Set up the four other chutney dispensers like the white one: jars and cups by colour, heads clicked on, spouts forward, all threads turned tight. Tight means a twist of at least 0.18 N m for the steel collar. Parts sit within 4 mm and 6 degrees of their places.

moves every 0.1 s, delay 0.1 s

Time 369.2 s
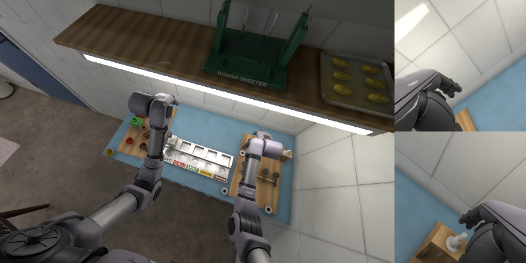C565 R584690324500600500533500594096t515488623i526605624m505606625r484606622l460602603e543644228 L471644345500600500467500406096t515512623i526395624m505394625r484394622l460398603e454645261 E519565

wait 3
Lr501511501l501502501
Lr504542494l505524507
Lr505563467l511553495
Lr504552447l512561467
Lr501524456l507540453
Lr500505478l502512465
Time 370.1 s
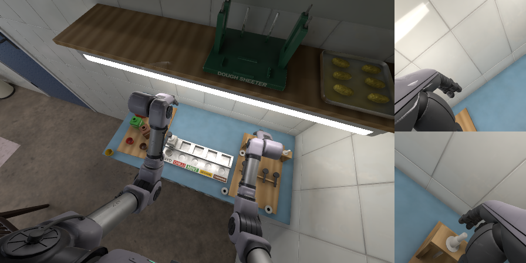C565 R584690324500600500533500594096t515488623i526605624m505606625r484606622l460602603e543644228 L471644345500600500467500406096t515512623i526395624m505394625r489460581l473460587e454645261 E519565

Lr500501493l499498484
Lr500500495l500499494
R502493497 Ll500500496
R506483492
R514476483
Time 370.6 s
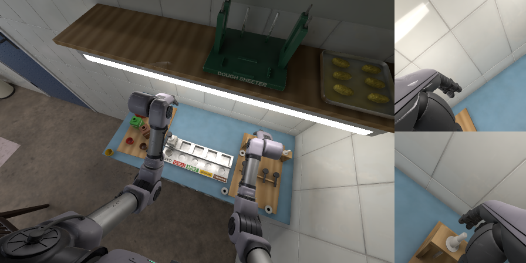C565 R585688323500600500533500594096t515488623i526605624m505606625r484606622l460602603e543645228 L471644345500600500467500406096t515512623i526395624m505394625r489460567l473462560e454645261 E519565

R522475472
R524474462
R519475457
R508474455
R495475456
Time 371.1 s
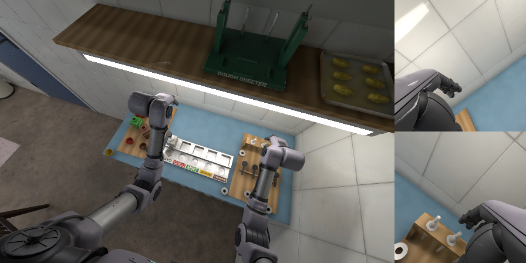C565 R594675306500600500533499594096t515488623i526605624m505606625r484606622l460602603e550650214 L471644345500600500467500406096t515512623i526395624m505394625r489460566l473463560e454645261 E519565

R483476457
R474481460
R474492468
R481507479
R490512490
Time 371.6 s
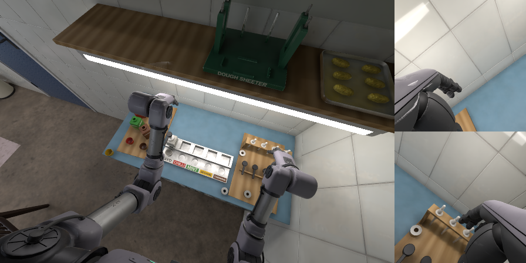C565 R585666287500600501533499594096t515488623i526605624m505606625r484606622l460602603e538652202 L470644345500600500467500406096t515512623i526395624m505394625r489460566l473463560e454645261 E519565

hold
hold
hold
R500500500
B497500495
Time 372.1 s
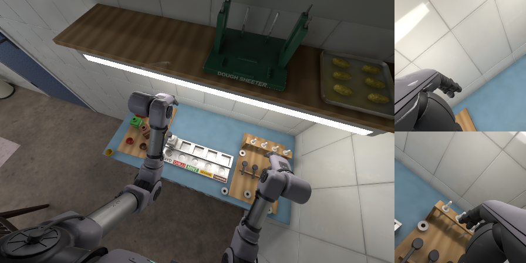C565 R583669285500600500533500594096t515488623i526605624m505606625r484606622l460602603e536652201 L471644345500600500467500406096t515512623i526395624m505394625r489460566l473463560e454645261 E519565

B488499483
B476497467
B465496451
B456496438
B451497430
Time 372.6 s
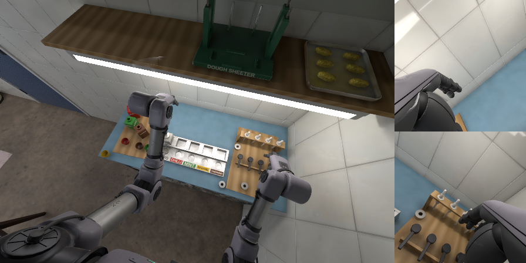C565 R582668274500600500538500593096t515488623i526605624m505606625r484606622l460602603e530651189 L473643339500600500463500407096t515512623i526395624m505394625r489460566l473463560e453644254 E519565

B449497427
B450497428
B454497435
B462497446
B473498461
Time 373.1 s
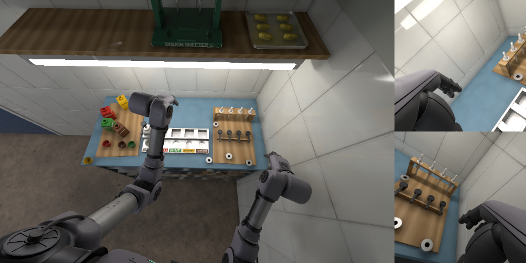C565 R583667275500600500537500593096t515488623i526605624m505606625r484606622l460602603e531650190 L473642340500600500463500407096t515512623i526395624m505394625r489460566l473463560e454643255 E519565

B485499478
hold
hold
hold
hold
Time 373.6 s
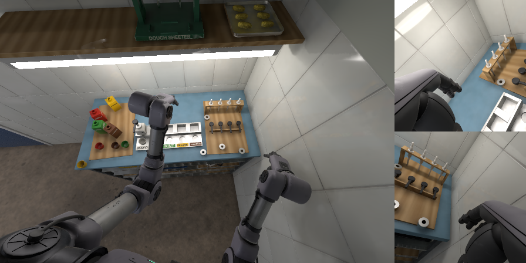C565 R580673280500600500532500595096t515488623i526605624m505606625r484606622l460602603e534656195 L467648339500600500468500405096t515512623i526395624m505394625r489460566l473463560e452649254 E519565

hold
hold
hold
L492505490500497500500t500497501i500503501m500503500
L484511479500493500500t500494501i499506501m500507500
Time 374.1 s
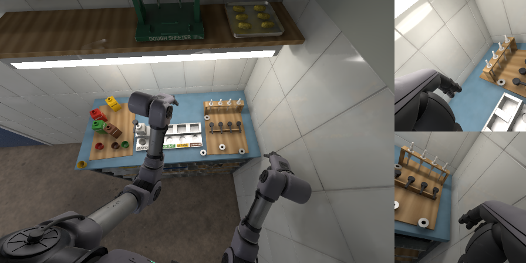C565 R580673280500600500532500595096t515488623i526605624m505606625r484606622l460602603e534656195 L466648337500600500469500405096t515512623i526395625m505394625r489460566l473463560e451650252 E519565

L476518468500489500500t500491501i499509501m500510500
L471521463500487500500t500489501i499510500m500511500
L466524462500486500500t500489500i499510500m500511500
L464525466500487500500t500497500i500501500m500502500
L460526471499487500500t500485501i500506501m500507500r500500498l500500498
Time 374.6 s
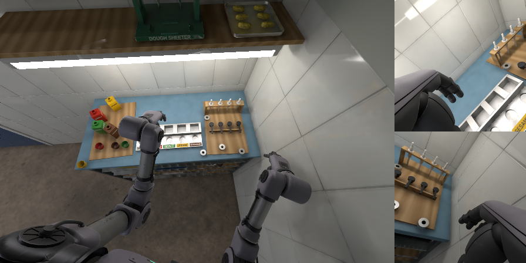C565 R580673279500600500532500595096t515488623i526605624m505606625r484606622l460602603e534656195 L451659319500600501491501400074t515497625i525409626m505409625r489460566l473463560e438657230 E519565

L458527476499486500500t500499500i500502500m500502500r500499500l500499500
L455528480500486501500t500497500m500504500l500500501
L454529483500486500500i500501499r500500501l500500501
L454529487500486500500t500496500m500503500
L453529490500486500500t501483499i499508500m500510499r500500497l500500498
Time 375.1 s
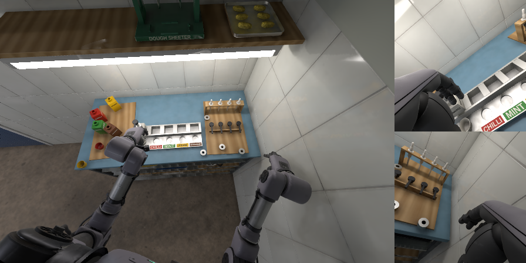C565 R580673279500600500532500595096t515488623i526605624m505606625r484606622l460602603e534656195 L428674309500600500516500401066t515493625i524412625m505413625r489460566l473462560e403650212 E519565

L452529492500486500500t500500499i500501500m500501500r500500499l500500499
L451529494500486500500t500505499m500497500r500500501l500500501
L452528498500486500500t499510500r500500502l500500501
L452529500500486500500r500500501
L452528504500486500500
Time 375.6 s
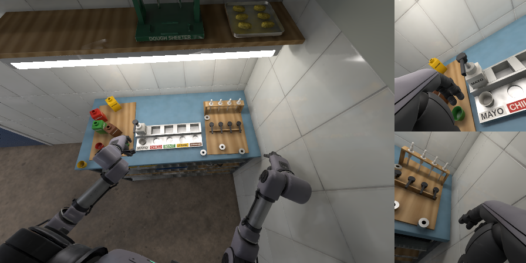C565 R580673279500600500532500595096t515488623i526605624m505606625r484606622l460602603e534656195 L403689306500600499539499408066t515493624i524413625m505413625r489460566l473462559e377632210 E519565

L452527507501486501500
L452526514501486501500
L454525519500486500500
L457523525500487500500
L460522527500487501500
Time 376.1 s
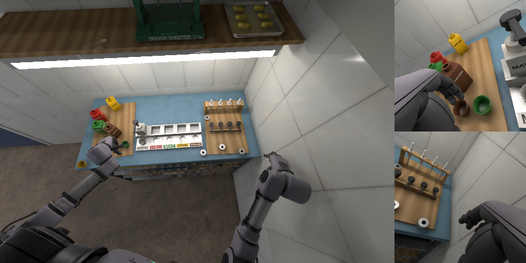C565 R580673279500600500532500595096t515488623i526605624m505606625r484606622l460602603e534656195 L379702314501600500561499420066t515494624i524413625m505412625r489460566l473462559e375630217 E519565

L468518523500489501500
L476514518501491500500
L486507510501495501500
hold
hold
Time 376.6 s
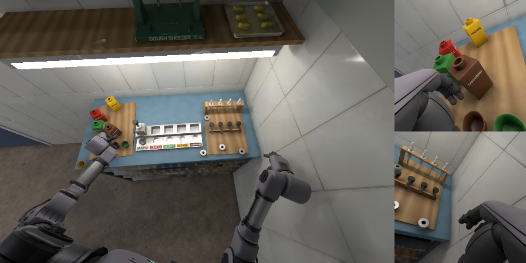C565 R580673279500600500532500595096t515488623i526605624m505606625r484606622l460602603e534656195 L368708321500600500570500429066t515494624i524413625m505412625r489460566l473462559e380635225 E519565

L501500500500500500500
hold
hold
L500509500t500498500i500502500m500502500
L499518500t500495500i500505500m500505500
L500522499
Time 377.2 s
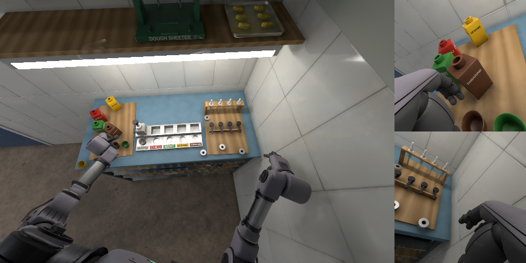C565 R580673279500600500532500595096t515488623i526605624m505606625r484606622l460602603e534656195 L368711321500600500570500429063t515492624i524415625m505414625r489460566l473462559e382637225 E519565

L500520500t500495500i500505500m500505500
L500515500t500496500i500505500m500505500
L500510500t500496500i500505500m500505500
L500505500t500496500i500505500m500505500
Lt500496500i500505500m500505500
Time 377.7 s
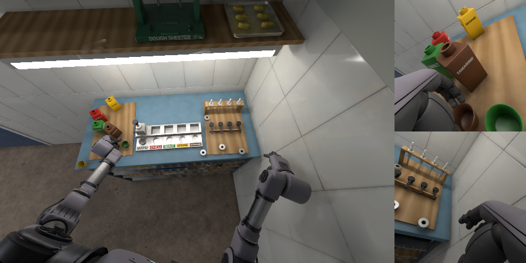C565 R580673279500600500532500595096t515488623i526605624m505606625r484606622l460602603e534656195 L368718321500600500570500429048t515485624i523423625m505422625r489460566l473462559e387641227 E519565

L499501500t500496500i500505500m500505500
Lt500496500i500505500m500505500
L500500500t500496500i500505500m500505500
Lt500499500i500502500m500505500
Lt500498500m500501500
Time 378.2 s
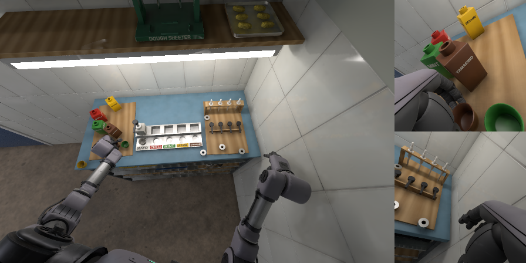C565 R580673279500600500532500595096t515488623i526605624m505606625r484606622l460602603e534656195 L368719321500600500570500429039t515482625i523428626m505429626r489460566l473462559e387641227 E519565

Lt501492499i500503499m500502499r500500499l500500499
L500498500t501486498i500505499m500504499r500500497l500500497
L502487498500499500500t501484497i499507499m500506498
L506476493500497500500r500500497
L517474482500499500500t501485497i499509498m500508497r500500497l500500498
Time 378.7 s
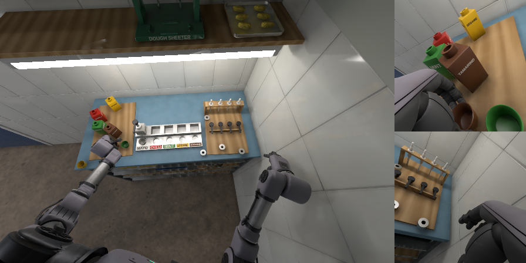C565 R580673280500600500532500595096t515488623i526605624m505606625r484606622l460602603e534656195 L369713320500600500572500430037t515480624i523428626m505428625r489460563l473462557e384639224 E519565

L529479470500503500500l500500498
L537488462499507500500r500500497l500500498
L539494461499510500500m500508498r500500497l500500498
L542498463500513499500
L546500466500515499500r500499497l500499498
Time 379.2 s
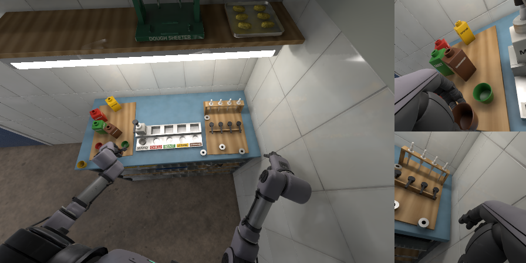C565 R580673280500600500532500595096t515488623i526605624m505606625r484606622l460602603e534656195 L387707303499600500562501421036t515480624i523429625m505429625r489460559l473462554e381635207 E519565

L550501473500516499500
L554500480499517499500
L555500486499519499500r500499499l500499499
L556500491500520500500
L557501495500521500500
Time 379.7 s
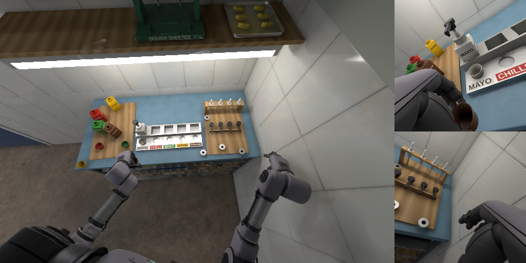C565 R580673279500600500532500595096t515488623i526605624m505606625r484606622l460602603e534656195 L414707293499600500535500406036t515480624i523429625m505429625r488458556l472461552e401644192 E519565

L557500499500522499500r500499499l500499499
L556500503500524499500
L556500505500525499500
L557500507500525499500
L556500510500526499500
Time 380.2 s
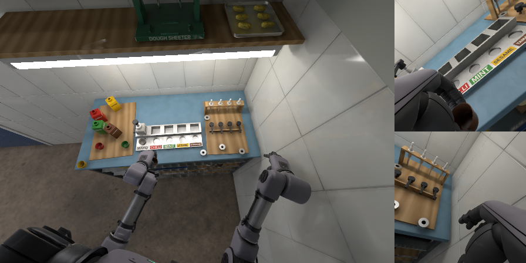C565 R580673279500600500532500595096t515488623i526605624m505606625r484606622l460602603e534656195 L443707295499600500494500400036t515480624i523429625m505429625r488457555l472460551e427652191 E519565

L556500513499527499500
L554500516499527500500
L552500520500527499500
L550500524500528499500
L546500530499528499500
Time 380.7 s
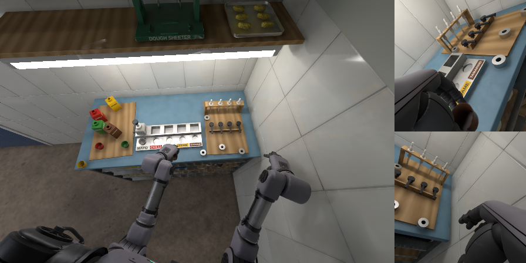C565 R580673279500600500532500595096t515488623i526605624m505606625r484606622l460602603e533656195 L470707304500600500448500415036t515480624i523429625m505429625r488457555l472460551e446656205 E519565

L544499536499528500500
L538500542500528500500
L533501545500529499500
L528504546500528499500
L527507546499528500500
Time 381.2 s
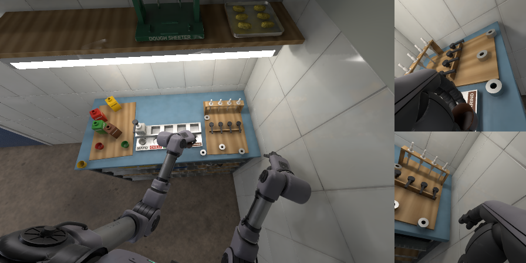C565 R580673279500600500532500595096t515488623i526605624m505606625r484606622l460602603e533656195 L490708325500600500413500451036t515480624i523429625m505429625r488457555l472460551e453654236 E519565

L521513536499523500500
L512516523500517499500
L504513510500509499500
L500505503500503500500
hold
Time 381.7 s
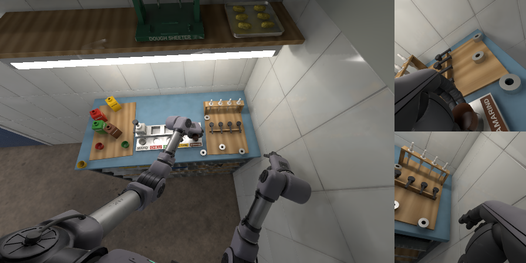C565 R580673280500600500532500595096t515488623i526605624m505606625r484606622l460602603e534656195 L496713336500600500403500475036t515480624i523429625m505429625r488457555l472460551e456647256 E519565

hold
L500505500
L500509500
L500512499
L499511500
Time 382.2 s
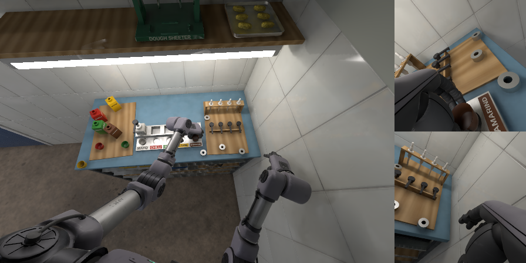C565 R580673279500600500532500595096t515488623i526605624m505606625r484606622l460602603e534656195 L496716335500600500403500475036t515480624i523429625m505429625r488457555l472460551e456647257 E519565

L499510500
L500507500
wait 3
Lt501492499i500504499m500504499
L500500500t501500500i500501500m500501500
Lt500501500i500499500m500499500
L500499500i500499500
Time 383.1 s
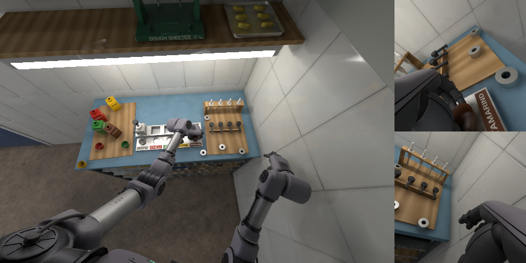C565 R580673279500600500532500595096t515488623i526605624m505606625r484606622l460602603e534656195 L496719335500600500403500475039t515483625i523429625m505429625r488457555l472460551e456647258 E519565

Lt499500500i500499500m500499500
Lt500501500i500499500m500499500
L500498500t500505500i501495500m500494500r500500501
L499494500t500508500i501491500m500490500r500502505l500501504
L496484499500497500500t500509500i501488500m500488500r500503506
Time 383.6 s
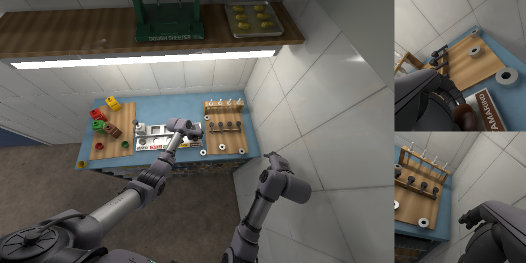C565 R580673279500600500532500595096t515488623i526605624m505606625r484606622l460602603e534656195 L496718335500600500403500475049t515487625i523423625m505423625r488458557l472460552e456647257 E519565

L490476497500492500500t500508500i501489500m500490500r500503507l500501504
L472479493500482500500t500504500r500501506l500501504
L454489489500473500500l500501504
L443496485500467500500l500501504
L443499485500467500500r500500501
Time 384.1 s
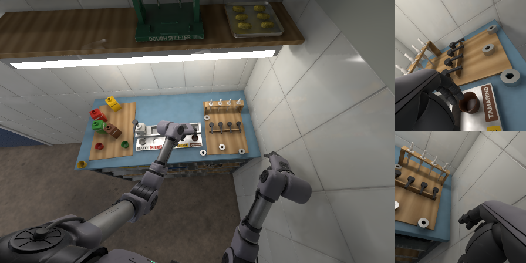C565 R580673279500600500532500595096t515488623i526605624m505606625r484606622l460602603e534656195 L480710331500600500418500443066t515494625i524413625m505413625r489460565l473462559e445655241 E519565

L442501486500467500500
L442501486500467500500
L442501486500467500500
L441501486500466500500
L442501487500467500500
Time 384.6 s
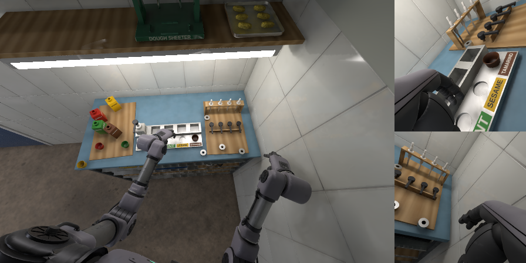C565 R580673279500600500532500595096t515488623i526605624m505606625r484606622l460602603e534656195 L450710324501600499464500407066t515494625i524413625m505413625r489460566l473462560e426657222 E519565

L443500486500467501500
L442500486500467501500
L441501486501466501500
L442501486501467501500
L442501485500466501500
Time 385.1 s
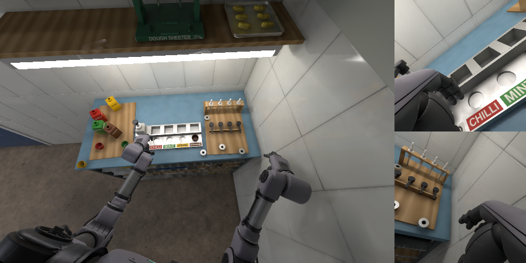C565 R580673279500600500532500595096t515488623i526605624m505606625r484606622l460602603e534656195 L421710316501600500522500402066t515494625i524413625m505413625r489460566l473462560e409652212 E519565

L443501486500467501500
L441501486500466501500
L440501486499467501500
L441501486499467501500
L441501486499467501500
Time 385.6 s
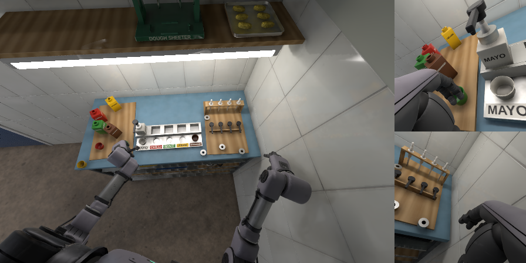C565 R580673279500600500532500595096t515488623i526605624m505606625r484606622l460602603e534656195 L391710309501600500572500431066t515494625i524413625m505413625r489460566l473462560e392644212 E519565

L442501486500467501500
L441500486500466501500
L442500486499466500500
L443500486499467500500
L441500486499466501500
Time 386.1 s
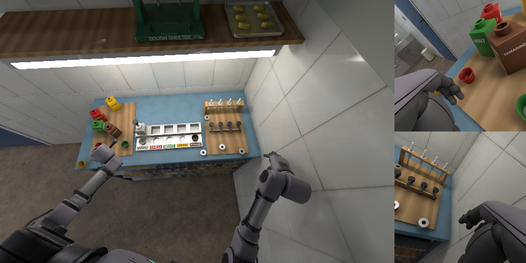C565 R580673279500600500532500595096t515488623i526605624m505606625r484606622l460602603e534656195 L362710301501600501599499483066t515494625i524413625m505413625r489460566l473462560e379634219 E519565

L442500486499467501500
L443500486499467500500
L442500486499467500500
L445500486499469501500
L455500489500474501500
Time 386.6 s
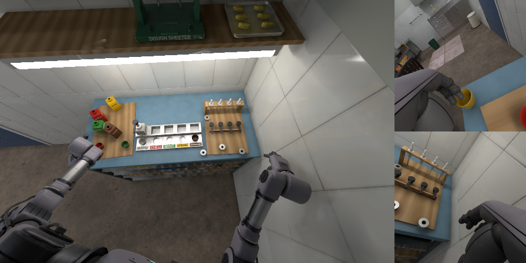C565 R580673279500600500532500595096t515488623i526605624m505606625r484606622l460602603e534656195 L332710294500600500592500540066t515494625i524413625m505413625r489460566l473462560e373627230 E519565

L465500491500480500500
L481500495500489500500
hold
hold
L500500500
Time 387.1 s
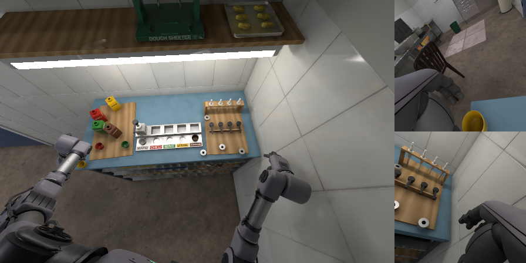C565 R580673279500600500532500595096t515488623i526605624m505606625r484606622l460602603e534656195 L323710291500600501582499557066t515494625i524413625m505413625r489460566l473462560e374627236 E519565

L499501501t500499500i500502500m500502500
L499508500t500496500i499505500m500505500
L501516500499500501500
L501520499t500496500i500505500m500505500
L501519500t500496500i500505500m500505500
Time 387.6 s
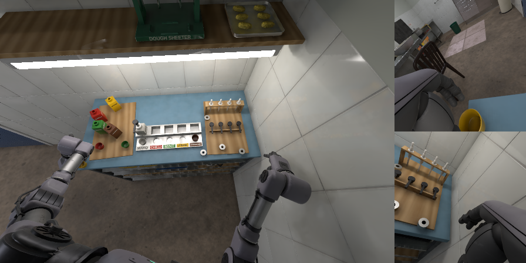C565 R580673279500600500532500595096t515488623i526605624m505606625r484606622l460602603e534656195 L323716291500600500582500557058t515490625i524418625m505418625r489460566l473462560e379631239 E519565

L500514500t500496500i500505500m500505500
L501510500t500496500i500505500m500505500
L500505500t500496500i500505500m500505500
L500503500t500496500i500505500m500505500
Lt500496500i500505500m500505500
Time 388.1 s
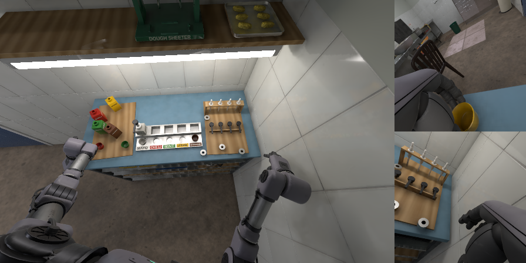C565 R580673279500600500532500595096t515488623i526605624m505606625r484606622l460602603e534656195 L323720291500600500583501556044t515485625i523425625m505426625r489460566l473462560e383634243 E519565

Lt500496500i500505500m500505500
Lt500495500i500505500m500505500
Lt500499500i500501500m500501500
Lt501494499i500502500m500502499l500500499
Lt501488498i500504499m500504498r500500497l500500497
L500498500t501484497i500507498m500507497
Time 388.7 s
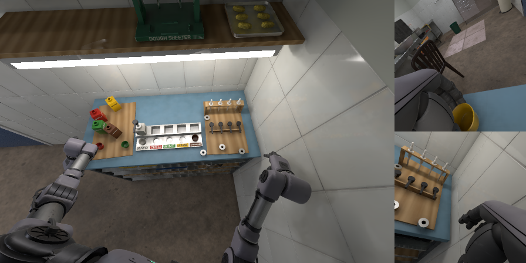C565 R580673279500600500532500595096t515488623i526605624m505606625r484606622l460602603e534656195 L323720291499600500583501557039t515482625i523429626m505429626r489460566l473462559e383634243 E519565

L506490499500505500500r500500497
L514482498500512500500t501485497i499508498m500508498r500500497l500500498
L531484495500522500500l500500498
L547491495500530499500r500500497l500500498
L557497496499534499500m500508498r500499497l500500498
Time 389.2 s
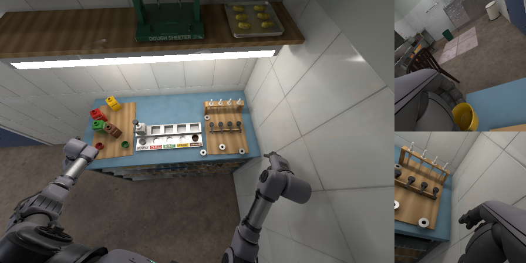C565 R580673280500600500532500595096t515488623i526605624m505606625r484606622l460602603e534656195 L332714290498600500593502537037t515481624i523429625m505430625r489460561l473462555e374629225 E519565

L558499499499535499500
L557500504500535499500r500499498l500499498
L557500507500536499500
L557501509500536499500r500499498l500499498
L557500511500536499500
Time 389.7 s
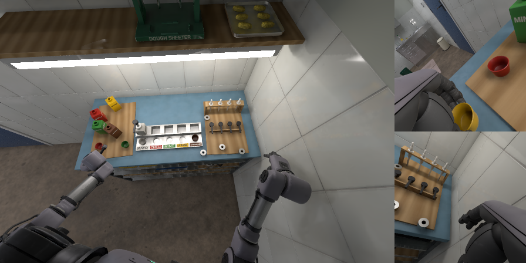C565 R580673279500600500532500595096t515488623i526605624m505606625r484606622l460602603e534656195 L361714292498600499597501476037t515481624i523429625m505430625r488459557l473461553e378633210 E519565

L556500512500535499500
L555500513501535499500r500499499l500499499
L556500514501536499500
L555500515500536499500
L556499516500536499500
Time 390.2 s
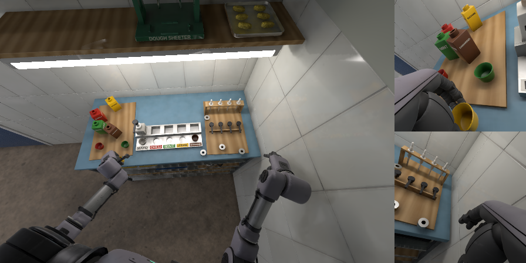C565 R580673279500600500532500595096t515488623i526605624m505606625r484606622l460602603e534656195 L389714298499600499564500424037t515481624i523429625m505430625r488457556l472460551e389641203 E519565

L555500515500535499500
L555500516501536499500
L556500516500536499500
L554499517500535499500
L554499517500535499500
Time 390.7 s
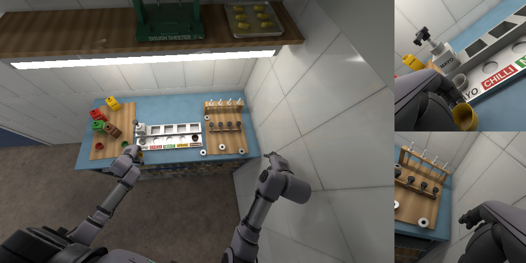C565 R580673279500600500532500595096t515488623i526605624m505606625r484606622l460602603e534656195 L417714306499600499508500400037t515481624i523429625m505430625r488457555l472460551e403649205 E519565

L555499518500536499500
L556499519500536499500
L555499521500536498500
L553499521500536498500
L552500523499535499500
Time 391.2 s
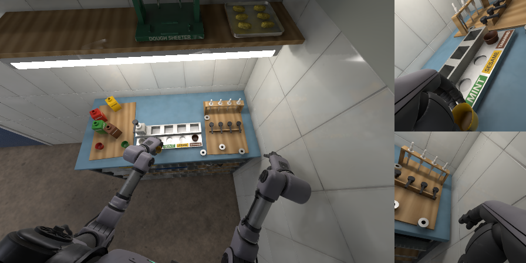C565 R580673279500600500532500595096t515488623i526605624m505606625r484606622l460602603e533656195 L445714316499600500448500415037t515481624i523429625m505430625r488457555l472460551e417655219 E519565

L552500526499535499500
L549499530500535499500
L545498531500534499500
L537498528500529499500
L529498522500523499500
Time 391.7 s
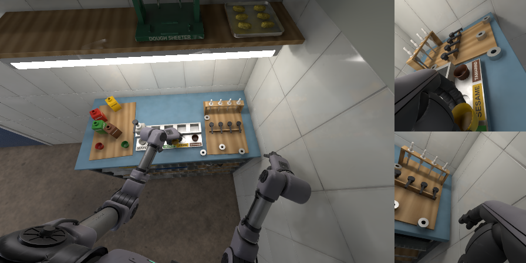C565 R580673279500600500532500595096t515488623i526605624m505606625r484606622l460602603e533656195 L469714330500600500408500460037t515481624i523429625m505430625r488457555l472460551e435653247 E519565

L515499511500512500500
hold
hold
hold
L500500501
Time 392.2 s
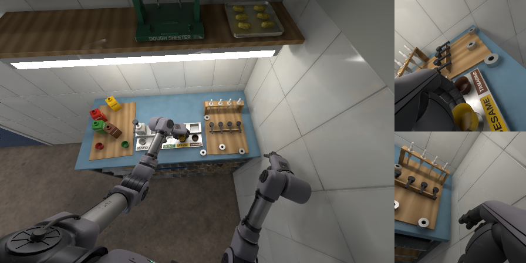C565 R580673279500600500532500595096t515488623i526605624m505606625r484606622l460602603e534656195 L475713334500600500403500475037t515481624i523429625m505430625r488457555l472460551e439651253 E519565

hold
L500503500500500499500
L501507500
L501510500
L501511500
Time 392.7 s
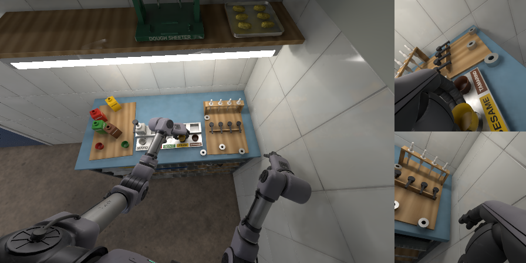C565 R580673279500600500532500595096t515488623i526605624m505606625r484606622l460602603e534656195 L475715334501600500403501475037t515481624i523429625m505430625r488457555l472460551e439651254 E519565

L500510500
L500508500
L500505500
hold
hold
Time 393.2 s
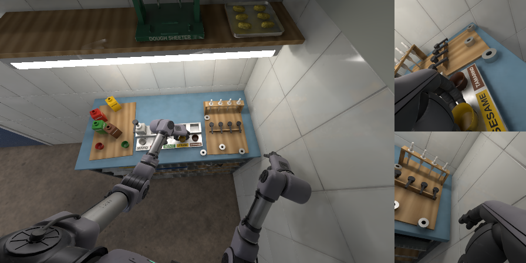C565 R580673279500600500532500595096t515488623i526605624m505606625r484606622l460602603e534656195 L475719334501600500403501474037t515482624i523430625m505430625r488457555l472460551e440650254 E519565

L500501500t501488498i500505499m500506498
Lt500496500i500502500m500502500
L500501500t500501500i500499500m500499500
hold
L500500500i500499500m500499500
L500499500t500501500i500499500m500499500
L500497500t500503500i500497500m500497500
L499494499t500507500i501493500m500491500r500501503l500501502
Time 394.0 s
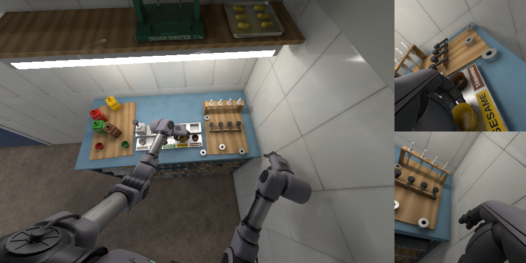C565 R580673279500600500532500595096t515488623i526605624m505606625r484606622l460602603e534656195 L475719334501600500403501474042t515484624i523427625m505428625r488457555l472460551e440650254 E519565

L497485497t500509500i501489500m500488500r500501505l500502505
L492477492t500510500i501488500m500487500r500501505l501502506
L479479480t500506500r500501506l500501505
L466487467t500502500r500501505l500500504
L458495459i500498500r500501505
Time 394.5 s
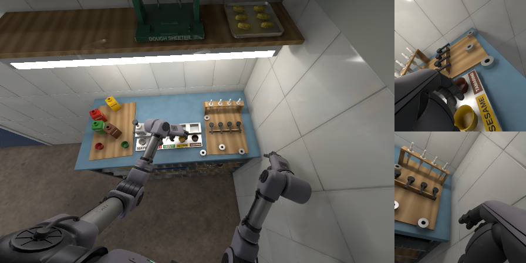C565 R580673280500600500532500595096t515488623i526605624m505606625r484606622l460602603e534656195 L467710327501600501403501474067t515495624i524414625m505413625r489459563l473462558e430654244 E519565

L456498459
L453499464
L449500469
L446500477
L445499484
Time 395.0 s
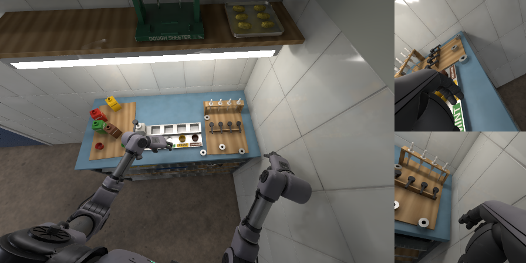C565 R580673279500600500532500595096t515488623i526605624m505606625r484606622l460602603e534656195 L443709309501600500403501474067t515494624i524413625m505412625r489460566l473462559e400648228 E519565

L442499490
L442499496
L441499503
L441499510
L445499517
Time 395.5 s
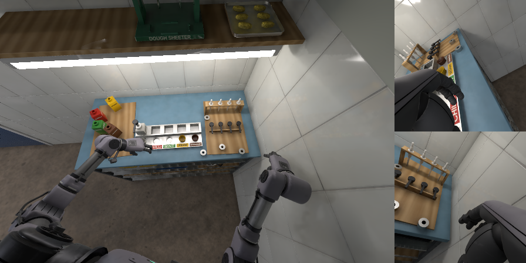C565 R580673279500600500532500595096t515488623i526605624m505606625r484606622l460602603e534656195 L413709308501600500403501475067t515494624i524413625m505412625r489460566l473462559e375629231 E519565

L446499523500500501500
L449499528
L453500529
L461500526
L471500519
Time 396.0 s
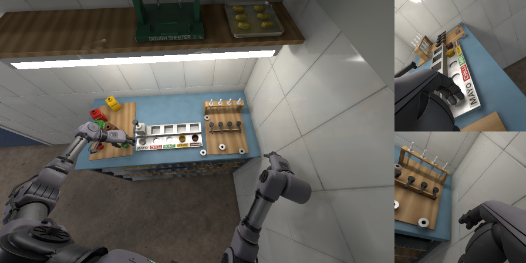C565 R580673280500600500532500595096t515488623i526605624m505606625r484606622l460602603e534656195 L387708321501600500403501474067t515494624i524413625m505412625r489460566l473462559e376626246 E519565

L485500510
hold
hold
hold
L499509500t500498500i500503500m500502500
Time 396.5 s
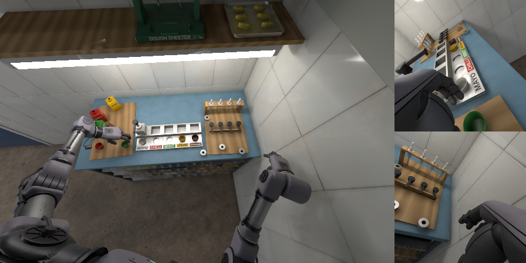C565 R580673279500600500532500595096t515488623i526605624m505606625r484606622l460602603e534656195 L383708324500600500403500475067t515494624i524413625m505412625r489460566l473462559e378626250 E519565

L499518499500501501500t500495500i499506500m500505500
L501522499
L501520500t500495500i499505500m500505500
L500515500t500496500i500505500m500505500
L500510500t500496500i500505500m500505500
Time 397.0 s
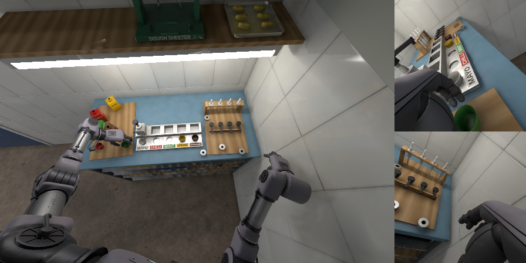C565 R580673280500600500532500595096t515488623i526605624m505606625r484606622l460602603e534656195 L383717323500600500403500475054t515488624i523420625m505419625r489460566l473462559e386630256 E519565

L500505500t500496500i500505500m500505500
Lt500496500i500505500m500505500
Lt500496500i500504500m500505500
L499500500t500496500i500504500m500505500
Lt500496500i500504500m500505500
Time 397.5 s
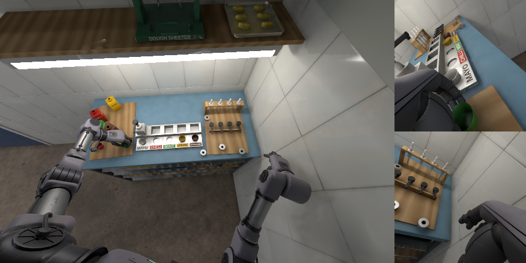C565 R580673279500600500532500595096t515488623i526605624m505606625r484606622l460602603e534656195 L383719323500600500403500475041t515483624i523427625m505427625r489460566l473462559e387630257 E519565

L500500500t500496500i500504500m500505500
Lt500499500i500499500m500501500
Lt501493499i500502500m500502499r500500499
L500499500t501487498i500504499m500505498r500500497l500500497
L504491497t501485497i499507498m500507497
L510483492r500500497
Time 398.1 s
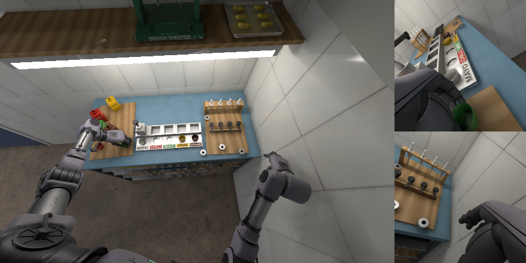C565 R580673279500600500532500595096t515488623i526605624m505606625r484606622l460602603e534656195 L383718323500600500403500475037t515481624i523429625m505429625r489460564l473462558e385630255 E519565

L523484481t501485497i499508499m500508498r500500497l500500498
L536491473l500500498
L544497469r500500497l500500498
L546499470
L549501474r500499497l500499498
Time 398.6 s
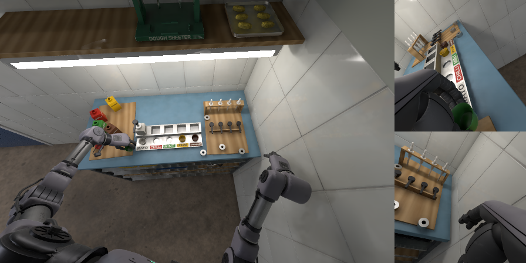C565 R580673279500600500532500595096t515488623i526605624m505606625r484606622l460602603e534656195 L399713312499600500403499475036t515480624i523429625m505429625r489460560l473462554e375628235 E519565

L551501480
L553501490
L552501500r500499498l500499498
L552501512
L549500522
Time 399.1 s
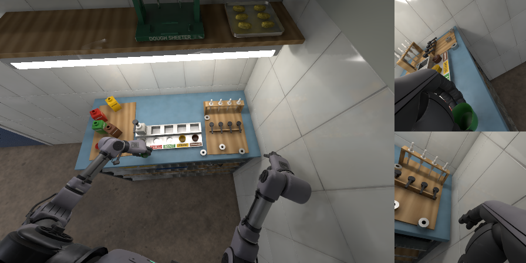C565 R580673279500600500532500595096t515488623i526605624m505606625r484606622l460602603e534656195 L425713306499600500403499475036t515480624i523429626m505429625r488458557l472461552e389642229 E519565

L545500531
L541500536
L537501538
L533500537
L527500532500500501500
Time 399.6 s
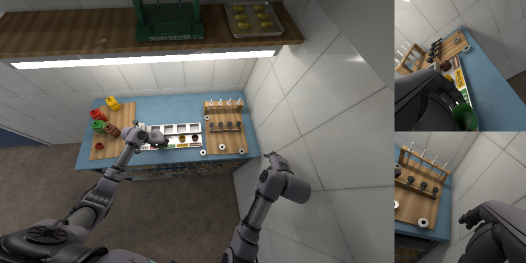C565 R580673279500600500532500595096t515488623i526605624m505606625r484606622l460602603e533656195 L446714323500600500403500475036t515480624i523429626m505429625r488458556l472460551e414651244 E519565

L521500525
L510500513
L503500504
hold
hold
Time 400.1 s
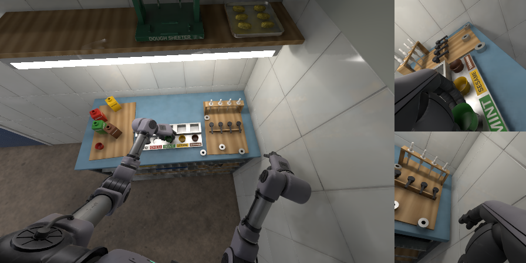C565 R580673279500600500532500595096t515488623i526605624m505606625r484606622l460602603e534656195 L453714332499600499403499475036t515480624i523429626m505429625r488458556l472460551e422650251 E519565

L500503500
L499507500
L499510500
L500511500
L500509500
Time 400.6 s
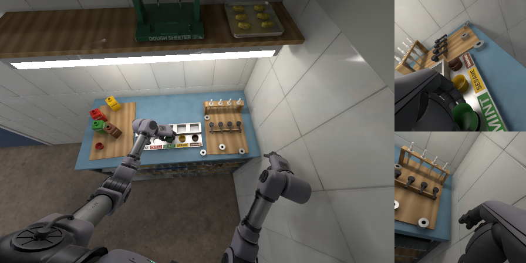C565 R580673279500600500532500595096t515488623i526605624m505606625r484606622l460602603e534656195 L453717332499600499403499475036t515480624i523429626m505429625r488458556l472460551e423650251 E519565

L500507500
hold
hold
hold
L500500500t500489498i500505498m500506498r500499500
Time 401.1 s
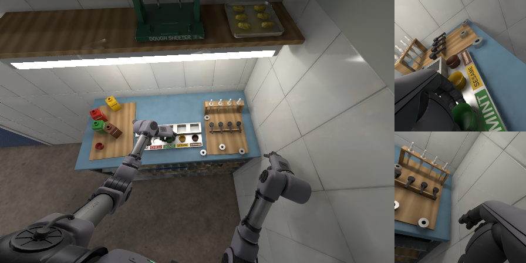C565 R580673279500600500532500595096t515488623i526605624m505606625r484606622l460602603e534656195 L453719332499600500403499475036t515480624i523429625m505429625r488458556l472460551e423650252 E519565

L500499500t500496500i500502500m500502500
Lt500501500i500499500m500499500r500501500
Lr500501500
Li500499500m500499500
L500499500t500501500i500499500m500499500
L500498500t500503500i500497500m500497500
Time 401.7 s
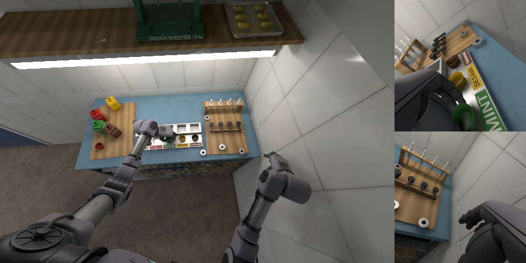C565 R580673279500600500532500595096t515488623i526605624m505606625r484606622l460602603e534656195 L453719332499600500403499475040t515482624i523428626m505427626r488458556l472460551e423650252 E519565

L499494499t500507500i501492500m500492500r500501503l500501502
L498485497500497500500t500509500i501489500m500490500r500501505l500501504
L494477494500493500500t500510500i501488500m500489500r500501505l501502505
L481480482500485500500m500492500r500501506l500501505
L467488469500478500500t500503500r500501505l500501504
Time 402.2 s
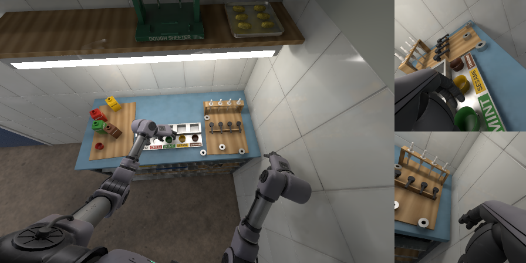C565 R580673280500600500532500595096t515488623i526605624m505606625r484606622l460602603e534656195 L452711330499600500405499469062t515493624i524415626m505416626r489459561l473462555e416651244 E519565

L459495460500474499500l500500503
L457498461500473499500r500500502
L454499467500472499500l500500501
L450500471500472500500
L447500477501472500500
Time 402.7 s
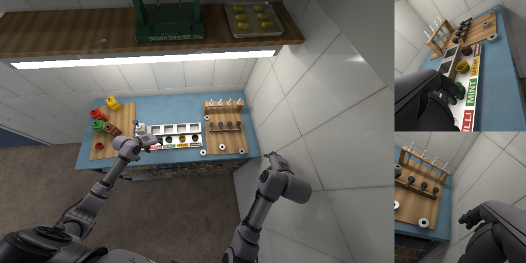C565 R580673279500600500532500595096t515488623i526605624m505606625r484606622l460602603e534656195 L430709312500600499429499429067t515494624i524413626m505413626r489460566l473462559e390643218 E519565

L447500482501473500500
L444500486500472500500
L444500490500473500500
L444500493501473500500
L444500495501473501500
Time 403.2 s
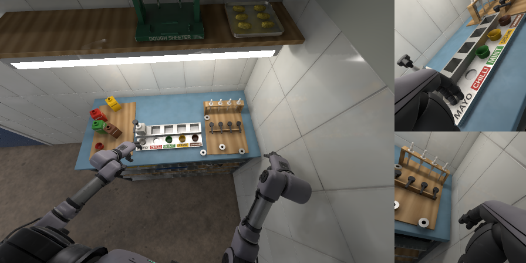C565 R580673279500600500532500595096t515488623i526605624m505606625r484606622l460602603e534656195 L403709304500600499470500404067t515494624i524413626m505413626r489460566l473462559e372626210 E519565

L442500498500472501500
L443500502500472500500
L442499507501472500500
L443499510501472501500
L447500516500473501500
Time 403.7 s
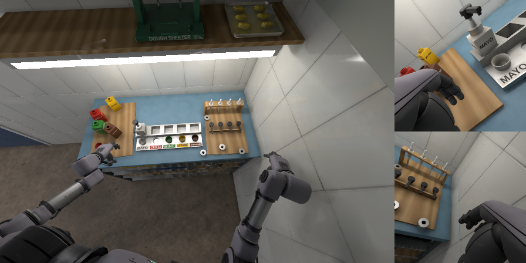C565 R580673279500600500532500595096t515488623i526605624m505606625r484606622l460602603e534656195 L374708304501600500519500402067t515494624i524413626m505413626r489460566l473462559e364616213 E519565

L448500523500472501500
L451499527500472501500
L453499529500473501500
L463500525500478501500
L473500519500484501500
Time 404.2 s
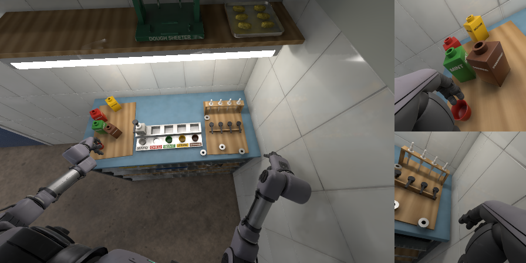C565 R580673279500600500532500595096t515488623i526605624m505606625r484606622l460602603e534656195 L348708316501600500562500421067t515494624i524413626m505413626r489460566l473462559e368622225 E519565

L485500510500490501500
L494501504
hold
hold
hold
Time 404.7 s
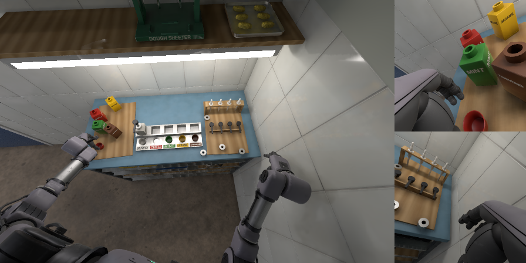C565 R580673279500600500532500595096t515488623i526605624m505606625r484606622l460602603e534656195 L343708320500600500571500429067t515494624i524413626m505413626r489460566l473462559e371625228 E519565

hold
L500508500t500497500i500503500m500504500
L499517501t500495500i500504500m500505500
L500522500500501499500i500504500m500505500
L501519500t500495500i500504500m500505500
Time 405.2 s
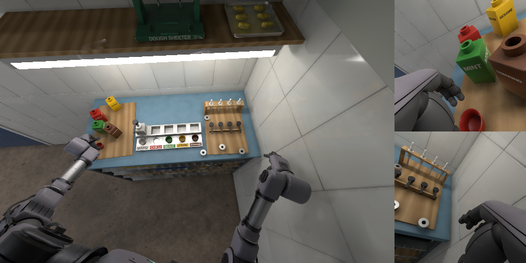C565 R580673279500600500532500595096t515488623i526605624m505606625r484606622l460602603e534656195 L343714320500600500570500429059t515490624i524416626m505417626r489460566l473462559e375630230 E519565

L500515500t500496500i500505500m500505500
L500510501t500496500i500505500m500506500
L500506500t500496500i500505500m500506500
Lt500496500i500505500m500506500
Lt500496500i499505500m500506500
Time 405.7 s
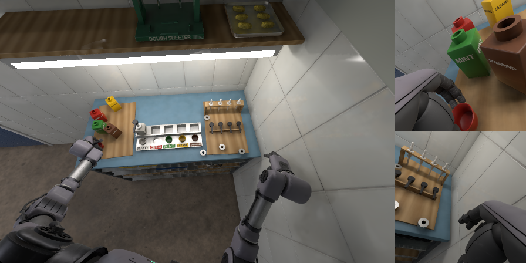C565 R580673279500600500532500595096t515488623i526605624m505606625r484606622l460602603e534656195 L343718320501600500570500429045t515485624i523423626m505425626r489460566l473462559e379633232 E519565

Lt500496500i499506500m500506500
Lt500496500i499506500m500506500
Lt500501500i499506500m500501499
Li499506500
Lt500493499i500502499m500504498
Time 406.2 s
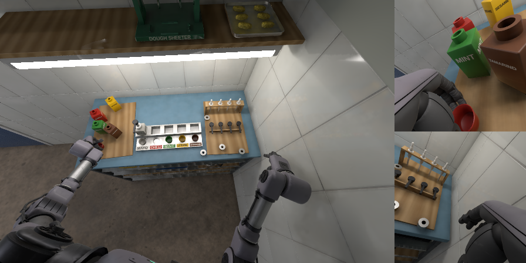C565 R580673279500600500532500595096t515488623i526605624m505606625r484606622l460602603e534656195 L343718320501600500570500429040t515485625i522431626m505430625r489460566l473462559e379633232 E519565

L500498500t501486498i500503499m500507498r500500497l500500498
L500486500500498500500t501488498i500501499m500505499
L500471499500496500500t501488499i500504499m500506499r500500497l500500497
L504457496500494500500t501488498i500505499m500507498r500500497
L513453491500492500500t501487498i500506499m500508498r500500497l500500498
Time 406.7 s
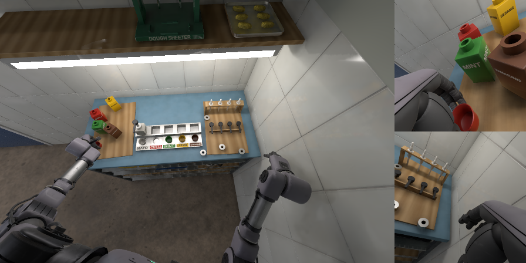C565 R580673280500600500532500595096t515488623i526605624m505606625r484606622l460602603e534656195 L343708320500600501574500432037t515482624i523430625m505430626r489460562l473462556e371625228 E519565

L528461482499491500500t501486497i499507498m500509497l500500498
L539475475499490499500t501485497r500499497l500500498
L547491471499490499500l500500498
L549503472499490499500r500499497l500499498
L552510476499490499500r500499498l500499498
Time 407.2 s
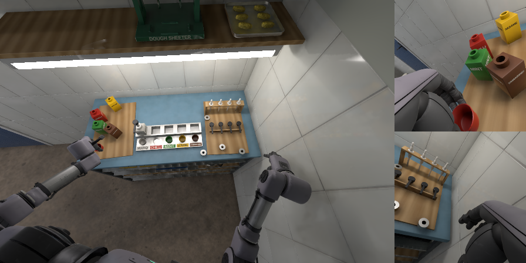C565 R580673279500600500532500595096t515488623i526605624m505606625r484606622l460602603e534656195 L362697308500600500584500446037t515482624i522431625m505431625r488459558l473462553e364616221 E519565

L555512482500490499500
L556512490500490500500
L557513496500490500500r500499499l500499499
L558513503499490500500
L557513509499490500500
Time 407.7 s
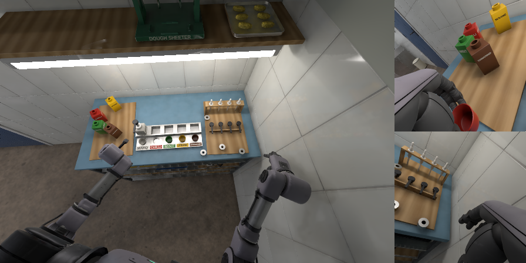C565 R580673279500600500532500595096t515488623i526605624m505606625r484606622l460602603e534656195 L391703303500600501592500462037t515482624i522431625m505431625r488458556l472461552e395646214 E519565

L554512516500491500500
L552512522500491500500
L549511528500490500500
L546510534500490500500
L542509538500491500500
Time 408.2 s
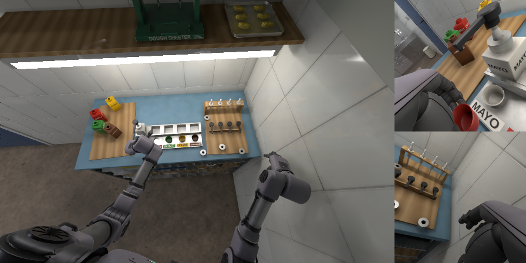C565 R580673279500600500532500595096t515488623i526605624m505606625r484606622l460602603e533656195 L417709316500600500598500479037t515482624i522431625m505431625r488457556l472461551e430657229 E519565

L538508538500491500500
L531507532501492499500
L523505524501494499500
L512503513500497500500
L505501505
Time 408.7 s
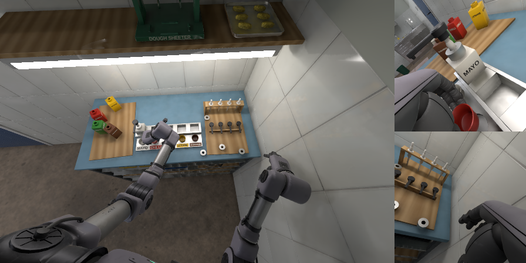C565 R580673279500600500532500595096t515488623i526605624m505606625r484606622l460602603e533656195 L431712331501600500600500490037t515482624i522431625m505431625r488457556l472461551e445653248 E519565

hold
hold
hold
hold
L499500500
hold
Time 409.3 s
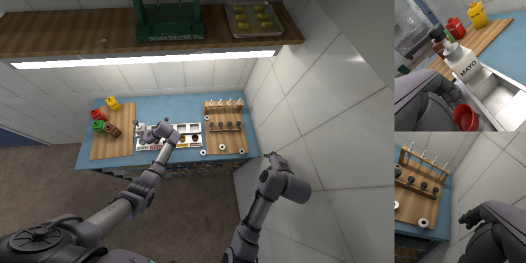C565 R580673279500600500532500595096t515488623i526605624m505606625r484606622l460602603e534656195 L431712331500600500600500490037t515482624i522431625m505431625r488457556l472461551e445652248 E519565

hold
hold
L499506500
L498511500
L499513500
L500511500
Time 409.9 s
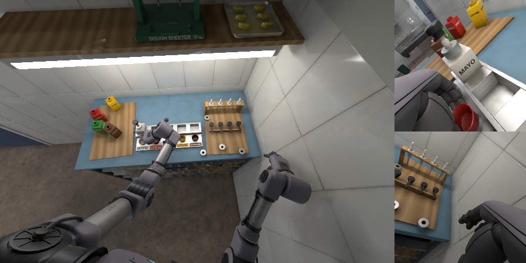C565 R580673279500600500532500595096t515488623i526605624m505606625r484606622l460602603e534656195 L431715331500600500600500490037t515482624i522431625m505431625r488457556l472461551e445652248 E519565

L501509500
L500507500501500499500
L500504500
L500502499500500500500
L500501499i500505499m500509497l500499499
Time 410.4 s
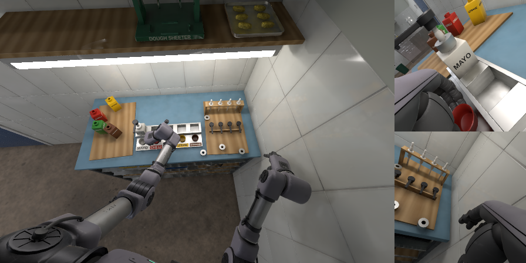C565 R580673279500600500532500595096t515488623i526605624m505606625r484606622l460602603e534656195 L431719331501600501600499490037t515482624i522431625m505431625r488457556l472461551e445652249 E519565

hold
Lt501488499i500504500m500507498
L500500499t500496500i500501500m500502500l500500501
L500499499t500501500i500500499m500499500l500501501
Li500499500
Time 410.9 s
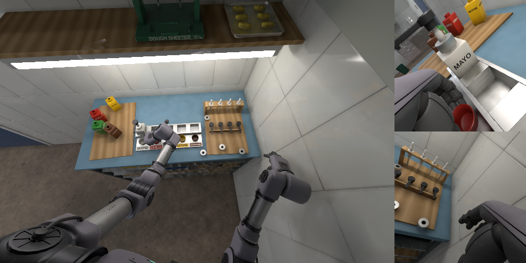C565 R580673279500600500532500595096t515488623i526605624m505606625r484606622l460602603e534656195 L431718331501600501600499490039t515484624i523430625m505430625r488457556l472460551e445652248 E519565

L500500500i500499500m500499500
Lt500501500i500499500m500499500
L500499500t500503500i500497500m500497500
L500497500t500506500i501492500m500491500r500501503l500501502
L500494500t500508500i501488500m500488500r500502506l500501504
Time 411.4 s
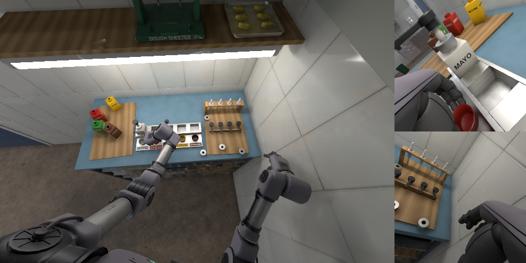C565 R580673279500600500532500595096t515488623i526605624m505606625r484606622l460602603e534656195 L431718331501600501600499490046t515487624i523426625m505426625r488458556l472461552e445652248 E519565

L499487500500497500500t500509500i501487500m500487500r500502508l500501505
L497480497500493500500t500510500i501487500m500488500l500501505
L486477487500486500500t500509500i501489500m500489500r500500504l500501504
L474480475500483500500m500493500
L465484465t500502500r500500502
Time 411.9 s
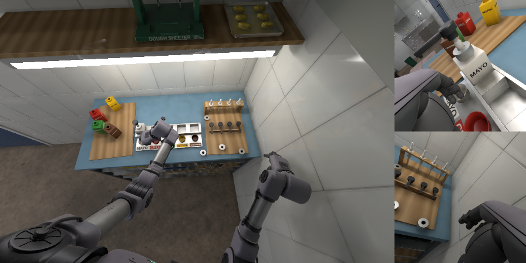C565 R580673280500600500532500595096t515488623i526605624m505606625r484606622l460602603e534656195 L426709325501600502600499507078t515501624i525408625m505408625r489460565l473463559e441654245 E519565

L461487461499499500500t500499500
L458489460499509500500
L456489464499516501500
L453488470500523501500
L451486476500528500500
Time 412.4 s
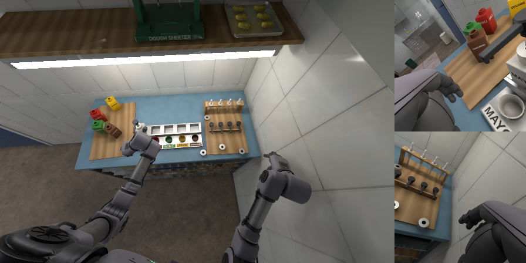C565 R580673279500600500532500595096t515488623i526605624m505606625r484606622l460602603e534656195 L404703307501600501599500490078t515500624i525407625m505407625r489460566l473463559e416655223 E519565

L450485486500532500500
L453485498500533500500
L459486512500534500500
L464487520500534500500
L470488527500533500500
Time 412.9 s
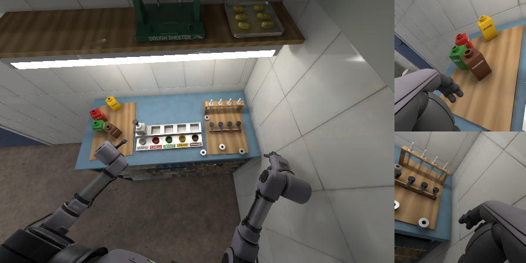C565 R580673279500600500532500595096t515488623i526605624m505606625r484606622l460602603e534656195 L382696307500600500576500435078t515500624i525407625m505407625r489460566l473463559e374629215 E519565

L475489530500533500500
L479491532501533500500
L481492533501533499500
L483493534500534499500
L484493534500533500500
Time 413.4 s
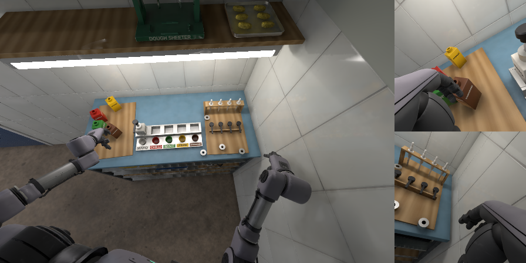C565 R580673279500600500532500595096t515488623i526605624m505606625r484606622l460602603e534656195 L371691323501600499526499404078t515500624i525407625m505407625r489460566l473463559e358604229 E519565

L486495531501529500500
L488496526502524500500
L489498524501522500500
L489500522500521501500
L491502522500522501500
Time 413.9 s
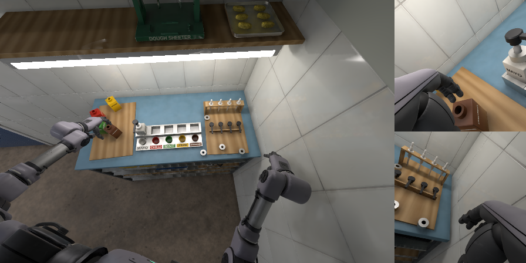C565 R580673279500600500532500595096t515488623i526605624m505606625r484606622l460602603e534656195 L365690336500600499482500402078t515500624i525407625m505407625r489460566l473463559e361607238 E519565

L492503520500522500500
L494507516500521500500
L496511512501519500500
L500509506501512500500
hold
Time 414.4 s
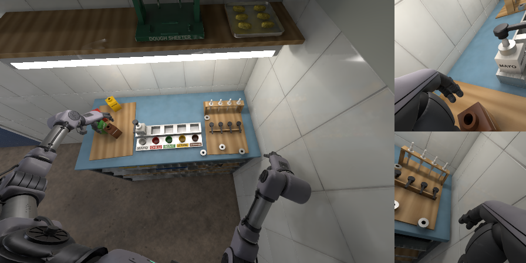C565 R580673279500600500532500595096t515488623i526605624m505606625r484606622l460602603e534656195 L362693344501600501451501413078t515500624i525407625m505407625r489460566l473463559e372617251 E519565

hold
hold
L499510500t500498500i500503500m500502500
L499521500499500501500t500495500i499506500m500505500
L500526500i499506500
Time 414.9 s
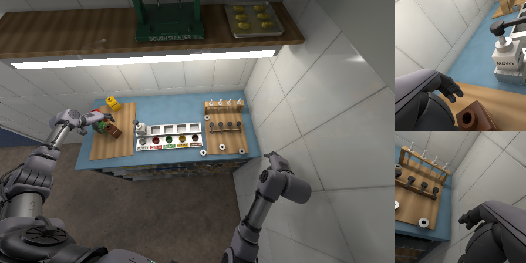C565 R580673279500600500532500595096t515488623i526605624m505606625r484606622l460602603e534656195 L362697344500600500451500413074t515498624i524410625m505409625r489460566l473463559e375620253 E519565

L501523501t500495500i499506500m500505500
L500517500t500495500i499506500m500505500
L500512500t500495500i499506500m500505500
L499506500t500495500i499505500m500505500
L500503500t500495500i499505500m500505500
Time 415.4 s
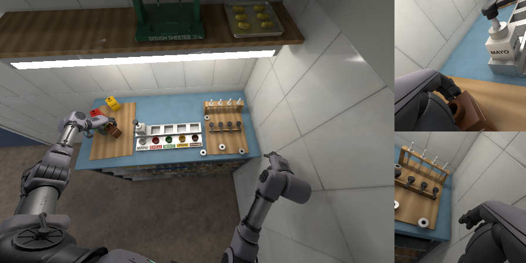C565 R580673279500600500532500595096t515488623i526605624m505606625r484606622l460602603e534656195 L362705344500600500450500413058t515491624i524419625m505416625r489460566l473463559e381623258 E519565

Lt500495500i500505500m500505500
Lt500496500i500501500m500505500
Lt500501500m500505500
Lt501492499i500504500m500503499r500500499
Lt501482498i499509499m500507498r500500497l500500498
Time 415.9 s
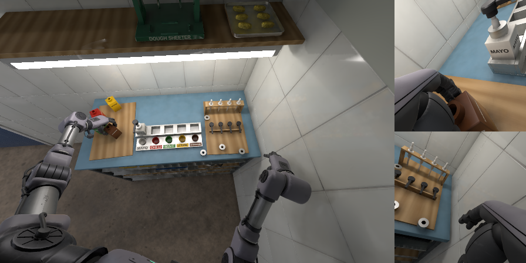C565 R580673279500600500532500595096t515488623i526605624m505606625r484606622l460602603e534656195 L362705344500600500451499413054t515489624i523421625m505421626r489460566l473463559e381624258 E519565

Lt502473495i499512498m500510497
L500498501t502475496r500500497l500500497
L501486502500502500500t502474495i499513498m500513497r500500497
L505474505500504500500i499514498l500500498
L517470516500506500500r500500497l500500498
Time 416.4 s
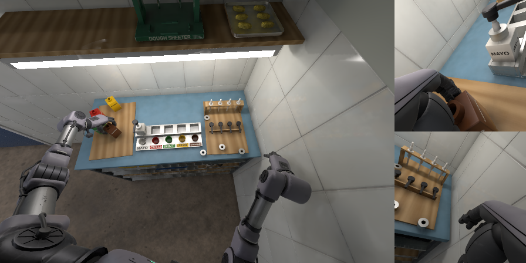C565 R580673279500600500532500595096t515488623i526605624m505606625r484606622l460602603e534656195 L363700344499600500448499414051t514487624i523422625m505421625r489460561l473463556e378622256 E519565

L530475527500509500500
L540484535500510500500i499513498r500499497l500499498
L542491536500510500500
L547495532500510500500
L552496527500511500500r500499498l500499498
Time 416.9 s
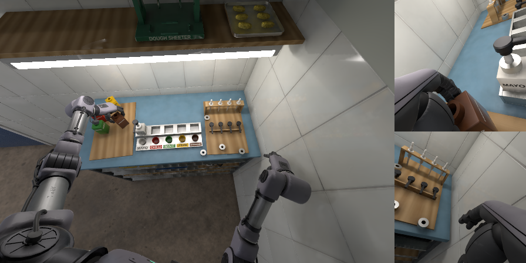C565 R580673280500600500532500595096t515488623i526605624m505606625r484606622l460602603e533656195 L382693360499600500435500424050t514487624i523422625m505421625r488459558l473462553e392623271 E519565

L554497520500511500500
L554497517500511500500
L556496513500510500500
L557496510500510500500t503474495r500499499l500499499
L557497507500511500500
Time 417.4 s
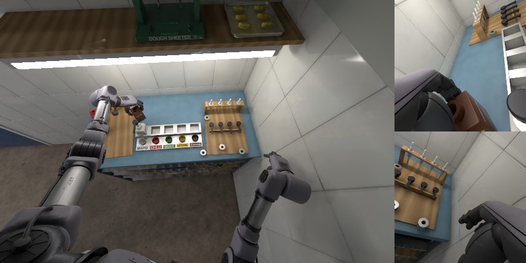C565 R580673279500600500532500595096t515488623i526605624m505606625r484606622l460602603e534656195 L410691369499600500422499438050t514487624i523422625m505421625r488458556l472461551e408626279 E519565

L557497507500511500500
L557497505500510500500
L557497503500510500500
L557497501500511500500
L557496500500511500500
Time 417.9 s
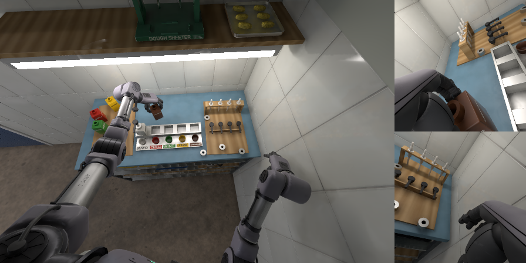C565 R580673279500600500532500595096t515488623i526605624m505606625r484606622l460602603e534656195 L440690371499600500411499454051t514487624i523422625m505421625r488457555l472460551e425627284 E519565

L556496497500510500500
L557497494500510500500
L557497491500510500500
L556497487500511500500
L553497481500511500500
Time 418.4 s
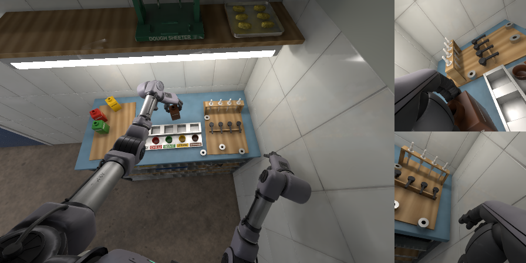C565 R580673279500600500532500595096t515488623i526605624m505606625r484606622l460602603e534656195 L469688368499600500404499471051t514487624i523422625m505421625r488457555l472460551e442628284 E519565

L550498476500510500500
L547501471499510500500
L544505470499510500500
L532512476500508500500
L521516485500506500500
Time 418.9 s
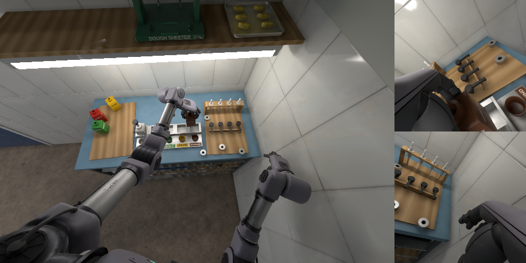C565 R580673279500600500532500595096t515488623i526605624m505606625r484606622l460602603e534656195 L492689355499600501401499488051t514487624i523422625m505421625r488457555l472460551e454634276 E519565

L510512492
hold
hold
hold
L500504500499500499500
L500509501499499498500
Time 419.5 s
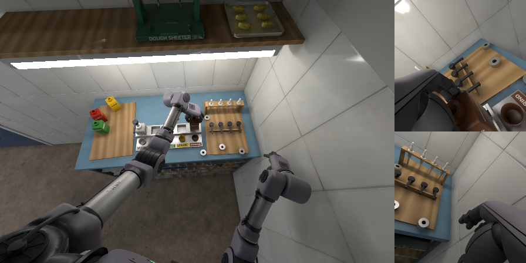C565 R580673279500600500532500595096t515488623i526605624m505606625r484606622l460602603e534656195 L494693353499600500400499491051t514487624i523422625m505421625r488457555l472460551e456634276 E519565

L500512501499499499500
L500514500
L501516500
L500518500
L500517500
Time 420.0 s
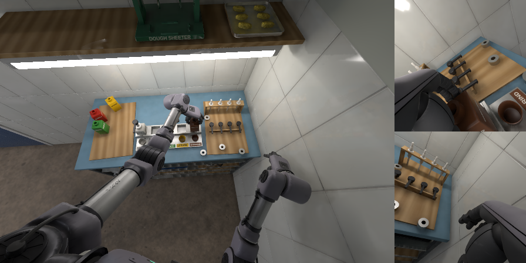C565 R580673279500600500532500595096t515488623i526605624m505606625r484606622l460602603e534656195 L495700353500600499400500490051t514487624i523422625m505421625r488457555l472460551e456632278 E519565

L500515500
L500510501
L500507500
L500504500
hold
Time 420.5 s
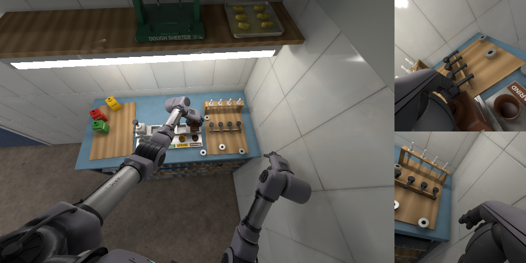C565 R580673280500600500532500595096t515488623i526605624m505606625r484606622l460602603e534656195 L495706353500600499400500490050t515487624i523422625m505421625r488457555l472460551e457629280 E519565

hold
L499501499t502480497i499510499m500509498
Lt500493500i500503500m500503500
L499500500t500501500i500499500m500499500
hold
Li500499500m500499500
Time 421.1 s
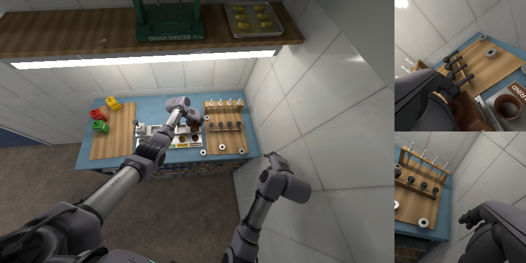C565 R580673279500600500532500595096t515488623i526605624m505606625r484606622l460602603e534656195 L495706353500600499400500490054t515489624i524420625m505420625r488457555l472460551e457629280 E519565

L500498499t500501500
L500488500t500503500i500497500m500497500
L499476499t500506500i501494500m500493500r500501503l500501502
L492465496t500508500i501491500m500491500r500503506l501502505
L483464490t500509500i501490500m500490500r500502507l501502507
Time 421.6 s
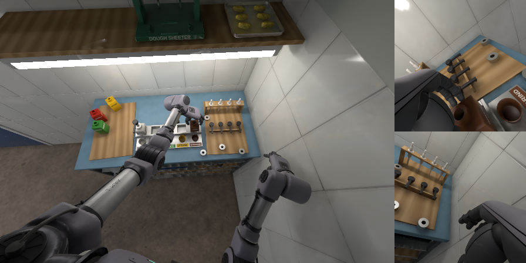C565 R580673280500600500532500595096t515488623i526605624m505606625r484606622l460602603e534656195 L494697352500600499400500490066t515494624i524414625m505413625r488458558l473461553e455634276 E519565

L468476483500500500500t500506500r500502506
L456491477r500500505l500500504
L450502473l500500502
L449505472r500500502
L451506473
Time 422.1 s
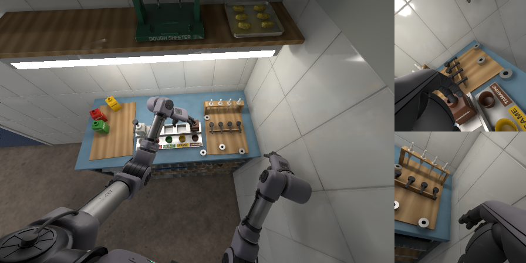C565 R580673279500600500532500595096t515488623i526605624m505606625r484606622l460602603e534656195 L473691341500600500400500490078t515500624i525407625m505407625r489460565l473462559e437646263 E519565

L449506472
L451505473
L452505474500500500500
L462504480
L472503485
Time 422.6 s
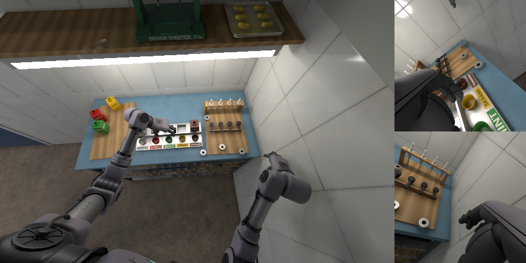C565 R580673279500600500532500595096t515488623i526605624m505606625r484606622l460602603e534656195 L449694328500600500401500490078t515500624i525407625m505407625r489460566l473462559e410647249 E519565

L485501492
hold
hold
hold
hold
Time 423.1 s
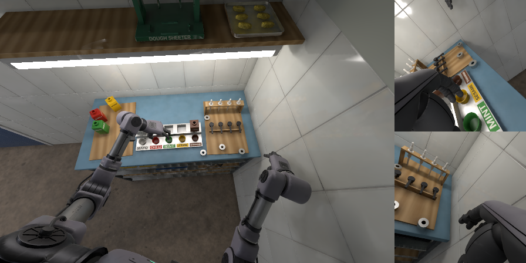C565 R580673279500600500532500595096t515488623i526605624m505606625r484606622l460602603e534656195 L445694326500600500401500490078t515500624i525407625m505407625r489460566l473462559e405646247 E519565

hold
B498505494
B493515483
B486527470
B481537459
B478545449
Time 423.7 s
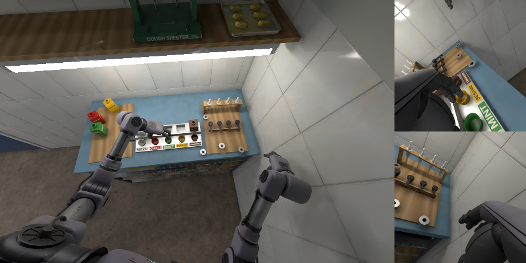C565 R575666280500600500536500593096t515488623i526605624m505606625r484606622l460602603e522650196 L442688332500600500400500495078t515500624i525407625m505407625r489460566l473462559e397640257 E519565

L499500500 B475552441
B473558435
B471562431
B471563429
B472561431
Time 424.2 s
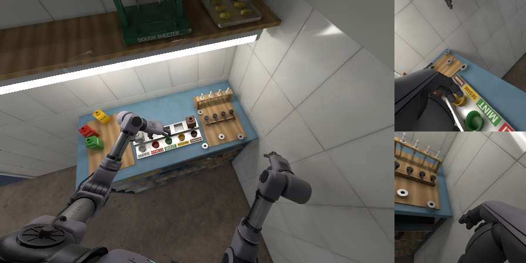C564 R575669278500600500538500592096t515488623i526605624m505606625r484606622l460602603e520652195 L444690332500600500400500496078t515500624i525407625m505407625r489460566l473462559e397642259 E519565

B473558434
B475552441
B479544450
B483535460
B487526470
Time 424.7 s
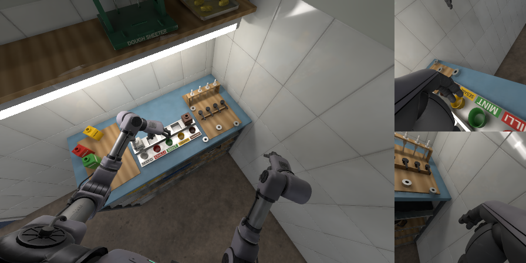C566 R578670278500600500536500593096t515488623i526605624m505606625r484606622l460602603e527653194 L445691329500600500400500494078t515500624i525407625m505407625r489460566l473462559e401643254 E519565

B492514483
hold
hold
hold
hold
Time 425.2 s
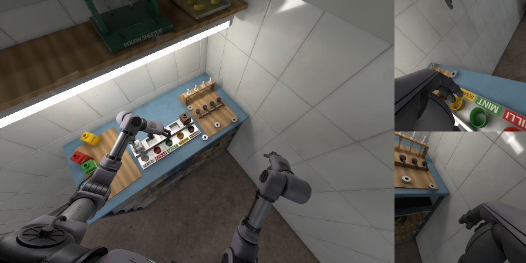C565 R582669284500600500532500595096t515488623i526605624m505606625r484606622l460602603e536653199 L447691330500600500401500490078t515500624i525407625m505407625r489460566l473462559e407643252 E519565

hold
hold
L489499505500492500500
L476498511500482500500
L462498517500474500500
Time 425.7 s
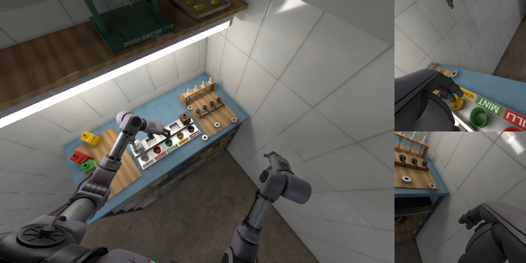C565 R582669284500600500532500595096t515488623i526605624m505606625r484606622l460602603e535653199 L444690331500600500402500483078t515500624i525407625m505407625r489460566l473462559e403641251 E519565

L457497520500469500500
L452497519500466500500
L451497515501466500500
L448497512501465500500
L449497510501466500500
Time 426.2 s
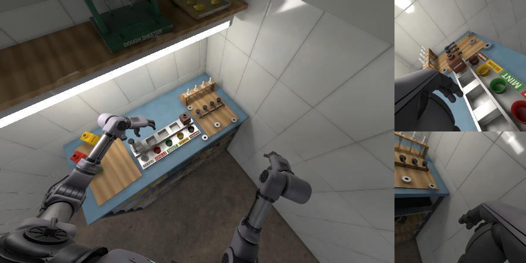C565 R582669284500600500532500595096t515488623i526605624m505606625r484606622l460602603e536653199 L421689340500600499426500432078t515500624i525407625m505407625r489460566l473462559e385631245 E519565

L450497508501466500500
L448497507500465501500
L448497504500466501500
L448497504501466501500
L447497502501465501500
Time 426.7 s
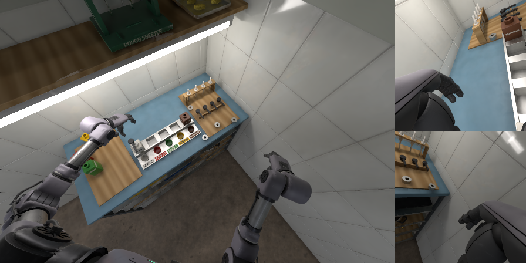C565 R582669284500600500532500595096t515488623i526605624m505606625r484606622l460602603e536653199 L394687343500600499478500402078t515500624i525407625m505407625r489460566l473462559e374622240 E519565

L449497501500465500500
L447497500500465500500
L447498499500465501500
L447498496500465501500
L448497494500465501500
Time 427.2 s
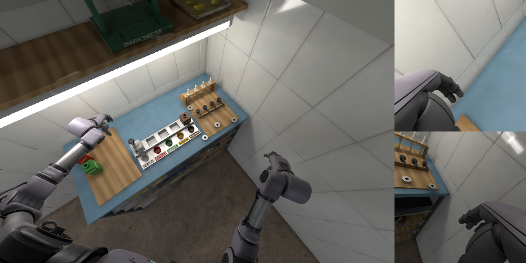C565 R582669284500600500532500595096t515488623i526605624m505606625r484606622l460602603e536653199 L368686343501600500538499408078t515500624i525407625m505407625r489460566l473462559e370617240 E519565

L447497491500465501500
L449497488500465501500
L450501485499465501500
L454505484499467501500
L465512487500472501500
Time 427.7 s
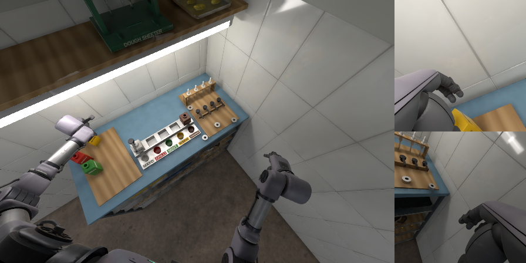C565 R582669284500600500532500595096t515488623i526605624m505606625r484606622l460602603e536653199 L342685337501600500585499447078t515500624i525407625m505407625r489460566l473462559e371616244 E519565

L479516492500479501500
L492513496499488501500
L498507498
hold
hold
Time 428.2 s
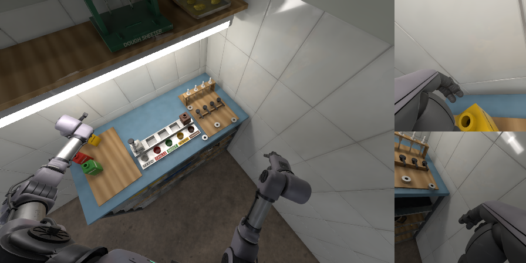C565 R582669284500600500532500595096t515488623i526605624m505606625r484606622l460602603e535653199 L334690334500600500595500470078t515500624i525407625m505407625r489460566l473462559e376621248 E519565

hold
hold
L501500500
L502500500
hold
hold
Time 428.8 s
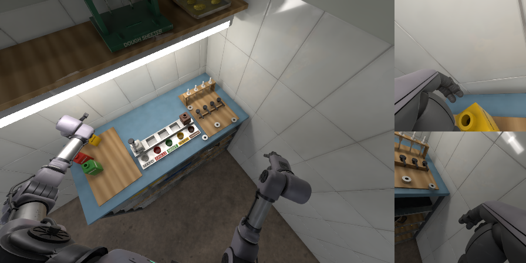C565 R582669284500600500532500595096t515488623i526605624m505606625r484606622l460602603e535653199 L334690334500600500595500470078t515500624i525407625m505407625r489460566l473462559e376621248 E519565

hold
L498510499500501499500t500496500i500504500m500503500
L497521498500502499500t500494500i499505500m500505500
L497526497i499505500
L499523498t500495500i499505500m500505500
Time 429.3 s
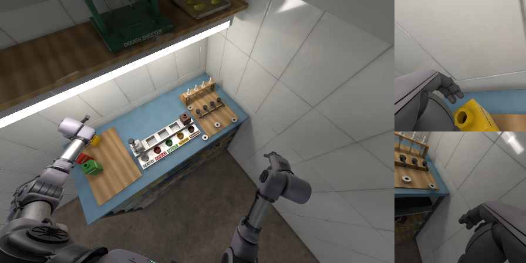C565 R582669284500600500532500595096t515488623i526605624m505606625r484606622l460602603e535653199 L333697333501600500595499468069t515495624i524412625m505411625r489460566l473462559e380625249 E519565

L499517500t500495500i499505500m500505500
L500512500t500495500i499505500m500505500
L500506500t500495500i500505500m500505500
L500503500t500495500i500505500m500505500
L500501500t500496500i500505500m500505500
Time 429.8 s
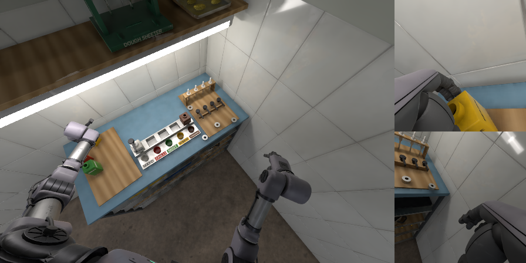C565 R582669284500600500532500595096t515488623i526605624m505606625r484606622l460602603e535653199 L333702333501600500595499468055t515489624i524419625m505418625r489460566l473462559e384628251 E519565

Lt500501500i500501500m500505500
Lt500497500i500502500m500502500
Lt501486499i500506500m500505499r500500498l500500499
Lt501476497i499510499m500508498r500500497l500500497
Lt502474495i499512498m500511497
Lt502474495i499514498m500513497r500500497
Lr500500497l500500498
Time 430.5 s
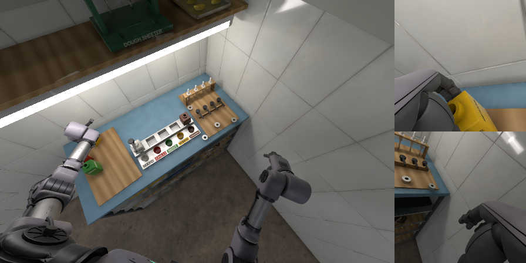C565 R582669284500600500532500595096t515488623i526605624m505606625r484606622l460602603e535653199 L333702333500600500595500468051t515486624i523421625m505421625r489460563l473462556e384628251 E519565

Ll500500498
L499500500r500500497l500500498
Ll500499498
hold
Lr500499498l500499498
hold
L502494500500501500500
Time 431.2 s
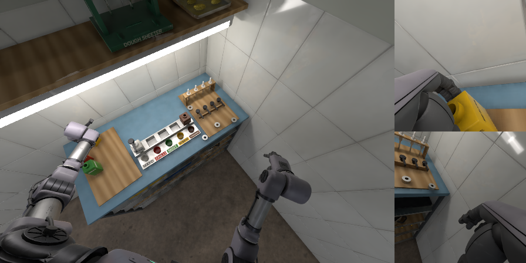C565 R582669284500600500532500595096t515488623i526605624m505606625r484606622l460602603e536653199 L333702333500600500595500468051t515486624i523421625m505421625r488459558l473461553e384628252 E519565

L507483501500502500500r500499499l500499499
L519478503500504500500
L536481507500506500500
L550488509500507500500r500499499l500499499
L555493509500507500500
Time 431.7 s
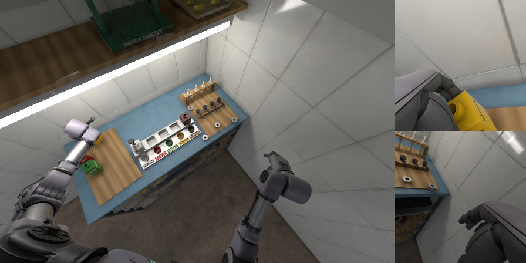C565 R582669284500600500532500595096t515488623i526605624m505606625r484606622l460602603e536653199 L343694335500600500593500462051t515486624i523421625m505421625r488458556l472460551e380627246 E519565

L557494510500507499500
L555494510500507499500
L555494510500507499500
L556495510499508500500
L556495510499508500500
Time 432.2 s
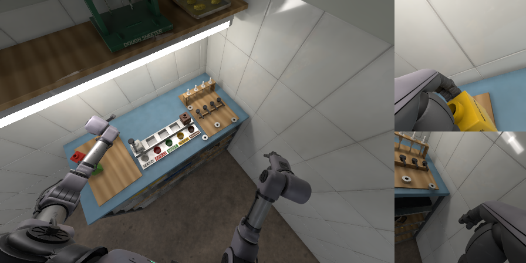C565 R582669284500600500532500595096t515488623i526605624m505606625r484606622l460602603e535653199 L372691340500600500587500451051t515486624i523421625m505421625r488457556l472460551e392637245 E519565

L556494510500508500500
L555494510500507499500
L555495510500507499500
L554494510500507500500
L556494509500508500500
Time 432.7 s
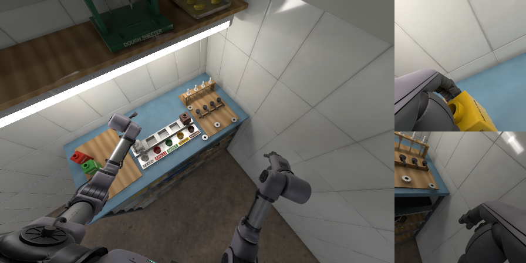C565 R582669284500600500532500595096t515488623i526605624m505606625r484606622l460602603e535653199 L400688346500600500580500440051t515486624i523421625m505421625r488457556l472460551e413646249 E519565

L555494509500508500500
L555495510500507499500
L555495510500507500500
L555495510500508500500t504474495
L555494509500508500500
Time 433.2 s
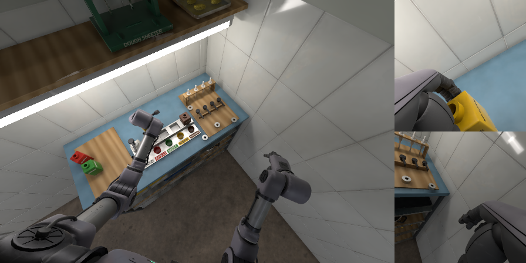C565 R582669284500600500532500595096t515488623i526605624m505606625r484606622l460602603e535653199 L429685351500600500571500430051t515486624i523421625m505421625r488457556l472460551e437649253 E519565

L555494510500507499500
L554496510500507499500
L553499509500507499500
L546505507500507500500
L531513505501505500500
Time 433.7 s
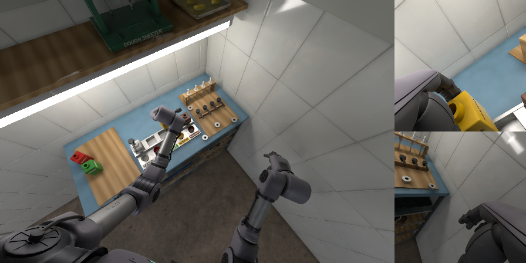C565 R582669284500600500532500595096t515488623i526605624m505606625r484606622l460602603e535653199 L457684356501600500561499421051t516486624i523421625m505421625r488457556l472460551e458646257 E519565

L516515503501503500500t501474495
L507509501500502499500
hold
hold
hold
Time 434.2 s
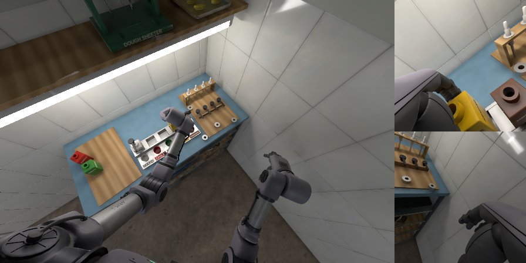C565 R582669284500600500532500595096t515488623i526605624m505606625r484606622l460602603e535653199 L463688357501600500557499418050t515486624i523421625m505421625r488457556l472460551e460645257 E519565

L499506501501500501500
L499512502
L500515501
L500514500
L500516500
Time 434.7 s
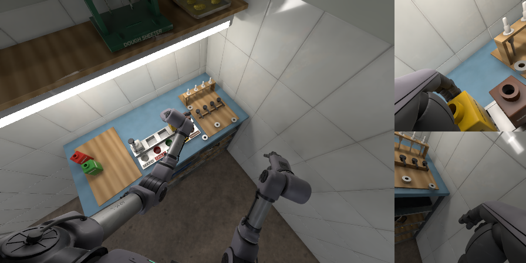C565 R582669284500600500532500595096t515488623i526605624m505606625r484606622l460602603e535653199 L463693357500600500557501418050t515486624i523421625m505421625r488457556l472460551e459645257 E519565

L500519500
L500518500
L500515500
L500511500
L500507500
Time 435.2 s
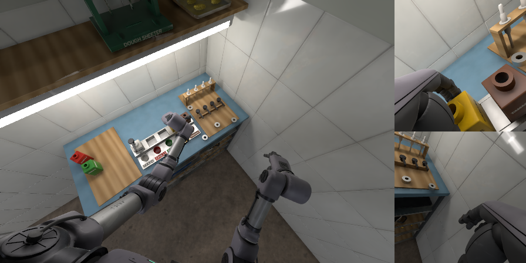C565 R582669284500600500532500595096t515488623i526605624m505606625r484606622l460602603e535653199 L463701357500600500557500418050t515486624i523421625m505421625r488457556l472460551e459645258 E519565

L500503500
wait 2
L500501500t501487498i499507499m500506498
L500500500t501500500i500501500m500501500
Lt500501500i500499500m500499500
Li500499500
Lt500499500i500499500m500499500
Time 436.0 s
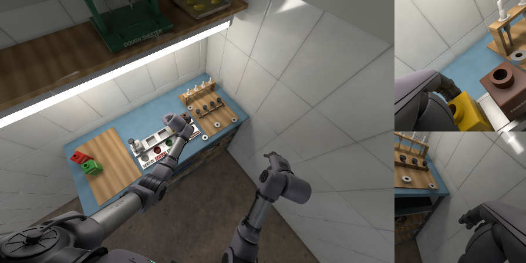C565 R582669284500600500532500595096t515488623i526605624m505606625r484606622l460602603e536653199 L463702358500600501557501418054t515489624i524420625m505420626r488457556l472460551e459645258 E519565

L500497500t500501500i500499500m500499500
L500487500t500504500i500495500m500495500
L498476499500502500500t500508500i501492500m500492500r500502505l500501504
L484472498500512500500t500509500i501490500m500490500r500501505
L468477495499523500500t500508500i501492500m500491500r500500506l500501504
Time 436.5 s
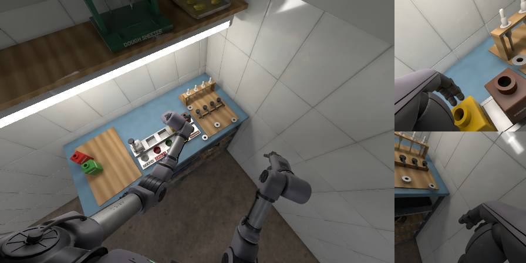C565 R582669284500600500532500595096t515488623i526605624m505606625r484606622l460602603e536653199 L461694357500600501552501415069t515496624i524412626m505412626r488459559l472460553e457646256 E519565

L453486492499531501500m500495500r500501506l500501504
L449494491500534500500l500501504
L449498488500535500500l500501504
L447499484500536500500r500500501
L448499480500535500500r500500501l500501501
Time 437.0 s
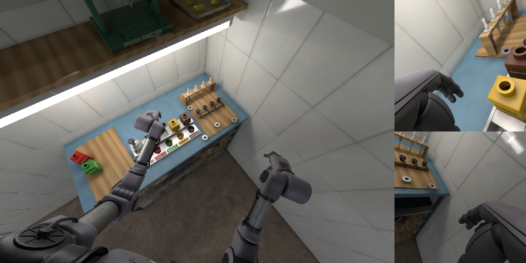C565 R582669284500600500532500595096t515488623i526605624m505606625r484606622l460602603e536653199 L436691351499600500496500400079t515500624i525407626m505407626r489460565l473462559e423649247 E519565

L449500478500535499500
L451500476499535499500
L452499476499534499500
L452499475499534499500
L451499474499535499500
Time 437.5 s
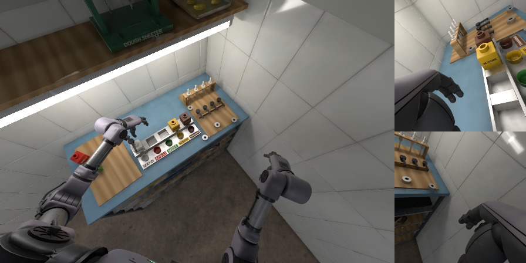C565 R582669284500600500532500595096t515488623i526605624m505606625r484606622l460602603e536653199 L412690339499600500438500422079t515500624i525407626m505407626r489460566l473462559e381629242 E519565

L451499474499534499500
L452499473499534500500
L452499472499534500500
L452499472499534499500
L453499472499534499500
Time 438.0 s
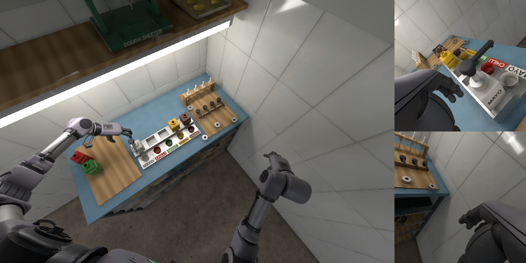C565 R582669284500600500532500595096t515488623i526605624m505606625r484606622l460602603e536653199 L388690325499600501404499471079t515500624i525407626m505407626r489460566l473462559e366607247 E519565

L453499470499535500500
L454500468499535500500
L456500467498534500500
L458500464498534501500
L460500462499534501500
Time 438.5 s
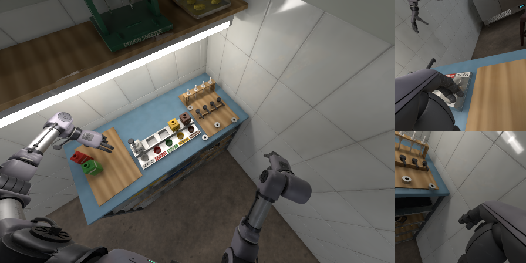C565 R582669284500600500532500595096t515488623i526605624m505606625r484606622l460602603e536653199 L366689308500600502405500533079t515500624i525407626m505407626r489460566l473462559e367606251 E519565

L462500460499534501500
L464500459498534501500
L472500465498528502500
L479500472499522501500
L488500484499512501500
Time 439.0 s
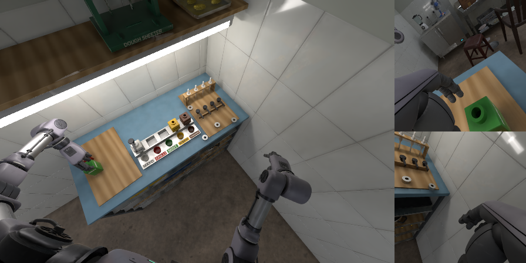C565 R582669284500600500532500595096t515488623i526605624m505606625r484606622l460602603e536653199 L351689290500600501435500576079t515500624i525407626m505407626r489460566l473462559e363601247 E519565

L495500494
hold
hold
L499511500t500498500i500501500m500501500
L500522501t500495500i500504500m500505500
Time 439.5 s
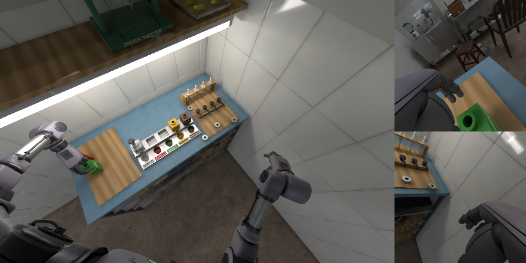C565 R582669284500600500532500595096t515488623i526605624m505606625r484606622l460602603e535653199 L349691289500600500438500578078t515500624i525407626m505407626r489460566l473462559e364603247 E519565

L502527500i500505500
L501524500t500495500m500505500
L500519500t500495500i500505500m500505500
L500513500i500505500m500505500
L500507500t500496500i500505500m500505500
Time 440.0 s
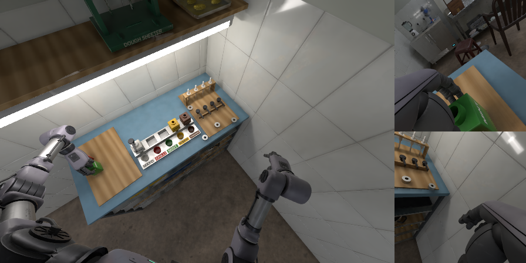C565 R582669284500600500532500595096t515488623i526605624m505606625r484606622l460602603e535653199 L350701289500600500438500578063t515493624i524415625m505415626r489460566l473462559e372615250 E519565

L500503500t500496500i500505500m500505500
Lt500496500i500505500m500505500
L500501500500501500500t500496500i500505500m500506500
Lt500496500i500505500m500506500
L500500501500500500500t501500500i500501500m500501500
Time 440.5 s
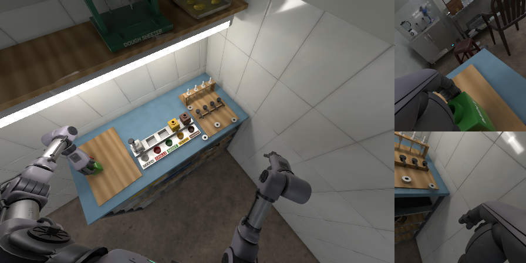C565 R582669284500600500532500595096t515488623i526605624m505606625r484606622l460602603e535653199 L350702289500600500438500579053t515489624i523421626m505421626r489460566l473462559e373616250 E519565

Lt501490499i500504499m500504498r500500499
Lt501480498i499508499m500508498r500500497l500500498
Lt501473496i499511499m500512497
Lt501475496i499511499r500500497l500500497
Lt502474495i499514498m500514496r500500497
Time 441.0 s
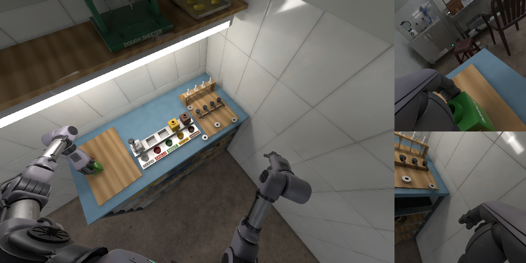C565 R582669284500600500532500595096t515488623i526605624m505606625r484606622l460602603e535653199 L350702289500600500438500578051t514487624i523421626m505421625r489460563l473462557e373616250 E519565

Ll500500498
Lr500500497l500500498
hold
Lr500499497l500499498
L500498500500499500500
L502490504500495500500r500499498l500499498
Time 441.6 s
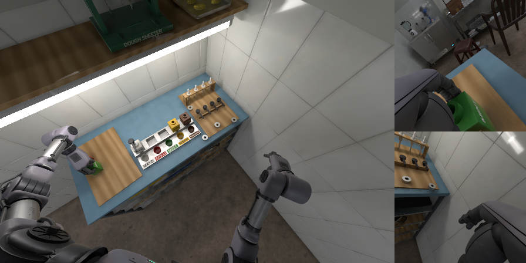C565 R582669284500600500532500595096t515488623i526605624m505606625r484606622l460602603e536653199 L350702289500600500437500578050t514487624i523422626m505421625r488459558l473462553e373616250 E519565

L504481510500490500500
L508479524500480500500r500499498l500499498
L513485536500472500500
L517491543500468499500
L519493545500466499500
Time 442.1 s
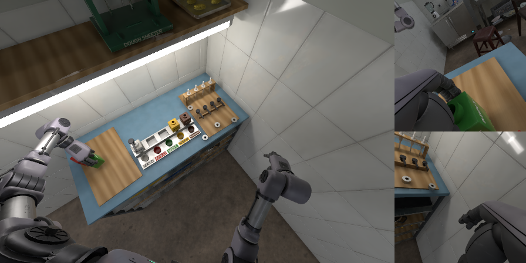C565 R582669284500600500532500595096t515488623i526605624m505606625r484606622l460602603e535653199 L355694302500600500413500549050t514487624i523422626m505421625r488458556l472461551e373613256 E519565

L521495542500467500500
L525495541500466501500
L528495538501467501500
L531495535501466500500
L535495532501466500500
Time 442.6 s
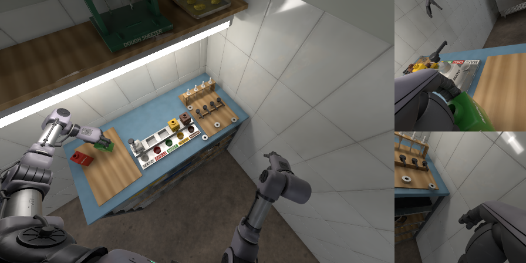C565 R582669284500600500532500595096t515488623i526605624m505606625r484606622l460602603e535653199 L368692323499600499400499491050t514487624i523422626m505421625r488458556l472461551e373612257 E519565

L537495530501467500500
L539495527501467500500
L541495525501466499500
L543495523501467500500
L544495522502467500500
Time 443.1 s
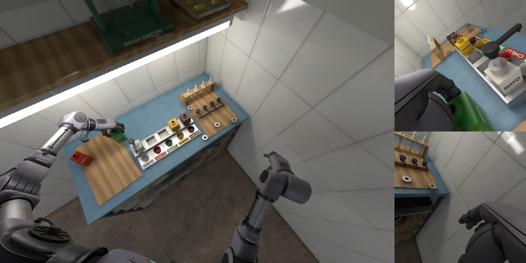C565 R582669284500600500532500595096t515488623i526605624m505606625r484606622l460602603e536653199 L387689337499600498423498436050t514487624i523422626m505421625r488458556l472461551e370613249 E519565

L546495521502467500500
L546495518502467500500
L548494516502466500500
L548494513502466500500
L549494510501466501500
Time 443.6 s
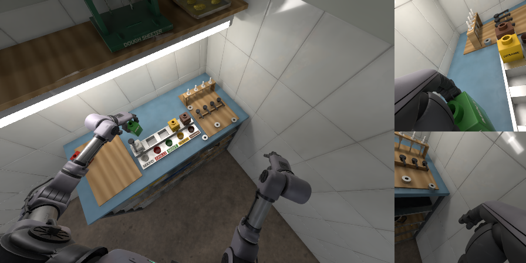C565 R582669284500600500532500595096t515488623i526605624m505606625r484606622l460602603e535653199 L410686347501600499472500404050t514487624i523422626m505421625r488458556l472461551e388634244 E519565

L550495506501466501500
L549495500501466501500
L548497495500466501500
L548500492500466501500
L546504492500468501500
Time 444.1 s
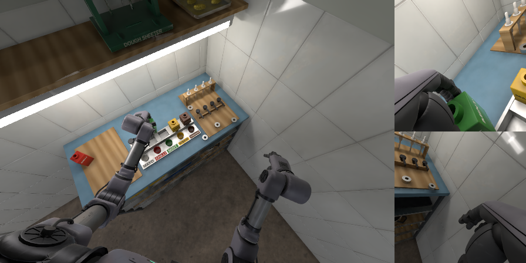C565 R582669284500600500532500595096t515488623i526605624m505606625r484606622l460602603e535653199 L435685347501600500532500405050t514487624i523422626m505421625r488458556l472461551e428651245 E519565

L535510493500473502500
L522514495499480502500
L510511497499489501500
L503504499500496500500
hold
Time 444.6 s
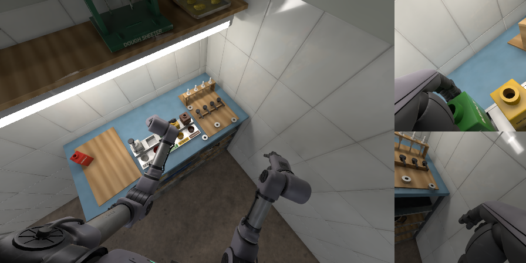C565 R582669284500600500532500595096t515488623i526605624m505606625r484606622l460602603e535653199 L446689346500600500559500419050t514487624i523422626m505421625r488458556l472461551e446651245 E519565

hold
L501504499500500500500
L501509498501500500500
L501513498
L500514498
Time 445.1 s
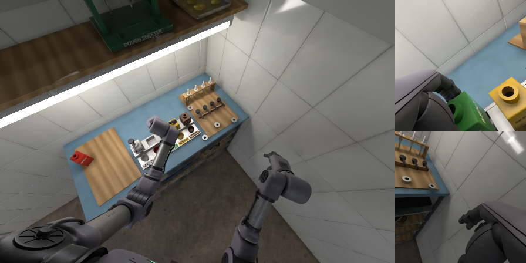C565 R582669284500600500532500595096t515488623i526605624m505606625r484606622l460602603e535653199 L446692345500600501559501419050t514487624i523422626m505421625r488458556l472461551e446652244 E519565

L500516500
L500519500
L500518500
L499515500
L499510500
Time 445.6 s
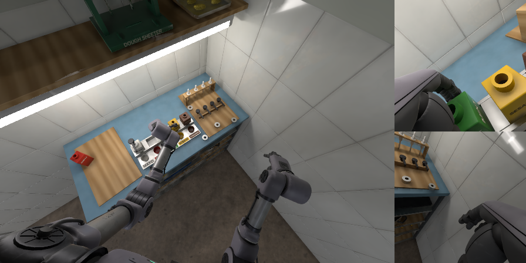C565 R582669284500600500532500595096t515488623i526605624m505606625r484606622l460602603e535653199 L446701345500600501559501419050t514487624i523422626m505421625r488458556l472461551e446652244 E519565

L500507500
L500503500
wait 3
Lt502487499i499507499m500507499
L501500500t500501500i500501500m500501500
Li500499500m500499500
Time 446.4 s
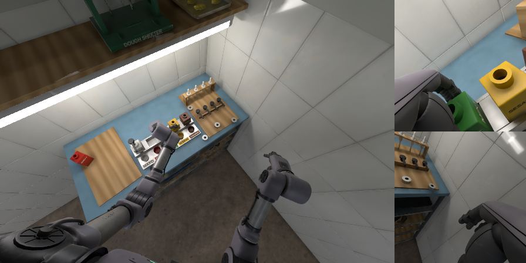C565 R582670284500600500532500595096t515488623i526605624m505606625r484606622l460602603e536653199 L446702345500600501559501419052t514488624i523421625m505421625r488458556l472461551e446652244 E519565

L501500499
L500500499t500499500i500499500m500499500
L500498499t500501500i500499500m500499500
L500487500t500504500i501495500m500495500r500500501
L498475500500498500500t501508500i501491500m500492500r500501505l500501504
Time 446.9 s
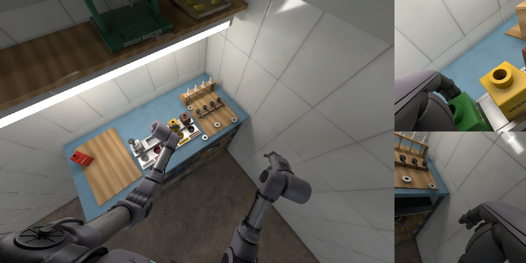C565 R582669284500600500532500595096t515488623i526605624m505606625r484606622l460602603e535653199 L446700345500600501559501419057t514490624i524419626m505418625r488458556l472461551e446652243 E519565

L490465502500491500500t501509500i501490500m500490500r500503506l501502505
L478463502500483500500t501507500i501491500m500491500r500502507l501502505
L462472502500478500500t500504500r500501505l500501505
L449484501499475500500i500498500r500500504
L443493499499474500500
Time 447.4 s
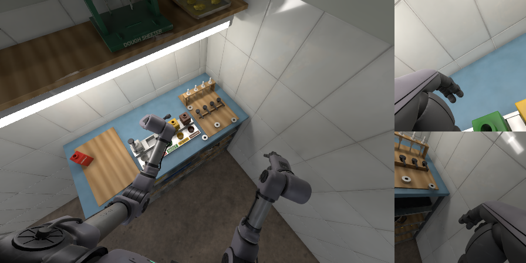C565 R582669284500600500532500595096t515488623i526605624m505606625r484606622l460602603e536653199 L432686345501600502579500439078t515500624i525407626m505407625r489460564l473463558e439650249 E519565

L442497496499474501500
L444499491499475501500
L443499488500474501500
L444498486500475500500
L446498484499475500500
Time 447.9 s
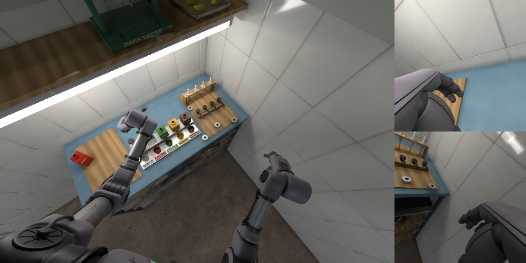C565 R582669284500600500532500595096t515488623i526605624m505606625r484606622l460602603e536653199 L403685340500600501598500481079t515500624i525407626m505406625r489460566l473463559e419646253 E519565

L445498483499474500500
L446499482499474501500
L446499480499475501500
L448498480500475500500
L447498479500475500500
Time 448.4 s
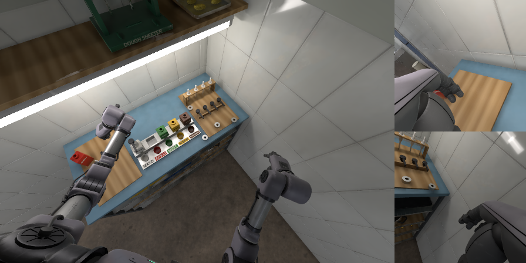C565 R582669284500600500532500595096t515488623i526605624m505606625r484606622l460602603e536653199 L375685330500600501596500526079t515500624i525407626m505406625r489460566l473463559e399638254 E519565

L446498478500474500500
L449499476499475500500
L449498474499475500500
L451498471499475500500
L453498469500475500500
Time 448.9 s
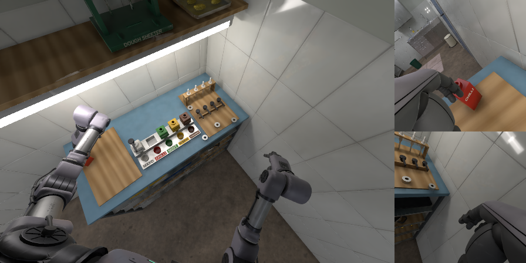C565 R582669284500600500532500595096t515488623i526605624m505606625r484606622l460602603e536653199 L348684317500600500575500566079t515500624i525407626m505406625r489460566l473463559e382625253 E519565

L456501466500475500500
L460505466500476500500
L471512473500480500500
L482517484500485500500
L493514493499492499500
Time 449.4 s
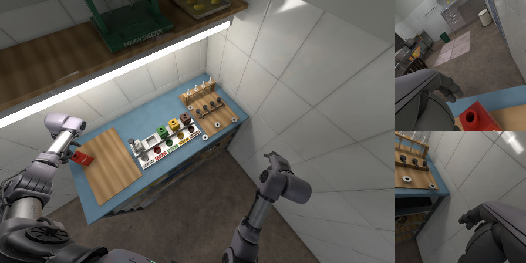C565 R582669284500600500532500595096t515488623i526605624m505606625r484606622l460602603e536653199 L331688303500600500544500590079t515500624i525407626m505406625r489460566l473463559e375618253 E519565

hold
hold
hold
L501500500
hold
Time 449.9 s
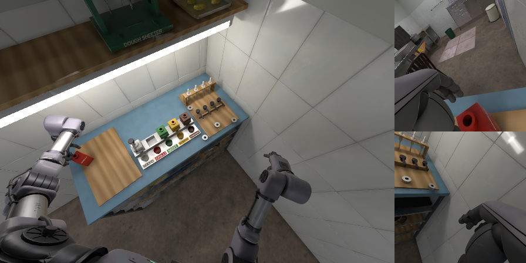C565 R582669284500600500532500595096t515488623i526605624m505606625r484606622l460602603e535653199 L330690302500600500542500591079t515500624i525407626m505406625r489460566l473463559e377619255 E519565

L500505500t500497500i500502500m500503500
L500516499501501501500t500495500i500504500m500505500
L501524499
L502526499t500495500i500504500m500505500
L501521501t500495500i500504500m500505500
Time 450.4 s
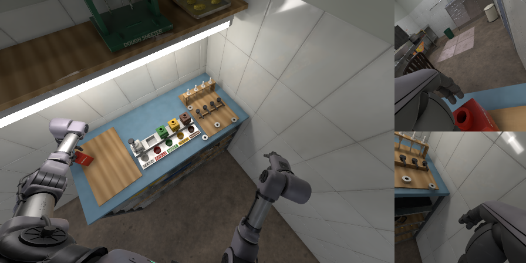C565 R582669284500600500532500595096t515488623i526605624m505606625r484606622l460602603e535653199 L331697302500600500543500590069t515495624i524411626m505412625r489460566l473463559e382623258 E519565

L500515500i500504500m500505500
L500509499t500496500i500504500m500505500
L500505500t500496500i500504500m500505500
Lt500496500i500504500m500505500
Lt500496500i500504500m500505500
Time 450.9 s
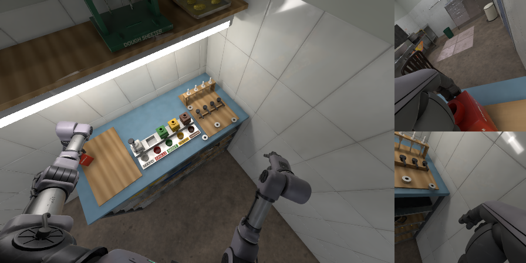C565 R582669284500600500532500595096t515488623i526605624m505606625r484606622l460602603e535653199 L331702302500600500543500590056t515489624i524417626m505419626r489460566l473463559e387625261 E519565

Lt500496500i500505500m500502500
Lt500501500i500505500m500500499
Li500501500
Lt500491500i500503500m500505499
Lt501480498i500507499m500510499r500500497l500500498
Lt502473495i499511498m500513497
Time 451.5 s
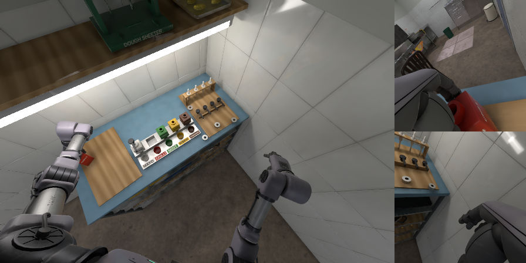C565 R582669284500600500532500595096t515488623i526605624m505606625r484606622l460602603e535653199 L331702302499600500543500590052t515488625i523421626m505421625r489460565l473463559e386625261 E519565

Li499512498r500500497l500500497
Lt502474495i499513498m500514497r500500497
Ll500500498
Lr500500497l500500498
Lr500499497l500500498
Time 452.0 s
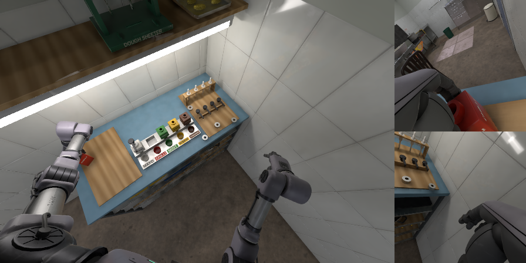C565 R582669284500600500532500595096t515488623i526605624m505606625r484606622l460602603e536653199 L331702302499600500543500590051t515487624i523421625m505422625r489460560l473463555e386625261 E519565

hold
L501494502500502500500r500499498l500499498
L503483506500505500500
L510476516500511500500m500514496r500499498l500499498
L519478529500518500500
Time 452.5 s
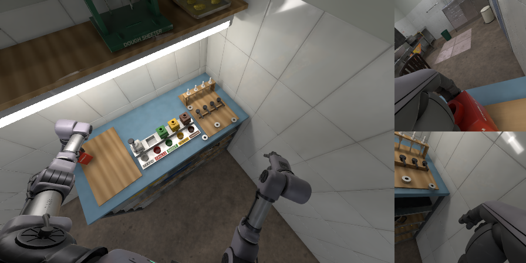C565 R582670283500600500532500595096t515488623i526605624m505606625r484606622l460602603e536653199 L332696305499600500550500587051t515487624i523421625m505422625r488459557l473462552e383624257 E519565

L527482539500523500500
L531486543500524500500r500499499l500499499
L533487542499524500500
L536486538500524500500
L541486533500524500500
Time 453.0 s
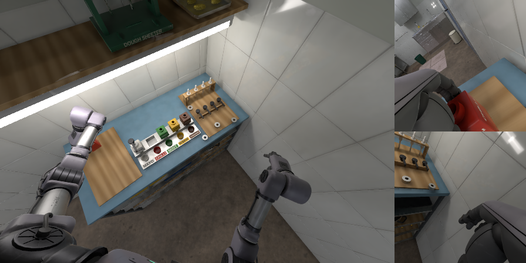C565 R582669284500600500532500595096t515488623i526605624m505606625r484606622l460602603e535653199 L348688325499600500581501559051t515487624i523421625m505422625r488457555l472461551e391629261 E519565

L544485529500525500500
L547486525500525500500
L548485521500524500500
L551485518500525500500
L551485515500524500500
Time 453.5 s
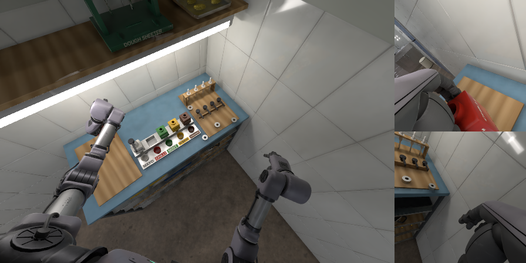C565 R582669284500600500532500595096t515488623i526605624m505606625r484606622l460602603e535653199 L372680338499600500598501518050t515487624i523421625m505422625r488457555l472461551e401636260 E519565

L552485512500525500500
L552485508500524499500
L552486504500524499500
L553485499500525500500
L552487493500524500500
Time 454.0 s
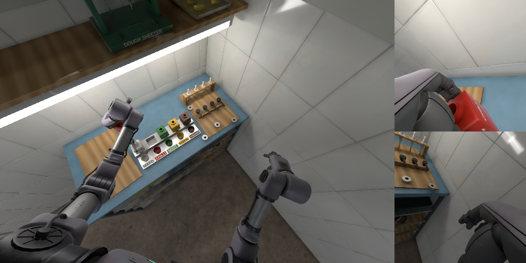C565 R582669284500600500532500595096t515488623i526605624m505606625r484606622l460602603e535653199 L399672342498600500597502474050t515487624i523421625m505422625r488457555l472461551e413644256 E519565

L551488487500524499500
L549496483500524499500
L548508481500525500500
L540524483500525500500
L527538488500524499500
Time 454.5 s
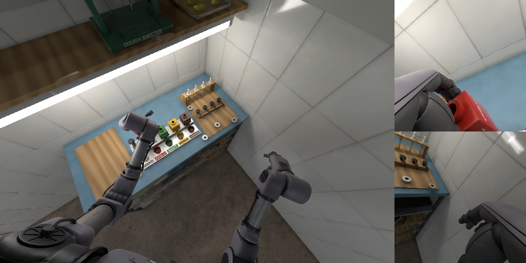C565 R582669284500600500532500595096t515488623i526605624m505606625r484606622l460602603e535653199 L424674334498600501576502436050t515487624i523421625m505422625r488457555l472461551e428652241 E519565

L514543493500521499500
L506538496500517499500
L502525499500511499500
L500512500
hold
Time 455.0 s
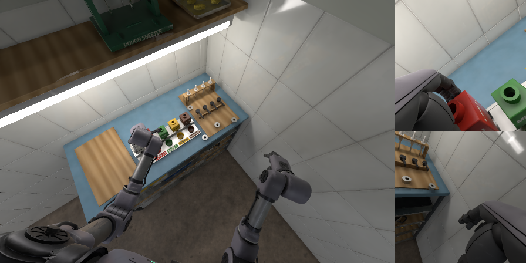C565 R582669284500600500532500595096t515488623i526605624m505606625r484606622l460602603e536653199 L428689332499600501557501418050t515487624i523421625m505422625r488457555l472461551e427653232 E519565

hold
hold
L499504501500501500500
L499509501500502501500
L500513501
L500514500
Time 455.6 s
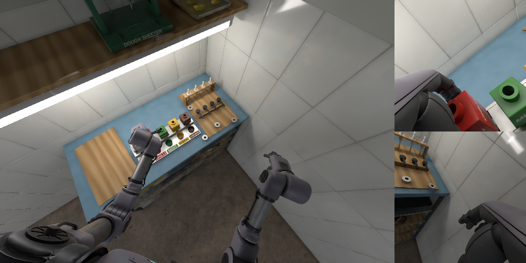C565 R582669284500600500532500595096t515488623i526605624m505606625r484606622l460602603e535653199 L428691332499600501556501417050t515487624i523421625m505422625r488457555l472461551e427653231 E519565

L500516500
L500519500
L500518500
L500515500
L500511500
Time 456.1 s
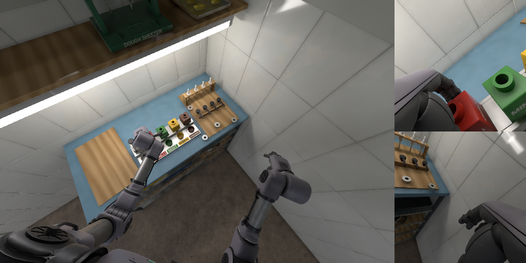C565 R582669284500600500532500595096t515488623i526605624m505606625r484606622l460602603e535653199 L428700332499600501556501417050t515487624i523421625m505422625r488457555l472461551e428653231 E519565

L500508500
hold
L500502500
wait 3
Rr501492501l500499501
Rr503462496l504480506
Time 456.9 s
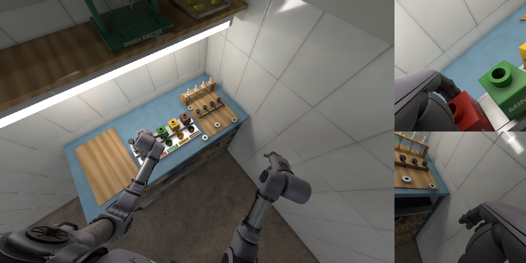C565 R582670284500600500532500595096t515488623i526605624m505606625r484605622l460602603e536653199 L428702333499600501556501417050t515487624i523421625m505422625r488457555l472461551e428653231 E519565

Rr505437470l511449498
Rr504446450l512438471
Rr502471453l508458452
Rr500495472l503484461
Rr500500490
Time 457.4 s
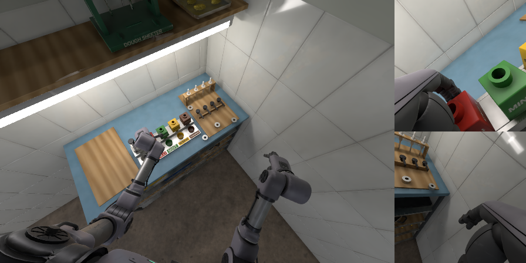C565 R582669284500600500532500595096t515488623i526605624m505606625r489539571l473536565e536653199 L428702333499600501556501417050t515487624i523421625m505422625r488457555l472461551e428653231 E519565

Rr500501495l500500495
Rl500501497 L500501499t502487498i500506499m500507498
Rr500500499 L500500499t500499500i500501500m500501500
Lt500501500i500499500m500499500
L500500500i500499500
Lt499500500i500499500m500499500
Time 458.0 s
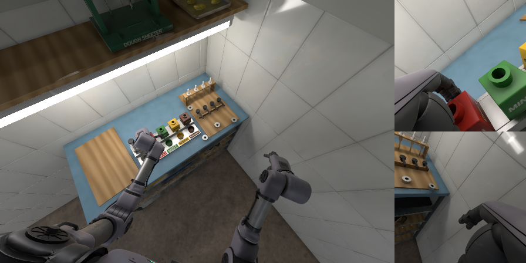C565 R582669284500600500532500595096t515488623i526605624m505606625r489540566l473537560e535653199 L428702333499600501556501417055t515489624i524420625m505420625r488457555l472461551e428653231 E519565

Lt500501500i500499500m500499500
L500493500t500504500i500495500m500495500r500500501
L500482500t501507500i501492500m500491500r500502505l500501504
L500468498500506500500t500509500i501490500m500489500r500502507l501502505
L501458494499516500500t500507500i501492500m500491500r500502508l500501506
L501453488499524500500l500501505
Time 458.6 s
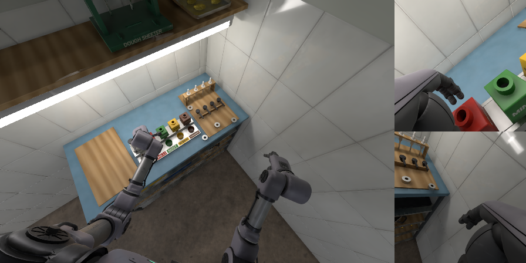C565 R582669284500600500532500595096t515488623i526605624m505606625r489540566l473537560e536653199 L428691331499600501548501412074t515498624i525409625m505409625r489460562l473462556e424653230 E519565

L501449483500529499500r500500504
L502449480500531499500i500499500r500500502l500500502
L503449479499532499500
L504454481499529499500
L503464485499523499500
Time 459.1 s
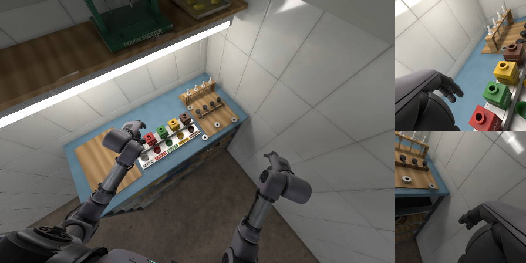C565 R582669284500600500532500595096t515488623i526605624m505606625r489540566l473537560e536653199 L429666322499600501498501400078t515500624i525407625m505407625r489460566l473462559e395642227 E519565

L503477490499515499500
L502490495499507499500
L502498499
hold
hold
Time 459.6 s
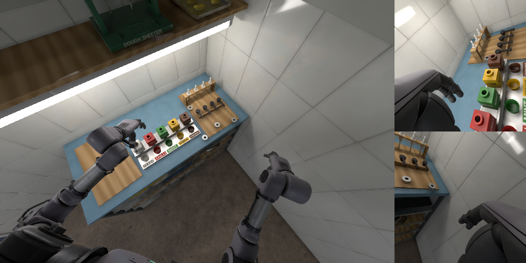C565 R582669284500600500532500595096t515488623i526605624m505606625r489540566l473537560e536653199 L430660319500600500484500401078t515500624i525407625m505407625r489460566l473462559e381631229 E519565

hold
hold
B501499504
B501498511
B502497520
B503496528
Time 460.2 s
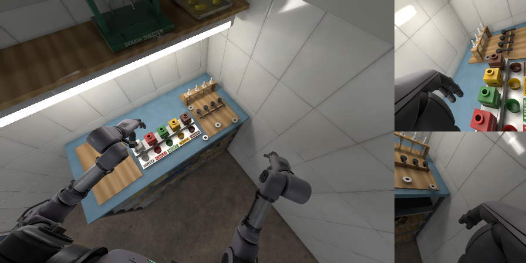C565 R581669285500600500531500595096t515488623i526605624m505606625r489540566l473537560e536653200 L429660319500600500486500401078t515500624i525407625m505407625r489460566l473462559e380631227 E519565

B504494536
B504493544
B505492551
B506491558
B507490564
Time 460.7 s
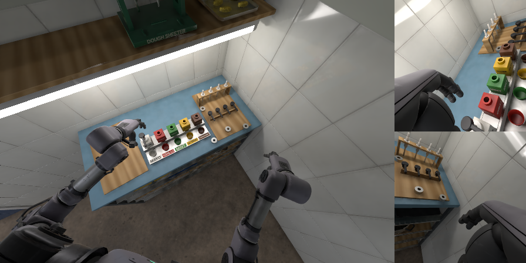C565 R577668285500600500530500596096t515488623i526605624m505606625r489540566l473537560e533651201 L424658317500600500487500401078t515500624i525407625m505407625r489460566l473462559e377629223 E519565

B507490569
B508489576
B508488580
B509487583
B509487585
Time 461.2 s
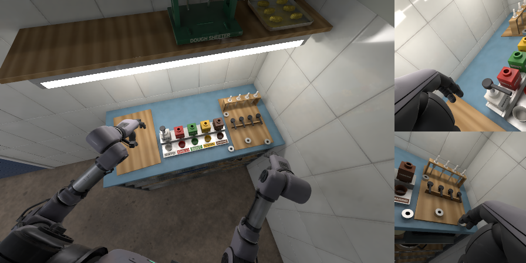C565 R576670287500600500528500596096t515488623i526605624m505606625r489540566l473537560e534653202 L423660316501600500489500401078t515500624i525407625m505407625r489460566l473462559e377631221 E519565

B509487587
B509487588
B509487589
B509488587
B509488585
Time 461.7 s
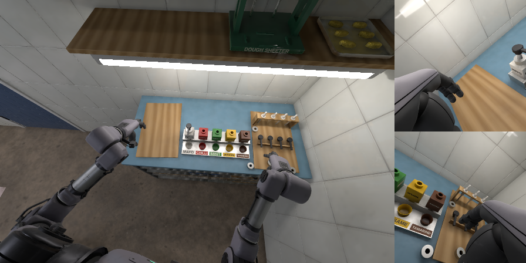C564 R575668291500600500525500597096t515488623i526605624m505606625r489540566l473537560e535652205 L421659315501600500492500400078t515500624i525407625m505407625r489460566l473462559e378629218 E519565

B509487584
B509487581
B508489575
B507490572
B507490568
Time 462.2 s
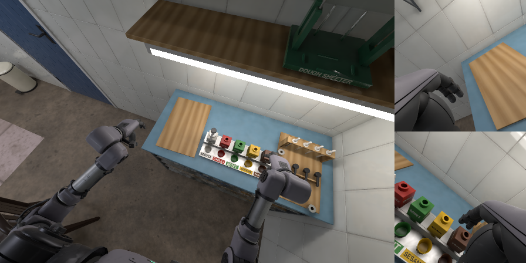C565 R577671288500600500528500596096t515488623i526605624m505606625r489540566l473537560e535654203 L424661317501600500489501401078t515500624i525407625m505407625r489460566l473462559e378632222 E519565

B506491561
B506492553
B505493547
B504494540
B503495531
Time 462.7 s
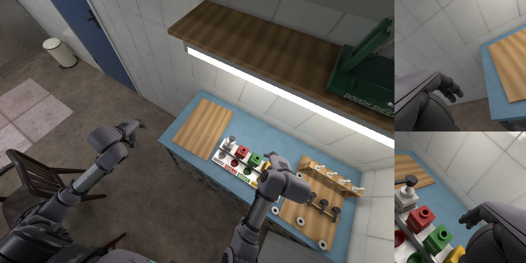C564 R575670286500600500531500595096t515488623i526605624m505606625r489540566l473537560e530654201 L423661319501600500486501401078t515500624i525407625m505407625r489460566l473462559e374632227 E519565

B502496523
B501497515
B500499507
hold
hold
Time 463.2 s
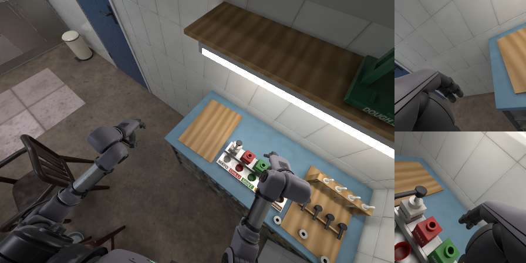C565 R579667282500600500533500595096t515488623i526605624m505606625r489540566l473537560e532650197 L427657318500600500484500401078t515500624i525407625m505407625r489460566l473462559e377628228 E519565

hold
hold
hold
R512502498500501500500t500503501i500497501m500497500
R526503496t500506501i499494501m500493500
R541505494500502500500t500509501i499491501m500490500
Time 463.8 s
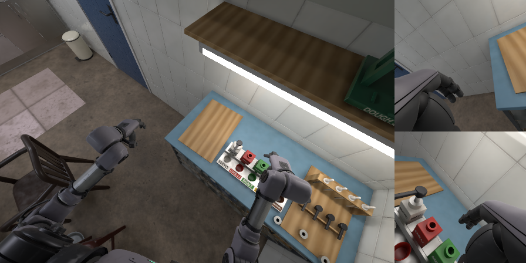C565 R582668281500600500534500594096t515489623i526604625m505605625r489540566l473537560e539651195 L427657319500600500484500401078t515500624i525407625m505407625r489460566l473462559e377628229 E519565

R548505494500503500500t500511501i499490500m500489500
R552506494500503500500t500511500i499490500m500489500
R553506493501503500500t500511500i499490500m500489500
R553507493501503500500t500511500i499490500m500489500
R552507492500503500500t500511500i499489500m500489500
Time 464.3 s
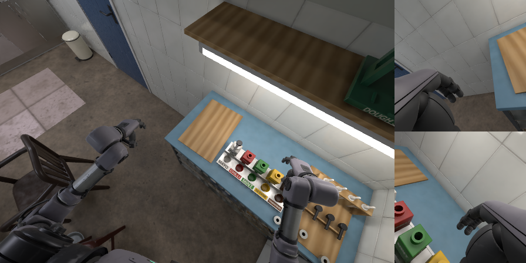C565 R607670278500600500538500593067t515505624i524588626m505588625r489540566l473537560e572646183 L427657319500600500484500401078t515500624i525407625m505407625r489460566l473462559e377628229 E519565

R553507493500503500500t500511500i499489500m500489500
R553507493501504499500t500510500i499489500m500489500
R553507493501504499500t500508500i500495500m500495500
R553507493500503500500t500502500i500496500m500496500
R553506493500503500500t500499500m500499500
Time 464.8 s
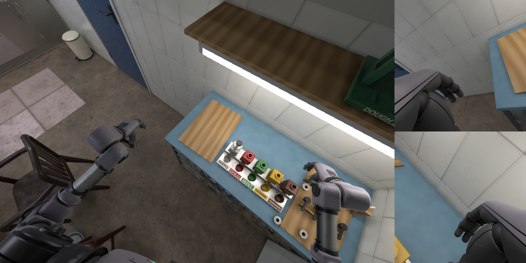C565 R635674275500600500543500590038t515520625i523574626m505573625r489540566l473537560e592635180 L427657318500600500484500401078t515500624i525407625m505407625r489460566l473462559e377628229 E519565

R553506493500503499500t500504499i500496499m500496499r500500499l500500499
R552507493500503499500t500501500i500499500m500499500r500501500
R548506493500503499500t500503500i500499500m500499500r500501500
R541505494500503499500t499500500i500501500m500501500r500500501
R530504496500502499500m500501500l500500501
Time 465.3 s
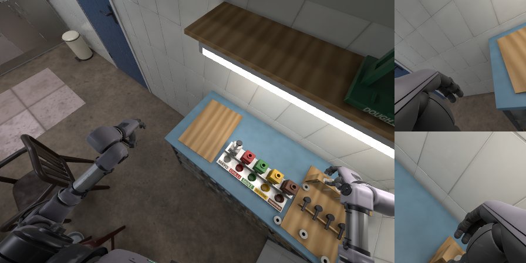C565 R661677271499600500548501588034t515522624i523571626m505571625r489541566l473537559e601627186 L427657319500600500484500401078t515500624i525407625m505407625r489460566l473462559e377628229 E519565

R516503498
hold
R500500500t501500500
hold
R500502500t500501500i500499500m500499500
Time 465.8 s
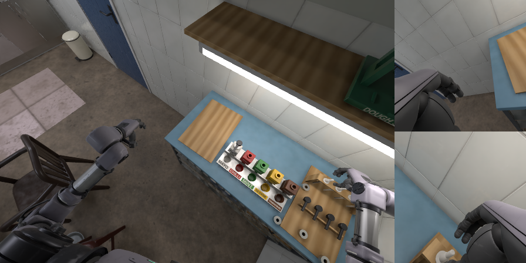C565 R667678270500600500549500587035t515522624i523572625m505572625r489540567l473537560e602626188 L427657319500600500484500401078t515500624i525407625m505407625r489460566l473462559e377628229 E519565

R500510500t500505500i500496500m500496500
R500519500501501500500
R500523501t500504500i500496500m500495500
R500522500t500504500i500496500m500495500
R500516501t500504500i500496500
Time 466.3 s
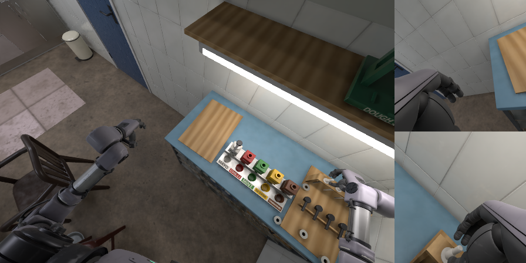C565 R667687270500600501550500587024t515527624i522567625m505566625r489540567l473537560e600629191 L427657318500600500484500401078t515500624i525407625m505407625r489460566l473462559e377628229 E519565

R500511500i500496500m500495500
R500505500t500504500i500495500m500495500
R500503500t500504500i500495500m500495500
Ri500495500m500495500
Rt500504500i500495500m500495500
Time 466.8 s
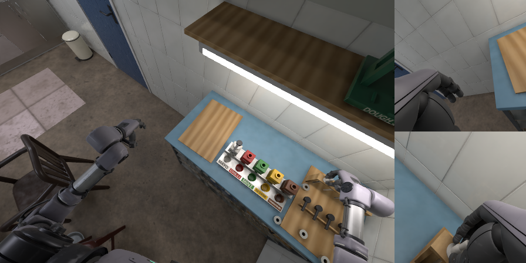C565 R667690271500600501550500587011t515533624i522560625m505559625r489540567l473537560e599629192 L427657319500600500484500401078t515500624i525407625m505407625r489460566l473462559e377628229 E519565

Rt500502500i500495500m500495500
Rt500499500m500499500
Rt501507498i500497499m500498499r500500499l500500499
Rt501514496i500496498m500496497r500500497l500500497
R500498499
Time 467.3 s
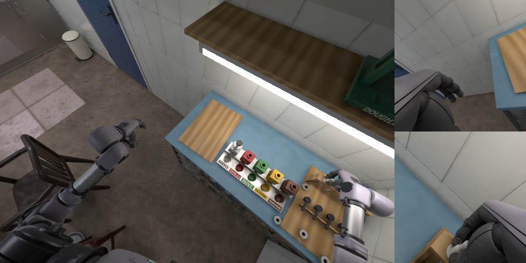C565 R667690271500600501550499587008t515534624i521557626m505556625r489540566l473537559e599629192 L427657318500600500484500401078t515500624i525407625m505407625r489460566l473462559e377628229 E519565

R500486499i500495498m500495498r500500497
R500473500i499493498m500494498r500500497l500500498
R500462500r500500497l500500498
R500459500t501512496m500493497r500500497l500500498
R500460500t501513496i499492497r500500497l500500498
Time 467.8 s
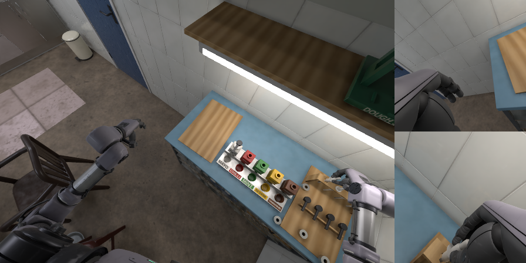C565 R667676270501600501550499587006t515535624i521557626m505556625r489540561l473537555e603626186 L427657319500600500484500401078t515500624i525407625m505407625r489460566l473462559e377628229 E519565

R499464501t501515495m500492496l500501498
R493471502500497500500t502516494i499491496r500501497l500501498
R485478505500494500500l500501498
R469485511500491501500l500501498
R455490516500488501500m500492496r500501499
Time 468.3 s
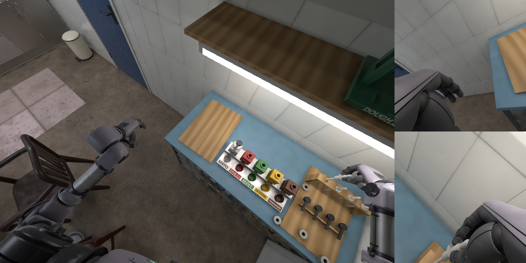C565 R661662273501600501543499590006t515535624i521557625m505556625r488541557l473539552e607622182 L427657318500600500484500401078t515500624i525407625m505407625r489460566l473462559e377628229 E519565

R446494519500487500500
R446497518500487500500
R446496519500486500500r500501499l500501499
R448497519500486501500
R447496520500486501500
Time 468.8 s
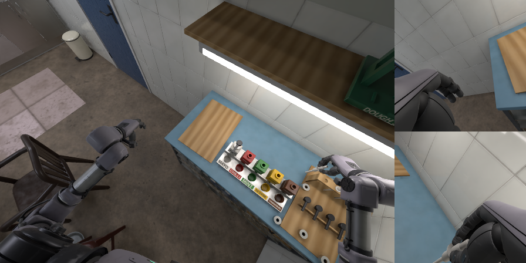C565 R633659282501600501521499598006t515535624i521557625m505556625r488543556l472540551e597631186 L427657318500600500484500401078t515500624i525407625m505407625r489460566l473462559e377628229 E519565

R446496519500486501500
R446497519500486500500
R446497519500486500500
R446496520500486500500
R447496519500487501500
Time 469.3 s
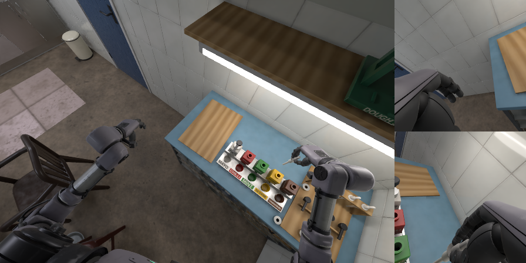C565 R605657292501600501496499600006t515535624i521557625m505556625r488543556l472540551e579642199 L427657319500600500484500401078t515500624i525407625m505407625r489460566l473462559e377628229 E519565

R445496519500486501500
R446497519500486500500
R448499519500487500500
R450504518500487500500
R462511513500489500500
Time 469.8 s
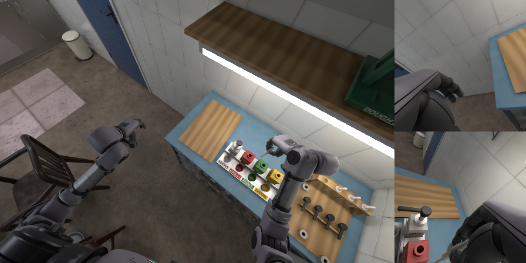C565 R578657302500600502473498596006t515535624i521557625m505556625r488543556l472540551e552646216 L427657319500600500484500401078t515500624i525407625m505407625r489460566l473462559e377628229 E519565

R477516508499492500500
R490513503
R497505501500498500500
hold
hold
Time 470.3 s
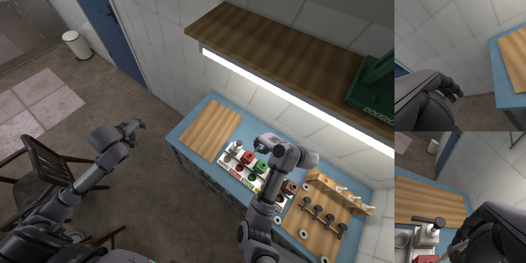C565 R572661304500600501465499594006t515535624i521557625m505556625r488543556l472540551e546646218 L427657318500600500484500401078t515500624i525407625m505407625r489460566l473462559e377628229 E519565

R500504500
R500509499
R500517499
R500523500
R500528500
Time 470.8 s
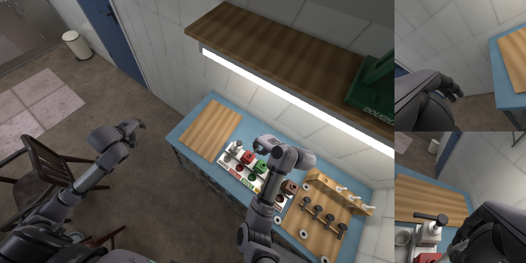C565 R572668303500600501465499594006t515535624i521557625m505556625r488543556l472540551e546646215 L427657319500600500484500401078t515500624i525407625m505407625r489460566l473462559e377628229 E519565

R500529500
R500526500501501500500
R500522500t500516495
R500518499
R500515500
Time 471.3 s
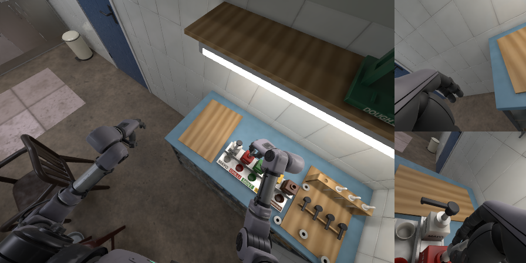C565 R572680303500600502466498594006t515535624i521557625m505556625r488543556l472540551e545648212 L427657318500600500484500401078t515500624i525407625m505407625r489460566l473462559e377628229 E519565

R500515501
R500516500
R500514500
R500511500
R500506500
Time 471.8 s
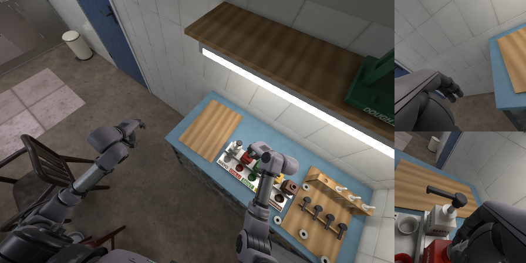C565 R572687303500600502466498594006t514535624i521557625m505556625r488543556l472540551e545648211 L427657318500600500484500401078t515500624i525407625m505407625r489460566l473462559e377628229 E519565

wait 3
Rt501508498i500496499m500496499
R499500500t501500500i500499500m500499500
R499499500t500499500i500501500m500501500
hold
Rt499500500i500501500m500501500
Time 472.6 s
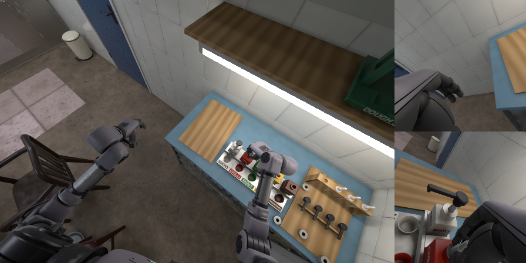C565 R572687303500600502466498594009t515533625i521558625m505557625r488543556l472540551e545648210 L427657319500600500484500401078t515500624i525407625m505407625r489460566l473462559e377628229 E519565

R500498500t500499500i500501500m500501500
R500487500t500496500i501505500m500506500
R502475499t500491499i501510499m500511499r500498505l500499504
R510466497500503500500t500490500i501512500m500513500r500497506l500499505
R520465492499506500500r500498508l500499506
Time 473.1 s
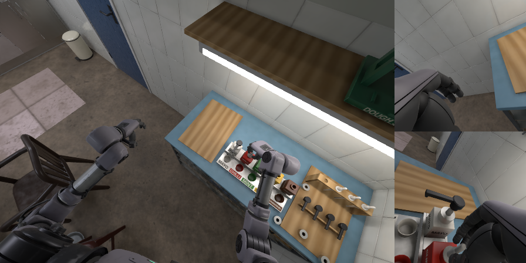C565 R572681303500600502466498594022t514527624i522565625m505565625r488542558l472539552e546648211 L427657319500600500484500401078t515500624i525407625m505407625r489460566l473462559e377628229 E519565

R535475486499508501500r500499506l500499505
R546489482500509501500i500502500l500499504
R552499478500509500500r500500502
R552503478500509500500
R552504478499509500500
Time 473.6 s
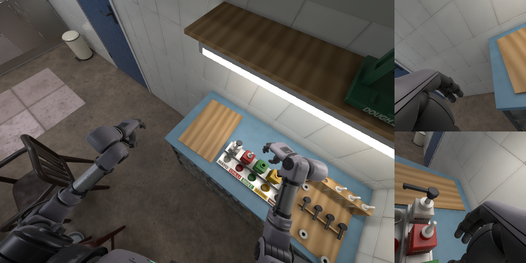C565 R592672295500600501480499598035t514521625i523572625m505572625r489540565l473538559e567646200 L427657318500600500484500401078t515500624i525407625m505407625r489460566l473462559e377628229 E519565

R553504478500510500500
R552504479500510500500
R551504479500509500500
R552504479500509500500
R553504478500510500500
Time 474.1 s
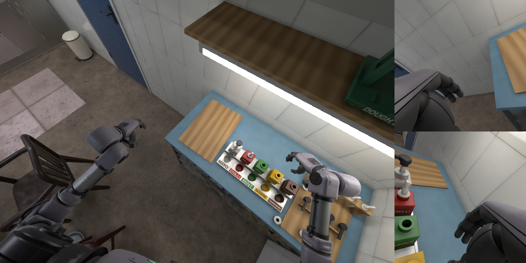C565 R620674284500600501497499600035t514521625i523572625m505572625r489540566l473538559e589637186 L427657319500600500484500401078t515500624i525407625m505407625r489460566l473462559e377628229 E519565

R551504478500510500500
R552504478500510500500
R553504478500509500500
R553503479500509500500
R552503479500510499500
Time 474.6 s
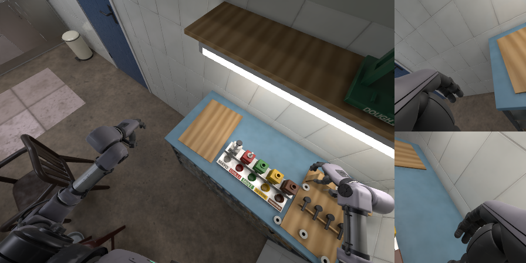C565 R646676273499600501514499599035t514521625i523572625m505572625r489540566l473538559e602626180 L427657319500600500484500401078t515500624i525407625m505407625r489460566l473462559e377628229 E519565

R552504479500510499500
R551504479499509500500
R549503480499509500500
R542502483500508499500
R531502487500506499500
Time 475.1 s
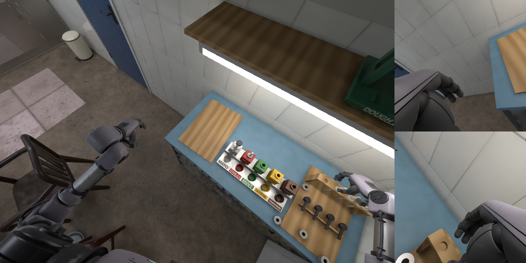C565 R673678262499600500530500595035t514521625i523572625m505572625r489540566l473538559e609619184 L427657319500600500484500401078t515500624i525407625m505407625r489460566l473462559e377628229 E519565

R516502493
R505501498
hold
hold
R500509502t501503500i500499500m500498500
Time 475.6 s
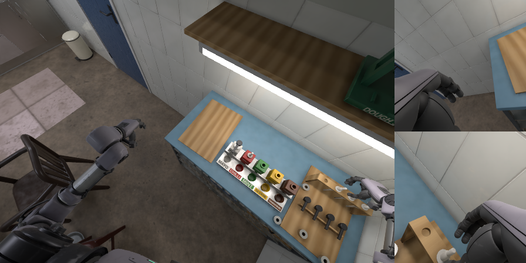C565 R679679260499600500533500594035t514521625i523572625m505572625r489540566l473538559e610618186 L427657318500600500484500401078t515500624i525407625m505407625r489460566l473462559e377628229 E519565

R500519503t501506500i500496500m500495500
R499523503m500495500
R500520501500500499500t500506500i500496500m500495500
R501515500t500505500i500496500m500495500
R500511500t500505500i500496500m500495500
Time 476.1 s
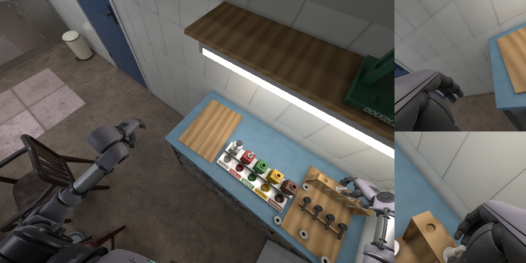C565 R679688260500600500533500594023t515528625i522568625m505566625r489540566l473538559e607621193 L427657318500600500484500401078t515500624i525407625m505407625r489460566l473462559e377628229 E519565

Rt500505500i500496500m500495500
R500502499t500505500i500496500m500495500
Rt500505500i500496500m500495500
R501501500t500501500i500496500m500495500
Ri500496500
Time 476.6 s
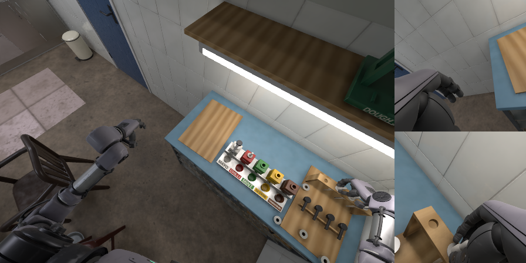C565 R679690260500600500533500594011t515534625i522561625m505559626r489540566l473538559e607621194 L427657319500600500484500401078t515500624i525407625m505407625r489460566l473462559e377628229 E519565

Ri500496500m500500499
Ri500496500
Ri500496500
R500498500t500505499i500499500m500498500
R499486500t500511497i500497499m500496499r500500499l500500499
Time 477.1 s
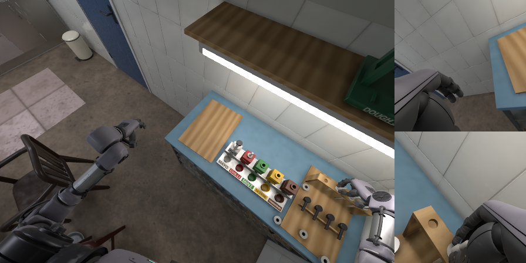C565 R679690261500600500533500594010t515533625i521557626m505558625r489540566l473538559e607621194 L427657319500600500484500401078t515500624i525407625m505407625r489460566l473462559e377628229 E519565

R500472500t501516495i500495498m500493498r500500497l500500497
R501460500t501514495
R500458500t502514495i499493497m500492496r500500497
R499463500t502515495i499492497r500500497l500500498
R499469500t502516494i499491496m500491495l500500498
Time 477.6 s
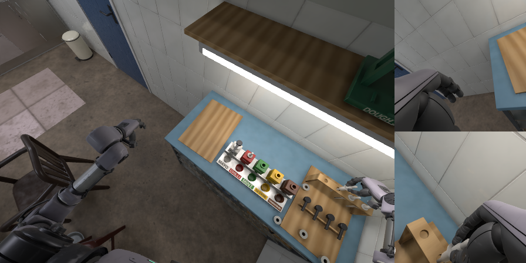C565 R679673261501600500534500594006t515536624i521557625m505557625r489540562l473538556e611616184 L427657319500600500484500401078t515500624i525407625m505407625r489460566l473462559e377628229 E519565

R498478501r500500497l500500498
R495483502t501511497i500494498m500494498r500501497l500501498
R485489505l500501498
R473493509r500501498l500501498
R459495513m500494497r500501498l500501498
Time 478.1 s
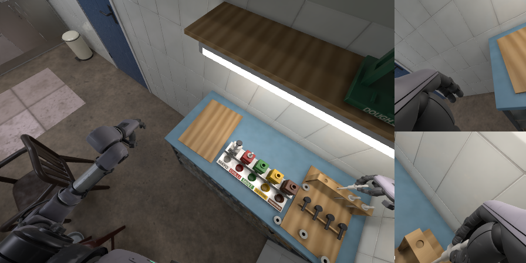C565 R674664262500600500534500594006t515535624i521557625m505557625r488541558l473539553e613613178 L427657318500600500484500401078t515500624i525407625m505407625r489460566l473462559e377628229 E519565

R450495516t501513495m500493496
R445495518t502515495i499493497m500492496r500501499l500501499
R444495519t502517494i499492497r500501499l500501499
R445495519
R445495518m500492496
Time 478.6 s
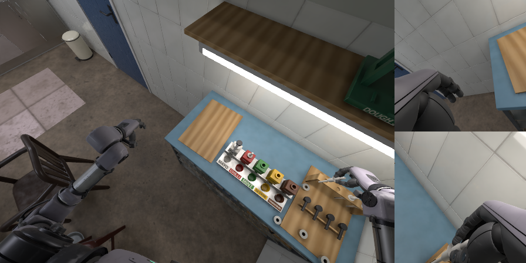C565 R648661271501600500534500594006t515536624i521557625m505557625r488543556l472540551e605622174 L427657319500600500484500401078t515500624i525407625m505407625r489460566l473462559e377628229 E519565

R445495518
R444495519
R445495519
R444495519
R445495518
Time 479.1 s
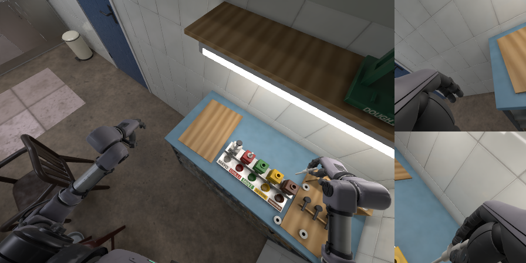C565 R620658280500600501534499594006t515536624i521557625m505557625r488543555l472540551e585640186 L427657319500600500484500401078t515500624i525407625m505407625r489460566l473462559e377628229 E519565

R444495518
R445498518
R449502517
R459510514
R475516509499500499500
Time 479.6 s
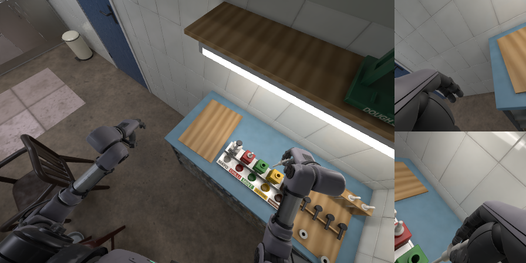C565 R592658288500600501534499594006t515536624i521557625m505557625r488543555l472540551e550649205 L427657319500600500484500401078t515500624i525407625m505407625r489460566l473462559e377628229 E519565

R489513504t501511497i500494498m500494497
hold
R500501500
hold
hold
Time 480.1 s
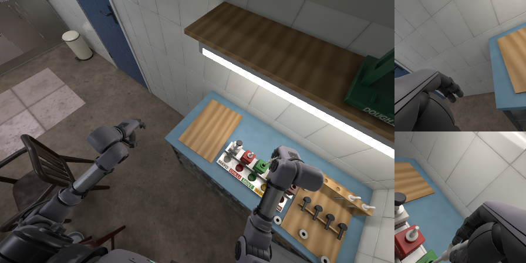C565 R588662290501600500534500594006t515535625i521557625m505557625r488543555l472540551e544649205 L427657319500600500484500401078t515500624i525407625m505407625r489460566l473462559e377628229 E519565

hold
R501503500
R501508500500500499500
R500516500
R499523500
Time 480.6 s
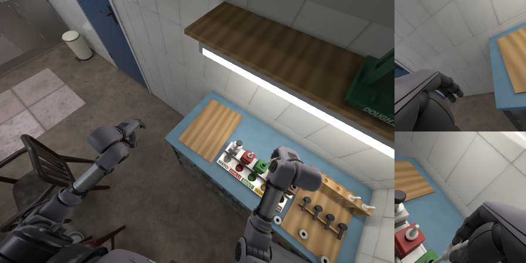C565 R588665290502600500534500594006t515535625i521557625m505557625r488543555l472540551e543650204 L427657319500600500484500401078t515500624i525407625m505407625r489460566l473462559e377628229 E519565

R499528500
R500529500
R500527500
R500522500
R500518500
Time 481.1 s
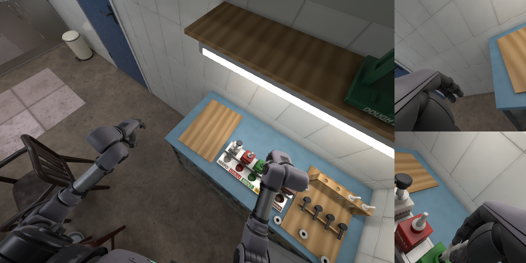C565 R588678290502600500534500594006t515535625i521557625m505557625r488543555l472540551e542651199 L427657319500600500484500401078t515500624i525407625m505407625r489460566l473462559e377628229 E519565

R500516500
R500515500
R500515500
R500514500
R500511500
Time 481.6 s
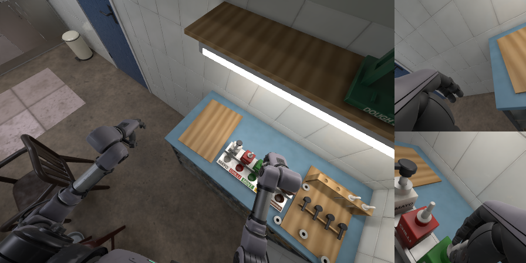C565 R588686290502600500534500594006t515535625i521557625m505557625r488543555l472540551e542651198 L427657318500600500484500401078t515500624i525407625m505407625r489460566l473462559e377628229 E519565

R500507500
hold
Rt501513496m500493497
Rt501515495i499493498
Rt501512496i500494498m500494497
R499501500t500504499i500498499m500498499
R499500500t500499500i500501500m500501500
hold
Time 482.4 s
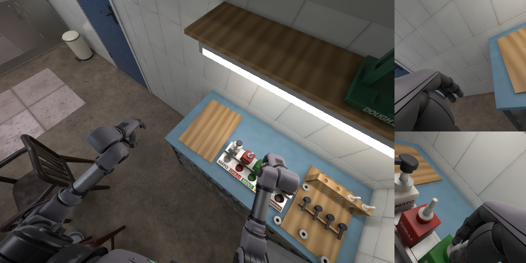C565 R588688290502600500534500594009t515534625i521558625m505558625r488543555l472540551e542651197 L427657319500600500484500401078t515500624i525407625m505407625r489460566l473462559e377628229 E519565

R500500500t500499500i500501500m500501500
Rt500499500i500501500m500501500
R500497500t500497500i500504500m500503500
R500487500t500493500i501507500m500508500r500499503l500499502
R502474499t500491499i501510500m500510500r500499505l501498505
R512465496t500491499i501510500m500510500r500499506l501497506
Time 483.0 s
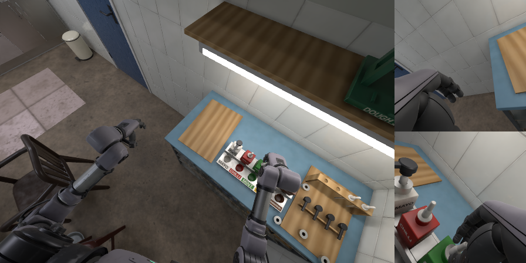C565 R588682290502600500534499594022t515527625i522565625m505565625r488542558l472539553e542651198 L427657319500600500484500401078t515500624i525407625m505407625r489460566l473462559e377628229 E519565

R524464491500502500500r500499506l500498505
R539475485t500497500r500499505l500499504
R549491480499502501500r500499504
R555501477499503501500i500501500
R555503478
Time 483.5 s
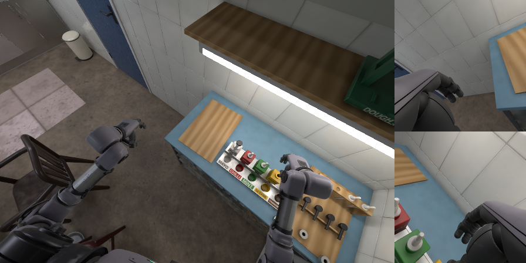C565 R608673282501600499537500593035t515521624i523571625m505571625r489540565l473537559e567648189 L428657318501600500484500401078t515500624i525407625m505407625r489460566l473462559e377628229 E519565

R555503479501502500500
R554504479501503500500
R556504478
R555504478500503500500
R554503479500503500500
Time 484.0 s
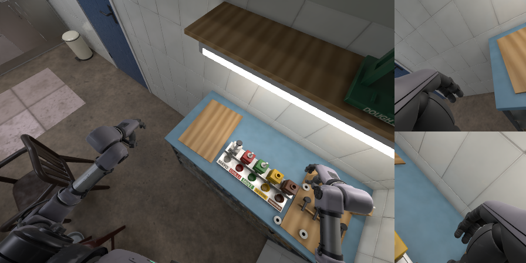C565 R637675271501600500541500591035t515521624i523572625m505571625r489540566l473537559e593633175 L427657318501600500484500401078t515500624i525407625m505407625r489460566l473462559e377628229 E519565

R555504479500503500500
R554504479501502500500
R555504478501503500500
R555503478500503500500
R554503479500503500500
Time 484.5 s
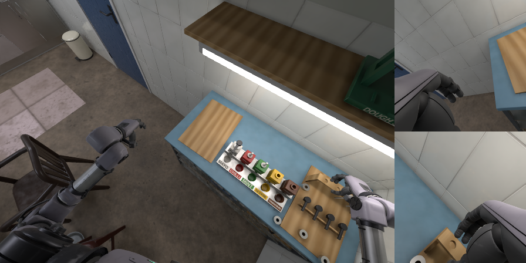C565 R665677260500600500545500589035t515521624i523572625m505571625r489540566l473537559e606621173 L427657318500600500484500401078t515500624i525407625m505407625r489460566l473462559e377628229 E519565

R555504479
R553504479500502500500
R545503483500502499500
R533502488500502499500
R517502493
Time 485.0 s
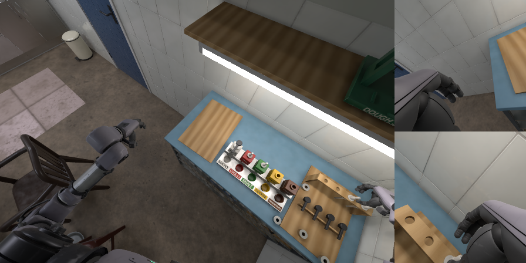C565 R689678251499600501548500588035t515521624i523572625m505571625r489540566l473537559e612615186 L427657319500600500484500401078t515500624i525407625m505407625r489460566l473462559e377628229 E519565

hold
hold
hold
R500510501t500502500i500499500m500499500
R499519500499501500500t500505500i500496500m500496500
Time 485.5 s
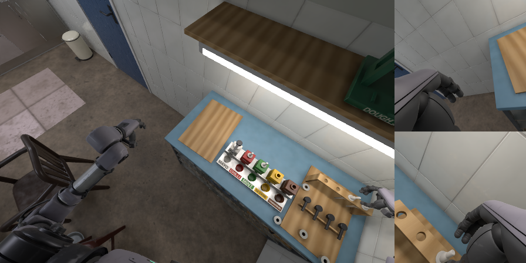C565 R691680250500600500549500587035t515522624i523572625m505571625r489540566l473537559e612615188 L427657318500600500484500401078t515500624i525407625m505407625r489460566l473462559e377628229 E519565

R498524501
R499520500t500504500i500496500m500496500
R500515500t500504500i500496500m500496500
R501511500i500496500m500496500
R501506501t500504500i500496500m500496500
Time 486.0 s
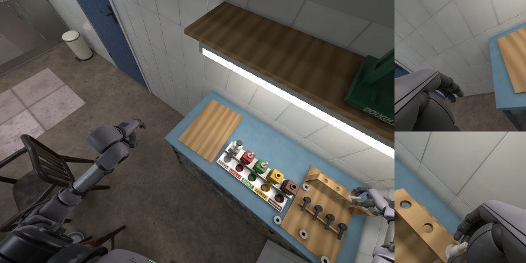C565 R690689250500600500549500587022t515528624i522566625m505565625r489540566l473537559e610616195 L427657318500600500484500401078t515500624i525407625m505407625r489460566l473462559e377628229 E519565

R500503500t500504500i500496500m500496500
Ri500496500m500496500
Rt500504500i500496500m500496500
Rt500504500i500496500m500496500
Rt500504500i500496500m500496500
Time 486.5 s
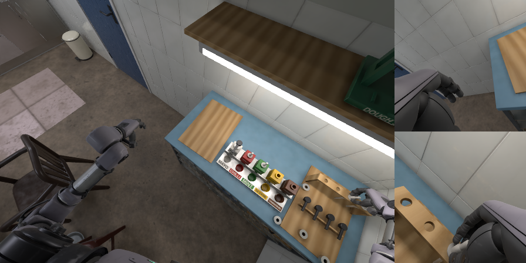C565 R690690250500600500549501587011t515533624i522560625m505559625r489540566l473537559e610616196 L427657319500600500484500401078t515500624i525407625m505407625r489460566l473462559e377628229 E519565

Rt500499500i500495500m500496500
Ri500495500m500501500
R500498500t500506498i500499499m500498499
R500486500t501514496i500498498m500496498r500500498l500501498
R501472500t501516495i500497498m500494497r500500497l500500497
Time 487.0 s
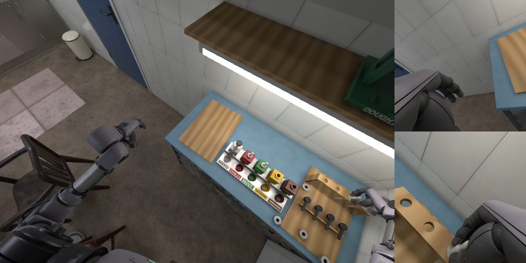C565 R690688250500600500549501587008t515535624i521557625m505558625r489540565l473537559e611616194 L427657319500600500484500401078t515500624i525407625m505407625r489460566l473462559e377628229 E519565

R501462500t501512496
R500459500t501511497i500494498m500493497r500500497l500500498
R499461500t501512497i499493498m500492497r500500497l500500498
R498465501t501514495i499492497m500492496l500500498
R492471503t501515494m500491496r500500497l500500498
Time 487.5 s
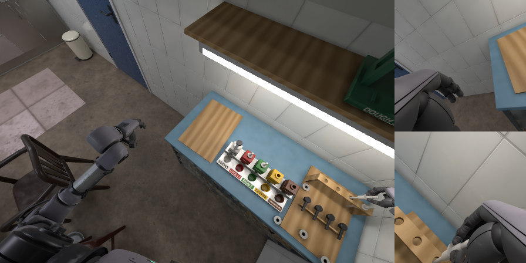C565 R690668250500600499550501587006t515536624i521557625m505558625r489540560l473537555e614611181 L427657318500600500484500401078t515500624i525407625m505407625r489460566l473462559e377628229 E519565

R484477505t501513496i500494498m500493497l500501498
R467484509t501511496i500495498m500494497r500501497l500501498
R454491514t501513496i500494498m500493497l500501498
R446495516t501515495m500492496r500501498
R445496517i499493498r500501499l500501499
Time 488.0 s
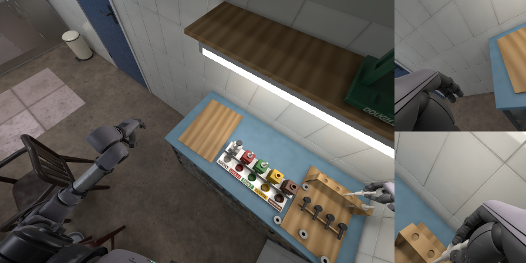C565 R672660256500600499550500587006t516536624i521557625m505558625r488541557l473539552e615606167 L427657319500600500484500401078t515500624i525407625m505407625r489460566l473462559e377628229 E519565

R445496517r500501499l500501499
R445496517r500501499l500501499
R446497517
R445497517
R446496517
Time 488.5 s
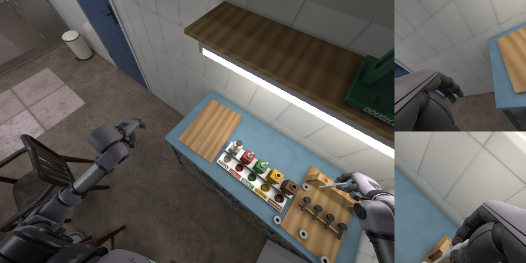C565 R644658264500600500550500587006t516536624i521557625m505558625r488543556l472540551e608615164 L427657318500600500484500401078t515500624i525407625m505407625r489460566l473462559e377628229 E519565

R445496517
R446496517
R446497517
R446499517
R449503516
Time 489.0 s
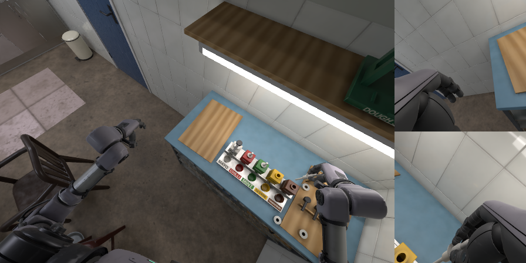C565 R616657273500600500550500587006t516536624i521557625m505558625r488543556l472540551e584640179 L427657319500600500484500401078t515500624i525407625m505407625r489460566l473462559e377628229 E519565

R462511512
R476517508
R490513503499500499500t500512496i500494498l500501500
R497506501t500510497i500495498m500494497
R500501500
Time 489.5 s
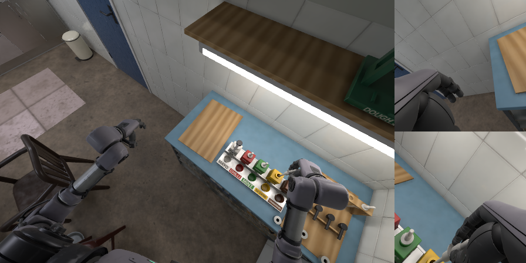C565 R604662276501600499550500587006t515536624i521557625m505558625r488543556l472540551e564648188 L427657319500600500484500401078t515500624i525407625m505407625r489460566l473462559e377628229 E519565

hold
R500500500
R501503500502500499500
R502508500503500498500
R502517499502500498500
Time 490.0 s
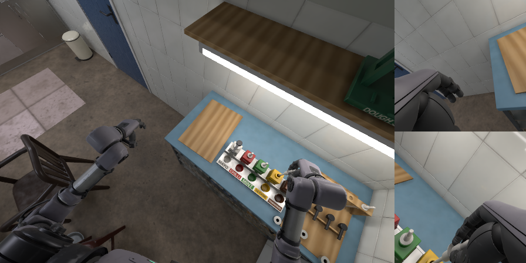C565 R605663276502600501550498587006t515535624i521557625m505558625r488543556l472541551e564649186 L427657318500600500484500401078t515500624i525407625m505407625r489460566l473462559e377628229 E519565

R501524500
R500528501
R500529500
R500527499
R499522500
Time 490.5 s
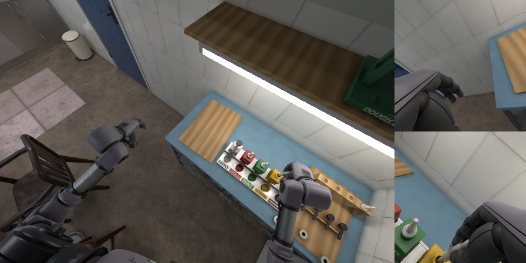C565 R605677276503600502550497587006t515535624i521557625m505558625r488543556l472541551e559650183 L427657318500600500484500401078t515500624i525407625m505407625r489460566l473462559e377628229 E519565

R499517500
R500515500
R501516500
R500516500
R499514500
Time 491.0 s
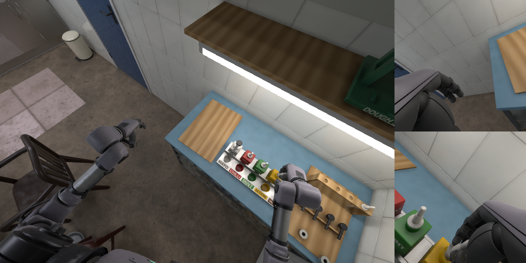C565 R605685277503600502550497587006t515535624i521557625m505558625r488543556l472541551e557650182 L427657319500600500484500401078t515500624i525407625m505407625r489460566l473462559e377628229 E519565

R500511500
R500506500
R500502500
Rt501512496m500493497
Rt501514496i500494498m500492497
Rt501511496i500495498m500494497
R500500500t500504499i500498499m500498499
Rt500499500i500501500m500501500
R500499500
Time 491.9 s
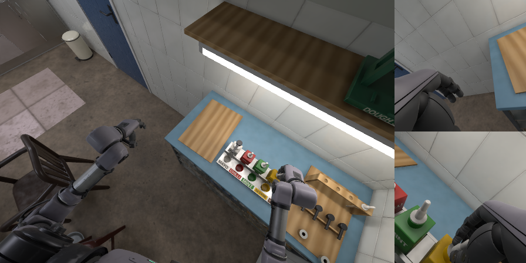C565 R605688277503600502550497587008t515535624i521557625m505558625r488543556l472541551e556650182 L427657319500600500484500401078t515500624i525407625m505407625r489460566l473462559e377628229 E519565

Rt500499500i500501500m500501500
Rt500499500i500501500m500501500
R500498500t500497500i500503500m500503500
R500487500t500493500i501507500m500508500r500499503l500499502
R502475499t500490500i501510500m500510500r500498506l500499504
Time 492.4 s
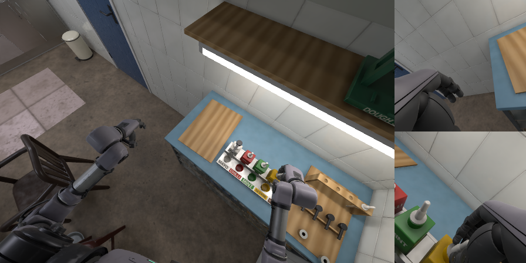C565 R605686276503600502550497587015t515531624i522561625m505562625r488542556l472540551e557650182 L427657318500600500484500401078t515500624i525407625m505407625r489460566l473462559e377628229 E519565

R511465497500502500500t500491500i501510500m500510500r500498508l500499505
R522463492500505500500l500499505
R536473487500507501500i500504500r500500504l500499504
R547487482500508501500r500500503l500499503
R554496480499508501500l500499502
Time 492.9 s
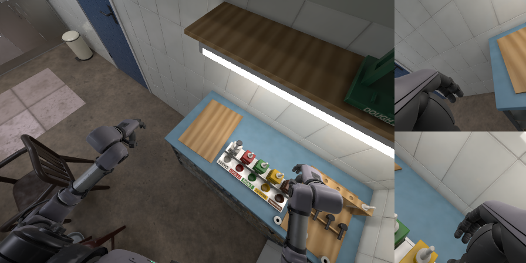C565 R619672272502600502557497582034t515522624i523572625m505572625r489540565l473539558e575644176 L427657319500600500484500401078t515500624i525407625m505407625r489460566l473462559e377628229 E519565

R555499480500507500500
R554500480500507500500l500499501
R554501479500508500500
R555501479500508501500
R554501480500508500500
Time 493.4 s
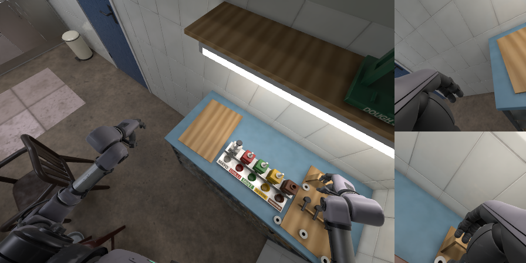C565 R647672261501600501568498574035t515522624i523572625m505572625r489540566l473537559e598627166 L427657319500600500484500401078t515500624i525407625m505407625r489460566l473462559e377628229 E519565

R554500480500508500500
R554500480500508500500
R555500479500508500500
R553500480500508500500
R554501480500508500500
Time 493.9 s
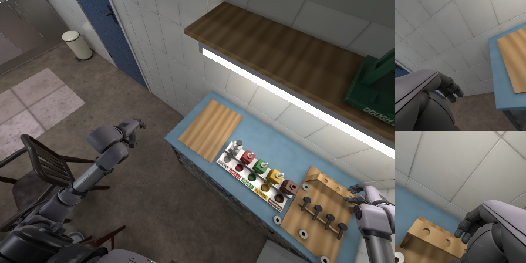C565 R675672251500600501577499563035t515522624i523572625m505572625r489540566l473537559e608616168 L427657318500600500484500401078t515500624i525407625m505407625r489460566l473462559e377628229 E519565

R553501481499508500500
R554504480499508500500
R550507482500507499500
R536514487500506499500
R523519492499505499500
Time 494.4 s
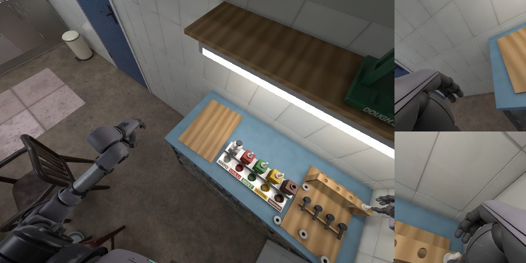C565 R700674241499600501585500553035t515522624i523572625m505572625r489540566l473537559e612615183 L427657318500600500484500401078t515500624i525407625m505407625r489460566l473462559e377628229 E519565

R509516497
hold
hold
R499501501500500500500
hold
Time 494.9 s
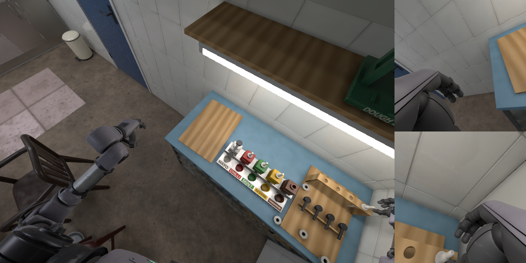C565 R703678240500600500586500551035t515522624i523572625m505572625r489540566l473537559e611616189 L427657319500600500484500401078t515500624i525407625m505407625r489460566l473462559e377628229 E519565

R500500501
hold
R500501500t500502500m500499500
R500510500t500505500i500496500m500495500
R500519500
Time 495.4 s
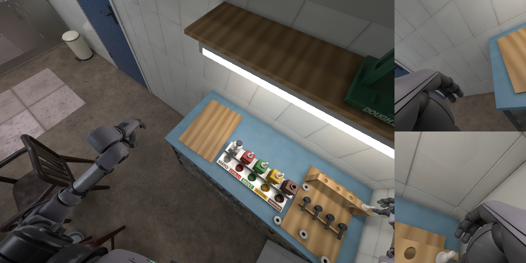C565 R703680240500600500586500551032t515524624i523571625m505571625r489540566l473537559e611616190 L427657318500600500484500401078t515500624i525407625m505407625r489460566l473462559e377628229 E519565

R499522501t500504500m500495500
R500520500t500504500i500496500m500495500
R500516499t500504500m500495500
R500511500t500504500i500496500m500495500
R500506500t500504500i500496500m500495500
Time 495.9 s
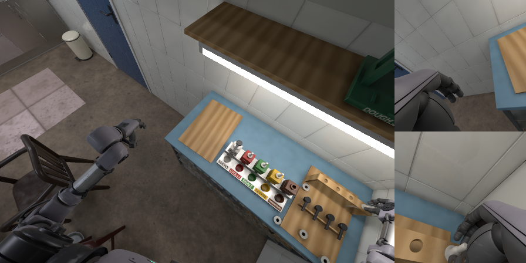C565 R702689240500600500586500551019t515530624i522565625m505563625r489540566l473537559e610616199 L427657319500600500484500401078t515500624i525407625m505407625r489460566l473462559e377628229 E519565

Rt500504500i500496500m500495500
R500501500t500504500i500496500m500495500
Rt500504500i500496500m500495500
Rt500499500i500496500m500495500
Ri500496501m500500499
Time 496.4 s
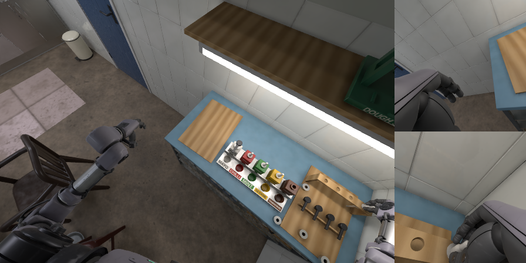C565 R703689240500600500586500551010t515533625i522559625m505557626r489540566l473537559e610616200 L427657319500600500484500401078t515500624i525407625m505407625r489460566l473462559e377628229 E519565

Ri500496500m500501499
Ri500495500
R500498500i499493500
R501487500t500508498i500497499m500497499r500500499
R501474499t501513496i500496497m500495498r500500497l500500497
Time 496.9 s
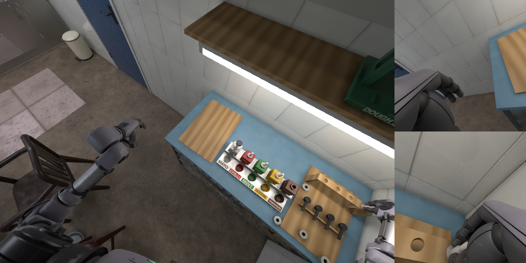C565 R702688241500600500586500551008t515532625i521553626m505558625r489540566l473537559e610616198 L427657319500600500484500401078t515500624i525407625m505407625r489460566l473462559e377628229 E519565

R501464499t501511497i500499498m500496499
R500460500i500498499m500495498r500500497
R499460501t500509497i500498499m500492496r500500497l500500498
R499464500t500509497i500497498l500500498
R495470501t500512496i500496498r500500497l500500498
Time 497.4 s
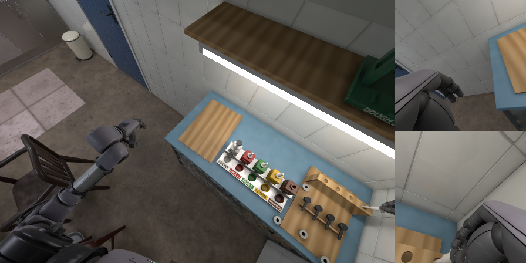C565 R702668240500600500586500551000t516541622i521552624m505552622r489540561l473537556e613613183 L427657319500600500484500401078t515500624i525407625m505407625r489460566l473462559e377628229 E519565

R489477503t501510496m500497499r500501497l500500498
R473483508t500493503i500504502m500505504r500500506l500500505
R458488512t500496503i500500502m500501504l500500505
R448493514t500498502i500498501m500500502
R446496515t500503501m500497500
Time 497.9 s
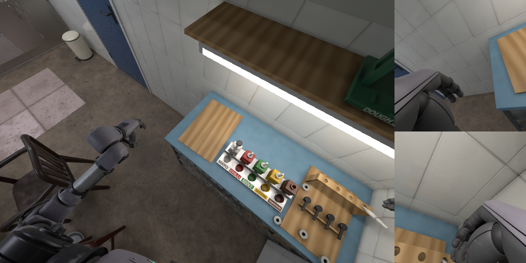C565 R687660245501600500586500551000t515538624i521553626m505553626r489540566l473537559e614607167 L427657318500600500484500401078t515500624i525407625m505407625r489460566l473462559e377628229 E519565

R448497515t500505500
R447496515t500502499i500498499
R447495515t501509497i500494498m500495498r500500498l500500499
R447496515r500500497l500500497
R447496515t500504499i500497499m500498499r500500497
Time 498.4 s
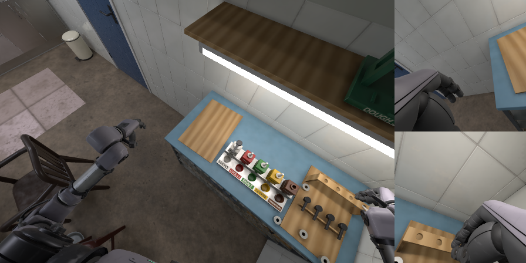C565 R659658252500600500586500551000t515541624i521551625m505549624r489540565l473537558e611609161 L427657318500600500484500401078t515500624i525407625m505407625r489460566l473462559e377628229 E519565

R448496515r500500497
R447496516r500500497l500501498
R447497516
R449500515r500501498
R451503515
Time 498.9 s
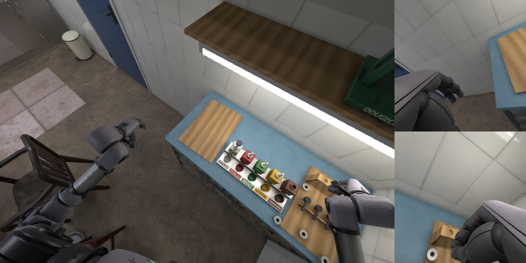C565 R633656260500600501586500551000t515541624i521551625m505549625r489541561l473538555e593632170 L427657318500600500484500401078t515500624i525407625m505407625r489460566l473462559e377628229 E519565

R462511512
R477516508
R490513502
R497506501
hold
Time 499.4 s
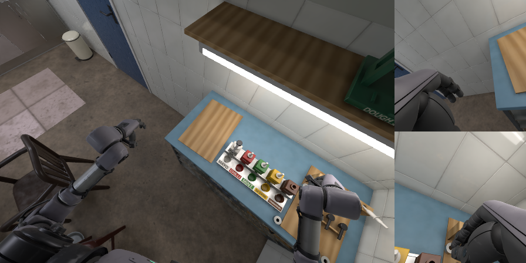C565 R622661263500600500586500551000t515541624i521551625m505549625r488541560l473538555e576644178 L427657318500600500484500401078t515500624i525407625m505407625r489460566l473462559e377628229 E519565

hold
R512501492501501499500m500499500
R525503484503504497500t500498500i500503501m500505501r500499502l500500501
R538505476505506496500t500487501i501510501m500513501r500499504l500499503
R543506474506507495500t500480501i502518501m500518501r500499505l500499504
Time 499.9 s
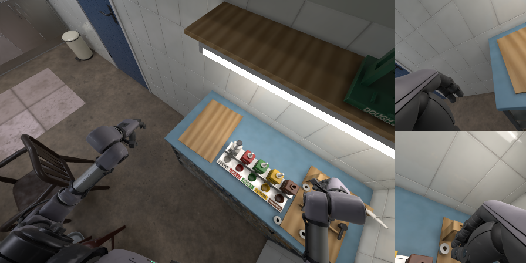C565 R630662258503600504588495547001t515538624i521554626m505554625r489541562l473538556e586637167 L427657318500600500484500401078t515500624i525407625m505407625r489460566l473462559e377628229 E519565

R548506471506508494500t500482500i502519499m500518500r500499504
R548506470506508493500m500513500l500500502
R548506470506508493500r500500501
R548507470506508493500
R547506471505508493500
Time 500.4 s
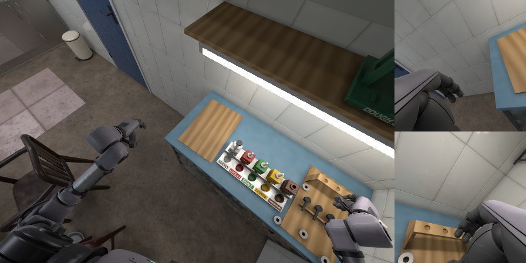C565 R656665243516598512592481533037t515521624i523573625m505573626r489540566l473538560e606609149 L428657318501600500484500401078t515500624i525407625m505407625r489460566l473462559e377628229 E519565

R547507471505508493500
R547506471505508493500
R547507471505508493500
R547507471504508492500
R544506473504507492500
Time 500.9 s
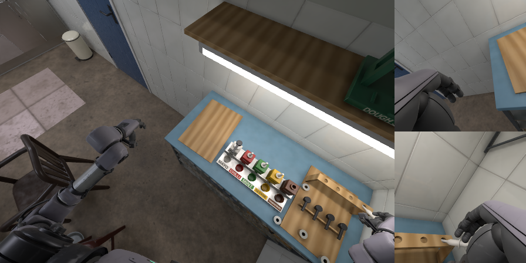C565 R681669228530594517593467518038t515520624i523573625m505574626r489540566l473538560e611599148 L427657318500600500484500401078t515500624i525407625m505407625r489460566l473462559e377628229 E519565

R537505477504506493500
R529504482503505495500
R516503491
hold
R500500500
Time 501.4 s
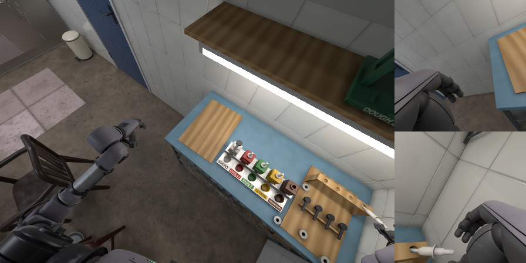C565 R694670221537591519591460510038t515520624i523573625m505574626r489540566l473538560e609604149 L427657319500600500484500401078t515500624i525407625m505407625r489460566l473462559e377628229 E519565

hold
R500500500
R501500501
R507501503498498503500
R513502505496495507500
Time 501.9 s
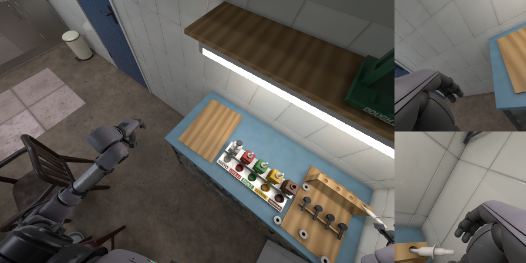C565 R695671221536592518592462512038t515520624i523573625m505574626r489540566l473538560e609605150 L427657318500600500484500401078t515500624i525407625m505407625r489460566l473462559e377628229 E519565

R518504506495494510500
R518506507495494510500
R514507506497495508500
R509506505498496505500
R505504502
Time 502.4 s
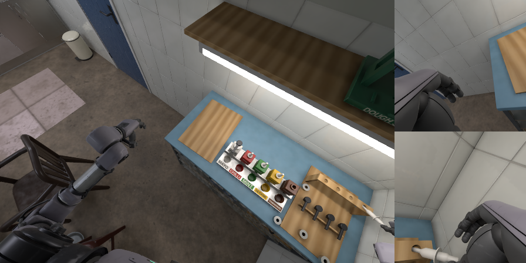C565 R702674224520597515595477523038t515520624i523573625m505574626r489540566l473538560e610610158 L427657318500600500484500401078t515500624i525407625m505407625r489460566l473462559e377628229 E519565

hold
hold
hold
R501508501t500504500i500497500m500496500
R501516502500501499500t500506500i500496500m500494500
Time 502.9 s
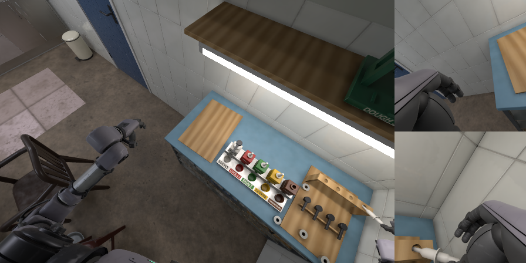C565 R702675224520597514595477523037t515521624i523573625m505573626r489540566l473538560e609612160 L427657318500600500484500401078t515500624i525407625m505407625r489460566l473462559e377628229 E519565

R501520503500501498500
R502518503t500505500i500496500m500494500
R503513502t500504500i500496500m500494500
R502509502t500504500i500496500m500494500
R501505501t500504500i500496500m500494500
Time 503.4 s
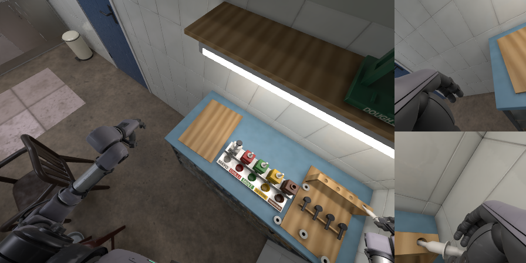C565 R703683226522597514594476523021t515529624i522566625m505563626r489540566l473538560e605620168 L427657319500600500484500401078t515500624i525407625m505407625r489460566l473462559e377628229 E519565

Rt500504500i500496500m500494500
Rt500504500i500496500m500494500
Rt500504500i500496500m500494499
R500501500t500502500i500496500m500494499
Rt500499500i500496500m500499499
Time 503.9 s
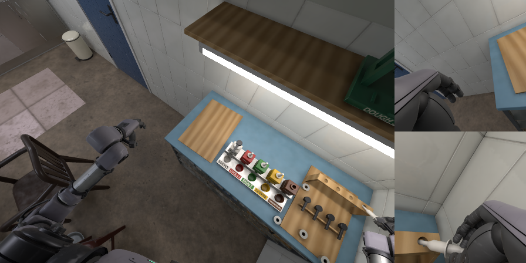C565 R703684226522597514594475523011t515532625i522561625m505556626r489540566l473538560e605620168 L427657319500600500484500401078t515500624i525407625m505407625r489460566l473462559e377628229 E519565

Ri500496500
Ri500496500
Ri500495500
R500500500t500504499i500499500m500499500
R500499500t501510498i500498499m500497499r500500499l500500499
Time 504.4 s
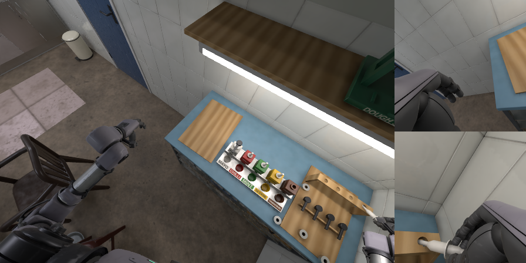C565 R703684226522597514594475523010t515531625i521556626m505556625r489540566l473538560e605621168 L427657319500600500484500401078t515500624i525407625m505407625r489460566l473462559e377628229 E519565

R500497502499498500500t502516495i500495497m500494497r500500497l500500497
R500493505498496500500t502516495i499493497m500493497
R500489508497494501500i499492497m500492497r500500497
R500488511496492502500t501513496i499491497r500500497l500500498
R500488513496492503500l500500498
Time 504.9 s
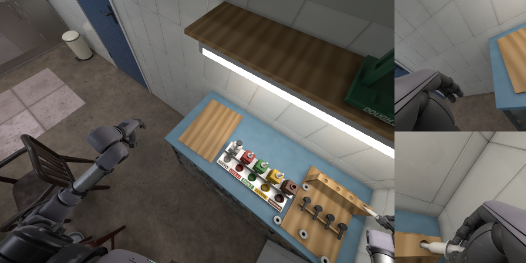C565 R703680229520597512592478531006t515534624i521556625m505555625r489540562l473538556e607618168 L427657318500600500484500401078t515500624i525407625m505407625r489460566l473462559e377628229 E519565

R500489515495492504500i499493498r500500497l500500498
R499489517495492505500t501514496r500501497l500500498
R499490518495492506500
R499492518495492507500t500514496m500493496r500501497l500501498
R500495518495493507500
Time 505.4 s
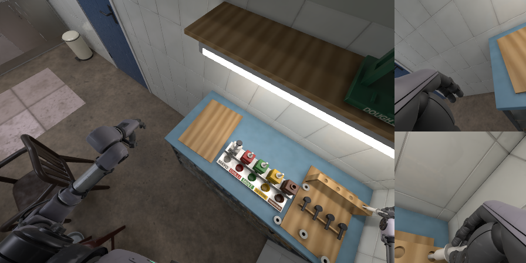C565 R702675237509599505589489545005t516534624i521555625m505555625r488541558l473538553e610616176 L427657318500600500484500401078t515500624i525407625m505407625r489460566l473462559e377628229 E519565

R500497516495495507500
R499498513496496506500i500496498r500501499l500501499
R500498505498498504500i500496498m500490495
R502499499
R502500496i500497499m500489495r500501500l500501499
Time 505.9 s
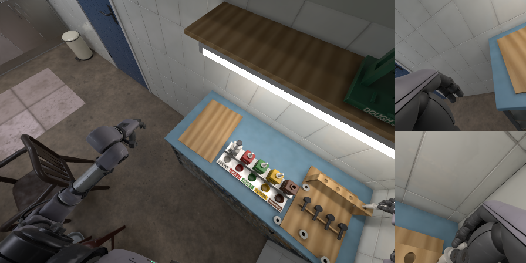C565 R702674241500600500586499551002t515537624i521552624m505556625r488542556l472539552e612615187 L427657318500600500484500401078t515500624i525407625m505407625r489460566l473462559e377628229 E519565

hold
hold
hold
R500505500499500497500
R500510499499500495500
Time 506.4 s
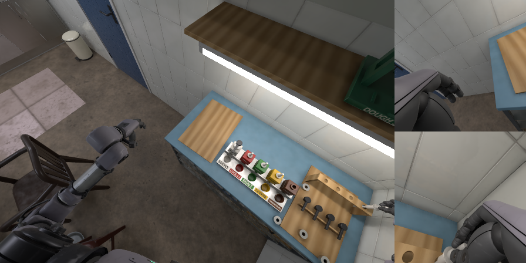C565 R703674241502600500586498551001t515537624i521552624m505555626r488543556l472540551e612615186 L427657319500600500484500401078t515500624i525407625m505407625r489460566l473462559e377628229 E519565

R499515499500500496500
R500516499500500497500
R501518500
R500520500
R500518500
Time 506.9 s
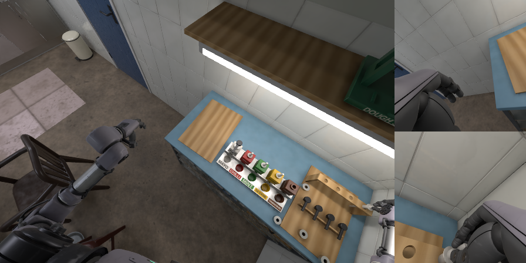C565 R703683240506600499586495551001t515537624i521552624m505555626r488543556l472540551e609619190 L427657319500600500484500401078t515500624i525407625m505407625r489460566l473462559e377628229 E519565

R500514500
R500508500
hold
Rt500512496i500499500m500490494
hold
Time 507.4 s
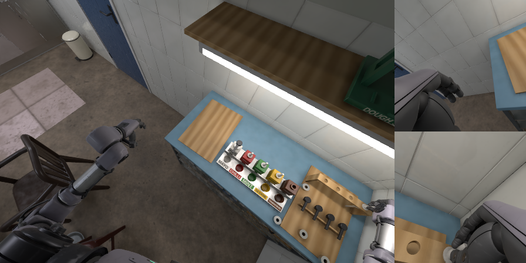C565 R703687241507600500586494551001t515536624i521552624m505554625r488543556l472540551e608619193 L427657319500600500484500401078t515500624i525407625m505407625r489460566l473462559e377628229 E519565

Rt500509497m500492496
Rt500503499i500499500m500497499
R500501499t500499500i500500499m500501500
R500501499500500501500i500501500
R500502499500500502500i500502500m500502500
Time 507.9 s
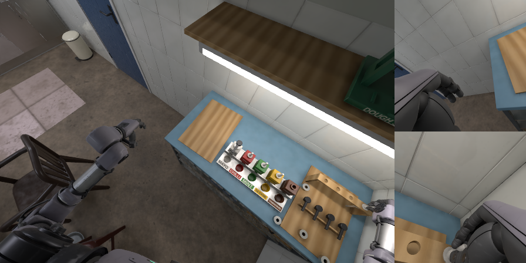C565 R703687241506600500586495551004t515534624i521552624m505555625r488543556l472540551e608619193 L427657319500600500484500401078t515500624i525407625m505407625r489460566l473462559e377628229 E519565

R501504499500500504500t500499500i500502500m500502500
R501507499500500504500t500497500i500504500m500504500
R501508499500500504500t500493500i501510501m500508500r500499503l500499502
R500508499t500494499i501513501m500508500r500499505l501498505
Rt500495500i501511501r500499505l501498506
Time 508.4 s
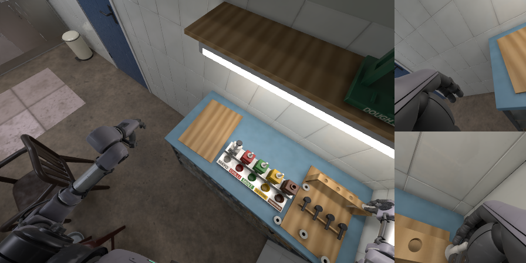C565 R703689240500600500586500551019t515528624i522562624m505563625r488542559l473539553e610616200 L427657318500600500484500401078t515500624i525407625m505407625r489460566l473462559e377628229 E519565

Rt500499500i500504501r500499505l500499505
Rt500502500r500499505l500500504
Rt500503500i500498500r500499504
Ri500499500m500498500r500499503
Rt500504500i500496500m500495500
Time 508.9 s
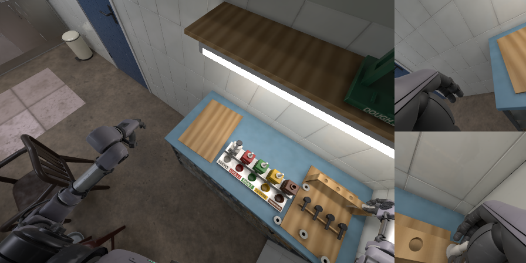C565 R703690240500600500586500551021t515528624i522565625m505565625r489541566l473538559e610616201 L427657319500600500484500401078t515500624i525407625m505407625r489460566l473462559e377628229 E519565

R499500499t500504500i500496500
Rt500504500i500495500m500495500
Rt500503500i500495500m500495500
Rt500503500i500495500m500495500
Rt500504500i500495500m500495500
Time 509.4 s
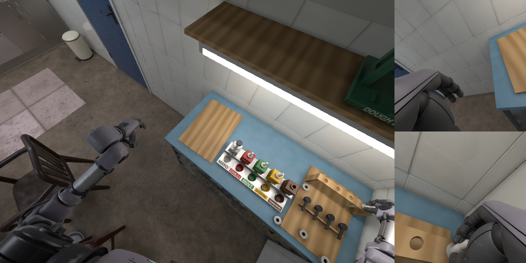C565 R703690240500600500586500551010t515533624i521559625m505557626r489540566l473538559e610616200 L427657319500600500484500401078t515500624i525407625m505407625r489460566l473462559e377628229 E519565

Rt500499500i499494500m500499500
Rt500504499i500498499m500498499
Rt501512496i500495498m500495497r500500498l500500498
Rt502520494i500494497m500492496r500500497
Rt502515496i500494498m500494497l500500497
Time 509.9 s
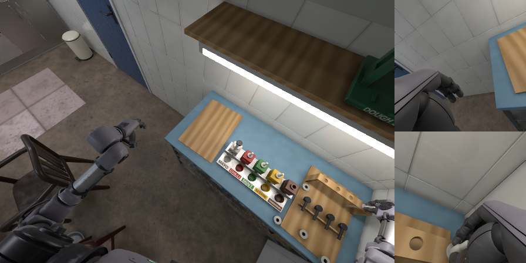C565 R703690240500600500586500551007t515534624i521557625m505555625r489540565l473538558e610616200 L427657319500600500484500401078t515500624i525407625m505407625r489460566l473462559e377628229 E519565

Ri499493497m500493497r500500497
Rr500500497l500500498
Rt501514495l500500498
Rr500500497l500500498
Rt501515495l500501498
Ri499492497m500492496r500501497l500501498
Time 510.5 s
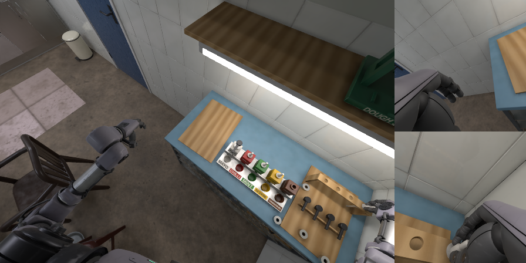C565 R703690240500600500586500551006t515535624i521557625m505555625r489540560l473538554e610616200 L427657319500600500484500401078t515500624i525407625m505407625r489460566l473462559e377628229 E519565

Rt502515495l500501498
R501498500t502516494i499491497r500501498l500501498
R501487500r500501498l500501498
R501473500t502517494
R500462500t502518494m500491496r500501499
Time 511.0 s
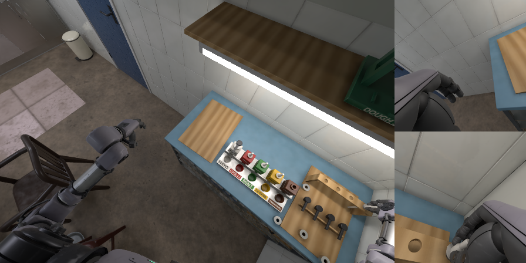C565 R703685240501600500586500551006t515535624i521557625m505555625r488542556l472540551e610617195 L427657318500600500484500401078t515500624i525407625m505407625r489460566l473462559e377628229 E519565

R500458500t502519493i499490496m500490495r500501499
R499458501
R499460500
R498468501
R493477502
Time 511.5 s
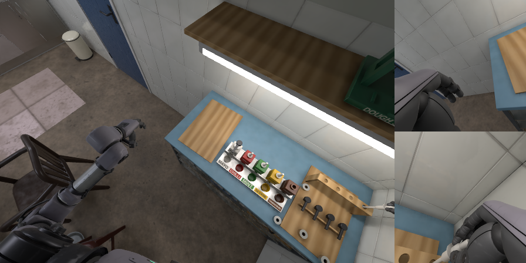C565 R703665240501600499586499551006t515535624i521557625m505555625r488543555l472540551e614611181 L427657318500600500484500401078t515500624i525407625m505407625r489460566l473462559e377628229 E519565

R476483506
R459488511
R447493514
R444496516
R446497515
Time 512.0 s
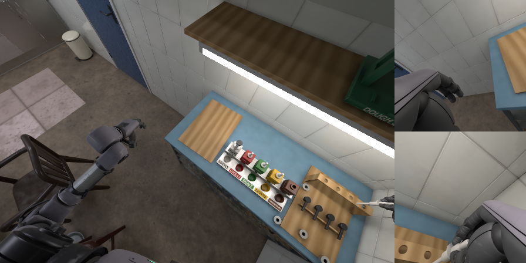C565 R682659246501600499586499551006t515535624i521557625m505555625r488543555l472540551e615605165 L427657319500600500484500401078t515500624i525407625m505407625r489460566l473462559e377628229 E519565

R447497515
R446497515
R445497516500500500500
R447498515
R446498516
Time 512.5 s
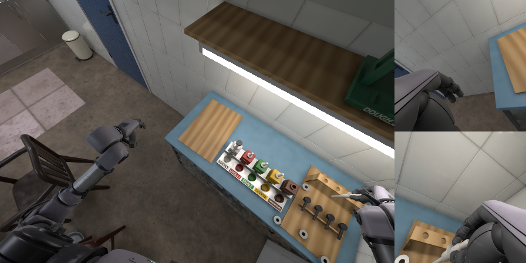C565 R655657253502600500586499551006t515535624i521557625m505555625r488543555l472540551e609612161 L427657319500600500484500401078t515500624i525407625m505407625r489460566l473462559e377628229 E519565

R447497515
R447497516
R447500516
R450505515499500500500
R462512511
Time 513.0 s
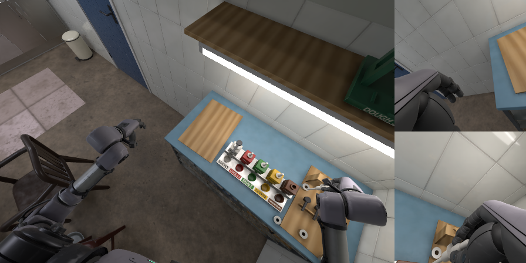C565 R628657261502600500586498551006t515535624i521557625m505555625r488543555l472540551e585639174 L427657319500600500484500401078t515500624i525407625m505407625r489460566l473462559e377628229 E519565

R477517507
R490513503
hold
hold
hold
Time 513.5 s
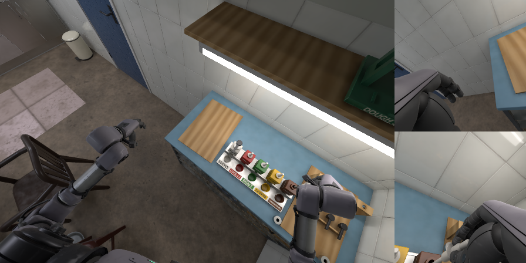C565 R621662263502600499586499551006t515535624i521557625m505555625r488543555l472540551e574645179 L427657319500600500484500401078t515500624i525407625m505407625r489460566l473462559e377628229 E519565

R502504500501500499500
R504509501
R503517500
R501523500501500500500
R499528500
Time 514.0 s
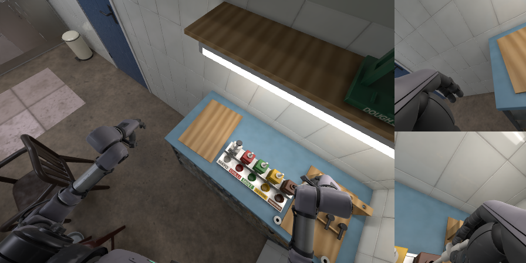C565 R623668263503600500586498551006t515535624i521557625m505555625r488543555l472540551e572645177 L427657319500600500484500401078t515500624i525407625m505407625r489460566l473462559e377628229 E519565

R500530500
R500527500
R500522499
R500517500
R500516500
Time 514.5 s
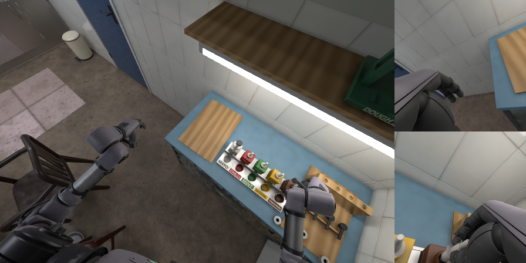C565 R622680263503600500586498551006t515535624i521557625m505555625r488543555l472540551e567647176 L427657318500600500484500401078t515500624i525407625m505407625r489460566l473462559e377628229 E519565

R500515500
R500515500
R500514500
R500511500
R500507500
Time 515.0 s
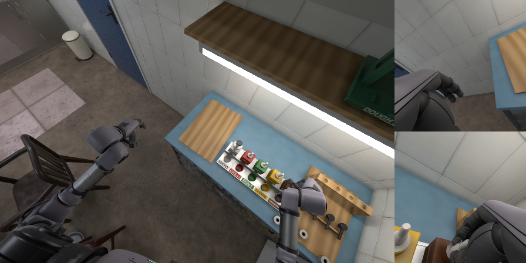C565 R622688263503600500586497551006t515535624i521557625m505555625r488543555l472540551e565648176 L427657319500600500484500401078t515500624i525407625m505407625r489460566l473462559e377628229 E519565

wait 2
R500501499t502514495i499493497m500493497
R500500500t501505499i500497499m500498499
R500500500t500499500i500501500m500501500
hold
Ri500501500m500501500
R500498500t500499500i500501500m500501500
R500487500t500498500i500503500m500503500
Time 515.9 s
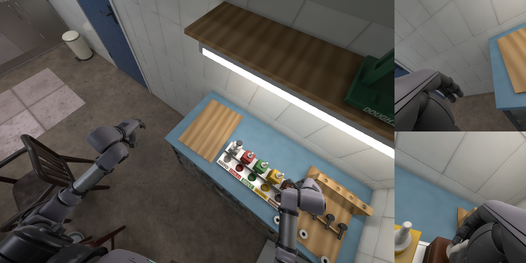C565 R622688263503600501586497551010t515532624i521558625m505557625r488543555l472540551e565648176 L427657318500600500484500401078t515500624i525407625m505407625r489460566l473462559e377628229 E519565

R500474500500499500500t500493500i501508500m500509500r500499503l500499502
R499460499500494500500t500490500i501511500m500513500r500499505l501498505
R494455496499488500500t500489500i501512500m500513500r500499505l501498506
R480473489499485501500t500489500i501511500m500512500r500499505l500499505
R466497482499483502500t500489500i501511500m500511500r500499505l500500504
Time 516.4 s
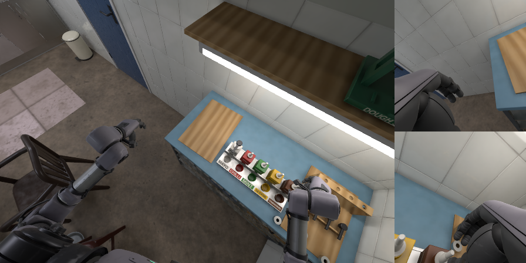C565 R621671262503600501580497560034t515522624i523571625m505571625r488542560l473538556e572645171 L428657319500600500484500401078t515500624i525407625m505407625r489460566l473462559e377628229 E519565

R457518478500483502500t500488500i501511500m500511500r500499505
R457527477500483501500i501509500m500508500
R458531477500483501500t500496500m500505500
R459530478500483501500i500502500
R467525482500487501500
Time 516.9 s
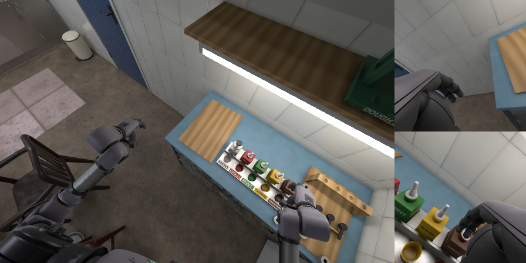C565 R600682251502600500559499581060t515509624i524584625m505584625r489540566l473538559e555644153 L427657318500600500484500401078t515500624i525407625m505407625r489460566l473462559e377628229 E519565

R475519487500490501500
R486511493500494501500
hold
R500500500
hold
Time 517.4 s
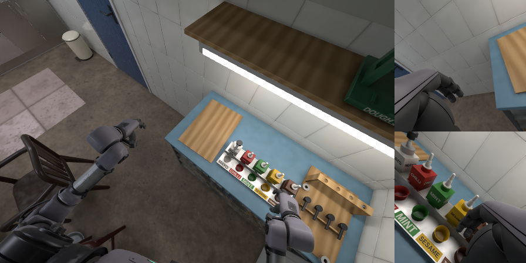C565 R591688246501600500548499588060t515509624i524584625m505584625r489540566l473538559e549643149 L427657319500600500484500401078t515500624i525407625m505407625r489460566l473462559e377628229 E519565

hold
R500495500e501496501 L500495500e500495500
R500488500e500488501 L500488500e500488500
R500479500e501481501 L500479500e499479501
R500474500e502478500 L500474500e495473503
R500474500e502478500 L500474500e495473503
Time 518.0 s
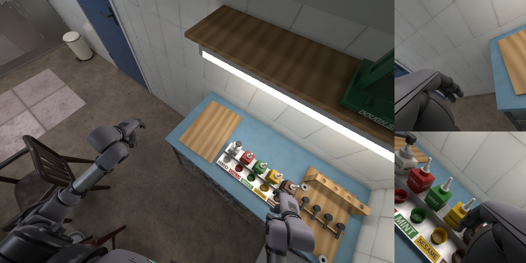C566 R596687244500600500547499588060t515509624i524584625m505584625r489540566l473538559e556641146 L431656314500600500485500401078t515500624i525407625m505407625r489460566l473462559e381625224 E519565

R500477500e501479501 L500477500e498476502
R500479500e500479501 L500479500e500479500
R500479500e500479501 L500479500e501479500
R500480500e500478501 L500479500e501479499
R500485500e499479501 L500484500e505484496
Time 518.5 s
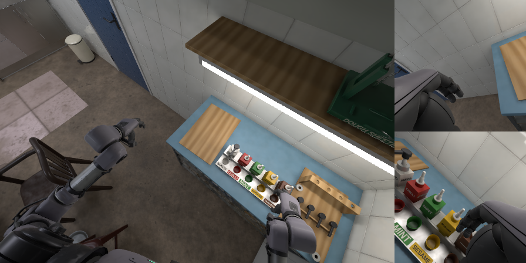C564 R594686248500600500548499588060t515509624i524584625m505584625r489540566l473538559e552641151 L430655321500600500484500401078t515500624i525407625m505407625r489460566l473462559e378625232 E519565

R500491500e498485501 L500491500e506490496
hold
hold
hold
hold
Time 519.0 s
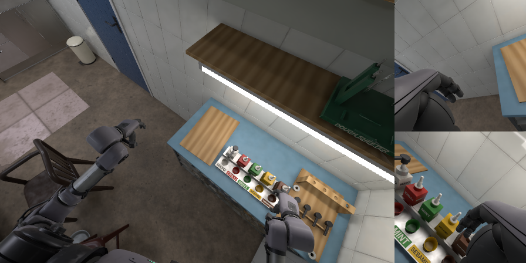C565 R593689249500600500548500588060t515509624i524584625m505584625r489540566l473538559e551644152 L430658321500600500484500401078t515500624i525407625m505407625r489460566l473462559e379629231 E519565

hold
B501498506
B503495520
B506490537
B509486552
B512483564
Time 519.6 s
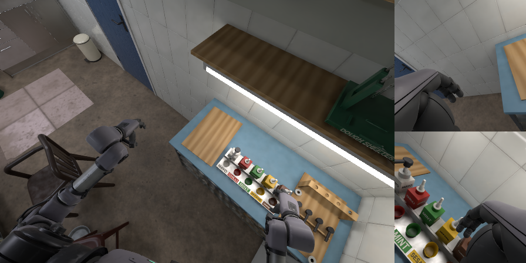C565 R592688253500600500545499589060t515509624i524584625m505584625r489540566l473538559e555643156 L427657320500600500487500401078t515500624i525407625m505407625r489460566l473462559e379628227 E519565

B513481571
B513481573
B512481570
B512483566
B510486555
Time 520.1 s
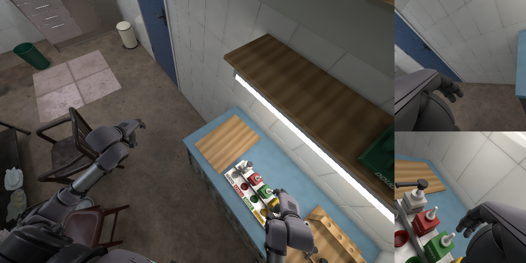C565 R591689252501600500545500589060t515509624i524584625m505584625r489540566l473538559e555644155 L426658318501600500487500401078t515500624i525407625m505407625r489460566l473462559e378629225 E519565

B507489542
B504493524
hold
hold
hold
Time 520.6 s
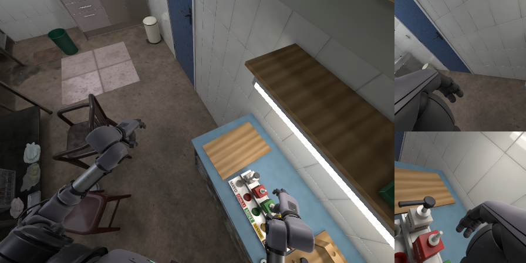C565 R593689249500600500548500588060t515509624i524584625m505584625r489540566l473538559e551644152 L430658321500600500484500401078t515500624i525407625m505407625r489460566l473462559e379629232 E519565

hold
hold
hold
E489501
E466502
E435503
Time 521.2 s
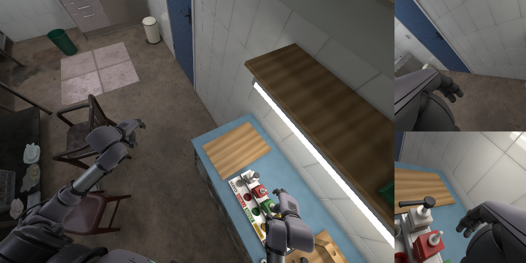C565 R593689249500600500548499588060t515509624i524584625m505584625r489540566l473538559e551644152 L430658321500600500484500401078t515500624i525407625m505407625r489460566l473462559e379629231 E518565

E402505
E374506
E352508
E341508
E340508
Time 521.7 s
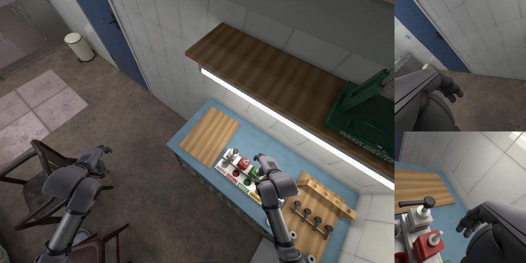C566 R582690281500600501509499600060t515509624i524584625m505584625r489540566l473538559e584644175 L404659281500600500525500403078t515500624i525407625m505407625r489460566l473462559e394630179 E486566

E351508
E370507
E397506
E432503
hold
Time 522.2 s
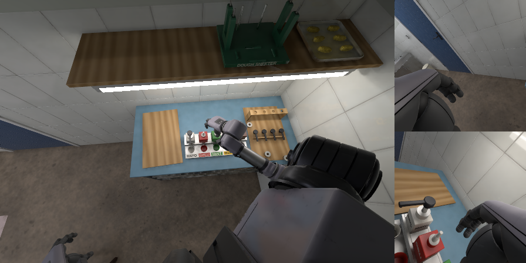C567 R518688332500600500436499577060t515509624i524584625m505584625r489540566l473538559e594643258 L392657206500600500586500450078t515500624i525407625m505407625r489460566l473462559e458628126 E445569

hold
hold
hold
hold
hold
R501501500500499500500
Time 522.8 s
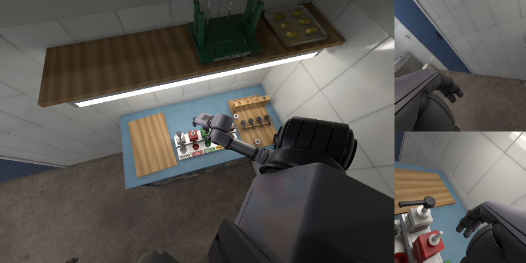C569 R504690328500600500424499565060t515509624i524584625m505584625r489540566l473538559e591645268 L401659182500600500594500465078t515500624i525407625m505407625r489460566l473462559e479630115 E441569

R508505498500492500500
R517510495500484500500
R527514493500476500500
R532518492500471500500
R535520492500468500500
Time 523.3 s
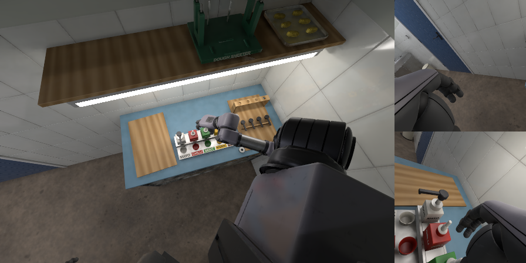C569 R514696326500600501408500538060t515509624i524584625m505584625r489540566l473538559e607634280 L401659183500600500594500465078t515500624i525407625m505407625r489460566l473462559e479630115 E441569

R536521491499467500500
R536520491499467500500
R535520491499467500500
R535520491499467500500
R535520492499467500500
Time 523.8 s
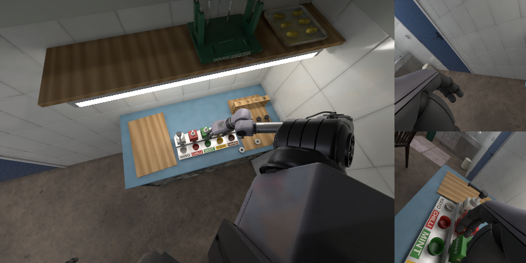C569 R532706321500600501402500481060t515509624i524584625m505584625r489540566l473538559e618614301 L401659183500600500594500465078t515500624i525407625m505407625r489460566l473462559e479630115 E441569

R535520492499467500500
R535520491499467500500
R534520490499467500500
R534519490499467500500
R534520491499467499500
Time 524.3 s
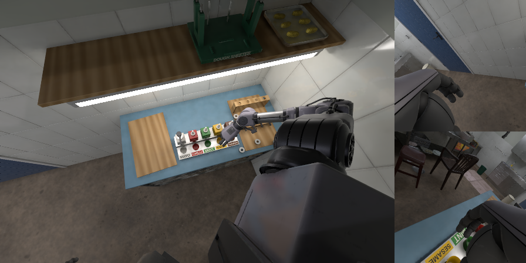C569 R550717316499600500429500430060t515509624i524584625m505584625r489540566l473538559e616612308 L401659182500600500594500465078t515500624i525407625m505407625r489460566l473462559e479630115 E441569

R535520491500467499500
R535521490500466499500
R536521490500466499500
R535521491500467499500
R533519491500469499500
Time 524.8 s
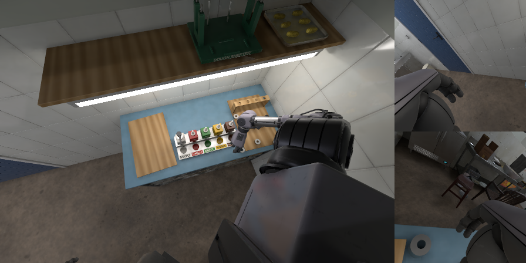C569 R568727312499600500479500402060t515509624i524584625m505584625r489540566l473538559e612622299 L401659182500600500594500465078t515500624i525407625m505407625r489460566l473462559e479630115 E441569

R527516492500474499500
R521512494499480499500
R511506497500488499500
R504502499
hold
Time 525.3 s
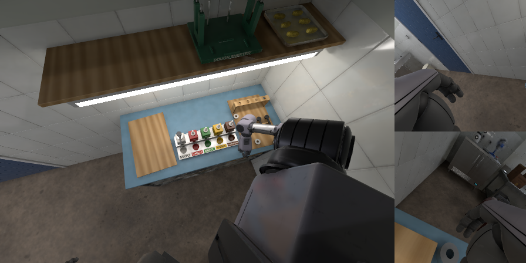C569 R576732309500600500509500400060t515509624i524584625m505584625r489540566l473538559e610627293 L401659182500600500594500465078t515500624i525407625m505407625r489460566l473462559e479630115 E441569

hold
R500508499t500502500i500498500m500498500
R499515499t500506500i500495500m500495500
R499518498
R499516499500501500500t500505500i500495500m500495500
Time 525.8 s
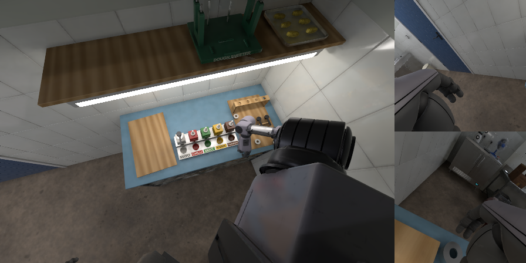C569 R576737309500600500509500400052t515513624i524580625m505580625r489540566l473538559e607631291 L401659182500600500594500465078t515500624i525407625m505407625r489460566l473462559e479630115 E441569

R500512500t500504500i500495500m500495500
R500509500500500500500t500504500i500495500m500495500
Rt500504500i500495500m500495500
R500502500t500504500i500495500m500495500
Rt500504500i500495500m500495500
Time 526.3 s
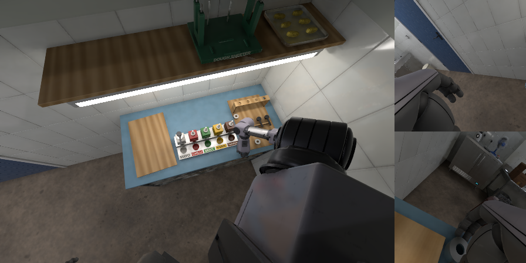C569 R576741309500600500508500400039t515519624i523573625m505573625r489540566l473538559e603634289 L401659182500600500594500465078t515500624i525407625m505407625r489460566l473462559e479630115 E441569

Rt500504500i500495500m500495500
Rt500504500i500495500m500495500
Rt500501500i500499500m500499500
Rt501510498i500496499m500496498r500500499l500500499
Rt502520495i499492498m500492497r500500497l500500497
R500498500t502527492i499488496m500488495
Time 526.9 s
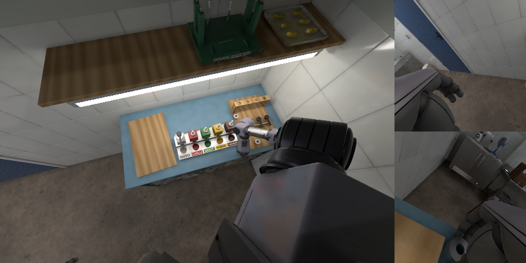C569 R576741309500600500508500400033t515521624i522569625m505570625r489540565l473538559e603634289 L401659182500600500594500465078t515500624i525407625m505407625r489460566l473462559e479630115 E441569

R496488499500502500500i499488497r500500497
R489477498500504500500t502525493i499487497m500486496r500500497l500500498
R475472496500507500500i499487497l500500498
R460472493500509500500r500500497l500500498
R451474493500511500500m500487495r500501497l500501498
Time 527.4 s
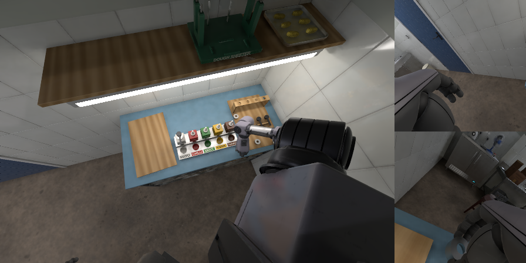C569 R569732307500600500501500400031t515523624i522568625m505569626r489540561l473538555e608630291 L401659183500600500594500465078t515500624i525407625m505407625r489460566l473462559e479630115 E441569

R449476494499511500500
R449477498499511500500r500501498l500501498
R448476502500511501500
R449475506500511500500r500501498l500501498
R450475508499511500500
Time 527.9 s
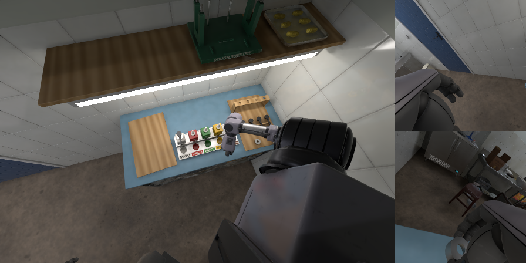C569 R543719306500600500482500402031t515523624i522568625m505569625r488542557l472539552e602634293 L401659182500600500594500465078t515500624i525407625m505407625r489460566l473462559e479630115 E441569

R449476511499511500500
R450476514500511501500
R453476517500511501500
R454476519500511500500
R454476523500511500500
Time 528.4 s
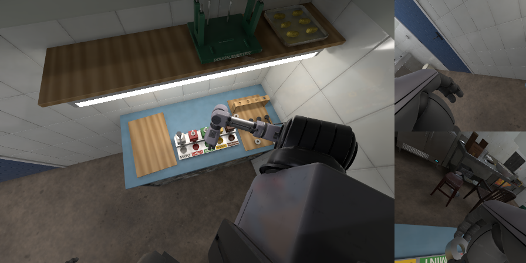C569 R518707313500600499463500407031t515523624i522568625m505569625r488542556l472540551e589640298 L401659182500600500594500465078t515500624i525407625m505407625r489460566l473462559e479631115 E441569

R455477525500511500500
R458479529500511500500
R461484529500510500500
R470496524501509500500
R480507516501507500500
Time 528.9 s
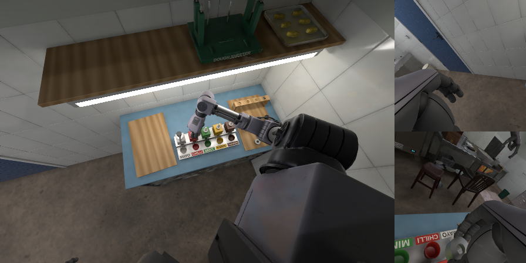C569 R496696327501600499446500416031t515523624i522568625m505569625r488542556l472540551e571643305 L401659183500600500594500465078t515500624i525407625m505407625r489460566l473462559e479630115 E441569

R491509507
hold
hold
hold
R501505498500500502500
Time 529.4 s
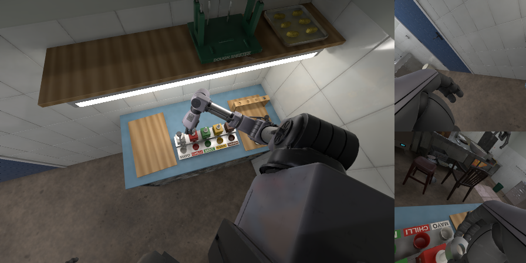C569 R493699330501600500442500418031t515523624i522568625m505569625r488542556l472540551e568644304 L401659182500600500594500465078t515500624i525407625m505407625r489460566l473462559e479630115 E441569

R501511497
R501518497500500502500
R500521499
R500519500
R500516500
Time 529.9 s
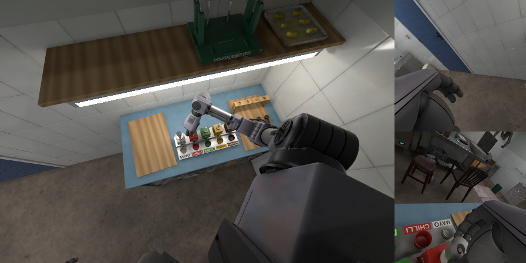C569 R493706329498600500442498418031t515523624i522568625m505569625r488542556l472540551e566646302 L401659182500600500594500465078t515500624i525407625m505407625r489460566l473462559e479630115 E441569

R500514500
R500513500
R499510500
R499508500
R500505500
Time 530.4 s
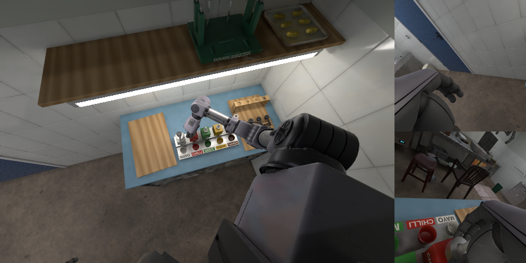C569 R493713329498600500442498418031t515523624i522568625m505569625r488542556l472540551e564647300 L401659182500600500594500465078t515500624i525407625m505407625r489460566l473462559e479630115 E441569

hold
hold
hold
R500502500500518499500t504534488i499484495m500483493
R500502499500536499500t504536487i499483495m500482493r500501500
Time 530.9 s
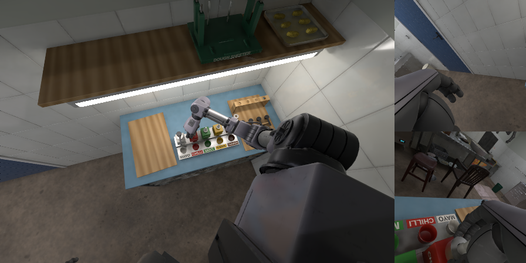C569 R492713329498600500436499423030t515523624i522568625m505569625r488542556l472540551e565647299 L401659183500600500594500465078t515500624i525407625m505407625r489460566l473462559e479630115 E441569

R501502498500544500500
R500502498500544501500
R500502499500545501500
R500502499500545501500
R499502499500546500500t504534488i499484495m500483493
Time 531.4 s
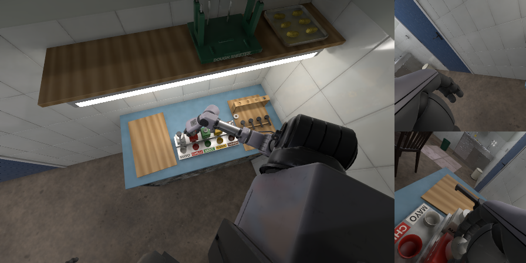C569 R492713329499600501400499490030t515523624i522568625m505569625r488543556l472540551e579648285 L401659183500600500594500465078t515500624i525407625m505407625r489460566l473462559e479630115 E441569

R499502498500546500500
R499502499500545500500t504532488
R499502499501545500500
R499502499501545500500
R499502499501545500500
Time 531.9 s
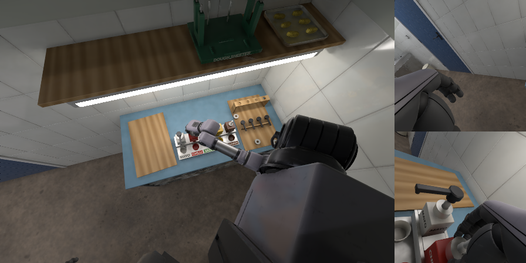C569 R491714329499600501423499564030t515523624i522568625m505569625r488543556l472540551e572651263 L401659182500600500594500465078t515500624i525407625m505407625r489460566l473462559e479630115 E441569

R499502499500545500500
R499502499500545500500
R499502500500545499500
R499502500500545499500
R499502500500544500500
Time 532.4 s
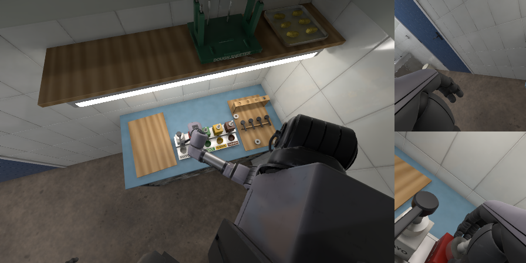C569 R491714329500600501491499600030t514523624i522568625m505569625r488543556l472540551e556653254 L401659183500600500594500465078t515500624i525407625m505407625r489460566l473462559e479630115 E441569

R500502500500545500500
R500502500499545500500
R499502500499545500500
R499502500499546499500
R499502500499546499500
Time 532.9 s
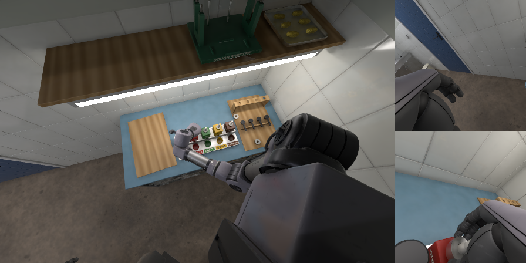C569 R491714330500600501565499576030t514523624i522568625m505569625r488543556l472540551e538652261 L401659183500600500594500465078t515500624i525407625m505407625r489460566l473462559e479630115 E441569

R500502500499545500500
R500502500499545500500
R500502500499545500500t505533489m500482493
R500502500499542500500
R500502499499528500500
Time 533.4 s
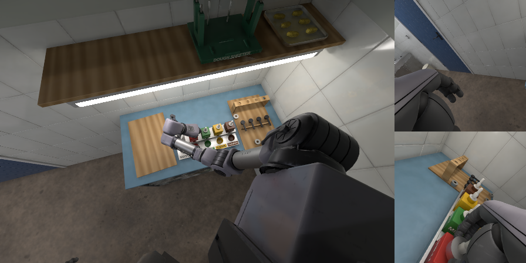C569 R492714330501600500600499509030t514523624i522568625m505570625r488543556l472540551e525649276 L401659183500600500594500465078t515500624i525407625m505407625r489460566l473462559e479630115 E441569

hold
R499502499
hold
Rt503524493i499488497m500487495
R499501500t501508498i500496499m500495498
R499500500t500499500i500501500m500500501
Rm500501500
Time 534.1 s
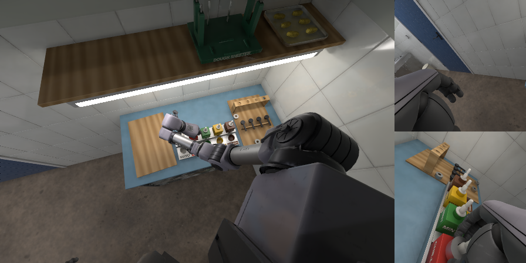C569 R492714330501600499600499499031t515523624i522569625m505570625r488543556l472540551e524648278 L401659182500600500594500465078t515500624i525407625m505407625r489460566l473462559e479630115 E441569

R499500500500497501500t500499500
R499500499500482501500i500500499m500500499
R499500499500466500500t500497500i500502500m500502500
R499500498500457500500t500494500i501507500m500506500r500499503l500499502
R499500499501454500500t500494500i501508500m500507500r500498506l500499504
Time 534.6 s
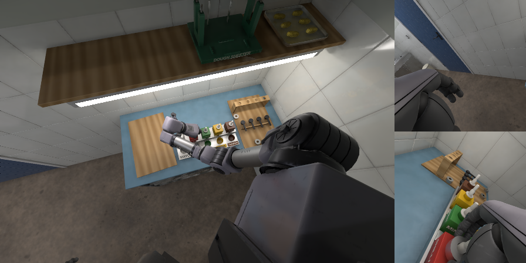C569 R491714330500600499595500530037t515520624i523572625m505573625r488543556l472540551e529650270 L401659182500600500594500465078t515500624i525407625m505407625r489460566l473462559e479630115 E441569

R499500499501455500500t500497500i500505500m500504500r500497507l500499504
R500500498501454500500i500501500r500498506l500499505
R500499499501455501500m500499500r500499504l500499504
R501500498501455501500r500500503l500499504
R501500498501455501500
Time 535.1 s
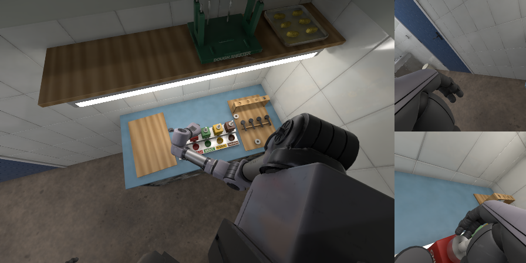C569 R491714329501600499544500590047t515516624i523577625m505578625r489540565l473538558e545653257 L401659182500600500594500465078t515500624i525407625m505407625r489460566l473462559e479630115 E441569

R501499499501455501500
R501499499501454501500
R501499499501454501500
R501499499500454501500
R502499500500454501500
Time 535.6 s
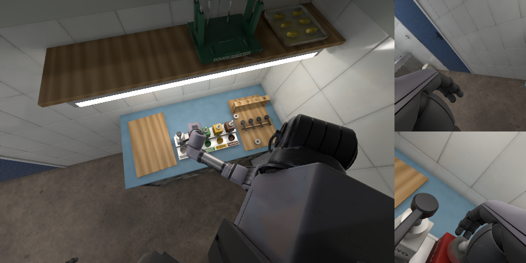C569 R491713328501600501466500594046t515516624i523577625m505577625r489540566l473538559e563652255 L401659182500600500594500465078t515500624i525407625m505407625r489460566l473462559e479630115 E441569

R501499500500455501500
R502500500500454501500
R501499500500455501500
R502499500500454501500
R502499500499455500500
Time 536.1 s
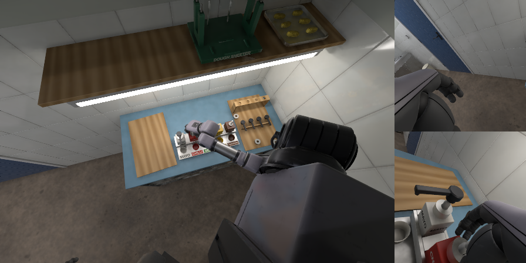C569 R492713328500600501409499541046t515516624i523577625m505577625r489540566l473538559e577650272 L401659183500600500594500465078t515500624i525407625m505407625r489460566l473462559e479630115 E441569

R501499500499455500500
R501498501499453500500
R501499501499454500500
R501499502499454500500
R501499501499455500500
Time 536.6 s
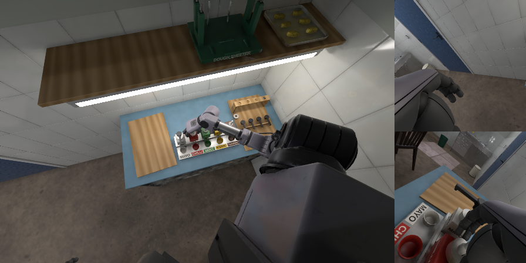C569 R492713329500600502407500463046t515516624i523577625m505577625r489540566l473538559e575647293 L401659183500600500594500465078t515500624i525407625m505407625r489460566l473462559e479630115 E441569

R501499501499454500500
R500499501499454499500
R500499502499454499500
R500499502499454499500
R500499501499454499500
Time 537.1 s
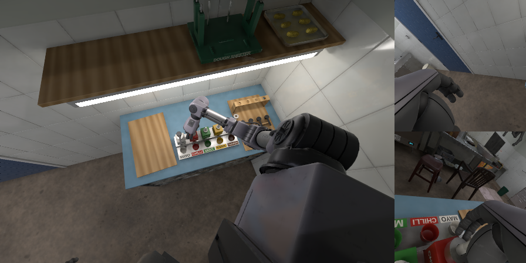C569 R493713329499600501462500407046t515516624i523577625m505577625r489540566l473538559e554647301 L401659182500600500594500465078t515500624i525407625m505407625r489460566l473462559e479631116 E441569

R499498501500457499500
R499498500500471499500
R500499500
hold
hold
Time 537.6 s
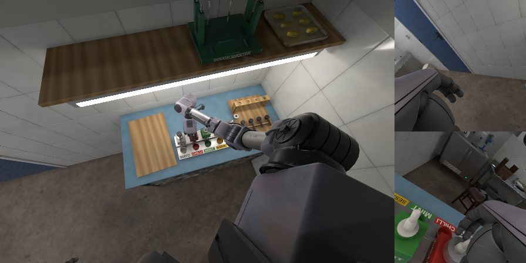C569 R493713330499600500511500401046t515516624i523577625m505577625r489540566l473538559e542647299 L401659183500600500594500465078t515500624i525407625m505407625r489460566l473462559e479630115 E441569

R500501500500500498500t500501500i500499500m500498500
R501502500t500505500i500495500m500495500
Rt500508500i499492500m500491500
Rt500511500i499490500m500490500
R500500500501505500500t500509500i500495500m500495500
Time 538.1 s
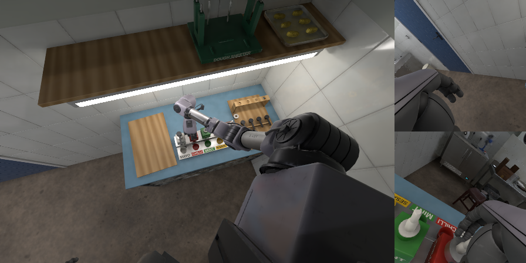C569 R493713330501600500511500401035t515521624i523571625m505571626r489540566l473538559e541647299 L401659182500600500594500465078t515500624i525407625m505407625r489460566l473462559e479630115 E441569

R500500500501512500500t500499500i500499500m500499499
R500501500500529500500t501513497i500494498m500493497r500500499l500500499
R500501500500545500500t503526492i499487496m500485494r500500497l500500497
R501501500500554500500t505537487i499483495m500481493
R500501499500556501500r500500497
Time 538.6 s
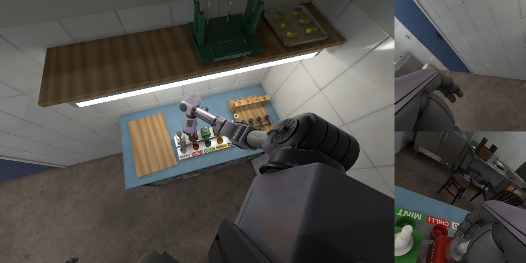C569 R493714329502600501464501407031t514523624i522568625m505570625r489540564l473538558e557648300 L401659183500600500594500465078t515500624i525407625m505407625r489460566l473462559e479630115 E441569

R499500500501556501500t504535487i499483495m500480493r500500497l500500498
R500500500501556501500l500500498
R499500500501556501500r500500497l500500498
R500501500501557501500r500501497l500500498
R499501500502555501500
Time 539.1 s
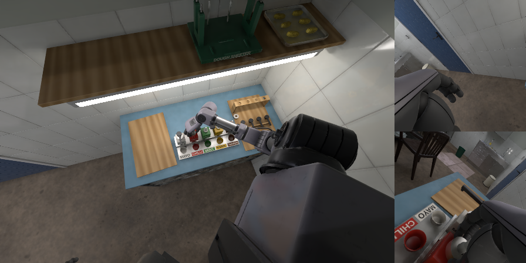C569 R492714329502600500402502479030t514524624i522568625m505570625r489540560l473538555e578648287 L401659182500600500594500465078t515500624i525407625m505407625r489460566l473462559e479630115 E441569

R500501500502555501500t504533488m500481493r500501497l500501498
R500501500502556500500
R501501501502555500500t504531489i499484496r500501498l500501498
R500501500502556500500i499485496m500482493
R500502500501556499500r500501499l500501499
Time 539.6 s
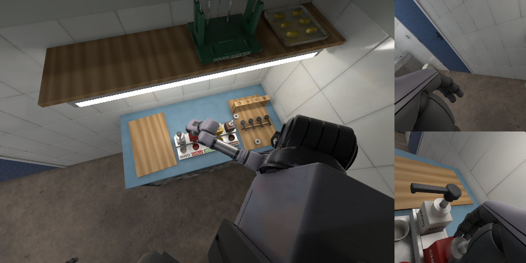C569 R492714330500600499428501569030t514524624i522568625m505570626r488542556l473539552e570652261 L401659182500600500594500465078t515500624i525407625m505407625r489460566l473462559e479630115 E441569

R500502500501557499500t504530489
R500502501502556499500t504529490m500483493l500501499
R501502500502556499500
R501502500501557499500
R501502500500556499500
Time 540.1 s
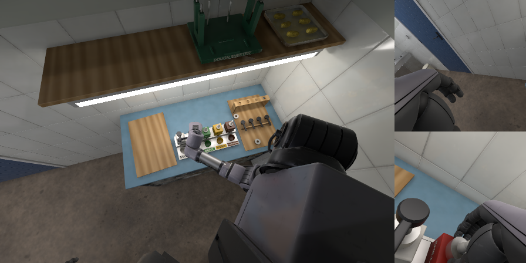C569 R492714330499600500519500598030t515523624i522568625m505569625r488543555l472540551e549653256 L401659182500600500594500465078t515500624i525407625m505407625r489460566l473462559e479631116 E441569

R501502500500555498500
R502502500500555498500
R502501499500557499500t503531489m500483494
R502501499500557499500
R502502499499551499500
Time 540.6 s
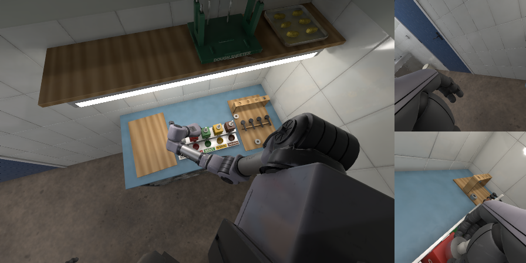C569 R492714330499600501592500538030t515523624i522568625m505569625r488543555l472540550e529650271 L401659183500600500594501465078t515500624i525407625m505407625r489460566l473462559e479630115 E441569

R502501499499535498500
hold
R501501498
R501501499499500500500
hold
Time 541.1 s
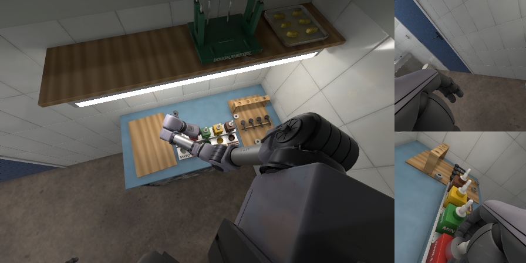C569 R492714330501600501600499499030t515523624i522568625m505569625r488543555l472540550e525649277 L401659183500600500594500465078t515500624i525407625m505407625r489460566l473462559e479630115 E441569

Rt502530490i499486496
Rt502523493i499489497m500487495
Rt501508499i500496500m500496499
R501500500t501500500i500501500m500501500
R500499500t501500500
R500500499500496500500t500500499i500501500m500501500
R500500499500478500500i500501500m500501500
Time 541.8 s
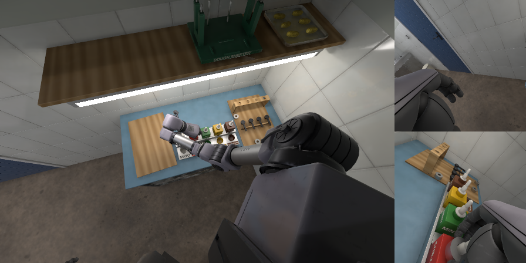C569 R492714330501600500600499501034t515521624i522570625m505571626r488543555l472540550e525649277 L401659183500600500594500465078t515500624i525407625m505407625r489460566l473462559e479630115 E441569

R500500500500457500500t500498500i500503500m500503500
R500500499500445500500t500494500i501507499m500507499r500499503l500499503
R499500499500443500500t500493501i501507500r500499505l501498505
R499499500500444499500t500496500m500503500r500499506l501498507
R499499500500443500500t499500500r500499506
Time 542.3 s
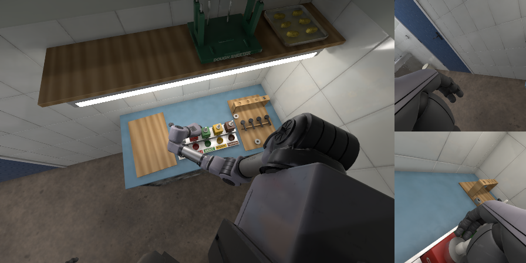C569 R492714330501600499563500577048t515514624i523577625m505578625r488542560l473538555e539652261 L401659182500600500594500465078t515500624i525407625m505407625r489460566l473462559e479630115 E441569

R500499499500443500500t500502500r500499505l500500504
R501499499501444501500r500499504
R500499500501443501500
R500499500500442501500
R500499500500443501500
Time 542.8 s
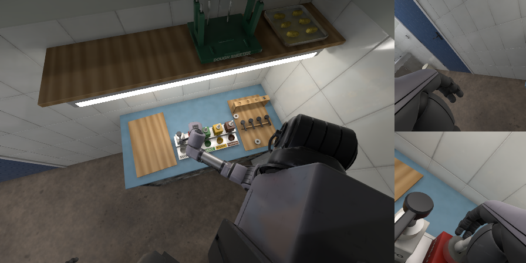C569 R492714329502600500468501595046t515516624i523577625m505577626r489540566l473538559e562652256 L401659182500600500594500465078t515500624i525407625m505407625r489460566l473462559e479630115 E441569

R500499500500444501500
R501499500500443501500
R500498500499442501500
R500498500499443501500
R499498500498442501500
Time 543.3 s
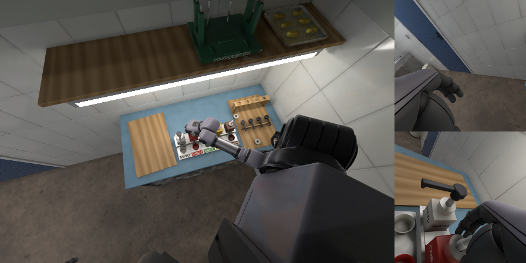C569 R492714329502600501403502524046t515516624i523577625m505577626r489540566l473538559e577650275 L401659183500600500594500465078t515500624i525407625m505407625r489460566l473462559e479630115 E441569

R500499501498443500500
R500498501498443500500
R500498500498442500500
R500498501498443500500
R500499501498443500500
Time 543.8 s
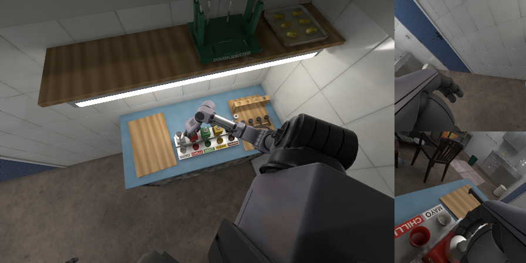C569 R493714329501600502427502431046t515516624i523577625m505577626r489540566l473538559e568647297 L401659182500600500594500465078t515500624i525407625m505407625r489460566l473462559e479630115 E441569

R500499501498442500500
R499499500498443499500
R499499500499446499500
R499498500499465499500
R500498500499485499500
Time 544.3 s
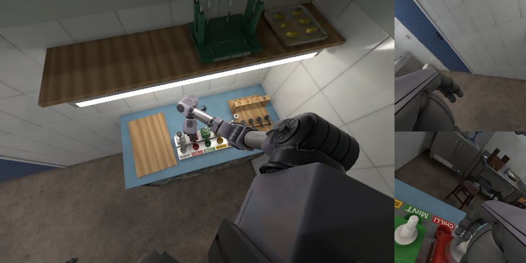C569 R493713329500600500508500400046t515516624i523577625m505577626r489540566l473538559e542647299 L401659182499600500594501465078t515500624i525407625m505407625r489460566l473462559e479631116 E441569

hold
R499500500500500499500
hold
Rt500502500i500498500m500498500
R499501499t500505500i499495500m500494500
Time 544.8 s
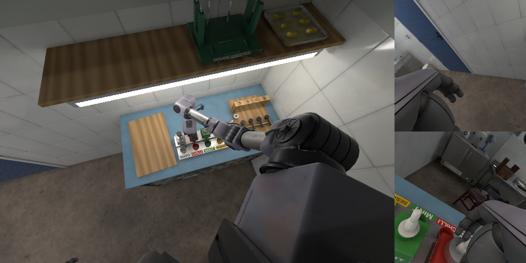C569 R493713329501600500511500401045t515517624i523577625m505577626r489540566l473538559e540647299 L401659183500600500594500465078t515500624i525407625m505407625r489460566l473462559e479630115 E441569

R498502498t500509500i499491500m500491500
R498502499t500511500i499490500
R500501500500501500500t500499500i499494500m500494500
R500501500500505500500t500506499i500497499m500497499
R500501499500512500500t502521494i499490497m500490496r500500498l500500498
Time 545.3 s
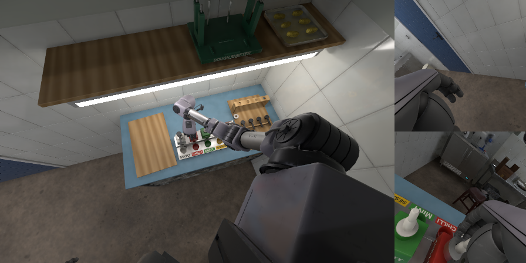C569 R492714329501600500508500400034t515520625i522569626m505569626r489540566l473538559e540647299 L401659182500600500594500465078t515500624i525407625m505407625r489460566l473462559e479630115 E441569

R500501500501529501500t504535488i499485495m500486494r500500497
R501501500501546501500t504538486i499482495m500483493l500500497
R501501499500556501500i498481494m500482493r500500497
R500500499499556501500r500500497l500500498
R499501498500556501500l500500498
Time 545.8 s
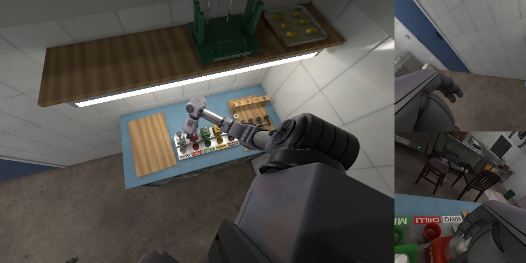C569 R492714329501600501437501422030t514523624i522569625m505569625r489540561l473538556e563648299 L401659183500600500594500465078t515500624i525407625m505407625r489460566l473462559e479630115 E441569

R500501498500557501500t505535487r500500497l500500498
R500501498501558501500t505534487i499483495m500483493l500501498
R500501499501557501500t506533488m500484493r500501497l500501498
R499501499501557501500t506532489i499484495m500484494l500501498
R499501499501557501500r500501498l500501498
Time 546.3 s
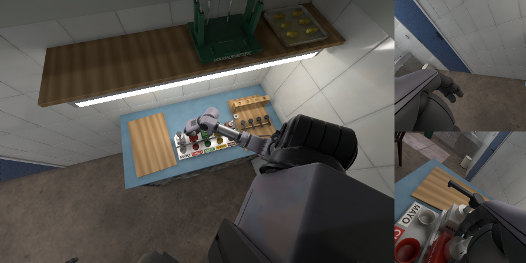C569 R492714329501600499401502511030t515523624i522569625m505568625r488541557l473539553e578649280 L401659183500600500594500465078t515500624i525407625m505407625r489460566l473462559e479630115 E441569

R499501499501558501500t504531489m500485494r500501499
R499501499502557500500
R499502499502557499500
R499501499501557499500
R499501499501557499500
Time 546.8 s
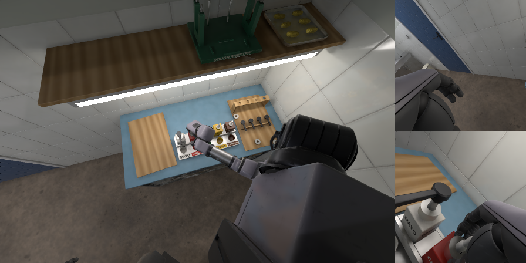C569 R492714329500600499456501590030t515523624i522569625m505568625r488542556l472540551e564652257 L401659183500600500594500465078t515500624i525407625m505407625r489460566l473462559e479630115 E441569

R499502500501557499500
R499502500501557499500
R499501500501557499500
R499501499501557499500t505532489r500501499l500501499
R499502500500557499500
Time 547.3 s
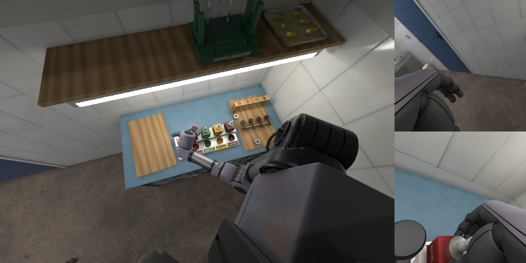C569 R492715330500600500552500585030t514523624i522569625m505568625r488542556l472540551e542653258 L401659182500600500594500465078t515500624i525407625m505407625r489460566l473462559e479631115 E441569

R500502500500558499500
R500501499499552499500
R500501499499534499500t509533489m500483494
R500501498499515499500
hold
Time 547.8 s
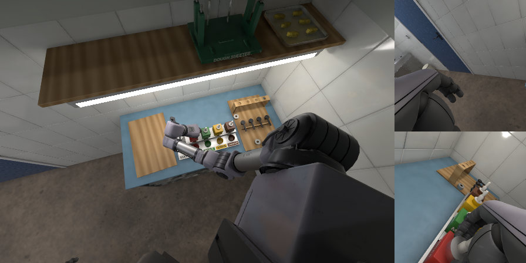C569 R492715330500600501595500531030t511524624i522568625m505570625r488543555l472540550e529650271 L401659183500600500594500465078t515500624i525407625m505407625r489460566l473462559e479630115 E441569

hold
R500500498t508525493i499488497m500486495
R500499498t503509498i500496499m500495498
Rt500499500i500501500m500501500
R500499498
Ri500501500m500501500
R499499500500497500500t501500500m500501500
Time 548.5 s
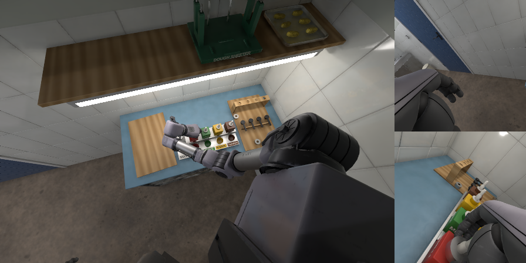C569 R492714329500600500595499530034t511521624i523570625m505572626r488543555l472540550e528650271 L401659182500600500594500465078t515500624i525407625m505407625r489460566l473462559e479630115 E441569

R499499500500477500500t500498500i500503500m500503500
R499498500500456500500t502493500i501507500m500506500r500499503l500499502
R501499498500444500500t503491500i501512500m500508500r500497506l501498505
R500498499500441500500t503490500i501512500m500510500r500498507l501498506
R500497499500441500500t502493500i501508500r500498506l501498506
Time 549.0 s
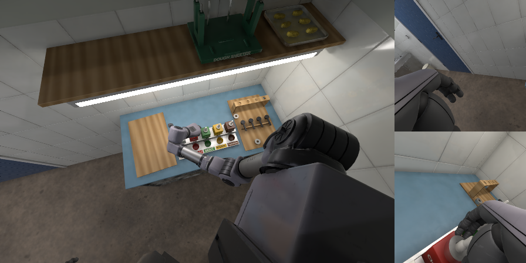C569 R491714329500600500561500579050t513514624i523580625m505579626r488541559l473539554e542653259 L401659182500600500594500465078t515500624i525407625m505407625r489460566l473462559e479630115 E441569

R500497499501442500500i500502500r500500505l500499504
R501498499501442501500
R501496499500445501500r500500502l500500501
R501484501501468501500l500500501
R502472504501491501500
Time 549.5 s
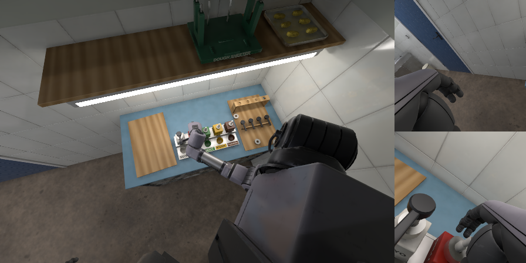C569 R491712329501600500469501595060t514509624i524584625m505584626r489540566l473537559e562652255 L401659183500600500594500465078t515500624i525407625m505407625r489460566l473462559e479630115 E441569

R512470515500512501500
R524474530500523500500
R533485540500528500500
R536496542500530500500
R541503542500531499500
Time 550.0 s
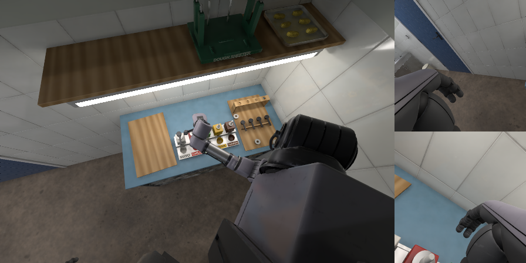C569 R502700341500600500497500600060t514509624i524584625m505584626r489540566l473537559e567653267 L401659182500600500594500465078t515500624i525407625m505407625r489460566l473462559e479630115 E441569

R543504540500530499500
R546504536501529499500
R549504533501529499500
R552505530500530499500
R553504528500530500500
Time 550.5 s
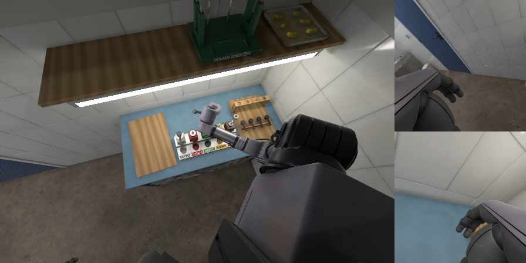C569 R525702360500600500548500588060t514509624i524584625m505584626r489540566l473537559e578648288 L401659182500600500594500465078t515500624i525407625m505407625r489460566l473462559e479630115 E441569

R553504523500529500500
R555505519500529499500
R555504515500529499500
R555506512500529499500
R552515509500529499500
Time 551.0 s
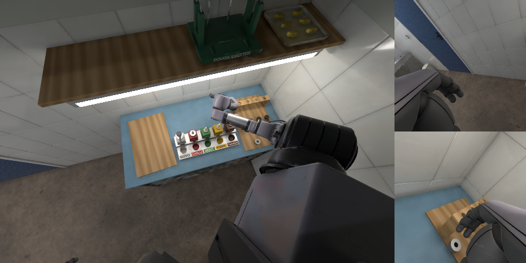C569 R553705370500600500586500551060t514509624i524584625m505585626r489540566l473537559e591637303 L401659183500600500594500465078t515500624i525407625m505407625r489460566l473462559e479630115 E441569

R546528506500529500500
R533540504500529500500
R521547503500528500500
R508545501500523500500
R503535499500517499500
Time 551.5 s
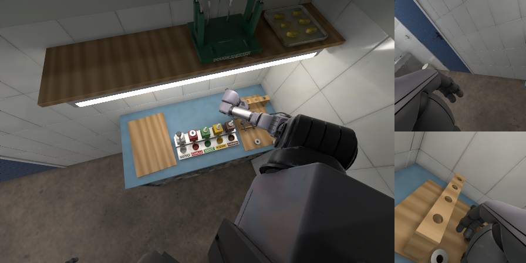C569 R571723373500600500600500503060t514509624i524584625m505585626r489540566l473537559e579640308 L401659182500600500594500465078t515500624i525407625m505407625r489460566l473462559e479630115 E441569

R500519499500509499500
hold
hold
R500500500
R500502500500500500500t501502500i500498500m500498500
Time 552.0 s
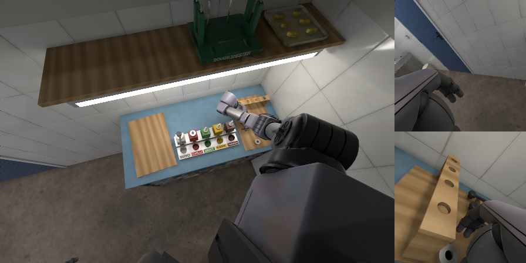C569 R572730373501600500600499491060t514509624i524584625m505585626r489540566l473537559e572641308 L401659182500600500594500465078t515500624i525407625m505407625r489460566l473462559e479630115 E441569

R500508500t501506500i500495500m500495500
R500514500m500495500
R500518500500500501500t500505500i500495500m500494499
R500517499t500504500i500495500m500494499
R500512500t500504500i500495500m500495500
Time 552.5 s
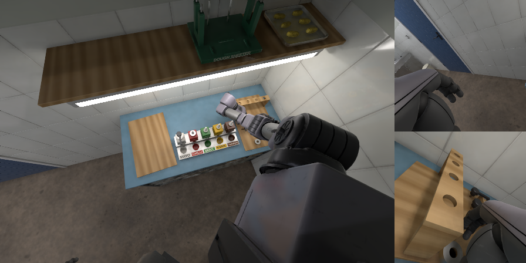C569 R572736373500600500600500491048t515515624i523579625m505578625r489540566l473537559e565642309 L401659182500600500594500465078t515500624i525407625m505407625r489460566l473462559e479630115 E441569

R500508500t500504500i500495500m500496500
R500505500t500504500i500495500m500496500
Rt500504500i500495500m500495500
Rt500504500i500495500m500495500
Rt500504500i500495500m500496500
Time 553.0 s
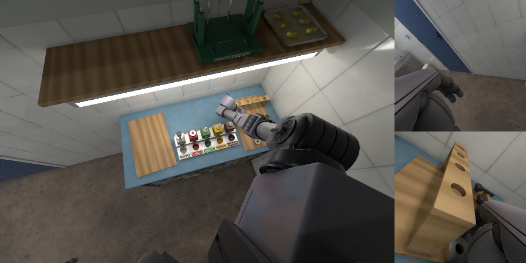C569 R572739373500600500600500491035t515520624i523571625m505571625r489540566l473537559e561642310 L401659182500600500594500465078t515500624i525407625m505407625r489460566l473462559e479630115 E441569

Rt500499500i500499500m500499500
Rt500509499i500496499m500496499r500500499l500500499
Rt501519496i499492498m500492497r500500497l500500497
Rt502527493i499488497m500489496
R500498501m500489496r500500497
R500486501500499500500t502526492i499486496m500487495r500500497l500500498
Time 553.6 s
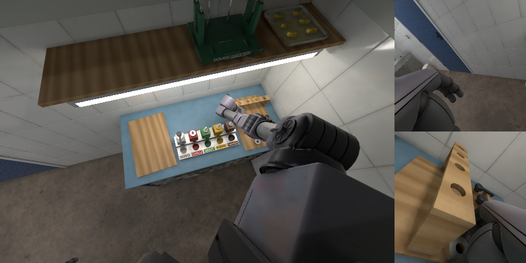C569 R572738373500600500600500491031t515523624i522569625m505569625r489540563l473537557e562642310 L401659182500600500594500465078t515500624i525407625m505407625r489460566l473462559e479630115 E441569

R498472499500496500500l500500498
R494460495500487500500r500500497l500500498
R486455490500479500500r500501497l500500498
R479459485500472500500
R473467482500468500500t503525492r500501498l500501498
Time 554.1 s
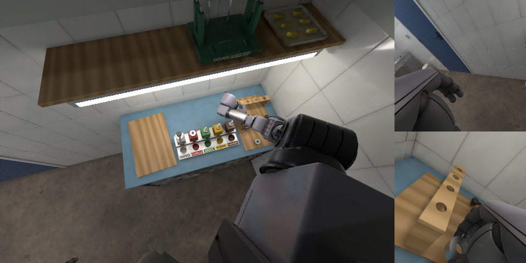C569 R567720370500600501598500517030t515523624i522569625m505569625r488541558l473537554e585640303 L401659183500600500594500465078t515500624i525407625m505407625r489460566l473462559e479630115 E441569

R471475480499466500500
R471480481499465500500r500501498l500501498
R473483483499464500500
R476486484500465500500
R477487485500465501500t504525493r500501499l500501499
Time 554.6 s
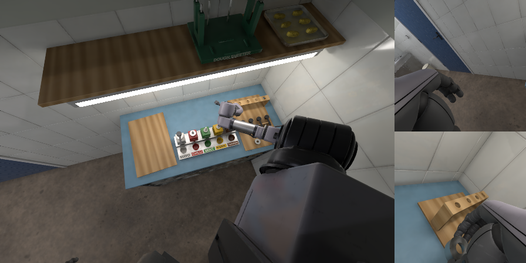C569 R553709361501600500570499571030t515523624i522569625m505569625r488542556l473539551e596639292 L401659183500600500594500465078t515500624i525407625m505407625r489460566l473462559e479630115 E441569

R479488486500465501500
R480488487500465501500
R480488487500465500500
R481488488500465500500
R482489489500466501500
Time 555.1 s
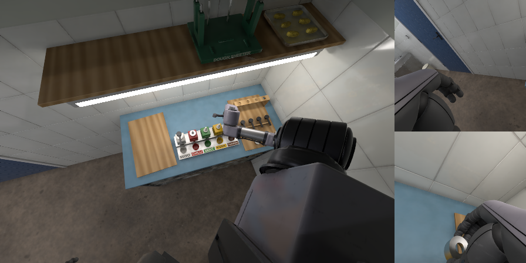C569 R542703354501600500516499599030t516523624i522569625m505569625r488543555l472539551e605634286 L401659182500600500594500465078t515500624i525407625m505407625r489460566l473462559e479630115 E441569

R483489489500465501500
R483489489499465501500
R483490489499465500500
R483490489500465500500
R484490490500465501500
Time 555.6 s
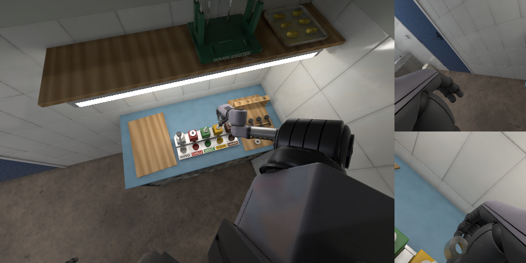C569 R533698348501600501455500589030t516523624i522569625m505569625r488543555l472539551e614623292 L401659182500600500594500465078t515500624i525407625m505407625r489460566l473462559e479630115 E441569

R485490490499464501500
R485491491499465501500
R485491491499466500500
R485491491499465500500t501525493m500487496l500501500
R486491492500465500500
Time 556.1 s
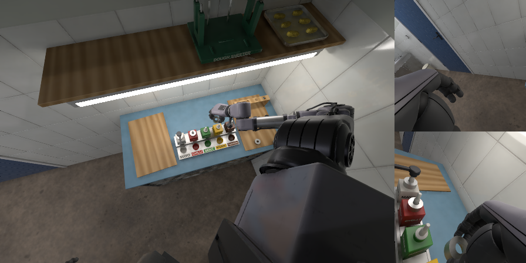C569 R526693343501600501411500546030t516523624i522569625m505569625r488543555l472540551e617610308 L401659183500600500594500465078t515500624i525407625m505407625r489460566l473462559e479630115 E441569

R486492492500465501500
R486492492499465500500
R485494492499466500500
R485495492499466499500
R486500491499465499500
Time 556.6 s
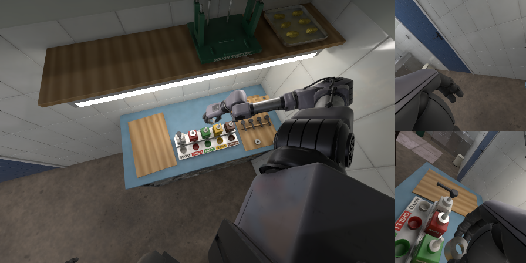C569 R518690339500600501401501486030t515523624i522568625m505569625r488543555l472540551e610601323 L401659182500600500594500465078t515500624i525407625m505407625r489460566l473462559e479631115 E441569

R487503493499465500500
R488508493499464500500
R490511494499465500500
R493514496499465500500
R496514497499466500500t503526492
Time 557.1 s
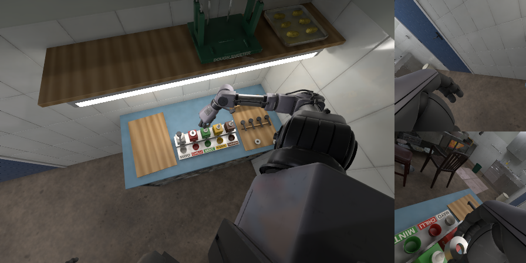C569 R513694336499600501428500431030t515523624i522568625m505569625r488543555l472540551e597622318 L401659182500600500594500465078t515500624i525407625m505407625r489460566l473462559e479631116 E441569

R497513499499470499500
R499511499500475499500
R500507500500485499500
R500503500500494499500
hold
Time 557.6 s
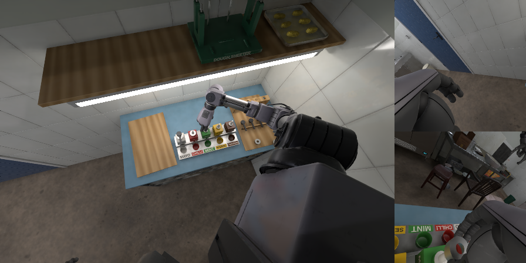C569 R513699335499600501457500410030t515523624i522569625m505569625r488543555l472540551e585633314 L401659183500600500594500465078t515500624i525407625m505407625r489460566l473462559e479630116 E441569

hold
R501505500499500500500
R502511500499500501500
R501517500
R500520500
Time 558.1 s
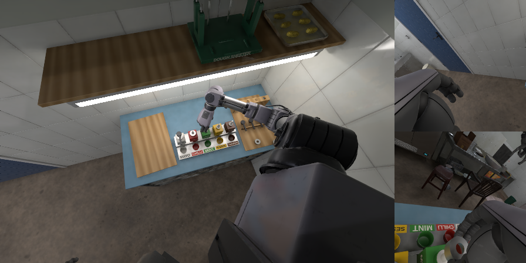C569 R513703335499600500457499410030t515523624i522569625m505569625r488543555l472540551e583635312 L401659183500600500594500465078t515500624i525407625m505407625r489460566l473462559e479630115 E441569

R499519500
R500517500
R500514500t504526493m500487495
R500512500
R500511500
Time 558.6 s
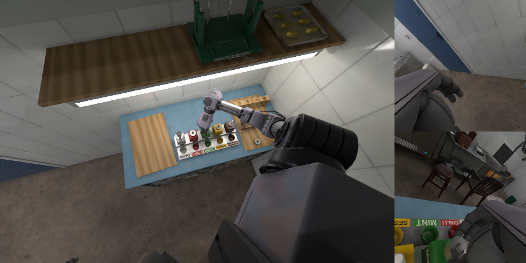C569 R513711335499600500457499410030t516523624i522569625m505568625r488543555l472540551e578639309 L401659182500600500594500465078t515500624i525407625m505407625r489460566l473462559e479630115 E441569

R500509500
hold
hold
hold
R501502500501521500500t503530490i499484496m500485495
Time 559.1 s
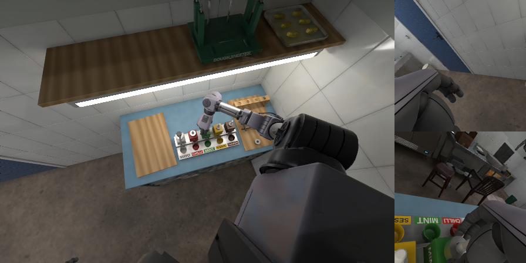C569 R513713335499600500457499410030t516523624i522569625m505568625r488543555l472540551e577640308 L401659182500600500594500465078t515500624i525407625m505407625r489460566l473462559e479630115 E441569

R501502499501542500500t503535487i499482495m500483493
R502502499500553500500t503536486i498481494m500483493
R500502499500554500500
R500502499500555500500
R500502499501554501500
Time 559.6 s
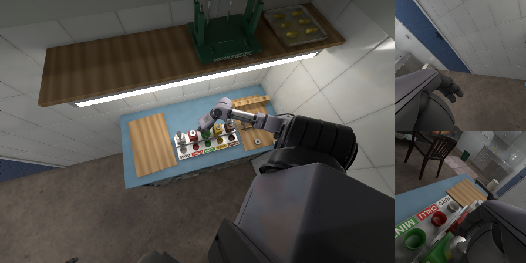C569 R513713335501600501404501473030t515523624i522569625m505568625r488543555l472540551e596635301 L401659183500600500594500465078t515500624i525407625m505407625r489460566l473462559e479630115 E441569

R500502499501554501500t504533487i499482494
R500502499501555501500t504532489i499482495m500484494
R500502499501554500500
R500502499501554499500
R500502499501555499500t503531489i499483495
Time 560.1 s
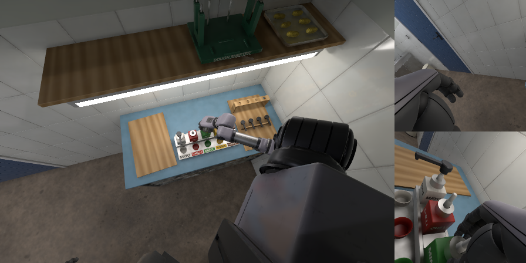C569 R512713335501600500421501561030t516523624i522569625m505568625r488543555l472540551e594643274 L401659183500600500594500465078t515500624i525407625m505407625r489460566l473462559e479630115 E441569

R500502500501555499500
R500502500501554499500t503530490i499484495m500485494
R500502500501555499500
R500502500501555499500
R500502500501554499500
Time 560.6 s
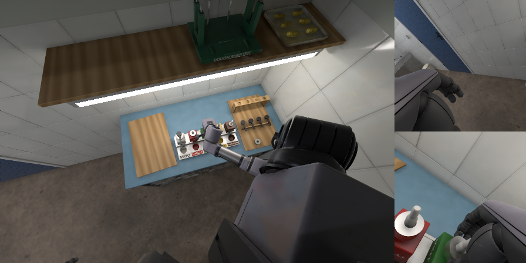C569 R512714335501600499505501600030t515523624i522568625m505568625r488543555l472540551e573651260 L401659182500600500594500465078t515500624i525407625m505407625r489460566l473462559e479631115 E441569

R500502500501554499500
R500502500500556499500
R500502500500555499500
R500502500500555499500
R500502500499554499500
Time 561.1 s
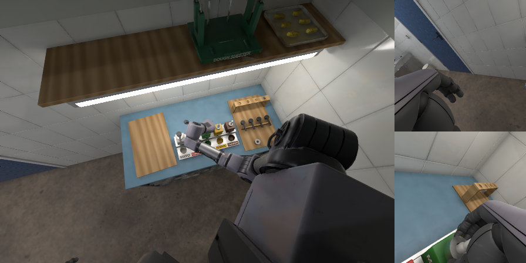C569 R512714336501600499585500553030t515523624i522568625m505568625r488543555l472540551e551654269 L401659182500600500594500465078t515500624i525407625m505407625r489460566l473462559e479630115 E441569

R500501500499550499500
R500501500499532499500t504531489
hold
R500501499500503500500
hold
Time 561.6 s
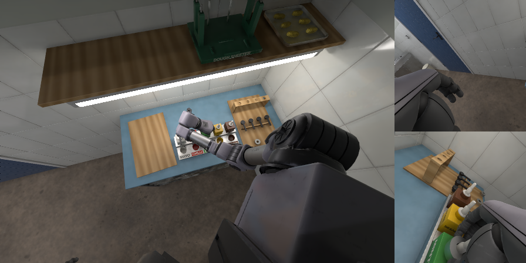C569 R513714335501600498600499508030t515523624i522569625m505569625r488543555l472540551e544653278 L401659182500600500594500465078t515500624i525407625m505407625r489460566l473462559e479630115 E441569

hold
R500500500t503525493i499487497m500488496
Rt501509498i500496499m500496499
Rt500499500i500501500m500501500
R500500500499496500500
R499500500500478500500t500499500
R499500499500458501500i500501500m500501500
R500500498500446501500t500498500i500503500m500502500
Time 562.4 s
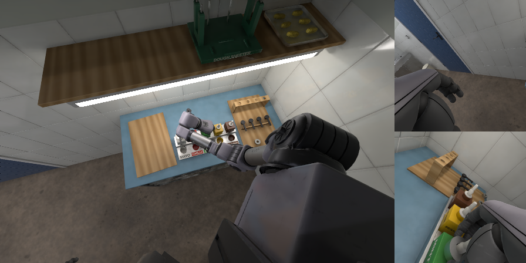C569 R512713336501600498596500528035t515521624i523571625m505571625r488543555l472540551e548654273 L401659183500600500594500465078t515500624i525407625m505407625r489460566l473462559e479630115 E441569

R500499499500444501500t500494500i501507500m500507500r500499503l500499502
R500499500501443501500i501507500r500499505l501498505
R500499499501443501500t500497500i500504500m500504500r500499506l501498506
R500499500501443501500r500499505l500498505
R500499500501443501500i500499500r500499505l500499504
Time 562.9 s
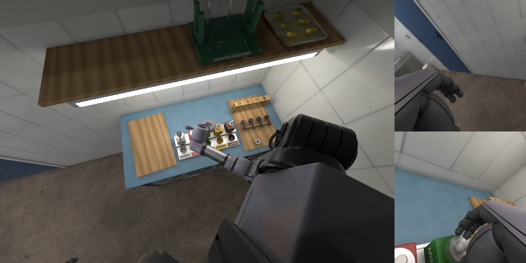C569 R512713335502600498531501595047t515516624i523578625m505577626r488542561l473538556e569652260 L401659182500600500594500465078t515500624i525407625m505407625r489460566l473462559e479630115 E441569

R501499499501443502500r500499504
R501499499500443502500r500499503
R500499500499444502500l500500501
R500498500499444502500
R500498500500444502500
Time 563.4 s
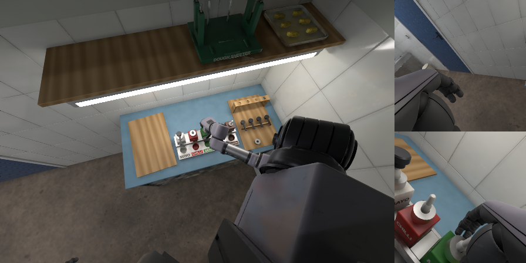C569 R512713335502600500436501577046t515516624i523577625m505577626r489540566l473537559e592644271 L401659183500600500594500465078t515500624i525407625m505407625r489460566l473462559e479630115 E441569

R501499500500443501500
R500499501499443501500
R500498501498444501500
R500498501498443501500
R500498500498443501500
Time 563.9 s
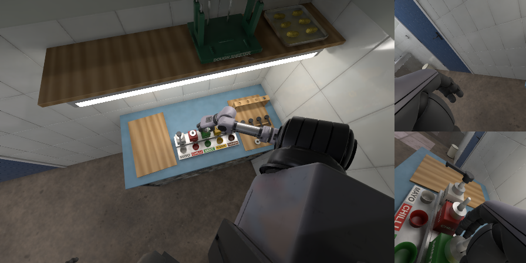C569 R513713335501600501401501489046t515516624i523577625m505577626r489540566l473537559e597635299 L401659183500600500594500465078t515500624i525407625m505407625r489460566l473462559e479630115 E441569

R499498500498443501500
R499498500498443500500
R499498501498443500500
R499498501498443499500
R500499501499443499500
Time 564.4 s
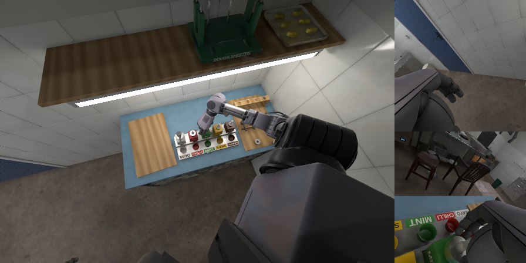C569 R513713335499600501456500410046t515516624i523577625m505577626r489540566l473537559e575641308 L401659182500600500594500465078t515500624i525407625m505407625r489460566l473462559e479631116 E441569

R499499500499447499500
R499499499499465499500
R499498499500485498500
hold
hold
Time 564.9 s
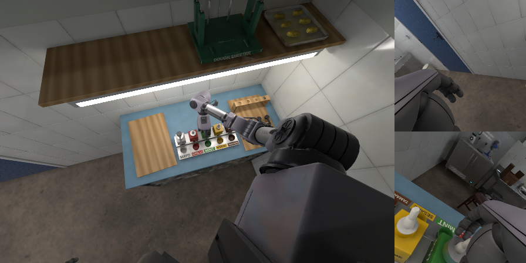C569 R513713335500600500515500401046t515516624i523577625m505577626r489540566l473537559e560646304 L401659183500600500594500465078t515500624i525407625m505407625r489460566l473462559e479630116 E441569

R500502499t500502500i500498500m500498500
R500504499t500505500i499495500m500494500
Rt500508500i499491500m500491500
R500501500500501500500t500511500i499490500
R501500500500505500500i499494500m500494500
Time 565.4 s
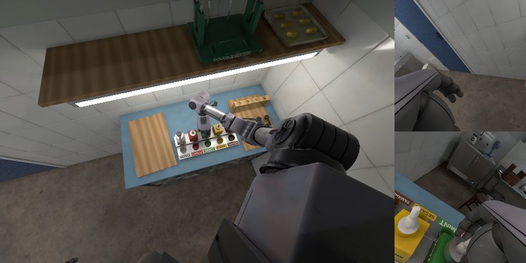C569 R513713335500600500515500401035t515521624i523571626m505571626r489540566l473537559e559646304 L401659182500600500594500465078t515500624i525407625m505407625r489460566l473462559e479630115 E441569

R501500500500512500500t500505499i500497499m500497499
R500500499500529500500t502519495i499491497m500490496r500500498l500500498
R500501500500544500500t504532489i499484495m500484493r500500497
R501501500500553500500t504536486i499482494m500483492l500500497
R500500499500556501500t504537486i498481494m500481492r500500497
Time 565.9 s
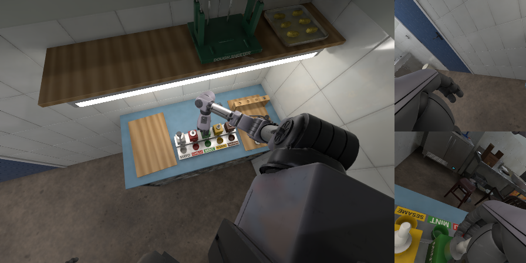C569 R513714335501600500469500405030t515523624i522569625m505569625r489540564l473537558e575641307 L401659183500600500594500465078t515500624i525407625m505407625r489460566l473462559e479630115 E441569

R499500499500556501500t504536486i498480494r500500497l500500498
R500500499500557501500m500481493l500500498
R499500500501556501500i498481494r500500497l500500498
R499500500501555501500t505534487i499482494m500482493l500500498
R499500499501554501500t505532489i499483495m500483494r500501497l500501498
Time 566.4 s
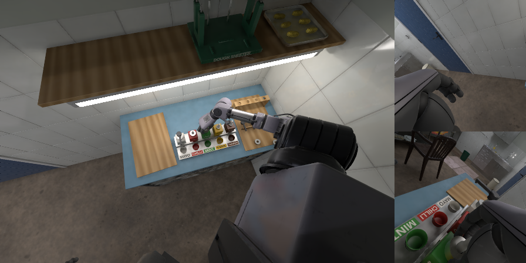C569 R513714335502600499404501473030t514523624i522569625m505569625r489540559l473537555e597635299 L401659182500600500594500465078t515500624i525407625m505407625r489460566l473462559e479630115 E441569

R499501500501556501500t505531489m500484494l500501498
R499501500502556501500t504530490i499484496r500501498l500501498
R499500500502555500500t504529491r500501499
R499501499502554499500t503528491i499485496m500485495r500501499l500501499
R499501500501555499500m500486495r500502499
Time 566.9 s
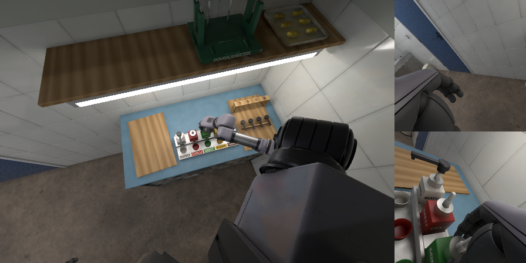C569 R513714335500600499424501565030t515523624i522569626m505569625r488542557l473539552e592644271 L401659182500600500594500465078t515500624i525407625m505407625r489460566l473462559e479630115 E441569

R499501500501556499500t503527492i499486496l500501499
R499501500501557499500t504526492l500501499
R499501500501556499500
R500501501501555499500
R500501500501556499500t503528491i499485496
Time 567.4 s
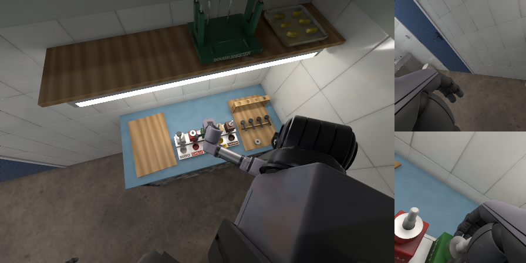C569 R513714335499600499511501599030t515523624i522569626m505569625r488543556l472540551e570652260 L401659182500600500594500465078t515500624i525407625m505407625r489460566l473462559e479631115 E441569

R499501500500556498500
R500501500500555498500t503530490m500485494
R500501500499556499500i499484495
R500501500499556499500
R500501500499553499500
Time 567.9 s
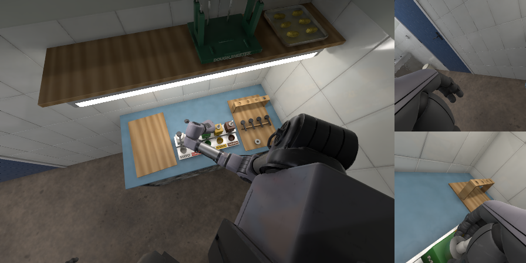C569 R513714335499600500589501546030t515523624i522568625m505568625r488543556l472540551e549654271 L401659182500600500594500465078t515500624i525407625m505407625r489460566l473462559e479630115 E441569

R500501500499534499500
hold
hold
Rt505531489
R499501500500500499500t504524493i499488497m500488496
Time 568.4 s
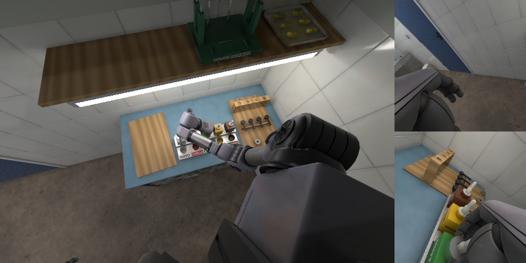C569 R513714335500600500600500508030t515523624i522568625m505568625r488543556l472540551e545653278 L401659183500600500594500465078t515500624i525407625m505407625r489460566l473462559e479630115 E441569

R499500500t501508498i500496499m500496499
R499499500t499500500i500501500m500501500
Rt499499500
R500499500500497500500i500501500m500501500
R500499500500478501500t500500499
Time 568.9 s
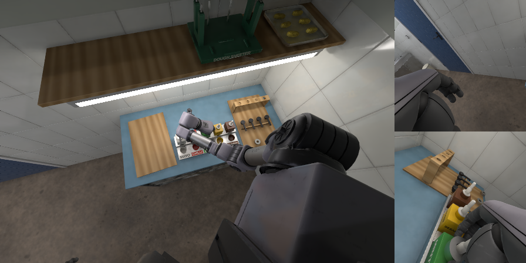C569 R513714336501600500600499509035t514520624i523570625m505570626r488543556l472540551e545653277 L401659183500600500594500465078t515500624i525407625m505407625r489460566l473462559e479630115 E441569

R500500499500458501500t500498500i500503500m500503500
R500500498500447500500t501494500i501506500m500507500r500499503l500499502
R499500499500443499500t501494500i501506500m500508499r500497506l500499504
R499499500500444500500t501497500m500504500r500497506l500499505
R500499499501443501500m500501500r500498506l500499505
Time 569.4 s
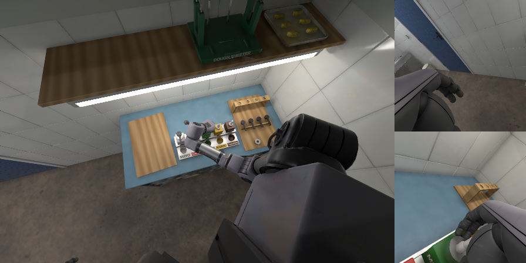C569 R512714335501600499556501583047t515515624i523577626m505578625r489541561l473539554e560653263 L401659182500600500594500465078t515500624i525407625m505407625r489460566l473462559e479630115 E441569

R501499499501444501500t500501500r500500505l500499504
R501500499501444501500t500501500l500499504
R500499500500444501500r500500502
R500499500500443501500
R500499500500443501500
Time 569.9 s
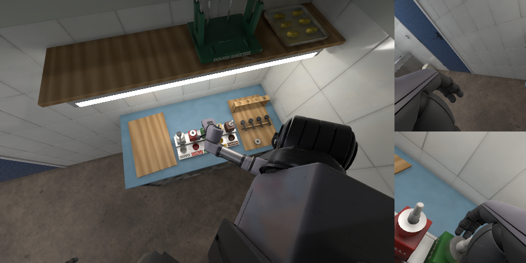C569 R512714335501600499461501592046t515516624i523577626m505578625r489540566l473538559e584648264 L401659182500600500594500465078t515500624i525407625m505407625r489460566l473462559e479630115 E441569

R501499499500444501500
R501498499500443501500
R501498500499443501500
R500499500499444501500
R500499501499443501500
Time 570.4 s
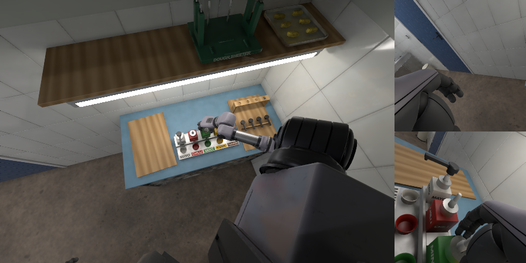C569 R513714335502600501402501517046t515516624i523577626m505578625r489540566l473538560e598638288 L401659183500600500594500465078t515500624i525407625m505407625r489460566l473462559e479630115 E441569

R500499500498444501500
R500498500498443501500
R500498500498443500500
R500499500499442500500
R499499500499443500500
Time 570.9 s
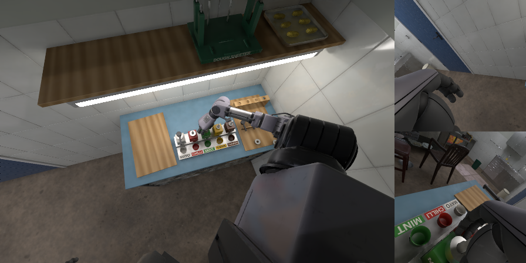C569 R513714335500600501431501427046t515516624i523577626m505578625r489540566l473538560e586638306 L401659182500600500594500465078t515500624i525407625m505407625r489460566l473462559e479631115 E441569

R500499501498443500500
R500499501499444499500
R500499500499447499500
R499499499499465498500
hold
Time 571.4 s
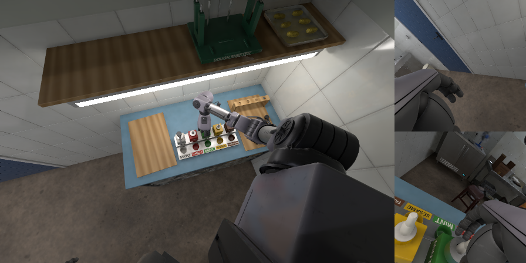C569 R513714335499600500513500401046t515516624i523577626m505578625r489540566l473538560e561645304 L401659182500600500594501465078t515500624i525407625m505407625r489460566l473462559e479631116 E441569

hold
hold
R501501499t500502500i500498500m500498500
R501502500501499500500t500505500i499494500m500494500
Rt500508500i499491500m500491500
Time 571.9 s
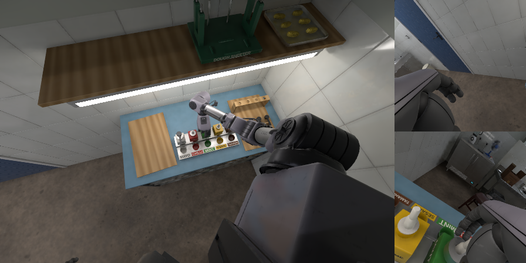C569 R513714335500600500515500401042t515517624i523575626m505575625r489540566l473538560e559646304 L401659183500600500594500465078t515500624i525407625m505407625r489460566l473462559e479630115 E441569

R500500500500501500500t500510500i499494500m500490500
R500500500500505500500t500509500i499494500m500495500
R501500500500512500500t500505499i500496499m500497499
R500500500500529500500t501519495i499489497m500490496r500500498l500500498
R500501500500546500500t503532489i499484495m500484493r500500497
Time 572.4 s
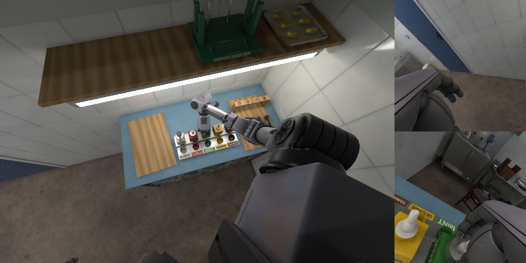C569 R513714335501600501495501400032t515522625i522568625m505570626r489540566l473538559e565644305 L401659182500600500594500465078t515500624i525407625m505407625r489460566l473462559e479630115 E441569

R500500500500554500500t504536486i499483494m500483492l500500497
R500500499500556501500t505537486i498481494m500481492r500500497
R500500499500556502500t505536486r500500497l500500498
R500500500501557501500l500500498
R499500500501557501500t505535487r500500497l500500498
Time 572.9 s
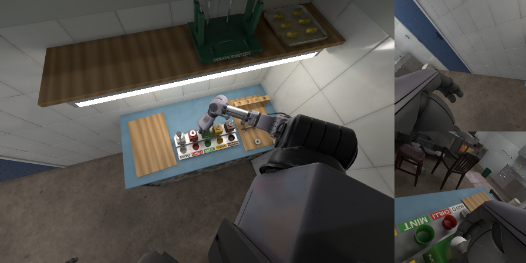C569 R513714335502600500415502447030t514524624i522568625m505570625r489540561l473538556e591636305 L401659183500600500594500465078t515500624i525407625m505407625r489460566l473462559e479630115 E441569

R499501500501557501500t505534487m500481493l500500498
R500501500501557502500t505533488i499482494m500482493r500501497l500501498
R499501500501556501500t505531489i499483495m500483494l500501498
R500501500502555501500t505530489r500501498l500501498
R499501500502556500500t504530490r500501499l500501498
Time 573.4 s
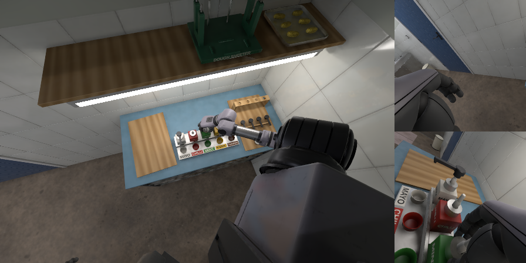C569 R513714335501600499409501542030t515523624i522568625m505569625r488541557l473539552e597640281 L401659182500600500594500465078t515500624i525407625m505407625r489460566l473462559e479630115 E441569

R500501499502557500500t503529490m500484494r500501499
R499501500502556499500
R500501501501557499500i499484495r500501499l500501499
R500501501501556499500
R500501501501556499500
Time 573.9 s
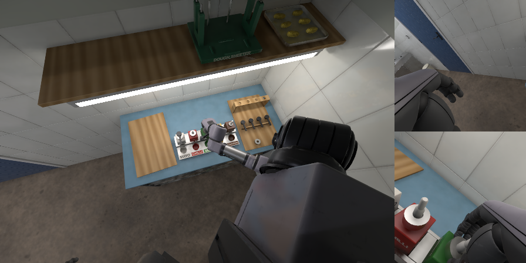C569 R513714335500600499487501599030t515523624i522568625m505569625r488543556l472540551e579650261 L401659182500600500594500465078t515500624i525407625m505407625r489460566l473462559e479630115 E441569

R500501500501557499500t503531489
R500501500501557499500
R501501500501557498500
R501501500500556498500
R501501500500553499500
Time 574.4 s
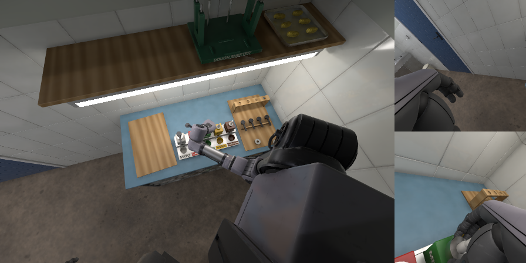C569 R513715336499600501576500565030t514523624i522568625m505569625r488543556l472540550e555654266 L401659183500600500594501465078t515500624i525407625m505407625r489460566l473462559e479631115 E441569

R501501500500535499500t506532489i499483495
R502501498499514498500
Rt509532489i499487496m500482493
hold
Rt507524493i499491498m500487495
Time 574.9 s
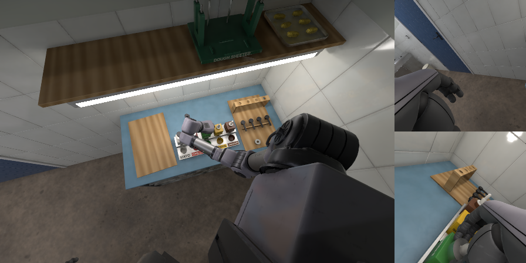C569 R513715336501600501592499539029t513523624i522565625m505570625r488543556l472540550e549654271 L401659183500600500594500465078t515500624i525407625m505407625r489460566l473462559e479630115 E441569

R501500498t502508499i500497500m500495499
R501499498t499500500i500501500m500501500
Rt499500500
Rt500500499m500501500
Ri500501500m500501500
R500499499500497500500t500498500i500503500m500503500
R500499499500478500500t502495500i501509500m500506500r500499503l500499503
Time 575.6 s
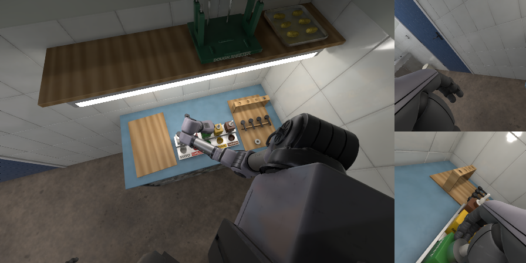C569 R513714336501600500592499539034t511520624i522567625m505572626r488543556l472540550e549654271 L401659183500600500594500465078t515500624i525407625m505407625r489460566l473462559e479630115 E441569

R500497499500460500500t503491500i501514500m500509499r500499505l501498505
R501488499500467500500t503491500i501514500m500510499r500499505l501497506
R501479498500487501500m500508500r500499506l500498505
R506480489501506501500m500504500r500499505l500500504
R515490475500517500500r500499504l500500503
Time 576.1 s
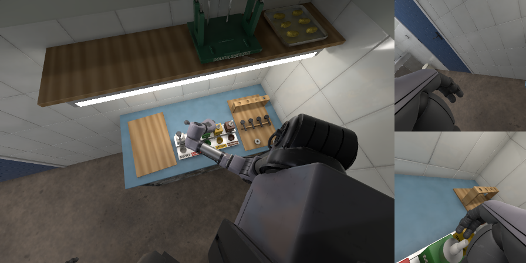C569 R513708335500600500571500571058t515510624i524583625m505584625r489541562l473537557e557653263 L401659183500600500594500465078t515500624i525407625m505407625r489460566l473462559e479630115 E441569

R522503464500522500500
R523511463500523500500
R520513467500519499500r500500501
R514510476500513499500
R507505487499507500500
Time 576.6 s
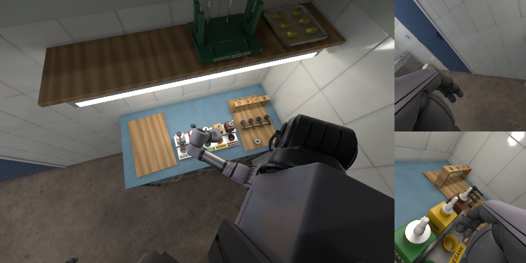C569 R523711318501600501591499542060t515509624i524584625m505584625r489540566l473537559e560652252 L401659182500600500594500465078t515500624i525407625m505407625r489460566l473462559e479630115 E441569

R503502496499503500500
hold
hold
B499500499
B491496490
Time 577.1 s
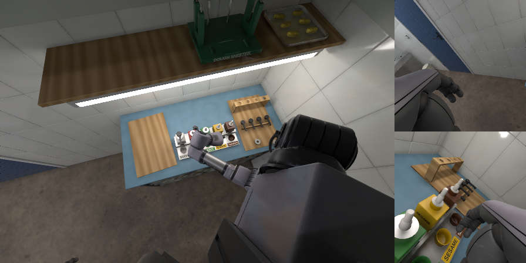C569 R524712316501600500592499538060t515509624i524584625m505584625r489540566l473537559e560652252 L401659182500600500594500465078t515500624i525407625m505407625r489460566l473462559e479630115 E441569

B477490474
B464485459
B457483452
B462485457
B474489470
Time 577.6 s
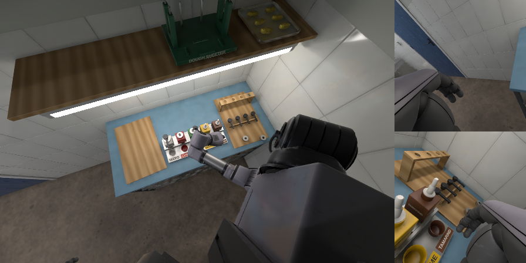C568 R529712318501600500594499534060t515509624i524584625m505584625r489540566l473537559e564652252 L399659191500600500592500460078t515500624i525407625m505407625r489460566l473462559e474631121 E441569

hold
hold
hold
hold
hold
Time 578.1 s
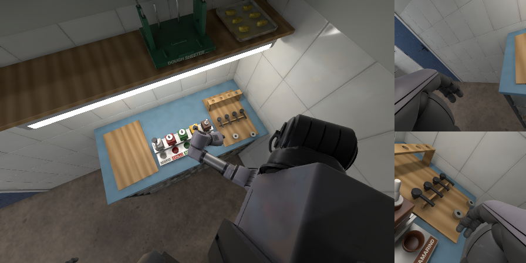C568 R527710323501600500592500538060t515509624i524584625m505584625r489540566l473537559e563650260 L404657190500600500594500465078t515500624i525407625m505407625r489460566l473462559e482629123 E441569

hold
R512505505500493500500
R526511510500485500500
R540517516500477500500
R545520518500473501500
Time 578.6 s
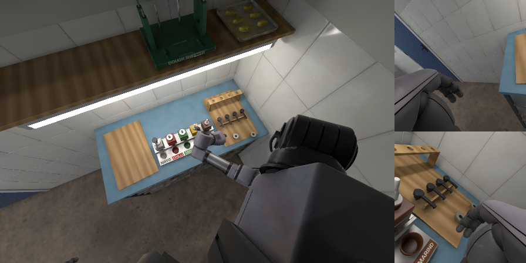C568 R534713326501600500586499551060t515509624i524584625m505584625r489540566l473537559e574649260 L404658190500600500594500465078t515500624i525407625m505407625r489460566l473462559e482629123 E441569

R550521520500470501500
R551521520500469500500
R550521521501469500500
R548521520501470501500
R541517516500475501500
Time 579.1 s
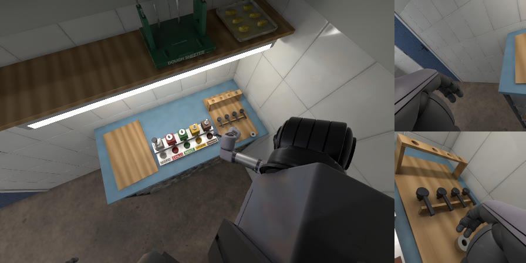C568 R559724337501600500549500587060t515509624i524584625m505584625r489540566l473537559e604637268 L404657190500600500594500465078t515500624i525407625m505407625r489460566l473462559e482629123 E441569

R531513512500482501500
R516507507500490501500
R507503502
R500500500
hold
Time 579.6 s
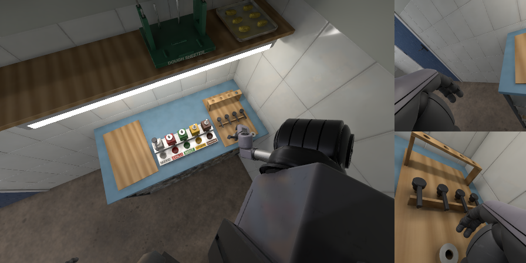C568 R569728341500600500528500596060t515509624i524584625m505584625r489540566l473537559e612632273 L404658190500600500594500465078t515500624i525407625m505407625r489460566l473462559e482629123 E441569

hold
hold
hold
R499500500
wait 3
R500507501t500503500i500497500m500498500
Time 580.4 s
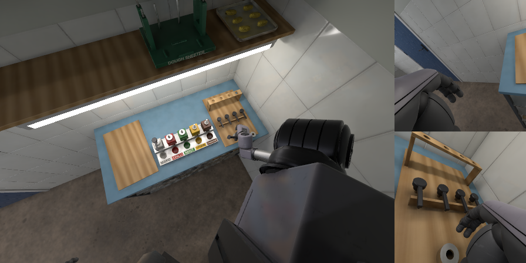C568 R569728341500600500528500596060t515509624i524584625m505584625r489540566l473537559e611632273 L404658190500600500594500465078t515500624i525407625m505407625r489460566l473462559e482629123 E441569

R501515501t500506500i499494500m500495500
R501518500
R501516500t500505500i500495500m500495500
R500512500t500504500i500496500m500495500
R500508500t500504500i500496500m500495500
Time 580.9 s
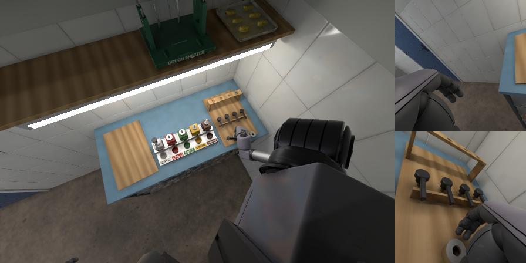C568 R569736341500600500528500596046t515516624i523577625m505578625r489540566l473537559e607635273 L404658190500600500594500465078t515500624i525407625m505407625r489460566l473462559e482629123 E441569

Rt500504500i500496500m500495500
R500502500i500496500m500495500
Rt500503500i500496500m500495500
Rt500503500i500496500m500495500
Rt500504500i500497500m500495500
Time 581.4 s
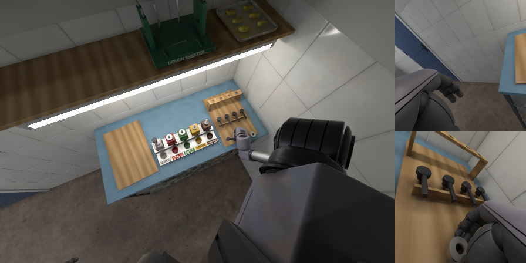C568 R569737341500600500528500596035t515520624i523570625m505570625r489540566l473537559e606636273 L404658190500600500594500465078t515500624i525407625m505407625r489460566l473462559e482629123 E441569

Rt500499500i500497500m500501500
Ri500499500m500501500
Rt501509499i500497500m500495499r500500499l500500499
Rt502519496i500494498m500490497r500500497l500500497
Rt501512498i500496499m500494498
Rt501513498i500494499m500493498r500500497
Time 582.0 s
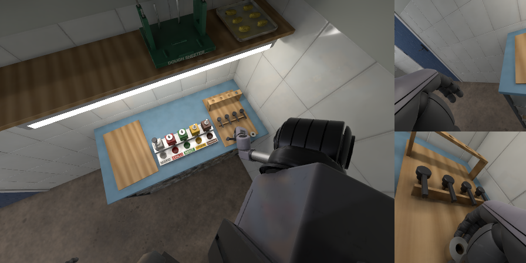C568 R569737341500600500528500596032t515522624i522569625m505569625r489540564l473537558e606636273 L404658190500600500594500465078t515500624i525407625m505407625r489460566l473462559e482629123 E441569

Rt501515497i499493499m500492497r500500497l500500498
Rt501517496i499492498m500491497l500500498
Rt501519496i499490498m500489497r500500497l500500498
Rr500501497l500500498
R500498500500499500500t502520495m500488496l500501498
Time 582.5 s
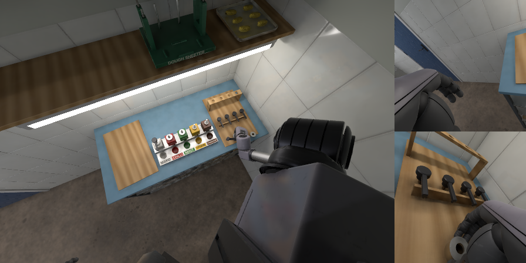C568 R569737341500600500528500596031t515522624i522569625m505569625r489540560l473537555e606636273 L404658190500600500594500465078t515500624i525407625m505407625r489460566l473462559e482629123 E441569

R497489499500495500500t502521495i499490497r500501497l500501498
R493480497500490500500l500501498
R483475494500481500500t502522494r500501498
R473475490500473500500m500488496l500501499
R465477488500469500500t502523494r500501499
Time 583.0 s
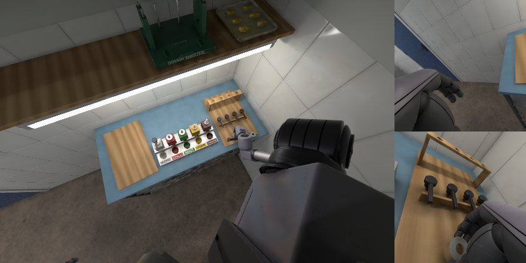C568 R565729339500600500509500600031t514522624i522568625m505569625r488542556l473538552e612631272 L404658190500600500594500465078t515500624i525407625m505407625r489460566l473462559e482629123 E441569

R463478488500468500500t503525493i499488497m500487495l500501499
R461479489500467501500t503526493m500486495l500501499
R462480491500468501500
R462479494500468500500
R461478496500467500500
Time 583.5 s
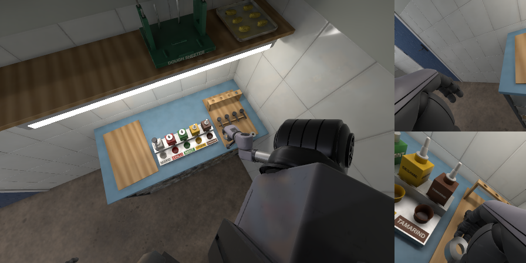C568 R546718334501600500454500589031t514522624i522568625m505569625r488543556l472540551e614630271 L404658190500600500594500465078t515500624i525407625m505407625r489460566l473462559e482629123 E441569

R461478499500467500500
R461478502499467500500
R461478505499467500500
R461478508499467500500
R462479511499467500500
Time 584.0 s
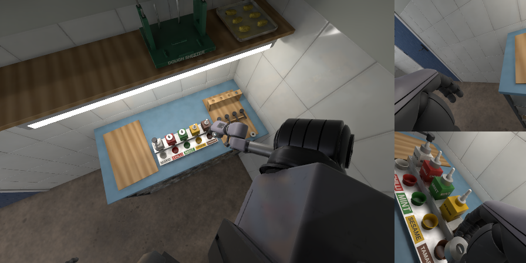C568 R526707334501600500413500549031t514522624i522568625m505569625r488543556l472540550e611632284 L404658190500600500594500465078t515500624i525407625m505407625r489460566l473462559e482629123 E441569

R464479514499468500500
R464479517500467500500
R465480519499468500500
R464483521499468500500
R466487521499470500500
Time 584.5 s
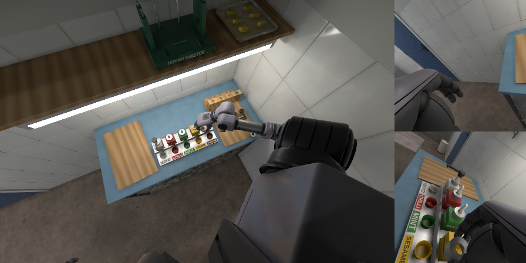C568 R507697342500600501400500493031t514522624i522568625m505569625r488543556l472540550e598633309 L404658190500600500594500465078t515500624i525407625m505407625r489460566l473462559e482629123 E441569

R475498515499475500500
R483507510500481500500
R492508505500489500500
hold
hold
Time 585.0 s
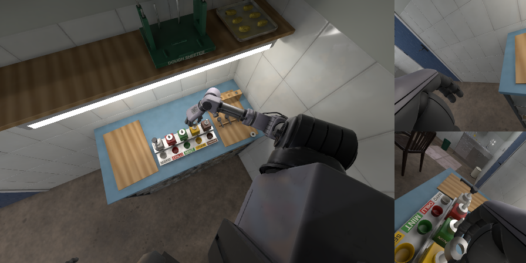C568 R497697347500600500408500460031t514522624i522568625m505569625r488543556l472540550e584637315 L404657190500600500594500465078t515500624i525407625m505407625r489460566l473462559e482629123 E441569

hold
R500506499
R500512499
R499518498
R499520500
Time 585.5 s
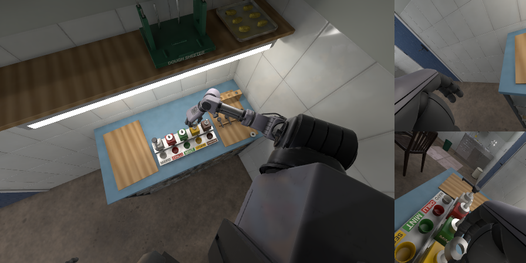C568 R497700347500600500408500460031t514522624i522568625m505569625r488543556l472540550e583639313 L404658190500600500594500465078t515500624i525407625m505407625r489460566l473462559e482629123 E441569

R500520500
R501516500
R501514500
R500512500
R500510500
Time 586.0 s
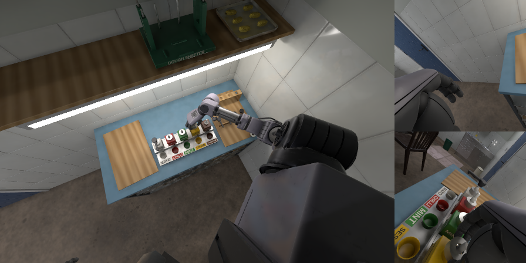C568 R497709347500600500408500460031t514522624i522568625m505569625r488543556l472540550e579642310 L404658190500600500594500465078t515500624i525407625m505407625r489460566l473462559e482629123 E441569

R500509500
R500506500
R500502500
hold
hold
R500502500500520499500t505534488i499484495m500483493
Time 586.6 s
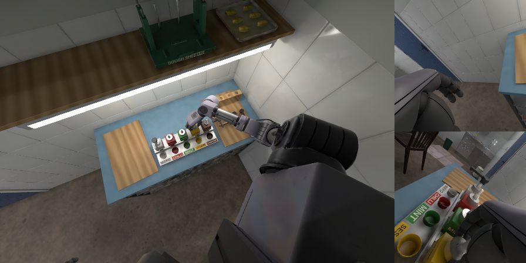C568 R497712347500600500408500460031t514522624i522568625m505568625r488543556l472540550e578642309 L404658190500600500594500465078t515500624i525407625m505407625r489460566l473462559e482629123 E441569

R500502500500540499500t505536487i499483495m500482493
R500502499501551500500t505536486
R499502499501552500500m500482492
R499502499501551500500
R499502500501551500500
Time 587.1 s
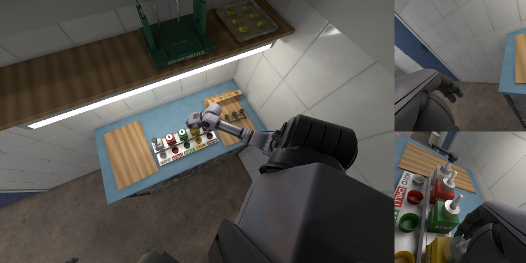C568 R497712347501600500405501531030t515523624i522568625m505568625r488543556l472540550e581647290 L404658190500600500594500465078t515500624i525407625m505407625r489460566l473462559e482629123 E441569

R499502500501552500500t504534488m500483493
R499502500501553500500
R499502500501552499500
R499502501501552499500t504532489i499485496m500484494
R499502501501552499500
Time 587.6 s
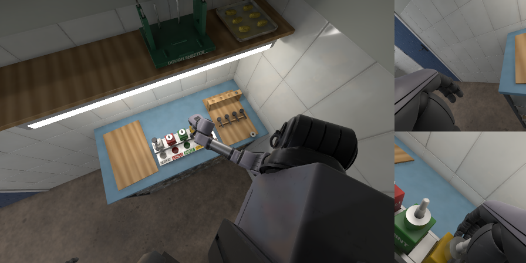C568 R497712347501600499466501594030t515523624i522568625m505568625r488543556l472540550e565652273 L404658190500600500594500465078t515500624i525407625m505407625r489460566l473462559e482629123 E441569

R499502501501552499500
R499502501501552499500t504531490i499486496
R499502501501552500500m500485494
R500502501500551500500t505530490
R500502501500552499500
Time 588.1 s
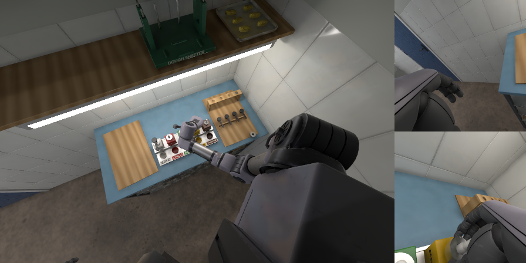C568 R497712348500600500554500584030t514523624i522568625m505568625r488543556l472540550e544651277 L404658190500600500594500465078t515500624i525407625m505407625r489460566l473462559e482629123 E441569

R500502501500552499500
R500502501500551500500
R500502501500551500500t505532490i499485496m500483494
R500502501499549500500
R500502501499532500500
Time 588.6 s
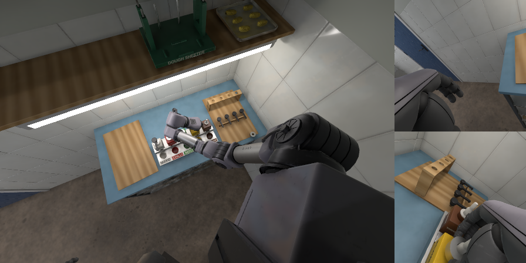C568 R497712348500600500599500511030t514523624i522568625m505569625r488543556l472540550e528646292 L404658190500600500594500465078t515500624i525407625m505407625r489460566l473462559e482629123 E441569

R500502501499514500500
hold
R499502500500501500500t506530490m500484494
hold
hold
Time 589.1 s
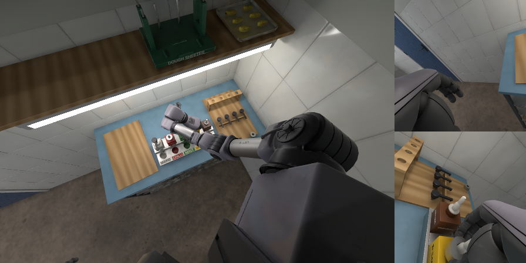C568 R497712348501600500600499490030t514523624i522568625m505569625r488543556l472540550e526644295 L404658190500600500594500465078t515500624i525407625m505407625r489460566l473462559e482629123 E441569

R500501501t504523494i499489497m500488496
R500500501t501508499i500496499m500496499
Rt499500500i500501500m500501500
R499500501500497501500t500499500
R499501500500479501500i500501500m500501500
R499501500500459500500
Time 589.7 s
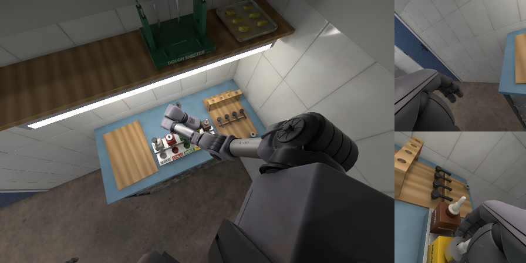C568 R497712349500600499600500494034t514521624i523570625m505571626r488543556l472540550e528645293 L404657190500600500594500465078t515500624i525407625m505407625r489460566l473462559e482629123 E441569

R499501498500447500500t500498500i500503500m500502500
R499500499500444500500t500494500i501506500m500506500r500499503l500499503
R500499499501445500500t500493500i501507500m500508500r500499505l500499504
R500500499501445500500t500497500m500505500r500499506l500499504
R500500499501446501500i500502500m500501500r500499506l500499505
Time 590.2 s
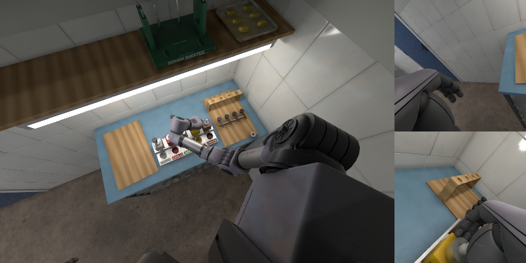C568 R496712348501600499565500576047t515515624i523576625m505578626r488542559l473539554e544651277 L404657190500600500594500465078t515500624i525407625m505407625r489460566l473462559e482629123 E441569

R500499499501445501500r500499505l500499504
R501499498501445501500r500499504l500499504
R501500498500444501500
R501499499500445501500
R501499500500444501500
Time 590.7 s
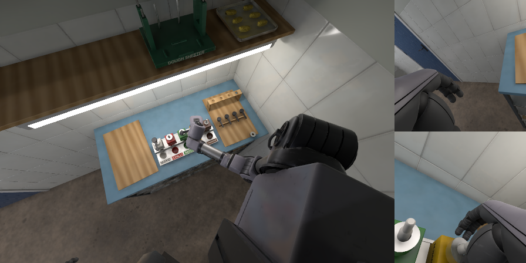C568 R496712347502600499474501596047t515516624i523577625m505578626r489540566l473538559e567651274 L404657190500600500594500465078t515500624i525407625m505407625r489460566l473462559e482629123 E441569

R502499500500444501500
R502499500499446501500
R501498500499445501500
R501498500499445501500
R501499500499445501500
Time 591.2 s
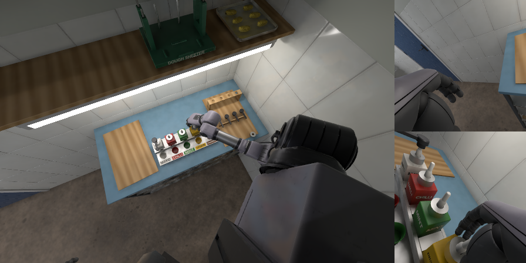C568 R497712347502600501405501532047t515516624i523577625m505578626r489540566l473538559e582646294 L404658190500600500594500465078t515500624i525407625m505407625r489460566l473462559e482629123 E441569

R501499500498445501500
R501498501498445501500
R501498501498444500500
R501499501498445500500
R500499501498445500500
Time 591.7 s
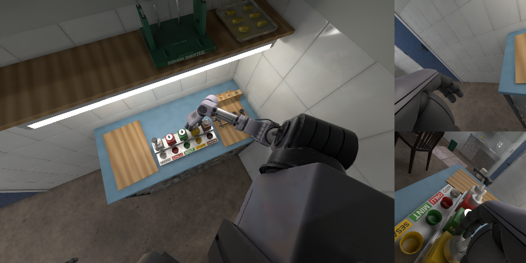C568 R498712347501600501420501440047t515516624i523577625m505578626r489540566l473538559e570642313 L404658190500600500594500465078t515500624i525407625m505407625r489460566l473462559e482629123 E441569

R500498501499444500500
R500498501499445499500
R500499500499445498500
R499499500499449498500
R499498500499467499500
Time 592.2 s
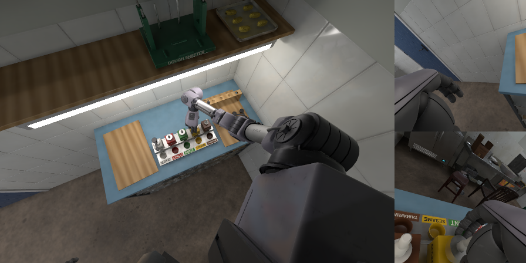C568 R498711348499600500505500400047t515516624i523577625m505578626r489540566l473538559e541641314 L404658190500600500594500465078t515500624i525407625m505407625r489460566l473462559e482629123 E441569

R500499500500486499500
hold
R500500499500500499500
Rt500502500i500498500m500497500
R501500499t500506500i499495500m500494500
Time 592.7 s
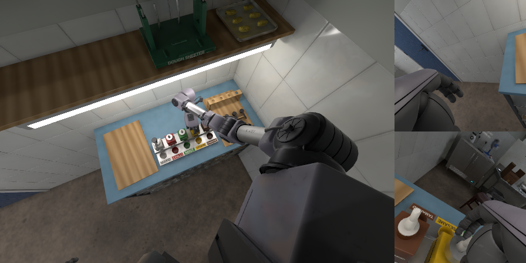C568 R498711348500600500525500403046t515516624i523577625m505578626r489540566l473538559e537641313 L404657190500600500594500465078t515500624i525407625m505407625r489460566l473462559e482629123 E441569

R501501497t500509500i499492500m500491500
Rt500511500i499490500m500494500
R500501499500501499500t500504500i499495500m500494500
R500501500500505499500t500501499i500499499m500498499
R500501499500512500500t502515496i500494498m500492497r500500499l500500499
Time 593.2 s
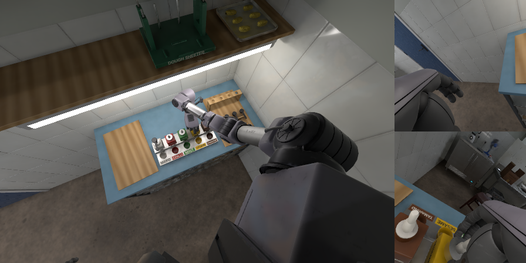C568 R498711347501600500524500403033t514521625i522570626m505570626r489540566l473538559e538641313 L404658190500600500594500465078t515500624i525407625m505407625r489460566l473462559e482629123 E441569

R501501500500528501500t503529491i499487496m500486494r500500497l500500497
R500501500500543500500t504538486i499482495m500482493
R501500500500552500500m500482493r500500497
R500500499500554501500r500500497l500500498
R500500499500555501500t506536487l500500498
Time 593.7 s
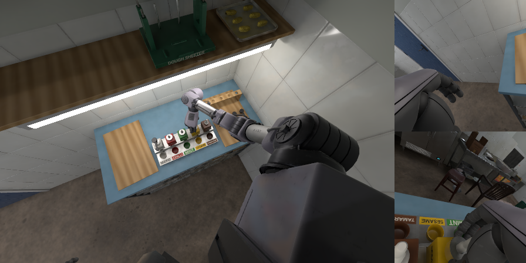C568 R498712347502600500461501408030t513524624i522568625m505569625r489540562l473538556e559643315 L404657190500600500594500465078t515500624i525407625m505407625r489460566l473462559e482629123 E441569

R500500499500555501500r500500497l500500498
R500501499501555501500t506535487r500501497l500501498
R500501499501554501500
R500501499501554501500t506533488i499484495m500483493r500501498l500501498
R500501500501554501500t506532489m500483494r500501498l500501498
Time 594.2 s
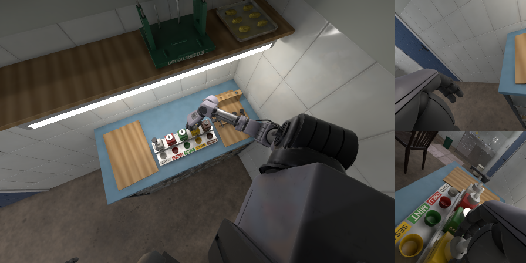C568 R497712347502600499402502479030t514524624i522569625m505569625r488541558l473539553e581643303 L404658190500600500594500465078t515500624i525407625m505407625r489460566l473462559e482629123 E441569

R500501500501554500500t505531489i499485496m500484494
R500501500501555500500r500501499l500501499
R500501499502555500500r500501499l500501499
R500501500502553499500
R500501500501554499500
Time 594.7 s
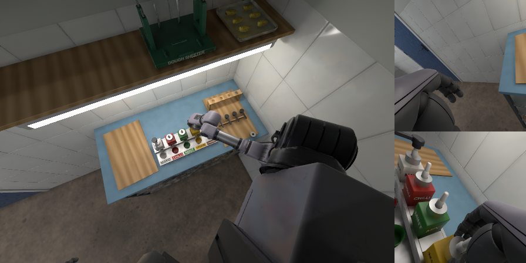C568 R497712347500600499427501568030t515524624i522569625m505569625r488543556l472540551e576650279 L404658190500600500594500465078t515500624i525407625m505407625r489460566l473462559e482629123 E441569

R500501500501554499500
R500502500501555499500
R500502500501555498500
R500501500501554498500
R500501500501554498500
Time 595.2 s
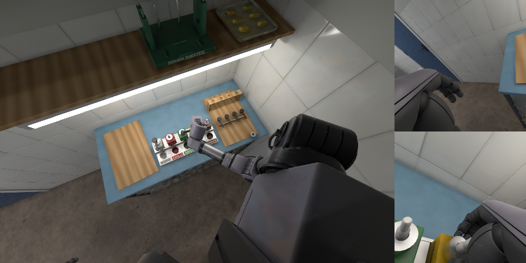C568 R497712347500600499514501599030t515524624i522569625m505569625r488543556l472540551e555652272 L404658190500600500594500465078t515500624i525407625m505407625r489460566l473462559e482629123 E441569

R500502500500553498500
R501502500500554499500
R501501500500555499500
R501502500500554498500
R501502500499554498500
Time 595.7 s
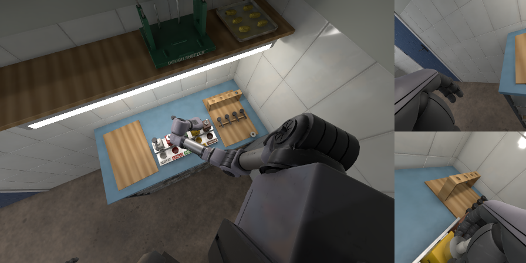C568 R497712348499600500589500546030t515524624i522569625m505569625r488543556l472540551e534649285 L404658190500600500594501465078t515500624i525407625m505407625r489460566l473462559e482629123 E441569

R501501499499551499500
R501501499499532499500
R501501499499513499500
hold
hold
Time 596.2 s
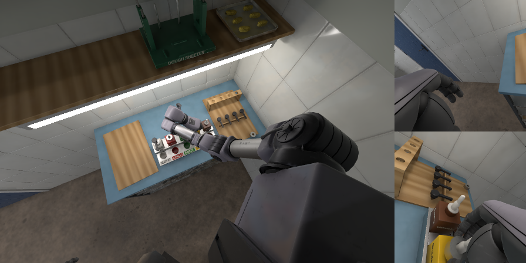C568 R497712347501600500599499490030t515524624i522569625m505569625r488543556l472540551e527645294 L404658190500600500594500465078t515500624i525407625m505407625r489460566l473462559e482629123 E441569

R501500499t503523493i499488497m500488496
Rt501508498i500496499m500496499
Rt500499500i500501500m500501500
R500500500500496500500
R500500500500479500500i500501500m500501500
R500500500500459500500t500501500i500501500m500501500
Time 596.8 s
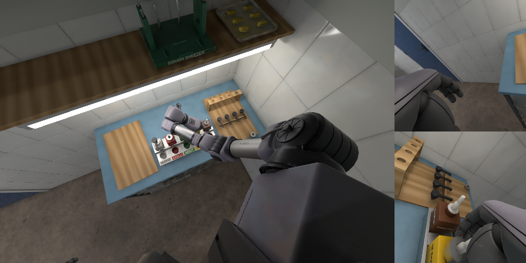C568 R497712348501600500600499502035t515521624i523570625m505571626r488543556l472540551e528646292 L404657190500600500594500465078t515500624i525407625m505407625r489460566l473462559e482629123 E441569

R500500499499448500500t500498500i500503500m500503500
R499500499500444500500t500494500i501506500m500507500r500499503l500499502
R499499499500445500500t500493500i501506500r500498506l500499504
R500499499500445500500t500496500m500504500r500498507l500499505
R500499500500445501500t500499500r500498506l500499505
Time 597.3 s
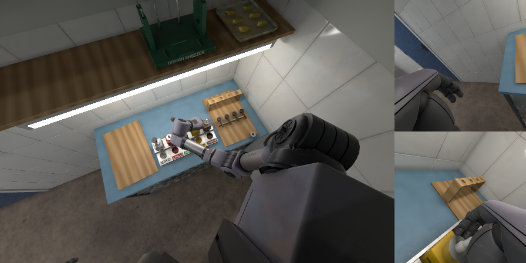C568 R497712347502600498557500582047t515515624i523577625m505578626r488541561l473539554e545651276 L404657190500600500594500465078t515500624i525407625m505407625r489460566l473462559e482629123 E441569

R500500500501445501500t500501500r500499505l500499504
R500499499501445501500l500499503
R500499499500446501500t500501500l500499502
R500499500500445502500
R500499500500444502500t500501500
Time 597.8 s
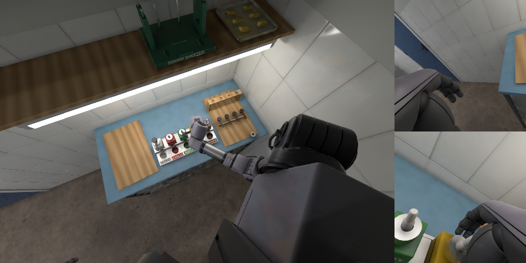C568 R497712347502600499464501593047t515516624i523577625m505578626r489540566l473538559e568651273 L404657190500600500594500465078t515500624i525407625m505407625r489460566l473462559e482629123 E441569

R501499500500445501500
R500498500499445501500
R500498501499445501500
R500498500499444501500
R500499500498445501500
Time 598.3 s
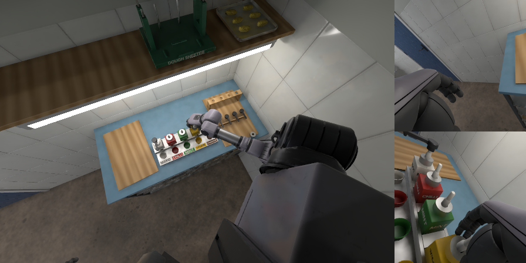C568 R498712347502600501403502523046t515516624i523577625m505578626r489540566l473537559e582646293 L404658190500600500594500465078t515500624i525407625m505407625r489460566l473462559e482629123 E441569

R500499500498444501500
R500498501498444501500
R500498501498445501500
R499498501498445501500
R499498501498445500500
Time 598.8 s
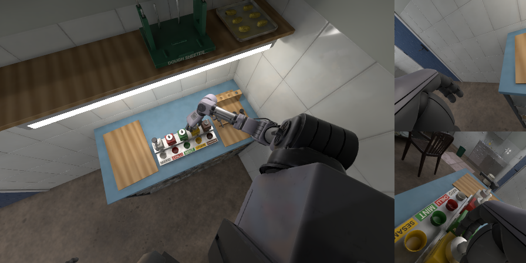C568 R498712347501600501426501432046t515516624i523577625m505578626r489540566l473537559e570642313 L404658190500600500594500465078t515500624i525407625m505407625r489460566l473462559e482629123 E441569

R499499500499445500500
R499499500499445499500
R500499500499445499500
R499498500499449499500
R499498500499466499500
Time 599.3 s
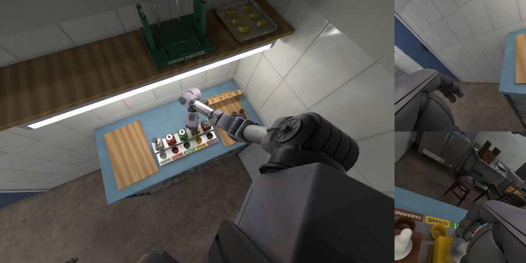C568 R498712347499600500512500401046t515516624i523577625m505578626r489540566l473537559e542642314 L404658190500600500594500465078t515500624i525407625m505407625r489460566l473462559e482629123 E441569

hold
hold
R500500500500499499500
hold
hold
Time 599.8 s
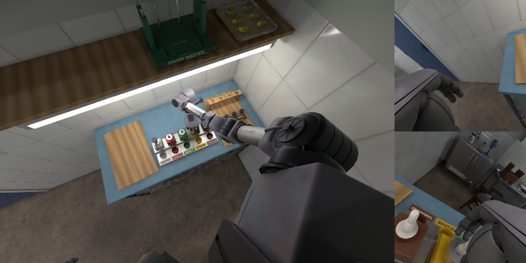C568 R498712347501600499525499403046t515516624i523577625m505578626r489540566l473537559e537641313 L404658190500600500594500465078t515500624i525407625m505407625r489460566l473462559e482629123 E441569

R500501501501500500500t500502500i500498500m500497500
R499502501501501501500t500505500i500495500m500494500
Rt500509500i499492500m500491500
Rt500511500i499490500m500494500
R500500500500504500500t500504500i500495500m500494500
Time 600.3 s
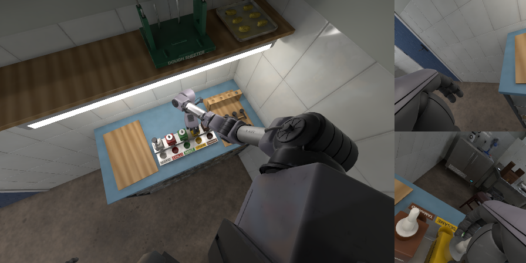C568 R498712347500600500524500403034t515522625i523571626m505571626r489540566l473537559e537641313 L404658190500600500594500465078t515500624i525407625m505407625r489460566l473462559e482629123 E441569

R500500500500512500500t501506498m500496498
R500501500501529500500t502520494i499491497m500490496r500500498l500500498
R500501500501544500500t504534488i499485495m500485493r500500497
R501501499500553501500t504536487i499483495m500483493l500500497
R500500499499556501500t504536487i499482495m500482493r500500497
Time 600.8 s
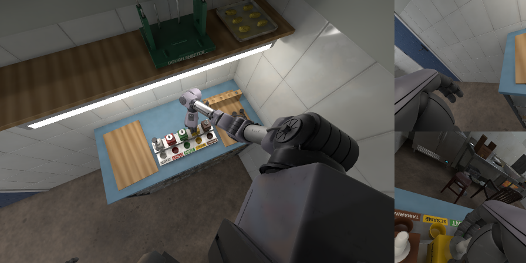C568 R497712347501600502469502405030t514524624i522569625m505569625r489540563l473538557e553643315 L404658190500600500594500465078t515500624i525407625m505407625r489460566l473462559e482629123 E441569

R500500499499555502500r500500497l500500498
R499500499500555502500l500500498
R500500499500556501500t505536486r500500497l500500498
R499500499500556501500
R499501499501555502500t506535487r500501497l500501498
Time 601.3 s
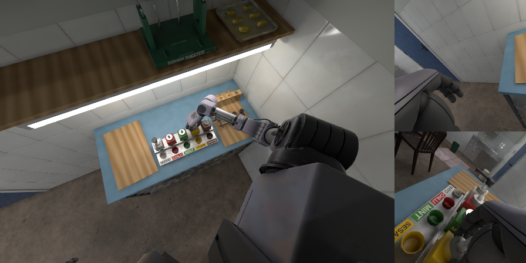C568 R497713347502600500404502473030t514524624i522569625m505569625r489540559l473537554e579643306 L404658190500600500594500465078t515500624i525407625m505407625r489460566l473462559e482629123 E441569

R499501499501554502500
R499500500501555501500
R499501500501556501500t505534487i499483495r500501499l500501499
R499501500501556500500
R499501500501554500500t504533488m500484494r500501499l500501499
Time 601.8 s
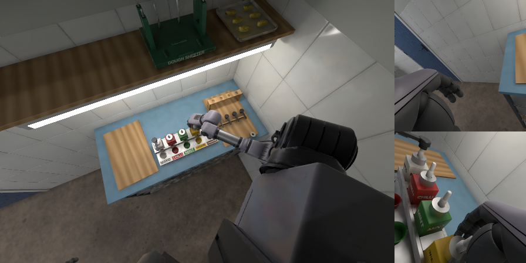C568 R497713347500600499423501564030t515524624i522569625m505569625r488542557l473539552e578649282 L404658190500600500594500465078t515500624i525407625m505407625r489460566l473462559e482629123 E441569

R498501500502554500500
R499501500502555499500
R499501500501556499500
R499501501501556500500
R499501501501554499500
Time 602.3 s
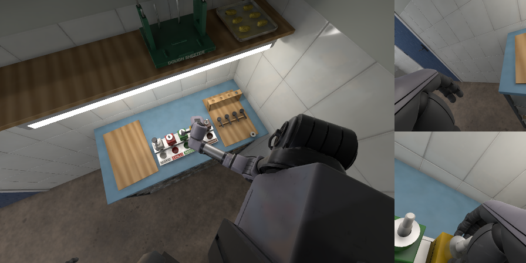C568 R497713347499600500509500600030t514524624i522569625m505569625r488542556l472540551e558652272 L404658190500600500594500465078t515500624i525407625m505407625r489460566l473462559e482629123 E441569

R500501501500555499500
R500501501500555499500
R500501500500555499500
R500501500500556499500
R501501500499552499500
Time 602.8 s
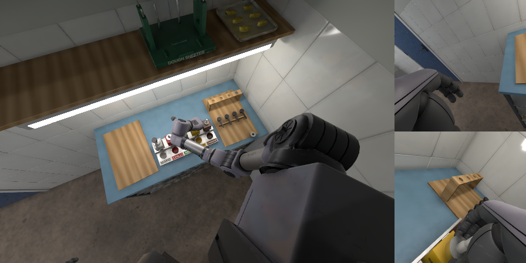C568 R497713348499600501587500550030t512524624i522569625m505570625r488542556l472540551e536650282 L404658190500600500594501465078t515500624i525407625m505407625r489460566l473462559e482629123 E441569

R501501500499534499500t508533488r500501500l500501499
R501501499499514499500t512533488i499484495m500482493
Rt512532489i499485496
Ri499486496
Rt508525493i499489497m500486496
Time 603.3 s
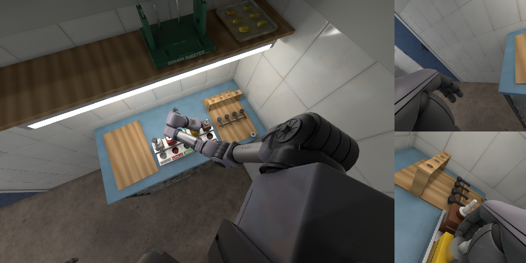C568 R497713348500600501598500522030t512524624i522568625m505570625r488543556l472540551e531647288 L404658190500600500594500465078t515500624i525407625m505407625r489460566l473462559e482629123 E441569

R501500498t502509498i500496499m500495499
R501499498t499500500i500501500m500501500
Rt499500500
R500499499t499500500i500501500m500501500
Ri500501500m500501500
R500499500500497500500t500498500i500503500m500503500
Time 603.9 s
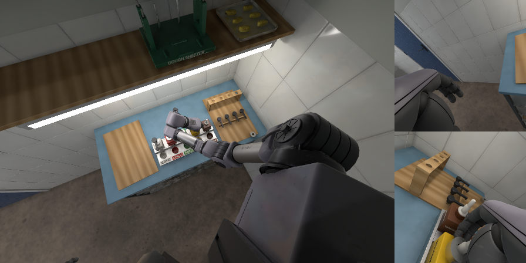C568 R497713347500600500598500521035t510521624i523570625m505572626r488543556l472540551e531647288 L404658190500600500594500465078t515500624i525407625m505407625r489460566l473462559e482629123 E441569

R500498500500477500500t502494500i501507500m500506500r500499503l500499503
R499496500500460500500t504490500i501510500m500509500r500499505l501498505
R501487498500468499500t503490500i501511500m500510500r500499505l501498506
R503475498t502493500i501508500r500499505l500498505
R515470494501499501500r500499504l500499504
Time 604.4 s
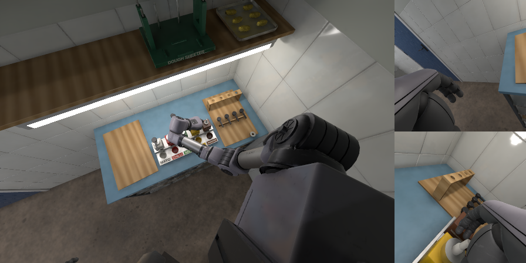C568 R497707347500600500581500558057t514510624i524583625m505583626r488542562l473538557e538650280 L404657190500600500594500465078t515500624i525407625m505407625r489460566l473462559e482629123 E441569

R531476486500504500500t501499500r500498504
R546492480500506500500
R551506479500506500500
R555515481500506499500r500500501
R555517485500506499500
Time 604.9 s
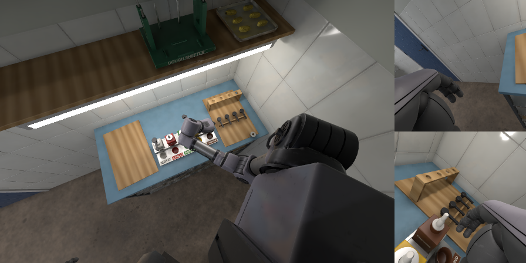C568 R519704339500600501586500551060t515509624i524584625m505584626r489540566l473538559e558652271 L404658190500600500594500465078t515500624i525407625m505407625r489460566l473462559e482629123 E441569

R555517490500506500500
R556516493500506500500
R556516495500506500500
R556517496499506500500
R556517499499506500500
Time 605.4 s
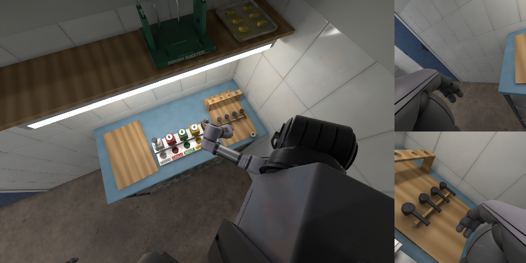C568 R547713335500600501591500541060t515509624i524584625m505584626r489540566l473538559e584647271 L404657190500600500594500465078t515500624i525407625m505407625r489460566l473462559e482629123 E441569

R556516501500506499500
R556516502500506499500
R556516503500505500500
R556516508500505500500
R555515511500506500500
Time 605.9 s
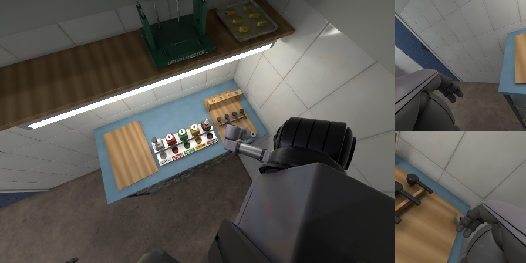C568 R576721336500600501595500532060t515509624i524584625m505584626r489540566l473538559e605636278 L404658190500600500594500465078t515500624i525407625m505407625r489460566l473462559e482629123 E441569

R554515515500506500500
R551514517500505500500
R541512516500504500500
R531509513500504500500
R517504507
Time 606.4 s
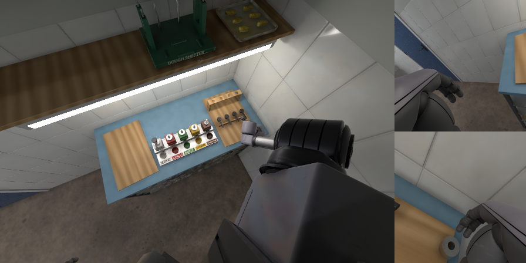C568 R599728344500600501597500524060t515509624i524584625m505585626r489540566l473538559e614628289 L404658190500600500594500465078t515500624i525407625m505407625r489460566l473462559e482629123 E441569

R507501502
hold
hold
R499507500t500502500i500498500m500498499
R499515499499499499500t500505500i499495500m500495499
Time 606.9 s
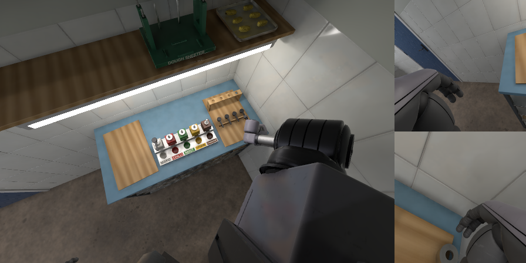C568 R601729345500600501597500523059t515509624i524584625m505584626r489540566l473538559e614628289 L404658190500600500594500465078t515500624i525407625m505407625r489460566l473462559e482629123 E441569

R499518499t500505500m500495500
R499516499t500505500i500495500m500495500
R500512500t500504500i500495500m500495500
R500508499t500504500i500495500m500495500
R500504501t500504500i500495500m500495500
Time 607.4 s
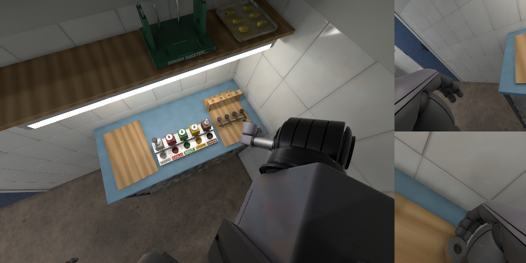C568 R601737344500600500597500524044t515516624i523576625m505576625r489540566l473538559e608633287 L404657190500600500594500465078t515500624i525407625m505407625r489460566l473462559e482629123 E441569

Rt500504500i500495500m500495500
Rt500504500i500495500m500495500
Rt500504500i500496500m500495500
Rt500504500i500496500m500495500
Rt500499500i500495500m500500501
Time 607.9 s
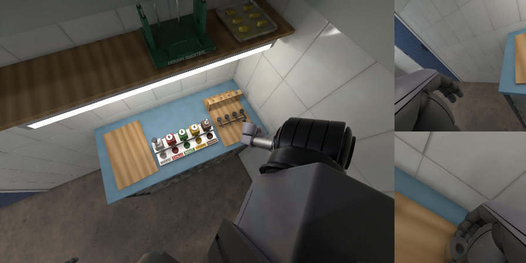C568 R601737344501600500597499524034t515520625i523570625m505570625r489540566l473538559e608633287 L404658190500600500594500465078t515500624i525407625m505407625r489460566l473462559e482629123 E441569

Rt500505499i500498499m500498499
Rt501516497i500494499m500494498r500500497l500500498
R499499500500499500500t502521495i500493498m500492496
R498491500500495500500t502518496m500492497r500500497l500500497
R495482500500488500500t502519496i499490498m500490497r500500497
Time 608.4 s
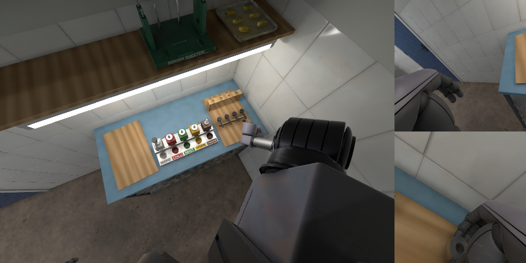C568 R600736344501600500596500526031t515523624i522570625m505569625r489540563l473538557e609633287 L404657190500600500594500465078t515500624i525407625m505407625r489460566l473462559e482629123 E441569

R488478502500479500500r500500497l500500498
R480480503500471500500t502520495i499489497m500489497l500500498
R474483504500466500500t502522494i499488497m500488496r500500497l500500498
R473485503500466501500t502525493i499487497m500487496l500501498
R472486504500465501500t502526492i499487496m500487495r500501497l500501498
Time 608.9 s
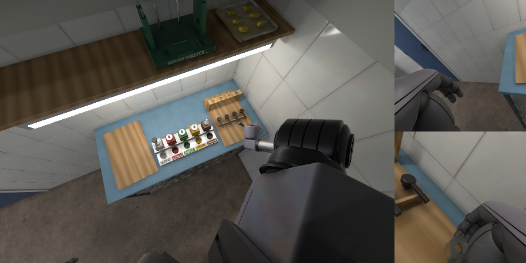C568 R590726346501600500572500569031t515523624i522569625m505569625r489540559l473538554e617627283 L404658190500600500594500465078t515500624i525407625m505407625r489460566l473462559e482629123 E441569

R472486504500465500500l500501498
R472487504500466500500r500501498l500501498
R471486504500466501500
R472487504500466501500
R472487504500466501500r500502499l500501499
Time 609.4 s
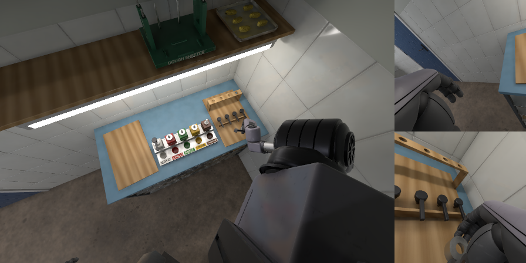C568 R576719348501600500520500598030t514523624i522569625m505569625r488541556l472539551e622621283 L404658190500600500594500465078t515500624i525407625m505407625r489460566l473462559e482629123 E441569

R472487504500465501500
R472486504500465501500
R472486505500466501500
R471487505499466501500
R472487504499466500500
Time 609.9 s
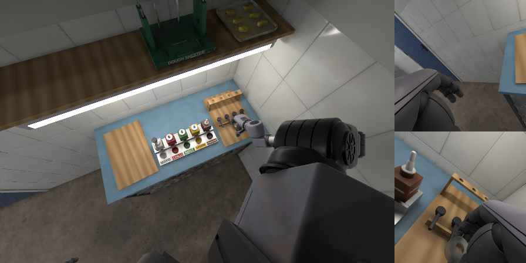C568 R561712350501600500460500591030t514523624i522569625m505569625r488543556l472540550e625614293 L404658190500600500594500465078t515500624i525407625m505407625r489460566l473462559e482629123 E441569

R471486504500465500500
R472486505500466501500
R471486505499465501500
R471486505499465500500
R471487505500466500500
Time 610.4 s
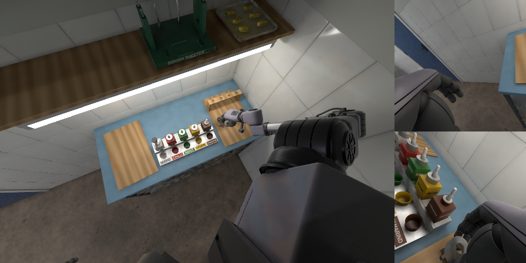C568 R547705352501600500414501551030t514523624i522569625m505569625r488543556l472540550e624607309 L404658190500600500594500465078t515500624i525407625m505407625r489460566l473462559e482629123 E441569

R472487504500467500500
R473487504500467500500
R474487504500467500500
R473487504500467500500
R472487504499466499500
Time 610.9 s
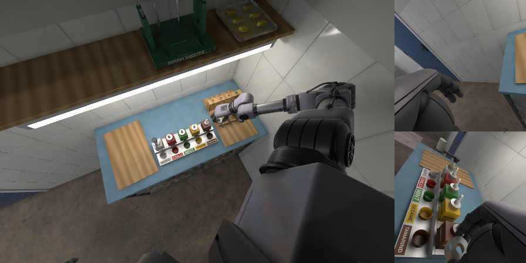C568 R533699354500600501400500495030t514523624i522569625m505569625r488543556l472540550e614600329 L404658190500600500594500465078t515500624i525407625m505407625r489460566l473462559e482629123 E441569

R472488503499466499500
R471490503499466500500
R471494503499466500500
R476502503499470500500
R485509502499477499500t504525492
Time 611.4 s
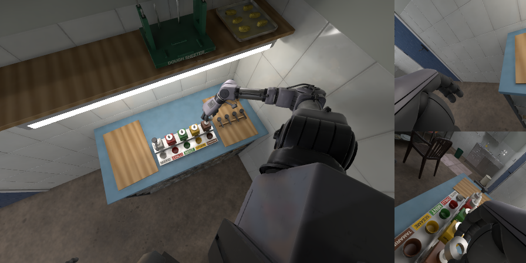C568 R518695356499600501420500440030t514523624i522569625m505569625r488543556l472540550e598617330 L404657190500600500594500465078t515500624i525407625m505407625r489460566l473462559e482629123 E441569

R495509500499487499500
R498504500500494499500
hold
hold
hold
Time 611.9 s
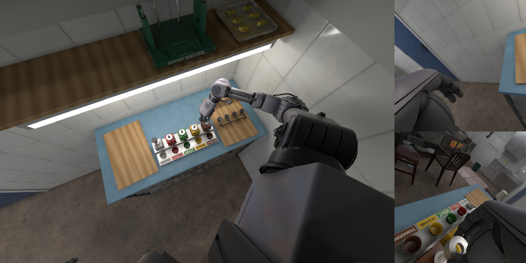C568 R517697356500600500428500431030t516523624i522569625m505568625r488543556l472540550e592624328 L404658190500600500594500465078t515500624i525407625m505407625r489460566l473462559e482629123 E441569

hold
R501506499500500501500
R501512499
R500517499
R499520499t501525493
R500520500
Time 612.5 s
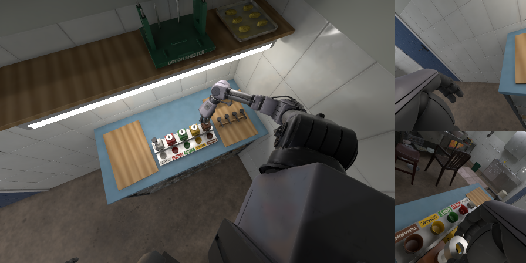C568 R517702356499600500428499431030t516523624i522569625m505568625r488543556l472540550e589628325 L404658190500600500594500465078t515500624i525407625m505407625r489460566l473462559e482629123 E441569

R500517500501500500500
R500514501
R500512500
R500510499
R500508500
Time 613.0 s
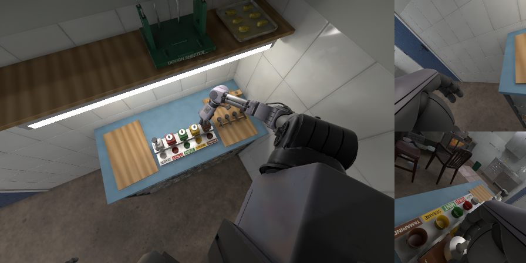C568 R517710356499600500428500431030t514523624i522568625m505568625r488543556l472540550e585632322 L404658190500600500594500465078t515500624i525407625m505407625r489460566l473462559e482629123 E441569

R500505500
hold
hold
R500502500500522500500t504534488i499484495m500484494
R500503500500544500500t504536487i499483495m500483494
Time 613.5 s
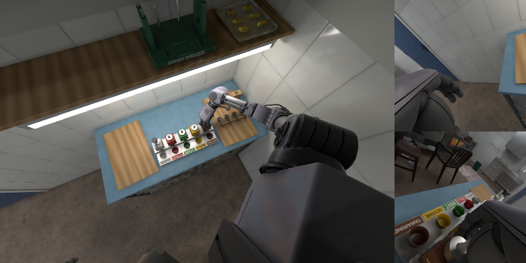C568 R516712356499600501422500438030t515523624i522568625m505568625r488543556l472540550e587632321 L404658190500600500594500465078t515500624i525407625m505407625r489460566l473462559e482629123 E441569

R502503499500554500500i499482495
R501503499500554500500
R500502499501552501500
R500502499501551501500
R500502499501551500500
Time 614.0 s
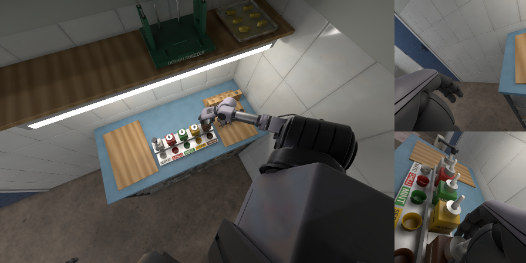C568 R517712356500600501403500526030t514523624i522568625m505568625r488543556l472540550e600634305 L404658190500600500594500465078t515500624i525407625m505407625r489460566l473462559e482629123 E441569

R500502499501552500500t505534488i499483495m500484494
R500503499501553500500
R500503499501555500500
R500503499500556499500t505533488i499484495
R500502499500557499500
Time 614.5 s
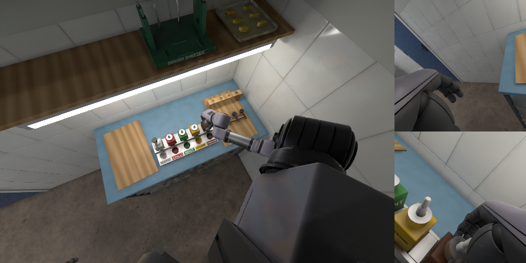C568 R516712356501600500464500593030t514523624i522568625m505568625r488543556l472540550e588646284 L404658190500600500594500465078t515500624i525407625m505407625r489460566l473462559e482629123 E441569

R500502500500556499500
R500503500500556499500
R500503500500556499500
R500502499500556499500
R500502499500556499500
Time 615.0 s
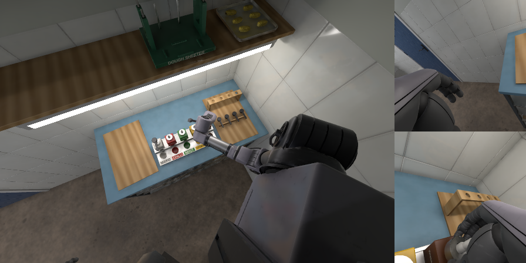C568 R517712356500600500557500582030t514523624i522568625m505568625r488543556l472540550e563652282 L404658190500600500594501465078t515500624i525407625m505407625r489460566l473462559e482629123 E441569

R500503500499556499500
R500502500499556499500
R500502499499555500500
R500502499499542500500
R500502500499522499500
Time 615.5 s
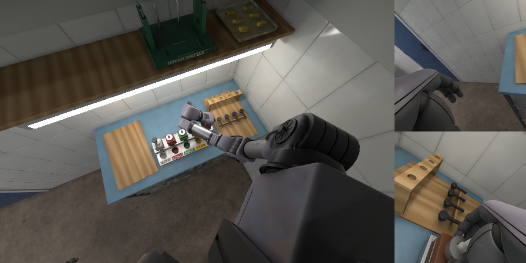C568 R517712356500600499600500504030t514523624i522568625m505568625r488543556l472540550e546649297 L404658190500600500594501465078t515500624i525407625m505407625r489460566l473462559e482629123 E441569

hold
hold
Rt505531489
R499501499500500501500t502516496i499492498m500492497
R499500500t499500500i500500501m500499500
Rt500499500i500501500m500501500
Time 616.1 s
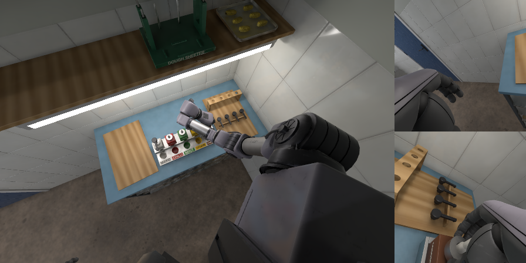C568 R517712356501600499600499499032t515522624i522569625m505569625r488543556l472540550e544648298 L404658190500600500594500465078t515500624i525407625m505407625r489460566l473462559e482629123 E441569

R500500500500496500500
R499500500500477501500t500500499i500501500m500501500
R499501499500456501500t500499500i500501500m500501500
R500501498500445500500t500495500i500505500m500505500r500499501l500500501
R500500499501442500500t500493500i501508499m500508499r500498505l500499504
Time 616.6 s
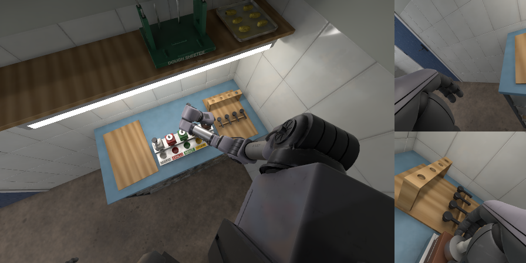C568 R516712356501600498588500547037t515519624i523572625m505572626r488543556l472540551e552651289 L404657190500600500594500465078t515500624i525407625m505407625r489460566l473462559e482629123 E441569

R500499500501441501500t500496501i501506500m500506500r500497506l500499505
R501499499501442501500t500499500i500502500m500502500r500498507
R501499500501441501500r500499505l500499504
R501499500501442501500r500500504l500499504
R501499500501442501500
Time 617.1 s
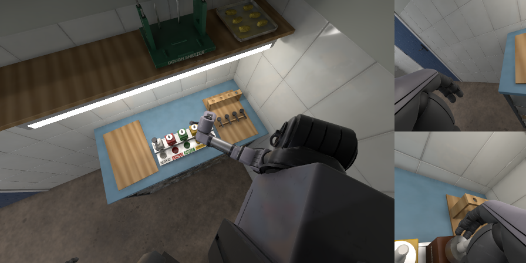C568 R516712356502600499505501600046t515516624i523577625m505577625r489540564l473538557e577649280 L404657190500600500594500465078t515500624i525407625m505407625r489460566l473462559e482629123 E441569

R501499499500442502500l500499502
R500499499500442502500r500500501
R501498500500443502500
R500498500500446501500
R501498501499448501500
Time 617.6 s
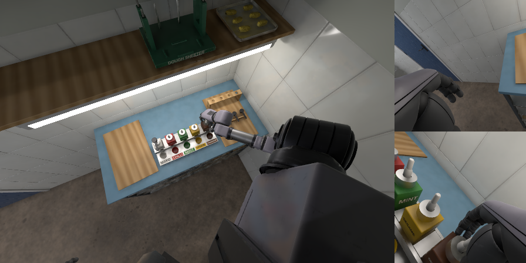C568 R517712355501600501418501557046t515516624i523577625m505577625r489540566l473537559e598639295 L404658190500600500594500465078t515500624i525407625m505407625r489460566l473462559e482629123 E441569

R501499501499450501500
R501499501499449501500
R500499501499448500500
R499498501498444500500
R499497501498443501500
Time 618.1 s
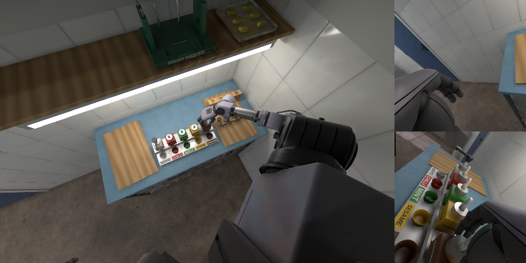C568 R517712356501600502405502470046t515516624i523577625m505577625r489540566l473537559e595630317 L404658190500600500594500465078t515500624i525407625m505407625r489460566l473462559e482629123 E441569

R499497500498442501500
R500498500499443500500
R499499500499441499500
R500499501499441499500
R499499500499442498500
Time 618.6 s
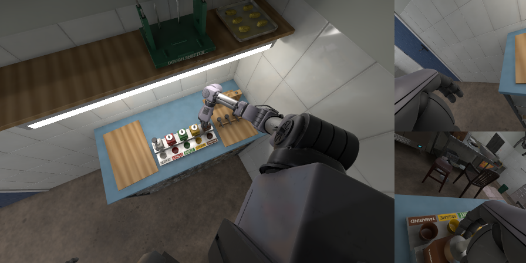C568 R517712356498600501476500403046t515516624i523577625m505577625r489540566l473537559e568637322 L404657190500600500594500465078t515500624i525407625m505407625r489460566l473462559e482629123 E441569

R500498500499452498500
R499498499499473498500
hold
hold
hold
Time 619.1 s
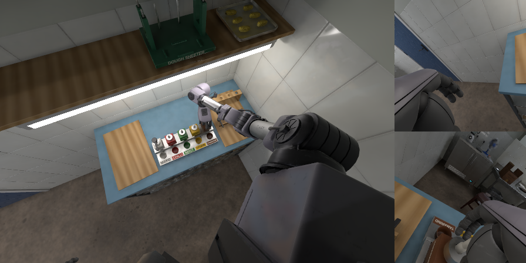C568 R517711356500600499520499402046t515516624i523577625m505577625r489540566l473537559e555640320 L404658190500600500594500465078t515500624i525407625m505407625r489460566l473462559e482629123 E441569

R500501500501500500500t500503500i500497500m500497500
Rt500506500i499494500m500493500
R501501499t500509500i499491500m500490500
R500501500500501499500t500511500m500495500
R500501500500505499500t500498500i500495500m500499500
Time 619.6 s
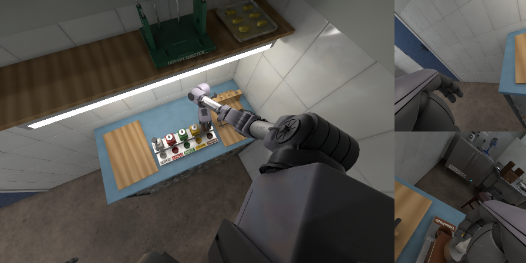C568 R517712356500600500520500402034t515521624i523570626m505570626r489540566l473537559e555640319 L404658190500600500594500465078t515500624i525407625m505407625r489460566l473462559e482629123 E441569

R500500500500512500500t501506499i500497499m500496498
R501501499501529501500t502519495i499490497m500488496r500500497l500500498
R501501500501546501500t504534489i499485496m500483494
R501500500500555501500t504536487i499484495m500483493r500500497l500500497
R500500499499556501500t505536487i499483495m500482493r500500497
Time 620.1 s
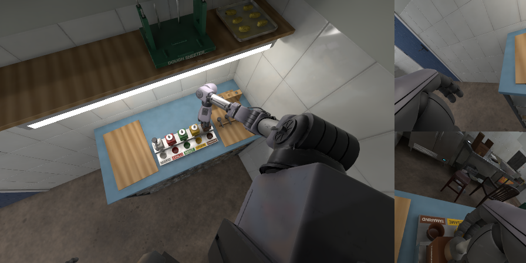C568 R517712356501600501463502407030t514523624i522569625m505569625r489540563l473537557e571637322 L404658190500600500594500465078t515500624i525407625m505407625r489460566l473462559e482629123 E441569

R499500499499557501500i499482495r500500497l500500498
R499500500500557501500l500500498
R500501500501557502500r500500497l500500498
R500501499501557502500
R499501499501555501500t505534487r500501497l500501498
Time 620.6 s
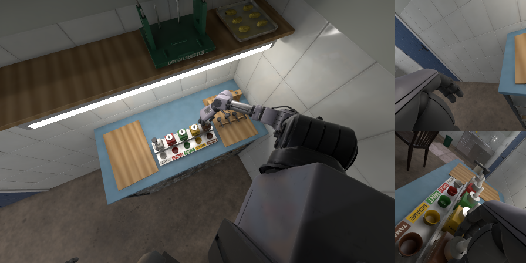C568 R517712356502600500402502481030t514523624i522569625m505569625r489540559l473537554e596630315 L404658190500600500594500465078t515500624i525407625m505407625r489460566l473462559e482629123 E441569

R499501499501554501500
R499500500501553501500t505533488i499483495m500483494r500501498l500501498
R499500500501552501500
R499501500502553501500
R499501500502555500500t504532489i499484495r500502499l500501499
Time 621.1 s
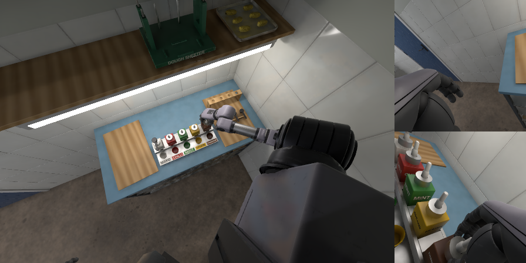C568 R517712356500600499426501568030t515523624i522569625m505569625r488541556l473539552e596640293 L404658190500600500594500465078t515500624i525407625m505407625r489460566l473462559e482629123 E441569

R499501500501557500500t504531489
R499501501501558500500l500501499
R500501501501558499500m500484494l500501499
R500501500501558499500
R500501500501558499500
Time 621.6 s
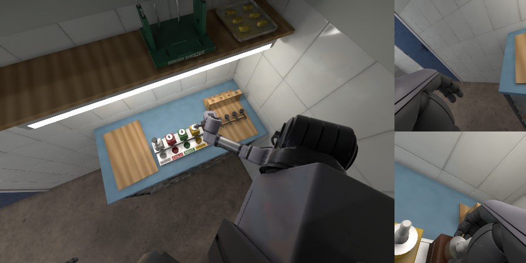C568 R517712356499600500517500599030t514523624i522568625m505569625r488543555l472540551e575650280 L404658190500600500594500465078t515500624i525407625m505407625r489460566l473462559e482629123 E441569

R500501500501558499500
R500501501500558499500
R500501500499558499500
R500501500499557499500
R500502500499557499500
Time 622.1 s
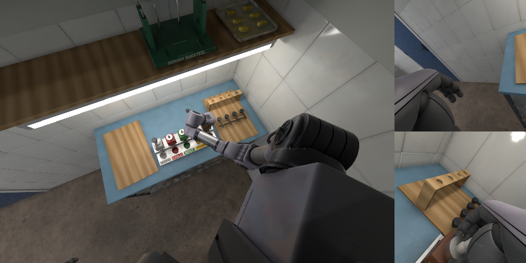C568 R517712356499600501593501537030t514523624i522568625m505569625r488543555l472540551e551651290 L404658190500600500594501465078t515500624i525407625m505407625r489460566l473462559e482629123 E441569

R500501500499543499500
R500501500499523499500
R500501499
hold
Rt506529491i499485496
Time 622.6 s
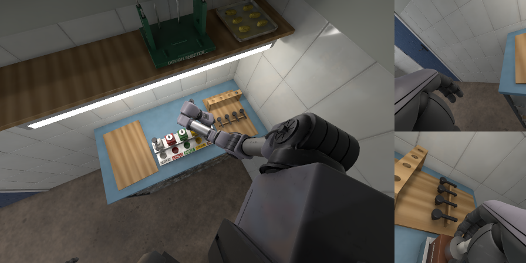C568 R517712356500600500600500499030t514523624i522568625m505569625r488543555l472540551e545649298 L404658190500600500594500465078t515500624i525407625m505407625r489460566l473462559e482629123 E441569

Rt503515497i499493499m500492498
R500499499t499500500i500500501m500500501
Rt499500500i500501500m500501500
Rt499500499
R499500500500486500500t500500499i500501499m500501499
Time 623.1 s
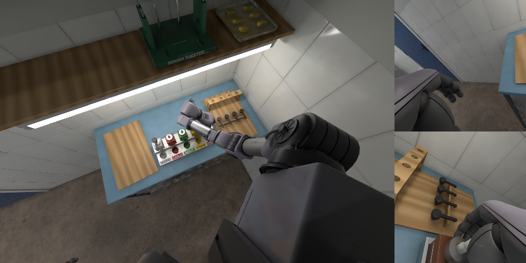C568 R517712356500600500600500499034t514521624i523570626m505571626r488543555l472540551e545649297 L404658190500600500594500465078t515500624i525407625m505407625r489460566l473462559e482629123 E441569

R499500500500464500500t500499500m500501500
R500500499500448500500t500495500i500505500m500505500r500499501l500500501
R500500499500443500500t501493501i501508500m500507500r500498505l500499504
R499500500501442500500t501496500i501506500m500505499r500497506
R500500499501442500500t501499500r500498507l500499504
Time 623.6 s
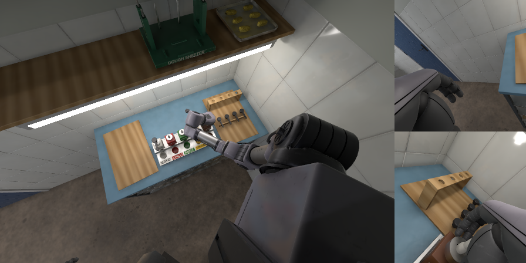C568 R516712356500600500568500573047t514515624i523578625m505577625r488541560l472539554e559652284 L404657190500600500594500465078t515500624i525407625m505407625r489460566l473462559e482629123 E441569

R500499499501441500500r500499505l500499504
R501499499501440500500i500499500r500500504l500499504
R500499500500441501500l500499504
R500499499500442501500
R500498500500442501500r500500501
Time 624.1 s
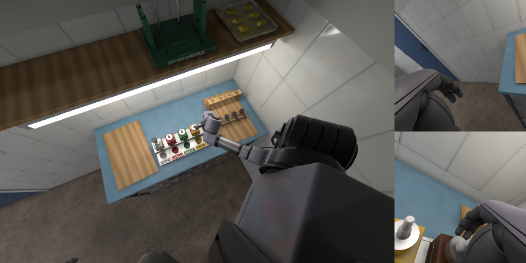C568 R516712356501600500472500596046t515516624i523577625m505577625r489540565l473538559e586647282 L404658190500600500594500465078t515500624i525407625m505407625r489460566l473462559e482629123 E441569

R501499499500443501500
R501499500500444501500
R500498500499447501500
R500498500499448501500
R500499500499449500500
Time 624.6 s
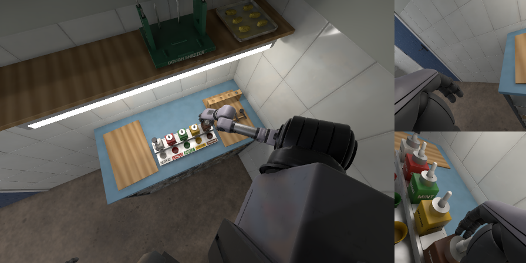C568 R517712355501600501405501531046t515516624i523577625m505577625r489540566l473538560e600635303 L404658190500600500594500465078t515500624i525407625m505407625r489460566l473462559e482629123 E441569

R501499500499450500500
R500498500498447500500
R500498501498443500500
R499498501498441501500
R499498500498441500500
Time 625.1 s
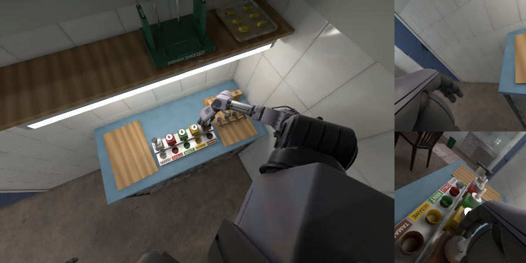C568 R517712356501600502420501441046t515516624i523577625m505577625r489540566l473538560e588632320 L404658190500600500594500465078t515500624i525407625m505407625r489460566l473462559e482629123 E441569

R500498500499442500500
R500499500499442499500
R500499501499441498500
R498499500499444498500
R499498500499464498500
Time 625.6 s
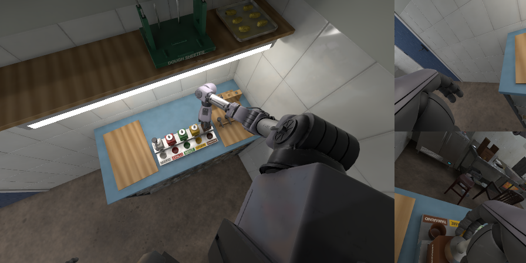C568 R517712356499600501508501400046t515516624i523577625m505577625r489540566l473538560e559639320 L404657190500600500594501465078t515500624i525407625m505407625r489460566l473462559e482629123 E441569

R500499499
R501500500500497499500
R500500500
hold
Rt500502500i500498500m500499500
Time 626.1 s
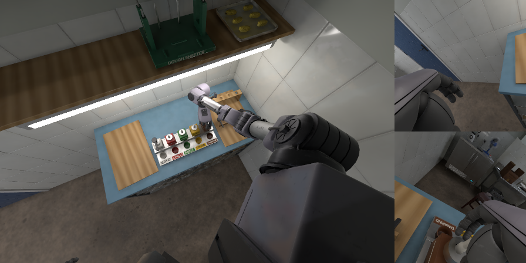C568 R517712356500600500521500402046t515516624i523577625m505577625r489540566l473538560e555640319 L404658190500600500594500465078t515500624i525407625m505407625r489460566l473462559e482629123 E441569

R500501500t500505500i500495500m500496500
R499502499t500508500i499492500m500492500
R499502499t500510500i499490500m500490500
R499501499500501500500t500509500i500495500m500496500
R500500500500505500500t501500500i500499500m500501500
R500501500500512500500t501513497i499493498m500495498r500500499l500500499
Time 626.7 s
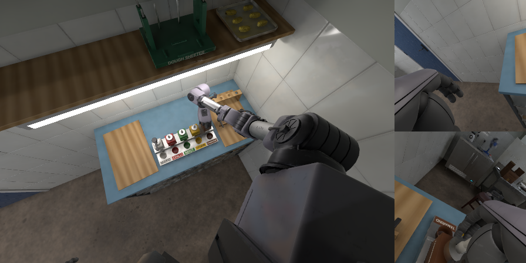C568 R517712356500600500519500402034t515521625i523570626m505570625r489540566l473538560e555640319 L404658190500600500594500465078t515500624i525407625m505407625r489460566l473462559e482629123 E441569

R500501499500530500500t503526492i499486496m500488496r500500497l500500497
R500501499500547500500t504536487i498481494m500483494
R501501499500557500500r500500497
R500501499500558501500t504535487i498480494m500482494r500500497l500500498
R500501499500558502500t505535487l500500498
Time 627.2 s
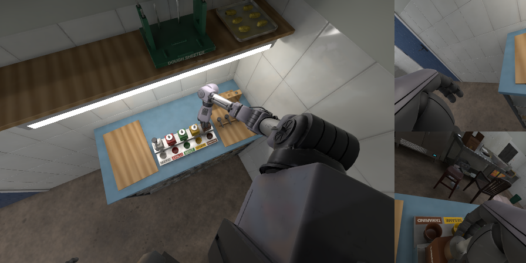C568 R517712355502600501453501412031t514524624i522569625m505570625r489540563l473538557e577636321 L404658190500600501594500465078t515500624i525407625m505407625r489460566l473462559e482629123 E441569

R500501499500559502500r500500497l500500498
R500501499500557501500r500501497l500500498
R499501499501556501500
R499501500501554501500t506534488i499482495m500484494r500501497l500501498
R499501500501553501500
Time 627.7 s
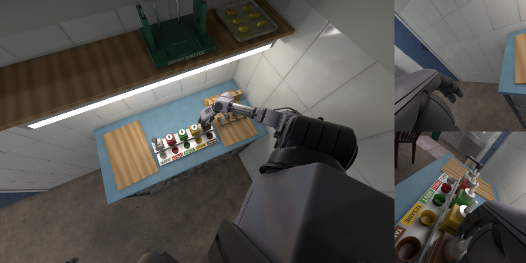C568 R517712355502600500400502492030t513523624i522569625m505569625r488541558l473538554e598632311 L404658190500600500594500465078t515500624i525407625m505407625r489460566l473462559e482629123 E441569

R499501500501552501500
R499501499502550501500t505532488i499483495m500485494r500501499l500501498
R499501499502552500500t505531489
R499501500502555500500i499484495r500501499
R499501500501557500500l500501499
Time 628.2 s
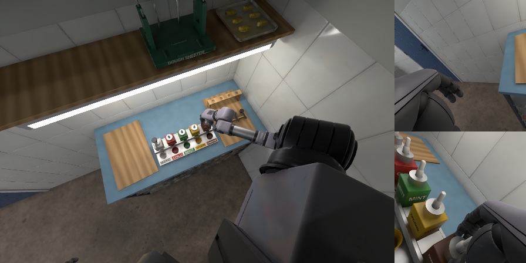C568 R516713355500600499433501574031t514523624i522569625m505569625r488542556l472540551e593643288 L404658190500600500594500465078t515500624i525407625m505407625r489460566l473462559e482629123 E441569

R499502500501558499500
R499502501501559499500
R500501500501559499500t506532489i499483495
R500501500501560499500
R500502500500559499500t506533488
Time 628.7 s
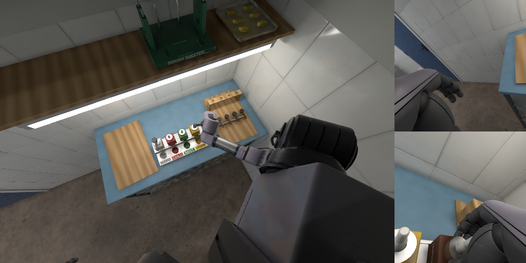C568 R517713356499600500529501596031t514523624i522569625m505569625r488543555l472540550e569651280 L404658190500600500594500465078t515500624i525407625m505407625r489460566l473462559e482629123 E441569

R500502500500558499500
R500502500500559499500
R500501499500549498500
R500501499499529498500
R500501498
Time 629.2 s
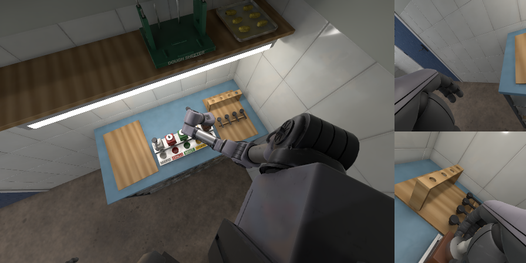C568 R517713357500600501594500534030t511524624i522568625m505570625r488543555l472540550e550651291 L404658190500600500594501465078t515500624i525407625m505407625r489460566l473462559e482629123 E441569

Rt511532489m500483494
hold
Rt507520495i499490498m500490497
R500500498499502500500t501504500i500498500m500498500
R500499498t499500500i500501500m500501500
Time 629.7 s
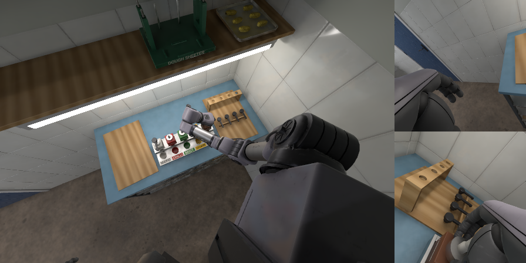C568 R517713356501600501595499531031t511523624i522569626m505570625r488543555l472540550e549650291 L404658190500600500594500465078t515500624i525407625m505407625r489460566l473462559e482629123 E441569

Rt500499500
Ri500500499m500501499
Rt501499500i500501500
R500499500500491500500t500497500i500504500m500504500
R500498500500470500500t502492499i501508500m500508500r500498504l500498504
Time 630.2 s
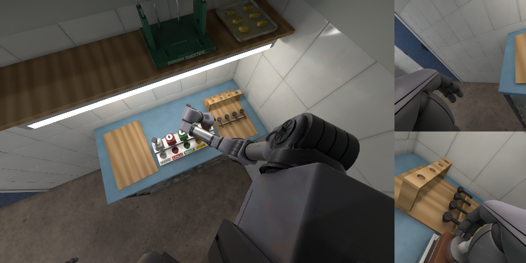C568 R516712356500600500594500534036t510521624i523572625m505573625r488543555l472540550e550650291 L404657190500600500594500465078t515500624i525407625m505407625r489460566l473462559e482629123 E441569

R500498499500452500500t503491500i501510500m500510501r500497506l500499504
R500498499500443500500t504494500i501507500m500507500r500498508l500499505
R500498500501442500500m500502500l500499505
R500497500501441501500m500499500r500500504
R500497499500441501500r500500503l500499503
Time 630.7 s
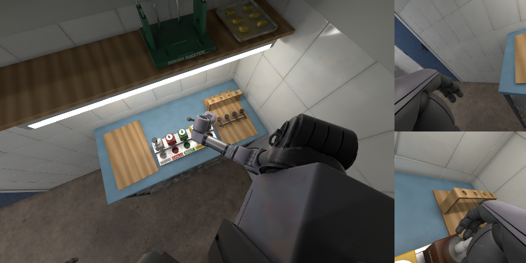C568 R516712356501600500529500596053t514513624i524581625m505582625r489540564l473538558e571651280 L404657190500600500594500465078t515500624i525407625m505407625r489460566l473462559e482629123 E441569

R500497499500441501500
R500493500501450501500l500500501
R501484500501469501500
R504480503500482501500
R512488508499481501500
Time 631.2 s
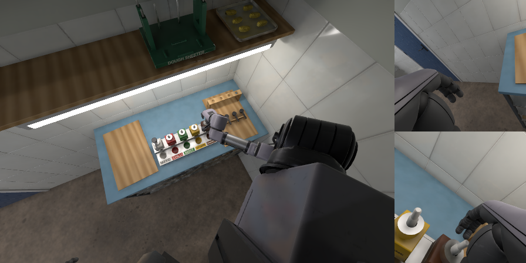C568 R517706356501600501459500591053t514512624i524581625m505581625r489540566l473538559e592644285 L404657190500600500594500465078t515500624i525407625m505407625r489460566l473462559e482629123 E441569

R522499514499474500500
R526508517500470500500
R527512518500469500500
R528515518499469500500
R527514518499470501500
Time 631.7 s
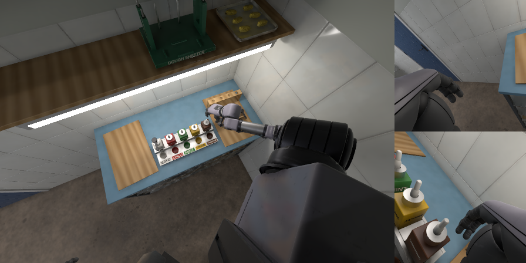C568 R529710364501600500420501559053t514512624i524581625m505581625r489540566l473538559e608628305 L404658190500600500594500465078t515500624i525407625m505407625r489460566l473462559e482629123 E441569

R524513517500473501500
R523513515500475500500
R521515513500476499500
R518518512500475500500
R512518509499477500500
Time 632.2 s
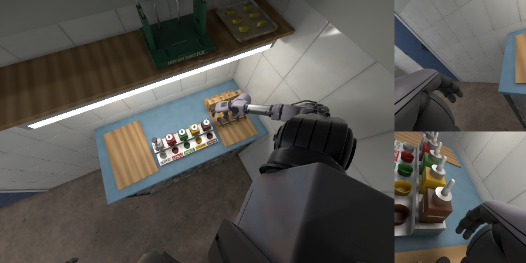C568 R541718371501600501402501518053t514512624i524581625m505581625r489540566l473538559e606619320 L404658190500600500594500465078t515500624i525407625m505407625r489460566l473462559e482629123 E441569

R505517505499480500500
R502513501499486500500
R500507499
hold
R500500500500500500500
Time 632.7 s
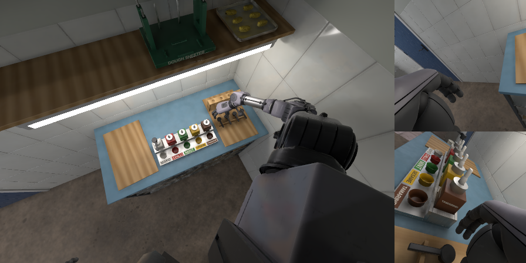C568 R542723372500600500400500497053t514512624i524581625m505581625r489540566l473538559e599623323 L404658190500600500594500465078t515500624i525407625m505407625r489460566l473462559e482629123 E441569

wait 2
R499507500t501504500i500497500m500497500
R499514499t501506500i500495500m500495500
R498518498m500495500
R499515499500499500500t500504500i500495500m500495500
R500512500t500503500i500495500m500495500
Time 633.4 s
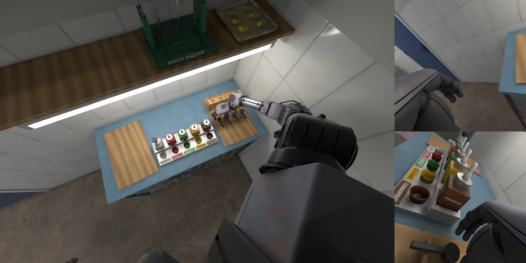C568 R542729372500600500400500497043t515518624i523576625m505576625r489540566l473538559e594628321 L404658190500600500594500465078t515500624i525407625m505407625r489460566l473462559e482629123 E441569

R500508500t500503500i500495500m500495500
Rt500503500i500495500m500495500
R500502500t500503500i500495500m500495500
Rt500503500i500495500m500495500
Rt500503500i500495500m500495500
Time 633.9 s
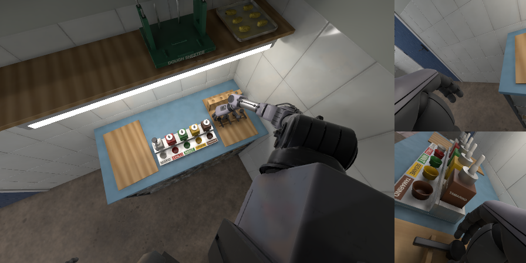C568 R542731372500600500400500496031t515522624i522569625m505568625r489540566l473538559e592629321 L404658190500600500594500465078t515500624i525407625m505407625r489460566l473462559e482629123 E441569

Rt500504500i500495500m500495500
Rt500499500i499495500m500495500
Rt500506499i500497499m500497499
R501500500t502521495i499491497m500492496r500500497l500500498
R501498500t503534488i499485494m500486493
R501487501t504536486i499483494m500484492r500500497l500500497
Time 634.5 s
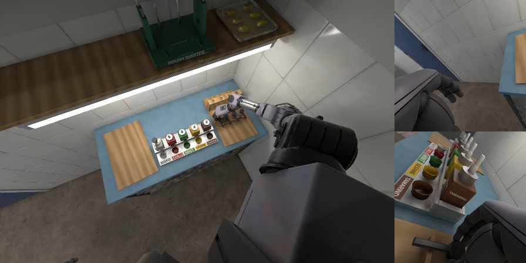C568 R542731372500600500400500496025t515524624i522565625m505564625r489540565l473538558e592629321 L404658190500600500594500465078t515500624i525407625m505407625r489460566l473462559e482629123 E441569

R500474501t504536486i498481493m500482492r500500497
R500460500t504535486r500500497l500500498
R497451498l500500498
R493447497r500500497l500500498
R487447494
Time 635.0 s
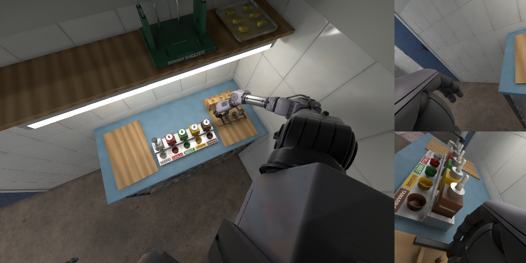C568 R541714372501600501400501496023t515526624i522564625m505564625r489540560l473538555e607611328 L404658190500600500594500465078t515500624i525407625m505407625r489460566l473462559e482629123 E441569

R478452489499499501500r500501497l500501498
R469461483
R460474478499499501500
R454486476r500501499l500501498
R449493475500500501500
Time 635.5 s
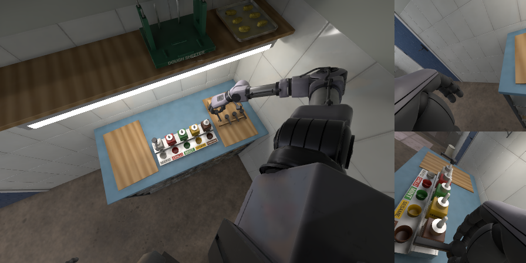C568 R527694364500600500400500495023t515526624i522564625m505564625r488541557l473539552e609603332 L404658190500600500594500465078t515500624i525407625m505407625r489460566l473462559e482629123 E441569

R448494475
R450494475r500501499
R451494476500499501500
R451495476
R451494476
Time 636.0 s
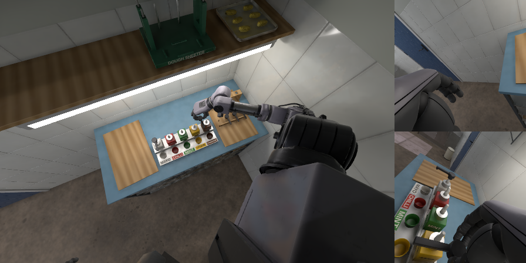C568 R501691351499600500400499494023t515526624i522564625m505564625r488543556l472540551e593634314 L404658190500600500594500465078t515500624i525407625m505407625r489460566l473462559e482629123 E441569

R450494474
R452494475
R451494475
R450495475
R451497476501499500500
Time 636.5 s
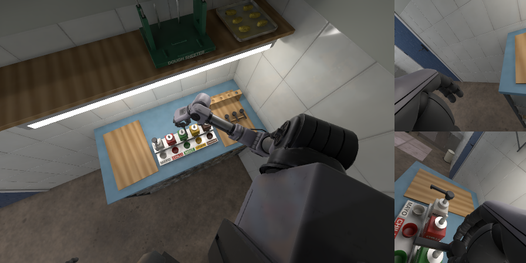C568 R475688338499600499400499494023t515526624i522564625m505564625r488543556l472540551e562650294 L404658190500600500594500465078t515500624i525407625m505407625r489460566l473462559e482629123 E441569

R454501477
R467509483
R479515489
R491513495
R497505498500500501500
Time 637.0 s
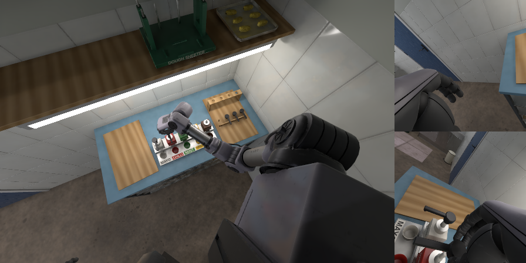C568 R458692330499600500400499493023t515526624i522564625m505564625r488543556l472540551e544651283 L404658190500600500594500465078t515500624i525407625m505407625r489460566l473462559e482629123 E441569

hold
hold
hold
hold
R499506501499500499500
R499511501499501498500
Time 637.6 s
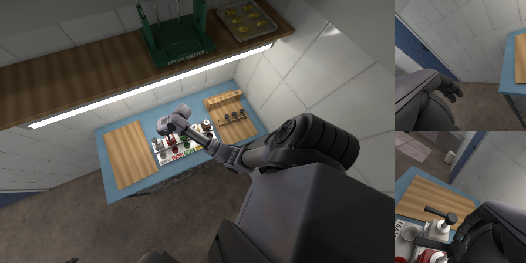C568 R457692329498600500400498493023t515526624i522564625m505564625r488543556l472540551e544651283 L404658190500600500594500465078t515500624i525407625m505407625r489460566l473462559e482629123 E441569

R499512501
R499510500
R500508500
R500506500
hold
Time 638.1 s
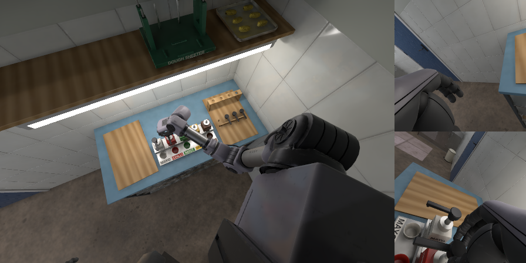C568 R457698330500600499400500494023t515526624i522564625m505564625r488543556l472540551e543651283 L404658190500600500594500465078t515500624i525407625m505407625r489460566l473462559e482629123 E441569

R500502500
hold
hold
R500504500
R500508500
R501510499
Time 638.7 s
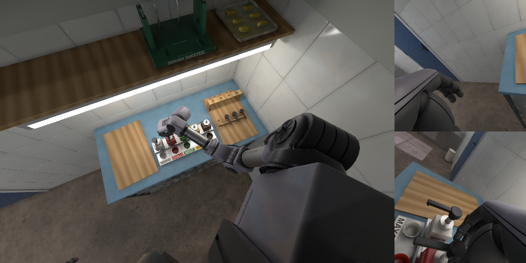C568 R457698330500600499400500494023t515526624i522564625m505564625r488543556l472540551e543651283 L404658190500600500594500465078t515500624i525407625m505407625r489460566l473462559e482629123 E441569

R501511499
R501511499
hold
R501505499
R501502499
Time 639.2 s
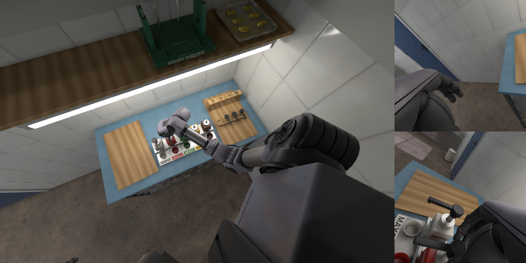C568 R457700330500600499400500494023t515525624i522564625m505563625r488543556l472540551e543651283 L404658190500600500594500465078t515500624i525407625m505407625r489460566l473462559e482629123 E441569

R501500499
R501498499
hold
hold
hold
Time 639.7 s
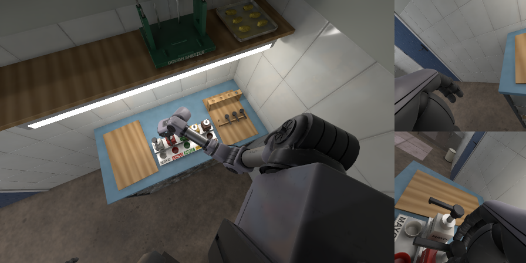C568 R457700330500600499400500494023t515525624i522564625m505564625r488543556l472540551e543651283 L404657190500600500594500465078t515500624i525407625m505407625r489460566l473462559e482629123 E441569

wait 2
R500500501t503524492i499488496m500488495
R500501501t501506499i500497499m500497499
R500501500t500499500i500501500m500501500
hold
Ri500501500m500501500
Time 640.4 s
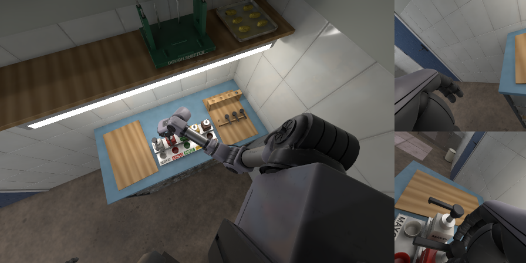C568 R457700330500600499400500494027t515523624i522566625m505565626r488543556l472540551e543651283 L404658190500600500594500465078t515500624i525407625m505407625r489460566l473462559e482629123 E441569

R500498500t500500499m500501500
R501487501t500497500i500503500m500503500
R503476505t500494500i501508500m500509500r500499504l500499503
R514477517t500492500i501510500m500511499r500498506l500499504
R526486530t500492500i501511500m500511500r500497507l500499505
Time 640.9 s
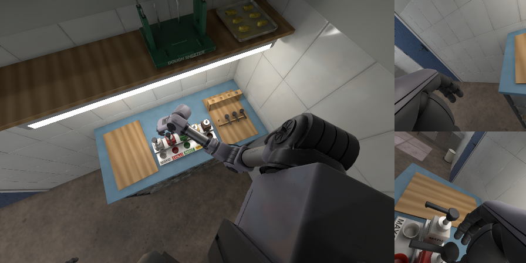C568 R459693332499600499400499494040t515518624i523573625m505573625r488541559l473539553e545651286 L404657190500600500594500465078t515500624i525407625m505407625r489460566l473462559e482629123 E441569

R535500538500500499500i501508500m500508500r500499506l500499505
R537510538m500504500r500500504l500499504
R539516535r500500503l500499503
R542517532
R544517530r500500501l500500501
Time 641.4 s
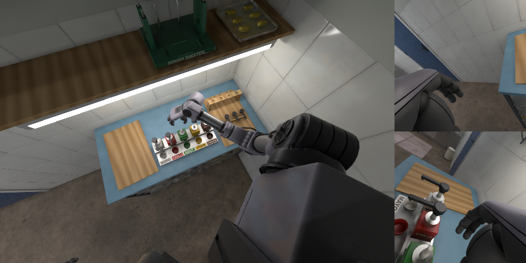C568 R478697351501600499400500494053t515513624i524581625m505581625r489540566l473537559e565646305 L404658190500600501594500465078t515500624i525407625m505407625r489460566l473462559e482629123 E441569

R545517528500501500500
R546517527
R547517525
R548517524
R547517522
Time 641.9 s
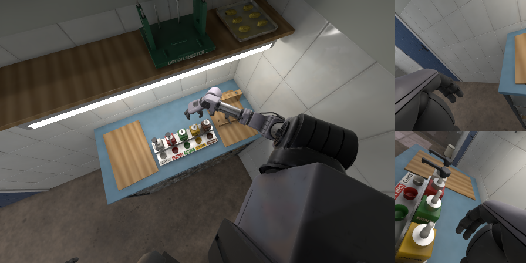C568 R502705364500600499400500495053t515512624i524581625m505581625r489540566l473538559e585636317 L404658190500600501594500465078t515500624i525407625m505407625r489460566l473462559e482629123 E441569

R549517522
R548517521500501500500
R550517519
R549517517
R550517514
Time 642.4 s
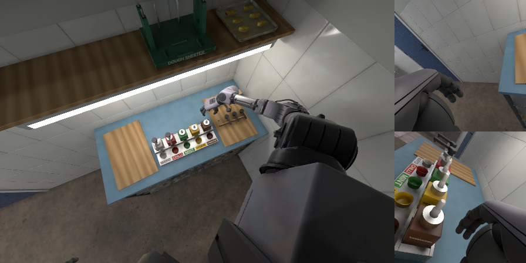C568 R527714374500600499400500496053t515512624i524581625m505581625r489540566l473538559e595625324 L404658190500600500594500465078t515500624i525407625m505407625r489460566l473462559e482629123 E441569

R551516511
R551515507
R550515504
R541512503500501500500
R531509501
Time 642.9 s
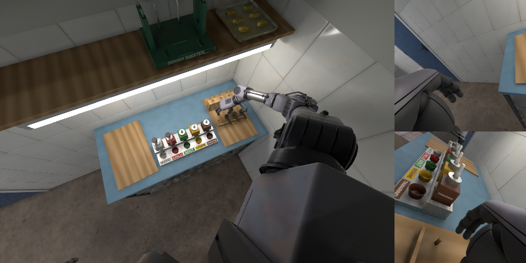C568 R552722378500600500400500497053t515512624i524581625m505581625r489540566l473538559e600619327 L404658190500600500594500465078t515500624i525407625m505407625r489460566l473462559e482629123 E441569

R517505501
hold
hold
hold
R500507498t500502500i500498500m500498500
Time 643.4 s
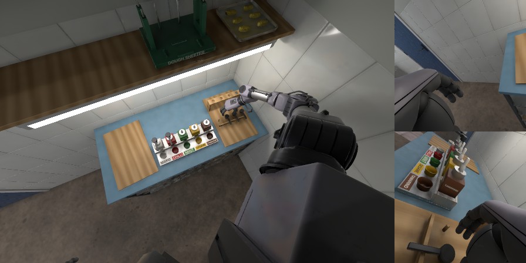C568 R556723378500600500400500497053t515512624i524581625m505581625r489540566l473538559e600619328 L404658190500600500594500465078t515500624i525407625m505407625r489460566l473462559e482629123 E441569

R499514497t500506500i500495500m500495500
R498517497
R498515499i500495500m500495500
R499512500501500500500t500504500i500495500m500495500
R500508500i500495500m500495500
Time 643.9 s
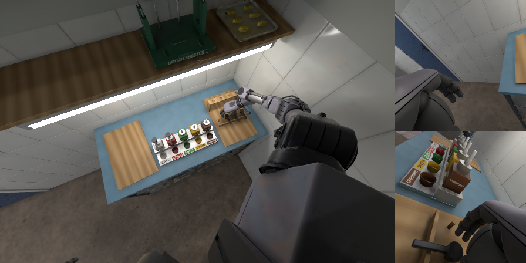C568 R556730377500600500400500497041t515518624i523575625m505574625r489540566l473538559e593625326 L404658190500600500594500465078t515500624i525407625m505407625r489460566l473462559e482629123 E441569

R501504500t500503500i500495500m500495500
R500502501t500503500i500495500m500495500
Rt500503500i500495500m500495500
Rt500503500i500495500m500495500
Rt500504500i500495500m500495500
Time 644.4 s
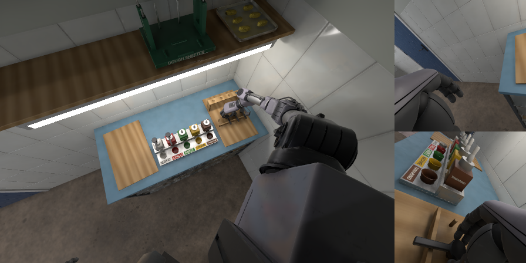C568 R556731378500600500400500497029t515523624i522567625m505566625r489540566l473538559e592626326 L404658190500600500594500465078t515500624i525407625m505407625r489460566l473462559e482629123 E441569

Ri500495500m500495500
Rt500505499i500497499m500498499
Rt501519495i499491497m500492496r500500498l500500498
R501500500t503532489i499485494m500486493r500500497
Rt504535486i499483493m500484492l500500497
Rt504535486i499482493m500483492r500500497
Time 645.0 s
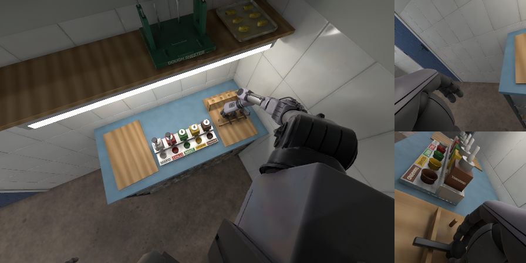C568 R556731378500600500400500497024t515525624i522564625m505564625r489540564l473538558e592626326 L404658190500600500594500465078t515500624i525407625m505407625r489460566l473462559e482629123 E441569

R501500500r500500497l500500498
Rt504534487l500500498
Rr500500497l500500498
hold
Rr500501497l500501498
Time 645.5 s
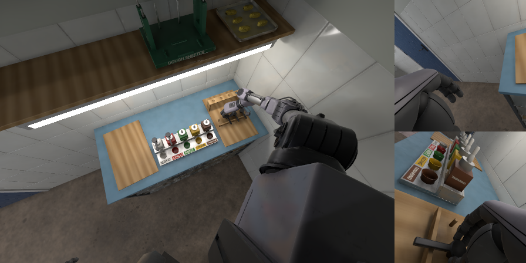C568 R556731377500600500400500497023t515526624i522564625m505564625r489540560l473538555e592626326 L404658190500600500594500465078t515500624i525407625m505407625r489460566l473462559e482629123 E441569

R500493499
R500482498
R496474488r500501498l500501498
R489475472
R482479457
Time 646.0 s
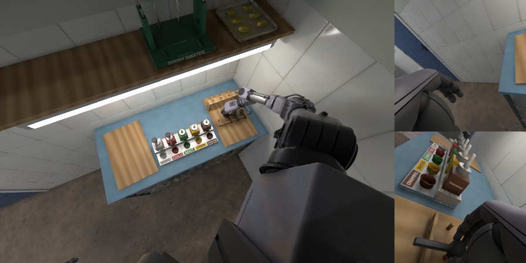C568 R555724375501600501400501497023t515526624i522564625m505564625r488542557l473539552e604617325 L404658190500600500594500465078t515500624i525407625m505407625r489460566l473462559e482629123 E441569

R479483452
R476484451
R473484453499499501500
R468483457
R463483462
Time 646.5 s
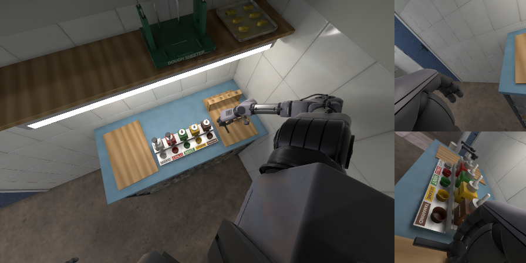C568 R544715351500600500400500496023t515526624i522564625m505564625r488542556l472539551e616612317 L404658190500600500594500465078t515500624i525407625m505407625r489460566l473462559e482629123 E441569

R460482466
R458482472
R455482477
R452483481
R451483486
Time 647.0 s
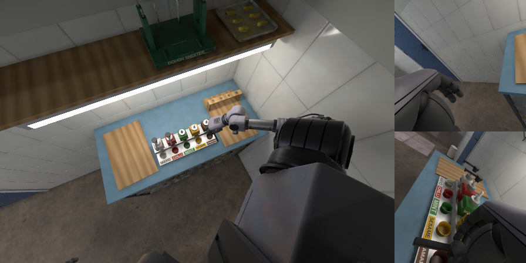C568 R522706335500600500400500496023t515526624i522564625m505564625r488542556l472539551e610628301 L404658190500600500594500465078t515500624i525407625m505407625r489460566l473462559e482629123 E441569

R448482491
R448483497501499500500t505535486i499482494r500501500l500501500
R448484503
R448485508
R450486511
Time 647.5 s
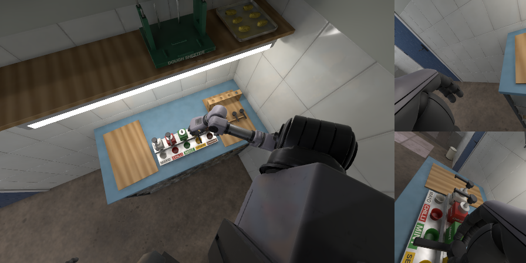C568 R496697333500600501400500495023t515526624i522564625m505564625r488543556l472540551e585645292 L404657190500600500594500465078t515500624i525407625m505407625r489460566l473462559e482629123 E441569

R455488511
R465490508
R477493505
R489497503
R498500501
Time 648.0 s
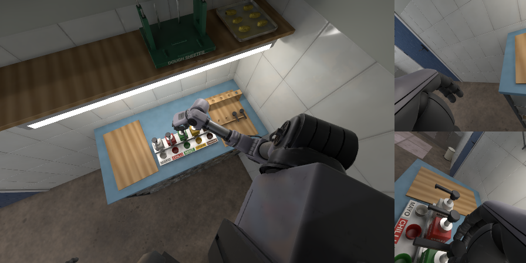C568 R477692337500600500400500495023t515526624i522564625m505564625r488543556l472540551e566650293 L404657190500600500594501465078t515500624i525407625m505407625r489460566l473462559e482629123 E441569

hold
hold
R500504502
R500508503499500500500
R500510503
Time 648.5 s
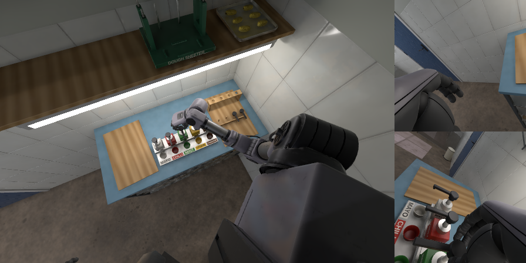C568 R477694338500600500400500495023t515526624i522564625m505564625r488543556l472540551e566650293 L404658190500600500594500465078t515500624i525407625m505407625r489460566l473462559e482629123 E441569

R500510501
R500509500
R500506500
R500503500
hold
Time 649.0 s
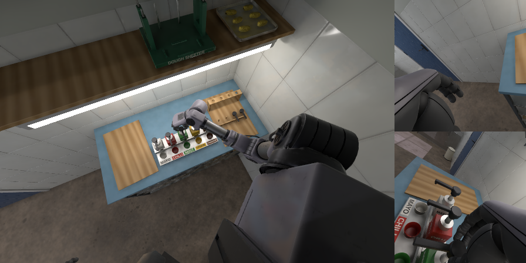C568 R477698338500600500400500495023t515526624i522564625m505564625r488543556l472540551e565650293 L404658190500600500594500465078t515500624i525407625m505407625r489460566l473462559e482629123 E441569

hold
hold
R500504500
R500507500
R501509500
R501510499
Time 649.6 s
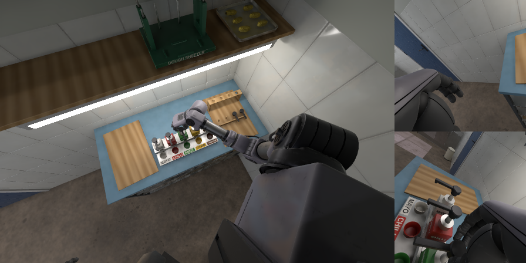C568 R477699338500600500400500495023t515526624i522564625m505564625r488543556l472540551e565650293 L404658190500600500594500465078t515500624i525407625m505407625r489460566l473462559e482629123 E441569

R501510499
R502509499
R502505499
R502500499
R501498499
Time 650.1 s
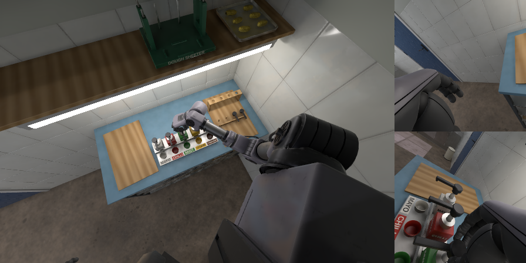C568 R477700338500600500400500495023t515526624i522564625m505564624r488543556l472540551e565650292 L404658190500600500594500465078t515500624i525407625m505407625r489460566l473462559e482629123 E441569

R501497500
hold
hold
R499499500
hold
hold
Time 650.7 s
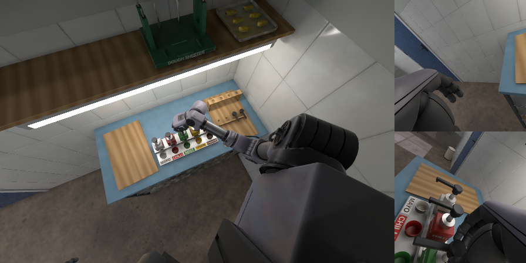C568 R477699338500600500400500495023t515526624i522564625m505564624r488543556l472540551e565650293 L404657190500600500594500465078t515500624i525407625m505407625r489460566l473462559e482629123 E441569

hold
R500501500t502519495i499491497m500491497
Rt500501500i500499500m500499500
R500501500t500499500i500501500m500501500
hold
Rt500500499i500501500m500501500
R500497500i500501500
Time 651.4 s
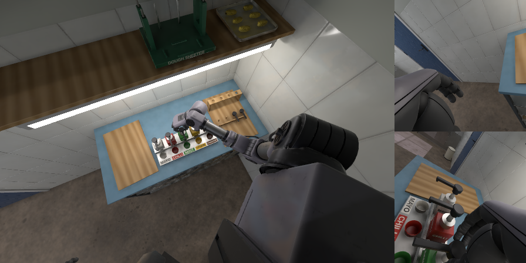C568 R477700338500600500400500495028t515523624i522566625m505566625r488543556l472540551e565650292 L404658190500600500594500465078t515500624i525407625m505407625r489460566l473462559e482629123 E441569

R501486501500501500500t500496500i500505500m500505500
R505475505t500493500i501509500m500510500r500498505l500499504
R516477519500502500500t500491501i501511500m500512500r500497506
R528488532500503500500t500492500i501510500m500511500r500498508l500499504
R536503539500504500500m500506500l500499504
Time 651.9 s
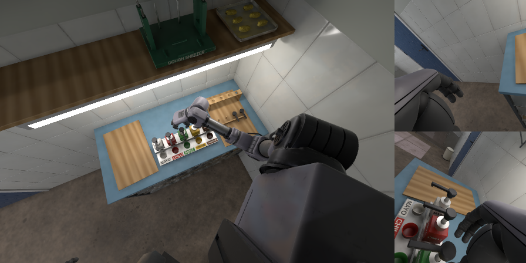C568 R481692343500600500400500498046t515516624i523576625m505577625r489540561l473539555e574646302 L404657190500600500594500465078t515500624i525407625m505407625r489460566l473462559e482629123 E441569

R538513538500504500500t500498500r500500504l500499504
R541518535500504500500l500499503
R545519534500504500500l500499502
R547519531500504500500
R547519528500504500500
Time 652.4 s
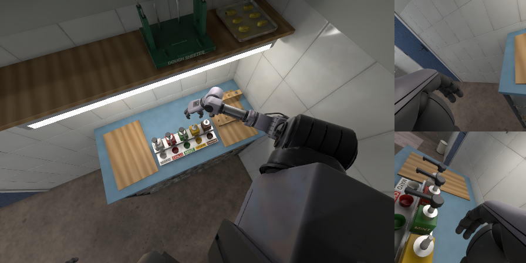C568 R502699362500600500400500505053t515512624i524581625m505581625r489540566l473538559e592632317 L404658190500600501594500465078t515500624i525407625m505407625r489460566l473462559e482629123 E441569

R548519526500504500500
R548519524500504500500
R550519523500504500500
R550519522500504500500
R551519520500504500500
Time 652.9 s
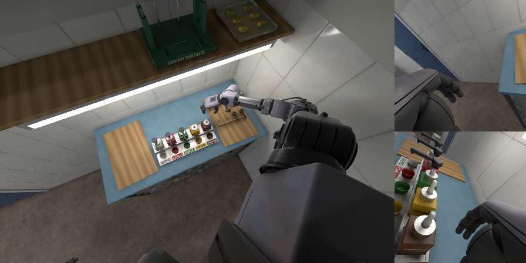C568 R527708374500600499401500512053t515512624i524581625m505581625r489540566l473537560e602619325 L404658190500600500594500465078t515500624i525407625m505407625r489460566l473462559e482629123 E441569

R550519518501504500500
R552519515501504500500
R553519512500504500500
R552517508500503500500
R551517504500503500500
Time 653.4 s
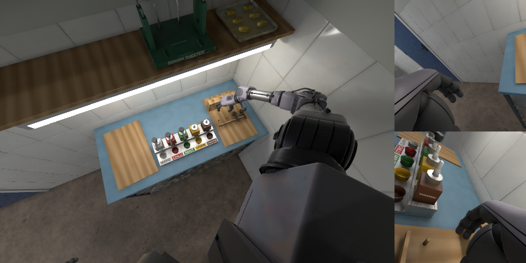C568 R554718383499600500402499519053t515512624i524581625m505581625r489540566l473537560e604614328 L404658190500600500594500465078t515500624i525407625m505407625r489460566l473462559e482629123 E441569

R543513502500503499500
R533511501
R517506501499501500500
R506502500
hold
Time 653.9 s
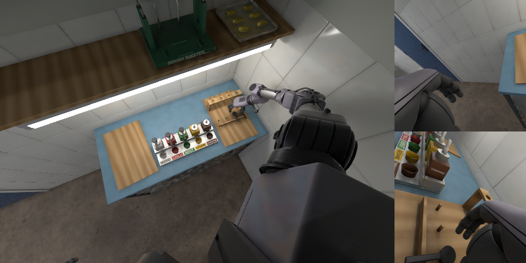C568 R571723384499600500403499522053t515512624i524581625m505581625r489540566l473537560e603615328 L404658190500600500594500465078t515500624i525407625m505407625r489460566l473462559e482629123 E441569

hold
R499507500501500499500t500502500i500498500m500498500
R499514500t500505500i500495500m500495500
R498517499t500505500
R499515500t500505500i500495500m500495500
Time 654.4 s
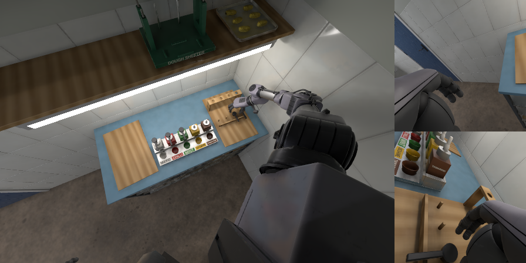C568 R571727383500600501403500522047t515515624i523578625m505578625r489540566l473537560e599619327 L404658190500600500594500465078t515500624i525407625m505407625r489460566l473462559e482629123 E441569

R500511500500499499500t500504500i500495500m500495500
R500508500t500504500i500495500m500495500
Rt500504500i500495500m500495500
R500501500t500504500i500495500m500495500
Rt500504500i500495500m500495500
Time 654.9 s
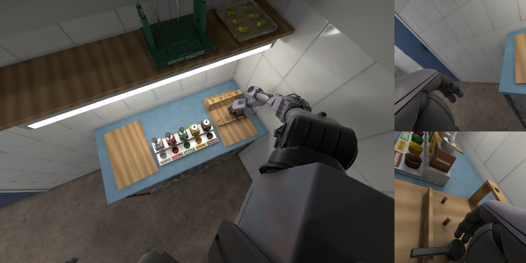C568 R570731384501600500402501521034t515521624i523570625m505570625r489540566l473537560e595623327 L404658190500600500594500465078t515500624i525407625m505407625r489460566l473462559e482629123 E441569

R500501500t500504500i500495500m500495500
Rt500504500i500495500m500495500
Rt500499500i500499500m500498500
Rt501514497i500494498m500495498r500500499l500500499
Rt503527491i499488496m500489495r500500497l500500497
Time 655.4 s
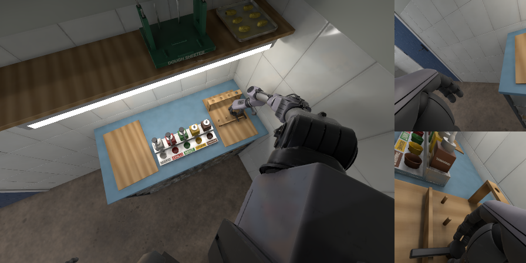C568 R570731384501600500402501521027t515524625i522566625m505565625r489540566l473537559e594623327 L404658190500600500594500465078t515500624i525407625m505407625r489460566l473462559e482629123 E441569

R500498500t504537485i499482493m500484492
R500487500t504535486r500500497
R498474501t504535486i498480493m500483492r500500497l500500498
R487465501l500500498
R472462499r500500497l500500498
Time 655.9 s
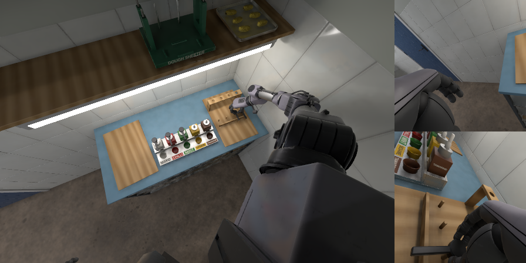C568 R569723384501600501402501522023t515526624i522565625m505565625r489540561l473537556e604614328 L404658190500600500594500465078t515500624i525407625m505407625r489460566l473462559e482629123 E441569

R458467496500499500500r500501497l500500498
R451474495
R448479494m500483493r500501498l500501498
R448481491500500500500
R449480488500500499500r500501498l500501498
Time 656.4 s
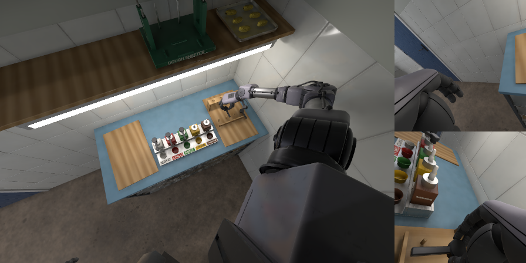C568 R545709381502600501402502520023t515526624i522565625m505565625r488541557l473538553e608608330 L404658190500600500594500465078t515500624i525407625m505407625r489460566l473462559e482629123 E441569

R449480484
R453481481
R454481478500499500500r500501499l500501499
R454480474
R457480472501499499500
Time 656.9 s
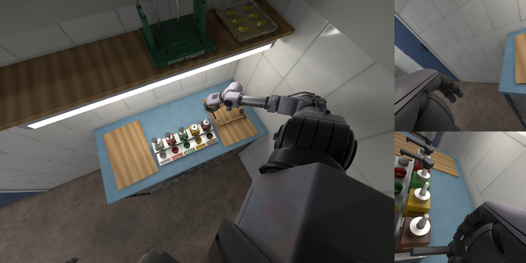C568 R520699371503600500402503519023t515526624i522565625m505565625r488543555l472539551e604619324 L404658190500600500594500465078t515500624i525407625m505407625r489460566l473462559e482629123 E441569

R459480468
R461481465
R464484462
R468490463500499499500
R475500471
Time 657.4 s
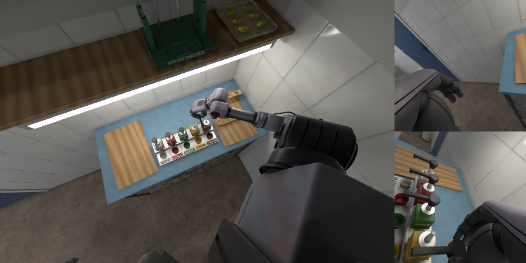C568 R501690353505600502402504519023t515526624i522565625m505565625r488543555l472539551e593636309 L404658190500600500594500465078t515500624i525407625m505407625r489460566l473462559e482629123 E441569

R483509481
R493510491
hold
hold
hold
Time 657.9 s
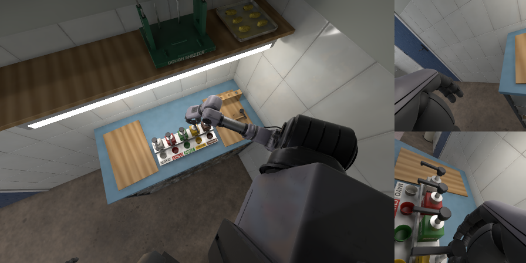C568 R496693347505600501402505518023t515526624i522565625m505565625r488543555l472539551e586642301 L404658190500600500594500465078t515500624i525407625m505407625r489460566l473462559e482629123 E441569

R501504500500499500500
R501508499
R501510499500499501500
R500509499
R500508500
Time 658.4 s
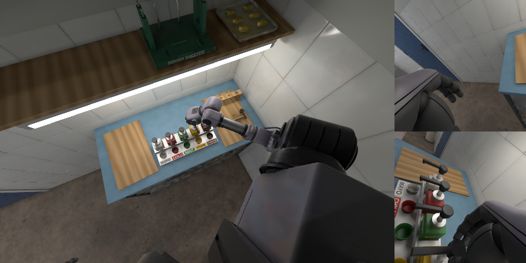C568 R497696347504600502402504517023t515526624i522565625m505565625r488543555l472539551e586643300 L404658190500600500594500465078t515500624i525407625m505407625r489460566l473462559e482629123 E441569

R500506500
R500504500
hold
hold
hold
R501504500
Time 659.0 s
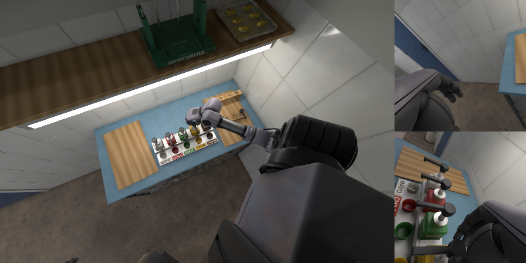C568 R496698347504600502402504517023t515526624i522565625m505565625r488543555l472539551e586643299 L404658190500600500594500465078t515500624i525407625m505407625r489460566l473462559e482629123 E441569

R501508500
R501510500
R501511500
R501511499
hold
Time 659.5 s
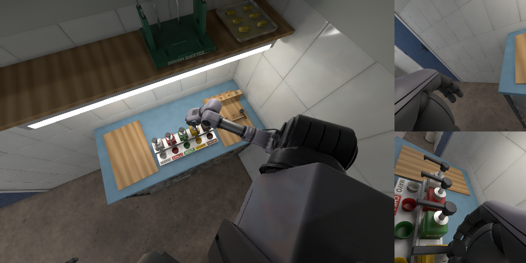C568 R491701346504600502402504517023t515526624i522565625m505564625r488543555l472539551e579645297 L398659189500600500594500465078t515500624i525407625m505407625r489460566l473462559e476630122 E441569

R501504499
R501502499
R501500500
R501498500
hold
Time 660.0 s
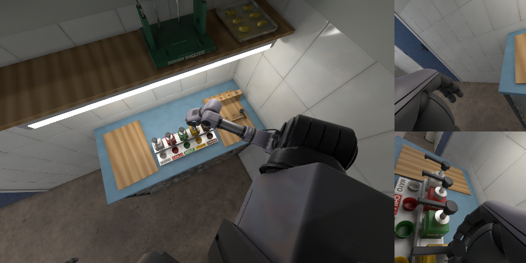C568 R497700347504600501402504517023t515526624i522565625m505564625r488543555l472539551e585644298 L404658190500600500594500465078t515500624i525407625m505407625r489460566l473462559e482629123 E441569

R500498500
hold
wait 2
R500501500t503527491i499486496m500487495l500501500
R500502500t501510498i500495499m500496499
Rt500499500i500501500m500501500l500499500
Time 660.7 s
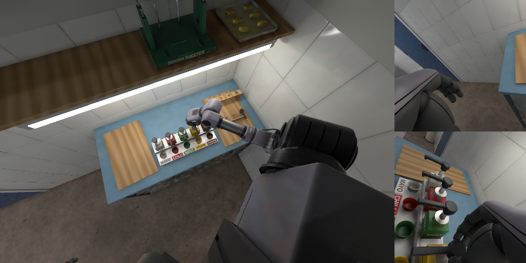C568 R497700347504600502402504517024t515526624i522565625m505565625r488543555l472540551e585644298 L404657190500600500594500465078t515500624i525407625m505407625r489460566l473462559e482629123 E441569

Rl500499500
Ri500501500
R500498500t500500499i500501500m500501500
R501486501500504500500t500498500i500503500m500503500
R506475503500509500500t500495500i501507500m500507500r500499503l500499502
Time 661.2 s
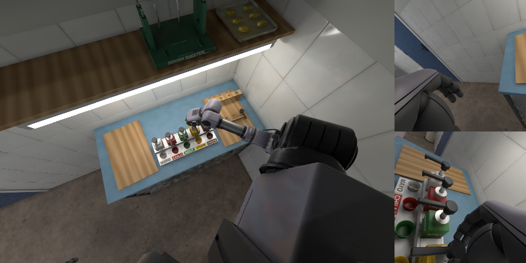C568 R497699347504600501402504517029t515523624i522568626m505567626r488543555l472539551e586643299 L404658190500600500594500465078t515500624i525407625m505407625r489460566l473462559e482629123 E441569

R523478511500517500500t500492500i501509500m500510500r500497506l500499504
R540492519500525500500t500491500i501510500m500511500r500497507l500499506
R549506524500529500500i501508500m500508500r500498506l500500506
R550515524500530501500r500500505l500499504
R550520524500530501500i500502500l500500503
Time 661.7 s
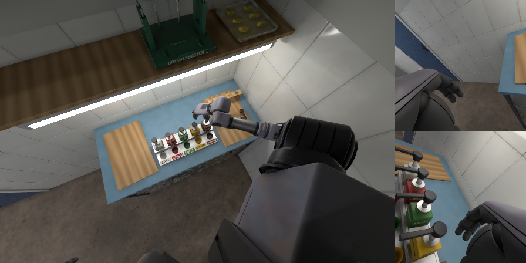C568 R513694355504600500415504553051t514514624i523580626m505580626r489540563l473538557e604631304 L404658190500600501594500465078t515500624i525407625m505407625r489460566l473462559e482629122 E441569

R550521524501530501500
R550521524501530500500r500500501l500500501
R551522523501530500500
R550521524501530500500
R551522524501531500500
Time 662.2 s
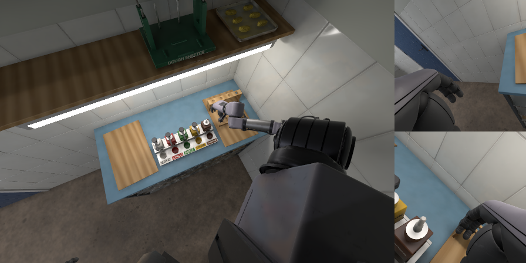C568 R538704367502600498454503589053t514513624i524581626m505581626r489540566l473538560e613623305 L404658190500600500594500465078t515500624i525407625m505407625r489460566l473462559e482629123 E441569

R550521524501530500500
R551521524501530500500
R552521524501530500500
R551521524501531500500
R549521524501530500500
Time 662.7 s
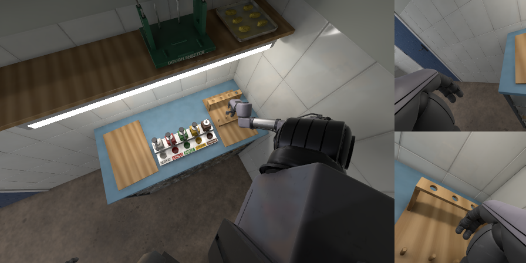C568 R564715380500600498505502600053t514513624i524581626m505581626r489540566l473538560e612623307 L404658190500600500594500465078t515500624i525407625m505407625r489460566l473462559e482629123 E441569

R546519523501528500500
R540516519501524499500
R531513514501519499500
R516508507500511499500
R506503502
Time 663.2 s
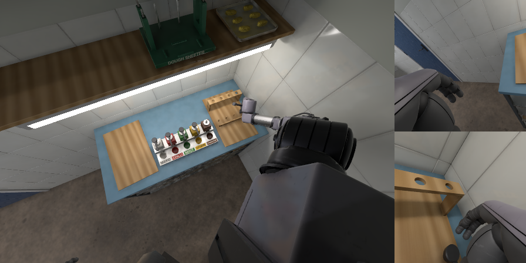C568 R584723389499600500546501589053t514513624i524581626m505581626r489540566l473538560e606627309 L404658190500600500594500465078t515500624i525407625m505407625r489460566l473462559e482629123 E441569

hold
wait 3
R499500500
hold
R499501500
hold
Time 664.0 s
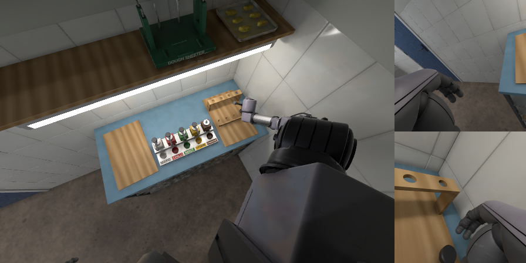C568 R584723390500600499547501588053t514513624i524581626m505581626r489540566l473538560e606627309 L404658190500600500594500465078t515500624i525407625m505407625r489460566l473462559e482629123 E441569

hold
hold
R500506500t501504500i500497500m500496500
R501513500501501500500t501505500i500495500m500495500
R500516500m500495500
R500514501t500504500i500495500m500495500
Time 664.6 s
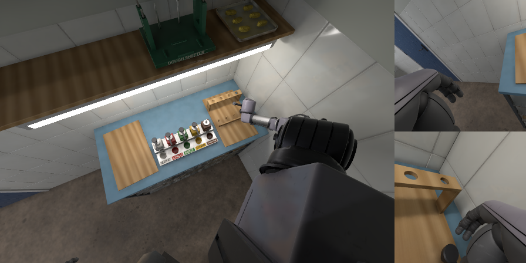C568 R585727390500600500548500588045t515516624i523578626m505577626r489540566l473538560e602631308 L404658190500600500594500465078t515500624i525407625m505407625r489460566l473462559e482629123 E441569

R500510501t500504500i499494500m500495500
R500507500m500495500
R500504499t500504500i499494500m500495500
R500502500t500504500i499494500m500495500
Ri499494500m500494500
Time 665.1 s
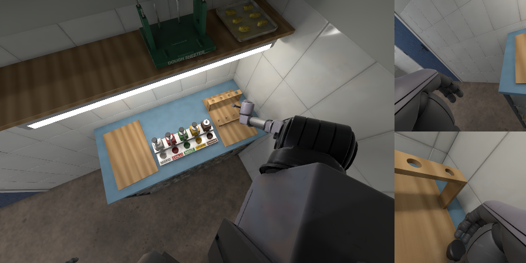C568 R584731390500600500548500588033t515521624i522570626m505569626r489540566l473538560e599633308 L404658190500600500594500465078t515500624i525407625m505407625r489460566l473462559e482629123 E441569

Rt500504500i499494500m500494500
Rt500499500i499494500m500497500
Rt500507499i500496499m500496498
Rt502521494i499490496m500491495r500500498l500500498
Rt503534488i499485494m500485493r500500497
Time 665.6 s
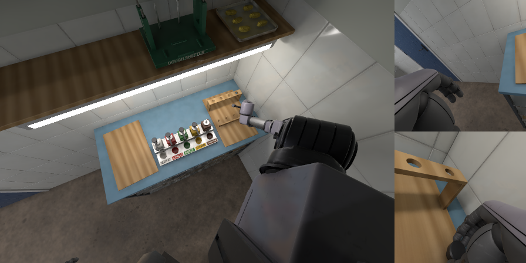C568 R585731390500600500548500588026t515523624i522564626m505565625r489540566l473538560e599633308 L404658190500600500594500465078t515500624i525407625m505407625r489460566l473462559e482629123 E441569

R500498500t503531489m500486494l500500497
R500487500t503530489i499484495m500485494r500500497
R498475499r500500497l500500498
R489465494l500500498
R477463488t504533487i499482493m500483492r500500497l500500498
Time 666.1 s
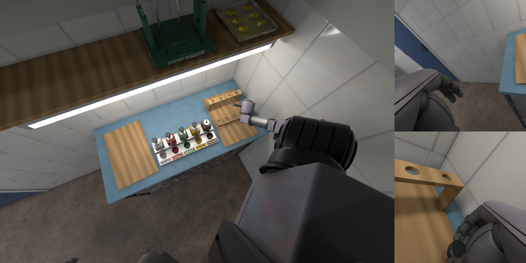C568 R584724389500600501548499588023t515526624i522564626m505565625r489540561l473538556e606627309 L404658190500600500594500465078t515500624i525407625m505407625r489460566l473462559e482629123 E441569

R465468483t504534487i498481493m500482492l500500498
R457475480499499501500r500501497l500501498
R452480477l500501498
R451482476
R452482477t505535486r500501499l500501498
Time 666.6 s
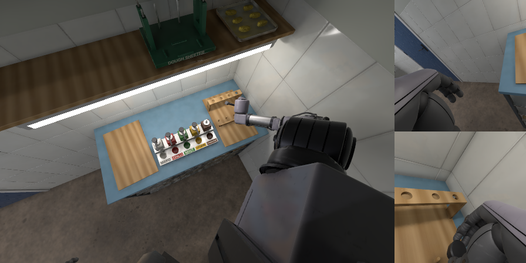C568 R564710380500600500547500588023t514526624i522564625m505565625r488541557l473539553e607628306 L404658190500600500594500465078t515500624i525407625m505407625r489460566l473462559e482629123 E441569

R453483478
R452482478
R452483478500499500500r500501499l500501499
R453483478
R453483477
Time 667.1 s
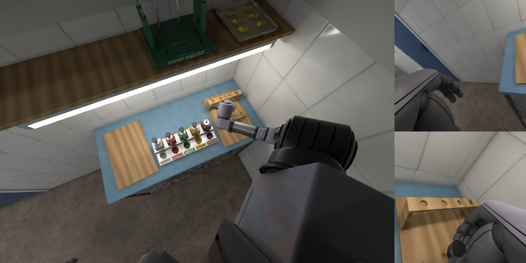C568 R540701368500600500546500589023t514526624i522564625m505565625r488542556l472540551e592642295 L404658190500600500594500465078t515500624i525407625m505407625r489460566l473462559e482629123 E441569

R453482477500500501500
R456483478
R464486483
R472490487
R485495493499499500500
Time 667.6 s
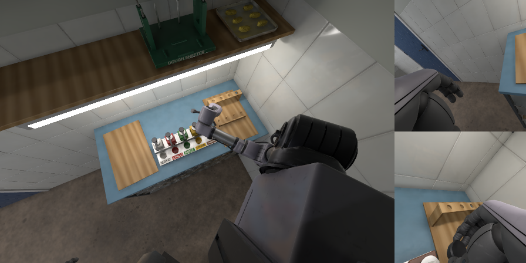C568 R519692358499600500546500589023t514526624i522564625m505565625r488543556l472540551e571650284 L404657190500600500594500465078t515500624i525407625m505407625r489460566l473462559e482629123 E441569

hold
hold
hold
hold
hold
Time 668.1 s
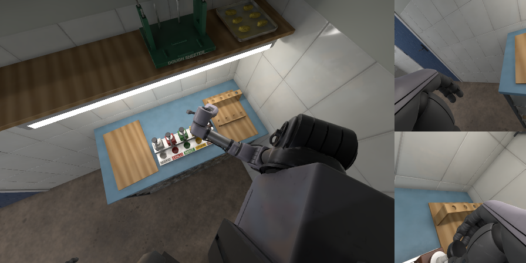C568 R516692356499600500546501589023t514526624i522564625m505565625r488543556l472540551e569651283 L404658190500600500594500465078t515500624i525407625m505407625r489460566l473462559e482629123 E441569

hold
R501500500
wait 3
R500506501499503500500
R500512501499506499500t506535486
R499513501499505500500
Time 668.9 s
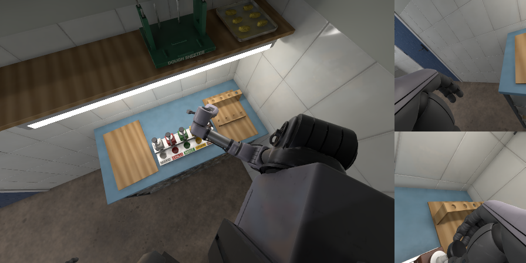C568 R516694357499600499549501587023t515526624i522564625m505565625r488543556l472540551e568651284 L404658190500600500594500465078t515500624i525407625m505407625r489460566l473462559e482629123 E441569

R499511500
R500509500
R500507499
hold
hold
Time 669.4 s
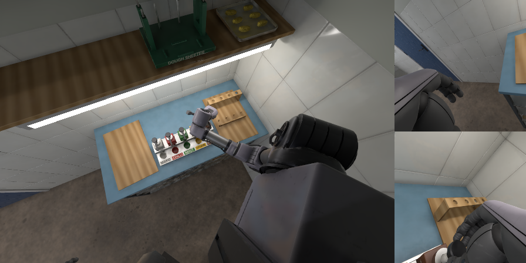C568 R516698357499600498550502586023t516526624i522564625m505564625r488543556l472540551e568651283 L404658190500600500594500465078t515500624i525407625m505407625r489460566l473462559e482629123 E441569

hold
R500505500
R500508500
R500510500
R501511499
R501511499
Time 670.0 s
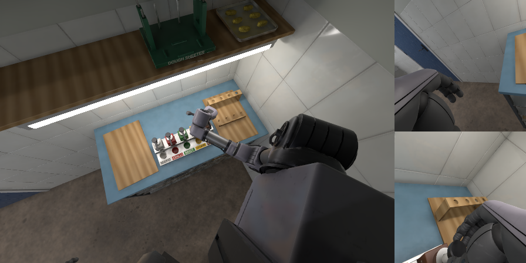C568 R516699357499600499550502586023t516525624i522563625m505564624r488543556l472540551e567651283 L404658190500600500594500465078t515500624i525407625m505407625r489460566l473462559e482629123 E441569

Rm500484494
R501505499
R501502498
R501500498
R501499499
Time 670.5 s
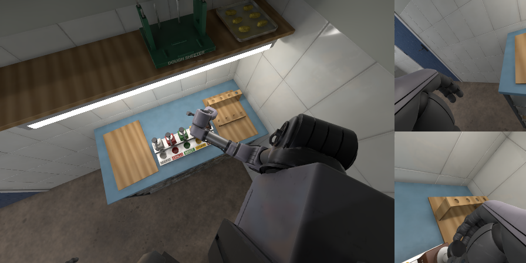C568 R516700357499600498550502586023t516525624i522563625m505564625r488543556l472540551e568651283 L404658190500600500594500465078t515500624i525407625m505407625r489460566l473462559e482629123 E441569

R500499500
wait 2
R500499500
Rt503527491i499486495m500487495
R500501500t501510498i500495499m500496499
Rt500499500i500501500m500501500
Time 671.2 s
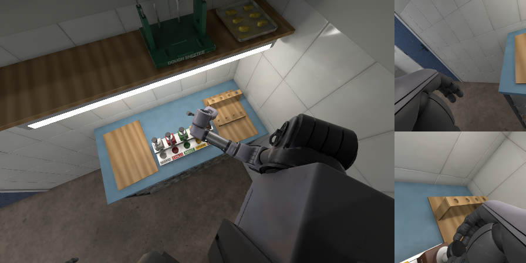C568 R516700357499600498550502586025t516524624i522564626m505565626r488543556l472540551e568651283 L404657190500600500594500465078t515500624i525407625m505407625r489460566l473462559e482629123 E441569

R500501500
Ri500501500m500501500
Rt500500499i500501500
R500498500t500498500i500503500m500503500
R501488498t500495500i501508500m500507500r500499503l500499502
R503476494t500492500i501510499m500511499r500498506l500499504
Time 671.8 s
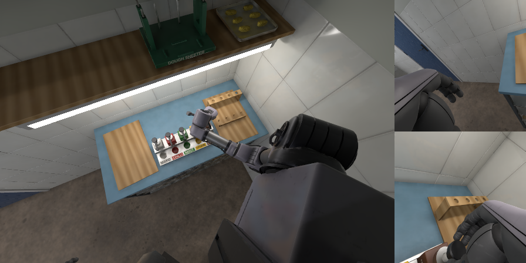C568 R516698356499600498551502586032t515521624i522569626m505569626r488542556l472540551e568651283 L404658190500600500594500465078t515500624i525407625m505407625r489460566l473462559e482629123 E441569

R510474479501500499500t500491500i501511499m500511499r500497507l500499505
R517477464t500491500i501510500m500510500r500499506l500499505
R522482454t500493500i501509500m500508500r500500504l500499504
R522484456501500500500r500500503l500499504
R519487462
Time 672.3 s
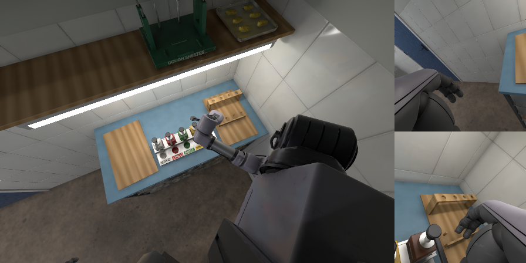C568 R525686340499600500550500586059t515510624i524584625m505584625r489540565l473538558e575650266 L404658190500600500594500465078t515500624i525407625m505407625r489460566l473462559e482629123 E441569

R514491471500500499500
R507495484500500499500
hold
hold
R500500501
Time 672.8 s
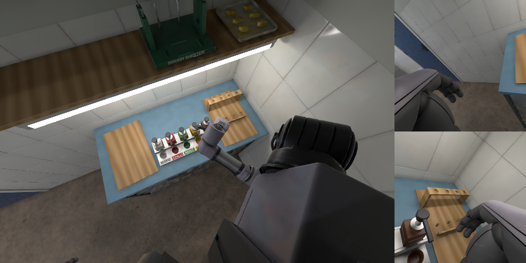C568 R528684332500600501550499586060t515509624i524585625m505585625r489540566l473538560e576647256 L404658190500600500594500465078t515500624i525407625m505407625r489460566l473462559e482629123 E441569

hold
hold
hold
hold
hold
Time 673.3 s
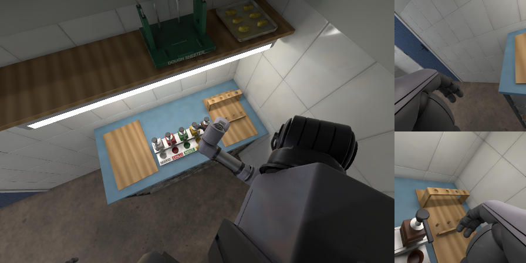C568 R528684332500600500550500586060t515509624i524585625m505585625r489540566l473538560e576647256 L404658190500600500594500465078t515500624i525407625m505407625r489460566l473462559e482629123 E441569

hold
hold
hold
hold
hold
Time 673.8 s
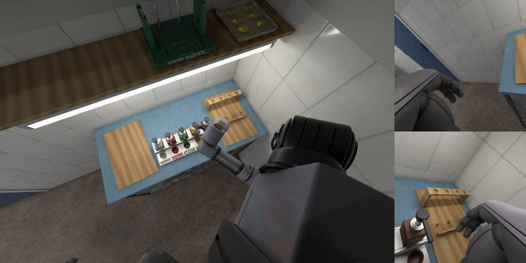C568 R528684332500600500550500586060t515509624i524585625m505585625r489540566l473538560e576647256 L404658190500600500594500465078t515500624i525407625m505407625r489460566l473462559e482629123 E441569

done
